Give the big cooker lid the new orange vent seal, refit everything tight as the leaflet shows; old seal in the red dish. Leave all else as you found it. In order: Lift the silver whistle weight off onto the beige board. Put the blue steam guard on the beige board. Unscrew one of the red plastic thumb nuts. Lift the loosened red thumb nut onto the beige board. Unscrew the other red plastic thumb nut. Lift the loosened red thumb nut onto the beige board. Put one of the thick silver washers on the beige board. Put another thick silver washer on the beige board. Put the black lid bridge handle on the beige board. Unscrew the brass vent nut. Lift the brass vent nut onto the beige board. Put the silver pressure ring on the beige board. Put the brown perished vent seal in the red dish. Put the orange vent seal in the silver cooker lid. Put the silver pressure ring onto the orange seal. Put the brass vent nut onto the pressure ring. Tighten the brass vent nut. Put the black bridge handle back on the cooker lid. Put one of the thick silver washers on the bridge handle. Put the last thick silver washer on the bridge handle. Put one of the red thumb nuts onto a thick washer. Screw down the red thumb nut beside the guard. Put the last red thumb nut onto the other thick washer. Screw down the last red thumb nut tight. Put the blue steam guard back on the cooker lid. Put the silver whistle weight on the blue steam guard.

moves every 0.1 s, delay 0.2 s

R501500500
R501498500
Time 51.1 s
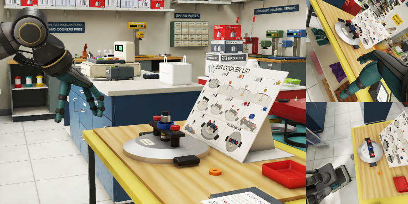C510 R453542460500600500573500568081t513490603i518589604m503590605e369535437

R501493500e500493500
R501485501e500485500
R501476501e500476500
R501468501e502471502
R501464500e503469503
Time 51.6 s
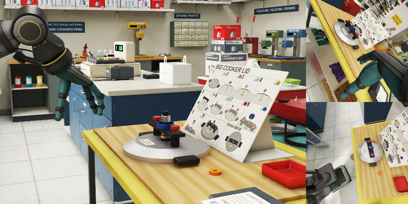C510 R453540459500600500573500568081t513490603i518589604m503590605e369534437

R501465500e502469502
R501467500e501469501
R500469500e500469500
R500470500e500469500
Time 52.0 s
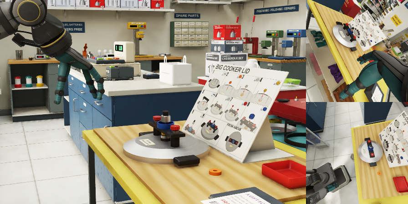C510 R453529460500600500573500568081t513490603i518589604m503590605e370523437

R500469500e500469500
R501469500e500469500
R501468500e500469500
R501469501e500469500
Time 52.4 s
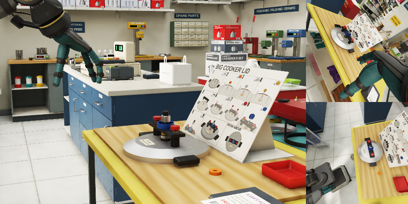C510 R453520459500600500573500568081t513490603i518589604m503590605e370514437

R501471501e499469499
R501476501e496470496
R501484500e497478496
hold
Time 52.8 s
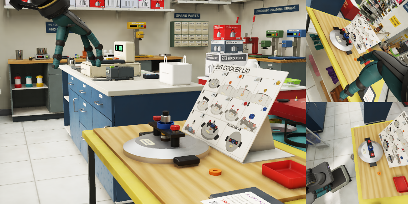C510 R453512460500600500573500569081t513490603i518589604m503590605e370507437

hold
hold
hold
hold
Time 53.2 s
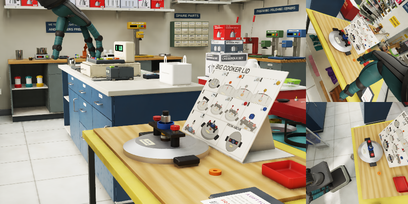C510 R453509459500600500573500568081t513490603i518589604m503590605e369502436

hold
Ri501500500m501500500
Ri502500500
Rm502500500
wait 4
R501500502
R503503510499501501500
R507511529499502501500
R511522556497504502500
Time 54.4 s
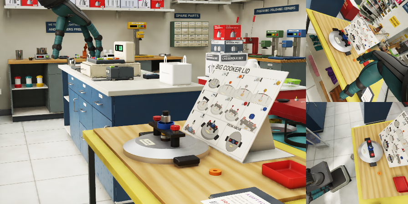C510 R453508459500600500573500568081t513490603i520589604m505590605e369502436

R511537586497505502500
R505551612496505501500
R494564630497504499500
R477573638499501498500
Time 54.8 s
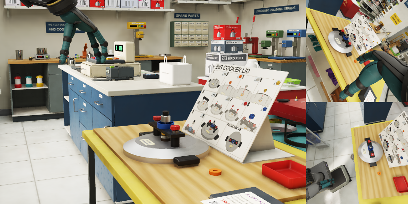C510 R456515475498600497575503566081t513490603i520589604m505590605e371501441

R461578635502498497500
R448575621504495498500
R444565598505494498500
R451550570505494499500
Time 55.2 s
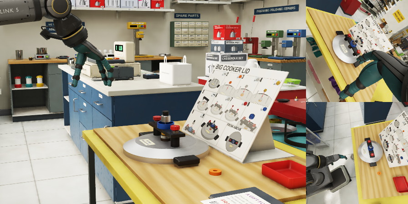C510 R450535514499600495577504564081t513490603i520589604m505590605e374500449

R466532543
hold
hold
R498502503501499501500
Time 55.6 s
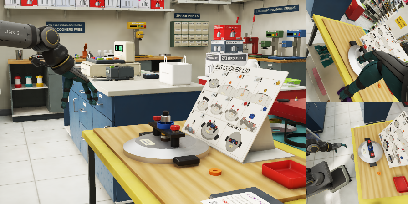C510 R437550535501600499573500568081t513490603i520589604m505590605e374500452

hold
hold
hold
B503502497
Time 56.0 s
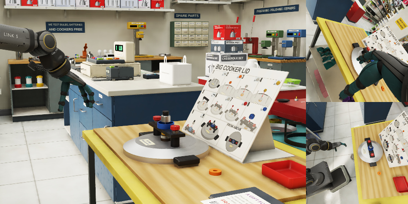C510 R436551537500600500573500569081t513490603i520589604m505590605e374500452

B511506490
B523511479
B536516468
B546521458
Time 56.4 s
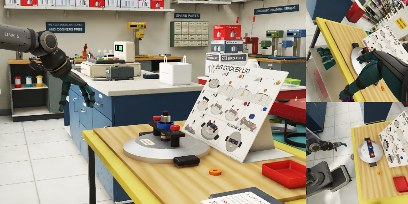C510 R437551537500600500573500568081t513490603i520589604m505590605e375500454

B555524451
B561526445
B564528442
B564528441
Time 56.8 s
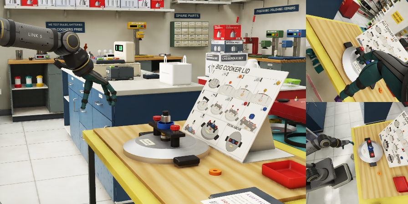C510 R454551546500600500580500560081t513490603i520589604m505590605e384500469

B563527443
B559525447
B551523453
B541519462
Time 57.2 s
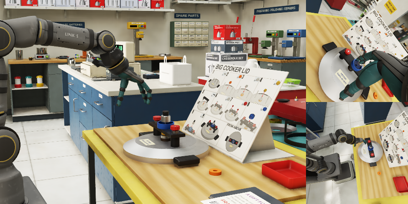C510 R485551555500600500589500545081t513490603i520589604m505590605e404500494

B531515472
B519509483
hold
hold
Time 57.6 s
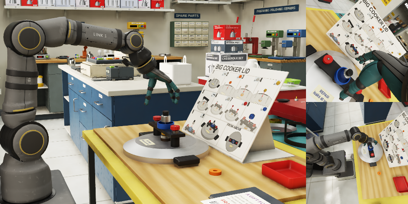C510 R503551558500600500593500536081t513490603i520589604m505590605e414500504

hold
hold
hold
hold
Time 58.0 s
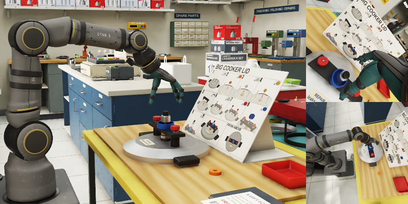C510 R504551558500600500594500535081t513490603i520589604m505590605e414500504

R501505500t500501500i500496501m500498500
R501511501t500507501i500490501m500493500
R502520501t500511501i500486501m500488500
R501526501t500515501i500488500m500488500
R501527500t500513500i500489500m500488500
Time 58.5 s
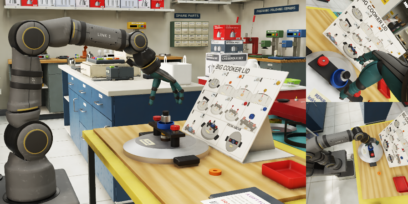C510 R504552558500600500594500535081t513491604i520585605m505587605e414500504

R501525500t500512500i500490500m500488500
R501521500t500506500i500495500m500489500
R501516500t500506500i500496500m500495500
R501511500t500502500i500499500m500500499
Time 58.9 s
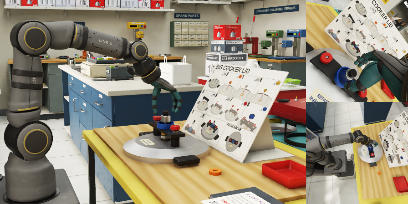C510 R504560559500600500594500535048t513509604i520568606m505570605e416500505

Rt500507499i500496499m500499499
Rt500499500i500499500m500499500
R500500499t500504500i500497500m500496500
Rt500501500m500499500
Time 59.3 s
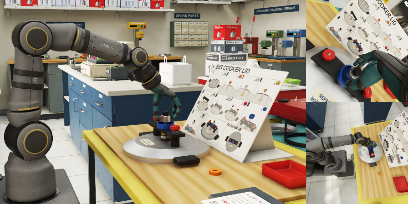C510 R504564559500600500594500535042t513512604i520566605m505568605e416501506

Rt500504500i500495500m500496500
Rt500504500i500495500m500496500
Rt500504500i500495500
Rt500504500i500495500m500496500
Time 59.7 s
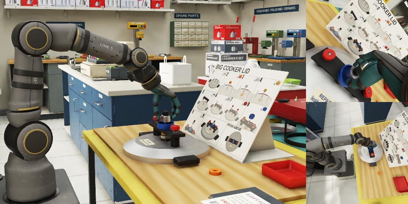C510 R504564559500600500594500535034t513516604i520562605m505564605e416501505

Rt500504500i500495500m500496500
Rt500504500i500499500m500496500
Rt500499500m500496501
Rm500498501
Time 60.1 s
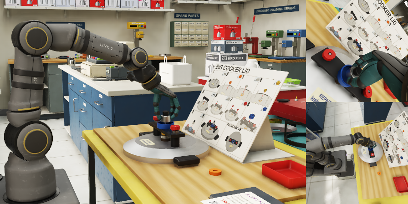C510 R504564559500600500594500535026t513520604i520557606m505559605e416501505

Rt500506499i500495499m500498499
Rt501513497i499492498m500496497
Rt500510498i500494499m500497498
Rt500510498i499494499m500496499
Rt500510498i499493499m500496499
Rt501511497i499492498m500495498
Rt501512497
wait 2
Rt501513497i499492498m500495499
hold
R501499499
Rm500494498
Rt501514497i498491498
Rt501514496
hold
Rt501515496i499491497
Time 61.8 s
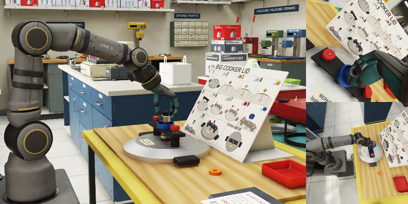C510 R504564559500600500594500535022t513521604i521556605m505557605e416501505

hold
Rt500516496i499490497m499494498
R501498499
R501495499
R501493499
R501490499
R501486499
R501484501
R503483510
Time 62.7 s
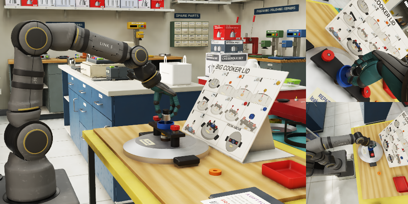C510 R504562559500600500594500535022t513522605i521556605m505557605e416501505

R505484521
R508489538
R510494551t503516495
R512502562
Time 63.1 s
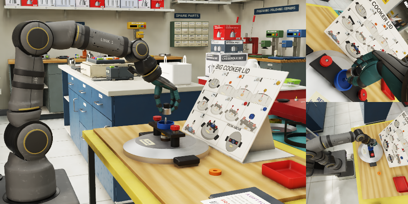C510 R505557563500600500594500535022t512522604i521555605m505557605e418501507

R513509568
R513517571
R513524570
R513533566
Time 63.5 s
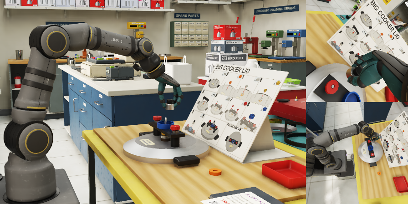C510 R509558582499600500594501535022t513522604i521555605m505557605e427504518

R512542561
R510551551
R507557540
R505554526
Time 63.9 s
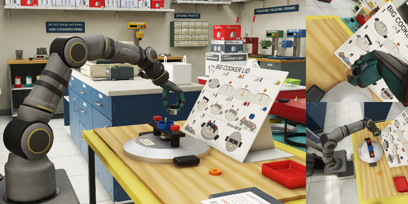C510 R512567599499600500594501535022t513522604i521555605m505557605e435511528

R503547516
R502534507
R501523503
R500515500
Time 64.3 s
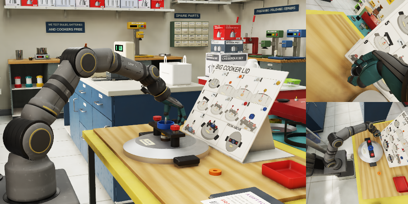C510 R514584608500600500594500535022t513522604i521555605m505557605e440519538

R500509499t502512497i498493498m500496499
R500505499500499500500t501504499i499497499m500498499
Rt500499500i500501500m500501500
R501500499500499500500t500499500m500501500
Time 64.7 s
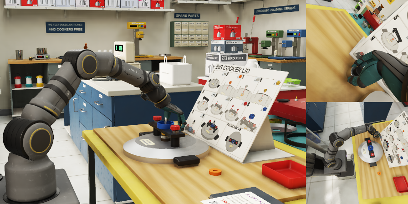C510 R514588608500600500594500535022t513521604i520556606m505557605e440520539

Rt500499500i500502500m500502500
Rt500498500i500502500m500503500
Rt500495500i500507500m500506500
Rt500492500i500508500m500506500
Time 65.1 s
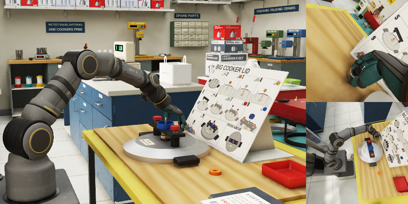C510 R514588608500600500593500536026t513519604i521558606m505559605e440520539

R500500499t500495500i500506500
hold
R500496499
R500490499
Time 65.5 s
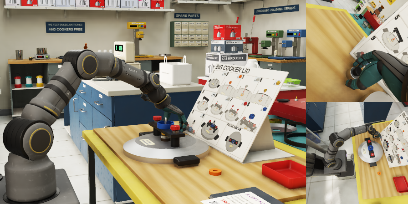C510 R514588608500600500593500536039t513513604i521565606m505565605e440520539

R500480499t500496500i499505500m500505500
R500471499t500490500i499510500m500510500
R500460497t500488500i500512500m500512500
R499452491
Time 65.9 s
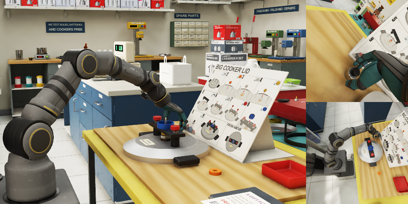C510 R514584608500600500593500536047t512510605i520569606m505569605e440519538

R497447480
R494447465
R491452451
R489460441
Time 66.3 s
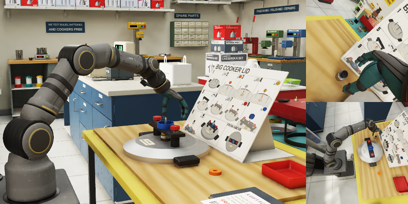C510 R513572605500600500593500536064t512501605i520578606m505577605e439517535

R488469433
R487477429
R486485427
R486491428
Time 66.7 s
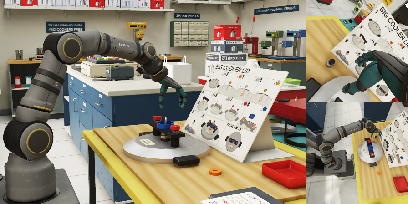C510 R510560589500600500593500536065t512501604i520578606m505578605e432507524

R488497435
R490501446
R493504459500501500500
R495507471
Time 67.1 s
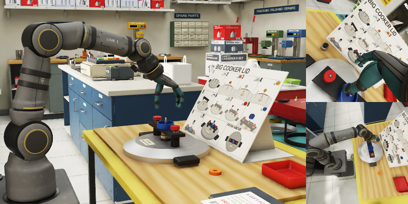C510 R506557566500600500593499536065t512501604i520578606m505578605e419501508

R497507481
hold
hold
hold
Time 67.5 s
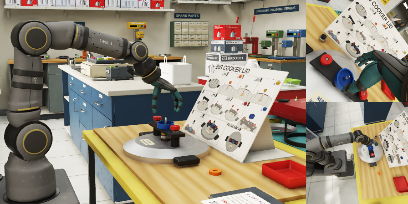C510 R504559559501600501593499536065t512501604i520578606m505578605e416501505

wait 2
R501504500499500501500
R501509500
R501516500
R501520500
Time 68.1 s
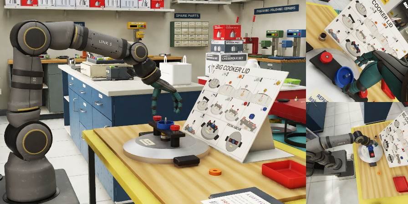C510 R504560559500600500594500535065t512501604i520578606m505578605e415500505

R500520499
R500518499
R500515499
R501512500
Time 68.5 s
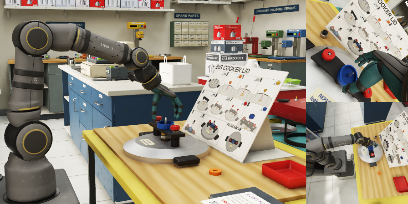C510 R504565559500600499593501535065t512501604i520578606m505578605e416501506

R501509500
hold
hold
Rt500503500i500499500m500497500
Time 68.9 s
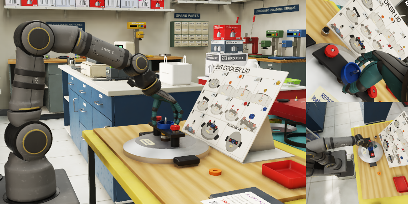C510 R504569559500600500594501535065t512501604i520578606m505578605e417501506

Rt500505500i500496500m500495500
hold
Rt500505500i500496500m500495500
Rt500505500i500496500m500495500
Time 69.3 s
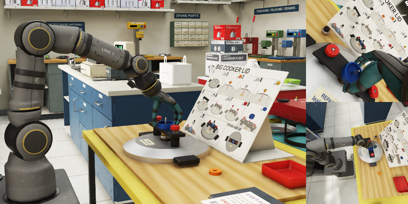C510 R504569559500600500594500535059t513503604i520576606m505574605e417501506

Rt500505500i500496500m500495500
Rt500499500i500496500m501500500
Rt500499500i500496500
Rt500504500i499500500m500498500
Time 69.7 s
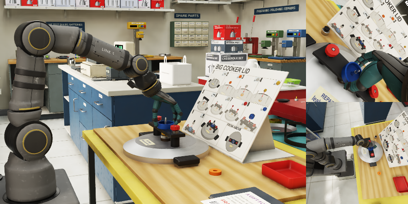C510 R504569559500600500594500535052t513506604i520571606m505571606e417501506

Rt501511500i499498500m500495499
Rt501517499i499496500m500492499
Ri500494500
hold
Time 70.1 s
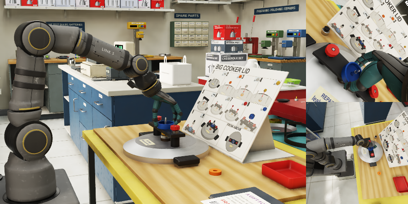C510 R504569559500600500594500535050t513508605i520571606m505571605e417501506

Ri500493500m500492499
Ri499493499
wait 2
R500496499
R500491499
R500485499
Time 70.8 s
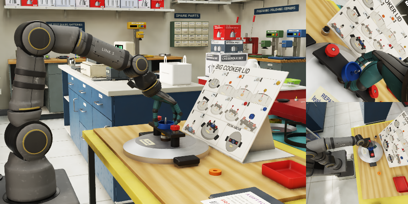C510 R504569559500600500594500535050t513508605i520571605m506570605e417501506

R501480500
R501472500
R501467501
R501468510
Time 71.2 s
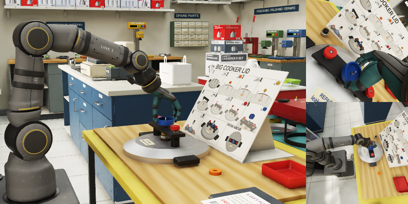C510 R504564559500600500594500535050t513508605i520571605m506570605e416501506

R502476521
R502485538
R501492552
R498497563
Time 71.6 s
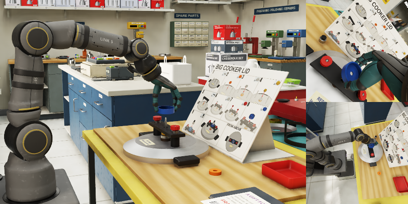C510 R504557562500600500594500535050t513508605i520570605m506570605e416501506

R494501570
R490505572t499514499i500494500
R486509573
R482513572
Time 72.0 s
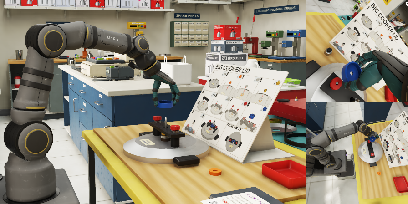C510 R503556582499600499594501535050t513508605i520570605m506570605e425503516

R477517570
R474522567
R471527564
R469533559
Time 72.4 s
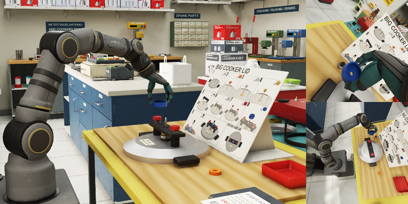C510 R498560603499600499594501535050t512508605i520570605m506570606e430508527

R468539554
R470547545
R474552536
R482550525t502514499
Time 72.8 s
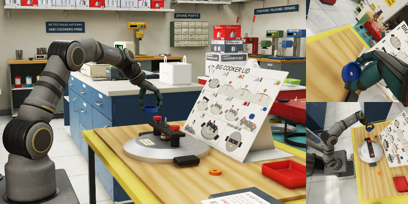C510 R489571620500600499594501535050t512508605i520570605m506570606e431515539

R489543515
R494532507
R498522502
R499514500
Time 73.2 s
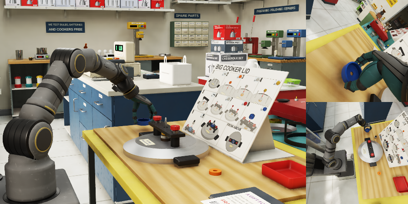C510 R484585627500600499594501535050t513508605i520570605m506570606e430520545

R500510499t500511499i499496500m499494499
Rt500504500i500499500m500498500
R500503499500499500500t500499500i500501500m500501500
Rt500499500i500501500
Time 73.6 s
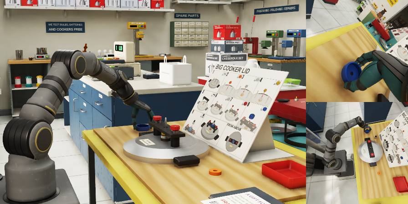C510 R484589627500600499594500535050t513508605i520571605m505570606e430521546

Rt500498500i500502500m500502500
R501499500t500498500i500502500m500502500
Rt500494500i500506500m500507500
Rt500495500
Rm500504500
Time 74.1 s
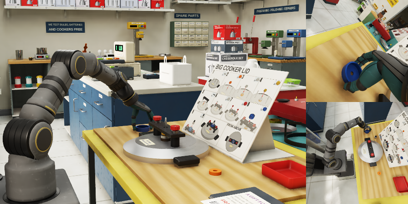C510 R484589627500600499593500536055t513506605i520573605m506573606e430521546

hold
R500495499
R500490499t500502500i500498500m500498500
R500485499t500508500i500492500m500492500
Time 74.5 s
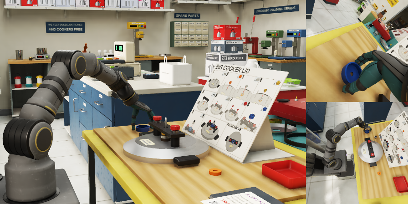C510 R484589627500600499593500536065t513501605i520578605m506578606e430521546

R501480498501501500500t500511500i500488500m500489500
R503469493501509500500t500511500i500488500m500488500
R506458484500519500500t500501500i499500500m500499500
R510451469500527500500t500506500i499497500m500497499
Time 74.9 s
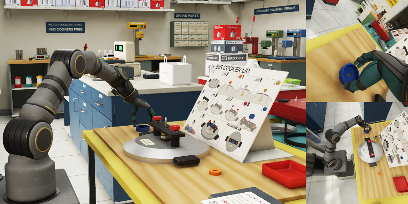C510 R484584627500600500594500535045t513510605i520567605m506568606e430520545

R514452454500533500500t500502500i500498500m500498500
R519458441500536500500m500496500
R522465433500539500500t500503500m500497500
R523472428499542500500t501509498i500495499m500495498
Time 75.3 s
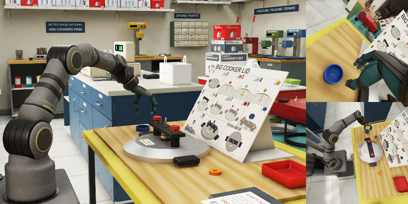C510 R487572619500600500599500511040t513513605i520565606m506566605e428517543

R524478425499544500500t500501500i500499500m500500499
R524483423499546500500m500501500
R525486422499547500500i500502500
R525489422499548500500
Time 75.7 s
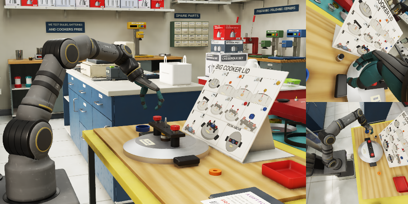C510 R494563596500600500594500465034t513517604i520563605m506563604e427512535

R525491422499549500500
R525494422499549501500
R525496422499548500500
R525499423500545500500
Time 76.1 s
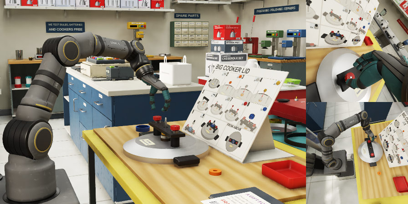C510 R500560576500600500571500429036t513515605i520564605m506564605e428511533

R524501426499543500500
R520503436499541500500
R516505448499539501500
R512506462500537500500
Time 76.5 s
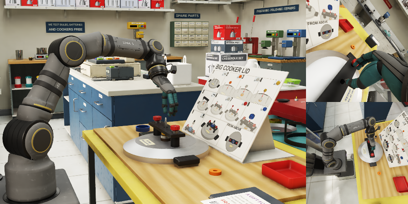C510 R507559554500600500532500405036t513515605i520564605m506564605e433511531

R508507473500533500500
R505506484500524500500
hold
hold
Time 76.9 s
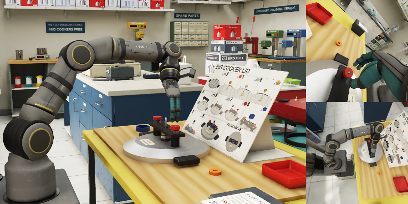C510 R511561542500600500492500400036t513515605i520564605m506564605e441515531

hold
hold
hold
R501504499
R501509499
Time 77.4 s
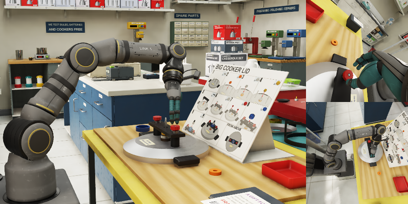C510 R511562541500600500486500401036t513515605i520564605m506564605e442516532

R501513500
R501514500
R500512500
R500511499
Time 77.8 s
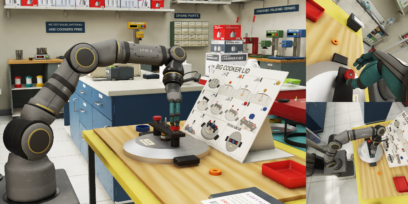C510 R511565541500600500486500401036t513515605i520564605m506564605e442517532

hold
hold
hold
Rt500504499i500498500m500498500
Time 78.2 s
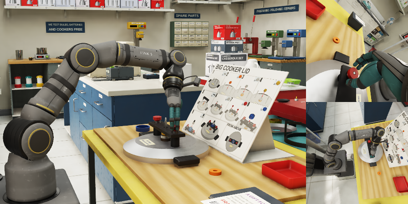C510 R511568541500600500486500401036t513515605i520564605m506564605e442517532

Rt500506499i500496500m500495500
Rt500506500i500496500
Ri500496500m500495500
Rt500498500i500496500m500495500
Ri500496500m500495500
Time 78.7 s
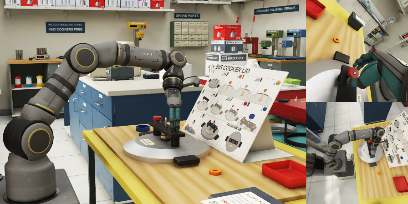C510 R511568541500600500486500401028t513519604i520560605m506560605e442517532

Ri500496500m500495500
R501500500i500496500m500501500
Ri500496500
Rt500506500i499498500m500497499
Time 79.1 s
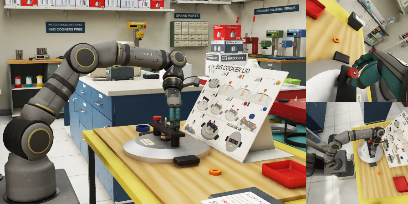C510 R511568541500600500486500401026t513517604i520556605m506557606e442517532

Rt501512498i499496499m500493498
Rt501517496i499493497m499490497
hold
Rt500510498i499493499
Ri499494499m500492498
hold
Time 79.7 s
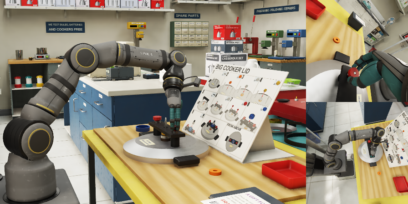C510 R511568541500600500486500401022t513521604i520555605m505556605e442517532

Rt500512497i499493498m500491497
Rt500514497
Rt501516496i499492498m500490496
R500500500500499500500
R500500500500493500500t500515496
R500500500500484500500
R500500500500466500500
R500500500500448500500
R500500500500434500500
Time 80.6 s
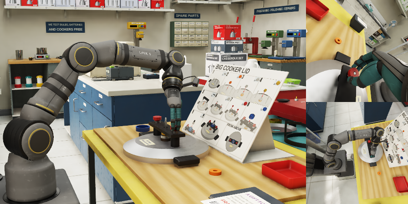C510 R511568541500600500494500400022t513521604i521555605m505555606e441516532

R500500500500426500500
R500500500500423500500
R499500500500421500500
R499500500500421500500
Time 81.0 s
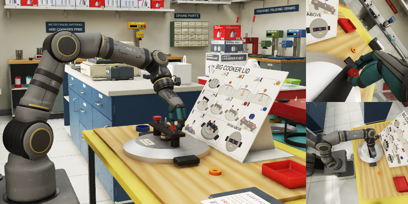C510 R511568541500600500554500416021t513520604i520554605m505555605e431507523

R499500499500422499500
R499500499500428499500
R499500498500435499500
R500500498500440499500
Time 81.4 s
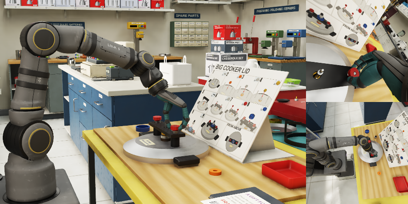C510 R511568542498600500599502489021t513521604i521554605m505555605e418501506

R500500497501443499500
R501500497501444499500
R501500497501442499500
R502500498501436499500
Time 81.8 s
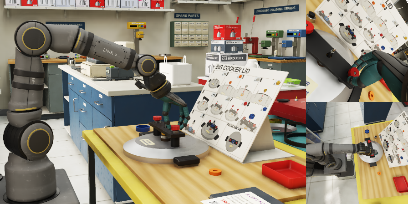C510 R511568541499600499588502547021t514522604i521555606m505556605e417501504

R502500498502429500500
R502500498502424500500e555519534
R502500499503422500500
R502500499502421500500
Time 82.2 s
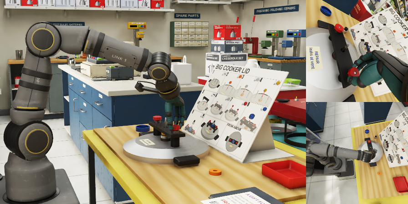C510 R511568541499600498540502591021t514522604i521555606m505556605e427503510

R502500499502423500500t497514496
R502500498501426501500
R502501498501438502500
R502501498501458502500
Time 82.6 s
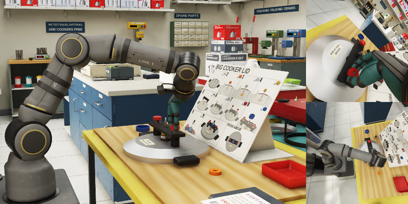C510 R511568541501600499464502593022t515521604i521555606m506555605e445512517

hold
hold
hold
hold
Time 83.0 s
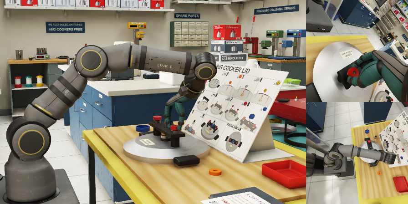C510 R511568541500600500434500575022t513521604i521555606m506555605e453518518

hold
R501500499t499508498i499495499m500495498
R501500499500504500500t500501500i500499500m500499500
R501499499500520500500t500499500i500501500m500501500
R501499499500540500500t500498500i500502500m500501500
R501499499500559500500t500498500i500502500m500502500e456467492
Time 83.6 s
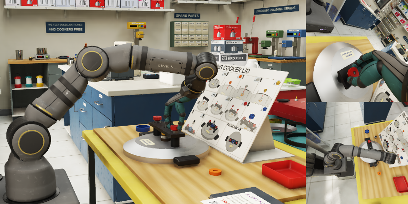C510 R511568541500600500433500575023t513521604i521556606m506556605e453518518

R500499499500571500500t500497500i500502500m500502500
R500499499500577500500t500493500i499509499m500508499
R500499498500580500500t500495500i499507499
R500500498500579500500m500505500
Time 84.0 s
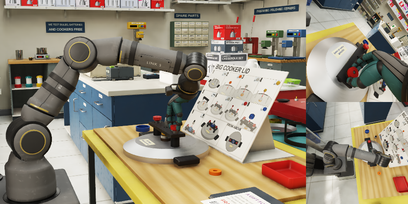C510 R511568541500600499484501599029t513518604i521559606m506559606e439508516

R499500498500577499500
R500500499501571499500
R500499500501565498500
R501498502501560497500
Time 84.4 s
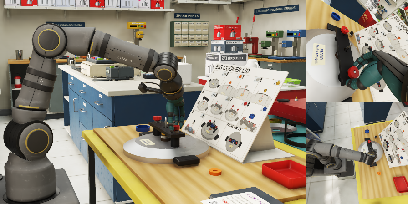C510 R510568541498600498560503580039t513513604i520565605m506565605e422501507

R502497503500558497500
R502497503500558497500
R503496502500561497500
R504497500499567497500
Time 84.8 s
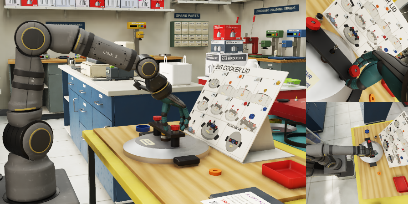C510 R510568541497600499593503536039t513513604i520565605m506565606e417500503

R504497499499574498500
R504498499499579498500
R503498499499581498500
R501499500498582499500
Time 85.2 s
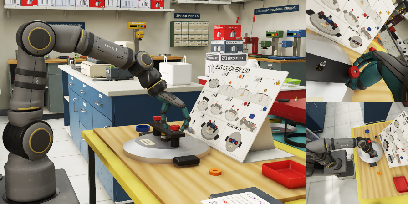C510 R510568541498600501593502464039t513513604i520565605m506565606e421502511

R500499500498581499500t500503500i500497500m500497500e544534558
R499500501498578500500t500505499i500498500m500497499
R499501501498568500500t500501500i500500501m500499500
R499501502499548501500t500502500i500499500m500498500
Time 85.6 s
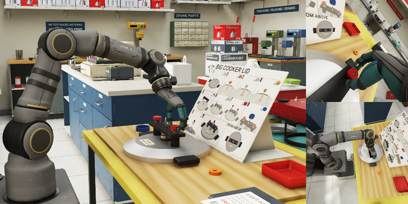C510 R511567540500600501537501407037t513514604i520564605m506564606e433509527

Rt500507499i499496499m500496499
Rt500501500i500498500m500499500
Rt500505500i500497500m500497500
R500499499t500509499i500495500m500496499
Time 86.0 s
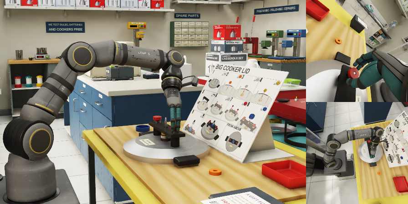C510 R511568541500600500489500401032t513517604i520563605m506561605e441516533

Rt501515497i499491499m499492498
hold
Rt501515496i499493498m500492498
Rm500493498
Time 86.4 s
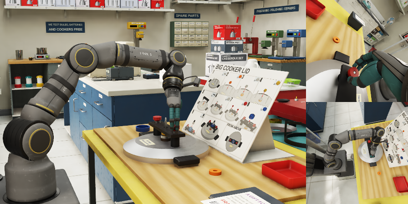C510 R511568541500600500486500401023t513522604i520558605m505558604e441517533

R500500499500494500500
R500499499500477500500t501516495
R500499499500457500500
R500499499500439500500
R501499498500428500500
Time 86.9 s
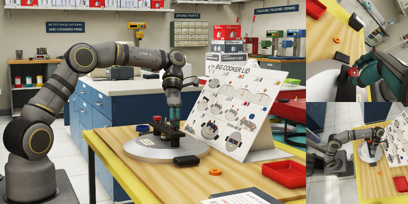C510 R511568541500600500496500400022t513522604i519556605m505556605e438514532

R500499499500421500500
R500499499500419500500
R500500499500418500500
R500500499500419499500
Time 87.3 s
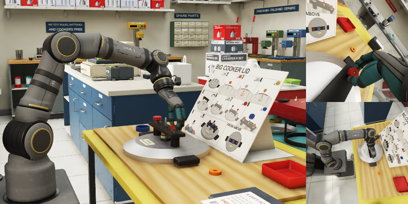C510 R511568541499600500553500415022t513522604i519556604m505556604e429506522

R500500499501425499500
R500499499501432499500
R500499499501438499500t499515496
R501500499501441499500
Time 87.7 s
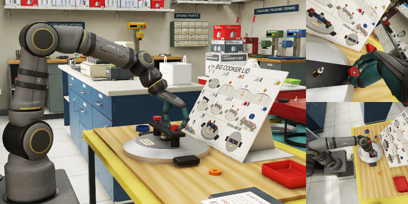C510 R511568541498600500598502480022t514522604i520557605m505556604e419501507

R501500499501443499500
R502500499501441499500
R502499499501436499500
R502499500502430499500t499512496i499491498m500491497
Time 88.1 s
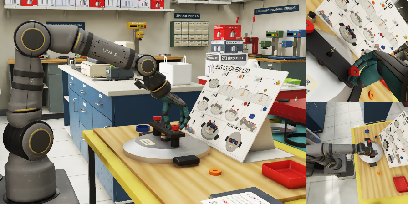C510 R510568541498600499591502541021t513524604i520558605m505558605e417501503

R502499500503424499500
R502499501503420499500
R502499500503418500500
R501500500502419500500
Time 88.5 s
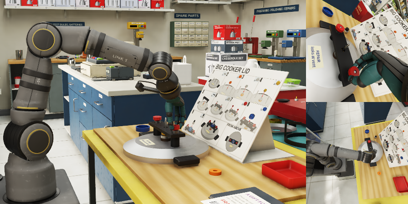C510 R511568541499600497538503592021t513524604i520558605m505558605e430504512

R501500500502422501500e563541520
R501500499502433502500t500515496i499493499m500493498
R500500499501453502500
hold
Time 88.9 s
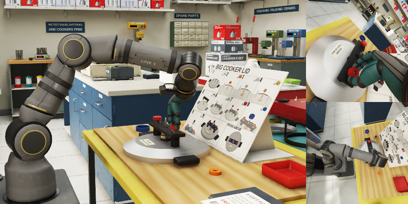C510 R511568541501600499459502591022t513522604i520557605m505557604e448514518

hold
hold
hold
hold
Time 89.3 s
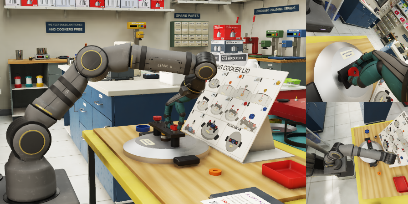C510 R511568541500600500433500575022t513523604i520557605m505557605e453519519

R500500500500501500500t500509498i500496499m500495499
R500499500500504500500t500501500i500499500m500499500
R500499500500520500500t500499500i500501500m500501500
R501499500500539500500t500499500i500502500m500502500
R500499499500559500500t500499500i500502500m500502500
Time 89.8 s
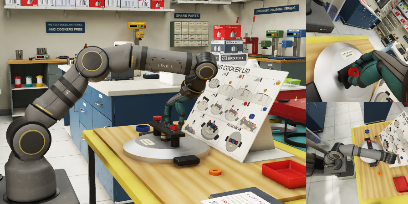C510 R511567541500600500434500576023t512521604i520557605m505557605e452518519

R500499499500571499500t500498500i500503500m500503500
R500499499500577499500t501493500i500506500m500506500
R499499499501580499500
R500500499501579500500
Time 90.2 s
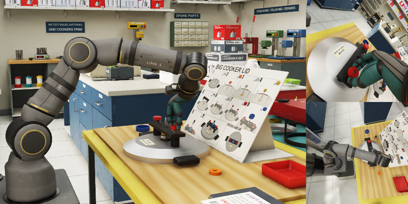C510 R511567541500600499474501597027t512520604i520560605m505560605e443511517

R499500498501577500500t500498500
R500500499501571499500
R500499500501565498500
R501497502501560497500
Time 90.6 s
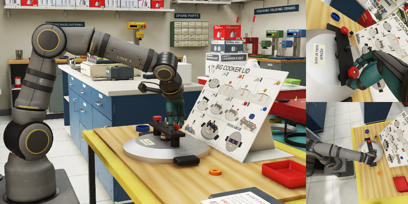C510 R510568540498600498560503580038t513514604i520565605m505565605e422501507

R502497503500558497500
R502497503500558498500
R503497502500561498500
R504497500499567498500
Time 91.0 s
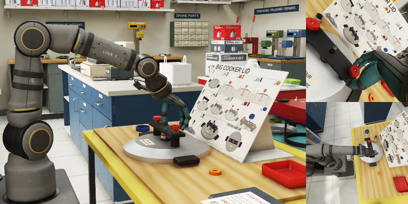C510 R510568540497600499593503536039t513514604i520565605m505565605e417501503

R504497500499574497500
R503498499498579497500
R502498499498581498500e534518556
R501499499498582499500
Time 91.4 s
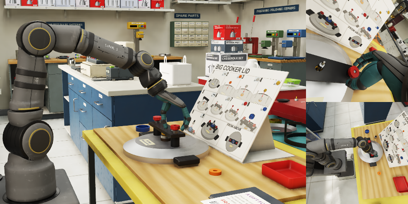C510 R510568541498600501593502464039t513514604i520565605m505565605e421502511

R500499500499581499500t500501500
R500500501499578500500t500506500i500497500m500498500
R499500501499568500500t500503500m500497500
R499501501499547501500t500506499
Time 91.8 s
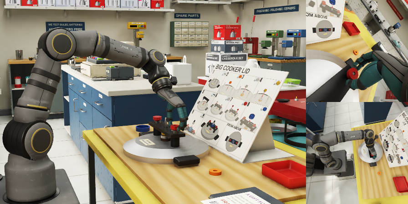C510 R511567541500600501537501407038t513514604i520565605m505565605e433509527

R499501501499527501500t500499500m500499500
Rt500499500
Rt500502500i500496500m500496500
Rt500504500i500495500m500495500
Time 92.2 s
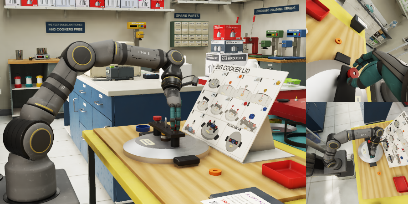C510 R511567541500600500488500401032t513518604i520562605m505562605e441517533

Ri500495500
Rt500499500i500495500m500495500
Ri500495500m500495500
Ri500499500
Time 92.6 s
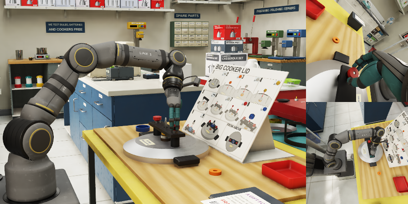C510 R511567541500600500486500401026t513519604i520557605m505558605e441517534

Rt500506499i499498499m500499499
Rt501512498i499495498m500497498
Rt501517496i499492498m500494497
Rt501515497m500493497
R500499499500494500500t500510498i499494498m500494498
R501499499500477500500
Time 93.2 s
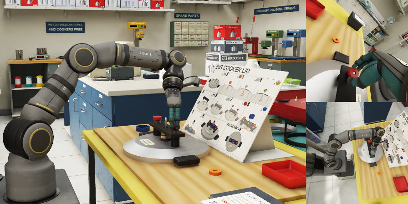C510 R511568541500600500486500401022t513521604i520555605m505556605e441517534

R501499499500457500500
R500499499500439500500i499494499
R500499500500427500500
R500499500500421500500t501511498
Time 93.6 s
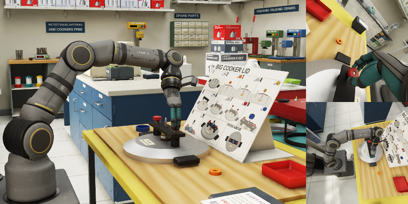C510 R511567541500600500509500400022t513520604i520555605m505555605e435511530

R500499500500419500500t501513497
R499500500500418500500t500515496i499493498m500494498
R499500500500420500500t500516496
R499500500500426499500
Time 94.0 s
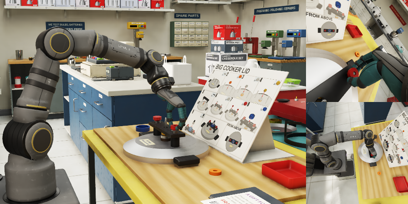C510 R511567541499600500577501436022t514520604i520555605m505555605e423502514

R499500499501433499500
R499500499501439499500t499514496i499491497
R500500498501442499500
R501500498501443499500m500491497
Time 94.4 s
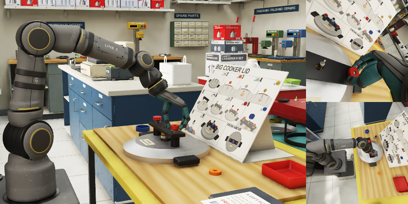C510 R511568541499600499600501498022t513522604i520556606m505556605e417501505

R501500498501441500500
R501499498501436500500
R501499499502430500500
R501499499502424499500
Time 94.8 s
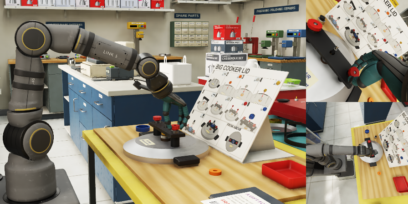C510 R511568541499600498584502554022t513522604i520557605m506557605e418501504

R502499499503421500500
R502499499503418500500
R501500499502419501500e568538525
R501500499502422502500
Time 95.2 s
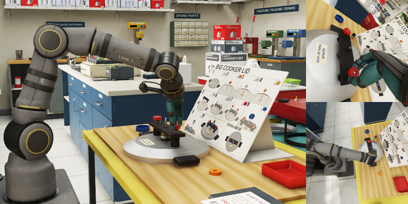C510 R511567541500600497528503596022t513522604i520556605m506557605e430504512

R501500499502433502500
R501500499501454502500
hold
hold
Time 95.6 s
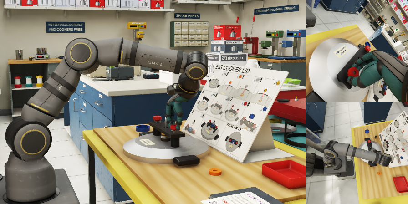C510 R511567541501600499445501584022t513522604i520556605m506556605e451517519

hold
hold
hold
Rt500508498i499494499m499495498
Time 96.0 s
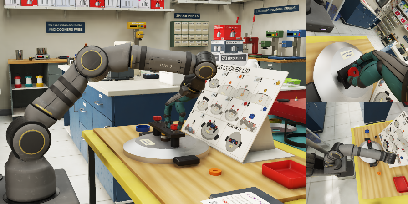C510 R511567541500600500433501575022t513522604i520556605m506556605e453518519

R501499499500504501500t500501500i500499500m500499500
R501499499500520500500t500499500i500501500m500501500
R501499499500540500500t500499500i500501500m500501500
R500499499500559500500t500498500i500502500m500502500
R500499499501571500500t500497500i500502500m500502500e445463488
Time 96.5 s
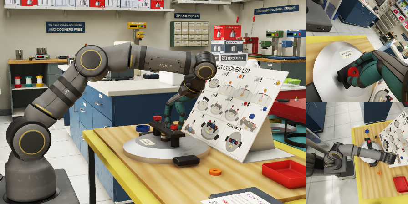C510 R511567541500600499439501579025t513520604i521557606m506558606e452518519

R500499499501577500500t500494500i499507500m500507500
R500499499501580500500
R499500498501579500500
R499500498500577500500
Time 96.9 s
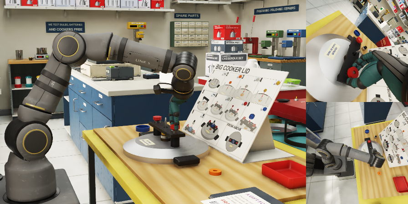C510 R511567541500600499504501600033t513517604i520562606m506562606e439508516

R500500499501571499500
R501499500501565498500
R502497502501560497500
R502497503501558497500
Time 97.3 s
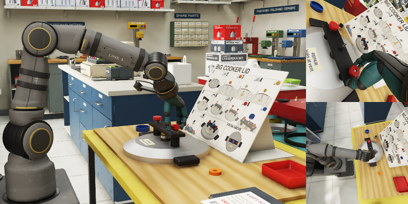C510 R510568540497600498573503568039t513514604i520565606m506565606e421501507

R502496503500558498500
R503497502500561498500
R503497501499567498500
R504498500499574498500
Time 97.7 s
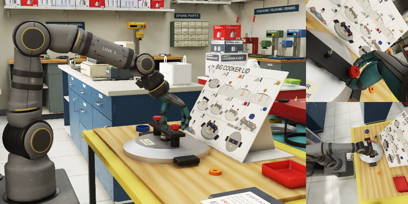C510 R510568541497600500600503508039t513514604i520565606m506565606e417500504

R503498500498579498500
R503498499498582498500
R501499499498582498500
R500499500498581499500i500499500m500499500
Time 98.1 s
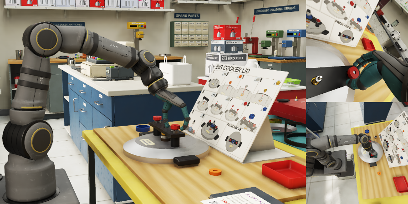C510 R511567541499600501578502438039t513514604i520565606m506565606e424503515

R499500501498578500500t500505500i500497499m500497499
R499501501499568501500t500502501i500497500m500497500
R499501501499548501500t500506499i500497499m500497499
Rt500499500i501500500m500500501
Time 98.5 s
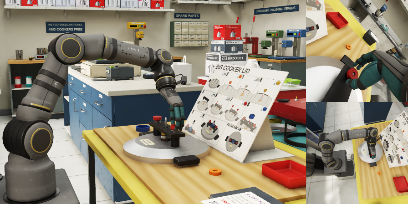C510 R511567541501600500510500400034t513517604i520563605m506563605e436512530

Rt500499500i500499500m500499500
R500500500t500502500i500497500m500497500
Ri500496500m500494499
Rt500504500i500495500m500495500
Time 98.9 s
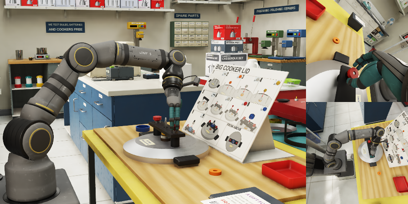C510 R511567541500600500486500401032t513517604i520562605m505562605e441517533

Rt500504500i500496500m500495500
Rt500498500i500496500m500496500
Rt500499500i500499500m500499500
Rt500506499i499498499m500498499
Rt501513498i499495499m500495498
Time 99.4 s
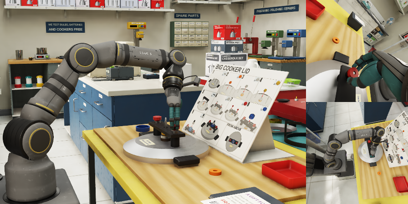C510 R511567541500600500486500401025t513519604i520557605m506556605e441517533

R501500500500494500500t501517496i499493498m499493497
R501500499500477500500t501515496
R501500499500457500500t501515496i499491498m499491497
R500499499501439500500
R500499499500428500500t501515496i499492498
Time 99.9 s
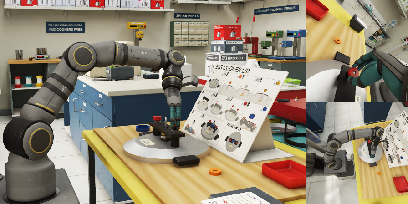C510 R511567541500600500502500400022t513521604i520556605m504556605e438514532

R500499499500422500500m501493498
R500500500500419500500
R500500500500418500500
R499500500500420500500
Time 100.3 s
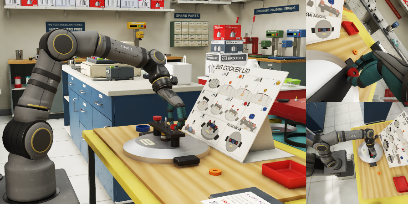C510 R511567541499600500561500421021t514521604i520555605m505554605e429506522

R499500500500425499500
R499500499501431499500
R500500499501437499500
R500500498501441499500
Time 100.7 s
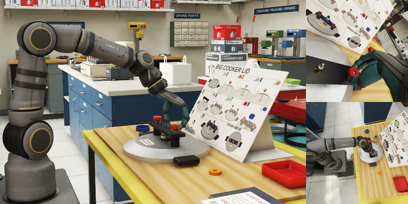C510 R511567541498600499600502499021t514522604i520556605m505556605e417501505

R501500498501443499500t499513496m500491496
R501500498501441500500
R501500499501436500500
R501499500502429500500e540511535
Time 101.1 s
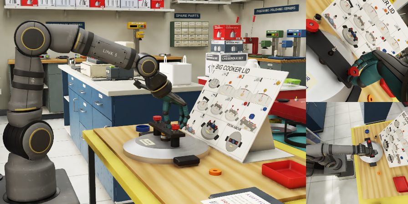C510 R511567541499600498584502555021t514523604i520557605m506557605e418501504

R501499500503424500500
R501499500503420500500
R501499500503418500500
R501500500502419501500
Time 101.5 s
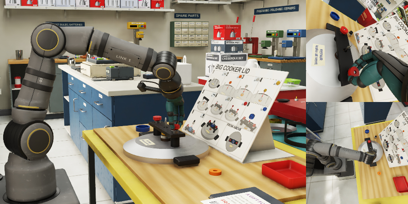C510 R511567541499600498536503593021t513523604i520557605m506557605e426503511

R501500499502422501500
R501500499502435502500
R500500498501456502500
hold
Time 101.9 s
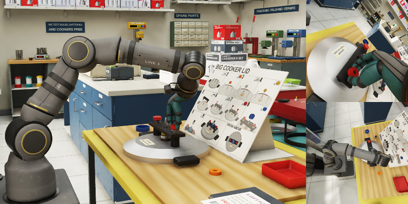C510 R511567541501600499457502590022t513522604i520556605m506556605e445512518

hold
hold
hold
hold
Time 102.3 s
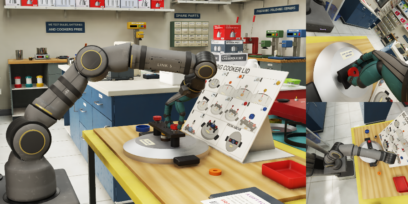C510 R511567541500600500433500575021t513522604i520556605m506556605e453518520

Rt500508498i499495499m500495499
R501499499500504501500t500501500i500499500m500499500
R501499499500520500500t500499500i500501500m500501500
R501499499500540500500t500498500i500502500m500501500e473478497
R500499499500559500500t500498500i500502500m500502500
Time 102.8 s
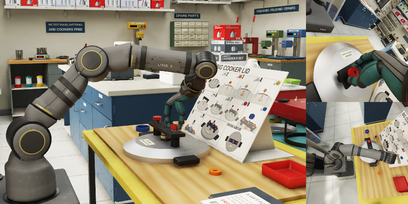C510 R511567541500600500434500575023t513521604i520557605m506557605e453519520

R500499499500571500500t500497500i500502500m500502500
R500499499501578500500t500494500i500506500m500507500
R500499499501580500500m500506500
R499500499501578500500
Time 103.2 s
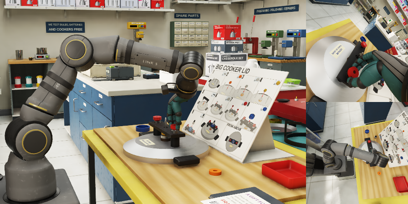C510 R511567541500600499484502599028t513519604i521560605m506560605e443511518

R499500498501575500500
R500500499501570499500
R501499500501564498500
R502498502501560498500
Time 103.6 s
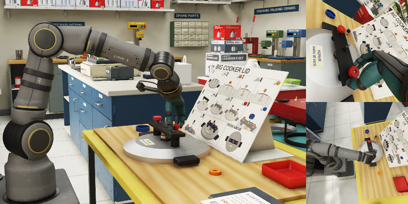C510 R510567540498600498559503581038t513514604i521565605m506565605e425502510

R502497503500558497500
R502497503500558498500
R503497502500560497500
R503497501499567497500
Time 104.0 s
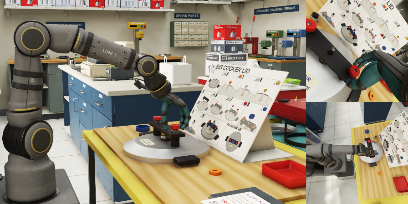C510 R510568541497600499595503531038t513514604i521565605m506565605e417500502

R504497500499573497500
R503498500499579498500
R503498499499581498500e532518558
R501499499499582499500
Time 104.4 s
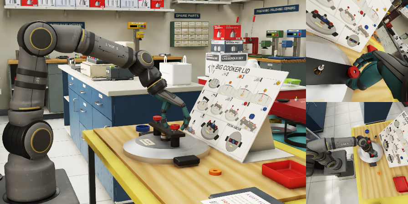C510 R511567541498600501590502457038t513514604i521565605m506565605e421501511

R500499500498581499500t500503501i499497500m500497500
R499500501498578500500t500505500
R499501501499570501500t500502500
R499501502499550501500t500505499i500497499m500497499
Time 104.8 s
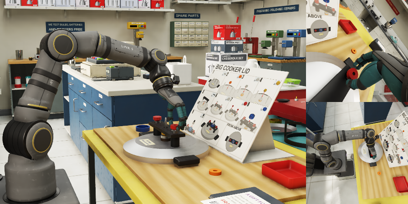C510 R511567540501600501530500404035t513516605i520563605m506563605e432509528

Rt500499500i501500500m500499500
Rt500499500i500501500
Rt500502500i500498500m500497500
Rt500504500i500495500m500495500
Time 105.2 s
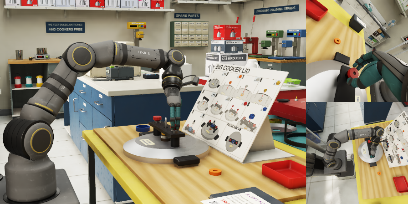C510 R511567541500600500489500401031t513518604i520561605m506561605e440516534

hold
Rt500504500i500496500m500495500
Rt500499500i500495500m499500500
Ri500495500
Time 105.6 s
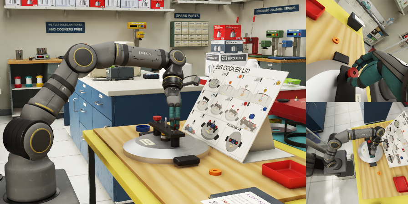C510 R511567541500600499486499401025t513520604i520557605m506557605e441517535

Rt500504499i500499499m500498499
Rt501511498i499497499m500495499
R500500500500499500500
R501499499500493500500t501508499
R501498499500484500500t501509498i499496499m500495498
R501498499500468500500t501511498i499495499
R500498499501453500500
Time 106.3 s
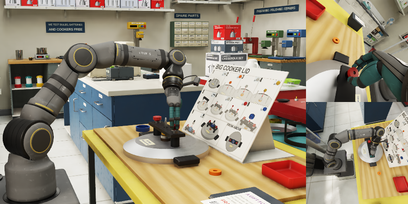C510 R511567541500600499489499401023t513521604i520556605m505556605e440516534

R500498499501440500500t500513497i500494498m500494498
R500499499500431500500t500514496i500493498m500493498
R500499499500426500500t500516496i499493498m500492498
R500499500500424500500t500517495m500492497
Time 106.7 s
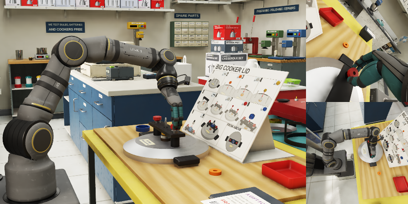C510 R511567541500600500534500406022t513520605i520555605m505556605e430508526

R500499500500423500500
R499499500500424499500
R499499499500428499500i499493498
R499499499501432499500
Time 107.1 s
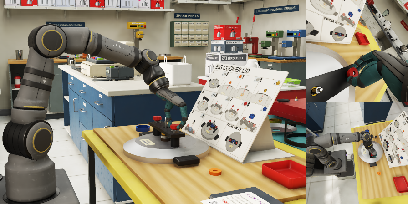C510 R511567541499600500589501455022t513521604i520555605m505555605e420501510

R500499499501437499500
R500499498501440499500
R501499498501442499500
R501499498501440500500
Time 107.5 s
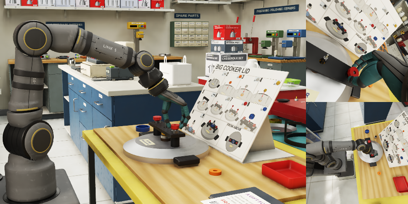C510 R511567541498600499597502523021t513523604i520557605m505557605e416501502

R501499499501436500500t500513496i499490497m500489496
R502498500502431499500
R502498500503427499500
R501498500503424500500
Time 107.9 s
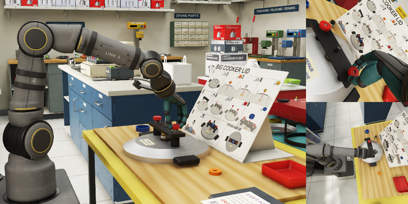C510 R510567541498600498567503574021t513523604i521557605m505558605e422502508

R501499500502423500500
R501499500502425501500e563536525
R501500499502429501500
R500499499502440502500t502515496i498492498
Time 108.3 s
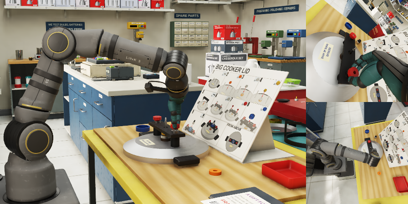C510 R511566541501600498507502600021t512522604i521556605m506557605e435506516

R500498499501453502500
R500498499501469502500
hold
R500499499
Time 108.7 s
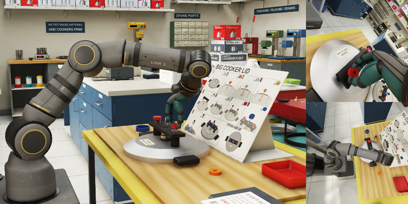C510 R511566541501600500441501581021t512522604i521555605m506556605e451518520

hold
hold
hold
R500496499500513500500
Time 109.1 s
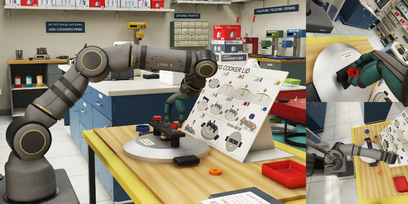C510 R511566541500600500433500574021t512522604i521555605m506556605e453519520

R500493499500526500500t503515496
R500489499500540500500
R501487498500548500500
R502485490500555500500e458471489
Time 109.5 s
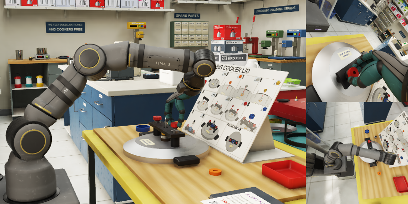C510 R511565541500600500444500583022t513522604i521555605m506556605e451517520

R504486479500559500500
R507489462500562500500
R510495448501564500500
R512504437501564500500
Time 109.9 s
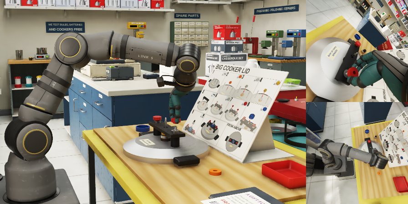C510 R511561538500600499495501600021t514521604i521555605m506556605e440509517

R513514432501563500500
R513526433500560500500
R512538438499556499500
R510550452499550499500
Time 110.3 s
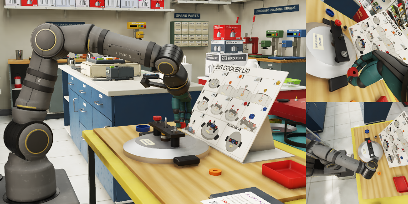C510 R515562521499600500556500583021t514521604i521555605m506555605e428503509

R507557466499542499500
R504555480499529500500
R502548490499517500500
R501536495
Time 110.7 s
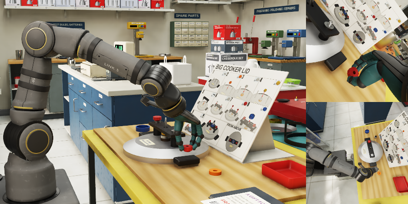C510 R518578506500600501591500541021t514521604i521555605m506555605e424502506

R500525498
R500516500
R500510500t500512498i499494499m499493498
Rt500504499i500498499m500498499
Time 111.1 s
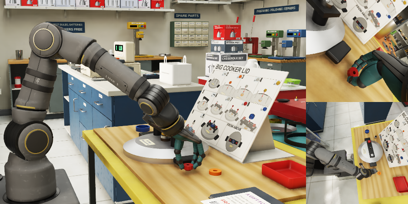C510 R518587505500600500594500535021t514521604i521555605m506555605e428503508

R500503500500499500500t500499500i500501500m500501500
Ri500502500m501502500
Rt500499500i500502500m500502500
R501500500500499500500t500498500i500503500m500502500
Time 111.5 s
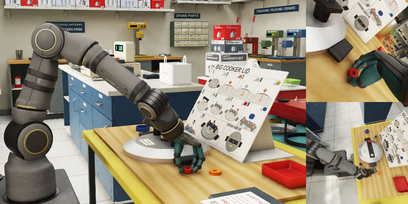C510 R518589505500600500593500535024t514519604i521556605m506557605e428503509

Rt500494500i500506500m500507500
hold
Rt499497500i499504500
R500499500i499502500
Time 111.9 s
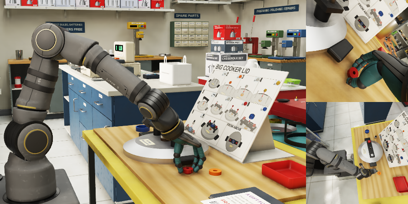C510 R518589505500600500593500536034t513515604i521562605m506563605e429503509

R500493500
R500486500
R501476500
R500468501500501500500
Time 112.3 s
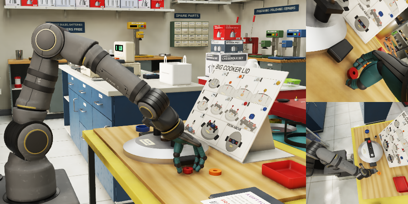C510 R518588505500600500593500536037t513514604i520564605m506564605e428503509

R496460506500508500500
R490456512500516501500
R484456522500523501500
R479459532500527500500
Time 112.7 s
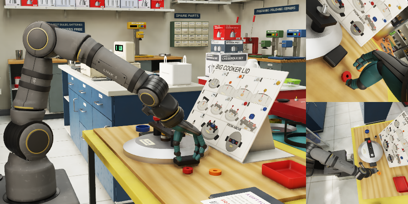C510 R517579506500600500594501534037t513514604i520564605m506564605e424502506

R476463541500530499500
R472467550499533498500
R471472557499537498500
R472478563499541498500
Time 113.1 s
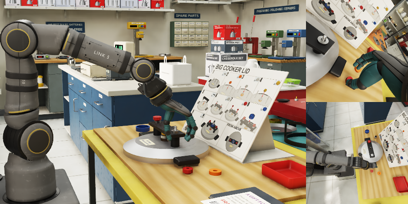C510 R509567517498600500600502505037t513514604i520564605m506564605e410501496

R475482567499544498500
R478487571500545499500
R481490573500545499500
R485494575500545499500
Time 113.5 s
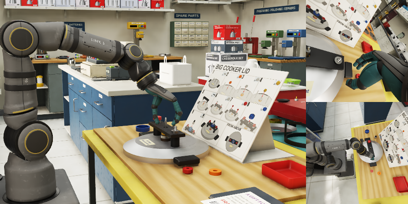C510 R502560536499600499593501464037t513514604i520564605m506564605e412500501

R488497576500544499500
R493501575500543500500
R496504568500541500500e543536572
R498506556500538500500e538541566
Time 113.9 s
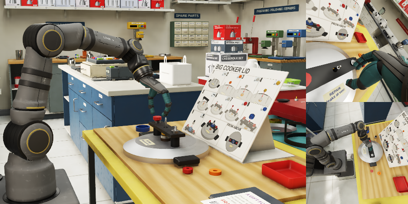C510 R498559556500600500572500430037t513514604i520564605m506564605e421502513

R500508542500536500500
R500508529500533500500
R501508519500528500500
R501506510500519500500
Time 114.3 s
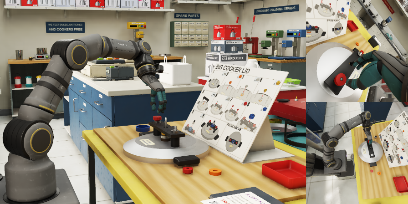C510 R497561573500600499536500407037t513514604i520564605m506564605e436516536

hold
hold
hold
hold
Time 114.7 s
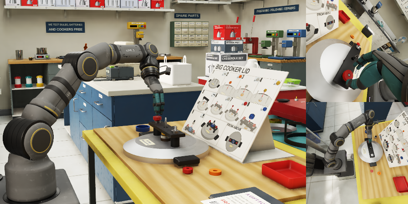C510 R498562576500600499520499402037t513514604i520564605m506564605e440522541

hold
R501504500
R501508500501500500500
R501512500
R501513500
R501512499
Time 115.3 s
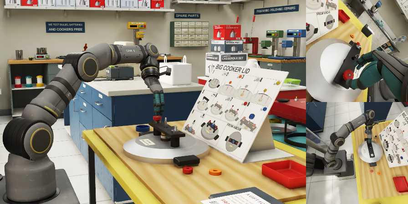C510 R498563576500600500520500402037t513514604i520564605m506564605e440522541

R501511499
hold
R500504499
hold
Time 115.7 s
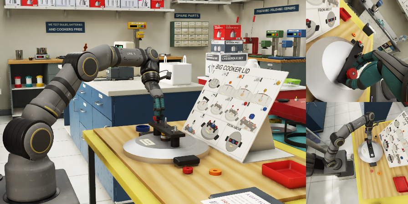C510 R498567576500600500520500402037t513514604i520564605m506564605e440522541

Rt500503500i500498500m499497500
Rt500506500i500495500m499495500
Rm500495500
Rt500505500i500496500m500495500
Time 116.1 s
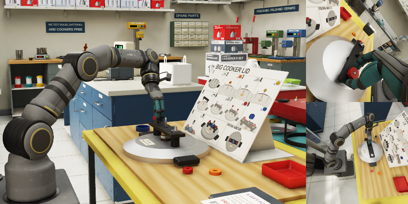C510 R498568576500600500520500402036t513515604i520563605m506564605e440522541

Rt500504500i500496500m500495500
Rt500504500i500496500m500495500
Rt500499500i500496500m500499500
Rt500503499i500499500m500498499
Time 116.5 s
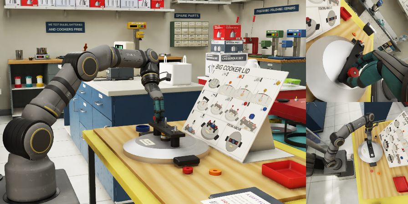C510 R498568576500600500520500402024t513520605i520557605m505558606e440522541

Rt501509498i500497499m500495498
Rt501516496i499495498m500492497
Rt501517495i499493498m500492497
Ri499493498m499491497
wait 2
R501499499500493500500
R501499499500484500500
R501499499500465500500
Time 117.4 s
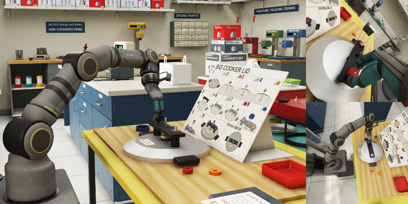C510 R498568576500600500520500402021t513522604i520556605m505557605e440522541

R501499499500447500500
R501499499500433500500
R500499499500426500500
R500499499500424500500
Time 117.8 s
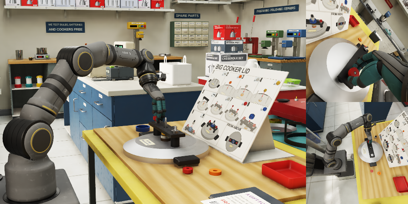C510 R498568576500600500551500414021t513522604i520555605m504556605e433513534

R500499499500423500500
R500500499501423499500
R500500499501424499500
R500500498501429499500
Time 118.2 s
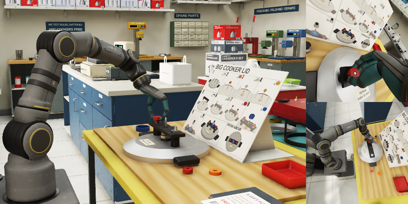C510 R498568577499600500596501474021t514521604i520555605m504556605e424504519

R500499498501434499500
R501499498501438499500
R502499498501440499500
R503499499501440499500t499514496i499492498m501491497
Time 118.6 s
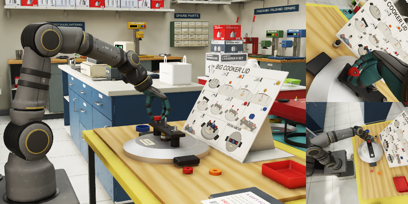C510 R497568576498600499593502538021t514522604i520556605m504557605e420502511

R503499499502436500500
R503499500502431500500
R502499500502426501500
R502499500503423501500
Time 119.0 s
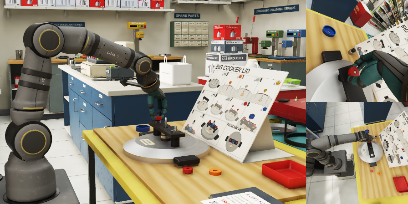C510 R497568576500600498554502584021t514523604i521557605m505557605e423502510

R502499500502422501500
R502499500502421502500
R502500500501424502500t498516496
R502500499501428502500
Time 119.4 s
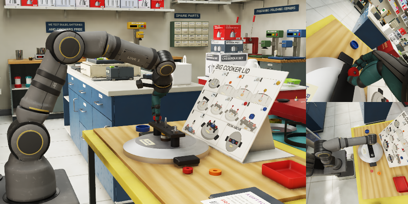C510 R498568576501600499473502596022t514522604i520556605m506557605e442510516

R502500499501444502500
hold
hold
R501500499500493501500
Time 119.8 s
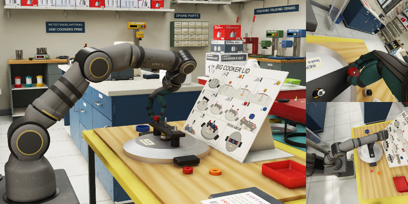C510 R498568576501600500421501561022t514522604i521556605m506556605e454521522

hold
hold
hold
R501500500500501500500t497514496i498493498m499492497
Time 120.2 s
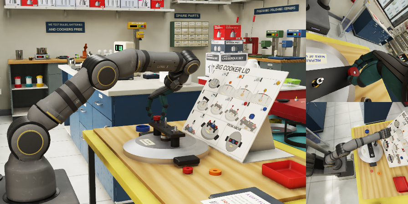C510 R498568576500600500412500548022t514522604i521556605m506557605e457525524

R500499500500505500500t499506499i499497500m500496499
R500499500500521500500t500499500i500501500m501500500
R500499500500540501500m500501500
R500499499500559501500t500499500i500502500m500502500
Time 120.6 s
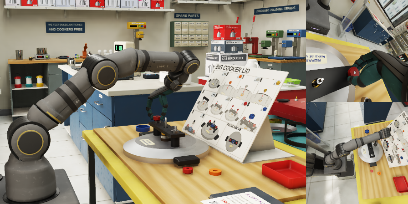C510 R498568576501600500413500550023t514522605i520557605m506557606e457524524

R500499499500571501500t500498500i500502500m500503500
R500499498500577500500t501497500i500504500m500504500
R500499498501581500500t500493500i500506500m500506500
R501499498501582500500
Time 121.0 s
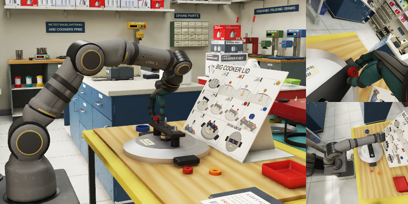C510 R498568577500600499452501588028t513519605i520559605m506560606e448514517

R501499498501581500500t499496500
R501499498501575500500
R500498499501568499500
R500498501502563499500
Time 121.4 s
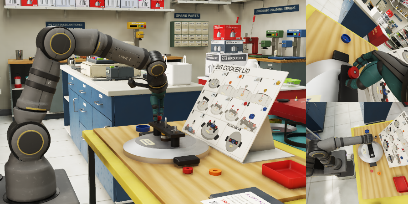C510 R498568576499600498541502591039t513513605i520564605m506565606e426503511

R500497502501560498500
R501498502501560498500
R502497502501563498500
R503497502500570498500
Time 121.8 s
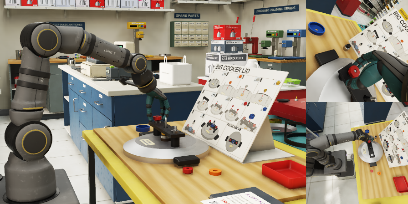C510 R497568576498600499583503556039t513513605i520564605m506565606e420501510

R503497501500576497500
R503497501499580497500
R503497500499582497500
R502498500498583498500
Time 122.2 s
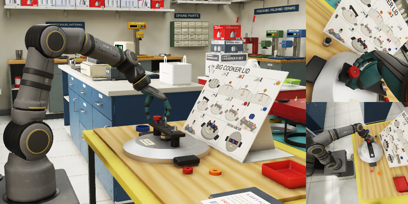C510 R497568576497600500600503491039t513513605i520564605m506565606e422503515

R501499499498581499500t500504500i499499500m499498500
R499500499498577499500t500509499i499496500m499496499
R499500499498563500500t500504499i500498500m500498499
R498500500498542500500t500509499i500495500m500495499
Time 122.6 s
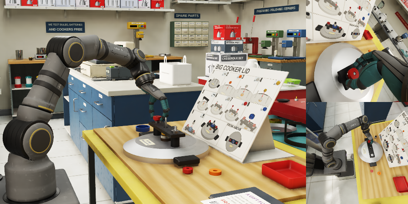C510 R498568576500600501553501415035t513516605i520563605m505564606e435514534

Rt500498500i501500500m501500500
Ri500501500
Ri500495500m500496500
Ri500495500
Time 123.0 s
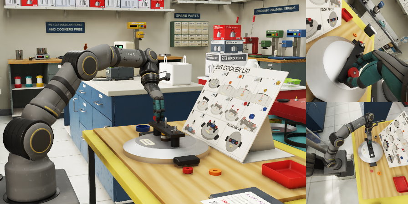C510 R498568576500600500521500402029t513519604i520561605m506561605e440521540

Ri500495500
Ri500494500m500496500
Ri500499500m500496500
Rt500501500i500499499m500501500
Rt500506499i499497498m500499499
Rt501511498i499494498m500496498
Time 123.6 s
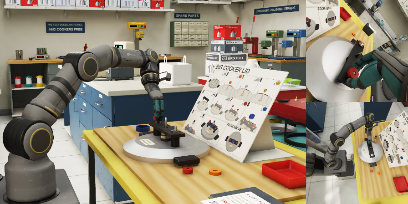C510 R498568576500600500519500402027t513517604i520556605m506557605e440522541

Rt501516496i499491498m499493497
Rt501514497
R500499499500490500500t501509499i499493499m500495499
R500499499501471500500
R500499499501451500500
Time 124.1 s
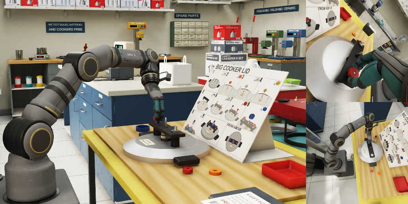C510 R498568576500600500521500402022t512521604i521555605m505556604e440522541

R500500500501435500500t501509498
R500500500500425500500
R500500500500421500500t501510497
R499500500500419499500t501512497i499493498m500495498
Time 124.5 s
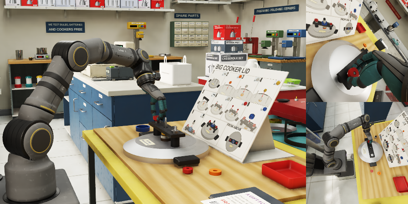C510 R498568576500600501561501421022t513520604i520555605m505555605e434514534

R499500500500418499500t501514497i498492498m500494498
R499500500500421499500t500515496i498492497
R499500499500427499500t500514496
R500500499501433499500i499491497
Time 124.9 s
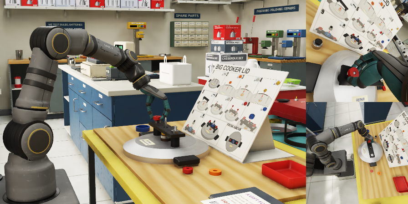C510 R498568576499600500600501491022t514521604i520555606m505555605e424504518

R500500499501438499500
R501500499501441499500t499511497i499489497m500492497
R502499499501441499500
R502499499501435500500
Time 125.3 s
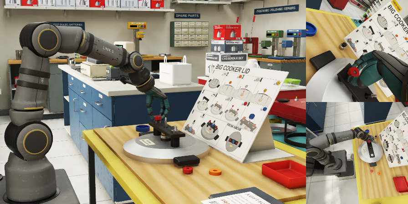C510 R497568576499600499578501563021t513522604i521556605m505557605e420501510

R501499499502428501500
R501499500502422501500
R501499500503419501500
R501499500502418501500
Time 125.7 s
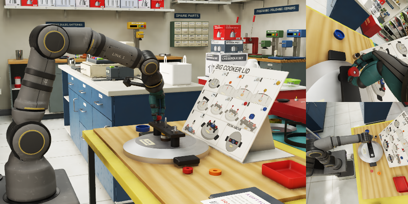C510 R497568576500600497531502595021t513522604i521556605m506557605e425503511

R501500499502418502500
R501500499501421502500
R501500498501428502500t501514496i498492497m499494498
R502500498500448502500
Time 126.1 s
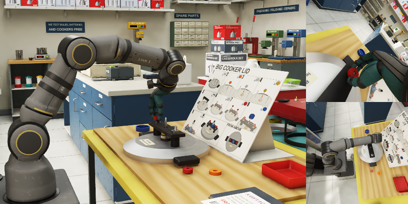C510 R497568577501600499452502587022t513520604i521554605m506555604e443510515

R501500498500469502500
R501500498
hold
Rt499513497i498490498
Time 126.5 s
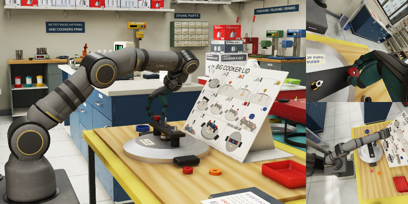C510 R498568576500600500413500550021t514521604i521555605m505555605e456524523

hold
Rt499509498i499493498m500495498
Rt500503499i500498499m500498499
R501499499500504500500t501500500i500501499m500501500
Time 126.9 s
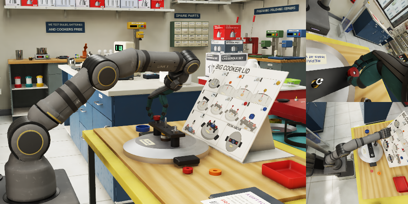C510 R497568576500600500413500548022t514521604i520555606m505555605e457525524

R501499499500520500500t500499500i500501500m500501500
R501499499500540500500t500498500i500502500m500502500
R501499499500559500500t500497500i500502500m500502500
R500499499500571500500t500494500i500506500m500507500
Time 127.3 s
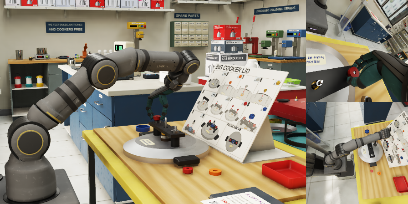C510 R498568576500600500420500560026t514519604i521558605m505557605e455521521

R500499499500577500500i500507500m500507500
R500499498500580500500t499496500
R500499498501582500500i499503500m501503500
R500499498501581499500
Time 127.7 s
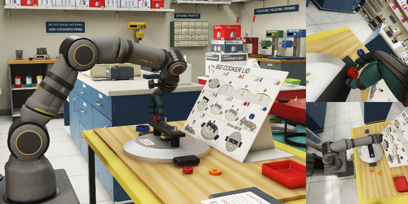C510 R498568577500600499470501596036t514515604i521564605m505564605e444511515

R500499498501576499500
R500499499501569499500
R500498501501563499500
R500498502501560498500
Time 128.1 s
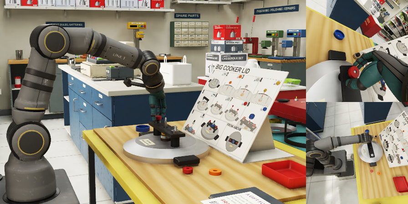C510 R497568576499600498549502587039t513514604i520565605m506565605e426503511

R501497502501559498500
R502497502501563498500
R503497501500569497500
R503497501500576497500
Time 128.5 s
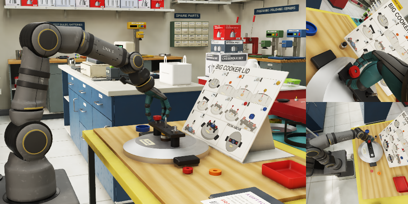C510 R497568576497600499590503543039t513514604i520565605m506565605e420501510

R503497500499580497500
R503497500499582497500
R502498500498582498500
R500499500498580499500t500501500
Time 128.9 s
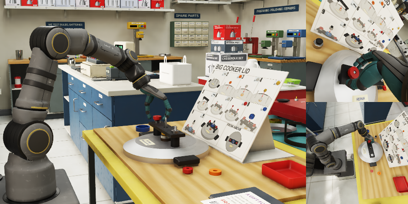C510 R498568576498600501596502471039t513514604i520565605m506565605e424504518

R499500500498577500500t500506500i500498500m500498500
R498500499498563500500t500502500
R498501499498542500500t500503500
Rt500508499i500495499m500496499
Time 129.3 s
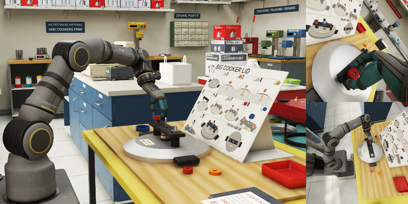C510 R498567576500600501538501407035t513517604i520564605m506564605e438517537

R499500499t500501500i500499500m500499500
Rt500505500i500497500m500497500
Rt500509498i500496499m500496499
Rt501514497i499493499m499494498
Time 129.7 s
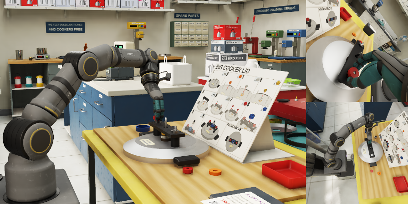C510 R498567576500600500520500402030t513520604i520561605m506562605e440521540

hold
Rt501513497i499494499m500494499
hold
R501499498500490500500t501514496i500494499
R501499499500471500500m500495499
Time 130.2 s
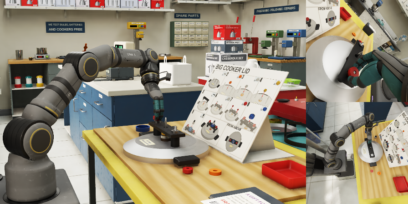C510 R498567576500600500519500402022t513522604i519557605m505557604e440522541

R501499499500451500500
R501499498500434500500
R501499498500425500500
R500500498500420500500
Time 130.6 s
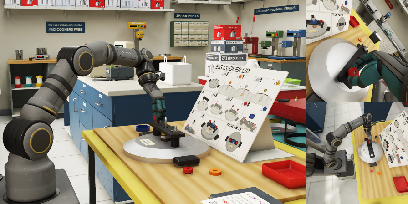C510 R498567576500600500545500411022t513522604i520557605m505557604e437517537

R500500499500418500500
R500500499500418499500
R500500499501421499500
R500500499501426499500
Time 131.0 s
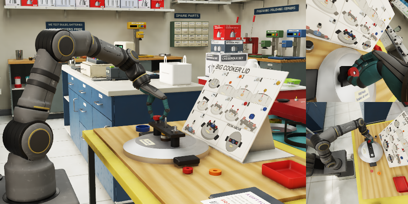C510 R498567576499600500595501470022t514522604i520556605m505557604e427506522

R501500499501432499500
R501500499501437499500
R502500499501440499500t499513496i499493498m500494498
R502499499501440499500
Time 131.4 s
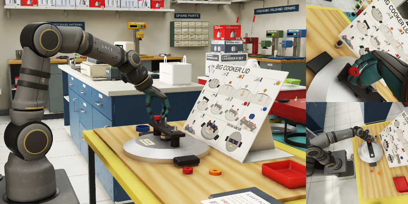C510 R497568576498600499587502550022t514523604i520558605m505558604e420501510

R502499500502435499500
R502499500502428499500
R502499500503422500500
R502499501503419500500
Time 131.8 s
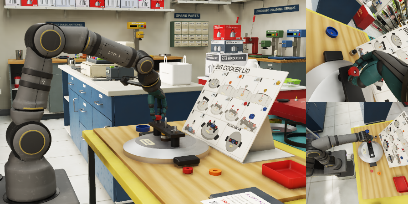C510 R497568576499600497541503591022t513524604i520558605m505558604e426503511

R502499501503417501500
R501500500502418501500
R501500500501421501500
R501500500501428501500
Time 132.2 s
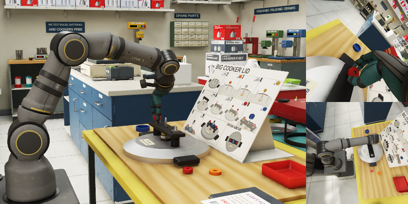C510 R498567576501600499471501596022t513522604i520557604m505557604e438507514

R501500499501447501500
hold
R500500499500485501500
hold
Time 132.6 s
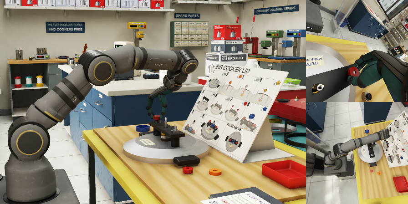C510 R498567576501600500417501555022t514522604i520557604m505557604e455521521

hold
hold
hold
R500499500500501500500t499511497i499496499m500496499
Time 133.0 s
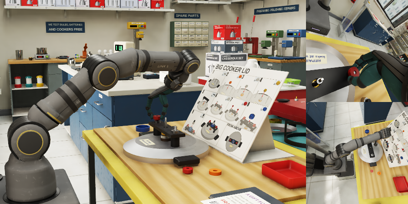C510 R498567576500600500412500548022t513523604i520557604m505557604e457525523

R500499500500505500500t500504500i500499500m500499500
R500499500500521500500t500499500i500501500m500501500e486481491
R500499500500539500500t500499500i500501500m500501500
R500499500500558500500t500499500i500502500m500502500
R500499499501571500500t500498500i500503500m500503500
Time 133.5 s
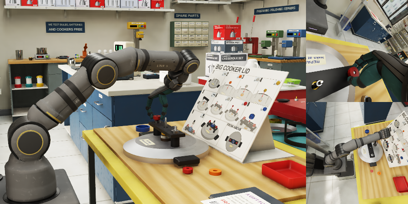C510 R498567576500600500417500556025t513521604i520558605m505558604e456523523

R500499498501578500500t501495500i500505500m500505500
R500499498501581500500t501494500
R501499497500582500500t500495500i500504501m500503501
R501500497500581500500t499497500
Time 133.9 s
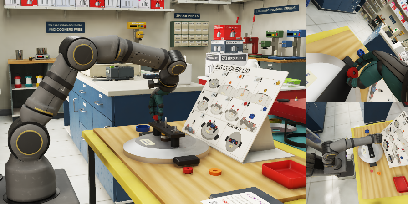C510 R498567577500600499481501598034t513516604i520562605m505563604e438508514

R501499498501575499500t499499500m500502500
R500499499501568499500m500501500
R500498501502562498500
R500498502501560498500
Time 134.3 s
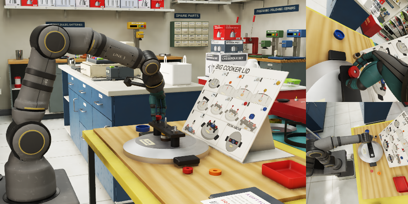C510 R498568576498600498549503587039t513513604i520565606m505565605e426503511

R501497502501559498500
R502497502501563498500
R503497501500570497500
R503497500499576497500
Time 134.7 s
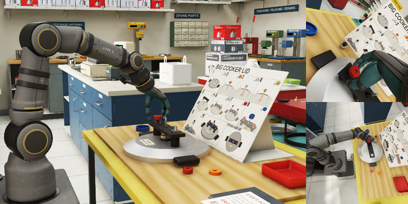C510 R497568576497600500593503536039t513513604i520565606m505565605e420502511

R503497500499580497500
R503497500499582497500
R502498500498582498500
R501499500498580499500t500501500i500499500
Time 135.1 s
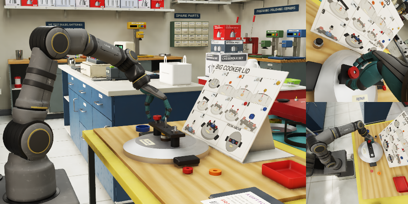C510 R498567576498600501592502461039t513513604i520565606m505565605e426505522

R499500500498577499500t500506500i500496500m500497500
R499500499498563500500t500502500i500497499m500498500
R498500500498542500500t500504500i500497500m500498500
Rt500501500i500500499m500499500
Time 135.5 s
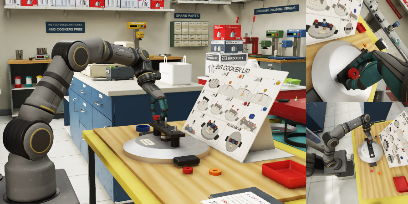C510 R498567576500600502545501411035t513516604i520563606m505564605e435514534

Rt500501500i500501500
Rt500504500i500495500m500495500
Ri500496500
Rt500504500i500496500m500495500
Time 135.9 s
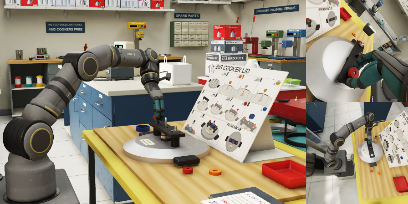C510 R498567576500600500519500402031t513518604i520561605m505562605e440522541

Rt500504500i500495500m500495500
Rt500499500i500501500m500495500
Rt500503500i500499500m500499500
Rt501509498i499497499m500497498
Rt501515496i499493498m500495497
R501500499500489500500t501511497i499495499m500495498
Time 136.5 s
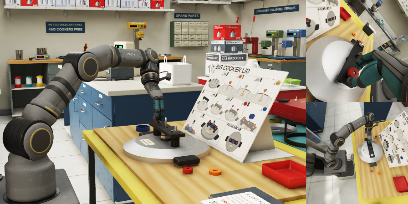C510 R498567576500600500519500402024t513520605i520558605m505557605e440522541

R501499499500471500500t501511497i499494498m500494498
R501499498500451500500i499494499
R501499498501435500500
R500499499500425500500t501512497
R500499499500421500500t501514497
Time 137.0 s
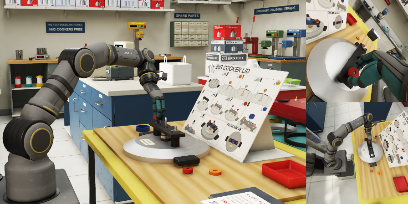C510 R498567576500600500546500411023t513521604i520557605m505556605e434514535

R500499499500419499500t501516496i499494498m500494498
R500499499500418499500t501517495i499493498m500493498
R500500499501421499500
R500500499501427499500
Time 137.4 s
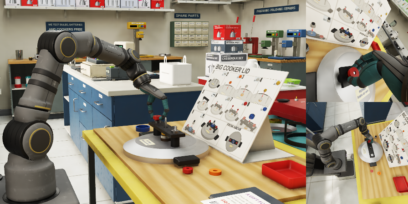C510 R498567576499600500592501460022t513521604i520556605m505556605e427506522

R500499499501434499500
R501499499501438499500
R502499499501441499500
R502499499501440500500t500514496i499491498
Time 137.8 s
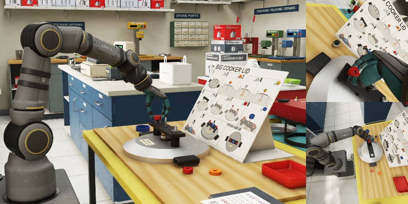C510 R497567576499600499590502543022t514523604i520557605m506557605e420501510

R502499500501435500500
R502499500502428501500
R501499501502422501500
R501499501503419501500
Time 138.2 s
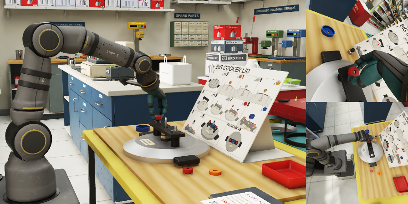C510 R497567576500600497549502587022t514523604i520558605m506557605e425503511

R501499500503418501500
R501499500502418502500
R501500499501421502500
R501500499501428502500
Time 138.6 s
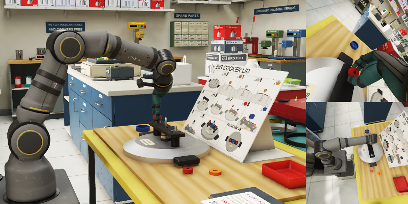C510 R498567576501600498481502598022t514522604i520557605m506556605e438507514

R500500499501448502500
R500500498500469502500t498515496
hold
hold
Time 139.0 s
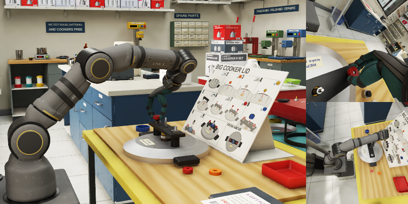C510 R498567576501600500416500555022t514522604i520557605m506556605e456523523

hold
hold
Rt500512497i499495499m499494498
R501499500500504500500t500504499i500498499m500498499
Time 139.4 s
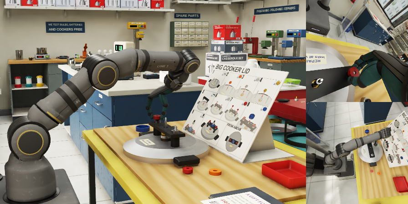C510 R498567576500600500413500548022t512522604i520556605m506556605e457524524

R501499500500520500500t500499500i500501500m500501500
R500499500500540500500t500499500i500501500m501501500
R500499499500559500500t500498500i500502500m500502500
R500499499500571500500t500498500i500502500m500502500
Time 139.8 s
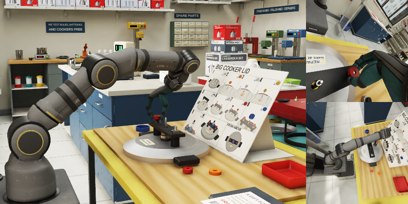C510 R498567576500600500420500560025t512520604i520558605m506558605e455521522

R500499498500577500500t501495500i500506500m500506500
R500499498501580500500t501493500i500506500m500506500
R500499498501582499500m500505500
R500499498501581499500t500497500
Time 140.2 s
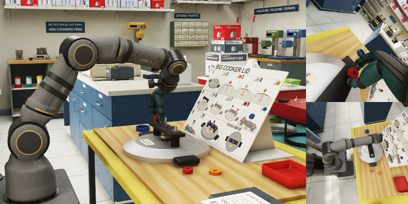C510 R498567577500600499470501596032t512517604i520562605m506561605e444511515

R500499498501576499500
R500498499501570499500t500501500
R501498500501564499500
R500498502501561498500
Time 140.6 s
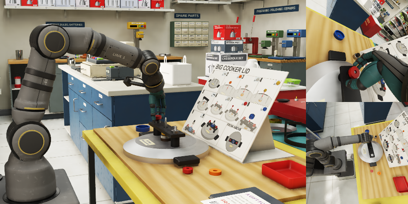C510 R497568576499600498549502587040t513513604i520565605m506565605e426503511

R501498502501560498500
R502497502501564497500
R503497501500570497500
R503497501500577497500
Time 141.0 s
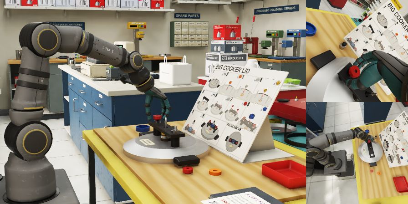C510 R497568576497600499594503535039t513514604i520565605m506565605e420502511

R503497500499581497500
R503497500499582497500
R502498500498582498500i500499500m500499500
R501499500498580499500t500502500
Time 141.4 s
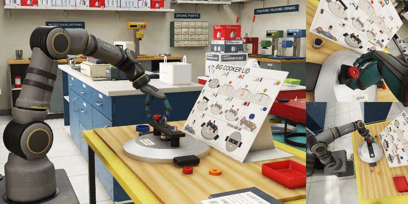C510 R498567576498600501591502459039t513514604i520565605m506565605e427505522

R499500500498576500500t500508499i499496499m500496499
R498500500498561500500t500502500i499499500m500499500
R498500499498539500500t500508499i499496500m500496499
Rt500498500i500501500m500501500
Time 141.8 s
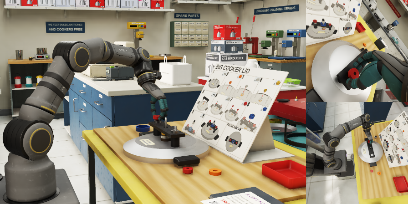C510 R498567576500600501544501410033t513517604i520563605m506563605e435514534

R499500499499508500500m500500501
R500500499t500498500i501496500m500496500
Rt500498500i500496500
Rt500499501m500495500
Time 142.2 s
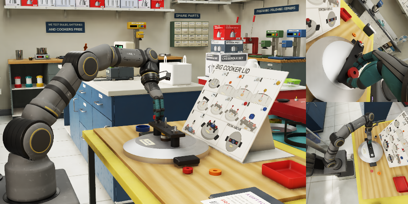C510 R498567576500600500520500402032t513517604i520562605m506562605e440522540

Ri500496500m500495500
Ri500496500
Rm499500500
Rm500501500
Rt500506499m500497499
Rt501512498i499496499m500494498
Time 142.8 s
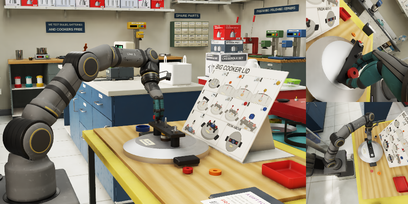C510 R498567576500600500519500402028t513516605i520556605m505557606e440522541

Rt501517496i499493498m500491497
Rt501515496
Rt501515496i499492498m500490497
R501499500500496500500
R501498500500489500500
R501497500500475500500
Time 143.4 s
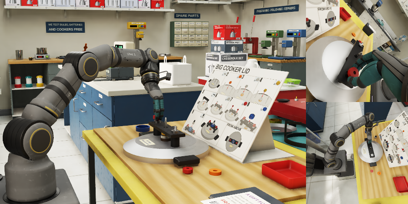C510 R498567576500600500519500402022t513521604i520555605m506556605e440522541

R501497500501460500500
R500498500501446500500
R500498499501435500500
R500498500500428500500
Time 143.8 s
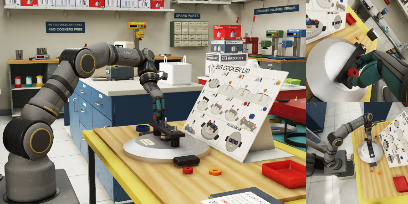C510 R498567576500600500542500409022t513521604i520555605m506556606e435515535

R500498500500425500500
R499498500500423499500
R499498500500423499500
R499498499501426499500
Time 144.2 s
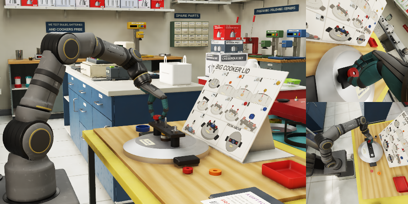C510 R498567576499600500591501459022t513521604i520555605m506555606e426505521

R499498499501430499500
R499498499501435499500
R500498499501438499500
R501498499501440499500
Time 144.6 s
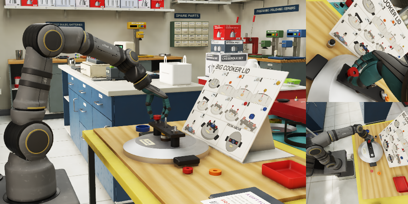C510 R498567576498600499597502524022t513522604i520556605m506556606e421502512

R501498499501438499500
R501498500502433500500
R501498500502428500500
R501498500502425501500
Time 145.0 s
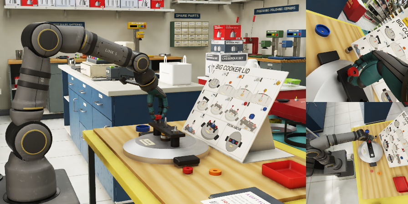C510 R498567576500600498565502576022t514522604i520556605m506556606e421502510

R501498500502423501500
R500498500502422502500
R500498499502424502500
R500499499501428502500
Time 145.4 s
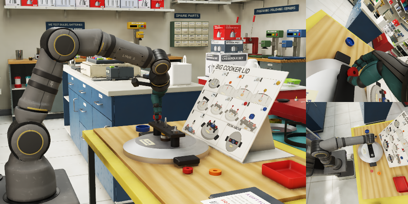C510 R498567576501600498497502600022t514522604i520556605m506556606e434506513

R501500498501438502500
R501499498500451501500
R500498498500467501500
R500498498500481501500
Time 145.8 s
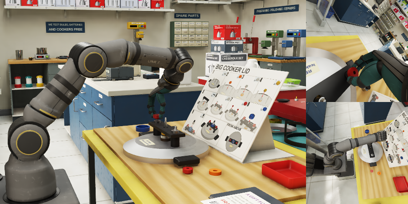C510 R498566577501600500426500567022t514521604i520555605m506555606e454520521

Rt499514496m499490496
hold
hold
hold
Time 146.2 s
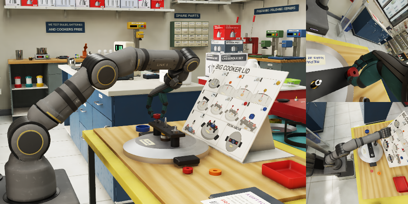C510 R498566576500600501413500549021t513521604i520555605m506555606e457524524

hold
R501496499499521500500
R501493500499542500500
R501489499500561500500
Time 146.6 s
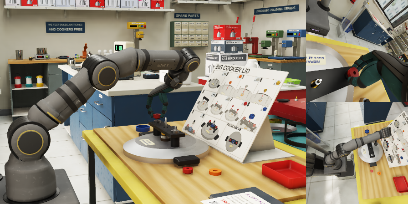C510 R497566576500600500412499548021t512521604i520555605m505555606e457525524

R500487500500571500500
R497486505500576500500
R493486513500578500500
R488489523501577500500
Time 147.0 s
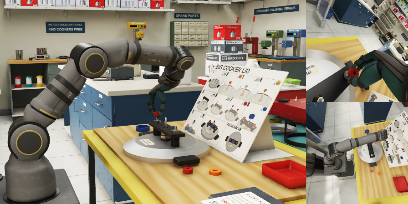C510 R498564577500600499444500583021t512521604i520555605m505555606e448514517

R484492533501574499500
R481498541501569499500
R478503548501563499500
R476509552502556498500
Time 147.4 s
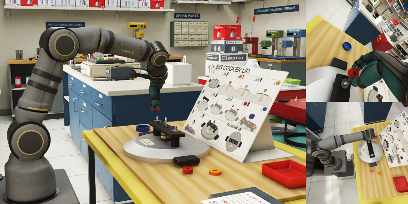C510 R494561583499600498527503596021t512521604i520555605m505555606e427503513

R475516555502549498500
R477526552502543497500
R480535547502537497500
R484545536502530497500t502515496
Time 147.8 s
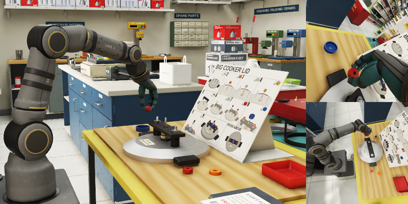C510 R488563595498600498571503570021t512521604i520555605m505555606e424503516

R489552524501523498500e500515537
R494550513501515499500
R497544506
R499533502
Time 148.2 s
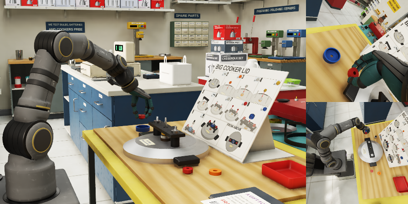C510 R483577608499600500592501540021t513521604i520555605m505555606e425508530

R500523500
R500515500
R501509499t501514497i499494498m500492496
R501506499t500506499i500497499m500496498
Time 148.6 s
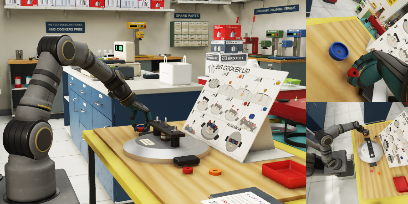C510 R482586609500600500593500535021t513521604i520555605m505555605e425510533

R501503499500499500500t500499500i500501500m500501500
hold
Rt500499499i500502500m500502500
Rt500498500i500503500m500502500
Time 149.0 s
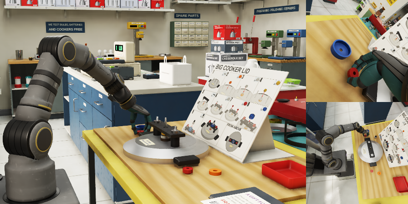C510 R482589609500600500593500536024t512519604i520555605m505556605e425510534

Rt500497500i500504500m500504500
Rt500495500i500507500m500508500
Rt500497500
Rm500504500
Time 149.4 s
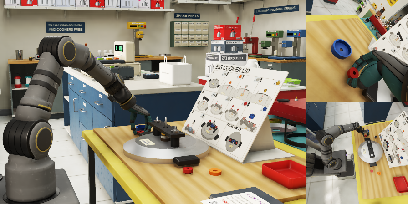C510 R482589609500600500593500536030t512517604i520559605m505559605e425510534

R501497499
R501491499
R501483499
R500476499
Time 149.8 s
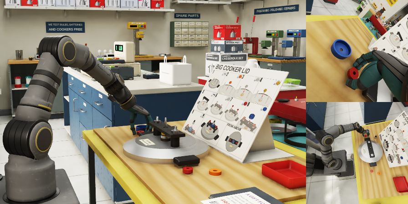C510 R482589609500600500593500536037t512514604i520564605m505564605e425510534

R500472499
R500470499
R500474499
hold
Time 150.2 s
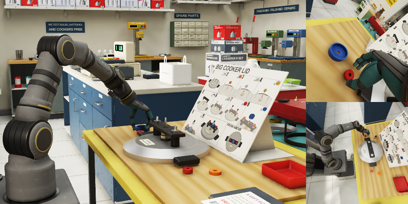C510 R482582609500600500593500536037t512514604i520564605m505564605e425509531

hold
hold
hold
hold
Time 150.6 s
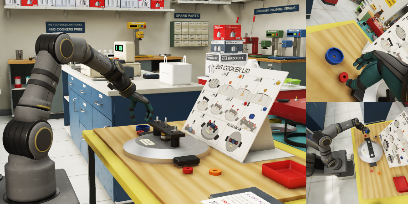C510 R482577609500600500593500536037t512514604i520564605m505564605e424508530

Ri499501500
Rt500495501i498507501m499493497
Rt500487501i496516501m499478483
Rt500479500i495521500m499475470
Rt500480498i494518497m500481466
Rm501492473
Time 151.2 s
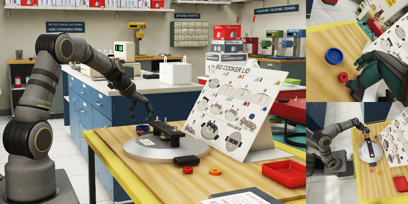C510 R482577609500600500593500536043t512507605i518575606m505550596e424508530

Rt501494498m501497488
Rm501499494
Ri500501500m500500497
R501498499t500507501i500495501
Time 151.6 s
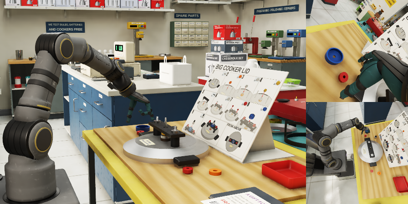C510 R482577609500600500593500536059t513490603i513588603m505536565e424508530

R501493499500498500500t500511498i500487495
R502487497500497500500t500515493i500482489
R503480493501495499500t500514487i500486487
R506475488501494499500t500511489i501490492
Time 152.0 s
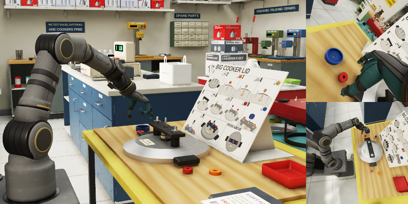C510 R482576609500600500593500537047t513498603i513579602m505537563e424508530

R512471476501493499500t500511493i501492497
R518470463500493500500i500497499
R524473450500492499500t500504499i500496500
R527478443500492499500t500500499i500499499
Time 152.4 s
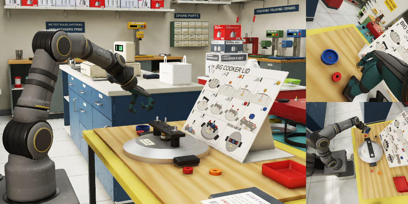C510 R484570606501600501590499543025t513513591i513565592m505537563e423506526

R529485440500492499500t500502499i501496499m500500498
R528492442500493500500t500501500i500499500m500500499
R524498450500493500500t500501500i500497500
R519502461500493500500i500501501m500500501
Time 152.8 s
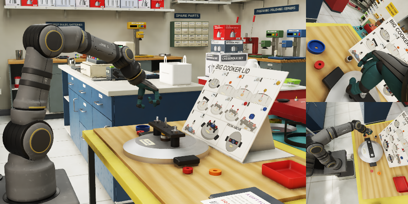C510 R493563587502600501586498551020t513516590i514562591m505537561e420502513

R514505472500493499500
R510507480500494499500
hold
hold
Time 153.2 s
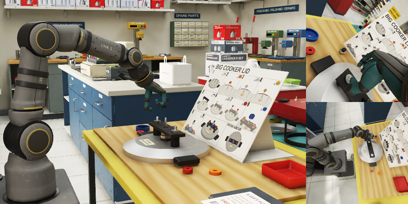C510 R497564577502600501582498557021t513516590i514562592m505537562e419501509

hold
hold
hold
R500506499
R500511499
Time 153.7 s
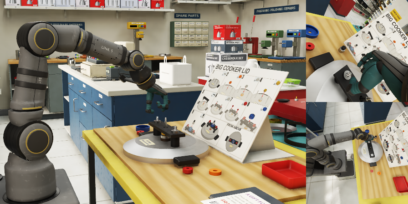C510 R498565576502600501581497558021t513516590i514562592m505537562e418501509

R500518499500499501500
R500521500
R500520500
R500516500
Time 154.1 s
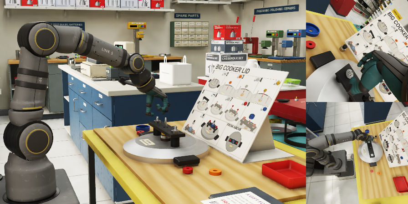C510 R498569576502600501581498558021t513516590i514562592m505537562e419501510

R500512499
R501508499
R501505499
hold
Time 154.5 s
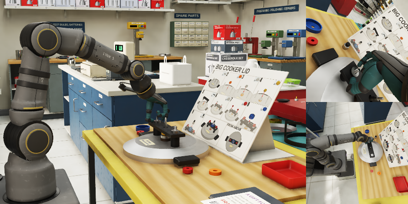C510 R498573576502600501581498559021t513516590i514562592m505537562e420501510

hold
R500501500
hold
Rt501500500
Rt501503500i500497500
Rt501505500i500495500
hold
Ri500495500
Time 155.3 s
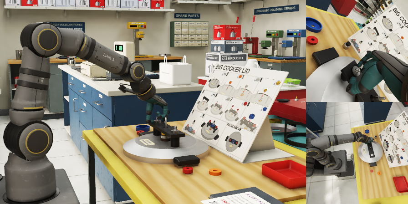C510 R498574576502600501581498559020t514517590i514562591m505537562e420502511

Ri500495500
Rt500502500
Rt500502500i500495500
Rt500500501i500499500
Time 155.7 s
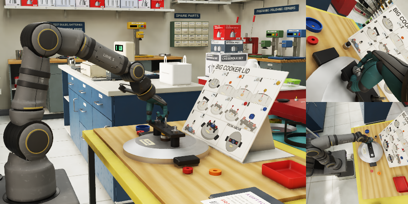C510 R498574576502600501581498559013t514521590i514556591m505537562e420502511

Rt500501499i500498499m500500499
Rt501503499i501496498m500500497
Rt500505498i501495497
Ri501495498m500500497
Rt500505499i501493498m500500497
hold
Rm500500497
hold
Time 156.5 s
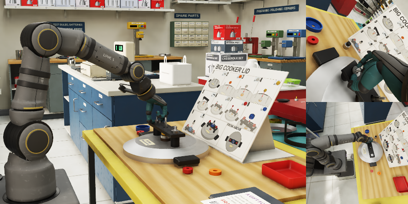C510 R498574576502600501581498559010t514523590i515554591m505537558e420502511

hold
R501499499m500500498
R501496499
R501492499
R501487499m500501498
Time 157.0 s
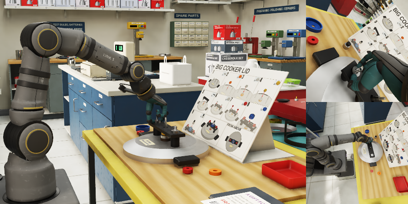C510 R498574576502600501581498559010t514523591i515554592m505537555e420502511

R501479500
R501473501
R501473510
R501478521
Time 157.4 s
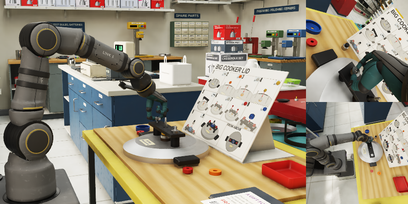C510 R498570576502600501581498559011t514523591i515554592m505538553e420501510

R501487538
R502496552
R502507563
R502517568500500501500
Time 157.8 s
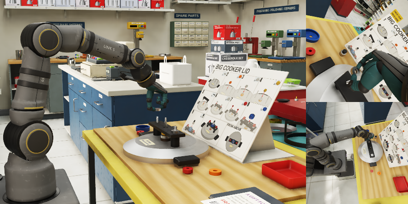C510 R498564584501600501581498559011t514523591i515554592m505538553e422502513

R502529567
R501540563
R501551552500500500500
R501557541500500500500
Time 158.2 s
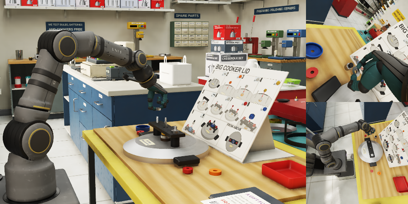C510 R499570604500600500581500559011t514523591i515554592m505538553e430508526

R501555527
R501548516
R500535507
R500524502
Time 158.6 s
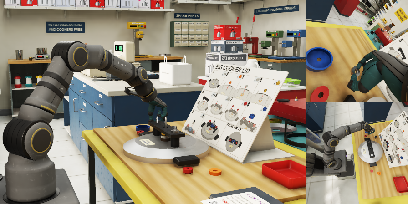C510 R499586614500600500581500558011t514523591i515554592m505538553e435515537

R500515500
R501510500t501504498i501495498
R501506499500499500500t500501499i500498499
Rt500499500i500501500
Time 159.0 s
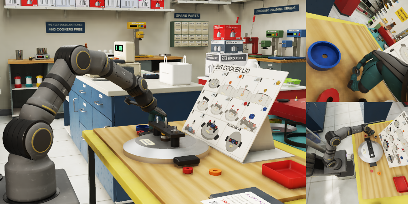C510 R499592615500600500581500559011t514523591i515554592m505538553e435517539

hold
Rt499497500i500502500
Rt499497500i499503500
Rt499494500i499507500m500500501
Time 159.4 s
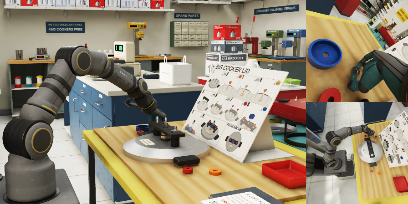C510 R499593615500600500581500559013t514521591i515555592m505538553e435517539

Ri499508500m500499505
Rt500498500i499508500m500498506
R500498500m500499506
R500491500m500500505
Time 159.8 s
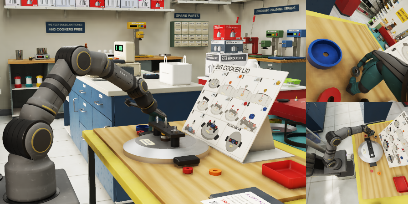C510 R499593615500600500581500559021t513516591i514563591m505537556e436517539

R500482499
R501471496500502500500i500498500m500500503
R502462491500505500500i500497500
R504455481500507500500m500500501
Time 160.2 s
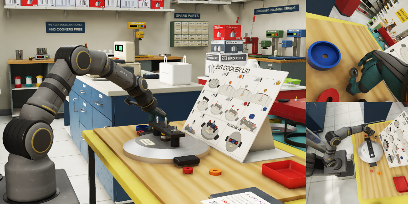C510 R499590615500600500581500559022t514517591i513565591m505536561e435517538

R505451469500508500500
R508453455500509500500
R509458445500510500500
R511465437500511500500
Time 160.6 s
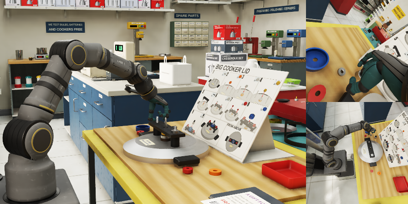C510 R500576608501600500585499553020t514517591i514562591m505536562e432511532

R511471434500511500500
R512477431500512500500
R512482429500512500500
R512486429500512500500
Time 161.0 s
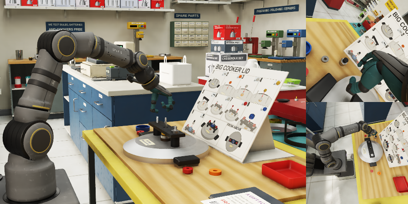C510 R503567590501600501590499543020t514517591i514562591m505536562e426505521

R512489428500512500500
R512492428500512500500
R512495428500512500500
R511498430500512500500
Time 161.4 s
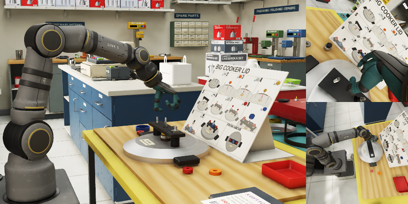C510 R507563569501600501595498532020t514517591i514562591m505536562e421502511

R511501434499512500500
R509503445499511500500
R507505457499510500500
R505507469500509500500
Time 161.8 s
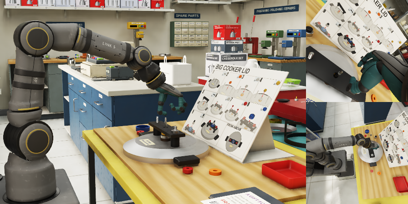C510 R510563549502600501598498521020t514517591i514562591m505536562e416501504

R504507479500508499500
R503506487500506499500
hold
R501502497500502500500
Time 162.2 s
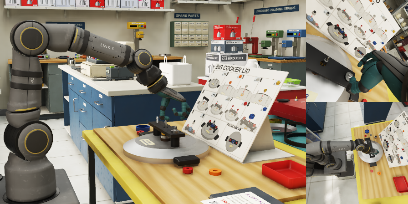C510 R511565541503600501599497512020t514517591i514562591m505536562e415500503

hold
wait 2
R500505500
R500510500
R500517500
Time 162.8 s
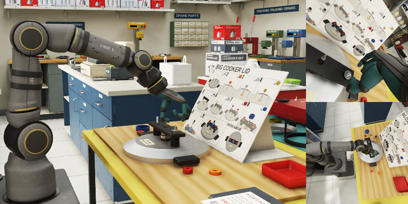C510 R511565541503600501599497510020t514517591i514562591m505536562e415500503

R501520500
R501519500
R501517499
R501512499
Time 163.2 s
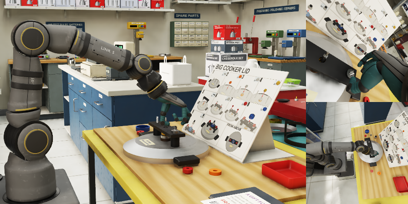C510 R511570541503600501599497510020t514517591i514562591m505536562e416501504

R500509499
hold
R500503500
hold
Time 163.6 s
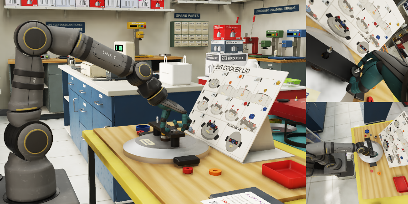C510 R511573541503600501599497510020t514517591i514562591m505536562e417501504

Rt500501500i500497500
Rt501504500i501495500
hold
Ri501495500
Rt500503500i500495500
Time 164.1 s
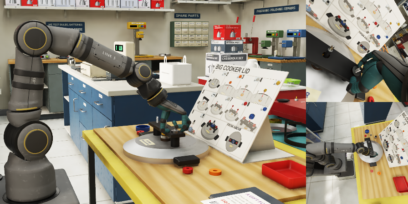C510 R511574541503600501599497510017t514518590i514559591m505536562e417501505

Ri500495500
Rt500502500i500495500
Rt500499500i500499500
Rt500501500i500498499m500500499
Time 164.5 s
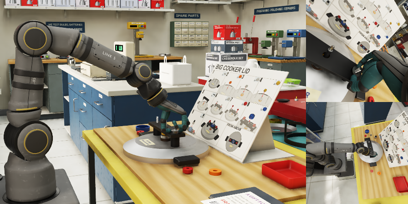C510 R511574541503600501599497510012t514521590i515554591m505536562e417501505

Rt501504499i501496498m500500497
Rt501505499i501495498
Rt501505499i501493498m500500497
Rt500505499m500500497
hold
Rm500500497
hold
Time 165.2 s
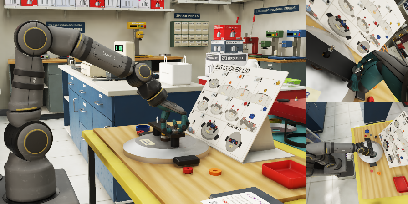C510 R511574541503600501599497510010t514523590i515554591m505536559e417501505

hold
R501499499m500500498
R501496499
R501492499
R501487500m500501498
R501480500
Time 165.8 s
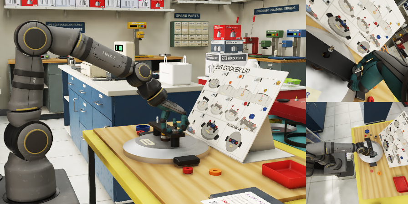C510 R511574541502600501599497510010t514523591i515554592m505537555e417501504

R502474499
R509474493
R518478484
R530486471500500501500
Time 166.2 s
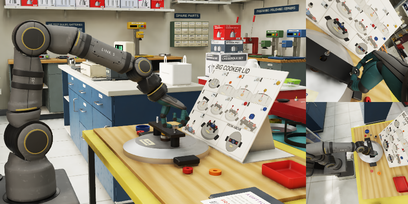C510 R511568541503600501599497510010t514523591i515554592m505537553e415500503

R538493459
R540500446
R538506437
R529513430499501500500
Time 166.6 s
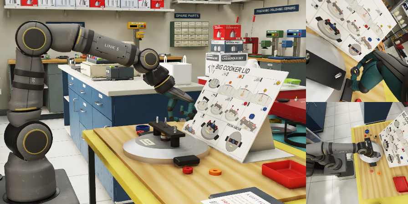C510 R519563533501600501599499510010t514523591i515554592m505537553e420501505

R519520427
R507528427
R497536430500500500500
R491545438500500501500
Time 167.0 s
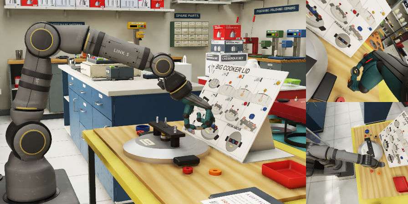C510 R527566516501600500600499510010t514523591i515554592m505537553e425502506

R488551448
R489551463
R491547476
R494537487
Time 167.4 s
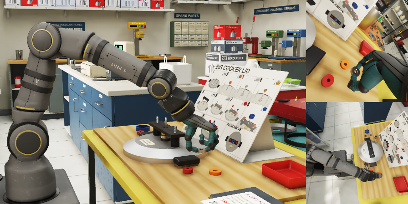C510 R525580495500600501600500510010t514523591i515554592m505537553e429503503

R497527494
R499517497
R500511499t500504498i501495498
R500506500500499500500t500501499i500498499
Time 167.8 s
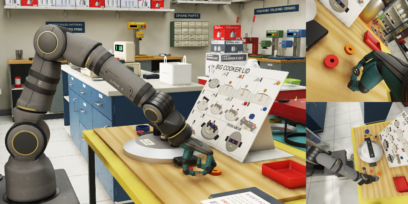C510 R523591490500600500600500510010t514523591i515554592m505537553e433504502

Rt500499500i500501500
Rt500498500i500501500
Rt500497500i500502500
R501500500t500497500i500503500
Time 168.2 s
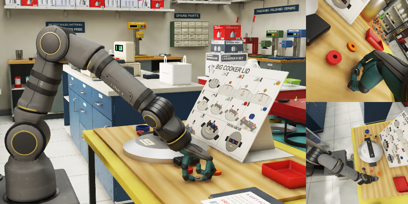C510 R523593490500600500599500510011t514522591i514555592m505537553e433504502

Rt499494500i499507500m500500501
Rt499496500i499509500m500499505
Ri499508500m500500505
R500499500m500500505
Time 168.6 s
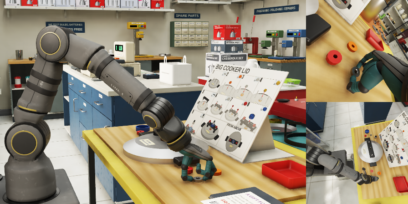C510 R523593490500600500599500511016t514518591i514557592m505537553e433504502

R500495500t500501500m500500505
R500489500
R501482500i500498500m500500503
R501476500i500497500m500500502
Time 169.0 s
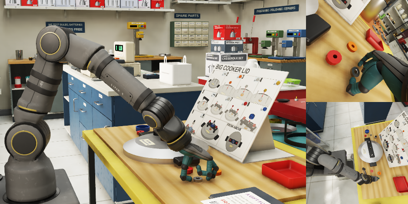C510 R523593490500600500599500511022t513516591i513565592m505537559e433504502

R501471499
R500468500
R500468499
R500472500
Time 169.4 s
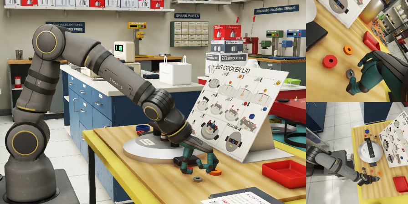C510 R523586490500600500599500511020t513517591i514563592m505537562e429503502

R500480500
hold
hold
R501498500
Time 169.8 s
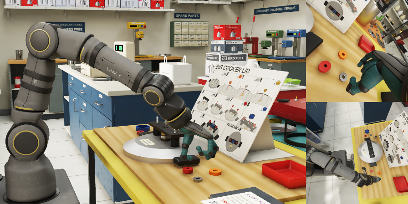C510 R523578490500600500599500511020t513517591i514562592m505537562e427502502

hold
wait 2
Rt501498503i500503505m500500504
Rt501491510i501511511m499504519
Rt502481513i502521512m499520535
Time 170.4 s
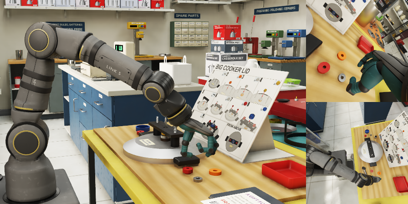C510 R523577490500600500599500511020t513517591i514562592m505537562e426502502

Rt501477509i503522507m500546537
Rt499482504i505513503m501548525
Rt498490500i503505500m501534508
Rt498495499i504502500m501517500
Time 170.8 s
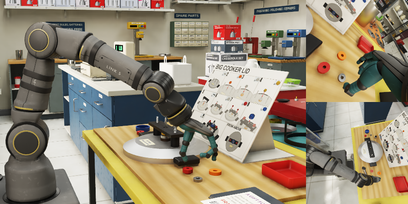C510 R523577490500600500599500511065t515497604i516585604m504563602e426502502

hold
hold
R500494501500498500500t500509501i500494500m500492500
R499488502500497501500i500488501m500487500
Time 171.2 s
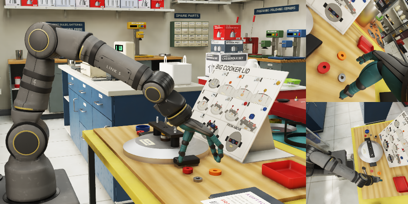C510 R523577490500600500599500511081t513490603i520588605m505589605e426502502

R498480507500496500500t500509501i500488500m500487500
R497474513500496500500t500506500i500495500m500495500
R493470526500496500500t500506500i500497500m500496500
R489466539500495500500
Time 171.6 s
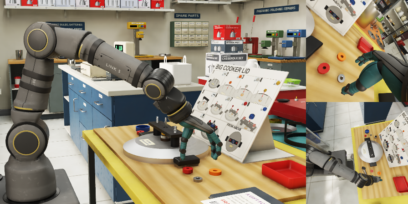C510 R523575491500600500599500513067t513498604i520578605m505578605e426502502

R485468552500495501500
R483472560500495500500
R482477566500495500500
R481482568500494500500
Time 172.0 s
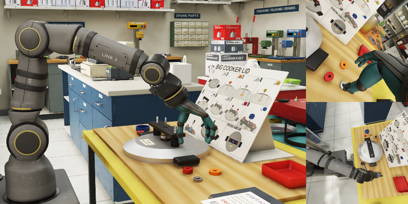C510 R520565500500600500598500517059t513504604i520575605m505575605e419501501

R480486570500494500500
R480489571500494501500
R480492571500494500500
R480495571500494500500
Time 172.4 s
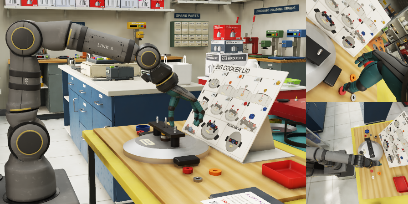C510 R514559522500600500597500523058t513504604i520575605m505575605e413500501

R480498569500495500500
R481501565501495500500
R484502555501495500500
R488503543501495500500
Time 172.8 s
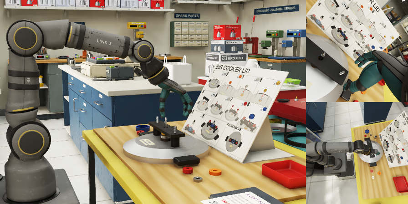C510 R508557543500600499596500529058t513504604i520575605m505575605e413500503

R492505531500495500500
R495506521500496501500
R497505513
hold
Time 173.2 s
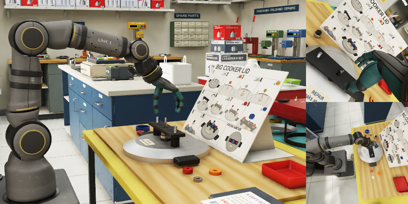C510 R505558556500600499594500533058t513504604i520575605m505575605e415500505

hold
hold
hold
hold
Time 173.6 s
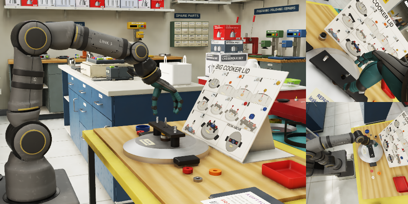C510 R504559559499600500594501535058t513504604i520575605m505575605e415501505

R500506499
R500512499
R500521500
R500528500
R501529500
R501528499
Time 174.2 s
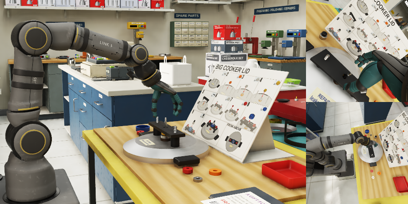C510 R504562559499600500594501535058t513504604i520575605m505575605e416501506

R501522499501500499500
R500517500
R500511500
hold
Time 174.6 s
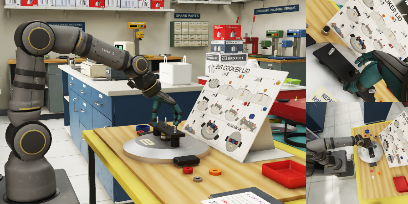C510 R504571559500600500594500535058t513504604i520575605m505575605e418501507

hold
Rt500503500i500497500m500497500
Rt500505500i500495500m500495500
Rt500505500m500495500
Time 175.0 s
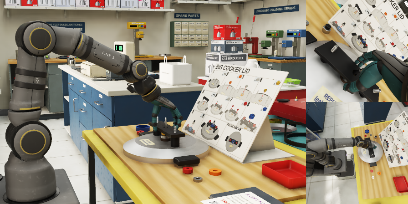C510 R504573559500600500594500535058t513504604i520575605m505574605e418501507

Rt500505500i500495500m500495500
Rt500505500i500495500m500495500
Rt499505500i500495500m500495500
Rt499500500i500499500m500500501
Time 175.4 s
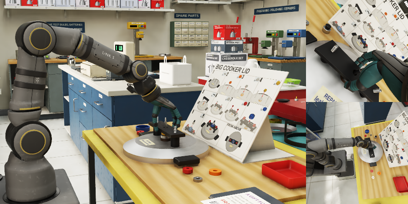C510 R504573559500600500594500535048t513509604i520570605m505570605e418501507

Rt500508500i500497500m500497500
Rt501515498i499494499m500494498
Rt502520497i499491499m500491498
Rm500491498
Rt501520496i500489499m500489498
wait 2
R501496499
R501492499
R501487499
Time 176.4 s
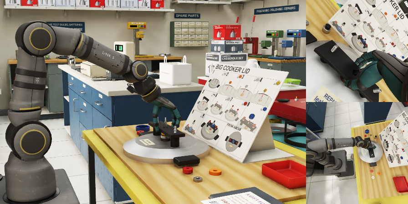C510 R504573559500600500594500535043t513512604i520567605m506567605e418501507

R500482500
R500475500
R500468500
R500463500
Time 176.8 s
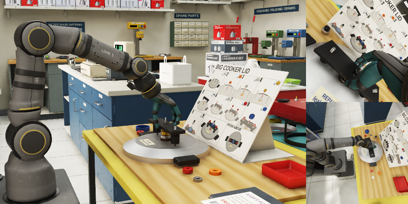C510 R504569559500600500594500535043t513512604i521567606m506567605e417501506

R501459499
R501458499
R500459500
R493466507
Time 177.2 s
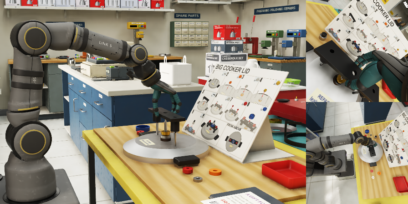C510 R504559559500600500594500535043t513512604i521567606m506567605e415500505

R484475516
R472484529t502520496
R462492540
R454498548
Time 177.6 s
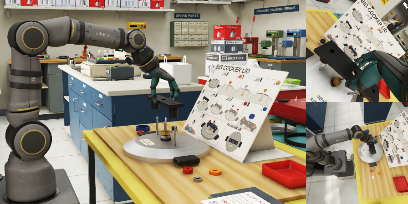C510 R501549562500600500594500535043t513512604i521567606m506567605e413500505

R449503553
R446508555
R446513555
R447519554
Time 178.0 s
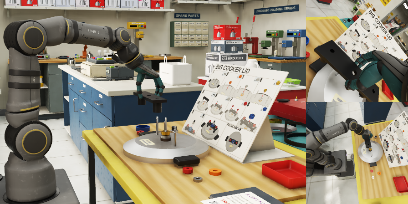C510 R489549575500600500594500535043t513512604i521567606m506567605e412500505

R448524553500499501500
R450531551
R453538548
R459547542
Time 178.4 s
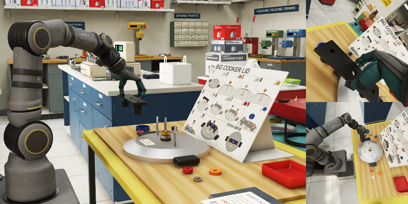C510 R471556593500600500594500535043t514512604i521567606m506567605e415501510

R465554535
R475553525e510508528
R484548515
R492536507
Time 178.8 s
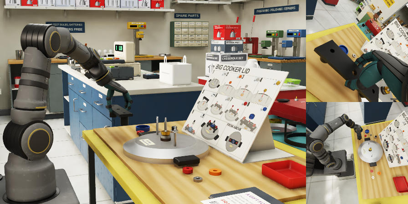C510 R460571605500600500593500535043t514512604i521567606m506567605e420503519

R497525502
R499516500
R500510500t502515498i499492499m499492498
R501506500t501505500i500497500m500497500
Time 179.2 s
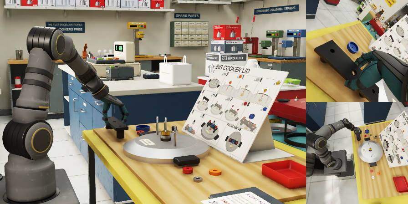C510 R458580607500600500593500536043t514512604i521567606m506567605e420504523

R501503499500499500500t500499500i500501500m500501500
Rt499499500m500502500
Rt499499500i500502500m500502500
Rt499498500i500503500m500503500
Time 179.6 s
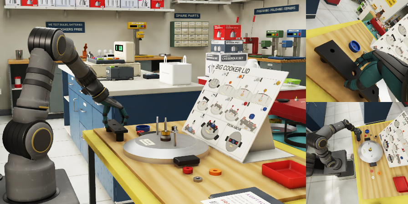C510 R458582607500600500593500536046t514510605i521568606m506568606e421505524

Rt499495500i500506500m500505500
Rt499494500m500506500
Rt499496500
R501498500t499503500i499498500m500496500
R501489500t500510500i499491500m500494500
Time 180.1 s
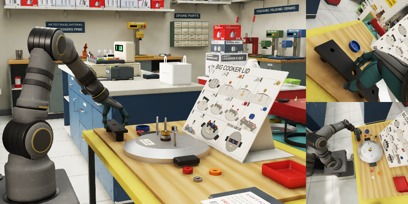C510 R458582607500600500593500537057t513504605i521574606m506574606e421504523

R502478499500502500500t500503500i500498500m500496500
R506465494500511500500t500505500i500498500m500498500
R512456487500522500500t501511499i500496500m499495499
R523453475500532500500t501520497i499490499m499490498
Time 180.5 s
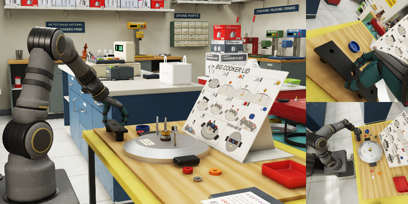C510 R458579607500600500593500536047t513509605i520569606m506569606e420504522

R534456464500539500500t500499500i500499500m500498500
R544463455500543500500t499498500i500499499m501500500
R550470449500547500500t499492501i500501500m500502501
R553477446500550500500i500499500
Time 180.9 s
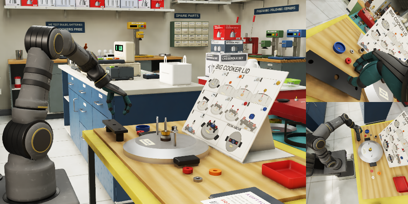C510 R464566600500600500600500506032t513520604i520564605m505564605e420503521

R555483443500553500500m500499500
R555488442499555500500
R556492442499555500500
R554496443499554500500
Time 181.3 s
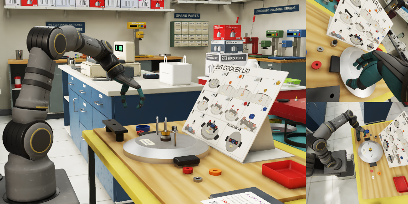C510 R477559587500600501593501464037t512515604i520564605m505565605e422504521

R553499445499552500500
R545502452499550500500
R537503462499547500500
R526505472499543500500
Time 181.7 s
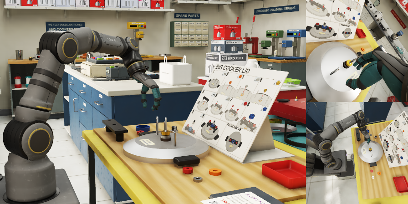C510 R495557568500600501555501416037t512514604i520564605m506564605e432509527

R518506481499539500500
R511506488499528500500
hold
hold
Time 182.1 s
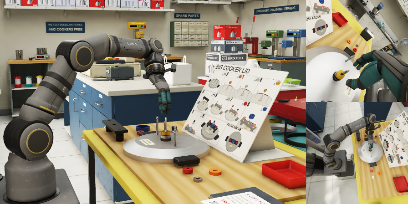C510 R503559560500600500514500401037t512514604i520564605m506564605e441516532

hold
hold
hold
R501504499
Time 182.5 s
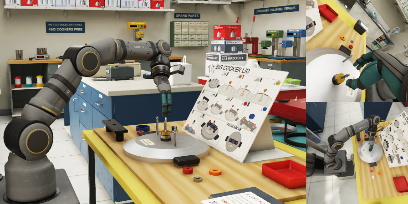C510 R504560559500600500504500400037t512514604i520564605m506564605e443517532

R501509499501500499500
R501516499
R500522499
R500529499
R500533499
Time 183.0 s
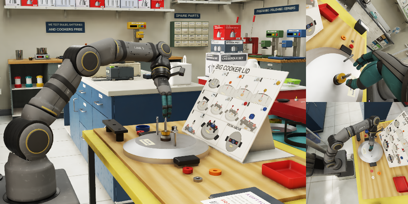C510 R504563559500600500504500400037t512514604i520564605m506564605e442517532

R500531500
R500526500
R500519500
R501514499
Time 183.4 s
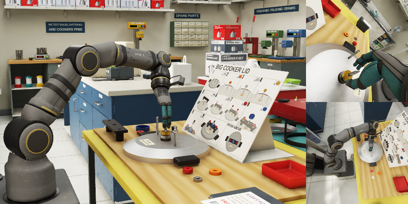C510 R504571559500600500504500400037t512514604i520564605m506564605e442517532

hold
hold
hold
Rt500503500i500497500m500497500
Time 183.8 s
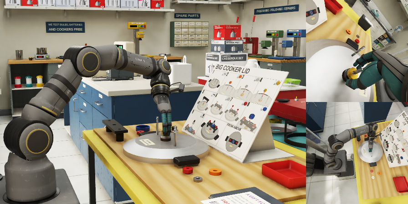C510 R504576559501600500504500400037t512514604i520564605m506564605e443517533

R500500500t500505500i500495500m500495500
Ri500495500
Rt500505500i500495500m500495500
Rt500504500i500495500m500495500
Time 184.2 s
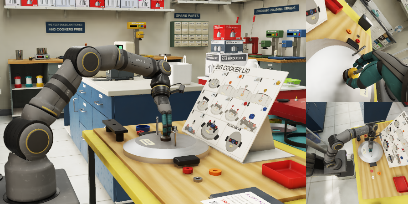C510 R504576559501600500504500400030t513518605i520560605m506560605e443517533

Rt500504500i500495500m500495500
Rt500500499i500499500m500499500
Rt501506499i500497499m500497499
Rt501513497i499495498m499495498
Rt502517496i499492498m499492497
hold
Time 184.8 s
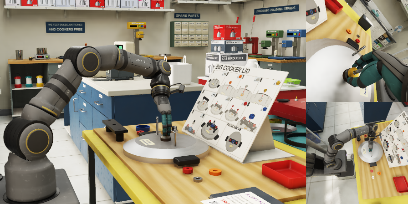C510 R504576559501600500504500400022t513522604i520557605m505557605e443517533

Ri499491498m500491497
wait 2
R500499499500493500500t501516495
R500500499500484500500
R500499499500465500500
R501499499500448500500
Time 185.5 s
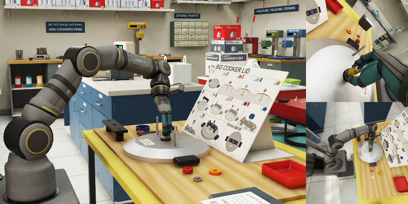C510 R504576559500600500506500400021t513522604i520556605m505557605e443517533

R501499499500434500500
R500499499499426500500
R500499499499423500500
R500500499500423499500
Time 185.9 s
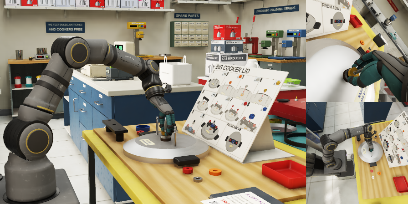C510 R504576559500600501561501421021t513522604i520555605m505556605e433508524

R500500499500423499500
R499500499500425500500
R500500499500432499500
R500500499500440499500
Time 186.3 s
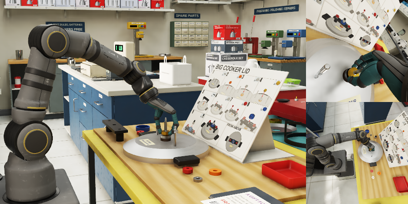C510 R504576559499600500597501477021t513522604i520555605m505556605e425503514

R501499499501446499500
R502499498501450499500
R502500499501451499500
R502500499501451499500
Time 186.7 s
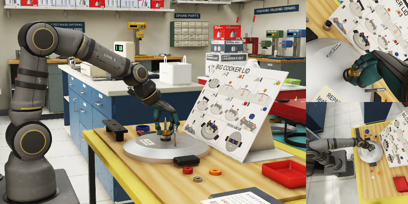C510 R504576559499600499592501539021t513523604i520556605m505557605e419501508

R502500500501445500500
R502499500502437500500
R502499500502429501500
R502499500503424501500t499514496
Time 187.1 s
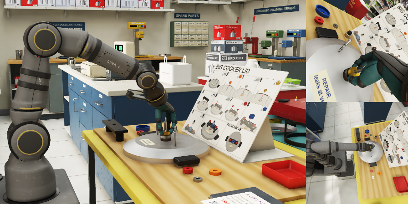C510 R504576559500600498554502584021t514523604i520556605m505557605e424502508

R502499500502422501500
R501500500502422501500
R501500500501424501500
R501500500501428501500
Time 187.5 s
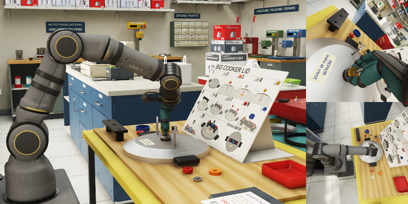C510 R504576559501600499490501600021t513522604i520556605m505556605e436506509

R501500500501442502500
R501500500501462502500
hold
hold
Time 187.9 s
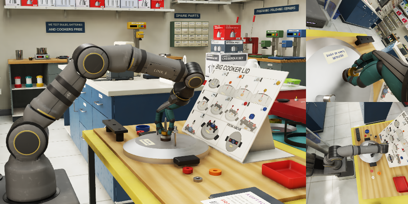C510 R504576559501600500426500567021t513522604i520556605m505556605e454518514

R501500500
hold
Rm500493498
Rt499507498i499496499m500497499
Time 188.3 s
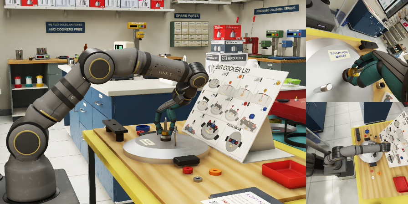C510 R504576559500600501421500561021t513522604i520556605m505556605e455519515

R501499500500502500500t500499500i500501500m500500499
R500499500500514500500m500501500
R500499500500532500500t500498500i500502500m500502500
R500499499500552501500t500498500i500502500m500502500
R500499499500567501500t500497500i500503500m500503500
R500499499500575501500t500493500i500507500m500507500
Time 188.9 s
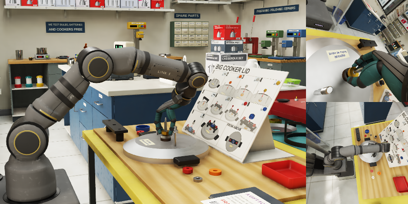C510 R504576559501600500432500573026t513520604i521558606m505558605e451515513

R500499499500579500500
R500499498501580500500t499496500
R500499498501580500500i499501500
R500499498501575500500
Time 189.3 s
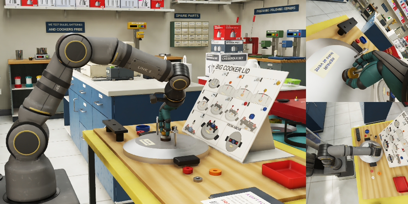C510 R504576559500600499499501600038t513514604i521565606m505564605e435505509

R500499499501566499500
R501498500501558499500
R501498501501552498500
R501498502501550499500
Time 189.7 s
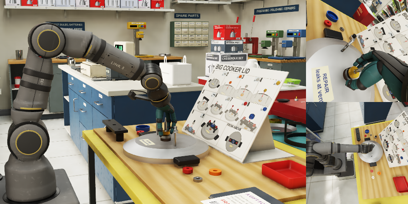C510 R504577558498600499568502573039t513513604i520565606m505565605e421501507

R501498503501550499500
R502498502500552499500
R503498501500560498500
R503498500500569498500
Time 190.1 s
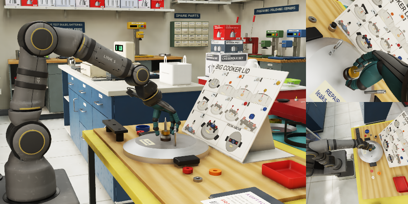C510 R503576558498600500595502531039t512513604i520565606m505565605e419501508

R503498500499576498500
R503498500499580498500
R502498500498582498500
R501499499498582499500t500503500i500497500m500497500
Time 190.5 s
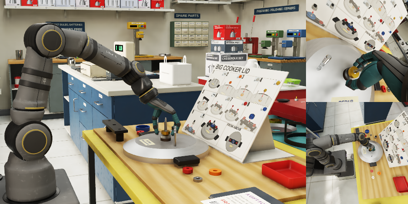C510 R504576559498600501594502465039t512513604i520565606m505565605e426504516

R499500499499579500500t500504500i500498500m500498500
R499501500499572501500t501509499i500495499m500496499
R498501500499552501500t500502500i500498500m500499500
R499500500499531501500i501500500
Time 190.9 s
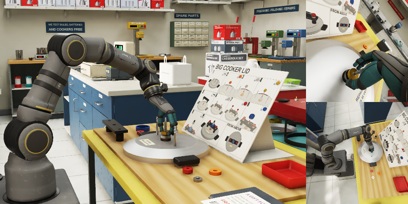C510 R505576559501600501539501408035t513516604i520563606m505563605e439513528

R499500499i500501500
Rt500501500i500497500m500498500
Rt500504500i500495500m500495500
hold
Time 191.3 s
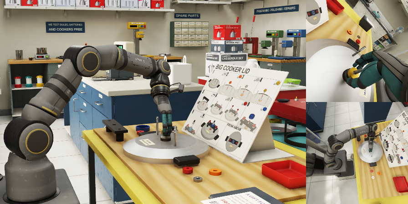C510 R504576559500600500505500400032t513517604i520562605m505562605e443517532

Rt500504500i500495500m500495500
Rt500499500i500495500m500495500
Rt499500500i500499500m501500500
Rt500507499i499497499m500498499
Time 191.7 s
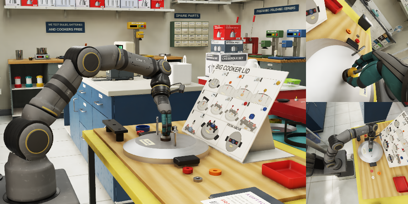C510 R504576559500600500503500400025t513519605i520556606m505557606e443517532

Rt501514497i499495498m500496498
R500500500500497500500t502518495i499492497m499493497
R500500500500481500500i499492498
R500499499500461500500i499491498m500492498
R500499499500442500500m500492498
R500499499500429500500t500515496
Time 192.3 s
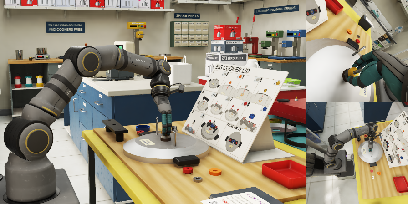C510 R504576559500600500511500401022t514522604i520556605m505557605e441515531

R500499499500423499500
R500499500500419499500
R500500500500418499500
R499500500500419500500
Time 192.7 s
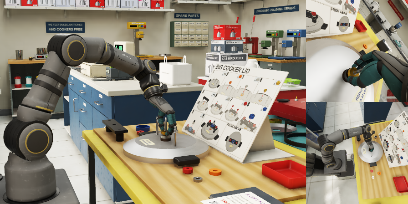C510 R504576559500600501571501430022t513521604i520555605m505556605e429505519

R499500499500427499500
R499500499500437499500
R500500499501445499500
R501500499501449499500
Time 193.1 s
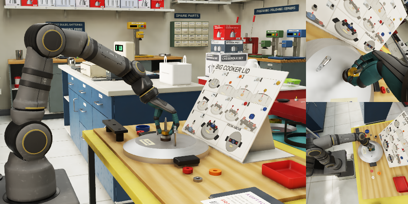C510 R504576559498600500600502494022t513522604i520556605m505556605e422502511

R501500499501451499500
R501500498501451499500
R502500499501447500500
R502500499501438500500
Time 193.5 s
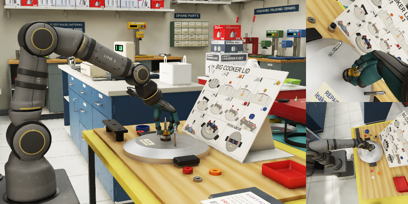C510 R504576559499600499585501553022t513522604i520556606m505557605e420501507

R502500500502429500500
R501499500502422500500
R501499500503419501500
R501500500502417501500
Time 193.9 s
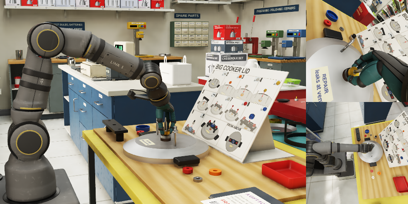C510 R504576559500600498548502588022t514523604i521557606m505557605e426502508

R501500500502419502500
R501500500501423502500
R501500499501436502500
R501500499500456501500
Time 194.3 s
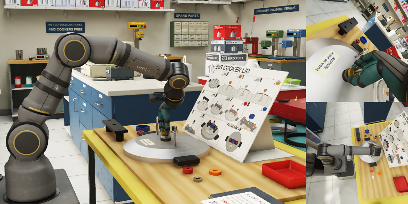C510 R504576559501600499459501591022t514522604i520556606m505556605e447512512

hold
hold
Rt498516495
R501500499500499501500
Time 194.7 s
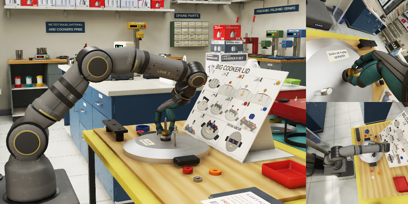C510 R504576559501600500422501563022t514522604i520556606m505556605e455519515

hold
R501500500
hold
Rt500508498i499495499m500495498
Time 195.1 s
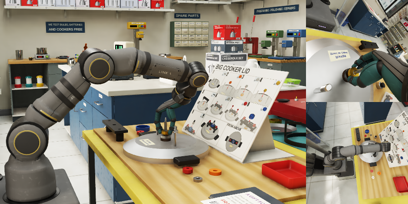C510 R504576559500600500421500562022t513522604i520556606m505556605e455519515

R501499500500501500500t500501500i500499500m500499500
R501499500500510500500t500499500i500501500m500501500
R501499500500528500500t500499500i500502500m500502500
R500500500500548500500t500498500i500502500m500502500
R500499500500564500500t500498500i500502500m500503500
R500499499501574500500t500493500i500508500m500507500
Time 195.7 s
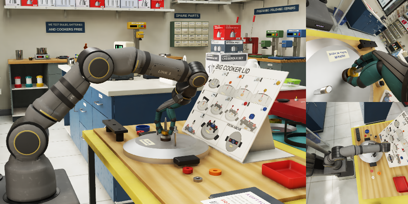C510 R504576559500600500430500571026t513520604i521558606m505558606e452516513

R500499498501579500500t500493500i499507500
R500499498501580500500
R500499498501580500500t500498500
R500500498500576500500
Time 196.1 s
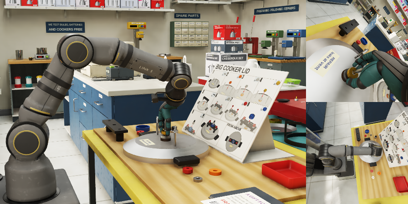C510 R504576559500600500485501599036t513515605i521564606m505564606e440508510

R500499499501568500500t500501500
R500499500501559499500
R500498501501553498500
R500498502501550498500
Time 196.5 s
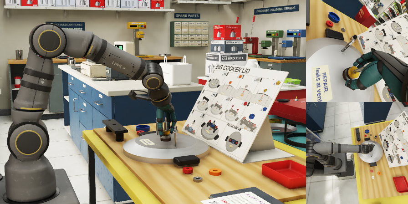C510 R504576558499600498559502580040t513513605i520566606m505566606e424502508

R501498502501550499500
R502498502501551499500
R503498501500558499500
R503498500500567498500
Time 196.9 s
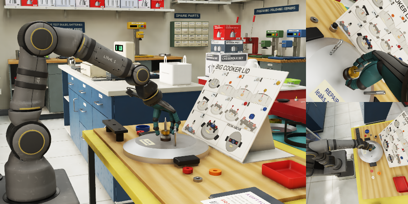C510 R503576558498600499592502539040t513513605i520566606m505566606e419501507

R503497499499575498500
R503497499499580497500
R502498500499582498500
R501499500499582499500t500502500i500497500m500498500
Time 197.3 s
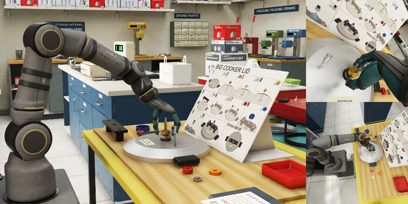C510 R504576559498600501595502469040t513513605i520566606m505566606e426503515

R499500500499580500500i500497499
R499501500499574501500t500508499i500495499m500496499
R498501500499556501500t500501500i500498500m500499500
R499501500499535501500t500506499i500496500m500497499
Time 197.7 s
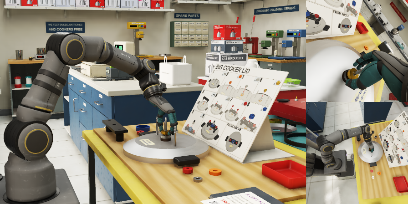C510 R505575559500600502542501409036t513515605i520563605m505564606e438512528

Rt500498500i500501500m500499500
Rt499500500i500498500
Rt500503500i500495500m500496500
Ri500495500
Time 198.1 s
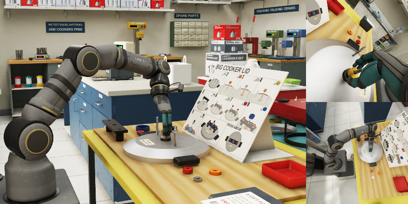C510 R504576559500600500504500400030t513518604i520561605m505562605e443517532

Rt500504500i500495500m500496500
Rt500499500i500500499m500496500
Rm500496500
Rt500501500i500497500m500499500
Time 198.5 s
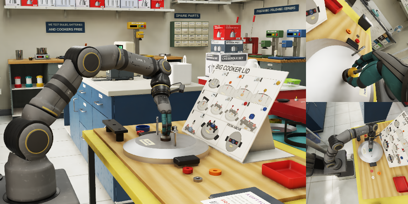C510 R504576559500600500503500400025t513520604i520557606m505558605e443517532

Rt501508499i500494500m500498499
R500500500500499500500t501510498i499493499m500497498
R500500500500485500500t501510498m500496498
R500500499500465500500t501510498i499493498m500495498
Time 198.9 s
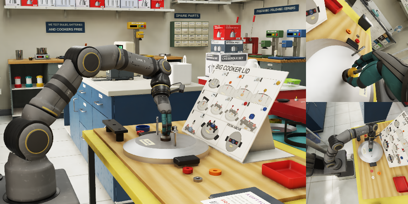C510 R504576559500600500504500400023t513521604i520556606m505557605e443517532

R500499499500445500500
R500499499500431499500t500511497
R500499499500424499500
R500499499500420499500t500513497i499493498m500495499
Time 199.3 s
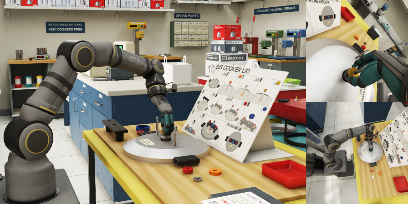C510 R504576559500600501544501410022t513521604i520556605m505556604e436511526

R500499499500419499500t501515496i499493498m500494498
R499499499500419500500
R499500499500425499500
R500500499500434499500t500515496i498492498
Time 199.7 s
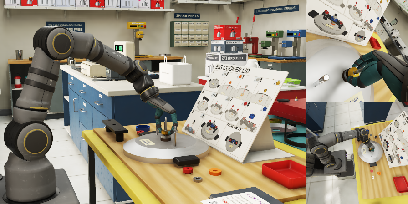C510 R504576559499600501596501471021t514521604i521555605m505556605e424503513

R500499499500442498500
R501499499500447499500
R502499499501450499500t500512497i499490497
R502500499501450499500
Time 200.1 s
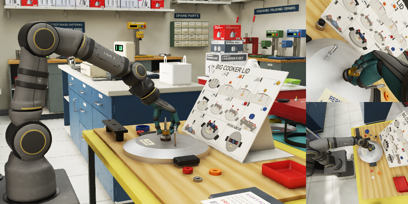C510 R504576559499600499596501529021t513523604i520557606m505557605e419501508

R502500499501447499500
R502500499501439500500
R502499500502430500500
R502499500502423501500
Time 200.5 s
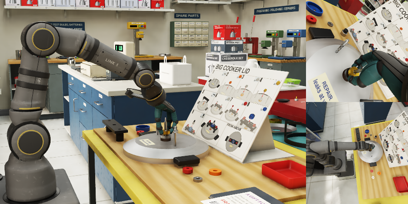C510 R504576558500600498564502577021t514523604i521557605m505557605e422501507

R502499500503419501500
R501499500503418501500
R501499500502419501500
R501500500501422501500t499514496
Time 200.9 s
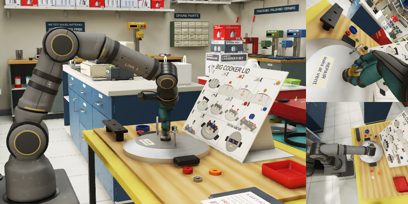C510 R504576559501600498501502600021t514522604i521556605m505557605e433505509

R501500499501433502500
R501500499501454502500
hold
R500500499500489501500
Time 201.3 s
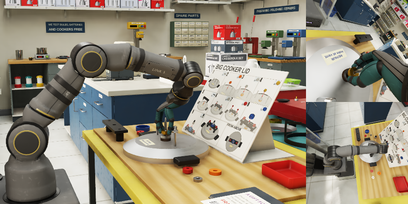C510 R504576559501600500431501573021t514522604i521555605m505556605e451515513

hold
hold
hold
R501499500t500508498i499495499m500497499
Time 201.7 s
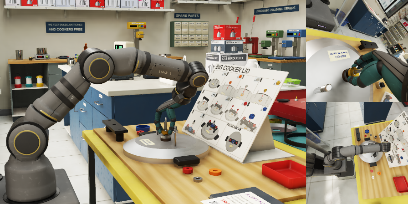C510 R504576559501600500421500562021t513522604i521555605m505556605e455519515

R501499500500504500500t500501500i500499500m500499500
R501499500500521500500t500499500i500501500m500501500
R500499500500540500500t500499500i500501500m500501500
R500499500500559500500t500498500i500502500m500502500
R500499499501571500500t500498500i500502500m500503500
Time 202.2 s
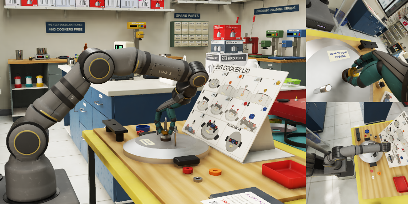C510 R504576559500600500427500568024t513520604i521557606m505558605e453517513

R500499499501577500500t500493500i500507500m500507500
R500499498501580500500t500493500i499507500
R500499498501580500500t500495500
R500499498501579500500t500499500
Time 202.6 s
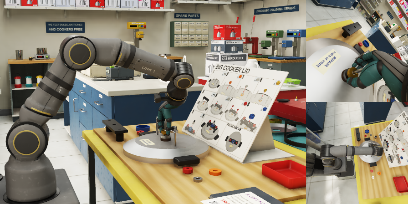C510 R504576559500600499487501599033t513516605i521561606m505562605e437506509

R500499498501571500500
R500499499501562499500
R501498501501555499500
R501498502501551499500
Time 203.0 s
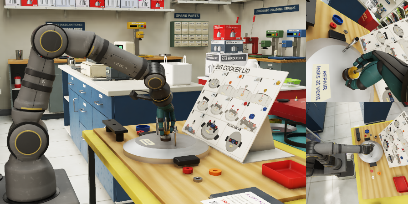C510 R504576558499600499561502579039t513513605i520565606m505565605e422501507

R501498503501550499500
R501498502501550498500
R502498501500555498500
R502498500500564498500
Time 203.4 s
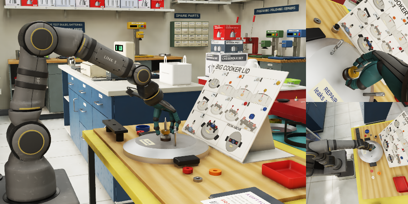C510 R504576558498600500592502538039t513514605i520565606m505565605e419501508

R503498500500572498500
R503498500499578498500
R503498500499581498500
R502499499499582499500
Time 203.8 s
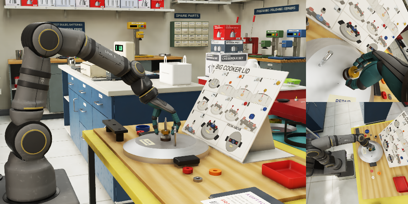C510 R504576559498600501599502486039t513514605i520565606m505565605e422502511

R500500499499581500500t500502500i500499500
R499500500499577500500t500506500i499497500m500498500
R498500500499565501500t500502500i500498500m500499500
R498500500499544501500t500504500i500498500m500499500
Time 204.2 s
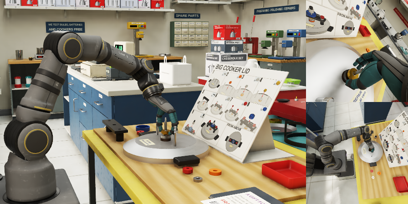C510 R505575559500600502558501418039t513514605i520565606m505565605e434508523

Rt500499500m500498500
hold
Rt500504500i500495500m500496500
Ri500494500m500496501
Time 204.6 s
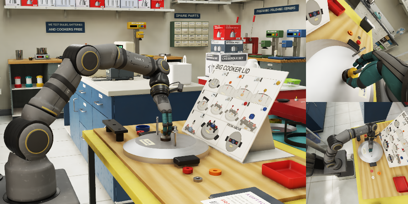C510 R504575559500600501505501400033t513517605i520563606m505563605e443517532

Rt500505500i500494500m500496501
Rt500505500i500494500m500495500
Rt500499500i500498500m500494500
Rt500499500m500494500
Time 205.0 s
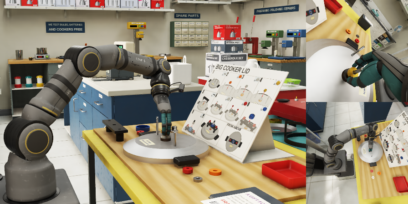C510 R504575559500600500503500400025t513520605i520557606m505559606e443517532

Rt500507499i499496499m500498499
R501500500t501513497i499493498m500497498
R501500500500491500500t501515496m500496497
R501500500500473500500i499493498
R501500499500453500500i499492498m500494498
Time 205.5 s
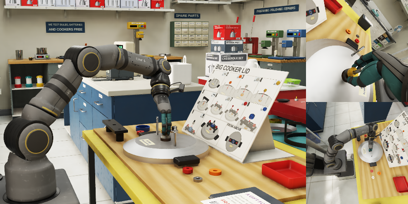C510 R504575559500600500504500400022t513521605i520556606m505557605e443517532

R501499499500436500500
R500499499500426499500
R500499500500421499500t501514497
R499500500500419499500t502516496m500493498
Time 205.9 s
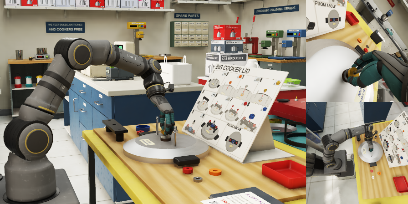C510 R504575559500600501554501416022t513521604i521555605m505556605e435509524

R499500500500418499500t502518495i498492498
R499500500500422499500t502519495
R499500500500430499500i498491497m500492497
R500500499500439499500t501517495
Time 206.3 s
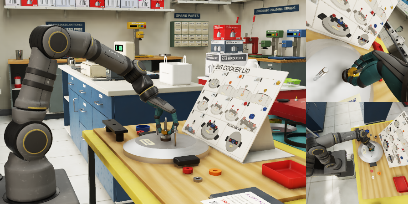C510 R504575559499600500598501483021t513522604i520556606m505556605e423502512

R501500499500445499500
R501500499500449499500
R502500499501450499500
R502500499501450499500
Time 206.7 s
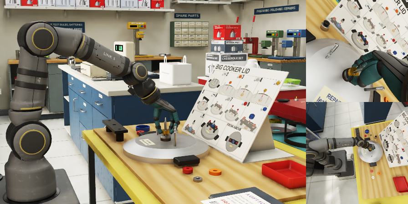C510 R504575559499600499591501542021t513523604i520557606m505557606e419501507

R502500500501442500500
R501500500502433500500i498488497
R501500501502425501500
R501499501503420501500
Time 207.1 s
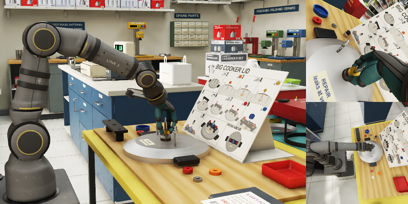C510 R504575558500600498562502578021t514523604i520557606m505557605e421501507

R501499501502418501500
R501500500502418501500
R501500500501421501500
R501500499501427502500
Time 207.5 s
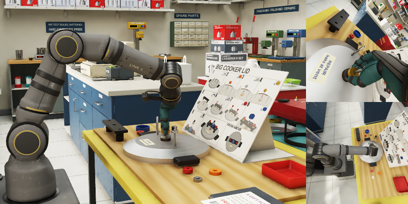C510 R504575559501600499478502598021t514522604i520556606m505556605e441508510

R501500499501446502500
R501500499500467502500
hold
R500500499500494501500
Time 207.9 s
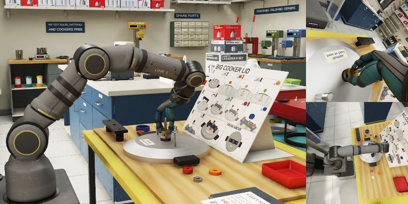C510 R504575559501600500425500566021t514522604i520556606m505556605e454518514

Rt499517495i499490497
hold
hold
Rt500514497i499492498m500494498
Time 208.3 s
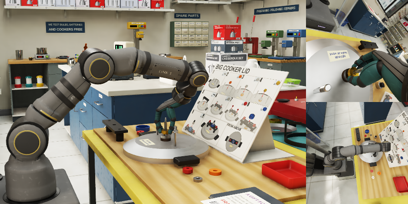C510 R504575559500600500421500562021t513522604i520556606m505556605e455519515

R501499500500504500500t501505499i499497499m500497499
R501499500500520500500t501500500i500501500m500501500
R501499500500540500500t501499500i499502500
R500499500500559500500t500498500i499502500m500502500
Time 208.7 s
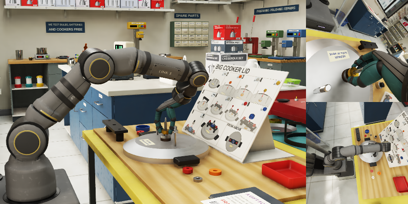C510 R504575559500600500424500565023t513521605i521556606m505557605e455519514

R500499499500571500500t500498500i499502500m500502500
R500499499501577500500t501495500i500505500m500505500
R500499498501580500500t501493500i500507500m500507500
R500499498501580500500t500495500
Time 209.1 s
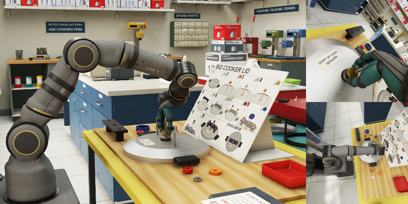C510 R504575559500600499477501597029t512518605i520560606m505560605e442509510

R500500498501579500500
R500500498501571500500
R500499500501563499500
R500498501501555499500
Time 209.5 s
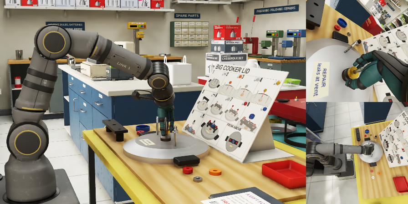C510 R504576558499600499554502584039t513513605i520565606m505565605e425502508

R500498502501551499500
R500498502501550499500
R501498502501550498500
R502498501500555498500
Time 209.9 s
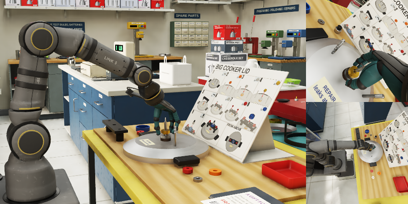C510 R504576558498600500587502549039t513513605i520565606m505565605e420501507

R503498500500563498500
R503498500499572498500
R503498500499578498500
R502498500499581498500
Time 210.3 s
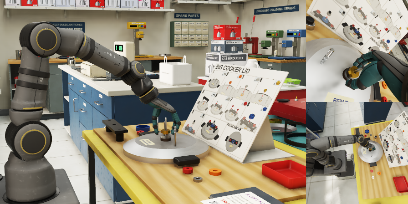C510 R504576559498600501599502487039t513513605i520565606m505565605e422502511

R501499499499582499500
R500499499499581500500t500503500i500498500m500499500
R499500499499577500500t500508499i500496499m500497499
R499500500499565501500t500502500i500499500m500499500
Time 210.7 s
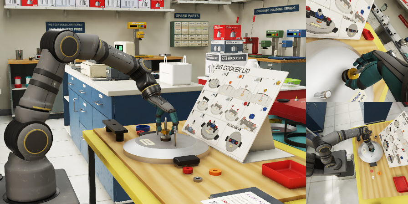C510 R505575559500600502566501425039t513513605i520565606m505565605e431506520

R499501500499544501500t500508499i499496499m500496499
Rt500498500i500499500m500499500
R499500500i500499500
Rt500498500i500496500m500496500
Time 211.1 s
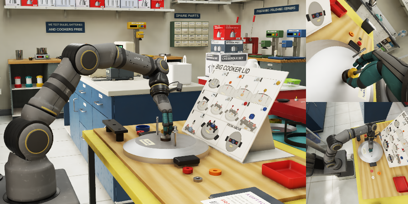C510 R504575559500600501506501400030t513519604i520561605m505562605e443517531

hold
Ri500495500m500496500
Rt500499500i500496500m500496500
Ri500498500m500496500
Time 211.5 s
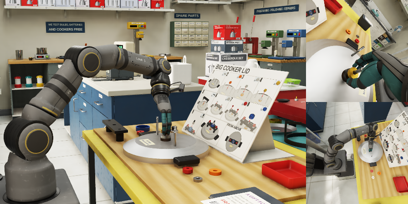C510 R504575559500600500503500400028t513517604i520557605m505558605e443517532

Ri500501500m500496500
Rt500503500i500499500m500500499
Rt501508499i500496499m500498499
Rt501514497i499493498m500495498
Rt501515496i499492498m500493498
R500499500500497500500
R500498500500491500500t501514497i499491498m500492498
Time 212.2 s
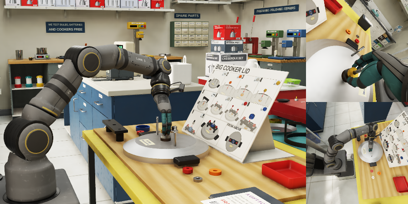C510 R504575559500600500503500400023t513521604i520556605m505556605e443517532

R500498499500479500500
R501498499500463500500
R501498499500448500500
R501498500500437499500
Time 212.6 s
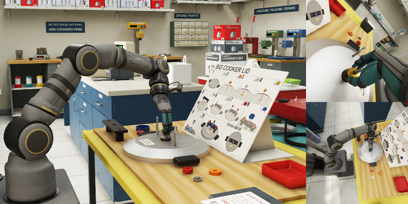C510 R504575559500600500514500401022t513521604i520556605m506556605e442516531

R500498500500430499500
R499499500500426499500
R499499500500424499500
R499499500500423500500
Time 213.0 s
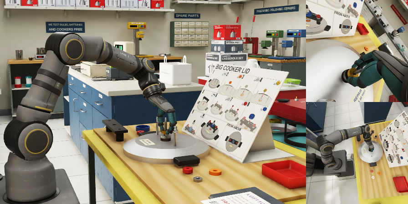C510 R504575559500600501575501434022t513520604i520555605m506555605e430506520

R499499500500426500500
R499499499500433499500
R499499499501441499500
R500499499501446498500
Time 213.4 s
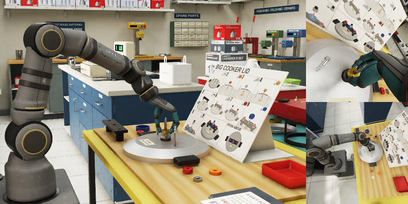C510 R504575559498600500600502496022t513521604i520556605m506556605e422502511

R501499499501449499500
R501499499501449499500m499490496
R501499499501446499500
R501499499501439500500
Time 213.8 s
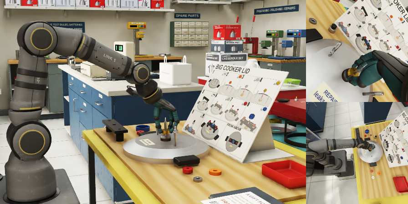C510 R504575559499600499583501555022t513522604i520557606m506557606e419501507

R501499500502431500500
R501499500502426500500
R501499500503423501500t499512497i498489497m500491497
R501499500502423501500
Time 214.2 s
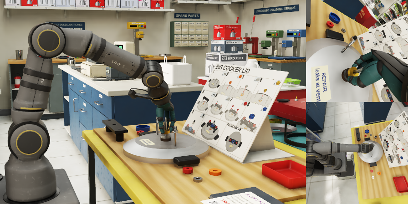C510 R504575559500600498543502590022t514522604i521557606m505556605e425502508

R501499500502424501500
R501499499501428501500
R501499499501436501500t500514496i499492498m501493497
R501497499500450501500
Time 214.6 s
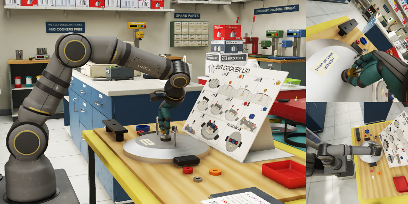C510 R504575559501600499467501594022t513521605i520555605m505555605e441508510

R501497499500465501500
R500497499500480501500
R500498499500490501500
hold
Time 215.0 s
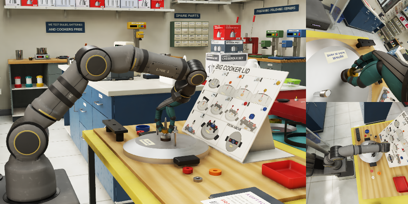C510 R504574559501600500425501566022t513521604i521556606m506555605e453517514

hold
hold
hold
R500496499500513500500
R500492499500526500500
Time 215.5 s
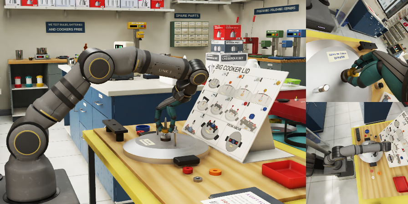C510 R504574559500600500421500562022t513521604i521556606m506555605e455519515

R500487499500538500500
R500483499500544500500
R501477499500547500500
R500470499501548500500
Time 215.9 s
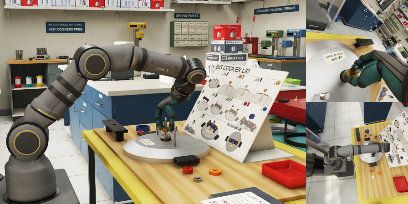C510 R504572559500600500438500578022t513521604i521555605m506555605e449514512

R500464499501549500500
R501461498501549500500
R508467493501549500500
R518475485501549500500
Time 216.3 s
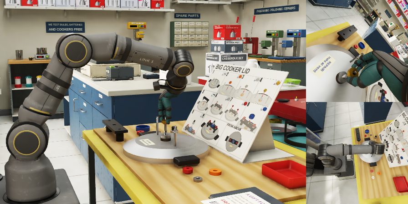C510 R504565559500600500476500597022t513521604i521555605m506555605e440508510

R531485475501548500500
R542493465501546500500
R550501458500544500500
R555509453500541500500
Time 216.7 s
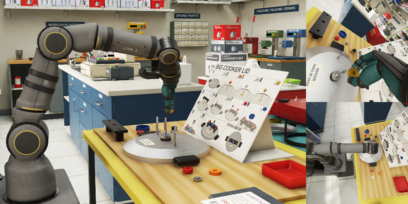C510 R509556554500600500531500595022t512521604i521555605m506555605e429503507

R557517452500538500500
R557525452500534500500
R554535455500531500500t502515496m499493498
R549544458500527499500
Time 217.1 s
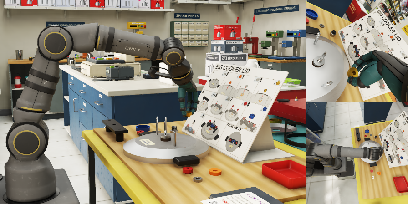C510 R523558543500600500564500577022t512521604i521555605m506555605e432504507

R541553465500524499500
R533559472499521499500
R522557481499518500500
R513550488499516500500
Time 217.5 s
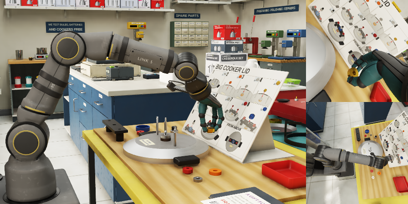C510 R539571529500600501585500552022t513521604i521555605m505555605e443509507

R507537494500512500500
R503526498500508500500
R501517499
R500511500t500511497i498494498m500495498
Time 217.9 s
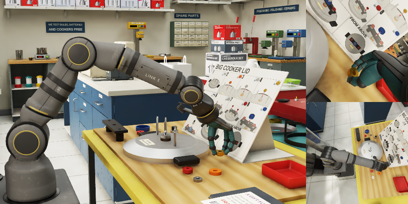C510 R543584525500600500592500539022t513521604i521555605m505555605e447511509

Rt500504499i499498499m500498499
R500503500500499500500t500499500i500501500m500501500
Rt500499500i501501500
Rt500498500i500502500m500502500
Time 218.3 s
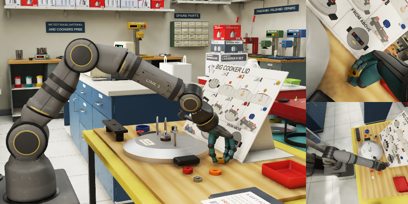C510 R543589525500600500593500536023t513520604i520556605m505555605e448512509

Rt500498500i500502500m500503500
Rt500495500i500507500m500507500
hold
Rt500497500i500505500
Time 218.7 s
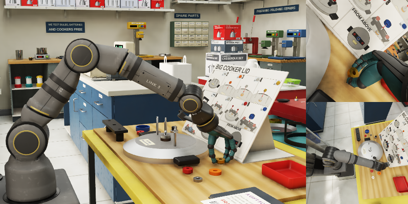C510 R543589525500600500593500536028t513518604i521558605m505558605e448512509

R500498500
R500490500t500498500i499502500m501502500
R500480500
R498467500
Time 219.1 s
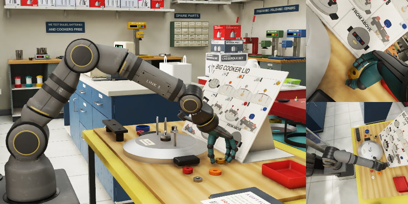C510 R543589525500600500593500536037t513514604i521564606m505564605e448512509

R493457502m500501500
R484450505
R473447511
R462449516
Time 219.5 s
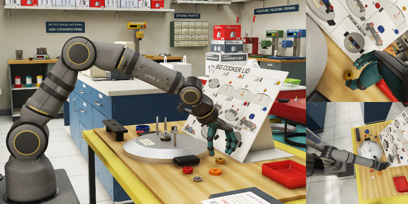C510 R543582526500600500593500536040t513513604i520566606m506565605e445511509

R453455522500501500500
R448463529
R446470534
R447478540
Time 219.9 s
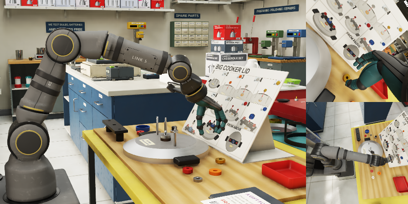C510 R532565531500600500593499536040t513513604i520566606m505566605e430503508

R449483545
R453490548
R458494549
R467499543
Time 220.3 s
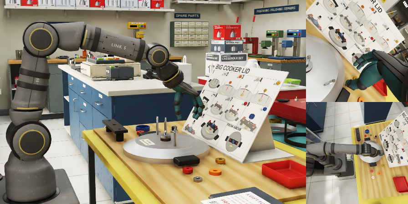C510 R516558542500600500593499536040t513513604i520566606m505566605e418501505

R475502535
R483505525
R489506517
R494505511
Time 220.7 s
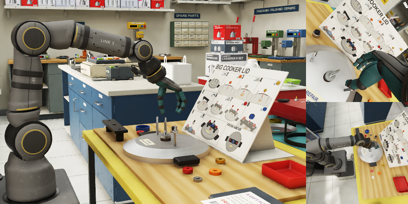C510 R507558554500600500593500536040t513513604i520566606m505566605e415500505

hold
hold
hold
hold
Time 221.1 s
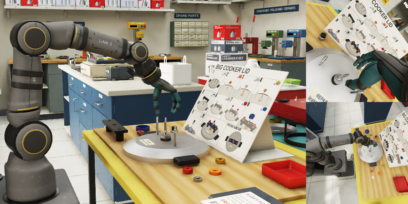C510 R504559558500600500593500536040t513513604i520566606m505566605e415500505

R500505500
R500511500500501500500
R500519500
R501526500
R501534500
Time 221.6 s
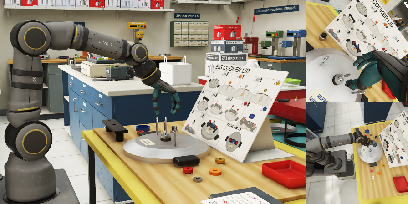C510 R504561559500600500594500535040t513513604i520566606m505566605e415500505

R501540499
R500538499
R500531499
R500523500
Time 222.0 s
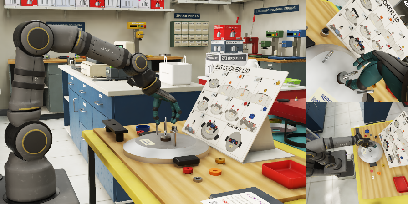C510 R504569559500600500594500535040t513513604i520566606m505566605e417501506

R500516500
hold
R501505500
hold
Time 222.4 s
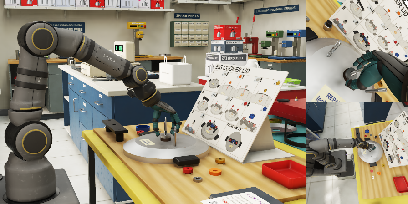C510 R504578559500600500594500535040t513513604i520566606m505566605e419501508

Rt500503500i500497500m500497500
Rt500505500i500495500m500495500
Ri500495500m500495500
R500500499t500505500i500494500m500495500
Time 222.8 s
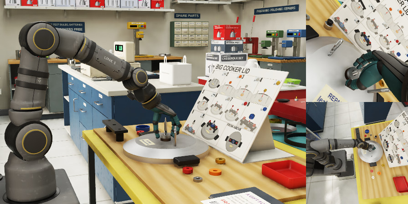C510 R504579559500600500594500535038t513514604i520564606m505564605e420501508

Rt500504500i500494500m500495500
Rt500504500i500494500m500495500
Rt499500500i500499500m500499500
Rt500505499i500498499m500499499
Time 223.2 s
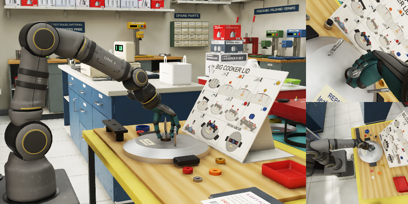C510 R504579559500600500594500535028t513518605i520558606m505559605e420501508

Rt500509498i499496498m500497498
Rt501511497i499494498m500495498
hold
Rt501510498i499494499m500494499
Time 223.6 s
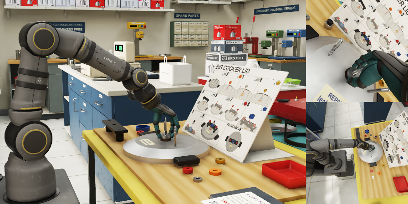C510 R504579559500600500594500535026t513519604i520558605m505558605e420501508

hold
hold
R501496500
R500493500
R500488500
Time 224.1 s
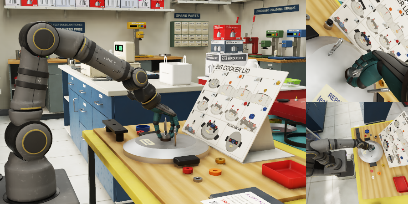C510 R504579559500600500594500535026t513519604i520557605m506558605e420501508

R500484500
R500478499
R501471499
R501466499
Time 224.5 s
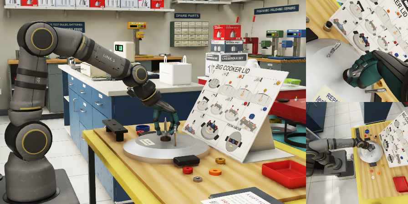C510 R504576559500600500594500535026t513519604i520557605m506558605e419501508

R501462499
R501461500
R502461499
R507467494
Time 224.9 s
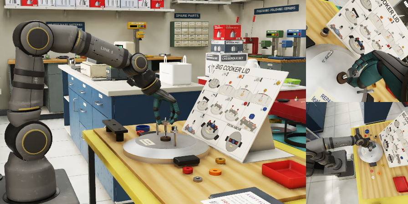C510 R504566559500600500594500535026t513519604i520557605m506558605e416501506

R515475487
R527485477
R538492468
R547498461
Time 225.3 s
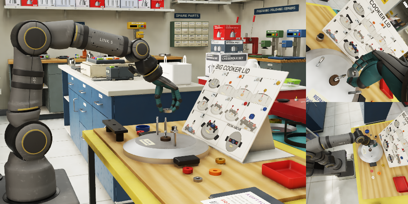C510 R506557557500600500594500535026t513519604i520557605m506558605e415500505

R552503457
R554509454
R554515453
R553522454
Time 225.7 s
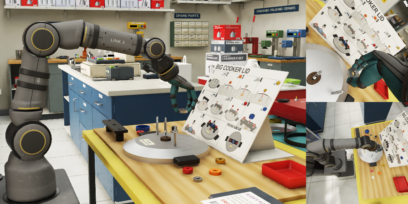C510 R521556545500600500594500535026t513519604i520557605m506558605e424502508

R551528457
R545536462
R538541467
R527540476
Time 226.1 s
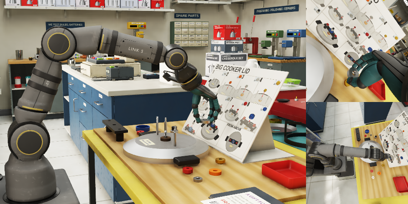C510 R534562533500600500594500535026t513519604i520557605m506558605e433504509

R517535485
R509528492
R504521496
R502514498
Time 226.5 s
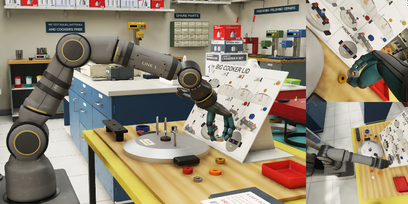C510 R543575526500600500594500535026t513519604i520557605m506558605e443509508

hold
hold
hold
hold
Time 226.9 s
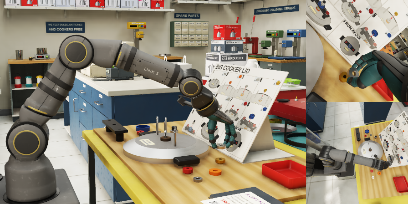C510 R543578525500600500594500535026t513519604i520557605m506558605e444510508

hold
R500505500
R500511500
R500517500
R500520500
R500518500
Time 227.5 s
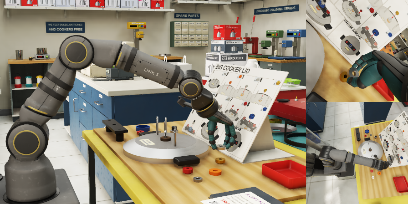C510 R543580525500600500594500535026t513519604i520557605m506558605e445510508

R501515499
R500511500
R500508500t501508498i500496499m499496498
R500504500500499500500t500503500i500499500m500499500
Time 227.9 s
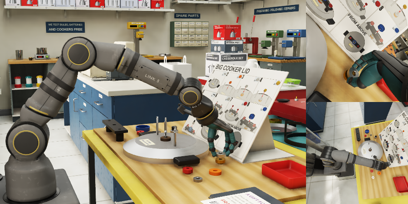C510 R543585525500600500594500535026t513519604i520557605m506558605e447511508

R500502500500498500500t500499500i500501500m500501500
Rt500499500i500502500
Rt500498500i500502500m500502500
Rt500498500i500503500m500503500
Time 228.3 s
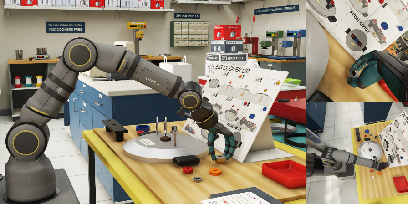C510 R543587526500600500593500535027t513518605i520558605m505558606e447511508

Rt500494500i500506500m500507500
Rt500496500i500506500
hold
R500498499
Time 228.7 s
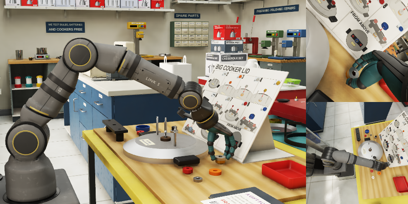C510 R543587526500600500593500537033t513515604i520561605m505562606e447512508

R500490499t500499500i500502500m500501500
R500481500
R499470501i500501500
R495461504
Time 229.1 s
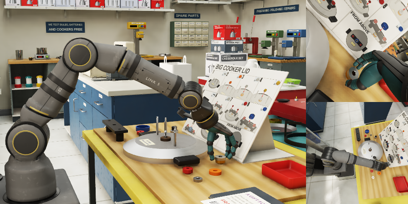C510 R543586525500600500593500537041t513512604i520566605m506566606e446511508

R488454510
R478449518
R468452526
R460457533
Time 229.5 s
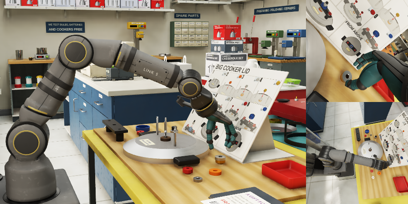C510 R542575527500600500593500537042t513512604i520566605m506566606e441508508

R455465538
R451472541500501501500
R449480543
R448485543
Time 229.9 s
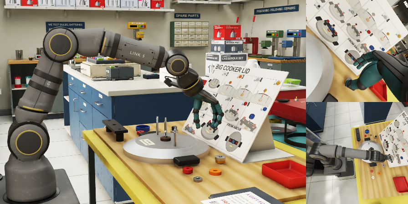C510 R532563535501600500593499537042t513512604i520566605m506566606e432504509

R449491542
R452495539
R460499533
R469502526
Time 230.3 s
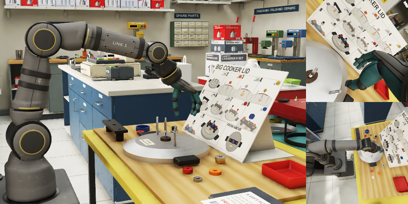C510 R515558549500600500593500536042t513512604i520566605m506566606e419501506

R478505518
R485507513
R491506508
hold
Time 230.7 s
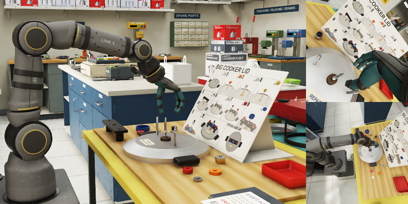C510 R506558557500600500593500536042t513512604i520566605m506566606e415500505

hold
hold
hold
R501505499
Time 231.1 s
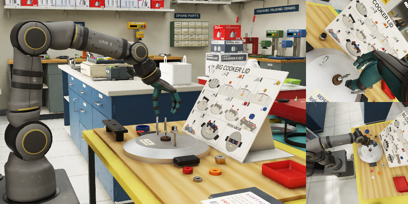C510 R504560559500600500593500536042t513512604i520566605m506566606e415500505

R501511499
R501521499500501500500
R501529499
R501538500
R500544500
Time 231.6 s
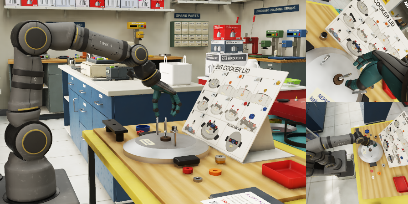C510 R504563559500600500594500535042t513512604i520566605m506566606e416501506

R500542500
R500535499
R500525499
R501517499
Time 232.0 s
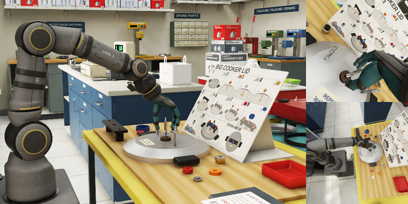C510 R504574559500600500594500535042t513512604i520566605m506566606e418501507

R501510499
hold
R500502500
Rt500503500i500497500m500497500
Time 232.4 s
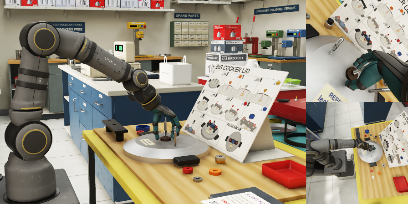C510 R504580559500600500594500535042t513512604i520566605m506566606e420501509

R500500500t500505500i500495500m500494500
Rt500505500i500495500
Rt500505500i500495500m500494500
Rt500504500i500495500m500494500
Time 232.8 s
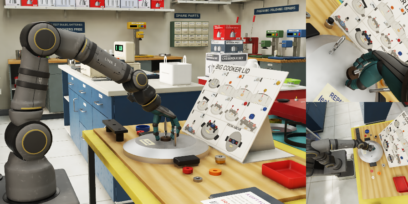C510 R504581559500600500594500535038t513514605i520564605m506564606e420501509

Rt500504500i500495500m500494500
Rt500499500i500494500m500500499
Rt500504499i500498499m500498498
Rt500508498i499497499m500496498
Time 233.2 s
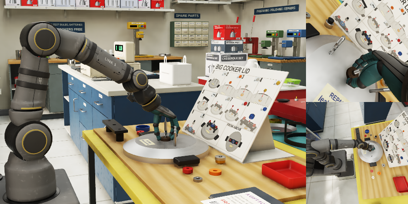C510 R504581559500600500594500535029t513517605i520559606m506559606e420501509

Rt501512497i499496498m500494498
Rt500508499i499497499m500496499
Rt500506499
Rm499495499
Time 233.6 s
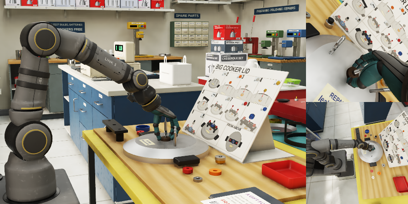C510 R504581559500600500594500535028t513519604i520559605m506559605e420501509

hold
hold
R501496499
R501492499
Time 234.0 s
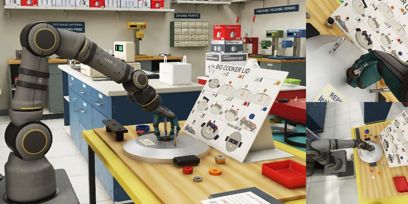C510 R504581559500600500594500535028t513518604i520559605m505559605e420501509

R501487499
R500482500
R500475500
R500468500
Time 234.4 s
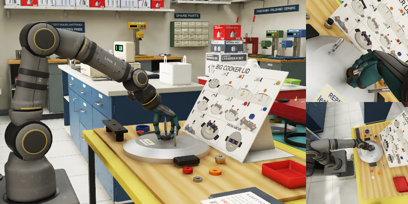C510 R504579559500600500594500535028t513518604i520559605m505559605e419501508

R500463499
R500460499t500507499m500496499
R501458499
R502459498
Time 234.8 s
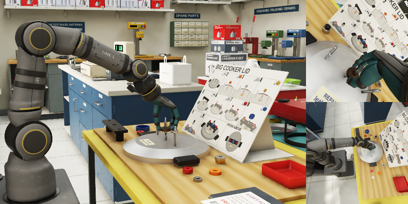C510 R504571559500600500594500535028t513518604i520559605m505559605e417501507

R509466493500501499500
R518476486500503498500
R530485476501504497500
R541491467501506496500
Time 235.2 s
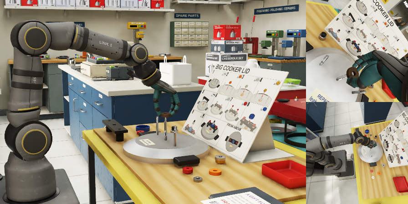C510 R505558558500600500594500535028t513518604i520559605m505559605e415500505

R550495460501506496500
R555498455501507495500
R558500452501507495500
R559501451502507494500
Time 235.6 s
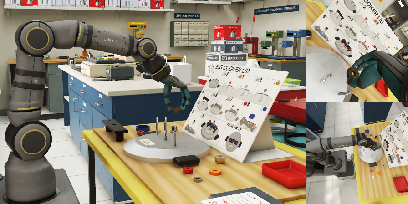C510 R514555551503600501595497530028t513518604i520559605m505559605e418501506

R559502450502507494500t500508499i500496500
R559504451501508494500t500509498
R559505451501508494500t500511498i500495499m500495498
R559507451501509494500
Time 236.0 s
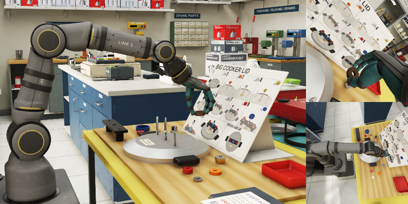C510 R533556535509600502597491523028t513518604i520558605m505559605e430503508

R559508451501508494500i499494498m500493498
R558510451501508493500t500511498i499494499
R558513452501508493500e545528496
R558515452500508493500
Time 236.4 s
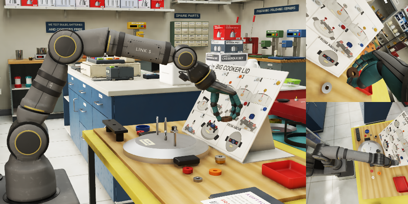C510 R551558521514599502598485514027t512518604i520558605m505558605e443509508

R557519453500508494500
R556522455500508494500
R553528458500507494500
R548533462500507494500t501512498i499495499
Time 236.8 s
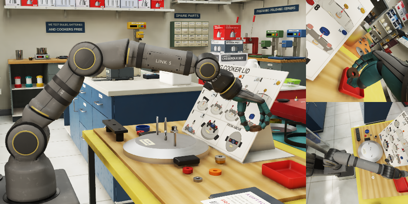C510 R568562507520598501598480506027t512518604i520557605m505558605e457519506

R537534470500506494500
R525532479500506495500
R514527489500505495500
R507522495500505496500t502510498i500496499m500495499
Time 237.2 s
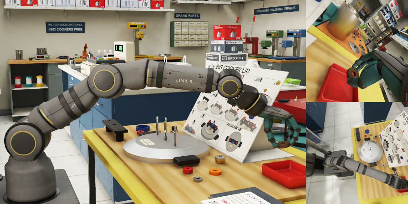C510 R582571495525597499597475500027t512518605i520557605m505558605e467532502

R503515498t502509498i500497499m500496499
hold
Rt501509498i499496499
hold
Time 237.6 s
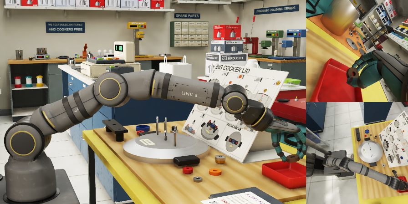C510 R584578493529596498596471495027t513518605i520558605m505558606e468534502

hold
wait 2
R499501498
R498503496
R498508495
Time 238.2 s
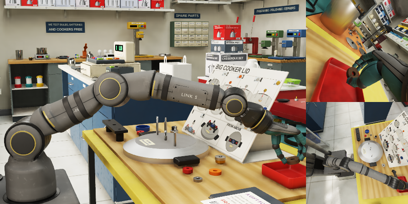C510 R584578493529596498595471495027t513518604i520558605m505558606e468534502

R498512496
R499516498
R500519499
R500518499
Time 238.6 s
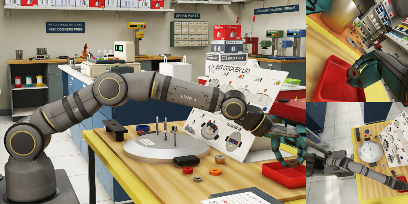C510 R584581492529596498595471495027t513518604i520558605m505558606e468534502

R500515500
R500511500
R500508500t500506499i500497499m500497499
R500504500500499500500t500502500i500499500m500499500
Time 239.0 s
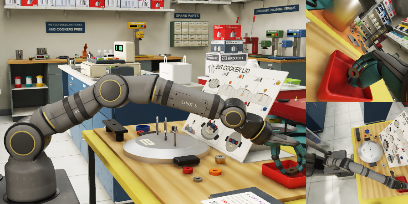C510 R584585492529596498595471495027t513518604i520558605m505558606e468535501

Rt500499500i500501500m500501500
Rt500499500i500502500m500501500
R500500500500499500500t500498500i500502500m500502500
Rt500497500i500502500m500502500
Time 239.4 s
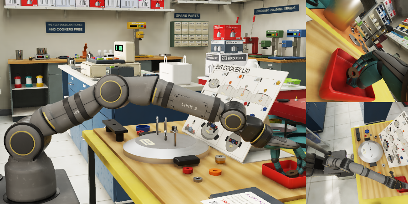C510 R584587492529596498596471496030t513517605i520560605m505560606e468535501

Rt500494500i500505500m500506500
Rt500494500i500505500
Rt500494500
Rt500494500m500501499
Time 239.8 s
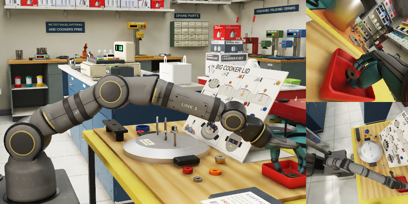C510 R584587492529596498596471496035t513515604i520563605m505564606e468535501

R500495500
R500490500t499494500i500501500m500501500
R500482500m500501500
R497476500500499500500t499500500
R483475503500497502500t500503500
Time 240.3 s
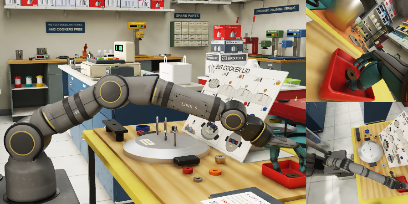C510 R584586492529596498596471496043t513510604i520566605m505566605e468535501

R465477507500494505500
R447483512500491507500
R434489516500489509500
R428496518500487510500t500501500
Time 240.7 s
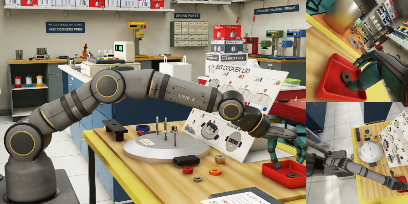C510 R580580493528596499596472498043t512510604i520566605m505567605e465530501

R425500519499485511500
R425505519499484512500
R428509518498484512500
R439512516498485512500
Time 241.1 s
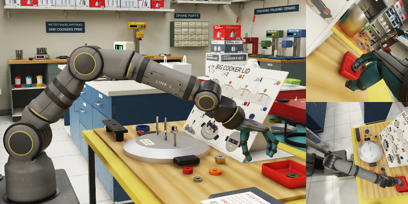C510 R561577498520598502598480509042t513512604i520566605m505567605e451515499

R452514512497486511500
R468514508498487511500
R480514505498488510500
R489511502
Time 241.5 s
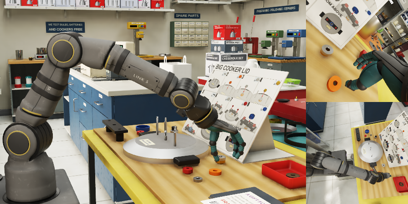C510 R541580502509600502596491525042t513512604i520566605m505567605e440507498

R495507501499495504500
hold
hold
hold
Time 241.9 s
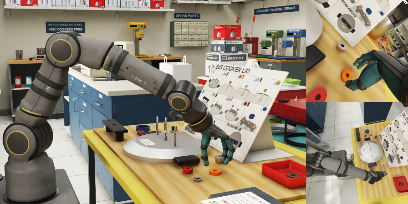C510 R536583504501600500594499534042t513512604i520566605m505567605e440507497

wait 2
R500504500
R500509500
R500513500
R501514500
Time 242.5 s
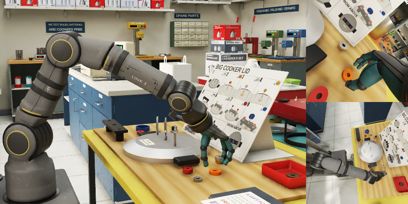C510 R536584504500600500594500535042t513512604i520566605m505567605e440508497

R501513500
R501511500
hold
R500504500
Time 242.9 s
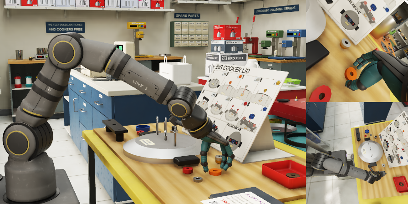C510 R536589504500600500594500535042t513512604i520566605m505567605e442508496

hold
Rt500503500i500497500m500497500
Rt500505500i500495500m500495500
Ri500495500
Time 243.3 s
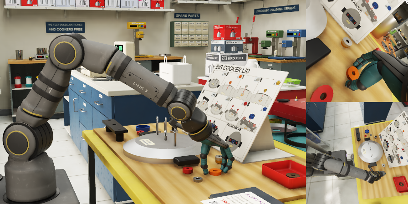C510 R536590504500600500594500535042t513512604i520566605m505567605e442509496

Rt500505500i500495500m500495500
Rt500504500i500495500m500495500
Rt500504500i500495500m500495500
Rt500499500i500494500m500495500
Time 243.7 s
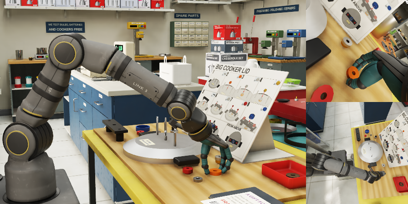C510 R536590504500600500594500535031t513516605i520560605m505560605e442509496

Rt500503499i500499499m500499499
Rt501508499i499498499m500498499
Rt501514498i499497499m500498499
Ri499496499m500496499
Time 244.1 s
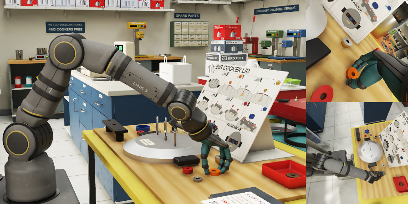C510 R536590504500600500594500535030t513516604i520557605m505558605e442509496

Ri499494499m500495499
Rt500509498
Rt500507499i500495499
hold
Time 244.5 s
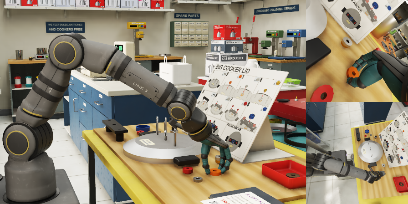C510 R536590504500600500594500535027t513519605i520558605m505559605e442509496

hold
R500496500
R500492500
R501485500
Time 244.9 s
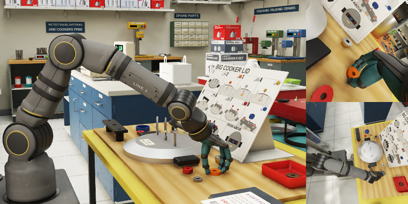C510 R536589504500600500594500535028t513518605i520558605m505558605e442509496

R501478502
R502468509
R502458518
R502451532
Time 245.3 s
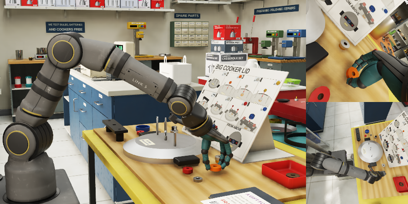C510 R536584504500600500594500535028t512518605i520557605m505558605e440508497

R501449544
R498453556
R494459563t501509498m500496498
R487466566
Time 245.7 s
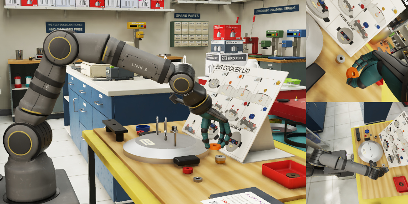C510 R537572513500600500594500535028t512517605i520557605m505558605e437506500

R480472567
R471477566
R462482563t501510498m500496499
R453487558t501511498i499495499m500495499
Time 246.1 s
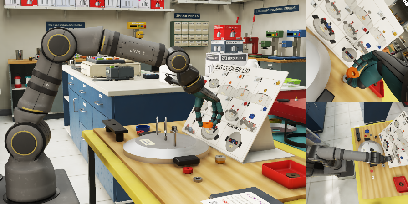C510 R532561535500600500594500535027t513518604i520557605m505558605e432504506

R447492552t501512498
R444496544
R446500536i499494499
R454503526
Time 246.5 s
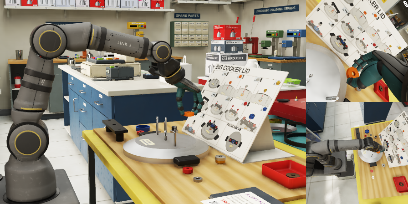C510 R518558551500600500594500535027t513518605i520558605m506558605e423502507

R466505517
R478507510t501510498i499495499
R488508505t501508499i499496499m500496499
R494507502500499501500
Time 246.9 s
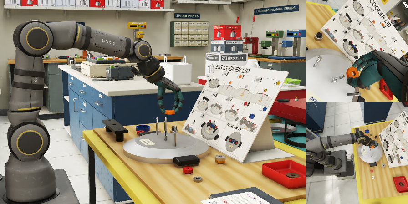C510 R506559558501600500594499535027t513518605i520558606m506558605e416501506

hold
hold
hold
hold
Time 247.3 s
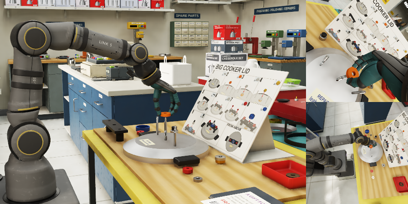C510 R504560559500600500593500536028t513518605i520558605m506558605e415501506

R501502500
R502504500
R502508500500501500500
R501510500
R501511500
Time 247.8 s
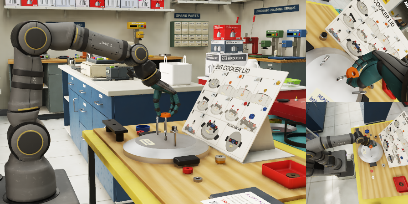C510 R504561559500600500593500536028t513518605i520558605m506558605e415501506

R500510500500500500500
R501509500
R501507500
R501505500
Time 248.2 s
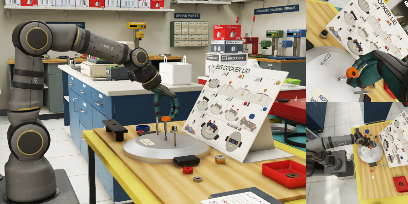C510 R504564559500600500594500535028t513518605i520558605m506558605e416501506

hold
hold
hold
R500500499
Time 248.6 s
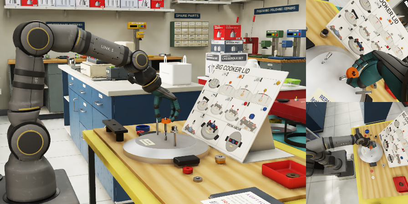C510 R504566559500600500594500535028t513518605i520558605m506558605e416501506

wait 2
R501504499
R501509500
R501517500
R500524500
R500530500
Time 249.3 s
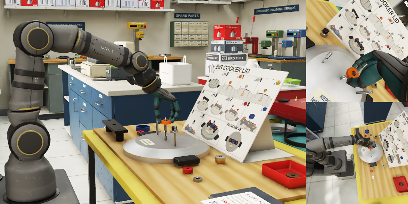C510 R504567559500600500594500535028t513518605i520558605m506558605e417501506

R500532499
R500528499
R501522499
R501515499
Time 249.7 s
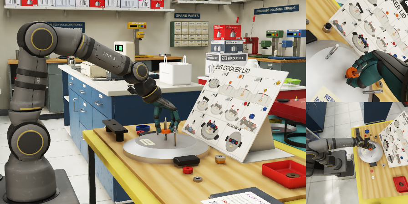C510 R504577559500600500594500535028t513518605i520558605m506558605e419501508

R501511500t501507499i500497500m499497499
R500507500500499500500t500502500i500499500m500499500
Rt500499500i500501500m500501500
Rt500499500
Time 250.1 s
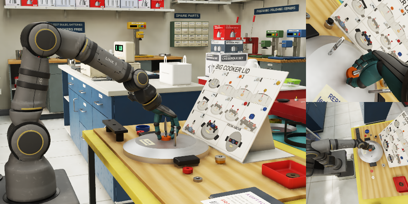C510 R504581559500600500594500535028t513517605i520558606m505559605e421501508

Rt500498500i500502500m500502500
Rt500497500i500503500m500503500
Rt500494500i500507500m500506500
R501501499t500493500i500509500m500508500
Rt500493499i500509499m500508499
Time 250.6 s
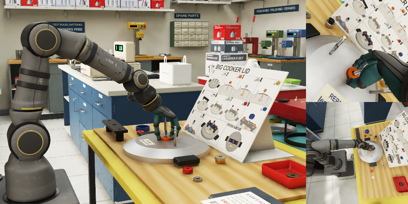C510 R504581559500600500593500536031t513516605i520560606m505561605e421501508

Rt500495499
R501499499
R500493500t501500500i499500500m500500501
R500484500t500505500i500498500
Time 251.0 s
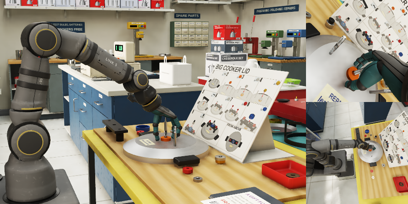C510 R504581559500600500593500536046t513510604i520569605m505569605e421501508

R500470500t500510500i500495500m500496500
R501457499
R501440500t500500501i500499501m500499500
R503431498t500497500i500500501m500499500
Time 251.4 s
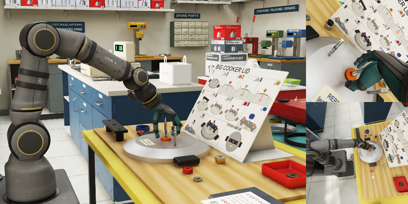C510 R504578559500600500593500536043t513513604i520568605m505568605e420501508

R514439488
R528457475t500498500i500499500m500499500
R543478462
R554493454
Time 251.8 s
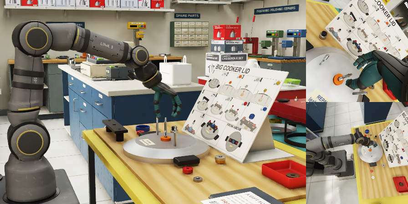C510 R506558558500600500593500536040t513514604i520566606m505566605e416501506

R558505450
R560514448
R558524449
R556532451
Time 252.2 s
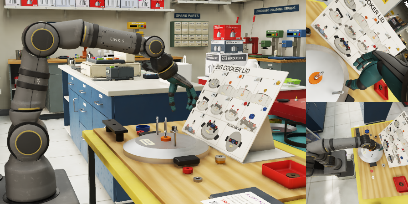C510 R518555547499600500593501536040t513513605i520566606m505566605e422502507

R550542456500501499500
R542549463
R531549473
R520545482
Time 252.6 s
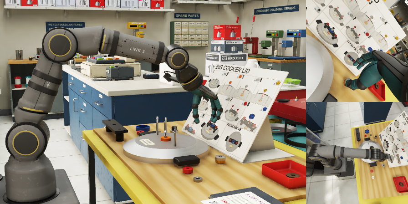C510 R535563533499600500593501536040t513513605i520566606m505566605e435505507

R511535490
R505527495
R502517498
hold
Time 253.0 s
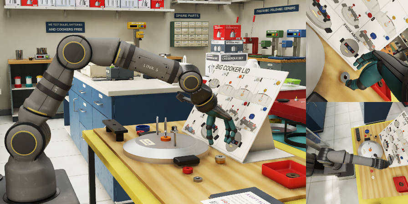C510 R543578526500600500594500535040t513513605i520566606m505566605e445510505

hold
hold
hold
R500504500
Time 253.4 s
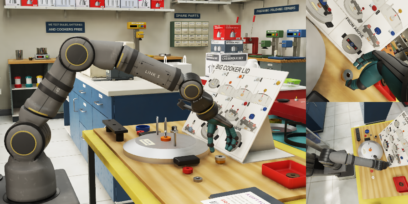C510 R543581525500600500594500535040t513513605i520566606m505566605e445510505

R500509500
R500513500
R500514499
R500513499
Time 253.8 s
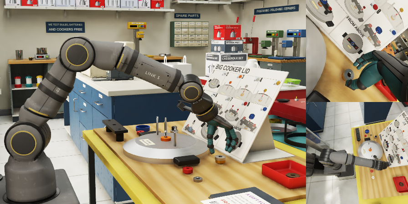C510 R543583525500600500594500535040t513513605i520566606m505566605e446511505

R500511499
R500508500
hold
hold
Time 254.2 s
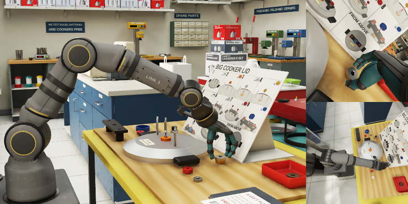C510 R543586525500600500594500535040t513513605i520566606m505566605e447511505

Rt500503500i500497500m500497500
Rt500505500i500495500m500495500
Rt500505500i500495500
Rt500505500i500494500m500495500
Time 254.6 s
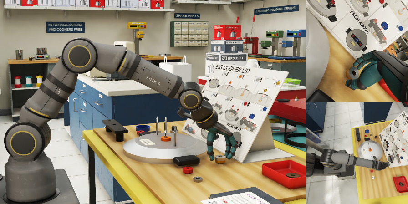C510 R543587525500600500594500535036t513515605i520563606m505563605e447511505

Rt500504500i500494500m500495500
Rt500504500i500494500m500495500
Rt500501500i500499500m500499500
Rt500505499i500498499m500499499
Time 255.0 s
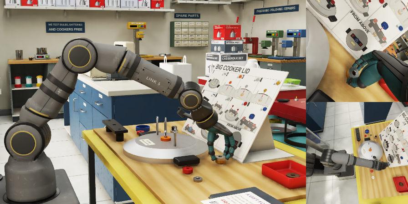C510 R543587525500600500594500535028t513518605i520558606m505559605e447511505

Rt501510498i499496499m500498499
Rt501512497i499494498m500496498
hold
Rt501511497i499493498m500494498
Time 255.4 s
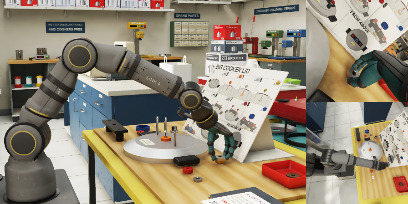C510 R543587525500600500594500535026t513519605i520558606m505559605e447511505

Rm500494499
Rt501511498
hold
hold
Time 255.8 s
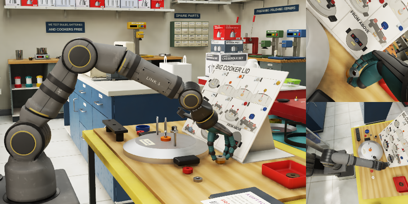C510 R543587525500600500594500535025t513520604i520557605m506558605e447511505

R500495499
R500488499
R499479500
R497470503
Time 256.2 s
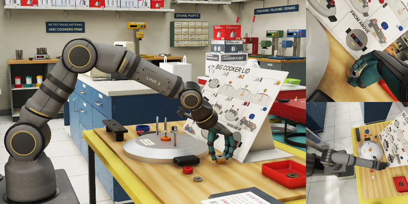C510 R543586525500600500594500535025t513519604i520557605m506558605e447511505

R490458509
R482449516
R471446526
R461449533
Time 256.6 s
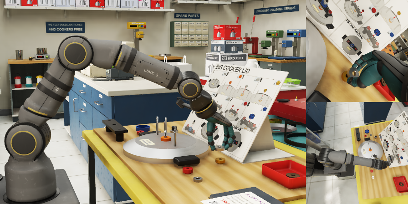C510 R541576527500600500593500536025t513519605i520557605m506558605e442509506

R453457540
R447466545
R444475548
R442483549
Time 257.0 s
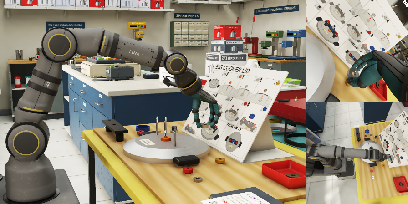C510 R529562538501600500594500535025t513519605i520557605m506558605e430503507

R444490547
R448496543
R458502535
R469506525
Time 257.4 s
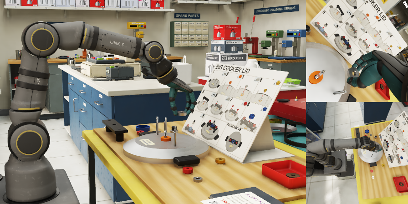C510 R512558552501600500594499535025t513519605i520557605m506558605e419501506

R482509515
R491510508
R497508503
hold
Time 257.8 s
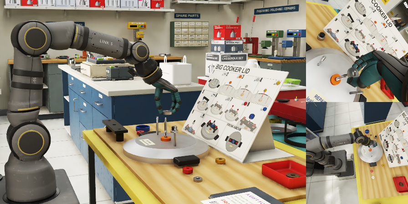C510 R505559558500600500594500535025t513519605i520557605m506558605e415501506

hold
hold
hold
R500502500
R500504500
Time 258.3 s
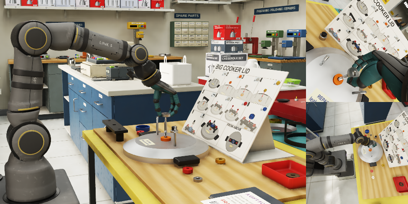C510 R504561559500600500594500535025t513519605i520557605m506558605e415501506

R500507500
R501509500
R501510500
R501510500i500495499
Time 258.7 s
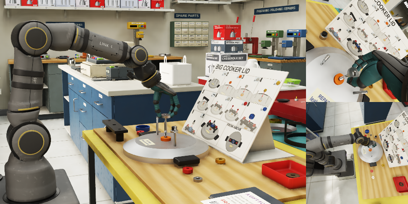C510 R504563559500600500594500535025t513519605i520557605m506558605e416501506

R501509499
R500507499
R501505499
hold
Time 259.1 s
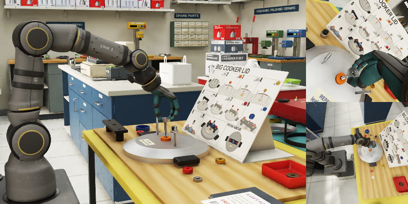C510 R504565559500600500594500535025t513520605i521557605m506558605e416501506

hold
hold
hold
R500504500
R500508500
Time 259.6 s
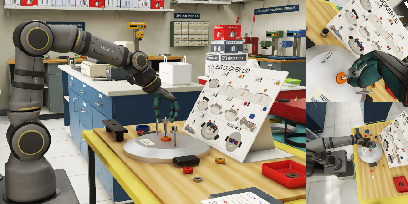C510 R504566559500600500594500535025t513520605i521557605m506558605e416501506

R500515500
R500520500
R501524500
R501526500
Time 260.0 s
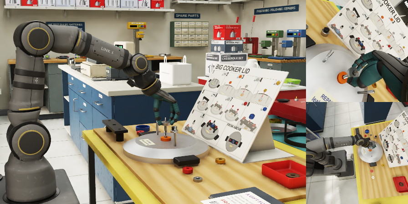C510 R504569559500600500594500535025t513520605i521557605m506558605e417501506

R500523499
R500518499
R500513499t502512497m499494497
R501509500t502509498i499496499m499495498
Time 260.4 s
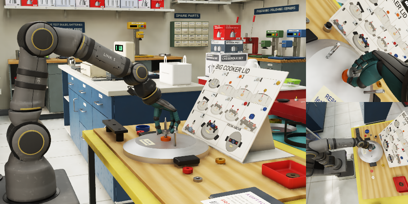C510 R504577559500600500594500535025t513520605i521557605m506558605e419501508

R501505500t500503500i500499500m500498500
R501503500500499500500t499499500i500501500m501501501
Rt499499500i500501500m501502500
Rt500499500i500502500m500502500
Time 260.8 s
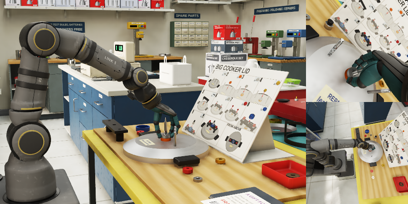C510 R504579559500600500594500535027t513519605i521557605m505558605e420501508

Rt500498500i500503500m500503500
Rt500495500i500506500m500506500
Rt500494500i500506500
Rt500497500
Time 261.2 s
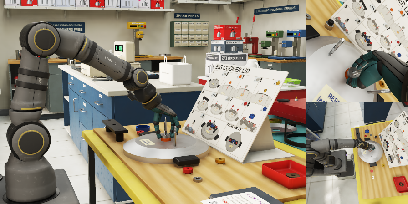C510 R504579559500600500593500536033t513516605i521561605m506562606e420501508

Ri499502500
R500497499
R500491499
R500482499
R501471500
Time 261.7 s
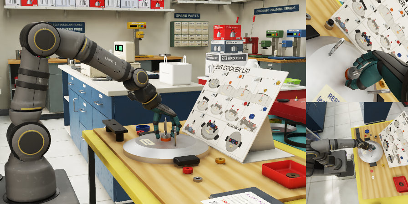C510 R504579559500600500593500536040t513513605i520565605m506565605e420501508

R501458500t500502500i500499500m500499500
R501444500
R505439496
R516449486
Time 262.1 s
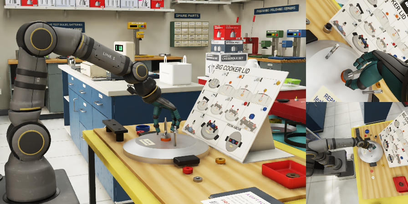C510 R504571559500600500593500536039t513514605i520565605m506565605e417501506

R529466475
R541483465
R548496459
R552505455
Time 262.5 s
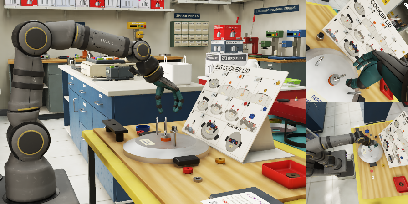C510 R509556555500600500593500536037t513515605i520564605m506565605e418501506

R553512454
R553518455500501500500
R551525457
R548533459
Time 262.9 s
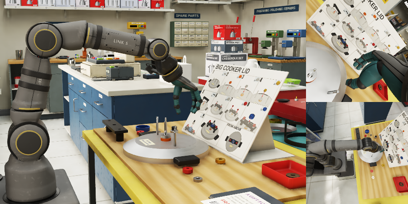C510 R523557543500600500593500536037t513515605i520564605m506565605e427503507

R543540463
R535546469
R527547476
R518542484
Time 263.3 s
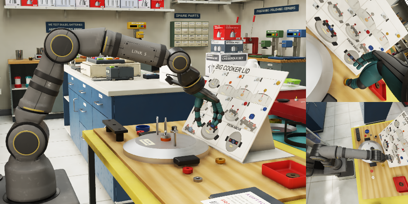C510 R536565532499600500593501536037t513515605i520564605m506565605e436506507

R511534490
R505526495
R502519498
hold
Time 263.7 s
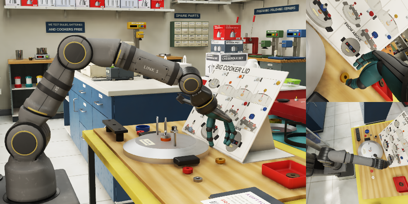C510 R543578526499600500593501536037t513515605i520564605m506565605e444510506

hold
R500502499
hold
hold
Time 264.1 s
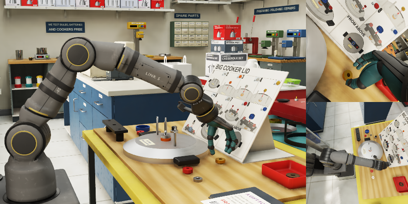C510 R543583525500600500593500535037t513515605i520564605m506565605e446511506

R500500500
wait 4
R500505501
R500510501
R500514501
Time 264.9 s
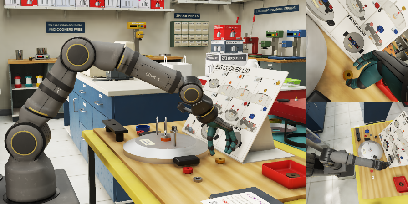C510 R543583525500600500594500535037t513515605i520564605m506565605e446511506

R501515500
R501514499
R500512499
hold
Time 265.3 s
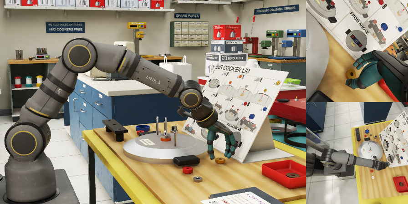C510 R543587526500600500594500535037t513515605i520564605m506565605e447512505

R500504500
hold
Rt500503500i500497500m500497500
Rt500505500i500495500m500495500
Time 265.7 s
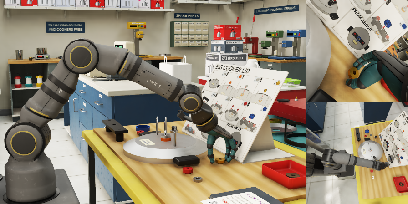C510 R543589525500600500594500535037t513515605i520564605m506565605e448512505

Rt500505500i500495500m500495500
Rt500505500i500495500m500495500
Rt500505500i500495500m500495500
Rt500505500i500495500m500495500
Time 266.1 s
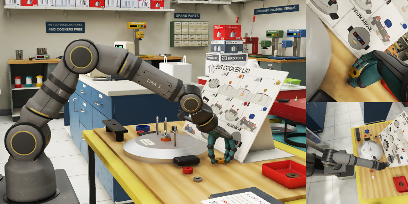C510 R543589526500600500594500535028t513519605i520560605m506560605e448512505

Rt500501500i500499500m500499500
Rt500508498i500497499m499497499
Rt501514496i499494498m499494497
Rt501518495i499492498m499492497
Rt501516495i499492498m500492497
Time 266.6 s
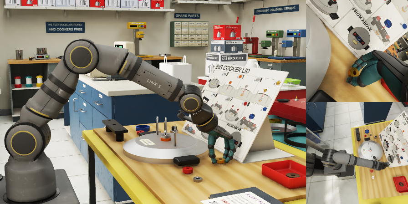C510 R543589526500600500593500535025t513520605i520557606m506558606e448512505

Rt501516495i499491498m500491497
hold
hold
R500496500
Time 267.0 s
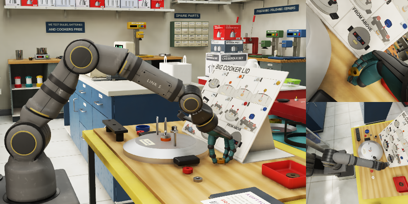C510 R543589526500600500594500535021t513523604i520556605m505557605e448512505

R500491500
R500485500500496500500
R499479501500491500500
R496468503500485500500
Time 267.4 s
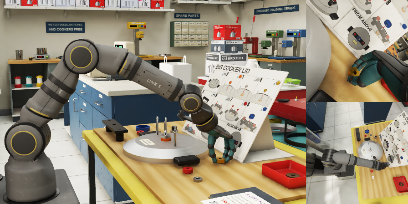C510 R543588526500600500593500535021t513522604i520556605m505557605e447512505

R491458507500480500500
R483450514500475500500
R475446521500471500500
R465449529500465500500
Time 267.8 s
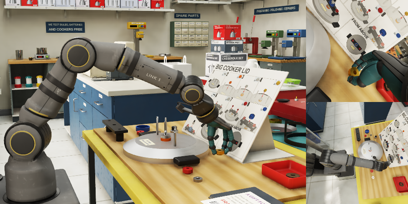C510 R542579527500600500588500548021t513522604i520556605m505557605e445510503

R458454535501460500500
R452463540501454500500
R449471543500450501500
R446478546500445501500
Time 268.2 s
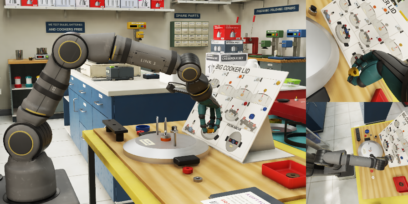C510 R532565535500600500566500575021t513522604i520556605m505557605e440507502

R446484546500442501500
R448491543501439501500
R453497539501438501500
R463502531501438501500
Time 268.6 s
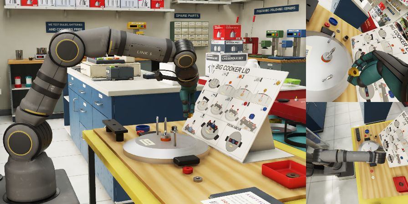C510 R519558547500600499525501597021t513522604i520556605m505557605e439507502

R473505522500439501500
R484508513500440501500
R492509507500444501500
R496508503500458501500
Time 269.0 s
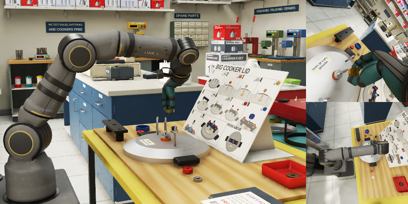C510 R506558558501600500456501590021t513522604i520556605m505557605e449513506

hold
hold
R500500500500496500500
R500500500
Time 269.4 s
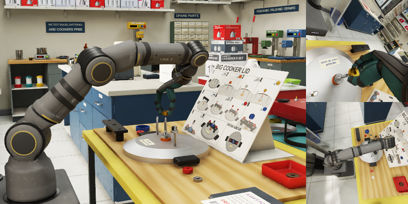C510 R504560559500600500423500564021t513522604i520556605m505557605e457520510

hold
hold
R501501498
R501503497
R501507497
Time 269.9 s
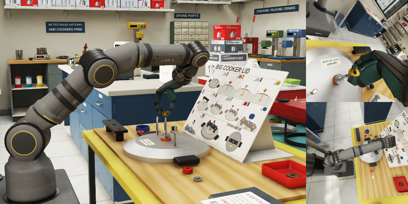C510 R504560559500600500422500562021t513522604i520556605m505557605e457521510

R500509498t500516495i498491497
R500510499
R500509499
R500508499
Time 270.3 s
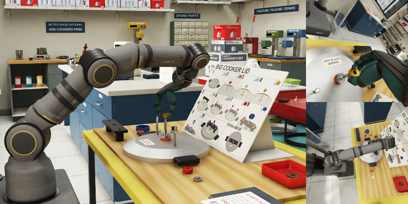C510 R504563558500600500422500562021t513522604i520556605m505557605e457520510

R500507499
hold
hold
hold
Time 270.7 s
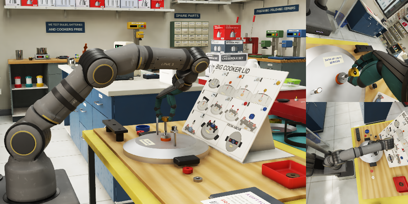C510 R504565558500600500422500562021t512522604i520556605m505557605e457520509

hold
R500504500
R500507500
R500512500
R500515500
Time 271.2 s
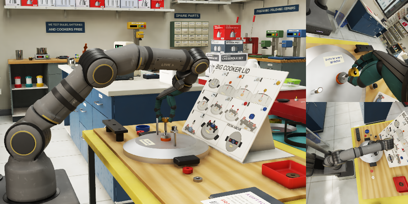C510 R504566558500600500422500562021t512522604i520556605m505557605e457520509

R500518500
R500520501
R500518501
R500514500
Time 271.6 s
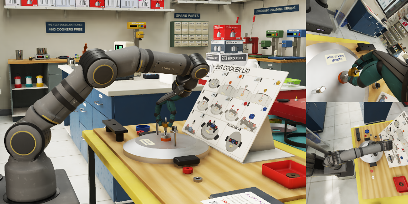C510 R504571559500600500422500562021t512522604i520556605m505557605e458521509

R500509500
R500506500
hold
hold
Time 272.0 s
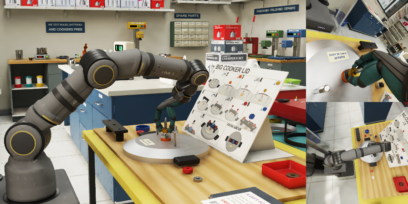C510 R504575559500600500422500562021t512522604i520556605m505556605e458521509

hold
R501500501
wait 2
R500500501500507500500
R500500501500516500500
R500500501500535500500
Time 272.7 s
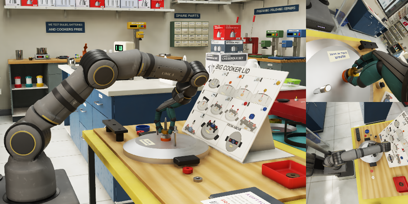C510 R504575559500600500422500563021t513522604i520556605m505556605e458521508

R500500501501552500500
R501500500501566500500
R501500500501574500500
R501500500500577500500m500494498
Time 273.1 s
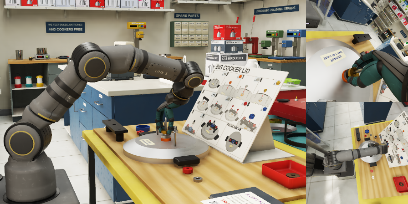C510 R504575559500600500446500584022t513521604i520555605m505555605e453516506

R501500499500578500500
R501500499500576500500
R501500498501573500500
R501500498501566499500
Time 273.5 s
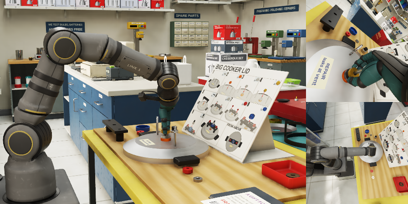C510 R504575559500600499520501598022t512521604i520555605m505555605e436505504

R501500499501560499500
R500499499501554499500
R500499500501552499500
R500499500500552499500t503516496m500491497
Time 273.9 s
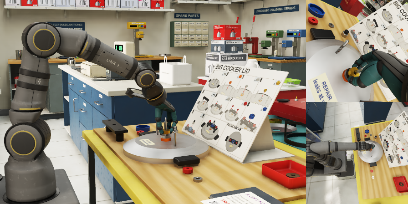C510 R504576559499600499581501558021t512522604i520556605m505557605e420501507

R501500500500554499500
R502500499500560499500
R502499499499568499500
R502499499499574499500
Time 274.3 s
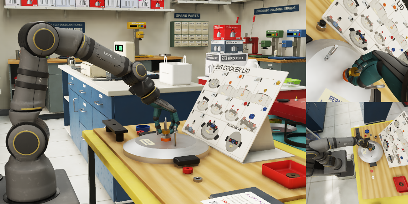C510 R504576559498600501600502509021t512523604i520557605m505558605e420501508

R501499499498577498500
R501499499498578498500
R500499499498578499500
R500500499498575500500
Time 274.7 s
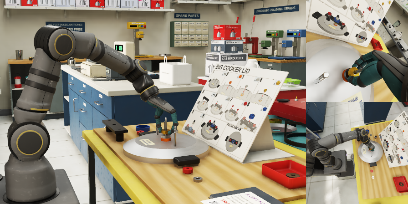C510 R504575559499600502579502439022t513522605i520556605m505557605e432506516

R500500499499571501500
R499500499498554501500
R499499499499534501500
hold
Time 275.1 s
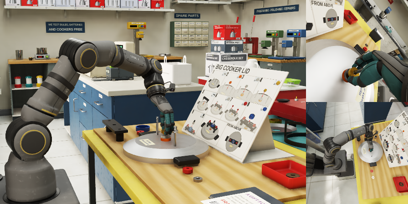C510 R504575559501600501519501402022t513522605i520556605m505557605e445515526

hold
hold
hold
R500500500t501514496i498492498m500493497
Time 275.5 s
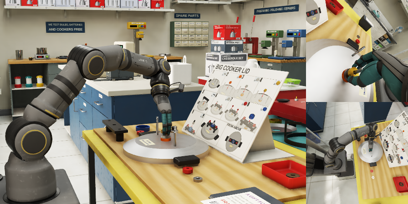C510 R504575559500600501505501400022t513522605i520556605m505556605e447518528

R500500500500496500500t500506499i499497499m500497499
R500500500500480500500t500499500i500501500m500501500
R500500500500460500500m500501500
R500500500500441500500t500498500i500501500m500502500
R500499500500429499500t500498500i500502500m500502500
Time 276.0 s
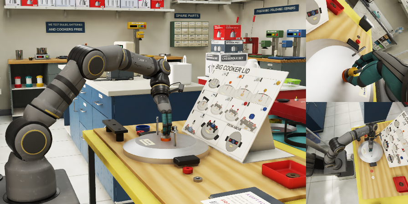C510 R504575559500600500508500400023t514521605i520557605m505557605e447517528

R500499500500423499500t500495500i500505500m500504500
R499499499499421499500t499493500i500508500m500507500
R499499499499420499500i500505500m500505500
R499500499499421500500
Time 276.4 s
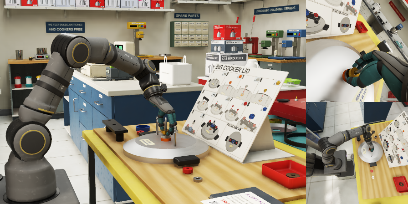C510 R504576559500600501566501425029t514519605i520560605m505560606e436508519

R499499499500427499500t500499500
R500498499501436499500
R502498498501443498500
R503497498501448498500
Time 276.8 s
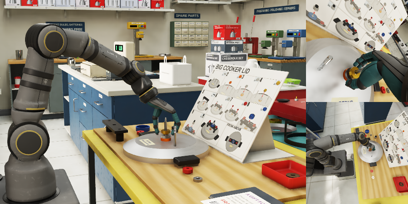C510 R503576559498600499600502504039t513513605i520565605m505565606e421501508

R504498498501450499500
R504498499502450499500
R504498500502444499500
R503498501502435499500
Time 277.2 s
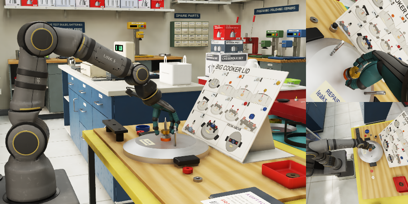C510 R503576559499600499587502549039t513513605i520565605m505565606e419501507

R502498501502427499500e551513491
R502498501502421500500
R502498500502419500500
R501498499502418501500t500501500m500499500
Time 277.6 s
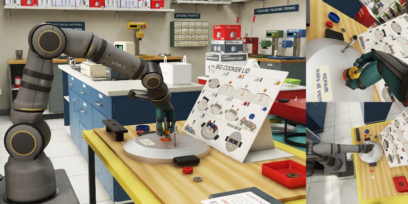C510 R504576559500600498544502590039t513513605i520565605m505565606e427503506

R501499498501421501500t500503500
R501500498501425501500t500507499i500497500m500496499
R501501497500440501500t500502500m500497500
R501501498500461501500t500505499m500497499
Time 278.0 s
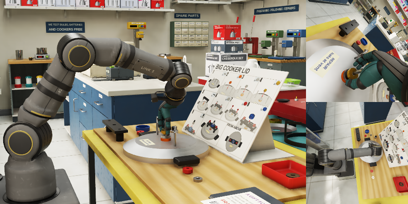C510 R504575560501600500464500593038t513514605i520565605m505565606e447511504

Rt500499500m500499500
hold
Rt500503500i500495500m500496500
hold
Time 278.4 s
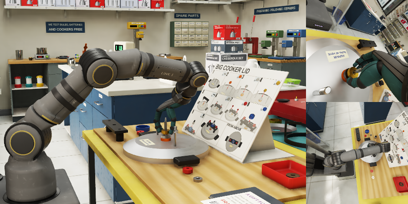C510 R504575559500600501423500563031t513518604i520562605m505561605e458521508

Ri500495500m500495500
Rt500499500i500495500m500496500
Ri500499500m500496500
Rt500504499i500499499m500499499
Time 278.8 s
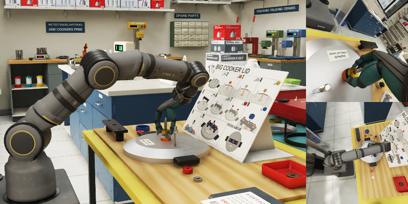C510 R504575559500600500422500562025t513519604i520557606m505557605e458521508

Rt501512498i499497499m500497499
Rt501517496i499493498m500494497
R500499499500512500500i499492498m500493497
R500499500500530500500t501515496i499491498m499492497
R500499500500551500500
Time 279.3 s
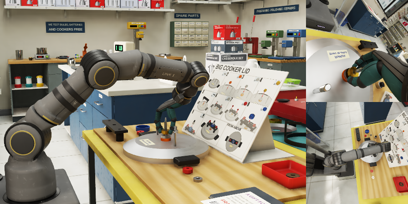C510 R504576559500600500423500563022t513521604i520557605m506556605e458521508

R500499500500566500500
R500499500500575500500m500494498
R500499499500579500500
R500500499500581500500
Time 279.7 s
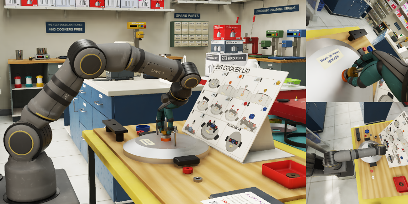C510 R504576559500600500459500591022t512521604i520555605m504554604e451514504

R500500499501582500500
R500500499501576499500t503517495i499494498
R500499499501568499500
R500499499501559499500
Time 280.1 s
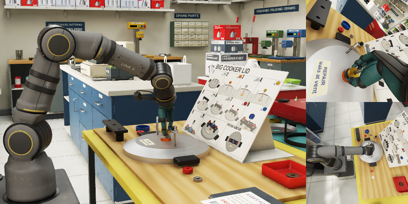C510 R504576559499600499548501588021t511521604i520555605m505555604e427502505

R500499500501554499500t504515496i498492498
R500499501501551499500
R500499501500550499500
R500499501500553499500
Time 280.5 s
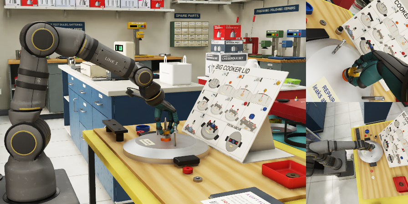C510 R504576559499600500589501546021t512522604i520557605m505556605e419501507

R501499501499561499500
R501499501499570499500
R502499501498577498500
R502499500498581498500
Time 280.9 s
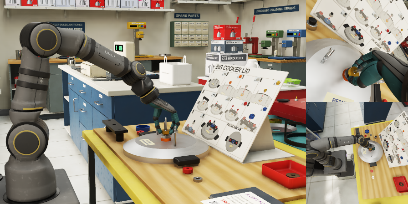C510 R504576559497600501600503491021t513523604i520557605m505557605e423502509

R502499500498582498500
R501499500498581499500
R500499500498577500500
R500499500498568500500
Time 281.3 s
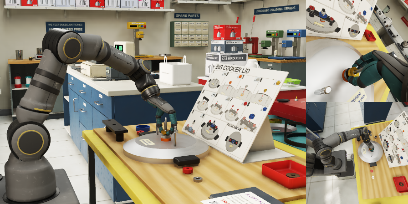C510 R504576559500600502561502421021t512522604i520556605m505556605e437508519

R500499500498548500500
hold
hold
hold
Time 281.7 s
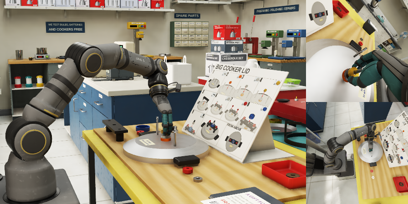C510 R504576559501600501508501400021t512522604i520556605m505556605e447517527

hold
hold
Rt502509498i499494499m500495499
R500500500500496500500t500502500i500499500m500499500
R500500500500480500500t500499500i500501500m500501500
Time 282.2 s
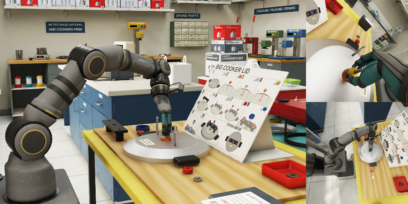C510 R504576559500600500505500400021t513522604i520556605m505556605e447518528

R500500500500460500500t500499500i500501500m500501500
R501500499500441500500t500498500i500502500m500502500
R500500499500429500500t500497500i500502500m500502500
R500499499500423500500t500493500i500507500m500507500
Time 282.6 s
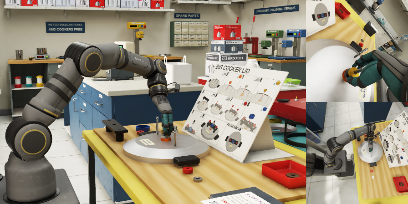C510 R504576559500600501533500406026t513520604i520559606m504559605e443513525

R499499499499421500500
R499499499499420499500m501504500
R498500499500420499500
R499499499500427499500
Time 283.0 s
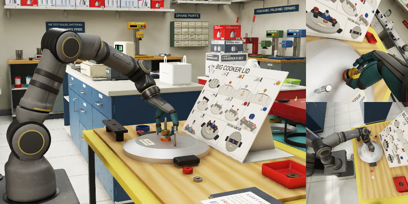C510 R504576559499600500590501457038t513514604i520565606m505565605e429504514

R500499499501436499500
R502498499501444498500
R503498499501448498500
R504498498501450498500
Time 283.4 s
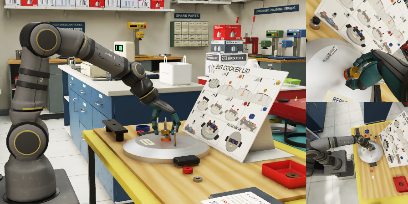C510 R503576559498600499597502526039t513514604i520565606m505565605e420501508

R504498499501450499500
R504498500501444500500
R503498501502435500500
R502498501502427500500e551514490
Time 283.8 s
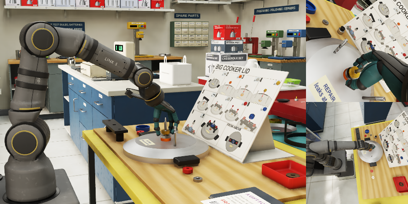C510 R504576559499600499576502564039t513513604i520565606m505565605e420501507

R502498501503421500500
R501498501503419500500
R501498499502418500500t500501500i500498499m500499499
R501499498501420500500t500502500
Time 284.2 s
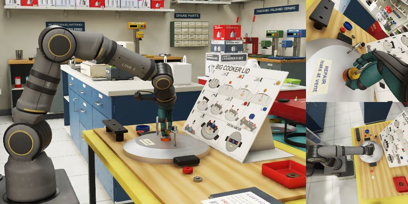C510 R504576559500600499505501600039t513513604i520565606m505565605e437506504

R501500498501424500500t500508499i500496499m500496499
R501501498500440501500t500502500i500499500m500499500
R501501498500462501500t500507499i500496500m500497500
R500501498499481501500t501512498i499494499m500495499
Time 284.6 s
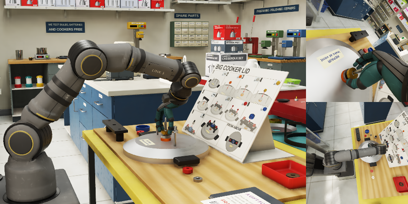C510 R504575559501600501433500575032t513518604i520562605m505562604e455518506

R500500498t501515497i499492499m500493499
Rt501509498i500496499m500495499
Rt501511497i500496499m500497499
R499500500500512500500
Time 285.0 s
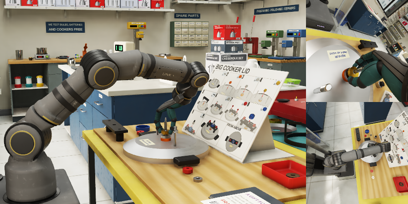C510 R504576559500600500422500563023t513522604i519558605m505558604e458521508

R499499500500530500500t502514497i499493499m500495499
R499499500500551500500
R499499500500566500500
R499500500500576500500
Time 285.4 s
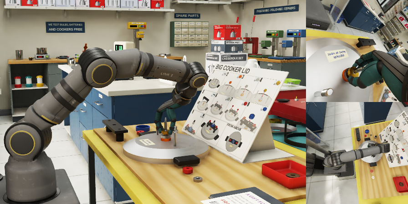C510 R504576559500600500431500572022t512522604i520557604m506557604e457520507

R500500500500581500500t503515496
R500500500500583500500i500496499
R500500499501583500500m499497499
R499500499501577500500
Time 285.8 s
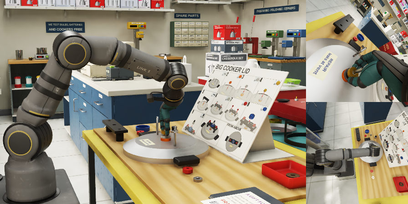C510 R504576559500600499497501600022t512521604i519556605m506556604e442508503

R499500499501569500500
R500500500502561499500
R500499501502555499500i499494499
R500499502501552498500
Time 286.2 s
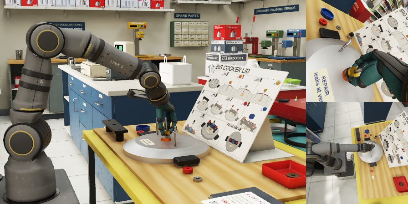C510 R504576558499600498567502574022t512523604i520558605m505557604e424502506

R500499502501551499500
R501499502500554498500
R501499501500562498500
R502499501500571498500t505512496i499492498m500494498
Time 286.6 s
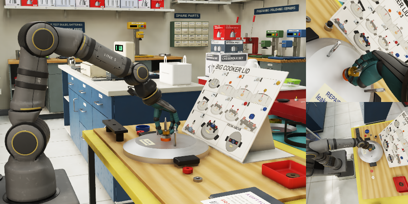C510 R504576559498600500597503523022t511524604i520558605m505558604e420501508

R502499501500578497500
R502499501499581497500
R502499501499582497500
R502499501499581498500
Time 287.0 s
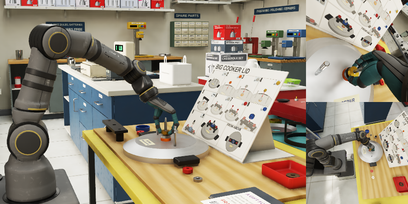C510 R504576559498600501593503462022t513523604i520558605m505557604e426503511

R502499500499578499500
R501499500498569499500
R501499500498549500500
hold
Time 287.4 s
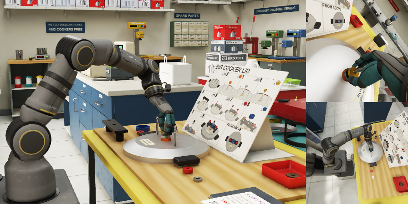C510 R504576559500600501529501404022t512522604i520557605m504557604e444514524

hold
hold
hold
hold
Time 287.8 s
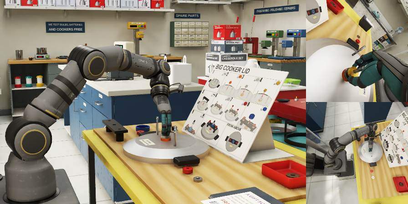C510 R504576559499600500505500400022t513523604i520558605m504557604e448518528

R501499499500500499500t502509498i499495499m500497499
R501500499501496499500t501502500i500499500m500499500
R501500499501480499500t500499500i500501500m500501500
R501500499501461500500t500499500i500501500m500502500
R501500500500442500500t500498500i500502500m500502500
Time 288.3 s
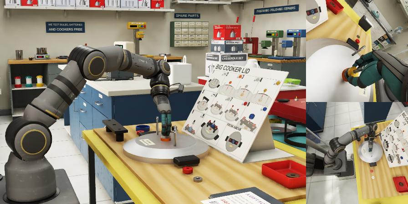C510 R504576559500600500509500400024t512521604i520559605m504558604e447517527

R500499500500430500500t500498500i500503500m500503500
R500499499500423499500t500494500i500505500m500506500
R499499499500420499500t500494500
R499499499500419499500i500503500
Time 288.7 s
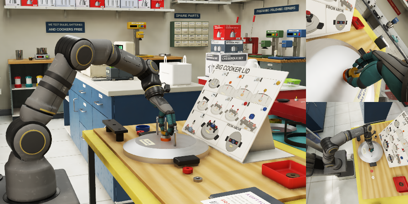C510 R504576559499600501557501418028t512519604i520561605m504560604e440511522

R498500499500420499500m501501500
R499499499500427499500i500501500m501500501
R500499499500436498500
R502498499501444498500
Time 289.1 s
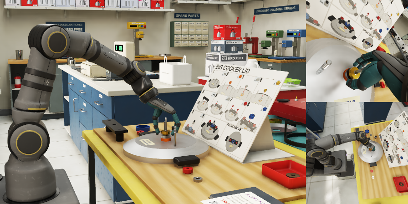C510 R503577559498600500600502495038t512514604i520564605m505565605e423502509

R503498498501448498500t500499501
R504498498501450499500
R504498499501450499500
R504498500502444499500
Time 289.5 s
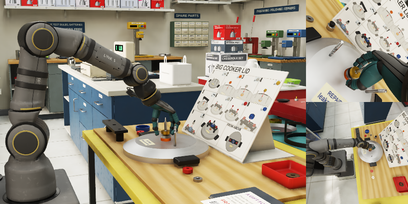C510 R503577559499600499590502544039t512513604i520565605m505565605e419501507

R503498501502435499500
R502498501502427499500e551513489
R502497501502421500500
R502498501502419500500
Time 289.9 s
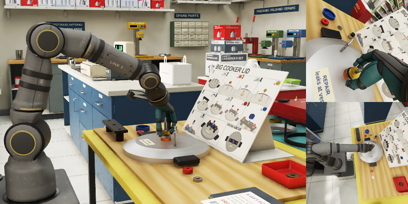C510 R504576559500600498544502590039t512513605i520565605m505565605e428503506

R501498500502418501500t500501500m500499500
R501499498502421501500t500503499i500499500
R501500498501425501500t501507499i500497500m500497499
R501501497500440501500t500503500m500498500
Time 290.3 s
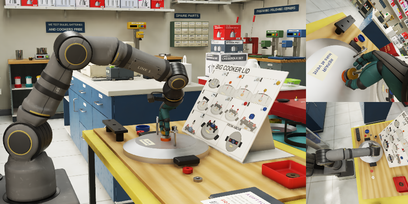C510 R504576560501600500464500593038t512514605i520565605m505564605e447511503

Rt500504500m500497500
R500501498499480500500t500509498i500495499m500494499
Rt500499500i500500501m500499500
Rt500498500i500496500m500495500
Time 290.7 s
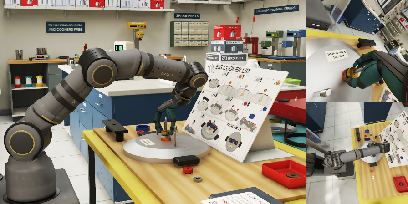C510 R504576559500600500424500565031t513518604i520562605m505562605e457520506

Ri500496501m500496501
Ri500494499
Ri500494500m500499500
Rm500500499
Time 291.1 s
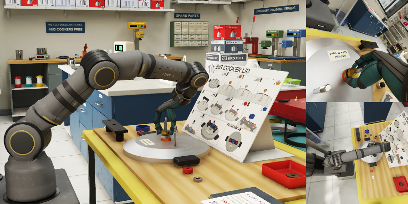C510 R504576559500600500422500562027t513518604i520558606m505557606e459521507

Rt500506499i499497499m500496498
Rt501512498i499494498m500493498
Rt501516496i499492497m500491497
R501499499500512500500
R501499500500531500500t501512497
R500499499500551500500t500509498i499493498m499493498
R500499499501566500500
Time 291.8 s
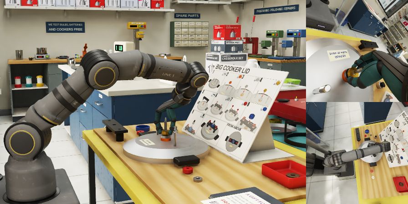C510 R504576559500600500424500565022t513521604i521555605m506555605e457520506

R500499499501575500500t501512498
R501499499501580500500t502511498i498495499m500495498
R501500498501581500500t503513497i498494499m500495498
R500500498501582500500t503515497m500494498
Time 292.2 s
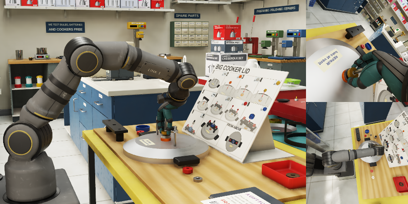C510 R504576559500600500468500595022t512519604i521554605m505554605e447511503

R500500498501576500500t503516496i499493498m500493497
R500499498501567500500i499492497
R499499499501558500500m500492497
R499499500501552499500i498491497m500491497
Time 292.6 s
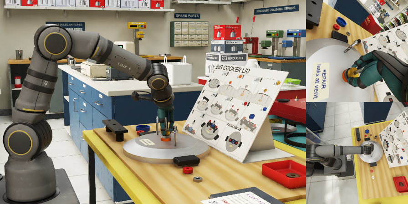C510 R504576559499600499556501583021t512521604i520555606m505555605e424502506

R499499501500550499500
R499499501500550499500
R499499501500552499500
R500499501500560499500
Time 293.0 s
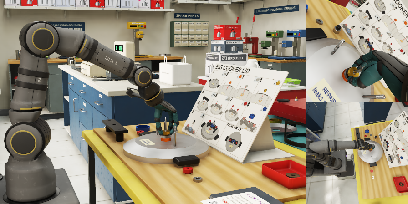C510 R504576559499600500588501548021t512522604i520556605m505555605e420501507

R500499501499569499500
R501499501499577498500
R501499501498580498500
R501499501498582498500
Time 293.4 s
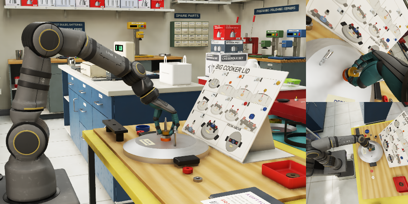C510 R504576559498600501599503483021t512522604i520556605m505556606e426502511

R500499501498581499500
R500499501498578500500
R499499501498570500500
R499499501498550500500
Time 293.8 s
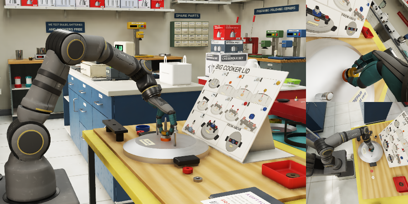C510 R504576559500600502563502422021t511521604i520555605m505555606e437508518

hold
Rt504514497m500490496
R500499501
hold
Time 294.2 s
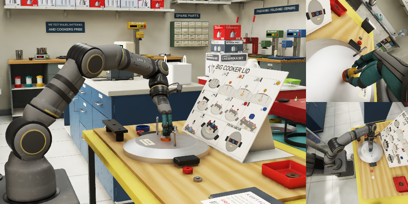C510 R504576559501600500507500400021t512521604i520555605m505555606e447517527

hold
Rt502510497i499493498m500493497
R500500501500496501500t501503499i500498499m500498499
R500500501500479501500t500499500i500501500m500501500
R501500501500460500500t500498500i500501500m500501500
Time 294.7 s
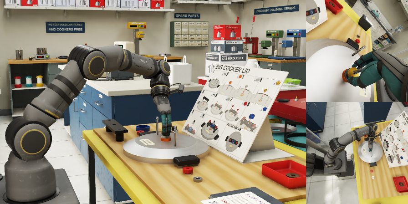C510 R504576559501600500504500400021t512521604i520555605m505555606e448518528

R501500500500441500500t500498500i500502500m500502500
R501500500499429500500t500497500i500502500m500502500
R500499500499422500500t500494500i499506500m500507499
R499499499499419499500t500494500i499507500m500509499
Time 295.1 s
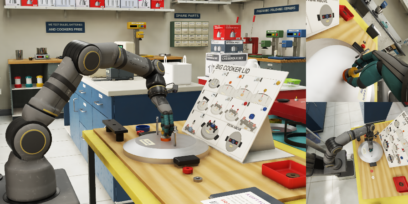C510 R504576559500600501532501405026t512519604i521558605m505558606e443513524

R498499500500418499500t500496500m500506499
R498499499500419499500i500503500m500502500
R499499499500427499500
R500498499500436499500
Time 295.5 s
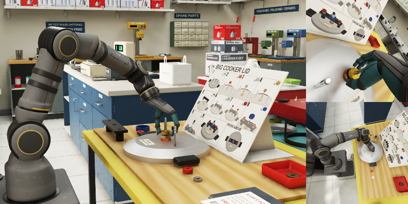C510 R504577559499600500594501467039t512514604i520565605m505566605e425502511

R502498499501444498500
R503498499501449498500
R504498499501451498500
R504497499501451499500
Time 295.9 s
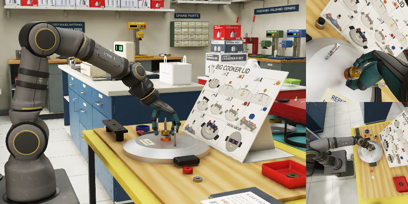C510 R503577559498600499594502533039t512514604i520565605m505566605e419501507

R504498500501446499500
R503498501502437500500
R502498502502428500500e550514489
R502498502502422500500
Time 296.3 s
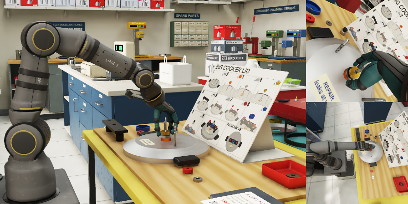C510 R504577558499600498567502574039t512514604i520565605m505566605e424502506

R502498501503419500500
R501498499502418500500
R501499498502419500500t501501500m500499500
R501500498501423500500t501505500i500497500m500498500
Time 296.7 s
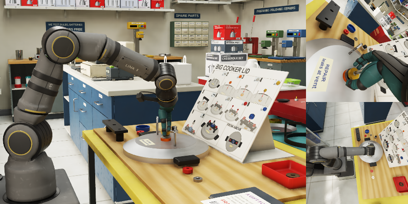C510 R504576559500600499507501600039t512514604i520565605m505566605e437506504

R501501497500435501500t500502500i500498500
R501502498499456501500t500503500
Rt500509499i500495499m500495499
Rt500501500i500499500m500499500
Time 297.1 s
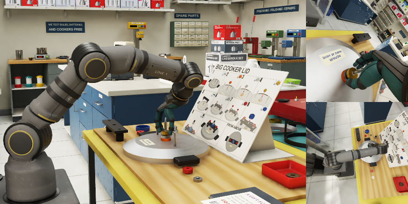C510 R504576559501600501429500570035t513516604i520563605m505564605e458520506

R500500499t500505499i500496499m500497499
Rt501508498i500495499m500496499
R500499499500500500500t501514497i499493499m500494499
Rm500495499
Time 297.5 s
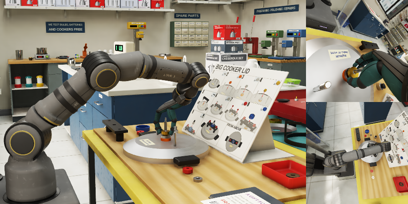C510 R504576559500600500420500559028t513520604i520560605m505561605e459522508

Rt501513497i499494499m500495499
Rt502513497i499492499m500495499
R499500500500508500500t502514497
R499500500500525500500m500495498
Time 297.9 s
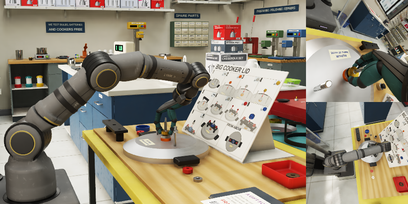C510 R504576559500600500420500559022t512522604i519557605m505557604e459522508

R500500500500543500500t502515496m500495499
R500499500500558500500
R500499500500567500500
R500500500500572500500
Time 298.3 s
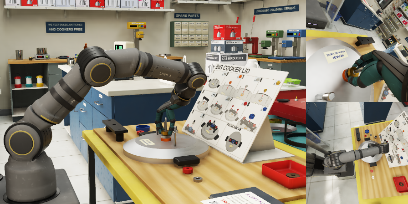C510 R504576559500600500436500577022t512522604i519557605m505556604e456519505

R500500500501574500500
R500500500501575500500
R500500500501573500500
R500500500500569500500
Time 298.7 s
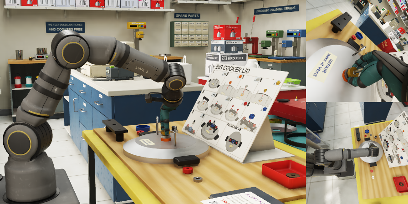C510 R504576559500600500511501599022t511521604i519556605m505556604e436505503

R500500499500565499500
R500500500500559499500t504516495i500494498
R500499500501555499500
R500499501501552499500
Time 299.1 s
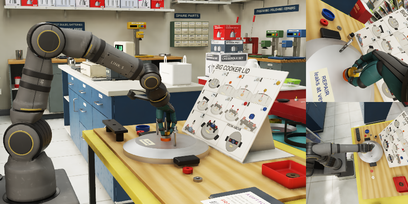C510 R504576559499600499566502575022t511522604i519557605m505557605e425502506

R500499502501553499500t504514497i499492498m500494498
R501499502500555499500
R501499502500559498500
R502499501499565498500
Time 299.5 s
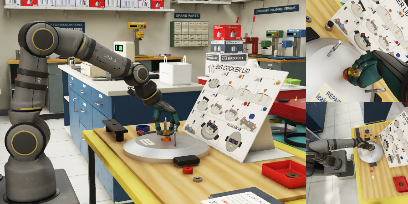C510 R504576558498600500595502530022t512523604i520558605m505558605e419501507

R502499501499570498500
R502499501499573498500
R502499501499575498500
R502499501498575499500
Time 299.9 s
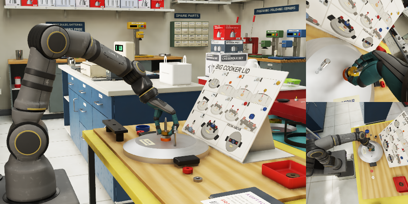C510 R504576559498600501594502467022t512523604i520558605m505557605e425502511

R501499500498574499500
R501500500498570500500
R501500500498559500500
R501499500498540500500t505515495
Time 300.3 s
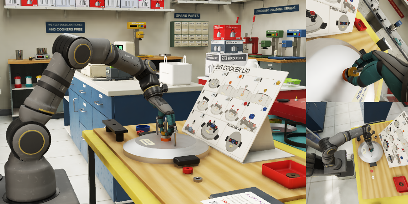C510 R504576559500600502546502411022t512522605i520557605m505557605e439510520

hold
hold
Rt503509498i499495499m500495499
Rt503510497m499494498
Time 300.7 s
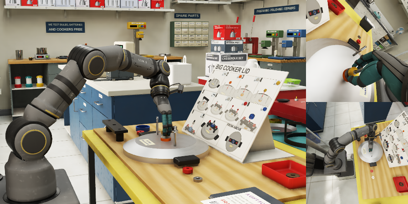C510 R504576559500600500506500400022t514523604i520557605m505558605e447518528

Rt503512496i498494498m499493497
Rt501507498i499496499m500496498
R500499499500499500500t500501500i500499500m501500500
Rt500499500i500501500m501502500
R500499499500498500500t500499500i500502500m500502500
R500497499500495500500t500498500i500502500m500503500
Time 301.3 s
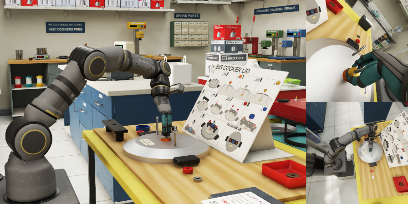C510 R504576559500600500505500400024t514522604i521557605m505558605e447518528

R500491499500490500500t500498500i500503500m500503500
R500483499500483500500t500494500i500505500m500505500
R500475499500478500500t499495500m500503500e487485486
R500464500501473500500t499495500i500504500m500503500
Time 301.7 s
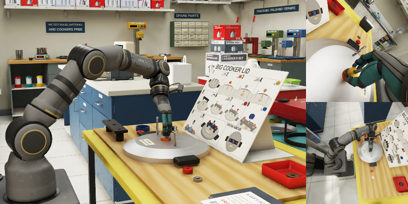C510 R504576559500600500509500400028t514520604i520560605m505561605e447517528

R501451499500471500500t499491500i500508500m500507500
R495448505500469500500t500489500i500511500m500510500
R482455518500467500500t500490500
R468470532500465500500
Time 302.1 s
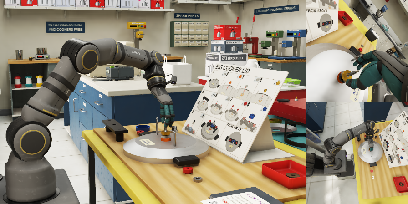C510 R504565559500600500536500407043t513512604i520567605m505567605e440511522

R456484544500463500500
R450493551500462500500
R447500554500461500500
R445504555500461500500
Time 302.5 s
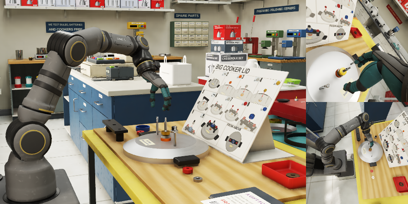C510 R495555568500600500566500425057t513504604i520575605m505574605e432506520

R445508555500461500500
R445512555500461500500
R446517554500462500500
R448523553501463500500
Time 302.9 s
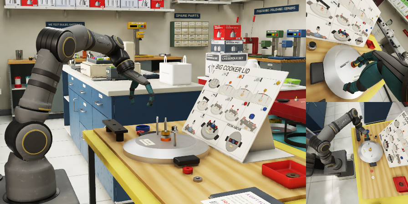C510 R482556582500600500588500452058t513504604i520575605m505574605e427505520

R451530549501465501500
R458535542501466501500
R469536531500468501500
R480533520500470500500
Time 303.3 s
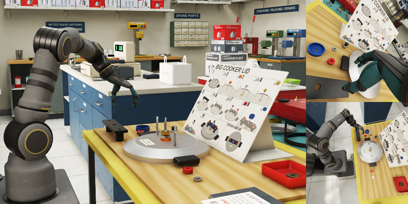C510 R466562598501600500599499488058t513504604i520575605m505574605e425505522

R489527511500471500500
R495520505501476500500
R498512501501483500500
hold
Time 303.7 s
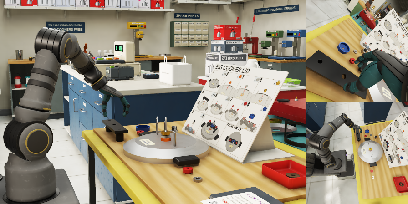C510 R458572607500600499598500520058t513504604i520575605m505574605e425505523

hold
hold
hold
hold
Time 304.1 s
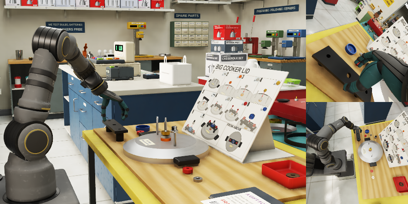C510 R457575607501600500594499534058t513504604i520575605m505574605e424505521

hold
hold
R502499499
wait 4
R500504499500500501500
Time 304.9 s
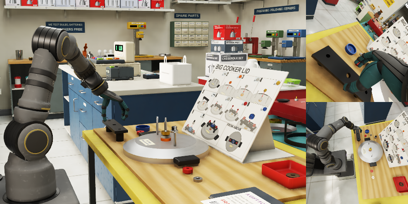C510 R458575607501600500594499534058t513504604i520575605m505574605e424504521

R500509499
R500514499
R501515500e508503504
R501514500
R501512499
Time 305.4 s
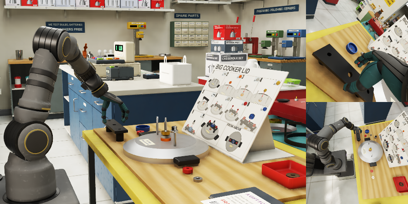C510 R458578607500600500594500535058t513504604i520575605m505574605e425505522

R501508499
hold
hold
Rt500504500i500497500m500497500
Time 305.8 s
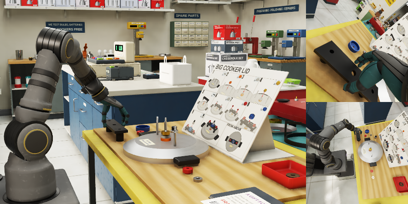C510 R458581607500600500594500534058t513504604i520575605m505574605e427506522

Rt500506500i500495500m500495500
Rt500506500
Rt500505500i500495500m500495500
Rt500505500i500495500m500495500
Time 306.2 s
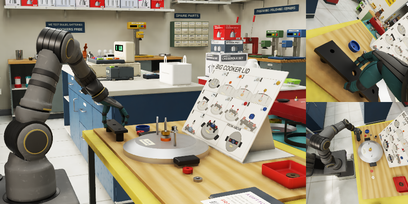C510 R458582607500600500594500534051t513508604i520571605m505571605e427506523

Rt499500500i500495500
Rt500501500i499499500m500500501
Rt500508500i499497500m500497500
R500500499t501517498i499494499m500494498
Rt501520497i499491499m500491498
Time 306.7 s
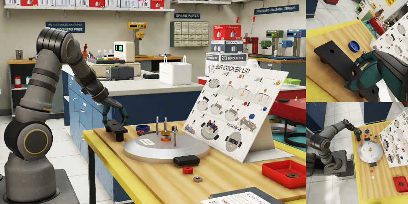C510 R458582607500600500594500534046t513509604i520567605m505568605e427506523

Rm500491498
Rt501520497i499489499m500489498
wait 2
R501496499t501520496
R501492499
R501485499
R502477497
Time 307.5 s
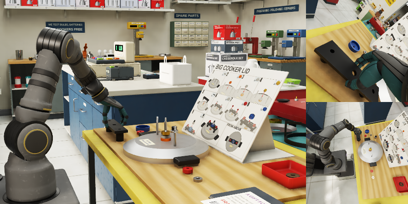C510 R458582607500600500594500534043t513512605i520567605m506567605e426505522

R505466491
R508455483
R515449470
R521447459
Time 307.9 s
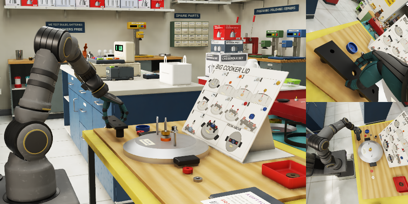C510 R458575606500600500594500534043t513512605i520567605m506567605e423504519

R528453450
R534459445
R540467442
R546472442
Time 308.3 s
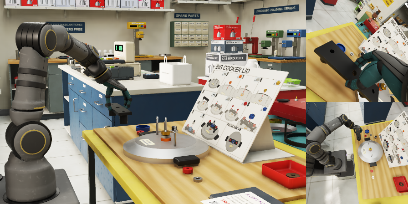C510 R464561595500600500594500534043t513512605i520567605m506567605e412501509

R551478443
R555483445
R559489448
R562493452
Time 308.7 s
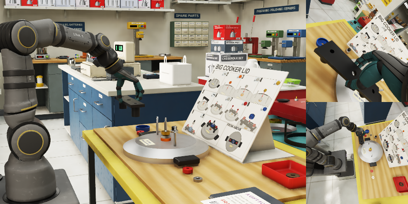C510 R477552578499600500594500535043t513512605i520567605m506567605e405501504

R562498458
R558502464
R546507474
R531511483
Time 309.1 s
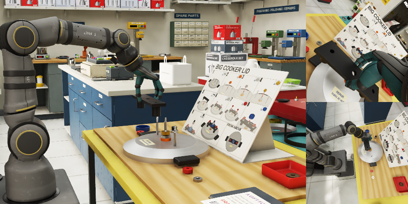C510 R494550564499600500594501535043t513512605i520567605m506567605e410500505

R517513491500499499500
R508512495
R503509498
hold
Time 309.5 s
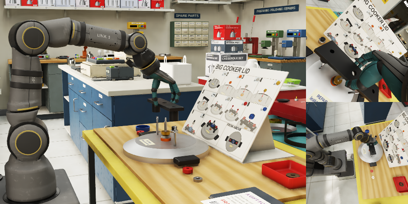C510 R504553559499600500594501535043t513512605i520567605m506567605e414500506

hold
hold
hold
R500500500500501500500
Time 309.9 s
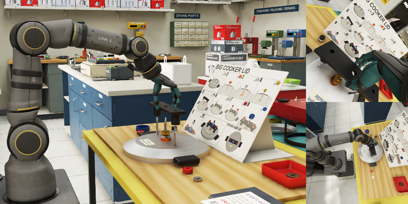C510 R504556559500600500594500535043t513512605i520567605m506567605e414501506

R500501500
R500503500
R500504500
R500505500
R500505500
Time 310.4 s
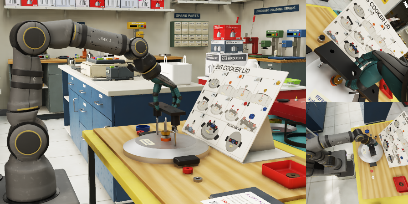C510 R504556559500600500594500535043t513512605i520567605m506567605e414501506

R500504500
hold
hold
hold
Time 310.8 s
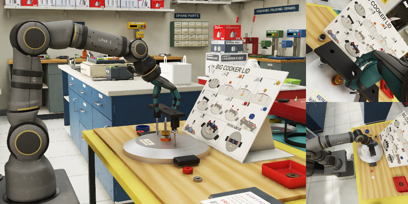C510 R504558559500600500594500535043t513512605i520567605m506567605e415501506

hold
R501504499
R501509499
R501517499
R500523499
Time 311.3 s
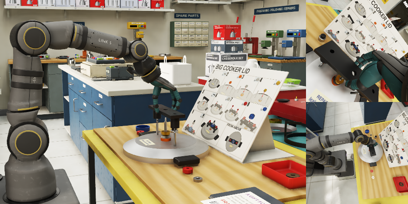C510 R504559559500600500594500535043t513512605i520567605m506567605e415501506

R500528500t502520496i500490498m499490497
R500531500
R500528500
R500522500
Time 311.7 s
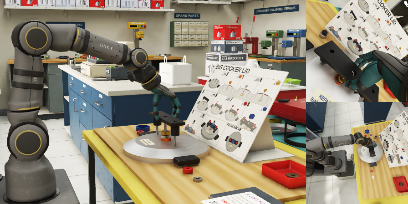C510 R504566559500600500594500535043t513512605i520567605m505567605e416501506

R500515500
R501510499t501515498i500493500m499493499
R501506499500499500500t500505500i500498500m500497500
Rt500499500i500501500m500501500
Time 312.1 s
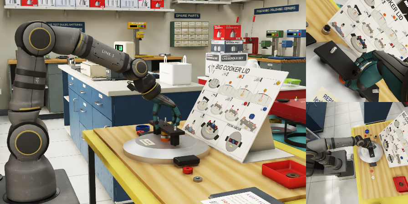C510 R504572559500600500594500535043t513511605i521567605m505567605e418501507

Rt500499500
Rt500498500i500502500m500502500
Rt500498500i500502500m500502500
Rt500494500i500506500m500506500
hold
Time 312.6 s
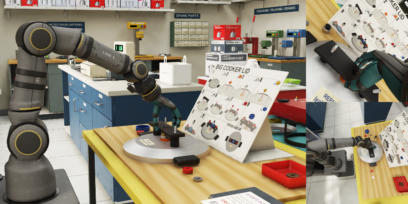C510 R504573559500600500594500535048t513509605i521569605m505569605e418501507

Ri499504500
R500498500t500499500
R500494500
R500488500
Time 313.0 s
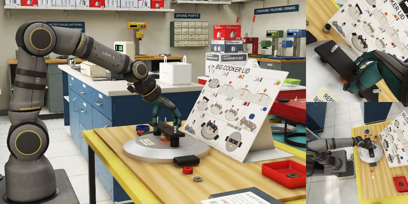C510 R504573559500600500594500535058t513504605i520574605m505574605e418501507

R500482500
R501477499
R501475499
R501476499
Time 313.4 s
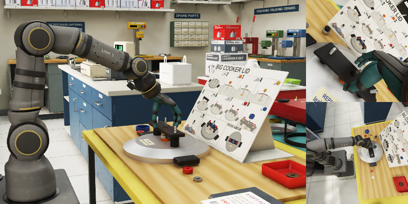C510 R504570559500600500594500535058t513504605i520574605m505574605e417501507

R501481500
hold
hold
hold
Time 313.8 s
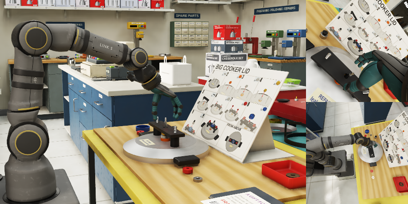C510 R504563559500600500594500535058t513504605i520574605m505574605e416501506

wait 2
Rt500499500i500501500
Rt500496500i499505500m500491498
Rt500491500i496510500m499472484
Rt500488499i494512499m500465469
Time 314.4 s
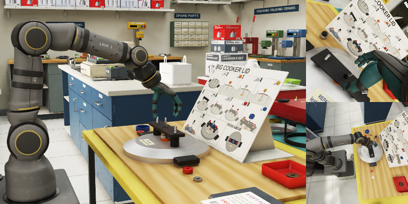C510 R504562559500600500594500535058t513504605i520575605m505574605e415501506

Rt500489498i494510498m500472465
Rm501488474
Rm501496488
Rm500498494
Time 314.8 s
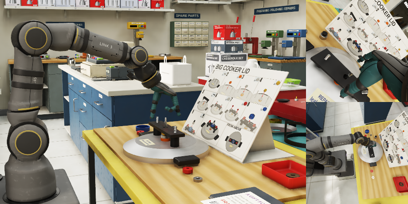C510 R504562559500600500594500535059t513491603i513589604m505537570e415501506

Rm500500496
R501500499t500506502i500493502
R503498495500501500500t500510499i500487496
R507495490500502500500t500515494i500483490
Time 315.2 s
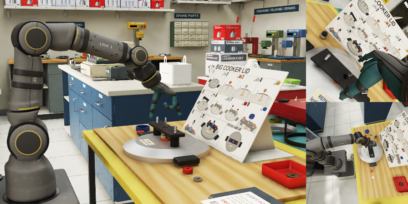C510 R504562559500600500594500535060t513490603i513589604m505536563e415501506

R513494482500503500500t500513488i500487486
R518494474500504500500t500511488i500491490
R525496462500504500500t501510492i501491496
R529497450500505500500t500509496i500496499
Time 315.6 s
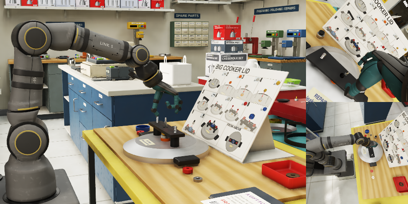C510 R506561556500600500594500534035t513506596i513570593m505537563e415501506

R532500439500505499500t500502498i501496500
R532502433500506499500t500503499i500498500
R529506429500506499500t500501499i500498499
R526510427500506499500t500499500i500499500
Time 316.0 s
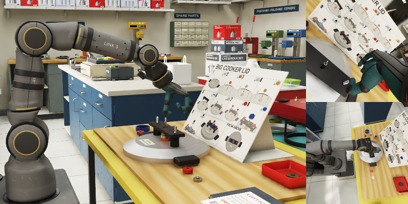C510 R514561542500600500596500529024t513514591i514564591m505537563e417501505

R520514426500506499500t500499500i500499500
R516518425500506499500t500504500i501495499m500500498
R511523426500507499500t500502500i500499500m501500500
R507528428500507499500t500504499i500496499m500500499
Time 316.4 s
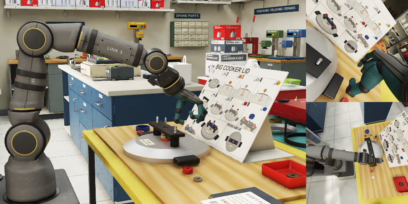C510 R522564518501600501597499523022t513514590i514561591m505537562e420501503

R503536434500506500500t501500500i499503501m500500501
R500541441500506500500
R498542455499505500500
R498538469499505499500i500501500
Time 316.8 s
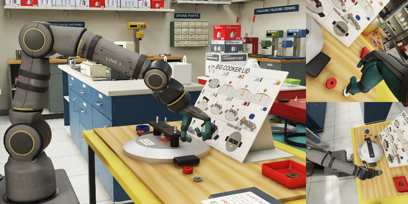C510 R523572500502600501598498517018t514517590i514560591m505537562e423501502

R498532482499505499500
R499525491500505499500
R500517496500504500500
R500509498
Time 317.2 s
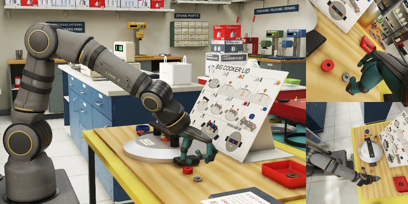C510 R523583491502600500599498512020t514517590i514562591m505537562e427502500

hold
hold
hold
hold
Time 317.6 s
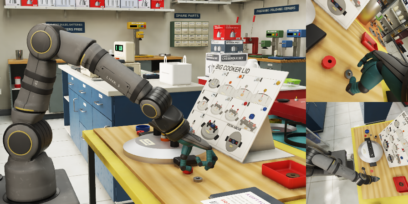C510 R523586490502600500600498510020t514517590i514562591m505537562e428503499

hold
R501505500
R501509501
R501514500
R500516500
R500515500
R500513500
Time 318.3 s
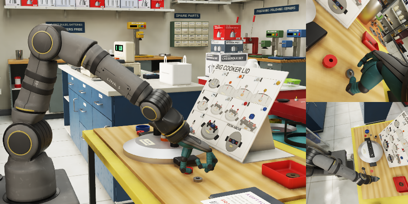C510 R523588490502600500600498510020t514517590i514562591m505537562e429503499

R500510500
R501507500
hold
R501503500
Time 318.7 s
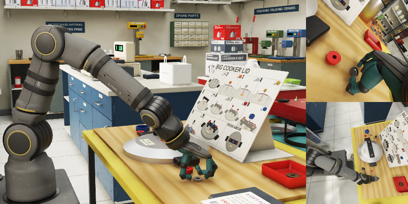C510 R523592490502600500600498510020t514517590i514562591m505537562e432504499

R500501500
R500501500t500503500i500497500
Rt500505500i500495500
hold
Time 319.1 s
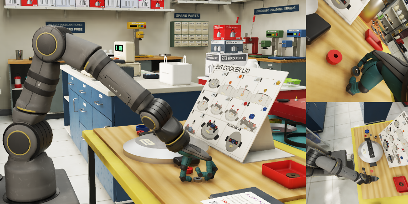C510 R523593490502600500600498510020t514517590i514562591m505537562e432504498

Ri500495500
Ri500495500
Rt500502500
Rt500502500i500495500
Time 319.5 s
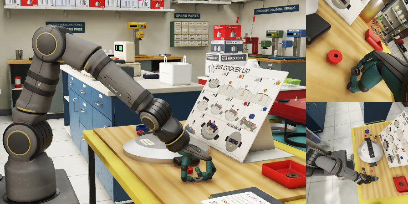C510 R523593490502600500600498510013t514521590i514556591m505537562e432504498

Ri500500501
Ri500498499
Rt501503499i501496498m500500498
Rt500505498i501494497m500500497
hold
Rt501505498i501493498m500500497
Rm500500497
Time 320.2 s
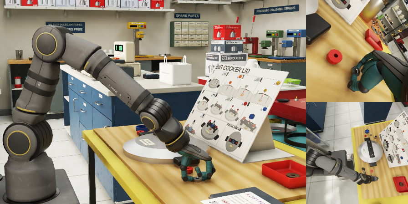C510 R523593490502600500600498510010t514523590i515554591m505537561e432504498

hold
Rm500500497
hold
R501500500
R501497500t500505498m500500498
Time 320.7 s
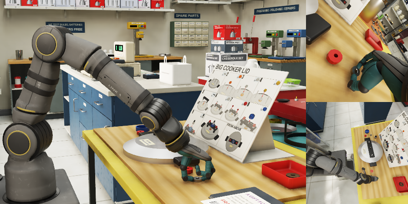C510 R523593490502600500600498510010t514523590i515554591m505537556e432504498

R501493500
R501486501
R501479502m500501498
R504468508
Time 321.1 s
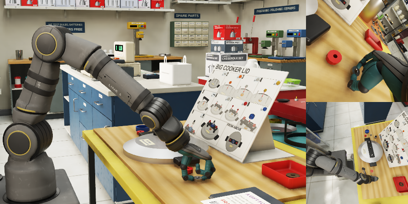C510 R523592490502600500600498510010t515523590i515554592m505537554e431504499

R507458516
R511451529
R513450541500500501500
R512454552
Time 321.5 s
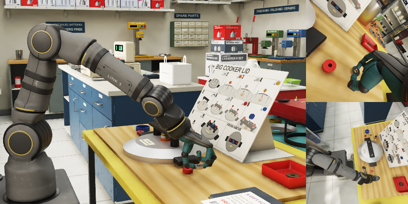C510 R524583493502600500599497510010t514523590i515554592m505538552e429503500

R509460560500500501500
R501468566
R493475569
R481482569
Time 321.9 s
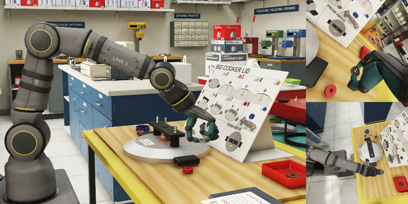C510 R527570508501600500599499510010t514523590i515554592m505538552e426502503

R472487566500500501500
R465494559
R463498550
R468502537
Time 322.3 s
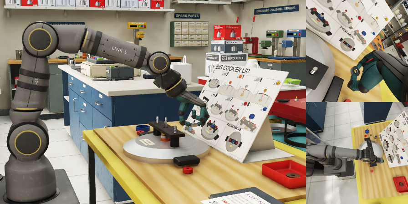C510 R521564530501600500599499510010t514523590i515554592m505538552e420501505

R475504525
R483506515
R490507509
R495507505500500501500
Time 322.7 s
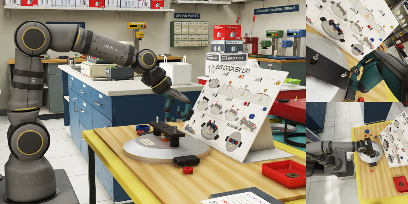C510 R512565539501600500600499510010t514523590i515554592m505538552e416501505

R498504502
hold
hold
hold
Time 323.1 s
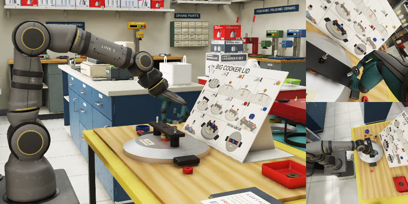C510 R511567541500600500600500510010t514523590i515554592m505538552e415501505

R501501499
R501503499
R500504499
R500505499
R500505500
R501505500
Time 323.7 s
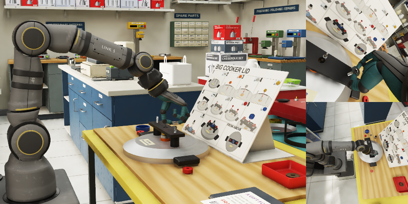C510 R511567541500600500600500510010t514523590i515554592m505538552e416501505

R501504500
hold
hold
hold
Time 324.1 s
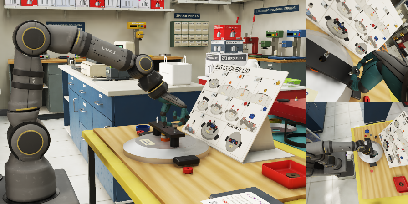C510 R511569541500600500600500510010t514523590i515554592m505538552e416501505

hold
R500504499
R500508500
R500511500
R500511500
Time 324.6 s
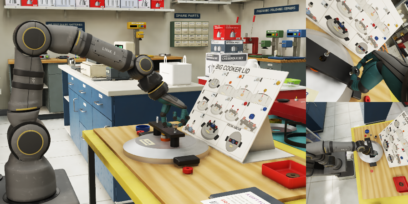C510 R511569541500600500600500510010t514523590i515554592m505538552e416501505

R500509500
R500508499t500504499i501495498
Rt500501499i500498499
R501503500501499500500t500499500i500501500
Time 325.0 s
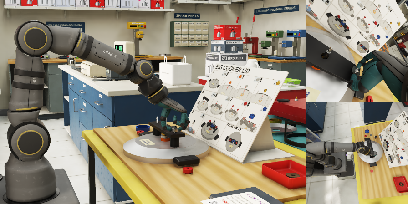C510 R511573541500600500600500510010t514523590i515554592m505538552e417501505

Rt500498500i500501500
Rt500497500i500502500
Rt500497500i500502500
Rt499494500i499507500m500500502
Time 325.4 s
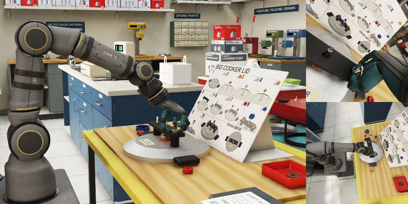C510 R511574541500600500599500511013t514522591i514556592m505538552e417501505

Rt499496500i499508500m500499505
Ri499508500
Ri499505499m500500505
Rm500500505
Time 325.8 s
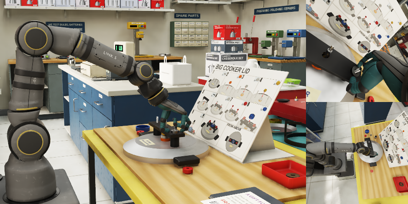C510 R511574541500600501599500511021t514516591i514562592m505537555e417501505

Ri500501500
R500500500i500498500m500499503
Ri500497501
Rm500500501
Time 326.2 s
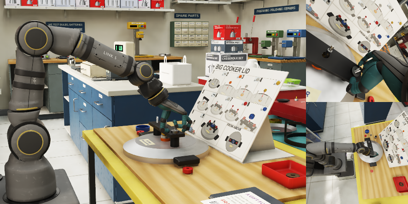C510 R511574541500600501599500511022t513516590i513565591m505537561e417501505

hold
R500501499i500499500
Ri500499500
hold
R500497499i500499500
R500492500
R501484500
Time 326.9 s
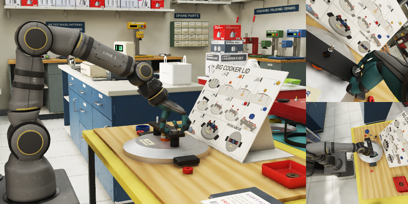C510 R511574541500600501599500511020t513516590i514562591m505537562e417501505

R501477500
R500473509500498500500
R497474525500496500500i500501500
R493478545500493500500
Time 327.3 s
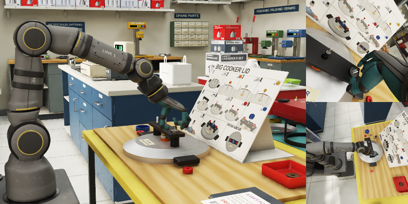C510 R511570541500600501599500511020t513516590i514562591m505537562e416501505

R491485560500491500500
R489492570500490500500
R488498574500490499500
R487502577500489499500
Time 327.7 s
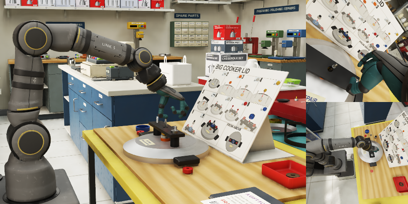C510 R509563550500600500599500516021t513516590i514562591m505537562e417501506

R487506578501488499500
R487509577501487499500
R488513576501487500500
R488518575501487499500
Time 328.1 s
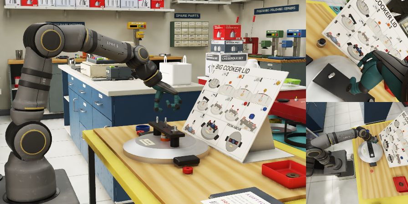C510 R505564575501600500596499528021t513516590i514563591m505537562e425503514

R488523574501487499500
R488530570501487499500
R489537564501487499500
R491540552501488499500
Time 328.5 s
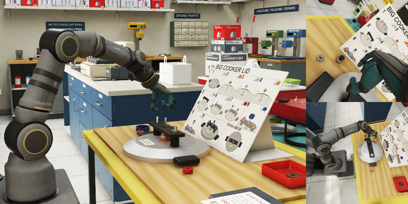C510 R502568595501600500592499539021t513516590i514563591m505537562e431507521

R494539537501489500500
R496534523501489500500
R499527512501490500500
R500520505501492499500
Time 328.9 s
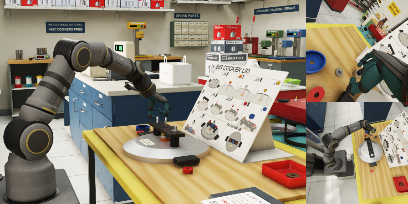C510 R500579612502600501587498550021t513516590i514563591m505537562e437513531

hold
hold
hold
R500500499
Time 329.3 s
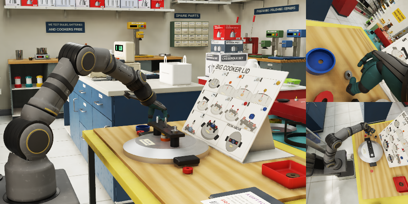C510 R499586615502600501582497558021t513516590i514563591m505537562e439516533

hold
hold
R500504499500499500500
R500509499
R501514499
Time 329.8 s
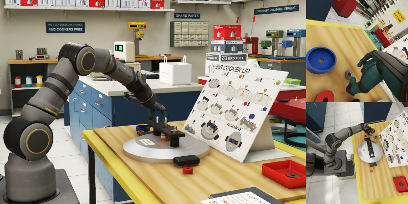C510 R499586615502600502581497558021t513516590i514563591m505537562e439516533

R500516499
R500514499
R500512499
R501509499
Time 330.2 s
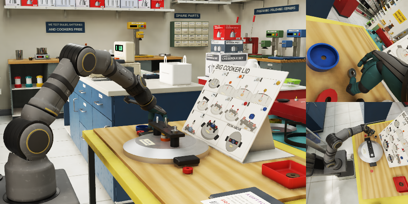C510 R499590615502600501581497559021t513516590i514563591m505537562e440516534

R501507500
hold
hold
hold
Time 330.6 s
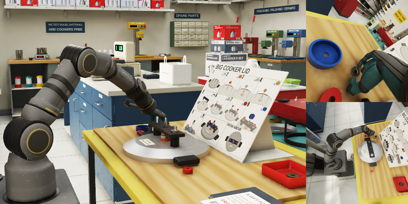C510 R499593615502600502581497559021t513516590i514563591m505537562e440517535

Rt501505500i500495500
hold
hold
Ri501495500
R500501499i501495500
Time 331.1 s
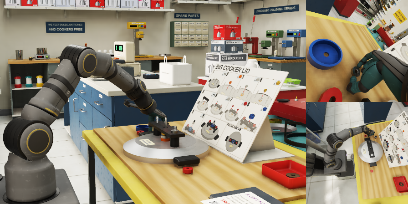C510 R499593615502600502581497559016t514519590i514559591m505537562e440517535

Rt501502500i501495500
Rt500503500i500495500
Rt501501500i499500500
Rt500501500i500498499
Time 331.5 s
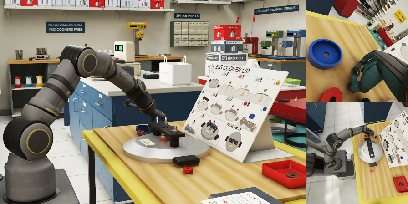C510 R499593615502600502581497559012t514521590i515554591m505537562e440517535

Rt501504499i501496498m500500498
Rt500505498i501494497m500500497
hold
Rt500506499i501493498m500500497
Rm500500497
hold
Rm500500497
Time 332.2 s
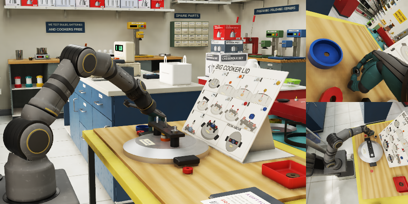C510 R499593615502600502581497559010t514522590i515554591m505537559e440517535

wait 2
R501498499t500505498m500500498
R501493499
R501487499
R501479498500500501500m500501499
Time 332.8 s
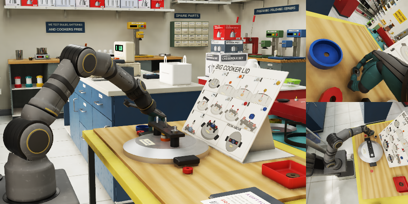C510 R499593615502600502581497559010t514523591i515554592m505537554e440517535

R500468495
R501458489
R500449478
R500446467
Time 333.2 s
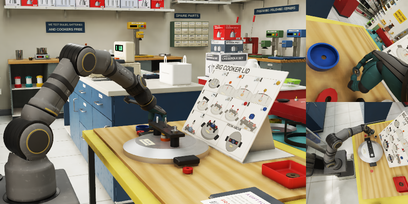C510 R499587615502600501581498559011t514523591i515554592m505538553e439515532

R499449455499500501500
R499456446
R499466438
R499475434
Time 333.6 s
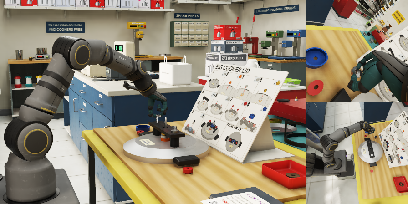C510 R499574607502600502581498559011t514523591i515554592m505538553e436510525

R499485436
R499493442
R499500454499500501500
R500504466
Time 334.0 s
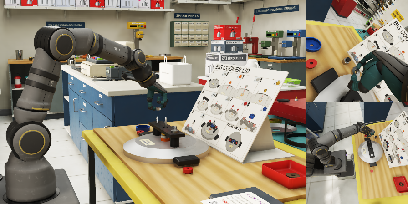C510 R498565587501600501581498559011t514523591i515554592m505538553e424502512

R500506478
R501508487499501501500
hold
hold
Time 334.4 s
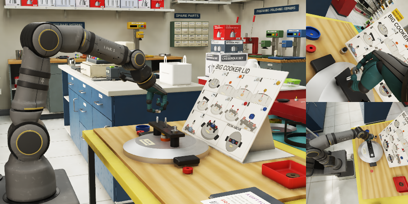C510 R498565577501600501581499559010t514523591i515554592m505538553e420501509

hold
hold
hold
R500501500
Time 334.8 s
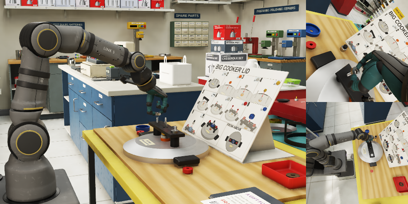C510 R498567576500600500581500558010t514523591i515554592m505538553e420501509

R500502500
R500504500
R500505500
R500505499
R501505499
hold
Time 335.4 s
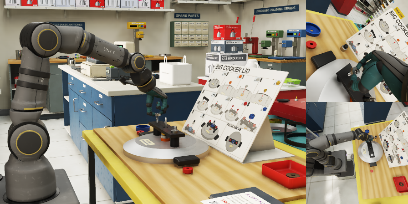C510 R498568576500600500581500558010t514523591i515554592m505538553e421501509

hold
hold
R500500500
hold
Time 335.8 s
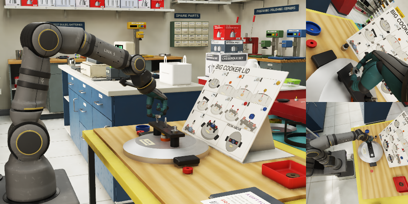C510 R498569576500600500581500558010t514523591i515554592m505538553e421501509

hold
R500504500
R500508499
R501511499
R501511499
R501509500
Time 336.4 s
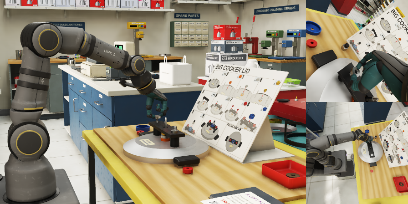C510 R498570576500600500581500558010t514523591i515554592m505538553e421502509

R501508500500499500500t500504498i501495498
Rt500501499i500498499
R500503499500498500500t500499500i500501500
Rt500498500i500501500
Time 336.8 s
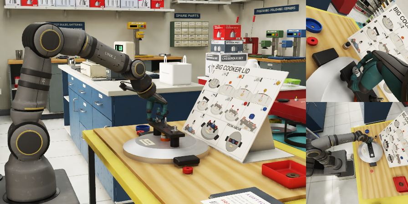C510 R498573576500600500581500558011t514523591i515554592m505538553e422502510

Rt500497500i500502500
Rt500497500i500502500
Rt499494500i499507500m500500501
R501500500t500496500i499509500m500499505
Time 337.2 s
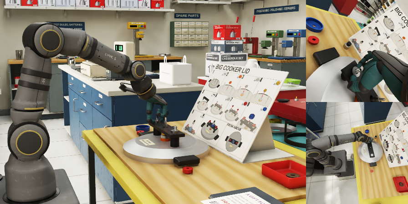C510 R498574576500600500580500560014t514520591i515555592m505538553e422502510

Rt500498500i499509500m500500505
R501499500m500500505
R501494500m500500505
R500488499
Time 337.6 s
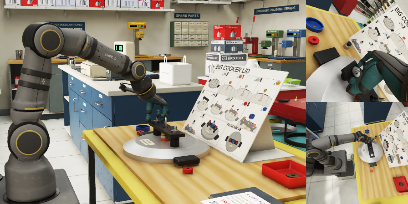C510 R498574576500600500580500560022t514516591i514564591m505537557e422502510

R501481499i500499500
R500476499i500497500
R501474500m500500501
R501474500
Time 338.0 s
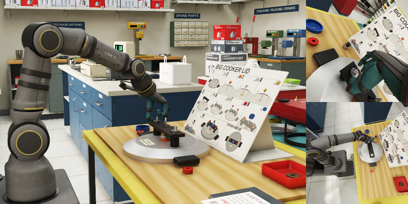C510 R498570576500600500580500560022t514516591i513565592m505537562e421501509

R501481500i500499500
hold
hold
R500498499
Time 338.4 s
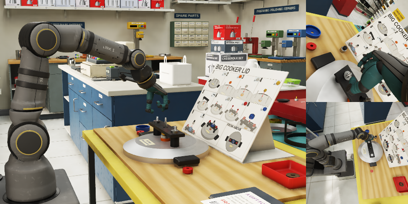C510 R498563576500600500580500560021t514516591i514563592m505537562e420501509

R500499499
hold
hold
hold
Ri500501502
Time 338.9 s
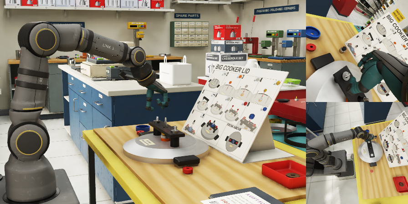C510 R498563576500600500580500560021t514516591i513563592m505537562e419501509

Rt500496506i500506508m499500510
Rt501487513i502516513m499509528
Rt500477512i503523510m499533540
Rt500477507i506519505m501551533
Rt499485501i503510500m501540517
Rt499493499i504503500m501527503
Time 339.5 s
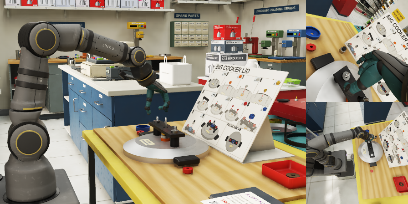C510 R498563576500600500580500560065t514496604i516586605m504563603e419501509

Ri502501500
hold
R500498502500501500500t500506501i501491501m500494499
R498495506500503500500t500511501i500488501m500489499
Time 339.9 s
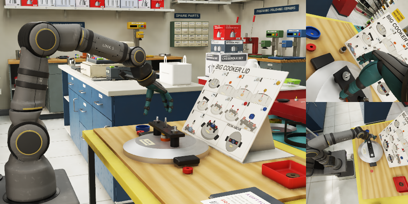C510 R498563576500600500580500560081t513490603i520589604m505589606e419501509

R494492514500505500500t500512501i500488501m500489500
R489492523500507500500t500512500i500489500m500488500
R483495535500509500500t500511500i500489500m500488500
R477501547500510500500t499512500i500490500m500488500
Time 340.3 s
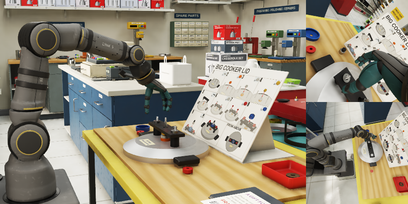C510 R496561579500600500582500557061t513502605i520575606m505577605e420501509

R473509556500510500500t500504500i500501500m500499500
R471518562500510500500t500508500i500499500m500498500
R472529559501510500500t500502500i500497500m500497500
R475540553501510500500t500503500i500496500
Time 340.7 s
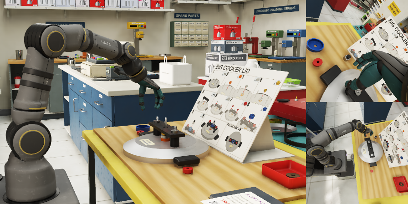C510 R490562591500600499587501549045t513511605i520569606m505568605e423502513

R480545540501509500500i500500499m500499500
R487544526501509500500t500506499i500498499m500498499e515514526
R492537514t500501500i500498500m500499500
R497529505t500503500i500497500m500498500
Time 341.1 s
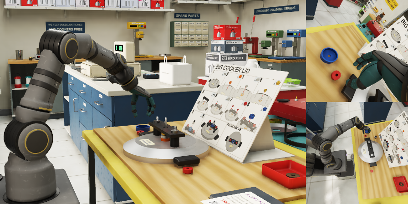C510 R483574608499600500592501539038t513515605i520566605m505565605e430507525

R499520502500502500500t500498500i500499500m500500501
R500512500
hold
R500502499
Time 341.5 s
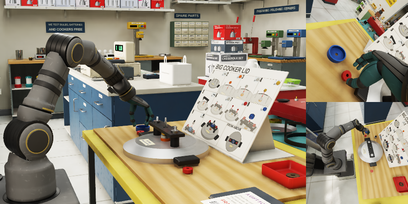C510 R482582609499600500593501536036t513516604i520564605m505564606e432509528

hold
hold
hold
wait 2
R501499499
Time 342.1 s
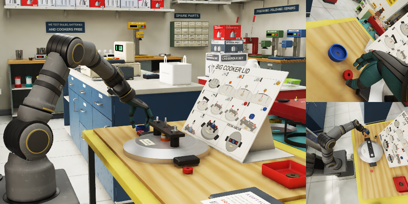C510 R482583609499600500593501536037t513515604i520564605m505565606e432510528

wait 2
R501504499
R501509499
R501514499
R501515500
R501514499
R501512499
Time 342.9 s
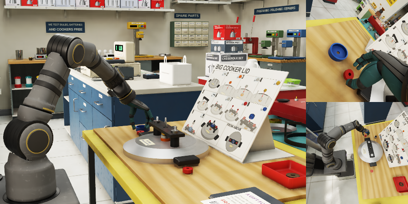C510 R482585609500600500593501536037t513515604i520564605m505565606e433510529

R500508499501500499500
hold
hold
Rt500503500i500498500m500496499
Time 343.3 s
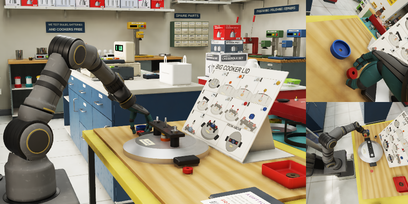C510 R482589609500600500593500536037t513515604i520564605m505565606e433511530

Rt500505500i500496500m500494499
Ri500496500
Rt500504500i500496500m500495500
Rt500504500i500496500m500496500
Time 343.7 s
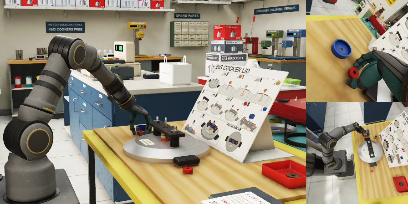C510 R482589609500600500593500536031t513518604i520562605m505561605e433511530

Ri500496500m500496500
Rt500501500i500496500m501500500
Ri500501500m501500500
Rt500507499i500498500m500497499
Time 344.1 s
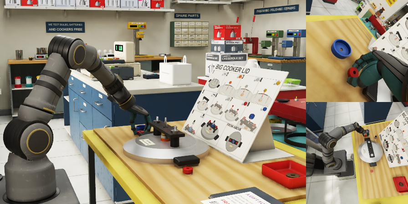C510 R482589609500600500593500536025t513520605i520558605m505557605e433511530

Rt501514497i499496499m499494498
Rt501517495i499493498m499492497
Ri499493498
Ri499491498m500491497
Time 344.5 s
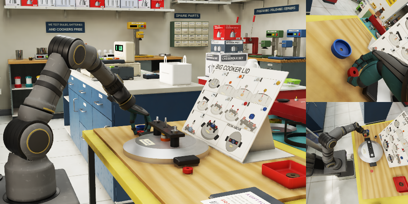C510 R482589609500600500593500536022t513522604i520558605m505557605e433511530

hold
hold
R501494500t501515496
R501488500
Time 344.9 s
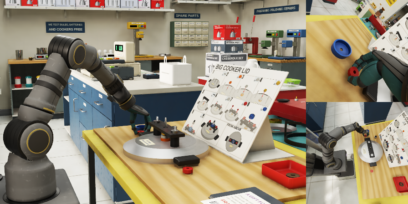C510 R482589609500600500593500536021t513523604i520557605m505556605e433511530

R501476499
R501465498500499500500
R500457495500494500500
R499453491500488500500
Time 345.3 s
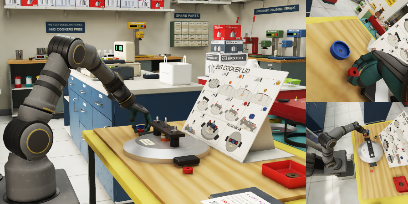C510 R482585609500600500593499536021t513522604i520556605m505556605e432510528

R498453480500481501500
R497455470500475501500
R499460458499468501500
R503466452499462500500
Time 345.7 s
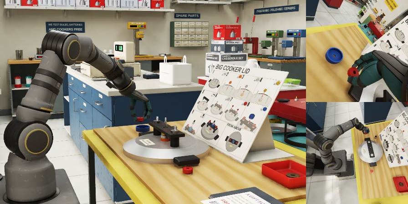C510 R482572606500600500589500546021t513522604i520556605m505556605e428505520

R510474450500457500500
R517481451500453500500
R525486455501447500500
R532491458502440500500
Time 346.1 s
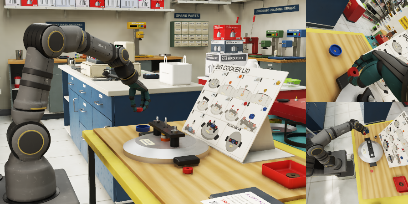C510 R481563595499600499570501572021t513522604i520556605m505556605e421502511

R535495465502433500500
R535499472503428500500
R530502479502425500500
R523505485502425501500
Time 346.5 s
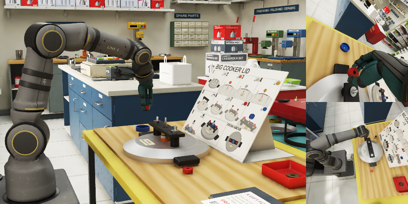C510 R490560581500600498512502599021t513522604i520556605m505556605e431504509

R516507489501426501500
R509509493500428501500
R505509495500441501500
R502508497
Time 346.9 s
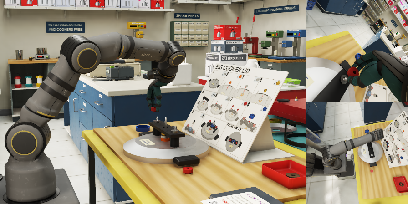C510 R497561577501600500440500580021t513522604i520556605m505556605e453517513

R501505498499480501500
hold
hold
hold
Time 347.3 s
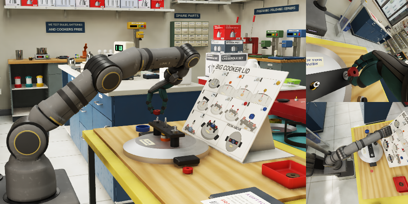C510 R498563576500600501413500549021t513522604i520556605m505556605e460526520

hold
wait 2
R500501500
R501502500500501499500
R501504500
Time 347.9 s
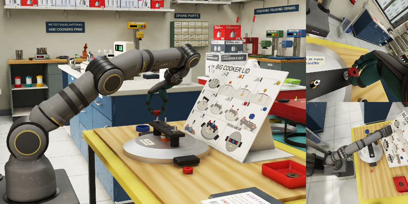C510 R498563576500600500412500548021t513522604i520556605m505556605e460527521

R501505500
R500506500
R500506499
R500504499
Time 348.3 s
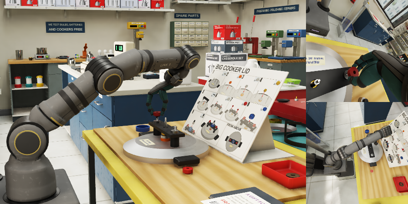C510 R498564576500600500412500548021t513522604i520556605m505556605e460526520

hold
hold
hold
hold
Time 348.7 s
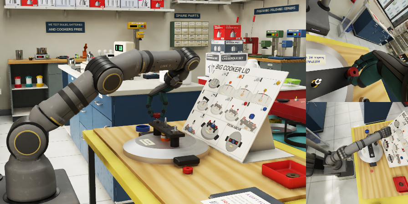C510 R498566576501600500412501548021t513522604i520556605m505556605e460526520

hold
hold
R499500500
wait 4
R500501499
R500503499
R500505499
R500505499
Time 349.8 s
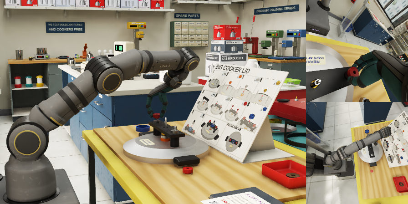C510 R497566576501600500412501548021t513522604i520556605m505556605e460526520

hold
Rt502517496m500493498
R500501499
hold
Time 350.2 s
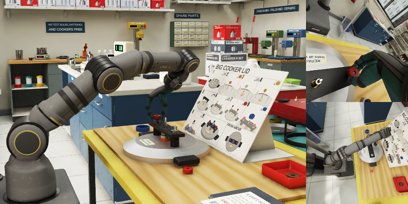C510 R497567576501600500412501548021t513522605i520556605m505555605e460526519

hold
R500501499500507500500
R500501499500516500500
R500501499500535500500
R500501499500552500500
R500501499501567500500
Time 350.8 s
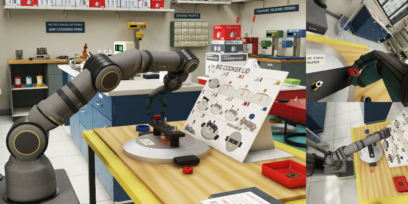C510 R497567576501600500419501558021t512522605i520556605m505556605e458523517

R500501499501574500500
R500501499501578500500
R500501499501579501500t504517495
R500501499501579500500
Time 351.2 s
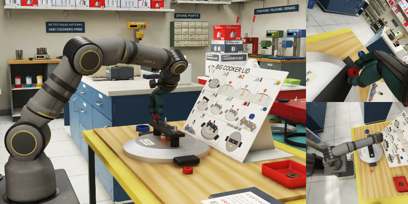C510 R497567576501600500474501597021t512521605i520555605m505555605e443509509

R500501498501578500500
R500501498501573500500
R499501499501568500500
R499501500501563499500
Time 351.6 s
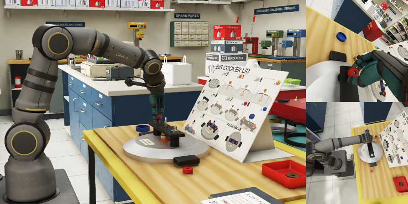C510 R497567576500600498542502591021t513522604i520556605m505556605e429503508

R499501500501562499500
R500500501501562498500t502514496i498490497m500491497
R500500501501567498500
R501500500500572498500
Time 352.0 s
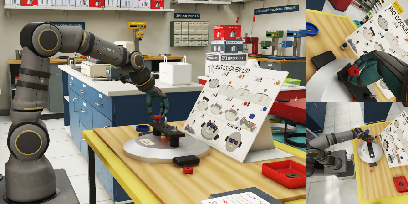C510 R497567576498600499589502546021t514524604i521557605m505557605e421501509

R501500500500576498500
R501500500499578498500
R501500500499579498500
R501500500499578499500
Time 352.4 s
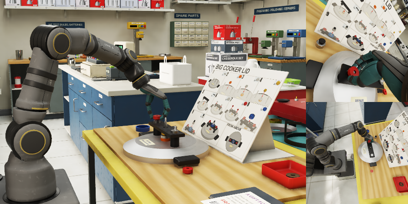C510 R497567576498600501597502478021t514523604i520557605m505556605e426503515

R500500500499575499500
R500501500499570499500
R499501500498552500500t502517495i499493498m500493498
R500500499498532500500
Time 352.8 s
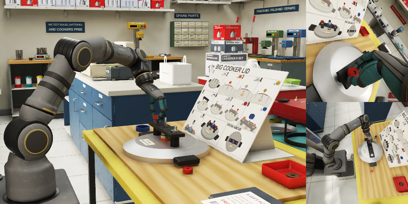C510 R497567576500600502554501416021t513522605i520556605m505555605e437512529

R500500499
hold
R500500499500502500500
hold
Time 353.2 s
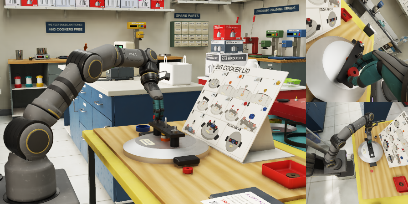C510 R497567576500600500520500402021t513522604i520556605m505556605e444521537

hold
Rt502513496i499494498m500494498
R501500500500496500500t501505499i499498499m500498499
R501500500500480500500t500499500i500501500m500501500
R501500500500460500500t500499500i500501500e484472474
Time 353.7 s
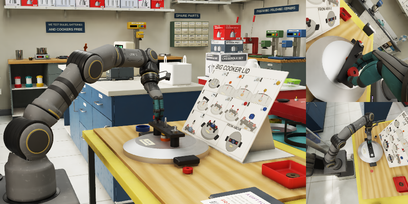C510 R497567576500600500520500402022t513522604i520556605m505556605e444522537

R501500500500441500500t500498500i500502500m500502500
R501500500500429500500t500498500i500502500m500502500
R500499499500423499500t500495500i500505500m500506500
R499499499500420499500t499493500i500506501m500507500
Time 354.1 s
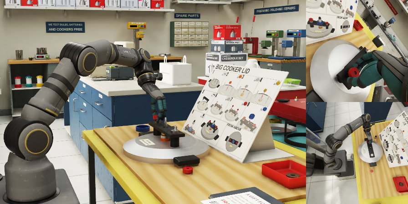C510 R498568576500600500554500416026t513519605i520558605m505558605e441516532

R499499499500419499500t500495500
R498499499500419500500t500497500i500503500
R499499499500424500500
R500498498501431499500
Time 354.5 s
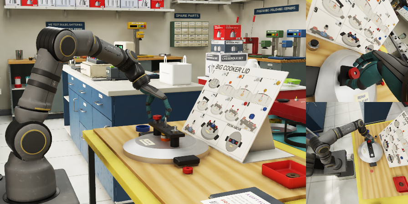C510 R497568577499600500600501492039t513514605i520564606m505565605e426503515

R502497498501436498500
R504497499502439498500
R504497499502440498500
R504497500502436499500
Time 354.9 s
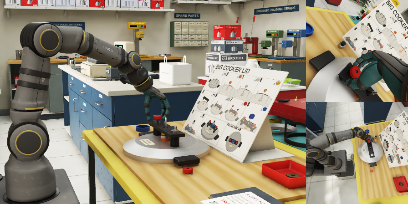C510 R496568576499600498582502557039t513513605i520565605m505565605e421501509

R503497501502430500500
R503497501502424500500
R502497502503420501500
R502497501503419501500
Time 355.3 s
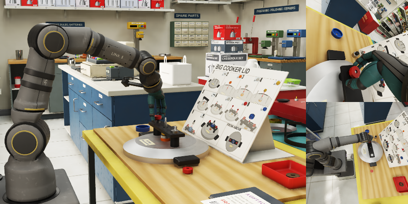C510 R497568576500600497538503592039t513513605i520565605m505565605e426502508

R501498500502418502500t500502500m500499500
R502499499502420502500t500503500
R502500498501424502500t500507499i499497500m500497499
R502501498500440502500t500502500i500498500m500497500
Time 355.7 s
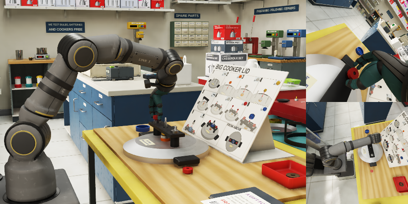C510 R497567577502600499449501586038t513515605i520565605m505565605e449514511

R501501497500461501500t500504499m500497499
Rt500509498i500496499m500495499
Rt500499500i500500501m500500501
Rt500499501i500496501m500496501
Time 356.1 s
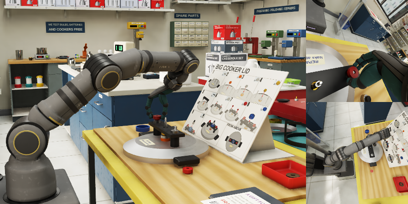C510 R498567576501600501413500550029t513520604i520562605m505561605e460525518

Rt500496501i500497501m500496501
Ri500494500m500494500
Rt500499500i500493499m500494499
Ri500493499m500499499
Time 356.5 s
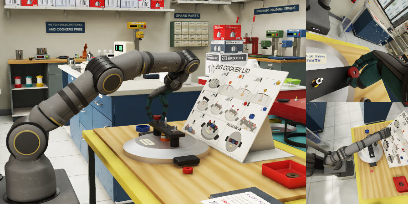C510 R498567576500600501412500548027t513518604i520558606m505557606e460526519

Rt500503500i500498499m500498499
Rt501508499i499496499m500496499
Rt501514497i499494498m500493498
Rt501516496i499491498m500491497
hold
R501499499500512500500t501510498i499492498m500493497
R501499499500531500500t501511498i498492498m499492497
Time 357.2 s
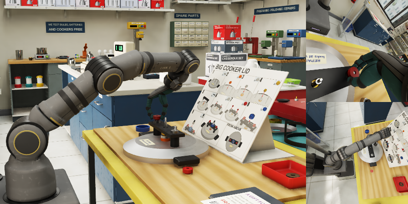C510 R497567576500600500412500548022t513521604i520556605m506556605e460526519

R501499499500552500500t502513497i498491498m499491497
R501499499500567500500t502515496i498490497
R501499499500576500500
R501500498501580500500
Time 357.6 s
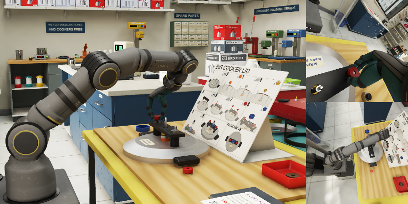C510 R497567577501600500430500571022t513520604i520555606m505555605e453517512

R501500498501582500500t502516496i499492498
R501500497501582500500
R500499497501579500500
R500499498501573500500
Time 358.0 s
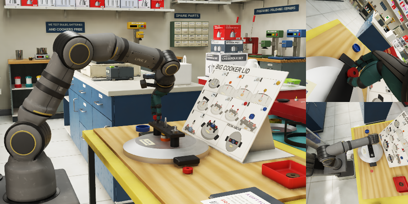C510 R498567577500600499492501600022t512520604i520554605m505554605e439507508

R499499498501567499500
R499499499501563499500
R499499500501561499500i498490497
R499499500501562499500
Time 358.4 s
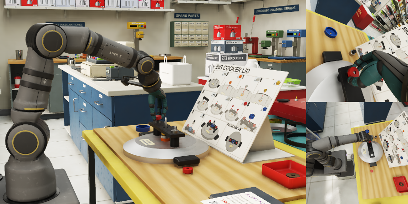C510 R498568576499600499570502572022t512521604i521556606m505555606e422501509

R500499500500567498500
R500499500500574498500
R501499500499579498500
R501499500499582498500
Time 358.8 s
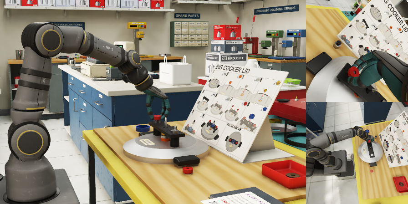C510 R497568576498600500597502525022t512522604i520556606m505556606e422502511

R501499500499583498500
R500499500498582498500
R500499500498578499500
R499499500498568500500
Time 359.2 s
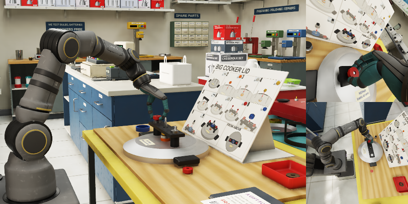C510 R498567576499600502586502448022t512521604i520555606m505555606e432507522

R499499500498548500500
hold
hold
hold
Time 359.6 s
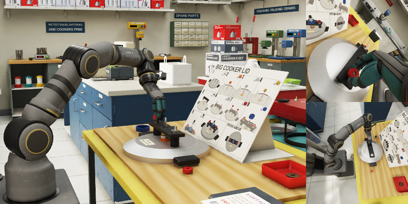C510 R498567576500600501530501405022t511520604i520554605m505555606e443519535

hold
hold
Rt503510498i499495499m500494498
R499500501500496500500t501502500i500499500m500498500
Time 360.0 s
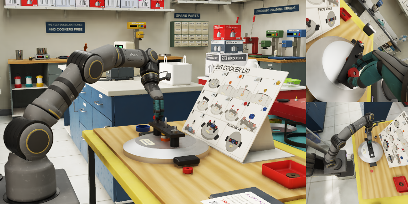C510 R498567576500600500520500402022t512520604i520554605m505555606e444522537

R500500501500480500500t500499500i500501500m500501500e493485486
R500500500500460500500t500498500i500501500m500501500
R500500500500441500500t500498500i500501500m500502500
R500499500500429500500t500497500i500502500m500502500
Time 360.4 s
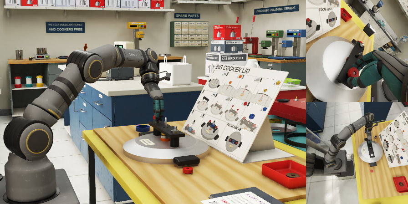C510 R498567576501600500527500404025t512519605i520556606m505557606e443519535

R499499500499422500500t500494500i500508499m500508499
R499499499499420500500i500508499m500508499
R499499499499419499500t501497500m500506499
R499500498500420500500m500502500
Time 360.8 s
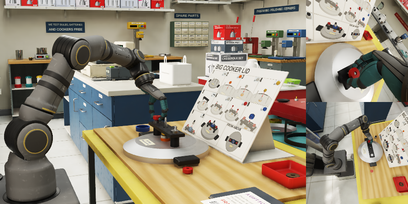C510 R498568577500600501576501435030t512516605i520559606m505560606e435509525

R499499499501424499500
R500499498501430499500
R502498499501436498500
R503497499501439498500
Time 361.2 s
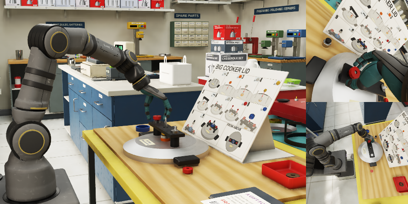C510 R497568576498600499598502520039t513513605i520565605m505566606e422502511

R504497499502440499500
R504497500502436499500
R504497501502430500500
R503497502503424500500
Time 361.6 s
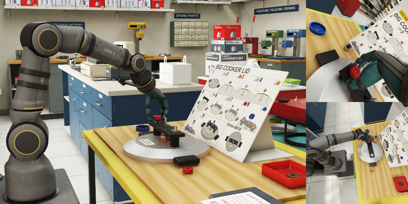C510 R497568576499600498567502574039t513513605i520565605m505566606e423502508

R502497502503420501500
R501497501503418501500
R501498500502418502500t500501500m500499500
R502499499501420502500t500503500
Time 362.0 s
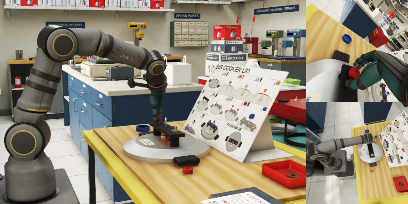C510 R497568576501600498499502600039t513513605i520565605m505566606e439507508

R502500498500424502500t500507499i499497500m500497499
R502501498500440502500t500502500i500498500m500497500
R501501497500461501500t500504499m500497499
Rt501509499i500496500m500495499
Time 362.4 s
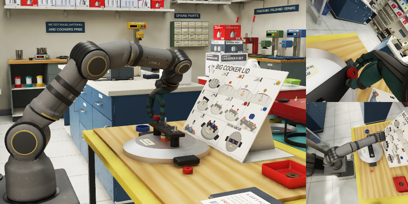C510 R497567577501600500427501568034t513517604i520564605m505564605e457521515

Rt500499500i500500501m500499500
R500500499t500502501i500496501m500496501
Rt500496501i500495500m500497501
Ri500493499m500495500
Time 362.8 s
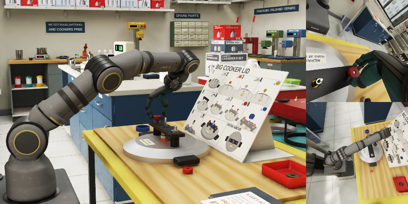C510 R498567576501600501413500549027t513521604i520561605m505560604e460525519

Rt500498500i500493500m500495500
Ri500499500m500495500
Rt500505499i500498499m500499499
Rt500511498i499496498m500497498
Rt501516496i499493498m500495497
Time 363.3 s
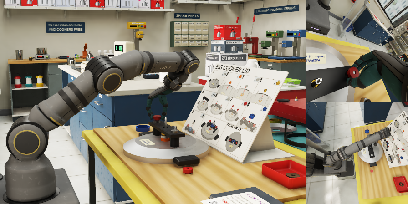C510 R497568576501600500412500548024t513520604i520556605m505556605e460526519

Rt501516496i499492498m500492497
Rt501510498i499494499m500495498
R500499499500512500500t501509498
R500499499500531500500
R500499499500551500500
R500499499500567500500
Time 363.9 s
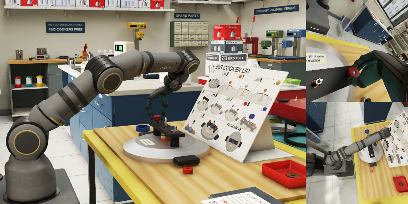C510 R498568576501600500414500552022t513521604i520556605m505556605e460526519

R500499499501575501500t501511497i499493498m500494498
R500499499501580500500t501513497
R501500499501581500500t502516496i499493498m500494498
R501499498501582500500
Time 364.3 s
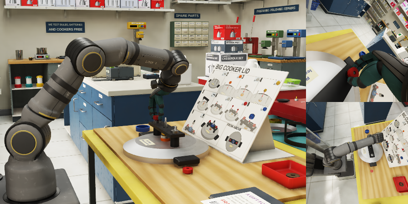C510 R497568577500600499462501593022t512520604i520555605m505555605e449513510

R501499498501578500500
R500499498501572499500
R500499499501566499500
R499499500501562499500
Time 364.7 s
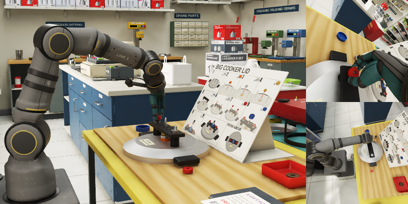C510 R498568576499600499542502591021t512522604i521556605m505556605e429503508

R500499501501561499500t503513496i498491497m499492497
R500499501501562499500
R501499501500568498500
R501498501500574498500
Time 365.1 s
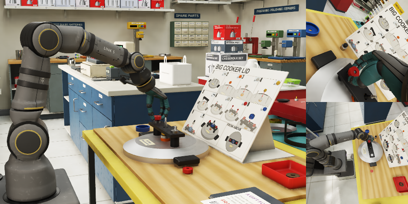C510 R497568576498600500588502548021t512523604i521557605m505557605e421501509

R502498501499579497500
R502498500499581497500
R501498500498582498500
R501498500498581499500
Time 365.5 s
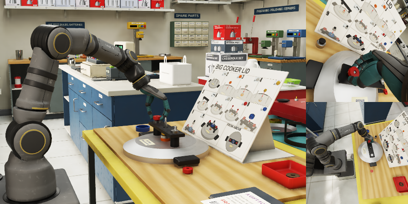C510 R497568576498600501597502477021t513522604i520556605m504556605e426503515

R500499500498578499500e543547552
R500499500498569500500
R500499500498548500500
R500499500499528500500
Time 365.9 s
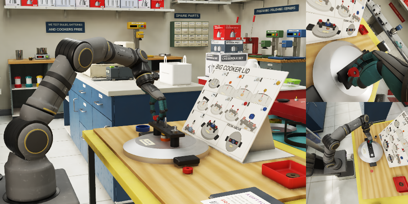C510 R498568576500600501543501410021t512522604i520555605m504555605e441516532

hold
hold
hold
hold
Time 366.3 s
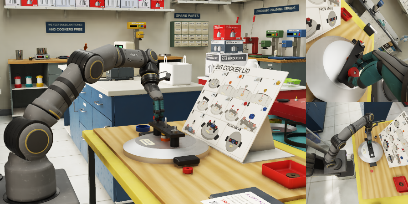C510 R498568576501600501520501402021t512522604i520556605m504555605e445522537

R500499500499499500500t503510498i499495499m501496499
R500499500499495500500t501502500i500499500m500499500
R500499500499479500500t500499500i500501500m500501500
R501499500500460501500t500499500i500501500m499501500
R501499499500442500500t500498500i500502500m500502500
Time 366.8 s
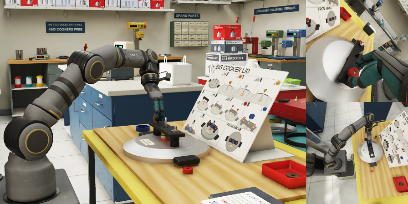C510 R497568576501600500521500402023t512521604i520557605m505556605e444521536

R500499499500429500500t500497500i500502500m500502500
R499499499499423500500t500493500i500506500m500507500
R499499499499420500500t500493500i500506500m501507500
R499500499499419499500t500496500m501505500
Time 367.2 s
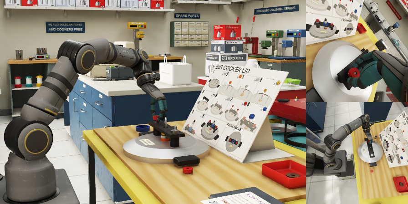C510 R498568577500600501569501428028t512518604i520559605m504559605e435509525

R499500499500419499500
R499500499500424499500i500501500
R500498499501430499500
R502498499501436499500
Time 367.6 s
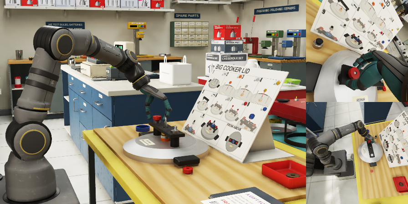C510 R497568577498600499600502502039t512513604i520564605m505565605e423502512

R503497499502439499500t501500500
R504497499502440498500
R504497500502436499500
R504497501502430499500
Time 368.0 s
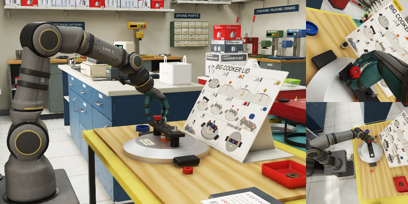C510 R497568576498600498582502557039t512513604i520565605m505565605e421501509

R503498502502424500500
R502497502503420501500e567526497
R501497501503418501500
R501498500502418502500m500499500
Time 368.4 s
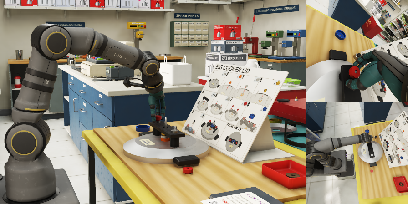C510 R497568576501600497529503596039t513513604i520565605m505565605e429503508

R502498498501420502500t500502500i500499500
R502500498500424502500t500506500i499497500m500497499
R502501497500440502500t500502500i500498500m500498500
R501502498500461502500t500504500i500498500m500497500
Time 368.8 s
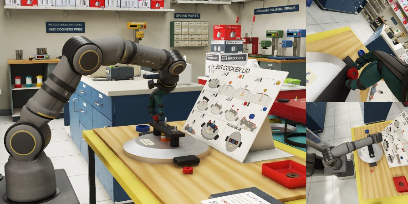C510 R497567577502600500441501581038t513514604i520564605m505564605e454518512

Rt500509498i500495499m500494499
Rt500503500i500498500m500499500
Rt500506499i499496500m500497499
R500499499t500497501i500497501m500496501
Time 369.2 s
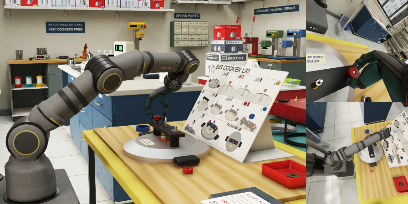C510 R498568576500600500414500550030t513519604i520561605m505561605e460526518

Ri500496500
Ri501500500
Rt500504499i500498499m500499499
Rt501511498i499495499m500497498
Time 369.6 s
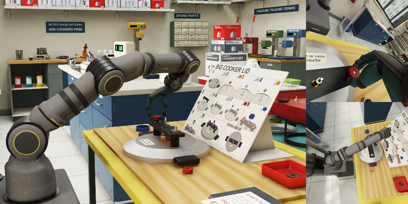C510 R497568576500600500412500548026t513518604i520558605m505556606e461527519

Rt501517496i499492498m500494497
Rt501512498i499494499m500495498
R500499499500512500500t501513497i499492498m500493498
R500499500500531500500
R500499499500551500500
R500499499500567500500t502514496i499492498
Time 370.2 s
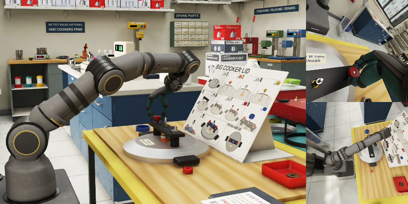C510 R498568576500600500417500555022t512522604i520557605m505556605e460525517

R500500499500575500500t502515496
R500500499500580500500
R500500499501581500500
R500500499501582499500
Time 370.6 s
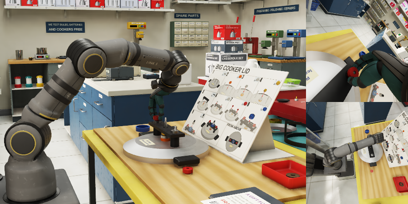C510 R498568576500600499472501596022t512521604i520556605m505555605e445510508

R500500498501578499500
R500499499501572499500
R500499499501566499500
R500499500501562499500
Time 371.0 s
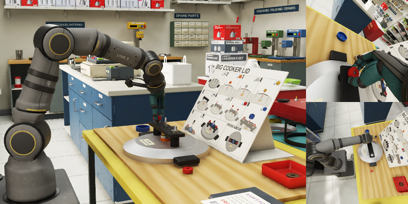C510 R498568576499600499542502591022t511522604i520556605m505556605e429503508

R500499500501561499500
R500499501501562499500t504514496i498491498m499492497
R500499501500568498500
R501499501500574498500
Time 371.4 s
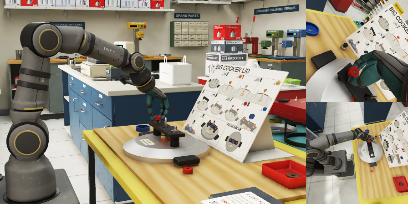C510 R497568576498600500588502548022t512523604i520557605m505557605e421501509

R501499501499579498500
R502499501499581498500
R502499501498582498500
R501499500498581499500
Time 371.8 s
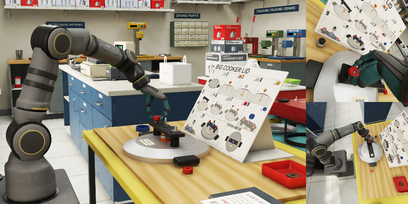C510 R497568576498600501597502477022t513522604i519557605m504556605e426503515

R501499500498578499500
R500499500498569499500
R500499500498548500500
R500499500498528500500
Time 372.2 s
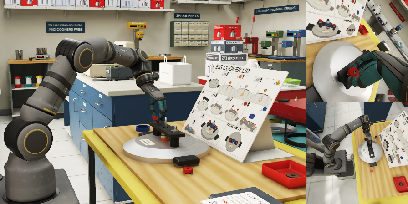C510 R498568576500600502543502410022t512521604i519556605m504556605e441516532

hold
hold
Rt503515496m501494498
hold
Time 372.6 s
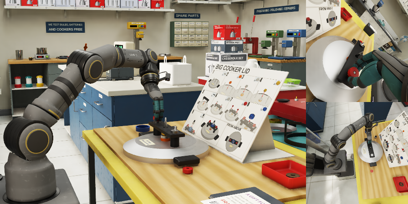C510 R497568576500600500520500402022t512521604i519556605m504556605e444521537

Rt502510498i500495499m500496499
R501500500500499500500t500502500i500499500m499499500
R501500500500493500500t500499500i500501500m499500500
R501500500500477500500t500499500i500501500m500501500
R501500500500460500500t500498500i500502500m500502500
R500500500500444500500t500498500i500502500m500503500e475463463
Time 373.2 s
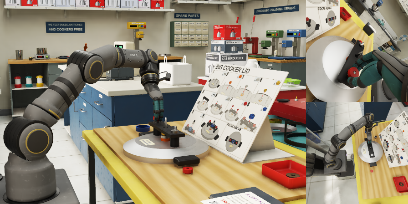C510 R498568576501600500520500402024t512520604i520557606m504557605e444521537

R500499499499434500500t500493500i500507500m500507500
R499499499499428500500t501495500m501507500
R499499499499426499500
R499499499500426499500
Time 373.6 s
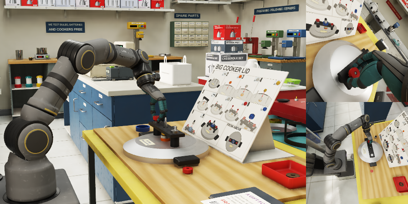C510 R498568576500600501561501421030t512518604i520560606m504560606e438513529

R499499499500426499500
R499499499500428500500
R499499499500430500500
R501499499501434499500
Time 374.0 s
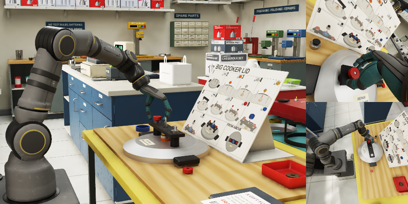C510 R498568576499600500599501484039t513514604i520565606m505566606e427504515

R503498499502437499500
R504497499502439498500
R505497500502439499500
R504497501502436499500
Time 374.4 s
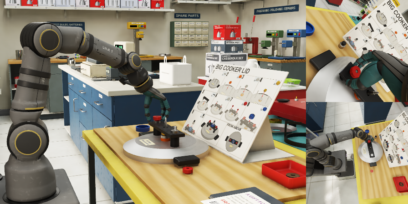C510 R496569576498600498586502552039t513514604i520565606m505566606e421501509

R503497502502432500500
R502497502503429501500
R501497501503426501500
R501498500502425502500
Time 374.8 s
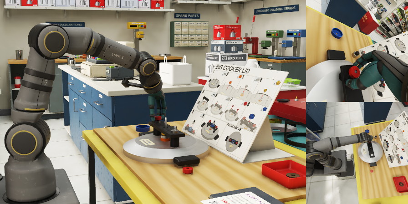C510 R497568576501600497530502595039t513514604i520565606m505566606e431504508

R501499500502425501500
R501500499501426501500t500501500i500499500m500499500
R502500499500430501500t500506499i500496499m500497499
R501501498500438501500t500502500i500497500m500497500
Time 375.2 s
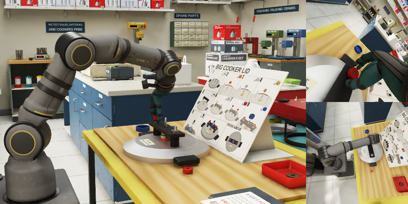C510 R497568577501600500457501590039t513514604i520565606m505566606e450514510

R501501498499457501500t500506499i500497499m500497499
Rt500499500i501500500m500499500
hold
Rt500501500i500497500m500497500
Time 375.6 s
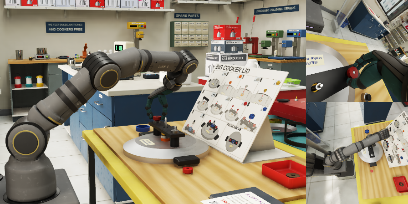C510 R498568577501600501413501550031t513518604i520561605m505562605e460526518

Rt500503500i500495500m500496500
Rm500495500
Rt500503500i500496500m500496500
Ri500496500m500496500
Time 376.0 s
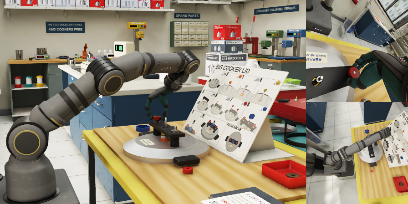C510 R498568576501600500411501545029t513518604i520559605m505560605e461527519

Rt500499500i499500500m500499500
Rt500505499i499497499m500498499
Rt501512497i499495498m500495498
R501500499500505500500t501516496i499493498m500493497
R501499499500521500500t501514497
R500499500500539500500t501514497i499492499m500493498
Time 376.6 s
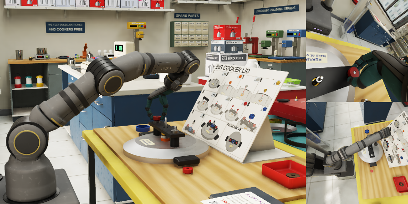C510 R498568576501600500411501546023t513521604i520556605m505557605e461527519

R500499500501556500500i499492498
R500499500501566500500
R500500499501572500500
R501500499501574500500
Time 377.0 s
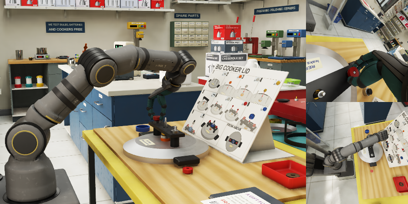C510 R498568576501600500433501574022t513521604i520556605m506556605e456520514

R501500499501575500500
R501500498501574500500
R501500498501572500500
R501499498501570500500
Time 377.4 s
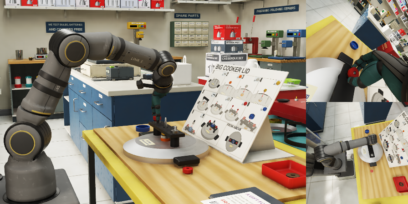C510 R497568577500600499511501599022t512521604i520555605m506556605e434505507

R500499499501566499500
R500499500501563499500
R500500500501562499500
R500500500501563499500
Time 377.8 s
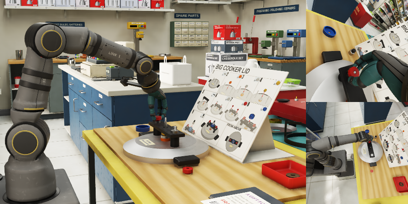C510 R497568576499600499566502575022t512522604i520556605m506557605e424502508

R501499500500566498500
R502499500500570498500t504512496m499491497
R502499500499573498500
R502499500499575498500
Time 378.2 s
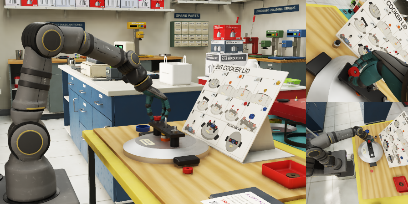C510 R497568576498600501599502512022t512523604i520557605m505558605e423502512

R502499500498575498500
R501499500498575498500
R501499500498574499500
R500499500498571500500t503515496m500494498e539545547
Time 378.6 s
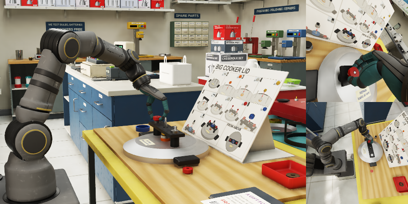C510 R498568576499600502586502449022t513521604i520556605m505556605e431506520

R500499500498561500500
R500499500498542500500
hold
hold
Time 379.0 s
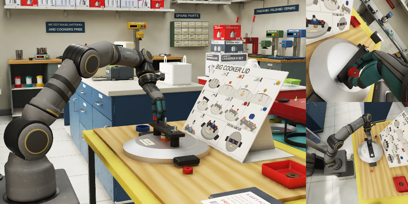C510 R498568576500600501528501404022t511522604i520555605m505557605e444520535

hold
R500499499
hold
Rt503508498i499496499m500495498
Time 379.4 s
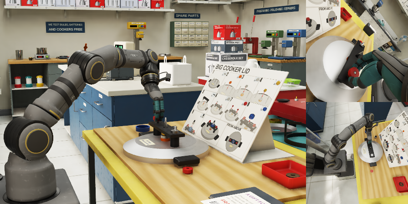C510 R498568576500600500520500402021t511522604i520556605m505557605e445522537

Rt501501500i500499500m500499500
R500499499500499500500t500499500i500501500m500501500
Rt500499500i500502500m500502500
R500495499500495500500t500498500i500502500m500502500
R500486499500489500500t500498500i500503500m500503500
R504478494500482500500t501495500i500505500m500505500
R512474482500475500500i500505500
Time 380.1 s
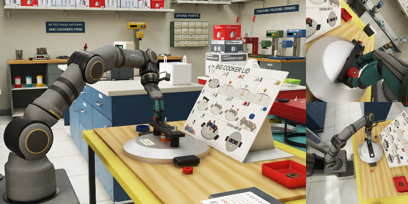C510 R498567576500600500524500403027t511519604i520558605m505559605e444521536

R522477466500470500500
R531483450500466500500
R535489439500463500500t501499501
R535495432500460500500
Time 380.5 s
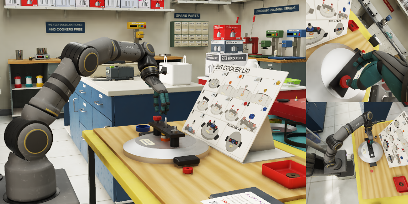C510 R502560569500600500549500413036t512515604i520563605m505563605e440513528

R533499427500458500500
R528503425500456500500i500501500
R524507423500456499500
R519511423500456499500
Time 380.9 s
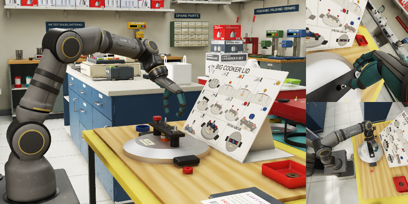C510 R512560549499600500580501440037t513514605i520564605m505564605e430504513

R515515422500456499500
R510519423500458499500
R507525425500460498500
R503532430500462498500
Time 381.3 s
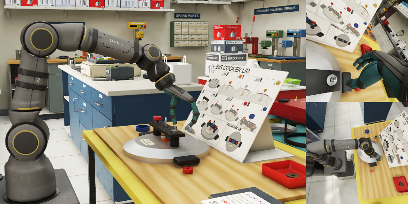C510 R517564527498600501598502481037t513514605i520564605m505564605e418501505

R501538440499465498500
R501538456499467498500
R501535472499471498500
R501530486500480498500
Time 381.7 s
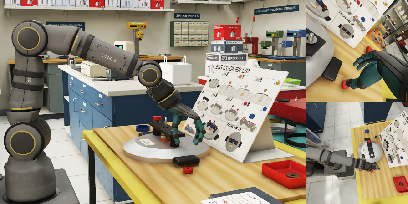C510 R517573510499600501599501514037t513514605i520564605m505564605e417501503

R501523494500488499500
hold
hold
hold
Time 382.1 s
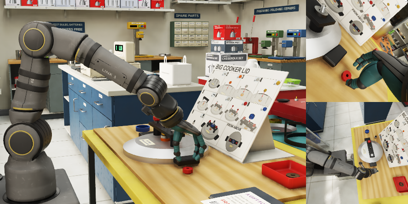C510 R517581505500600500594500534037t513514605i520564605m505564605e423501501

R500501500
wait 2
R501505500
R501510500
R501514500
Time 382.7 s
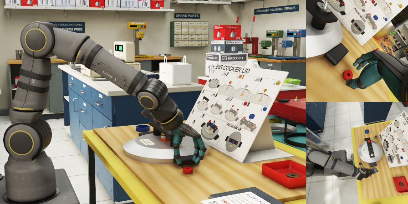C510 R517583505500600500594500535037t513514605i520564605m505564605e424502501

R500516500
R500514500
R500512500
R500509500
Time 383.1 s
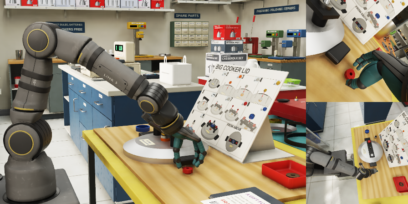C510 R517586505500600500594500535037t513514605i520564605m505564605e426502501

hold
hold
Rt500504500i500497500m501497500
Rt500506500i500495500m501495500
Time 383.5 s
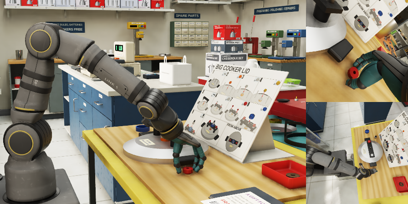C510 R517589505500600500594500535037t513514605i520564605m505564605e427502501

Rm500495500
Rt500506500i500495500m500495500
Rt500506500i500495500m500495500
Rt500503500i500495500m500495500
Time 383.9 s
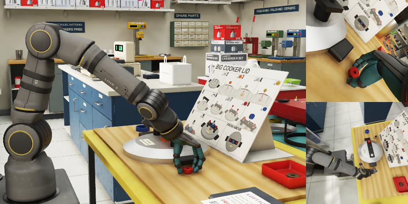C510 R517589505500600500594500535028t513519605i520560605m506560605e427502501

Rt500500499i500497500m500500499
Rt500508498i499498499m500497498
Rt501515496i499496499m500494498
Rt502519494i498494498m500492497
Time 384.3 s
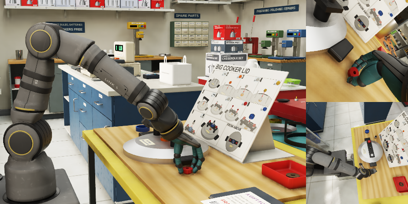C510 R517589505500600500594500535025t513520605i521556606m505557606e427502501

Rt502517495i499493498m499491497
Ri499492498
hold
Rm500491497
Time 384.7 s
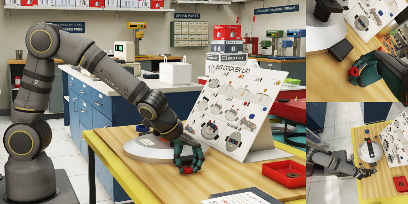C510 R517589505500600500594500535021t513523604i520557605m505557605e427502501

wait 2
R501494500
R501488500
R501476500
R500465501500498500500
R499456504500487500500
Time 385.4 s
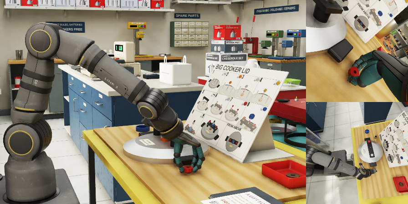C510 R517587505500600500594500535021t513523604i521557605m505557605e426502501

R498450509500474500500
R496450520500462500500
R494451532500454500500
R492458545500448500500
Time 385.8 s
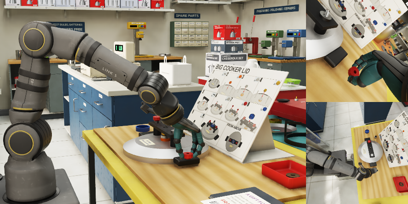C510 R517575506500600500588500547021t513523604i521557605m505557605e423501501

R490466554500443500500
R489476559500439500500
R488484562501437500500
R489492558501436501500
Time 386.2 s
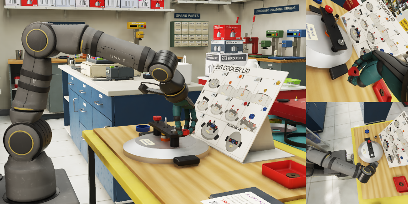C510 R515563519500600499553501585021t513523604i521557605m505557605e428502502

R490498551501437501500
R493503538501440501500
R495506527501444500500
R497508516501448500500
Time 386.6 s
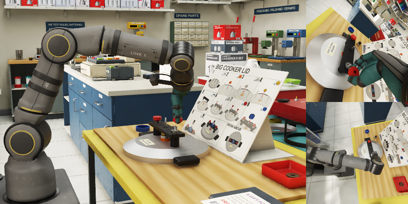C510 R512560534500600499500501600021t513523604i521557605m505557605e437506503

R499508509500453500500
R500507504500466500500t500515496i498491498
R500504501
hold
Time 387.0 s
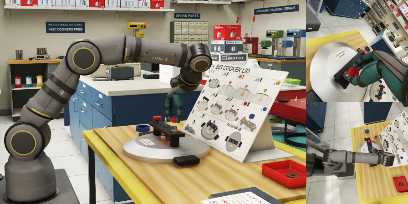C510 R511562541501600500447500585021t513523604i521557605m505557605e450514506

hold
hold
hold
R501501499500500501500
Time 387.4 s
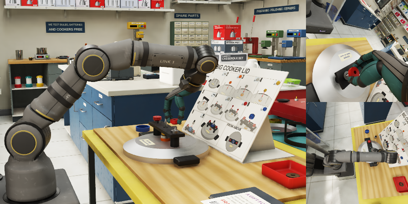C510 R510563541501600500433500574021t512522604i520556605m505557605e454517507

R501502499
R501504499
R500505499t502516495
R500506499
R500506500
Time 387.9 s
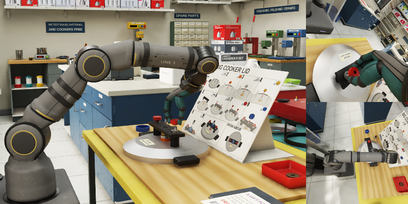C510 R511564541500600500433500574021t512522604i520556605m505557605e454517507

hold
hold
R500501500
hold
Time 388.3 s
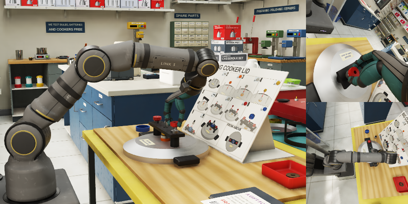C510 R511565541500600500433500574021t512522604i520556605m505557605e454517507

hold
R500502500
R500504500
R500505500
R500505500
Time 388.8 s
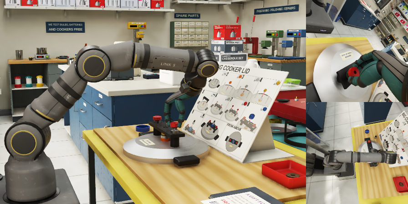C510 R511566541500600500433500574021t512522604i520556605m505557605e454517507

hold
hold
hold
R500500500500507500500
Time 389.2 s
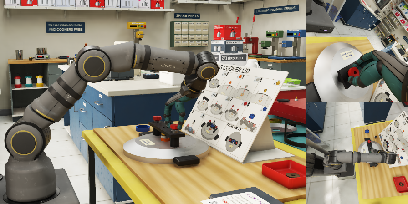C510 R511567541500600500433500574021t512522604i520556605m505556605e454517507

R500500500500516500500
R500500500500535500500t503517495
R500500500500553500500
R500500500500567500500
R500500500500574500500
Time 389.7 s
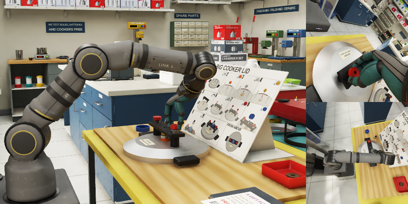C510 R511567541500600500442500582021t512522604i520555605m505556605e452515506

R500500500500577500500
R500500499500577500500
R500500499500576500500
R500500499500574499500
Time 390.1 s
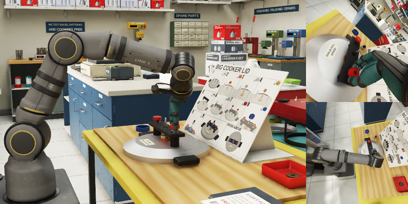C510 R511567541500600499508501600021t512522604i520555605m505556605e436505504

R500500499500569499500
R500500499500564499500
R500500500501560499500
R500500500500560499500
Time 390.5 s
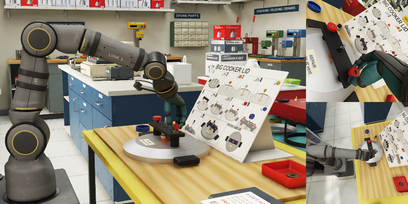C510 R510567541498600499580502560021t512523604i520557605m505557605e418501504

R500500500500560498500t503515496i498490497
R501500500499565498500
R501499500499570498500
R501499500498574498500
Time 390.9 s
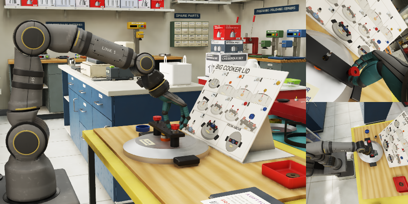C510 R510568541498600501600502504021t513524604i520557605m505558605e417501506

R501499499498577499500
R501499499498578499500
R501499499498579499500
R500499499498577500500t500515495
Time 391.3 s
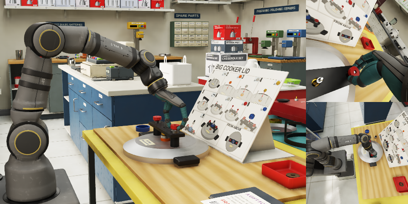C510 R510567541499600501583502444021t514523604i520557605m505557605e425502509

R500500500498573500500
R500500500498558501500
hold
R499499500499519500500
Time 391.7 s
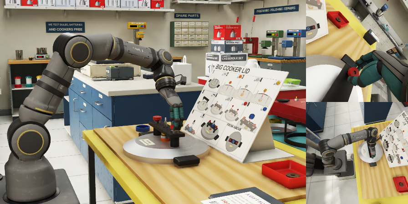C510 R511567541500600501510501401022t512522604i520556605m505556605e445513520

hold
hold
hold
Rt502516496i499492498m500493498
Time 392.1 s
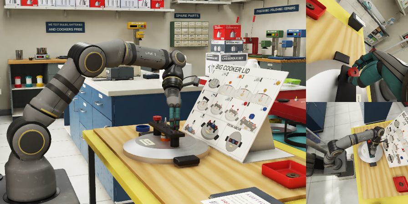C510 R511567541500600500487500401021t512522604i520556605m505556605e448516522

R500499500500499500500t501508498i500496499m500497499
R500499500500495500500t500499500i499500500m500500499
R500499500500479500500i500501500m500501500e489489490
R500499500501460500500t500498500i499502500m500501500
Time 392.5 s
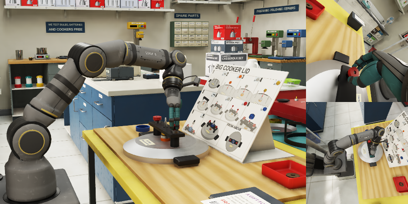C510 R511567541500600500486500401023t512521604i520557605m505557605e448516522

R500499499501441500500t500498500i500502500m500502500
R500499499500429500500t500497500i500503500m500503500
R500499499500422500500t500493500i500507500m500507500
R500500500499420500500t500494500i500506500
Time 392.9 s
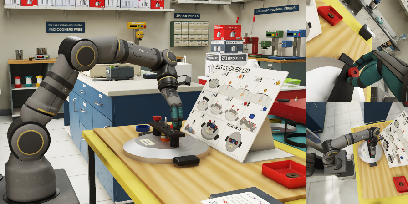C510 R511567541500600501533501406028t513519604i520559605m505559605e439508516

R499500500499419500500t500496500
R499500500500420499500
R499499499500425499500
R500498498501432498500
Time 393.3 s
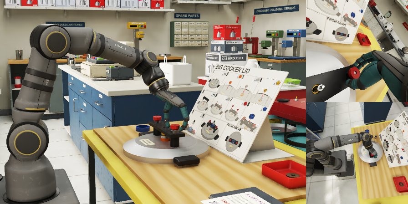C510 R510568542498600500591502459039t512514604i520565605m505565605e423502508

R502497498501437498500
R503497498502441498500
R504497498502442498500
R504498499502440499500
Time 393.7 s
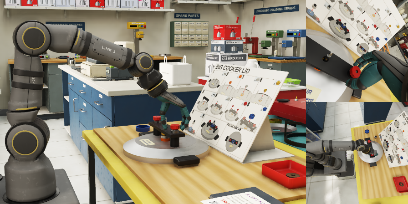C510 R510568541498600499596502526039t512514604i520565605m505565605e415501505

R504498500502433499500
R503498501502426499500
R503498501503421499500
R502498501503418500500
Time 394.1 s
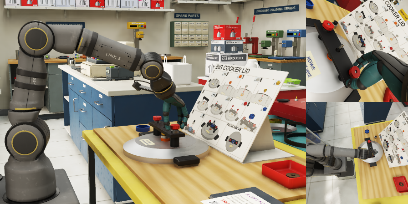C510 R510568541498600498569503572039t512514604i520565605m505565605e419501504

R502498500503417500500
R501499500502419501500t500502500m500499500
R501500499501423501500t501507499i500497499m500497499
R500500498501436501500t500503500i500498500m500498500
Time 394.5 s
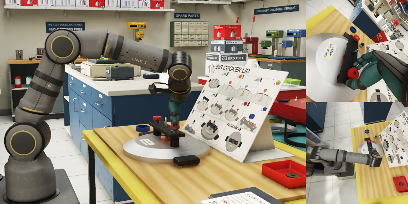C510 R511567542501600499484501599039t512514604i520565605m505565605e441508505

R500500498501457501500t500503500
Rt500508499i500496500m500496499
R500500499500490501500t500501500i500499500m500499500
Rt500505499i500497499m500497499
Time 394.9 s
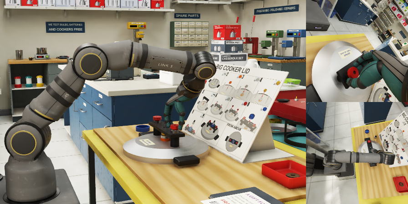C510 R511567541501600500437500578033t513518604i520563605m505563605e453516506

Rt501509498i500496499m500496499
Rt501514497i500493499m500493498
Rt501513497
Rt501513496i499494499m500495499
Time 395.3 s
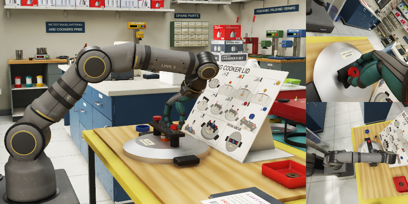C510 R511567541500600500433500574025t513522604i520559604m505559604e455518507

Rt501514496i499494499m500495499
R499500501500509500500i499494499m500495499
R499500501500527500500
R499500501500548500500
R500499501500565500500
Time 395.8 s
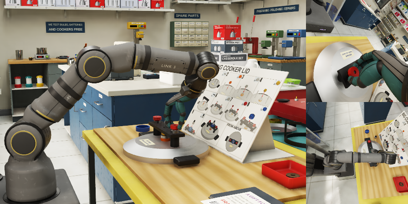C510 R511567541500600500435500576022t512523604i520558605m505557604e455517507

R500499501500575500500
R500499500500580500500
R500500500501582500500
R500500500501583500500
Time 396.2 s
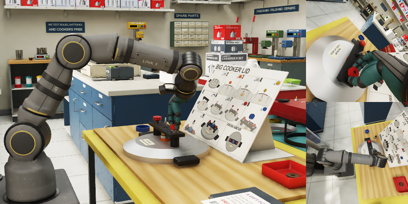C510 R511567541500600499490501599022t512522604i520557605m505556604e443509505

R500500500501580499500
R500500500501574499500t503515496
R500499500501567498500
R500499501501562498500
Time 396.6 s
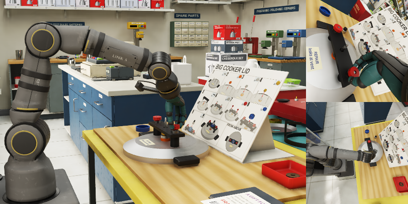C510 R511568541498600498572502569022t512523604i520558605m505557604e421501505

R500499501501559498500
R501500501501559498500
R502500501500564498500
R502499501500571498500t503512496i499492498m500493498
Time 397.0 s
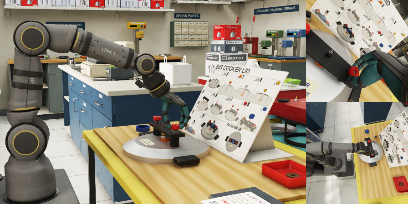C510 R510567541498600499598502522022t512524604i520559605m505558604e416501505

R502499500499578498500
R503499500499582498500
R502499500498583498500
R502499500498583498500
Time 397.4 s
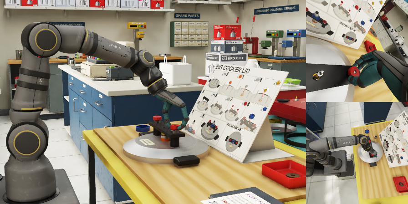C510 R510567541498600501589503454022t513523604i520558605m505558604e421501508

R501499499498580499500
R501499499498575499500t504515496i499494499m500495499
R500499499498557500500
R500500499499536500500
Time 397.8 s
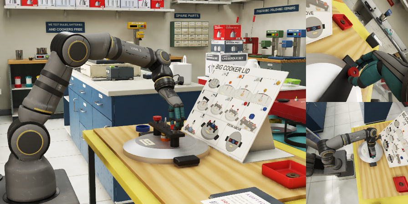C510 R511567541500600501518501402022t512522604i520558605m505557604e442511518

hold
hold
hold
R501499499
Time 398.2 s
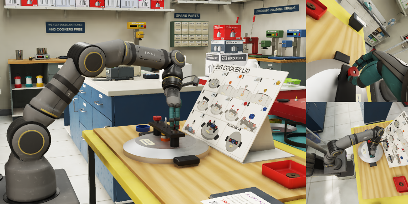C510 R511567542500600500487500401022t514523604i520558605m505557605e448516522

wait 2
R501500499t501512497m500496499
R501500499500496500500t501505499i500498499m500498499
R501500499500480500500t500499500i500501500m500501500
R501500499500460500500
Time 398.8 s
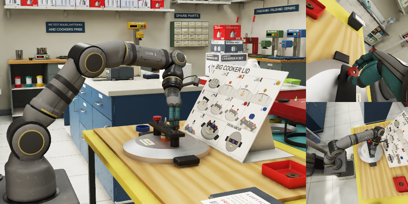C510 R511567542500600500486500401022t514523604i520558605m505557605e448516522

R500500499500441500500t500498500i500502500m500502500
R500500499500429500500t500498500i500503500m500502500
R499499499500423500500t500495500i500505500m500505500
R499499500500420500500t499493500m500506500
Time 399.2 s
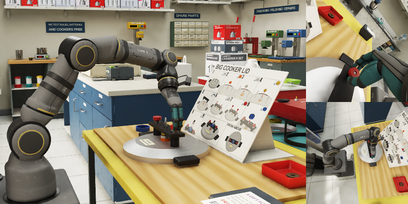C510 R511568541500600501524501403026t514520604i520560605m505559605e443511519

R499499500500419499500t499494500i500503500
R498500500500419499500t499497500
R499500500500425499500
R500499499501431498500
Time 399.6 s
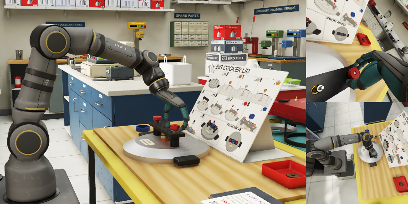C510 R511568541498600500591502459038t513514604i520564605m505565605e422502508

R502498499501437498500
R503497498501441498500
R503497498501442498500
R503497499502439499500
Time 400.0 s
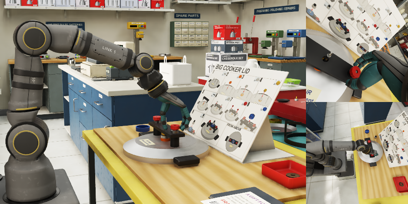C510 R510568541498600499597502526039t513514604i520565605m505565605e416501505

R503498500502433499500
R503497501503426499500
R503497502503421499500
R502498502503418500500e566521498
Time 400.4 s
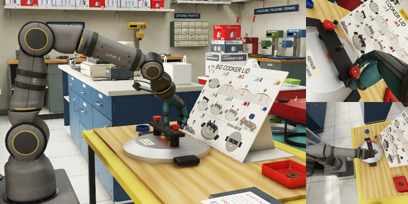C510 R510568541499600497562503578039t513514604i520565605m505565605e423501505

R502498501503418500500
R501499500502419501500t500501500
R501499499502423501500t500506500i500498500m500498500
R500500498501436502500t500502500i500499500m501499500
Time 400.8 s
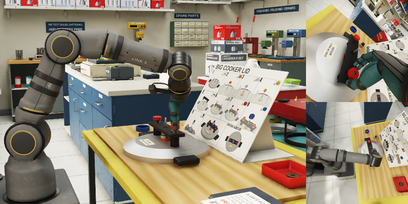C510 R511567542501600498495502600039t513514604i520565605m505565605e436506505

R500500498501457502500t500503500i500499500
Rt500508499i500496500m500496500
Rt500500501i501500500m500500501
R500500500500497500500t500504500i500498500m500498500
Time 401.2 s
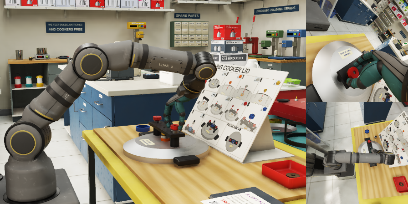C510 R511567541500600500435500576032t513518604i520563605m506563605e454517506

R500500500t501509498i500496499m500496499
Rt501516496i499491499m500492498
hold
Rt501514496i499494499m500494498
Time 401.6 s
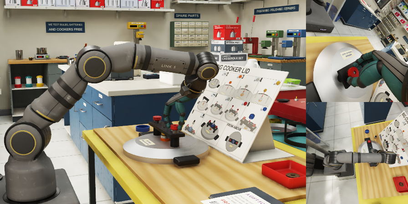C510 R511567541500600500433500574024t513522604i520558605m505559604e455517506

Rt501515496i499494499
R500500501500509500500i499494499m500494499
R500500501500527500500
R500499501500547500500
R500499501500564500500
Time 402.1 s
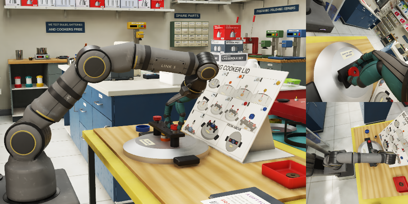C510 R511568541500600500435500576022t513522604i519557605m506558604e455517506

R500500501500574500500
R500500500500580500500
R500500500500582500500
R500500500501583500500
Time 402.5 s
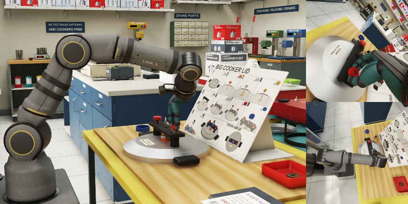C510 R511568541500600499490501599022t513522604i519557605m506557605e443509504

R500500500501580499500
R500500500501573499500
R500500500501566498500
R501500500501561498500
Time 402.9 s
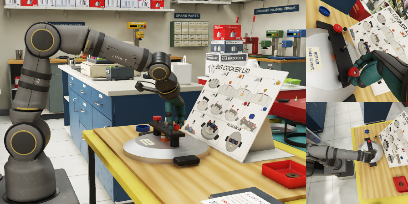C510 R510568541498600499573502568022t512523604i519557605m506558605e420501504

R501499501500559498500
R501499500500559499500
R502499500500564499500
R502499500499571498500
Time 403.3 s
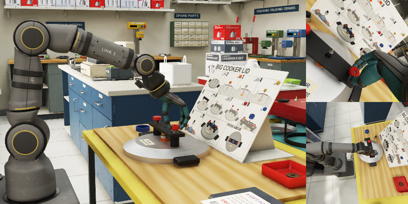C510 R510568541498600500599502515022t512524604i519558605m506559605e416500505

R502499499499578498500t503513496i500492498m499492497
R502499499498581498500
R502499499498583498500
R502499499498583498500
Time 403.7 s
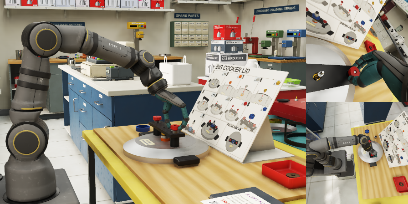C510 R510568541497600501589503454022t513524604i520558605m505559605e421501508

R501499499498580499500
R500499499498575500500
R500499499498557500500
hold
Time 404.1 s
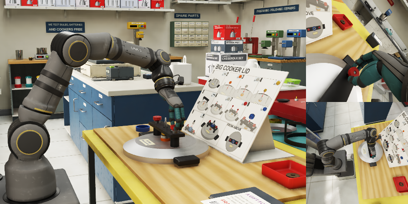C510 R511568541500600502517502402022t513523604i521557605m505558604e442511518

hold
hold
R500499499500503500500
hold
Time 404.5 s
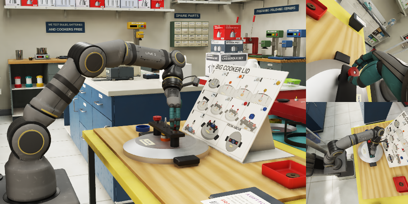C510 R511568541500600500487500401022t513523604i521557605m505558604e448516522

hold
R500500499500499500500t502513497i499495499m500495499
R500500499500495500500t501505499i499498500m500498500
R500500499500479500500t500499500i500501500m500501500
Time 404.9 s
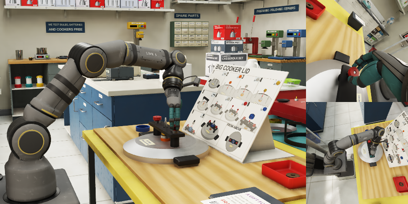C510 R511568541500600500486500401022t513523604i521557605m505558604e448516522

R500500499500461500500t500499500i500501500
R500500499500442500500t500499500i500502500m500502500
R500500499500430500500t500498500i500502500m500503500
R499499499500423500500t500495500i500505500m500505500
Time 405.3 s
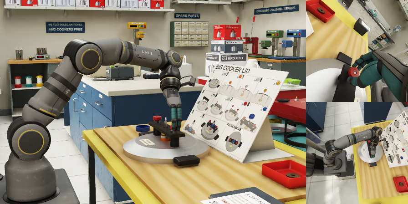C510 R511568541500600500515500401026t513520604i520558605m505559605e443511519

R499499500500420500500t499493500i500505500m500505500
R499499500500418500500t499494500
R499499500500419499500i500503500
R499499499500425499500t500499500
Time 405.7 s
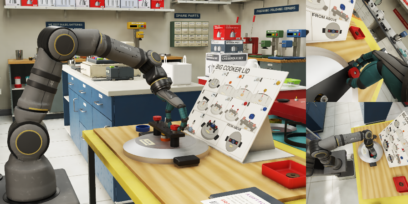C510 R511568541498600501581502441037t513515604i520564605m505564605e427503510

R500498499501432498500
R502498498501438498500
R503498498501441498500
R504497498501442498500
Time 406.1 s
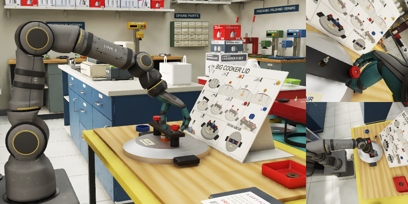C510 R510568542497600499600503503039t513513604i520565605m505565605e417501506

R503498499502439498500
R503497500502432499500
R503497501503425499500
R503497501503421499500
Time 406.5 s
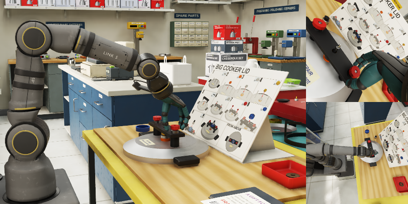C510 R510568541498600498575503566039t513513604i520565605m505565605e420501504

R503498502503418500500
R502499501503418500500
R501499500502419501500t500501500e569536500
R500500499502423501500t500506500i499497500m500498500
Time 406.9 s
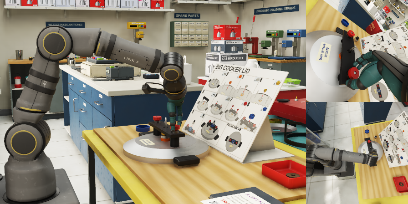C510 R511568541500600498505502600039t513513604i520565605m505565605e437506505

R500500498501436501500t500502500i500498500m500499500
R501500498501457501500t500503500
Rt501509498i500495499m500496499
R500500499t500501500i500499500m501500500
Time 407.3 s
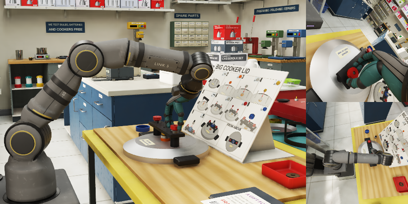C510 R511568541501600500439500580034t513517604i520563605m505564605e453516506

Rt500505499i499497500m500498500
Rt500509498i499496499m500496499
Rt501515497i499493499m500493499
Ri500494499
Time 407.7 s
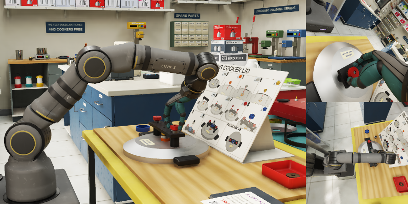C510 R511568541500600500433500574029t513520604i520561605m505562605e455518506

Rt501513497i500494499m500495499
Rt501514496i499492499m500494499
R499500501500509500500
R500500501500527500500t501515496
R500500501500547500500
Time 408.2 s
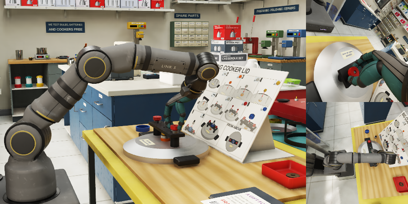C510 R511568541500600500434500575022t513523604i520557605m505557604e455517506

R500499501500564500500
R500500501500574500500
R500500500500580500500
R500500500501582500500
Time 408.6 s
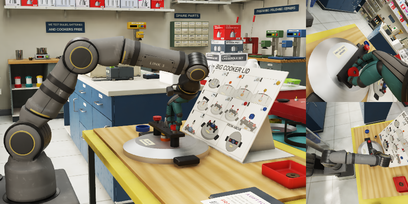C510 R511568541500600500471501596022t513522604i520557605m506557604e447512504

R500500500501583500500
R500500499501580500500
R500500499501573499500t503516495
R500500500501566499500
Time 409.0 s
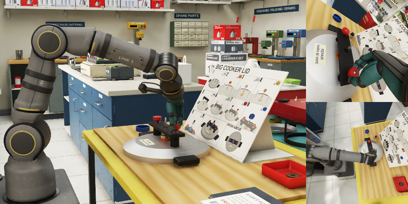C510 R511568541499600499558502581022t511522604i520557605m506557604e424502504

R501500500501561498500
R501499501500559498500
R501499501500559498500
R502500501500564498500
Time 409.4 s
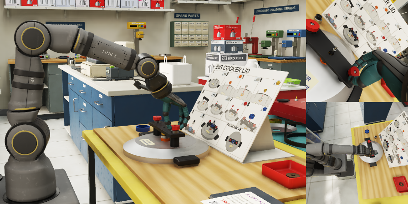C510 R510568541498600500596502529022t512524604i520558605m506558605e416501505

R502499500500571498500m499493498
R503499500499578498500t504513497i499491498
R503499500499582498500
R502499499498583498500
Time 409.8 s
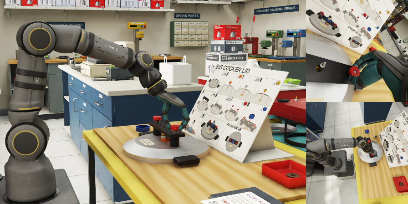C510 R510568541498600501593503463022t513524604i520558605m505558605e421501508

R502499499498583499500
R501499499498580499500t503515495i499493498m500495498
R501500499498575500500
R500500499498557500500
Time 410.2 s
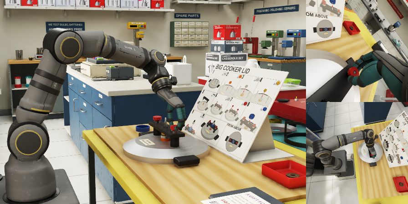C510 R511568541499600502545502411022t513523604i520557605m505557605e434506513

hold
R500499499
R500499499499507500500
hold
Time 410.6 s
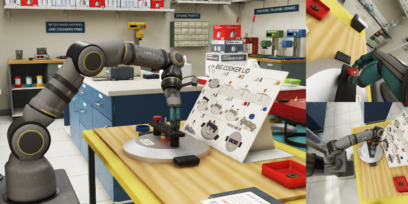C510 R511568542500600500489500401022t513523604i520557605m505557604e448515521

hold
hold
Rt501513497i499494499m500496499
R500500499500496500500t500505499i500497500m500498500
R500500499500481500500t500499500i500501500m500501500
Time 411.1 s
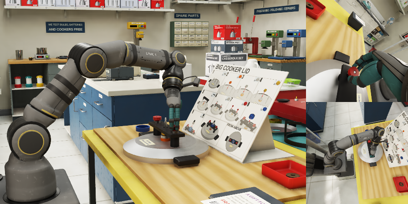C510 R511568542500600500486500401022t514523604i520557605m505557604e449516522

R500500499500463500500
R500500499500446500500t500498500i500502500m500502500
R500500499500435500500t500498500i500503500m500502500
R500499499500430500500t500495500i500505500m500505500
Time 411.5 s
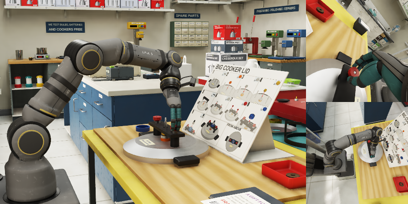C510 R511568541500600500513500401025t514521604i520559605m504559605e443512519

R499499499500427500500t499493500i500505500m500506500
R499499499500426500500i500504500m501504500
R499499500500426500500
R499500500500428499500t499499500
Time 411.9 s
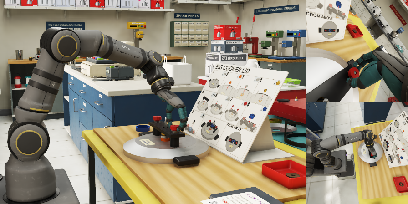C510 R511568541499600500575501434037t513515604i520564606m505564605e428503511

R500499499501431499500m500501501
R501499499501435499500
R502498498501439498500
R503497498501441498500
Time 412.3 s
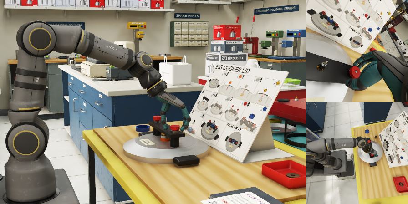C510 R510569542498600500600502492039t513513604i520565606m505565605e418501507

R503497498502441498500
R504497499502438499500
R504498500502434499500
R503498501502430499500
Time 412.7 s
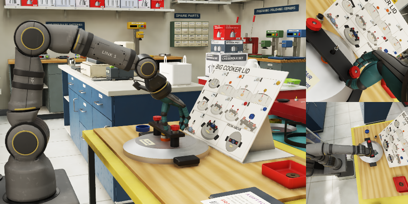C510 R510568541498600498582502557039t512513604i520565606m505565606e418501504

R502498502503427499500
R502498502503426500500
R501499501502425501500e564526497
R501499500502425501500t500502500i500498500m500498500
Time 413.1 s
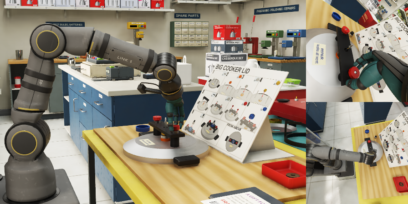C510 R511568541500600498525502597039t512513604i520565606m505565606e431504505

R500500499501427501500t500503500m500498499
R501500498501433501500t500501500
R500500498501449501500t500504500i500498500m500498500
R500500499t501509498i500495499m500495499
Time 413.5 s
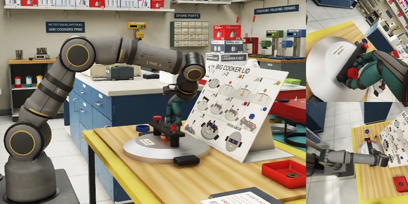C510 R511568541501600499453501588035t513515604i520563606m505564605e449513504

R500500499t500501500i500499500m501500500
Rt500500501i500498500m500499500
R500500500500498500500t500498501i500496501m500496501
Rt500499500i500495500m500496500
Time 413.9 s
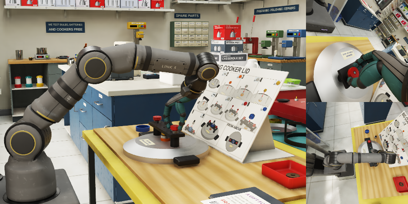C510 R511568541500600500431500572030t513518604i520561605m506562605e455518506

Ri500494500m500495500
Ri500498500m500495500
Rm500495500
Ri500498499m500499500
Rt500505500i500495499m500499499
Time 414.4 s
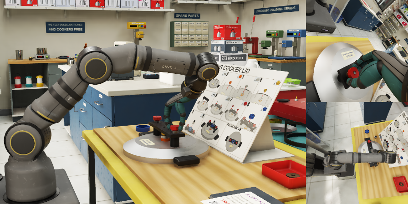C510 R511568541500600500430500572026t513517604i520557606m505556606e455518506

Rt501510498i499493498m500496498
Rt501516496i499490497m500493497
R501499499500501500500t501515496
R501499499500514500500t501515496i498489497m499492497
R501499500500532500500
R501499500500550500500
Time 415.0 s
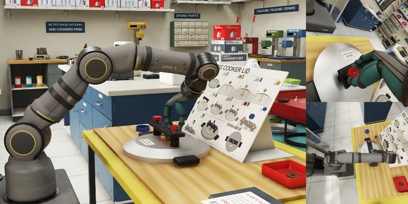C510 R511568541500600500432500573022t512521604i521555605m506555605e455518506

R501499500500563500500t502514496
R501499499500570500500
R500499499500574500500
R500499498501575500500
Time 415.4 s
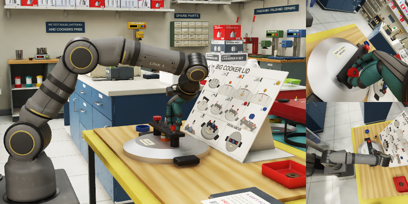C510 R511568542500600500471500596022t512520604i520555605m505554605e447512504

R500499498501575500500
R500499498501572499500
R500499498500568499500
R500499498500564499500
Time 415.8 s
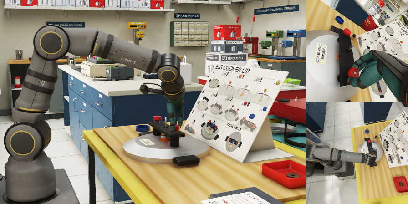C510 R511568542499600499544501590021t512520604i520554605m505554605e430503504

R499499499500561499500
R499499500500559499500
R499499500500559499500
R500499500500561499500
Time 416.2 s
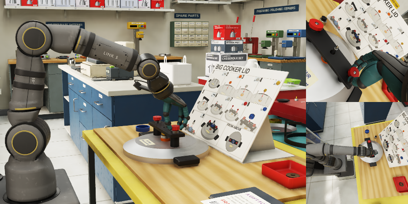C510 R511568541498600500590502543021t513522604i520556606m505556605e417501505

R500499500499564499500
R501499500499569499500
R501499500498572498500
R501499500498574498500
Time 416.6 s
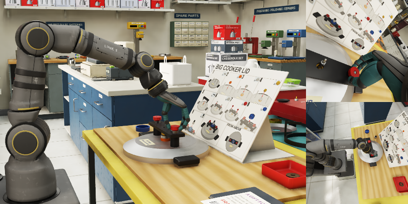C510 R511568541498600501599502483021t512522604i520556606m505556605e417501506

R500498500498575499500
R500499500498576500500
R500499500498574500500
R499499500498570501500
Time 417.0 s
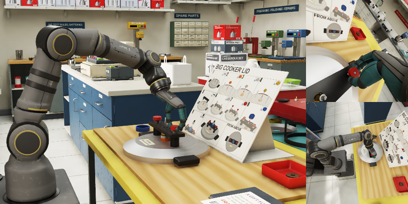C510 R511568541500600502554502416022t512521604i520555606m505555605e434506513

R499499500498557501500
R499499501498538501500
R499499501
Rt506514497
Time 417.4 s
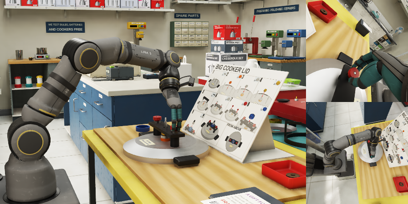C510 R511568541500600501494501400022t510521604i520555606m505556605e447514520

hold
hold
hold
Rt503507499i499494499m500496499
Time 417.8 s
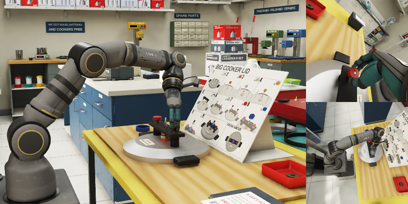C510 R511568541500600500487500401022t510521604i520555606m505556605e449516521

R500499501500499501500t499500500i500499500m500499500
R500499501500498501500t500499500i500501500m500501500
R500497501500496501500t500501500i500500499m500499500
R499489500500491501500t501500500i500500499m500500499
R498480503500484500500t501499500i500501500m500501500
R494475515500478500500t501492500i499509500m500507499
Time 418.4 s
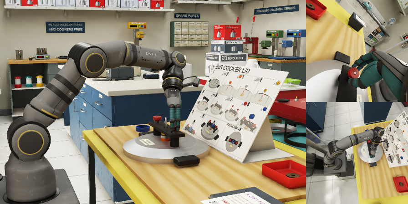C510 R511567541500600500490500401025t509520604i521557606m505558606e448515521

R489476532500473500500t502487500i499516499m500514499
R484481550500469500500t502483500i499518499m500517499
R480488564500466500500t502486500i500514499m500515500
R478493571500464500500i500508500
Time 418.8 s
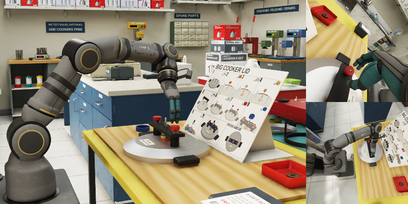C510 R509561548500600500514500401049t511509604i520571605m505570605e444513522

R476497575500462500500i500503500
R476501575501460500500m500501500
R475503576501458500500
R475506576501457500500
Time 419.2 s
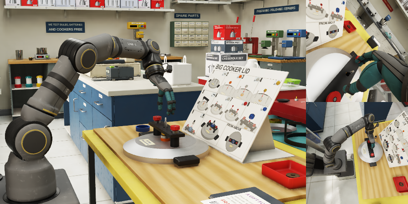C510 R503559567500600499545500411065t512500604i520578605m505578605e441513526

R475508576500457500500e497510519
R475511575500457500500
R476514574501457500500
R476518574501457500500
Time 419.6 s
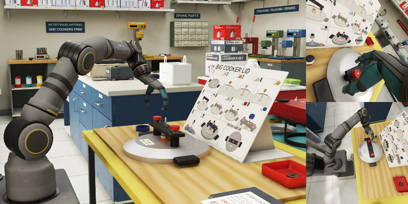C510 R495561592500600499581500442066t512500604i520578605m505578605e439516534

R477523572501459500500
R478530568501460500500
R480535562501462500500
R485537548501464500500
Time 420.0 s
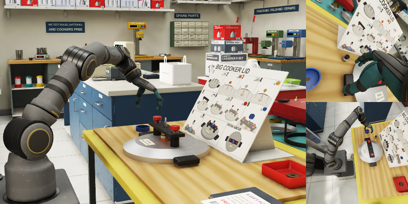C510 R488567613500600499598500481066t512500604i520578605m505578605e439521541

R490535534501466500500
R495530520501468500500
R498524510501470500500
R499516504501478500500
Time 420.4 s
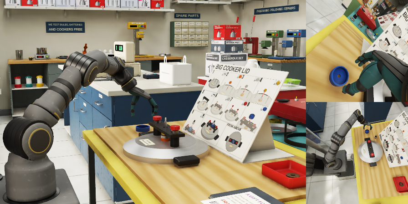C510 R484577626500600499599500513066t512500604i520578605m505578605e440524544

hold
hold
hold
hold
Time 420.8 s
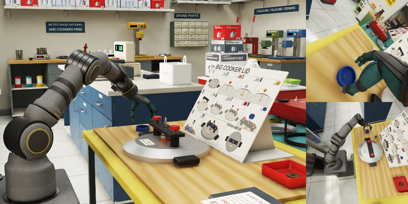C510 R483582628500600500594500535066t512500604i520578605m505578605e442522540

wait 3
R501499498
R502499498
hold
hold
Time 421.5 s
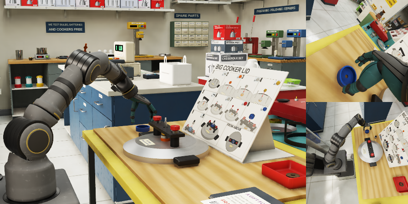C510 R484582627500600500594500535066t512500604i520578605m505578605e442522540

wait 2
R500505499
R500510499
R500515499
R500516499e505505501
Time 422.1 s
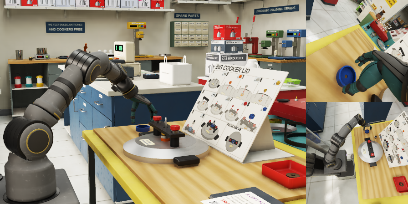C510 R484582627500600500594500535066t512500604i520578605m505578605e442522540

R500515499
R500512499
R501508499
hold
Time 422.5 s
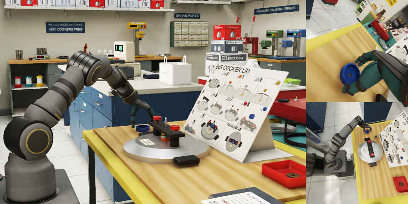C510 R484588627500600500594500535066t512500604i520578605m505578605e443524540

hold
Rt500504500i500496500m500497500
Rt500507500i500494500m500495500
Ri500494500m500495500
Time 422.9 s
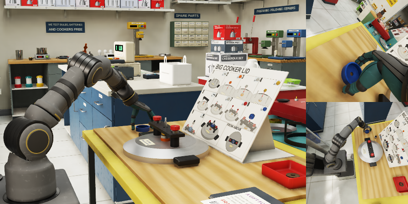C510 R484589627500600500594500535065t512500604i520577605m505578605e443524541

Rt500506500i500494500m500495500
Rt500506500i500494500m500495500
Rt500501500i500498500m500495500
Ri500500501m500495500
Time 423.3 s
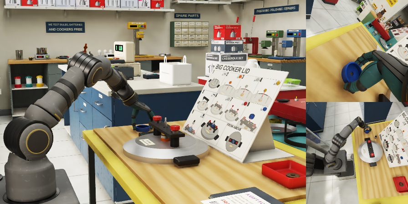C510 R484589627500600500594500535052t512506604i520571605m505572605e443524541

Rt501506500i500497500m500499500
Rt501512500i500494500m500497500
Rt501517499i499492499m500495499
hold
Rm500493499
Ri500492500
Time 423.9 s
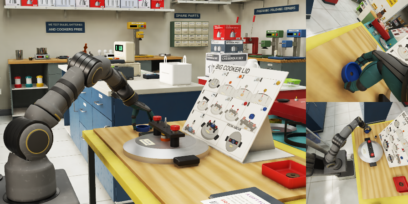C510 R484589627500600500594500535050t513508604i520570605m505570605e443524541

hold
hold
R500496499
R500491499
R500484499
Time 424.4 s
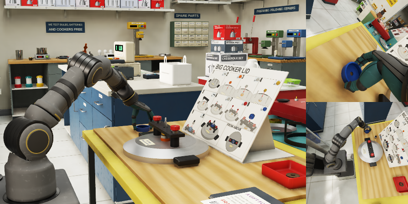C510 R484589627500600500594500535050t513508604i521570606m505570605e443524541

R500477497
R500466489
R500455480
R500449465
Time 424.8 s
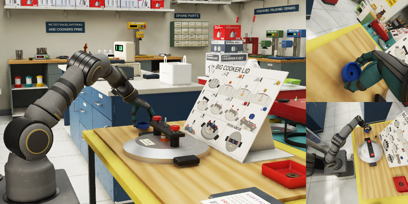C510 R484583627500600500594500535050t513508604i521570606m505570605e443522539

R500448451
R502453440
R505460432
R509467428
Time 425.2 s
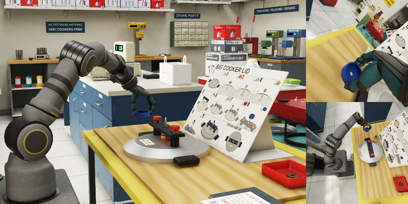C510 R484569615500600501594500535050t513508604i521570606m505570605e438512528

R514474425
R519479424
R524484424
R529489425
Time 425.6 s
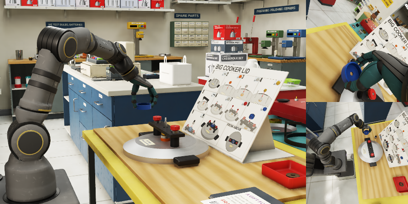C510 R486561597500600501593499536050t513508604i521570606m505570605e430505516

R533492427
R536496432
R536499439
R532502451
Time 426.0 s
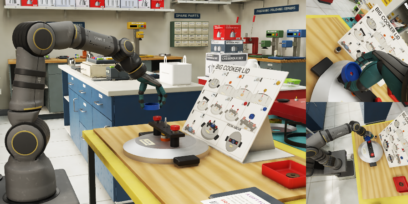C510 R495557573500600500594500535050t513508604i521570606m505570605e415501508

R525504464
R516507477
R510508487
R505507493
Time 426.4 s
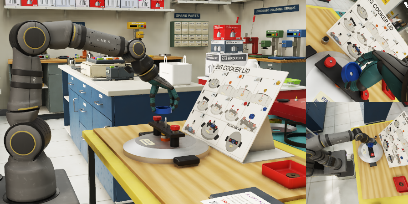C510 R503558560500600500594500535050t513508604i521570606m505570605e414501507

hold
hold
hold
hold
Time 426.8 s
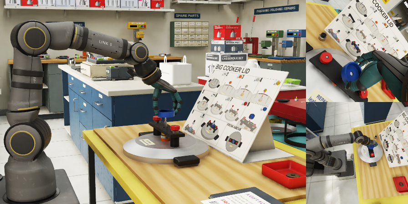C510 R504560559500600500594500535050t513508604i521570606m505570605e415501507

hold
hold
hold
R500500501
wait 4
R501502499
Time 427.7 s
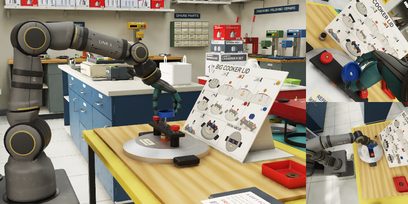C510 R504560559500600500594500535050t513508604i521570606m505570605e415501507

R501504498
R501507498
R501510499
R500510499
R500510500
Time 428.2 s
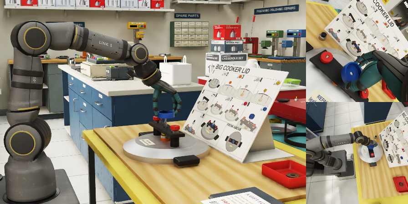C510 R504561559500600500594500535050t513508604i521570606m505570605e415501507

R500508500
R501507500
R501505499i498492499
hold
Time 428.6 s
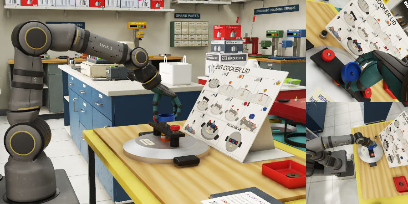C510 R504564559500600500594500535050t513508604i521570606m505570605e415501507

hold
hold
hold
R500504500
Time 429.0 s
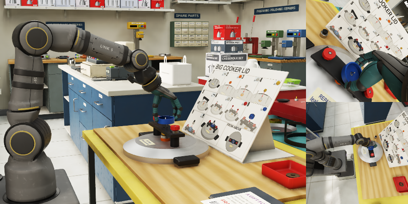C510 R504565559500600500594500535050t513508604i520570605m505570605e416501507

R500507500
R500510500
R501510500
R501509500
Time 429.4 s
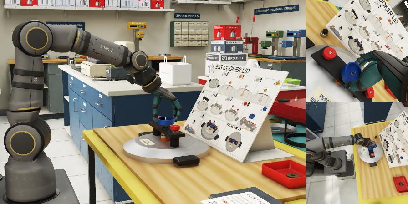C510 R504566559500600500594500535050t513508604i519570605m505570605e416501507

R501507500t501512499i500494500m500495499
R500505499500499500500t500504500i500498500m500498500
Rt500499500i500501500m500501500
Rt500499500i500501500m500501500
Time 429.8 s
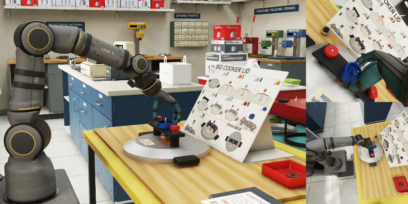C510 R504569559500600500594500535050t513507604i520570605m505570605e417501507

R501500499500499500500t500498500i500502500m500502500
Rt500498500i500502500m500503500
R501500500t500494500i500506500m500506500
Rm500506500
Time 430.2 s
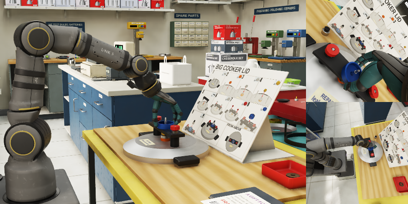C510 R504569559500600500593500536054t513505604i520572605m505572605e417501507

Rt500496500
R500499500t500499500
R500493500
R500485499t500503500i500498500m500497500
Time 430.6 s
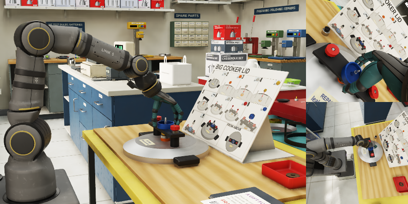C510 R504569559500600500593500537065t512500604i520578605m505578605e417501507

R501473499t500509500i500492500m500492500
R501464502t500512500i500488500m500488500
R504465517t500502500i500499500m500499500
R507472534t500507500i500498500m500497499
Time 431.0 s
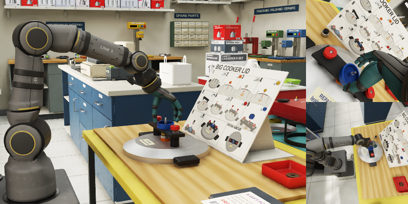C510 R504565559500600500593500537056t512505605i520573605m505573605e416501507

R510484552t500502500i500497500m500496500
R513494563t500504500i500496500m500495500
R514502570t500503500i500496500m500496500
R514509573t500505500e558523528
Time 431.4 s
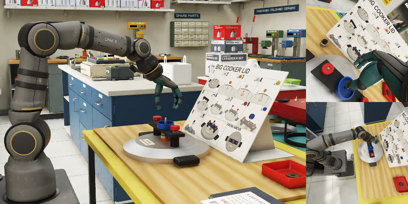C510 R506557568500600500593500537044t512511605i520568606m505568605e420501508

R514517572t500501500i500498500
R513524570t500503500i500498500m500498500
R512533563501501499500t500499500i500499500m501500500
R510539555
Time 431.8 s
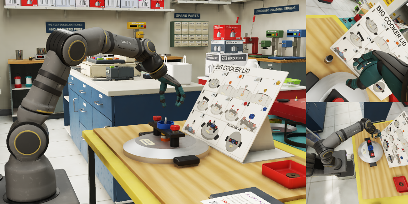C510 R511560592499600499593501537038t512514605i520565606m505565605e440509517

R508540541m500501500
R505537527
R503530515
R502524507
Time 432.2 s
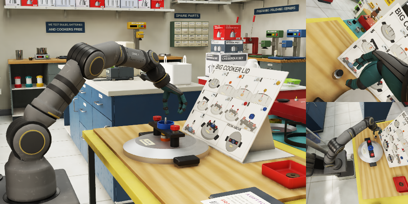C510 R514571606500600500593500536039t512514605i520565606m505565605e448518528

R501515502500500500500
hold
hold
hold
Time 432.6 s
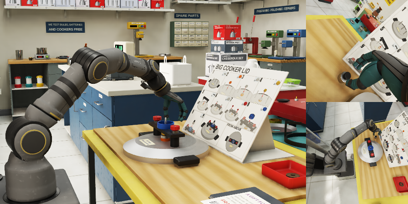C510 R514577608500600500593500536039t512514605i520565606m505565605e449520530

hold
R500505499
R500510499
R500517499
R500521500
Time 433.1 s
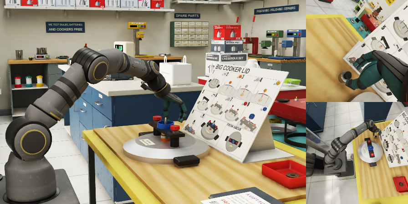C510 R514578608500600500593500536039t512514605i520565606m505565605e449520530

R500522500
R500520500
R501517499
R501514499
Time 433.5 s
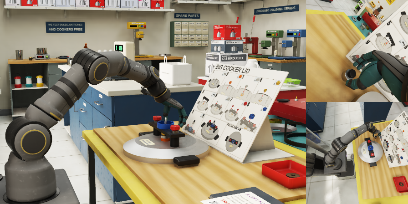C510 R514583608500600500593500536039t512514605i520565606m505565605e449521531

hold
hold
R500501499
Rt500503500i500497500m500497500
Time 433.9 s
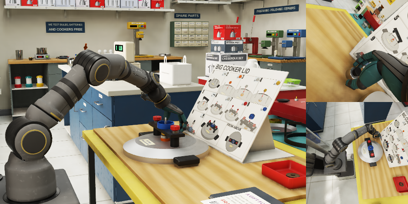C510 R514588608500600500593500536039t512514605i520565606m505565605e450522531

Rt500505500i500495500m500495500
Rt500505500i500495500
Rt500505500i500494500m500495500
Rt500505500i500494500m500495500
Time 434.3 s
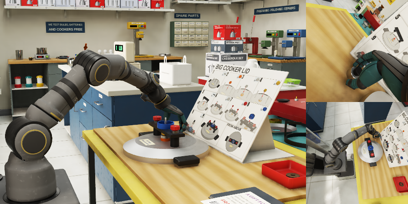C510 R514589608500600500593500536033t512516605i520561606m505562605e450522531

Ri500494500m500495500
Rt500502500i500498500m500495500
Rt500504499i500497499m500499499
Rt501510497i499495498m500497498
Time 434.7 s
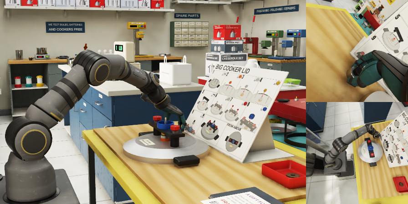C510 R514588608500600500593500536025t513520605i520556606m505557605e450522531

Rt501517495i499492497m500494497
Rt501517495i499492497
Ri499491498m500493498
Rt502515496
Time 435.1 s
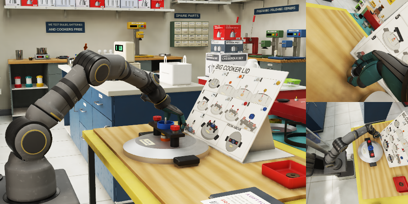C510 R514589608500600500593500536022t512522604i520556605m505557605e450522531

hold
hold
hold
hold
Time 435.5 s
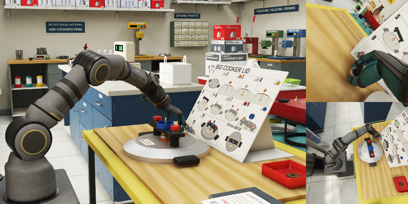C510 R514589608500600500593500536022t512522604i520555605m505557605e450522531

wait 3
R500495499
R500490499
R500484498
R500478497
R499468494
R498457488
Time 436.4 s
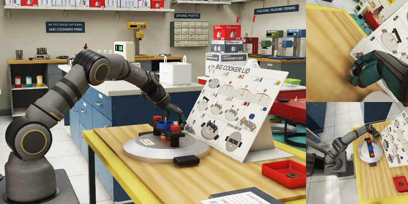C510 R514587608500600500593500536022t512522604i520555605m505557605e449522531

R496449478
R494446467
R492449455t503516496
R490454446
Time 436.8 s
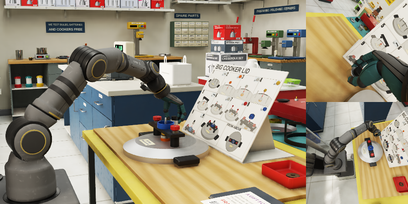C510 R513576605500600500593500536022t512522604i520555605m505557605e447518528

R488462439
R487470434
R487478432
R487485430
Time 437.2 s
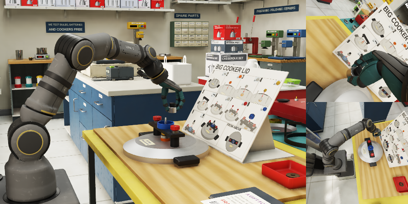C510 R510561589500600500593500536021t513522604i521555606m505557605e436507515

R488492434
R489498441
R492502453
R494505466
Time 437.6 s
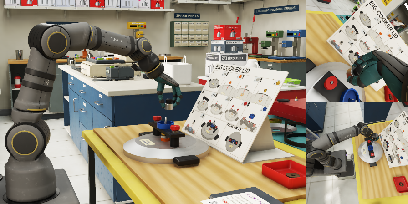C510 R507557572500600500593500536021t513522604i521555606m505557605e424502509

R497507479
R499509488
R500507495
hold
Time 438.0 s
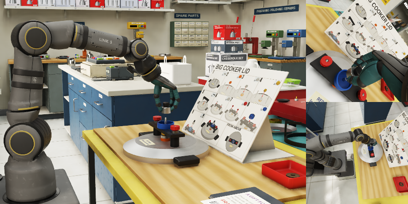C510 R504558559500600500593500536021t513522604i521555606m505557605e414501507

hold
hold
hold
hold
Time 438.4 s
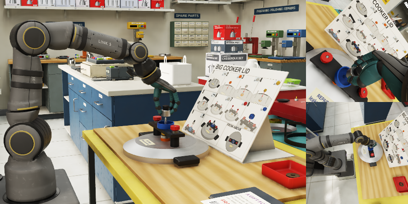C510 R504559559500600500593500536021t513522604i521555606m505557605e414501507

hold
R501500500
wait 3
R501501500
R501502500
R501503500500501500500
R501504499
R500505499
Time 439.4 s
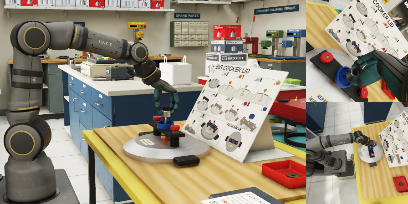C510 R504560559500600500593500536021t513522604i521555606m505557605e414501507

R500505499
R500504500
hold
hold
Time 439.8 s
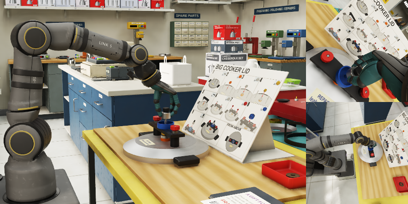C510 R504562559500600500594500535021t513522604i521555606m505557605e415501507

hold
hold
R501502499t502524492i498487496m499489496
R501504499t503531487i497483494m499485494
R501505499m499485493
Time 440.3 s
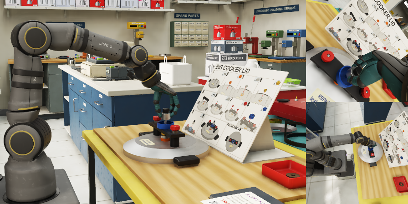C510 R504562559500600500594500535021t513522604i521555606m505557605e415501507

R501505499t504532486i497482493m500484493
hold
hold
hold
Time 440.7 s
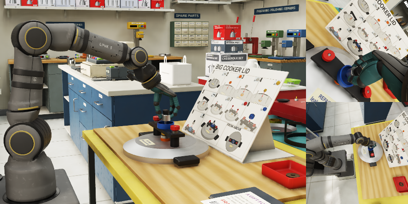C510 R504564559500600500594500535020t513523604i521554605m506556605e415501507

hold
R501503500
R501505500
R501507500
R501509500
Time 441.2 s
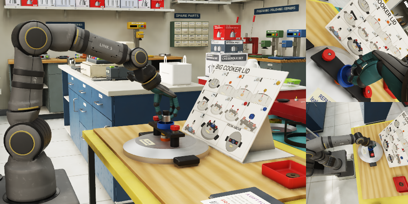C510 R504564559500600500594500535020t513522604i521554605m506556605e415501507

R501511499
R501512499
hold
R501510499
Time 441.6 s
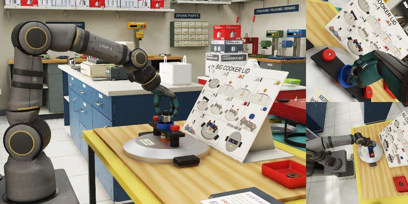C510 R504565559501600500594499535020t514522605i521553605m506555604e416501507

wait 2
R500505499
R500500499
R500497499
R500495499
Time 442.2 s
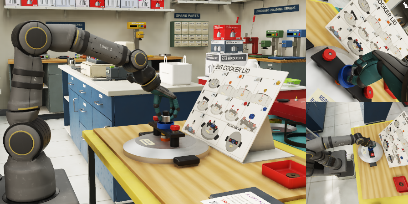C510 R504565559501600500594499535019t515522605i521553605m506555604e416501507

R501495499
hold
hold
hold
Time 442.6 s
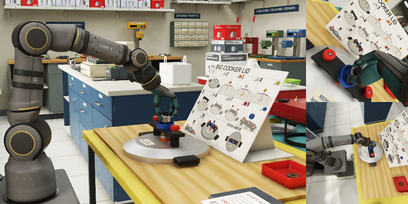C510 R504564559500600500594500535020t515522605i521553605m506555604e415501507

R500498499
R500500499t501526490i497488496m499489496
R500500499500499500500t500509498i499496499m499496499
Rt500499500i500501500m500501500
Rt500499500m500501500
R500499499t500498500i500501500m501502500
R500492499t500498500i500502500m500502500
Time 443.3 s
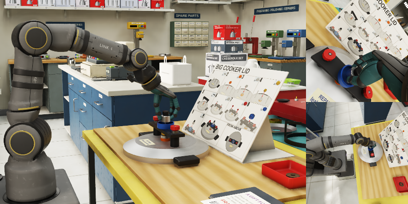C510 R504564559501600500593500536023t515520605i521555605m506556605e415501507

R501484499t500498500i500502500m500503500
R501474499t499493500i500509500m500508500
R499467499t499489499i499516499m500514500
R493459497t499485499i499519499m499517500
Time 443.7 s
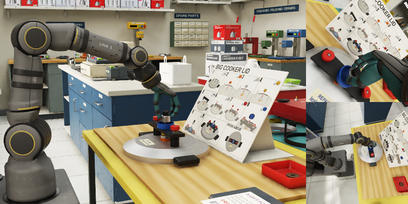C510 R504562559500600500593500536028t514518605i521558605m506560605e415501507

R485455494t499484500i499517500m499517500
R471458488m499510500e461501502
R458466483
R453479481
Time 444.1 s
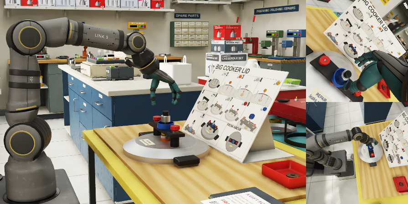C510 R501549558500600500593500536067t513500605i520580605m505580605e409500507

R455491482500501501500
R464501485
R473507489
R483508493
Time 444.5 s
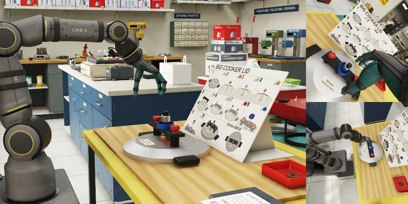C510 R489544553501600500594499535071t513498605i520581605m505581605e397502507

hold
hold
hold
hold
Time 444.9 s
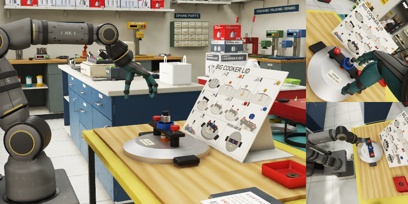C510 R483546551500600500594500535071t513498605i520581605m505581605e389504506

hold
hold
hold
hold
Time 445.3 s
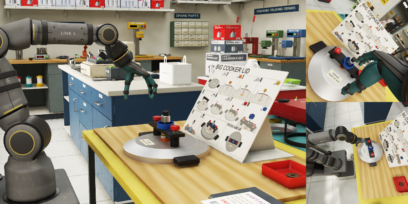C510 R483546551500600500594500535071t513498605i520581605m505581605e389504506

hold
hold
hold
hold
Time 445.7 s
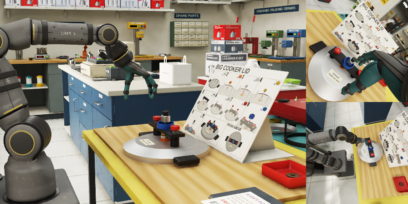C510 R483546551500600500594500535071t513498605i520581605m505581605e389504506

done
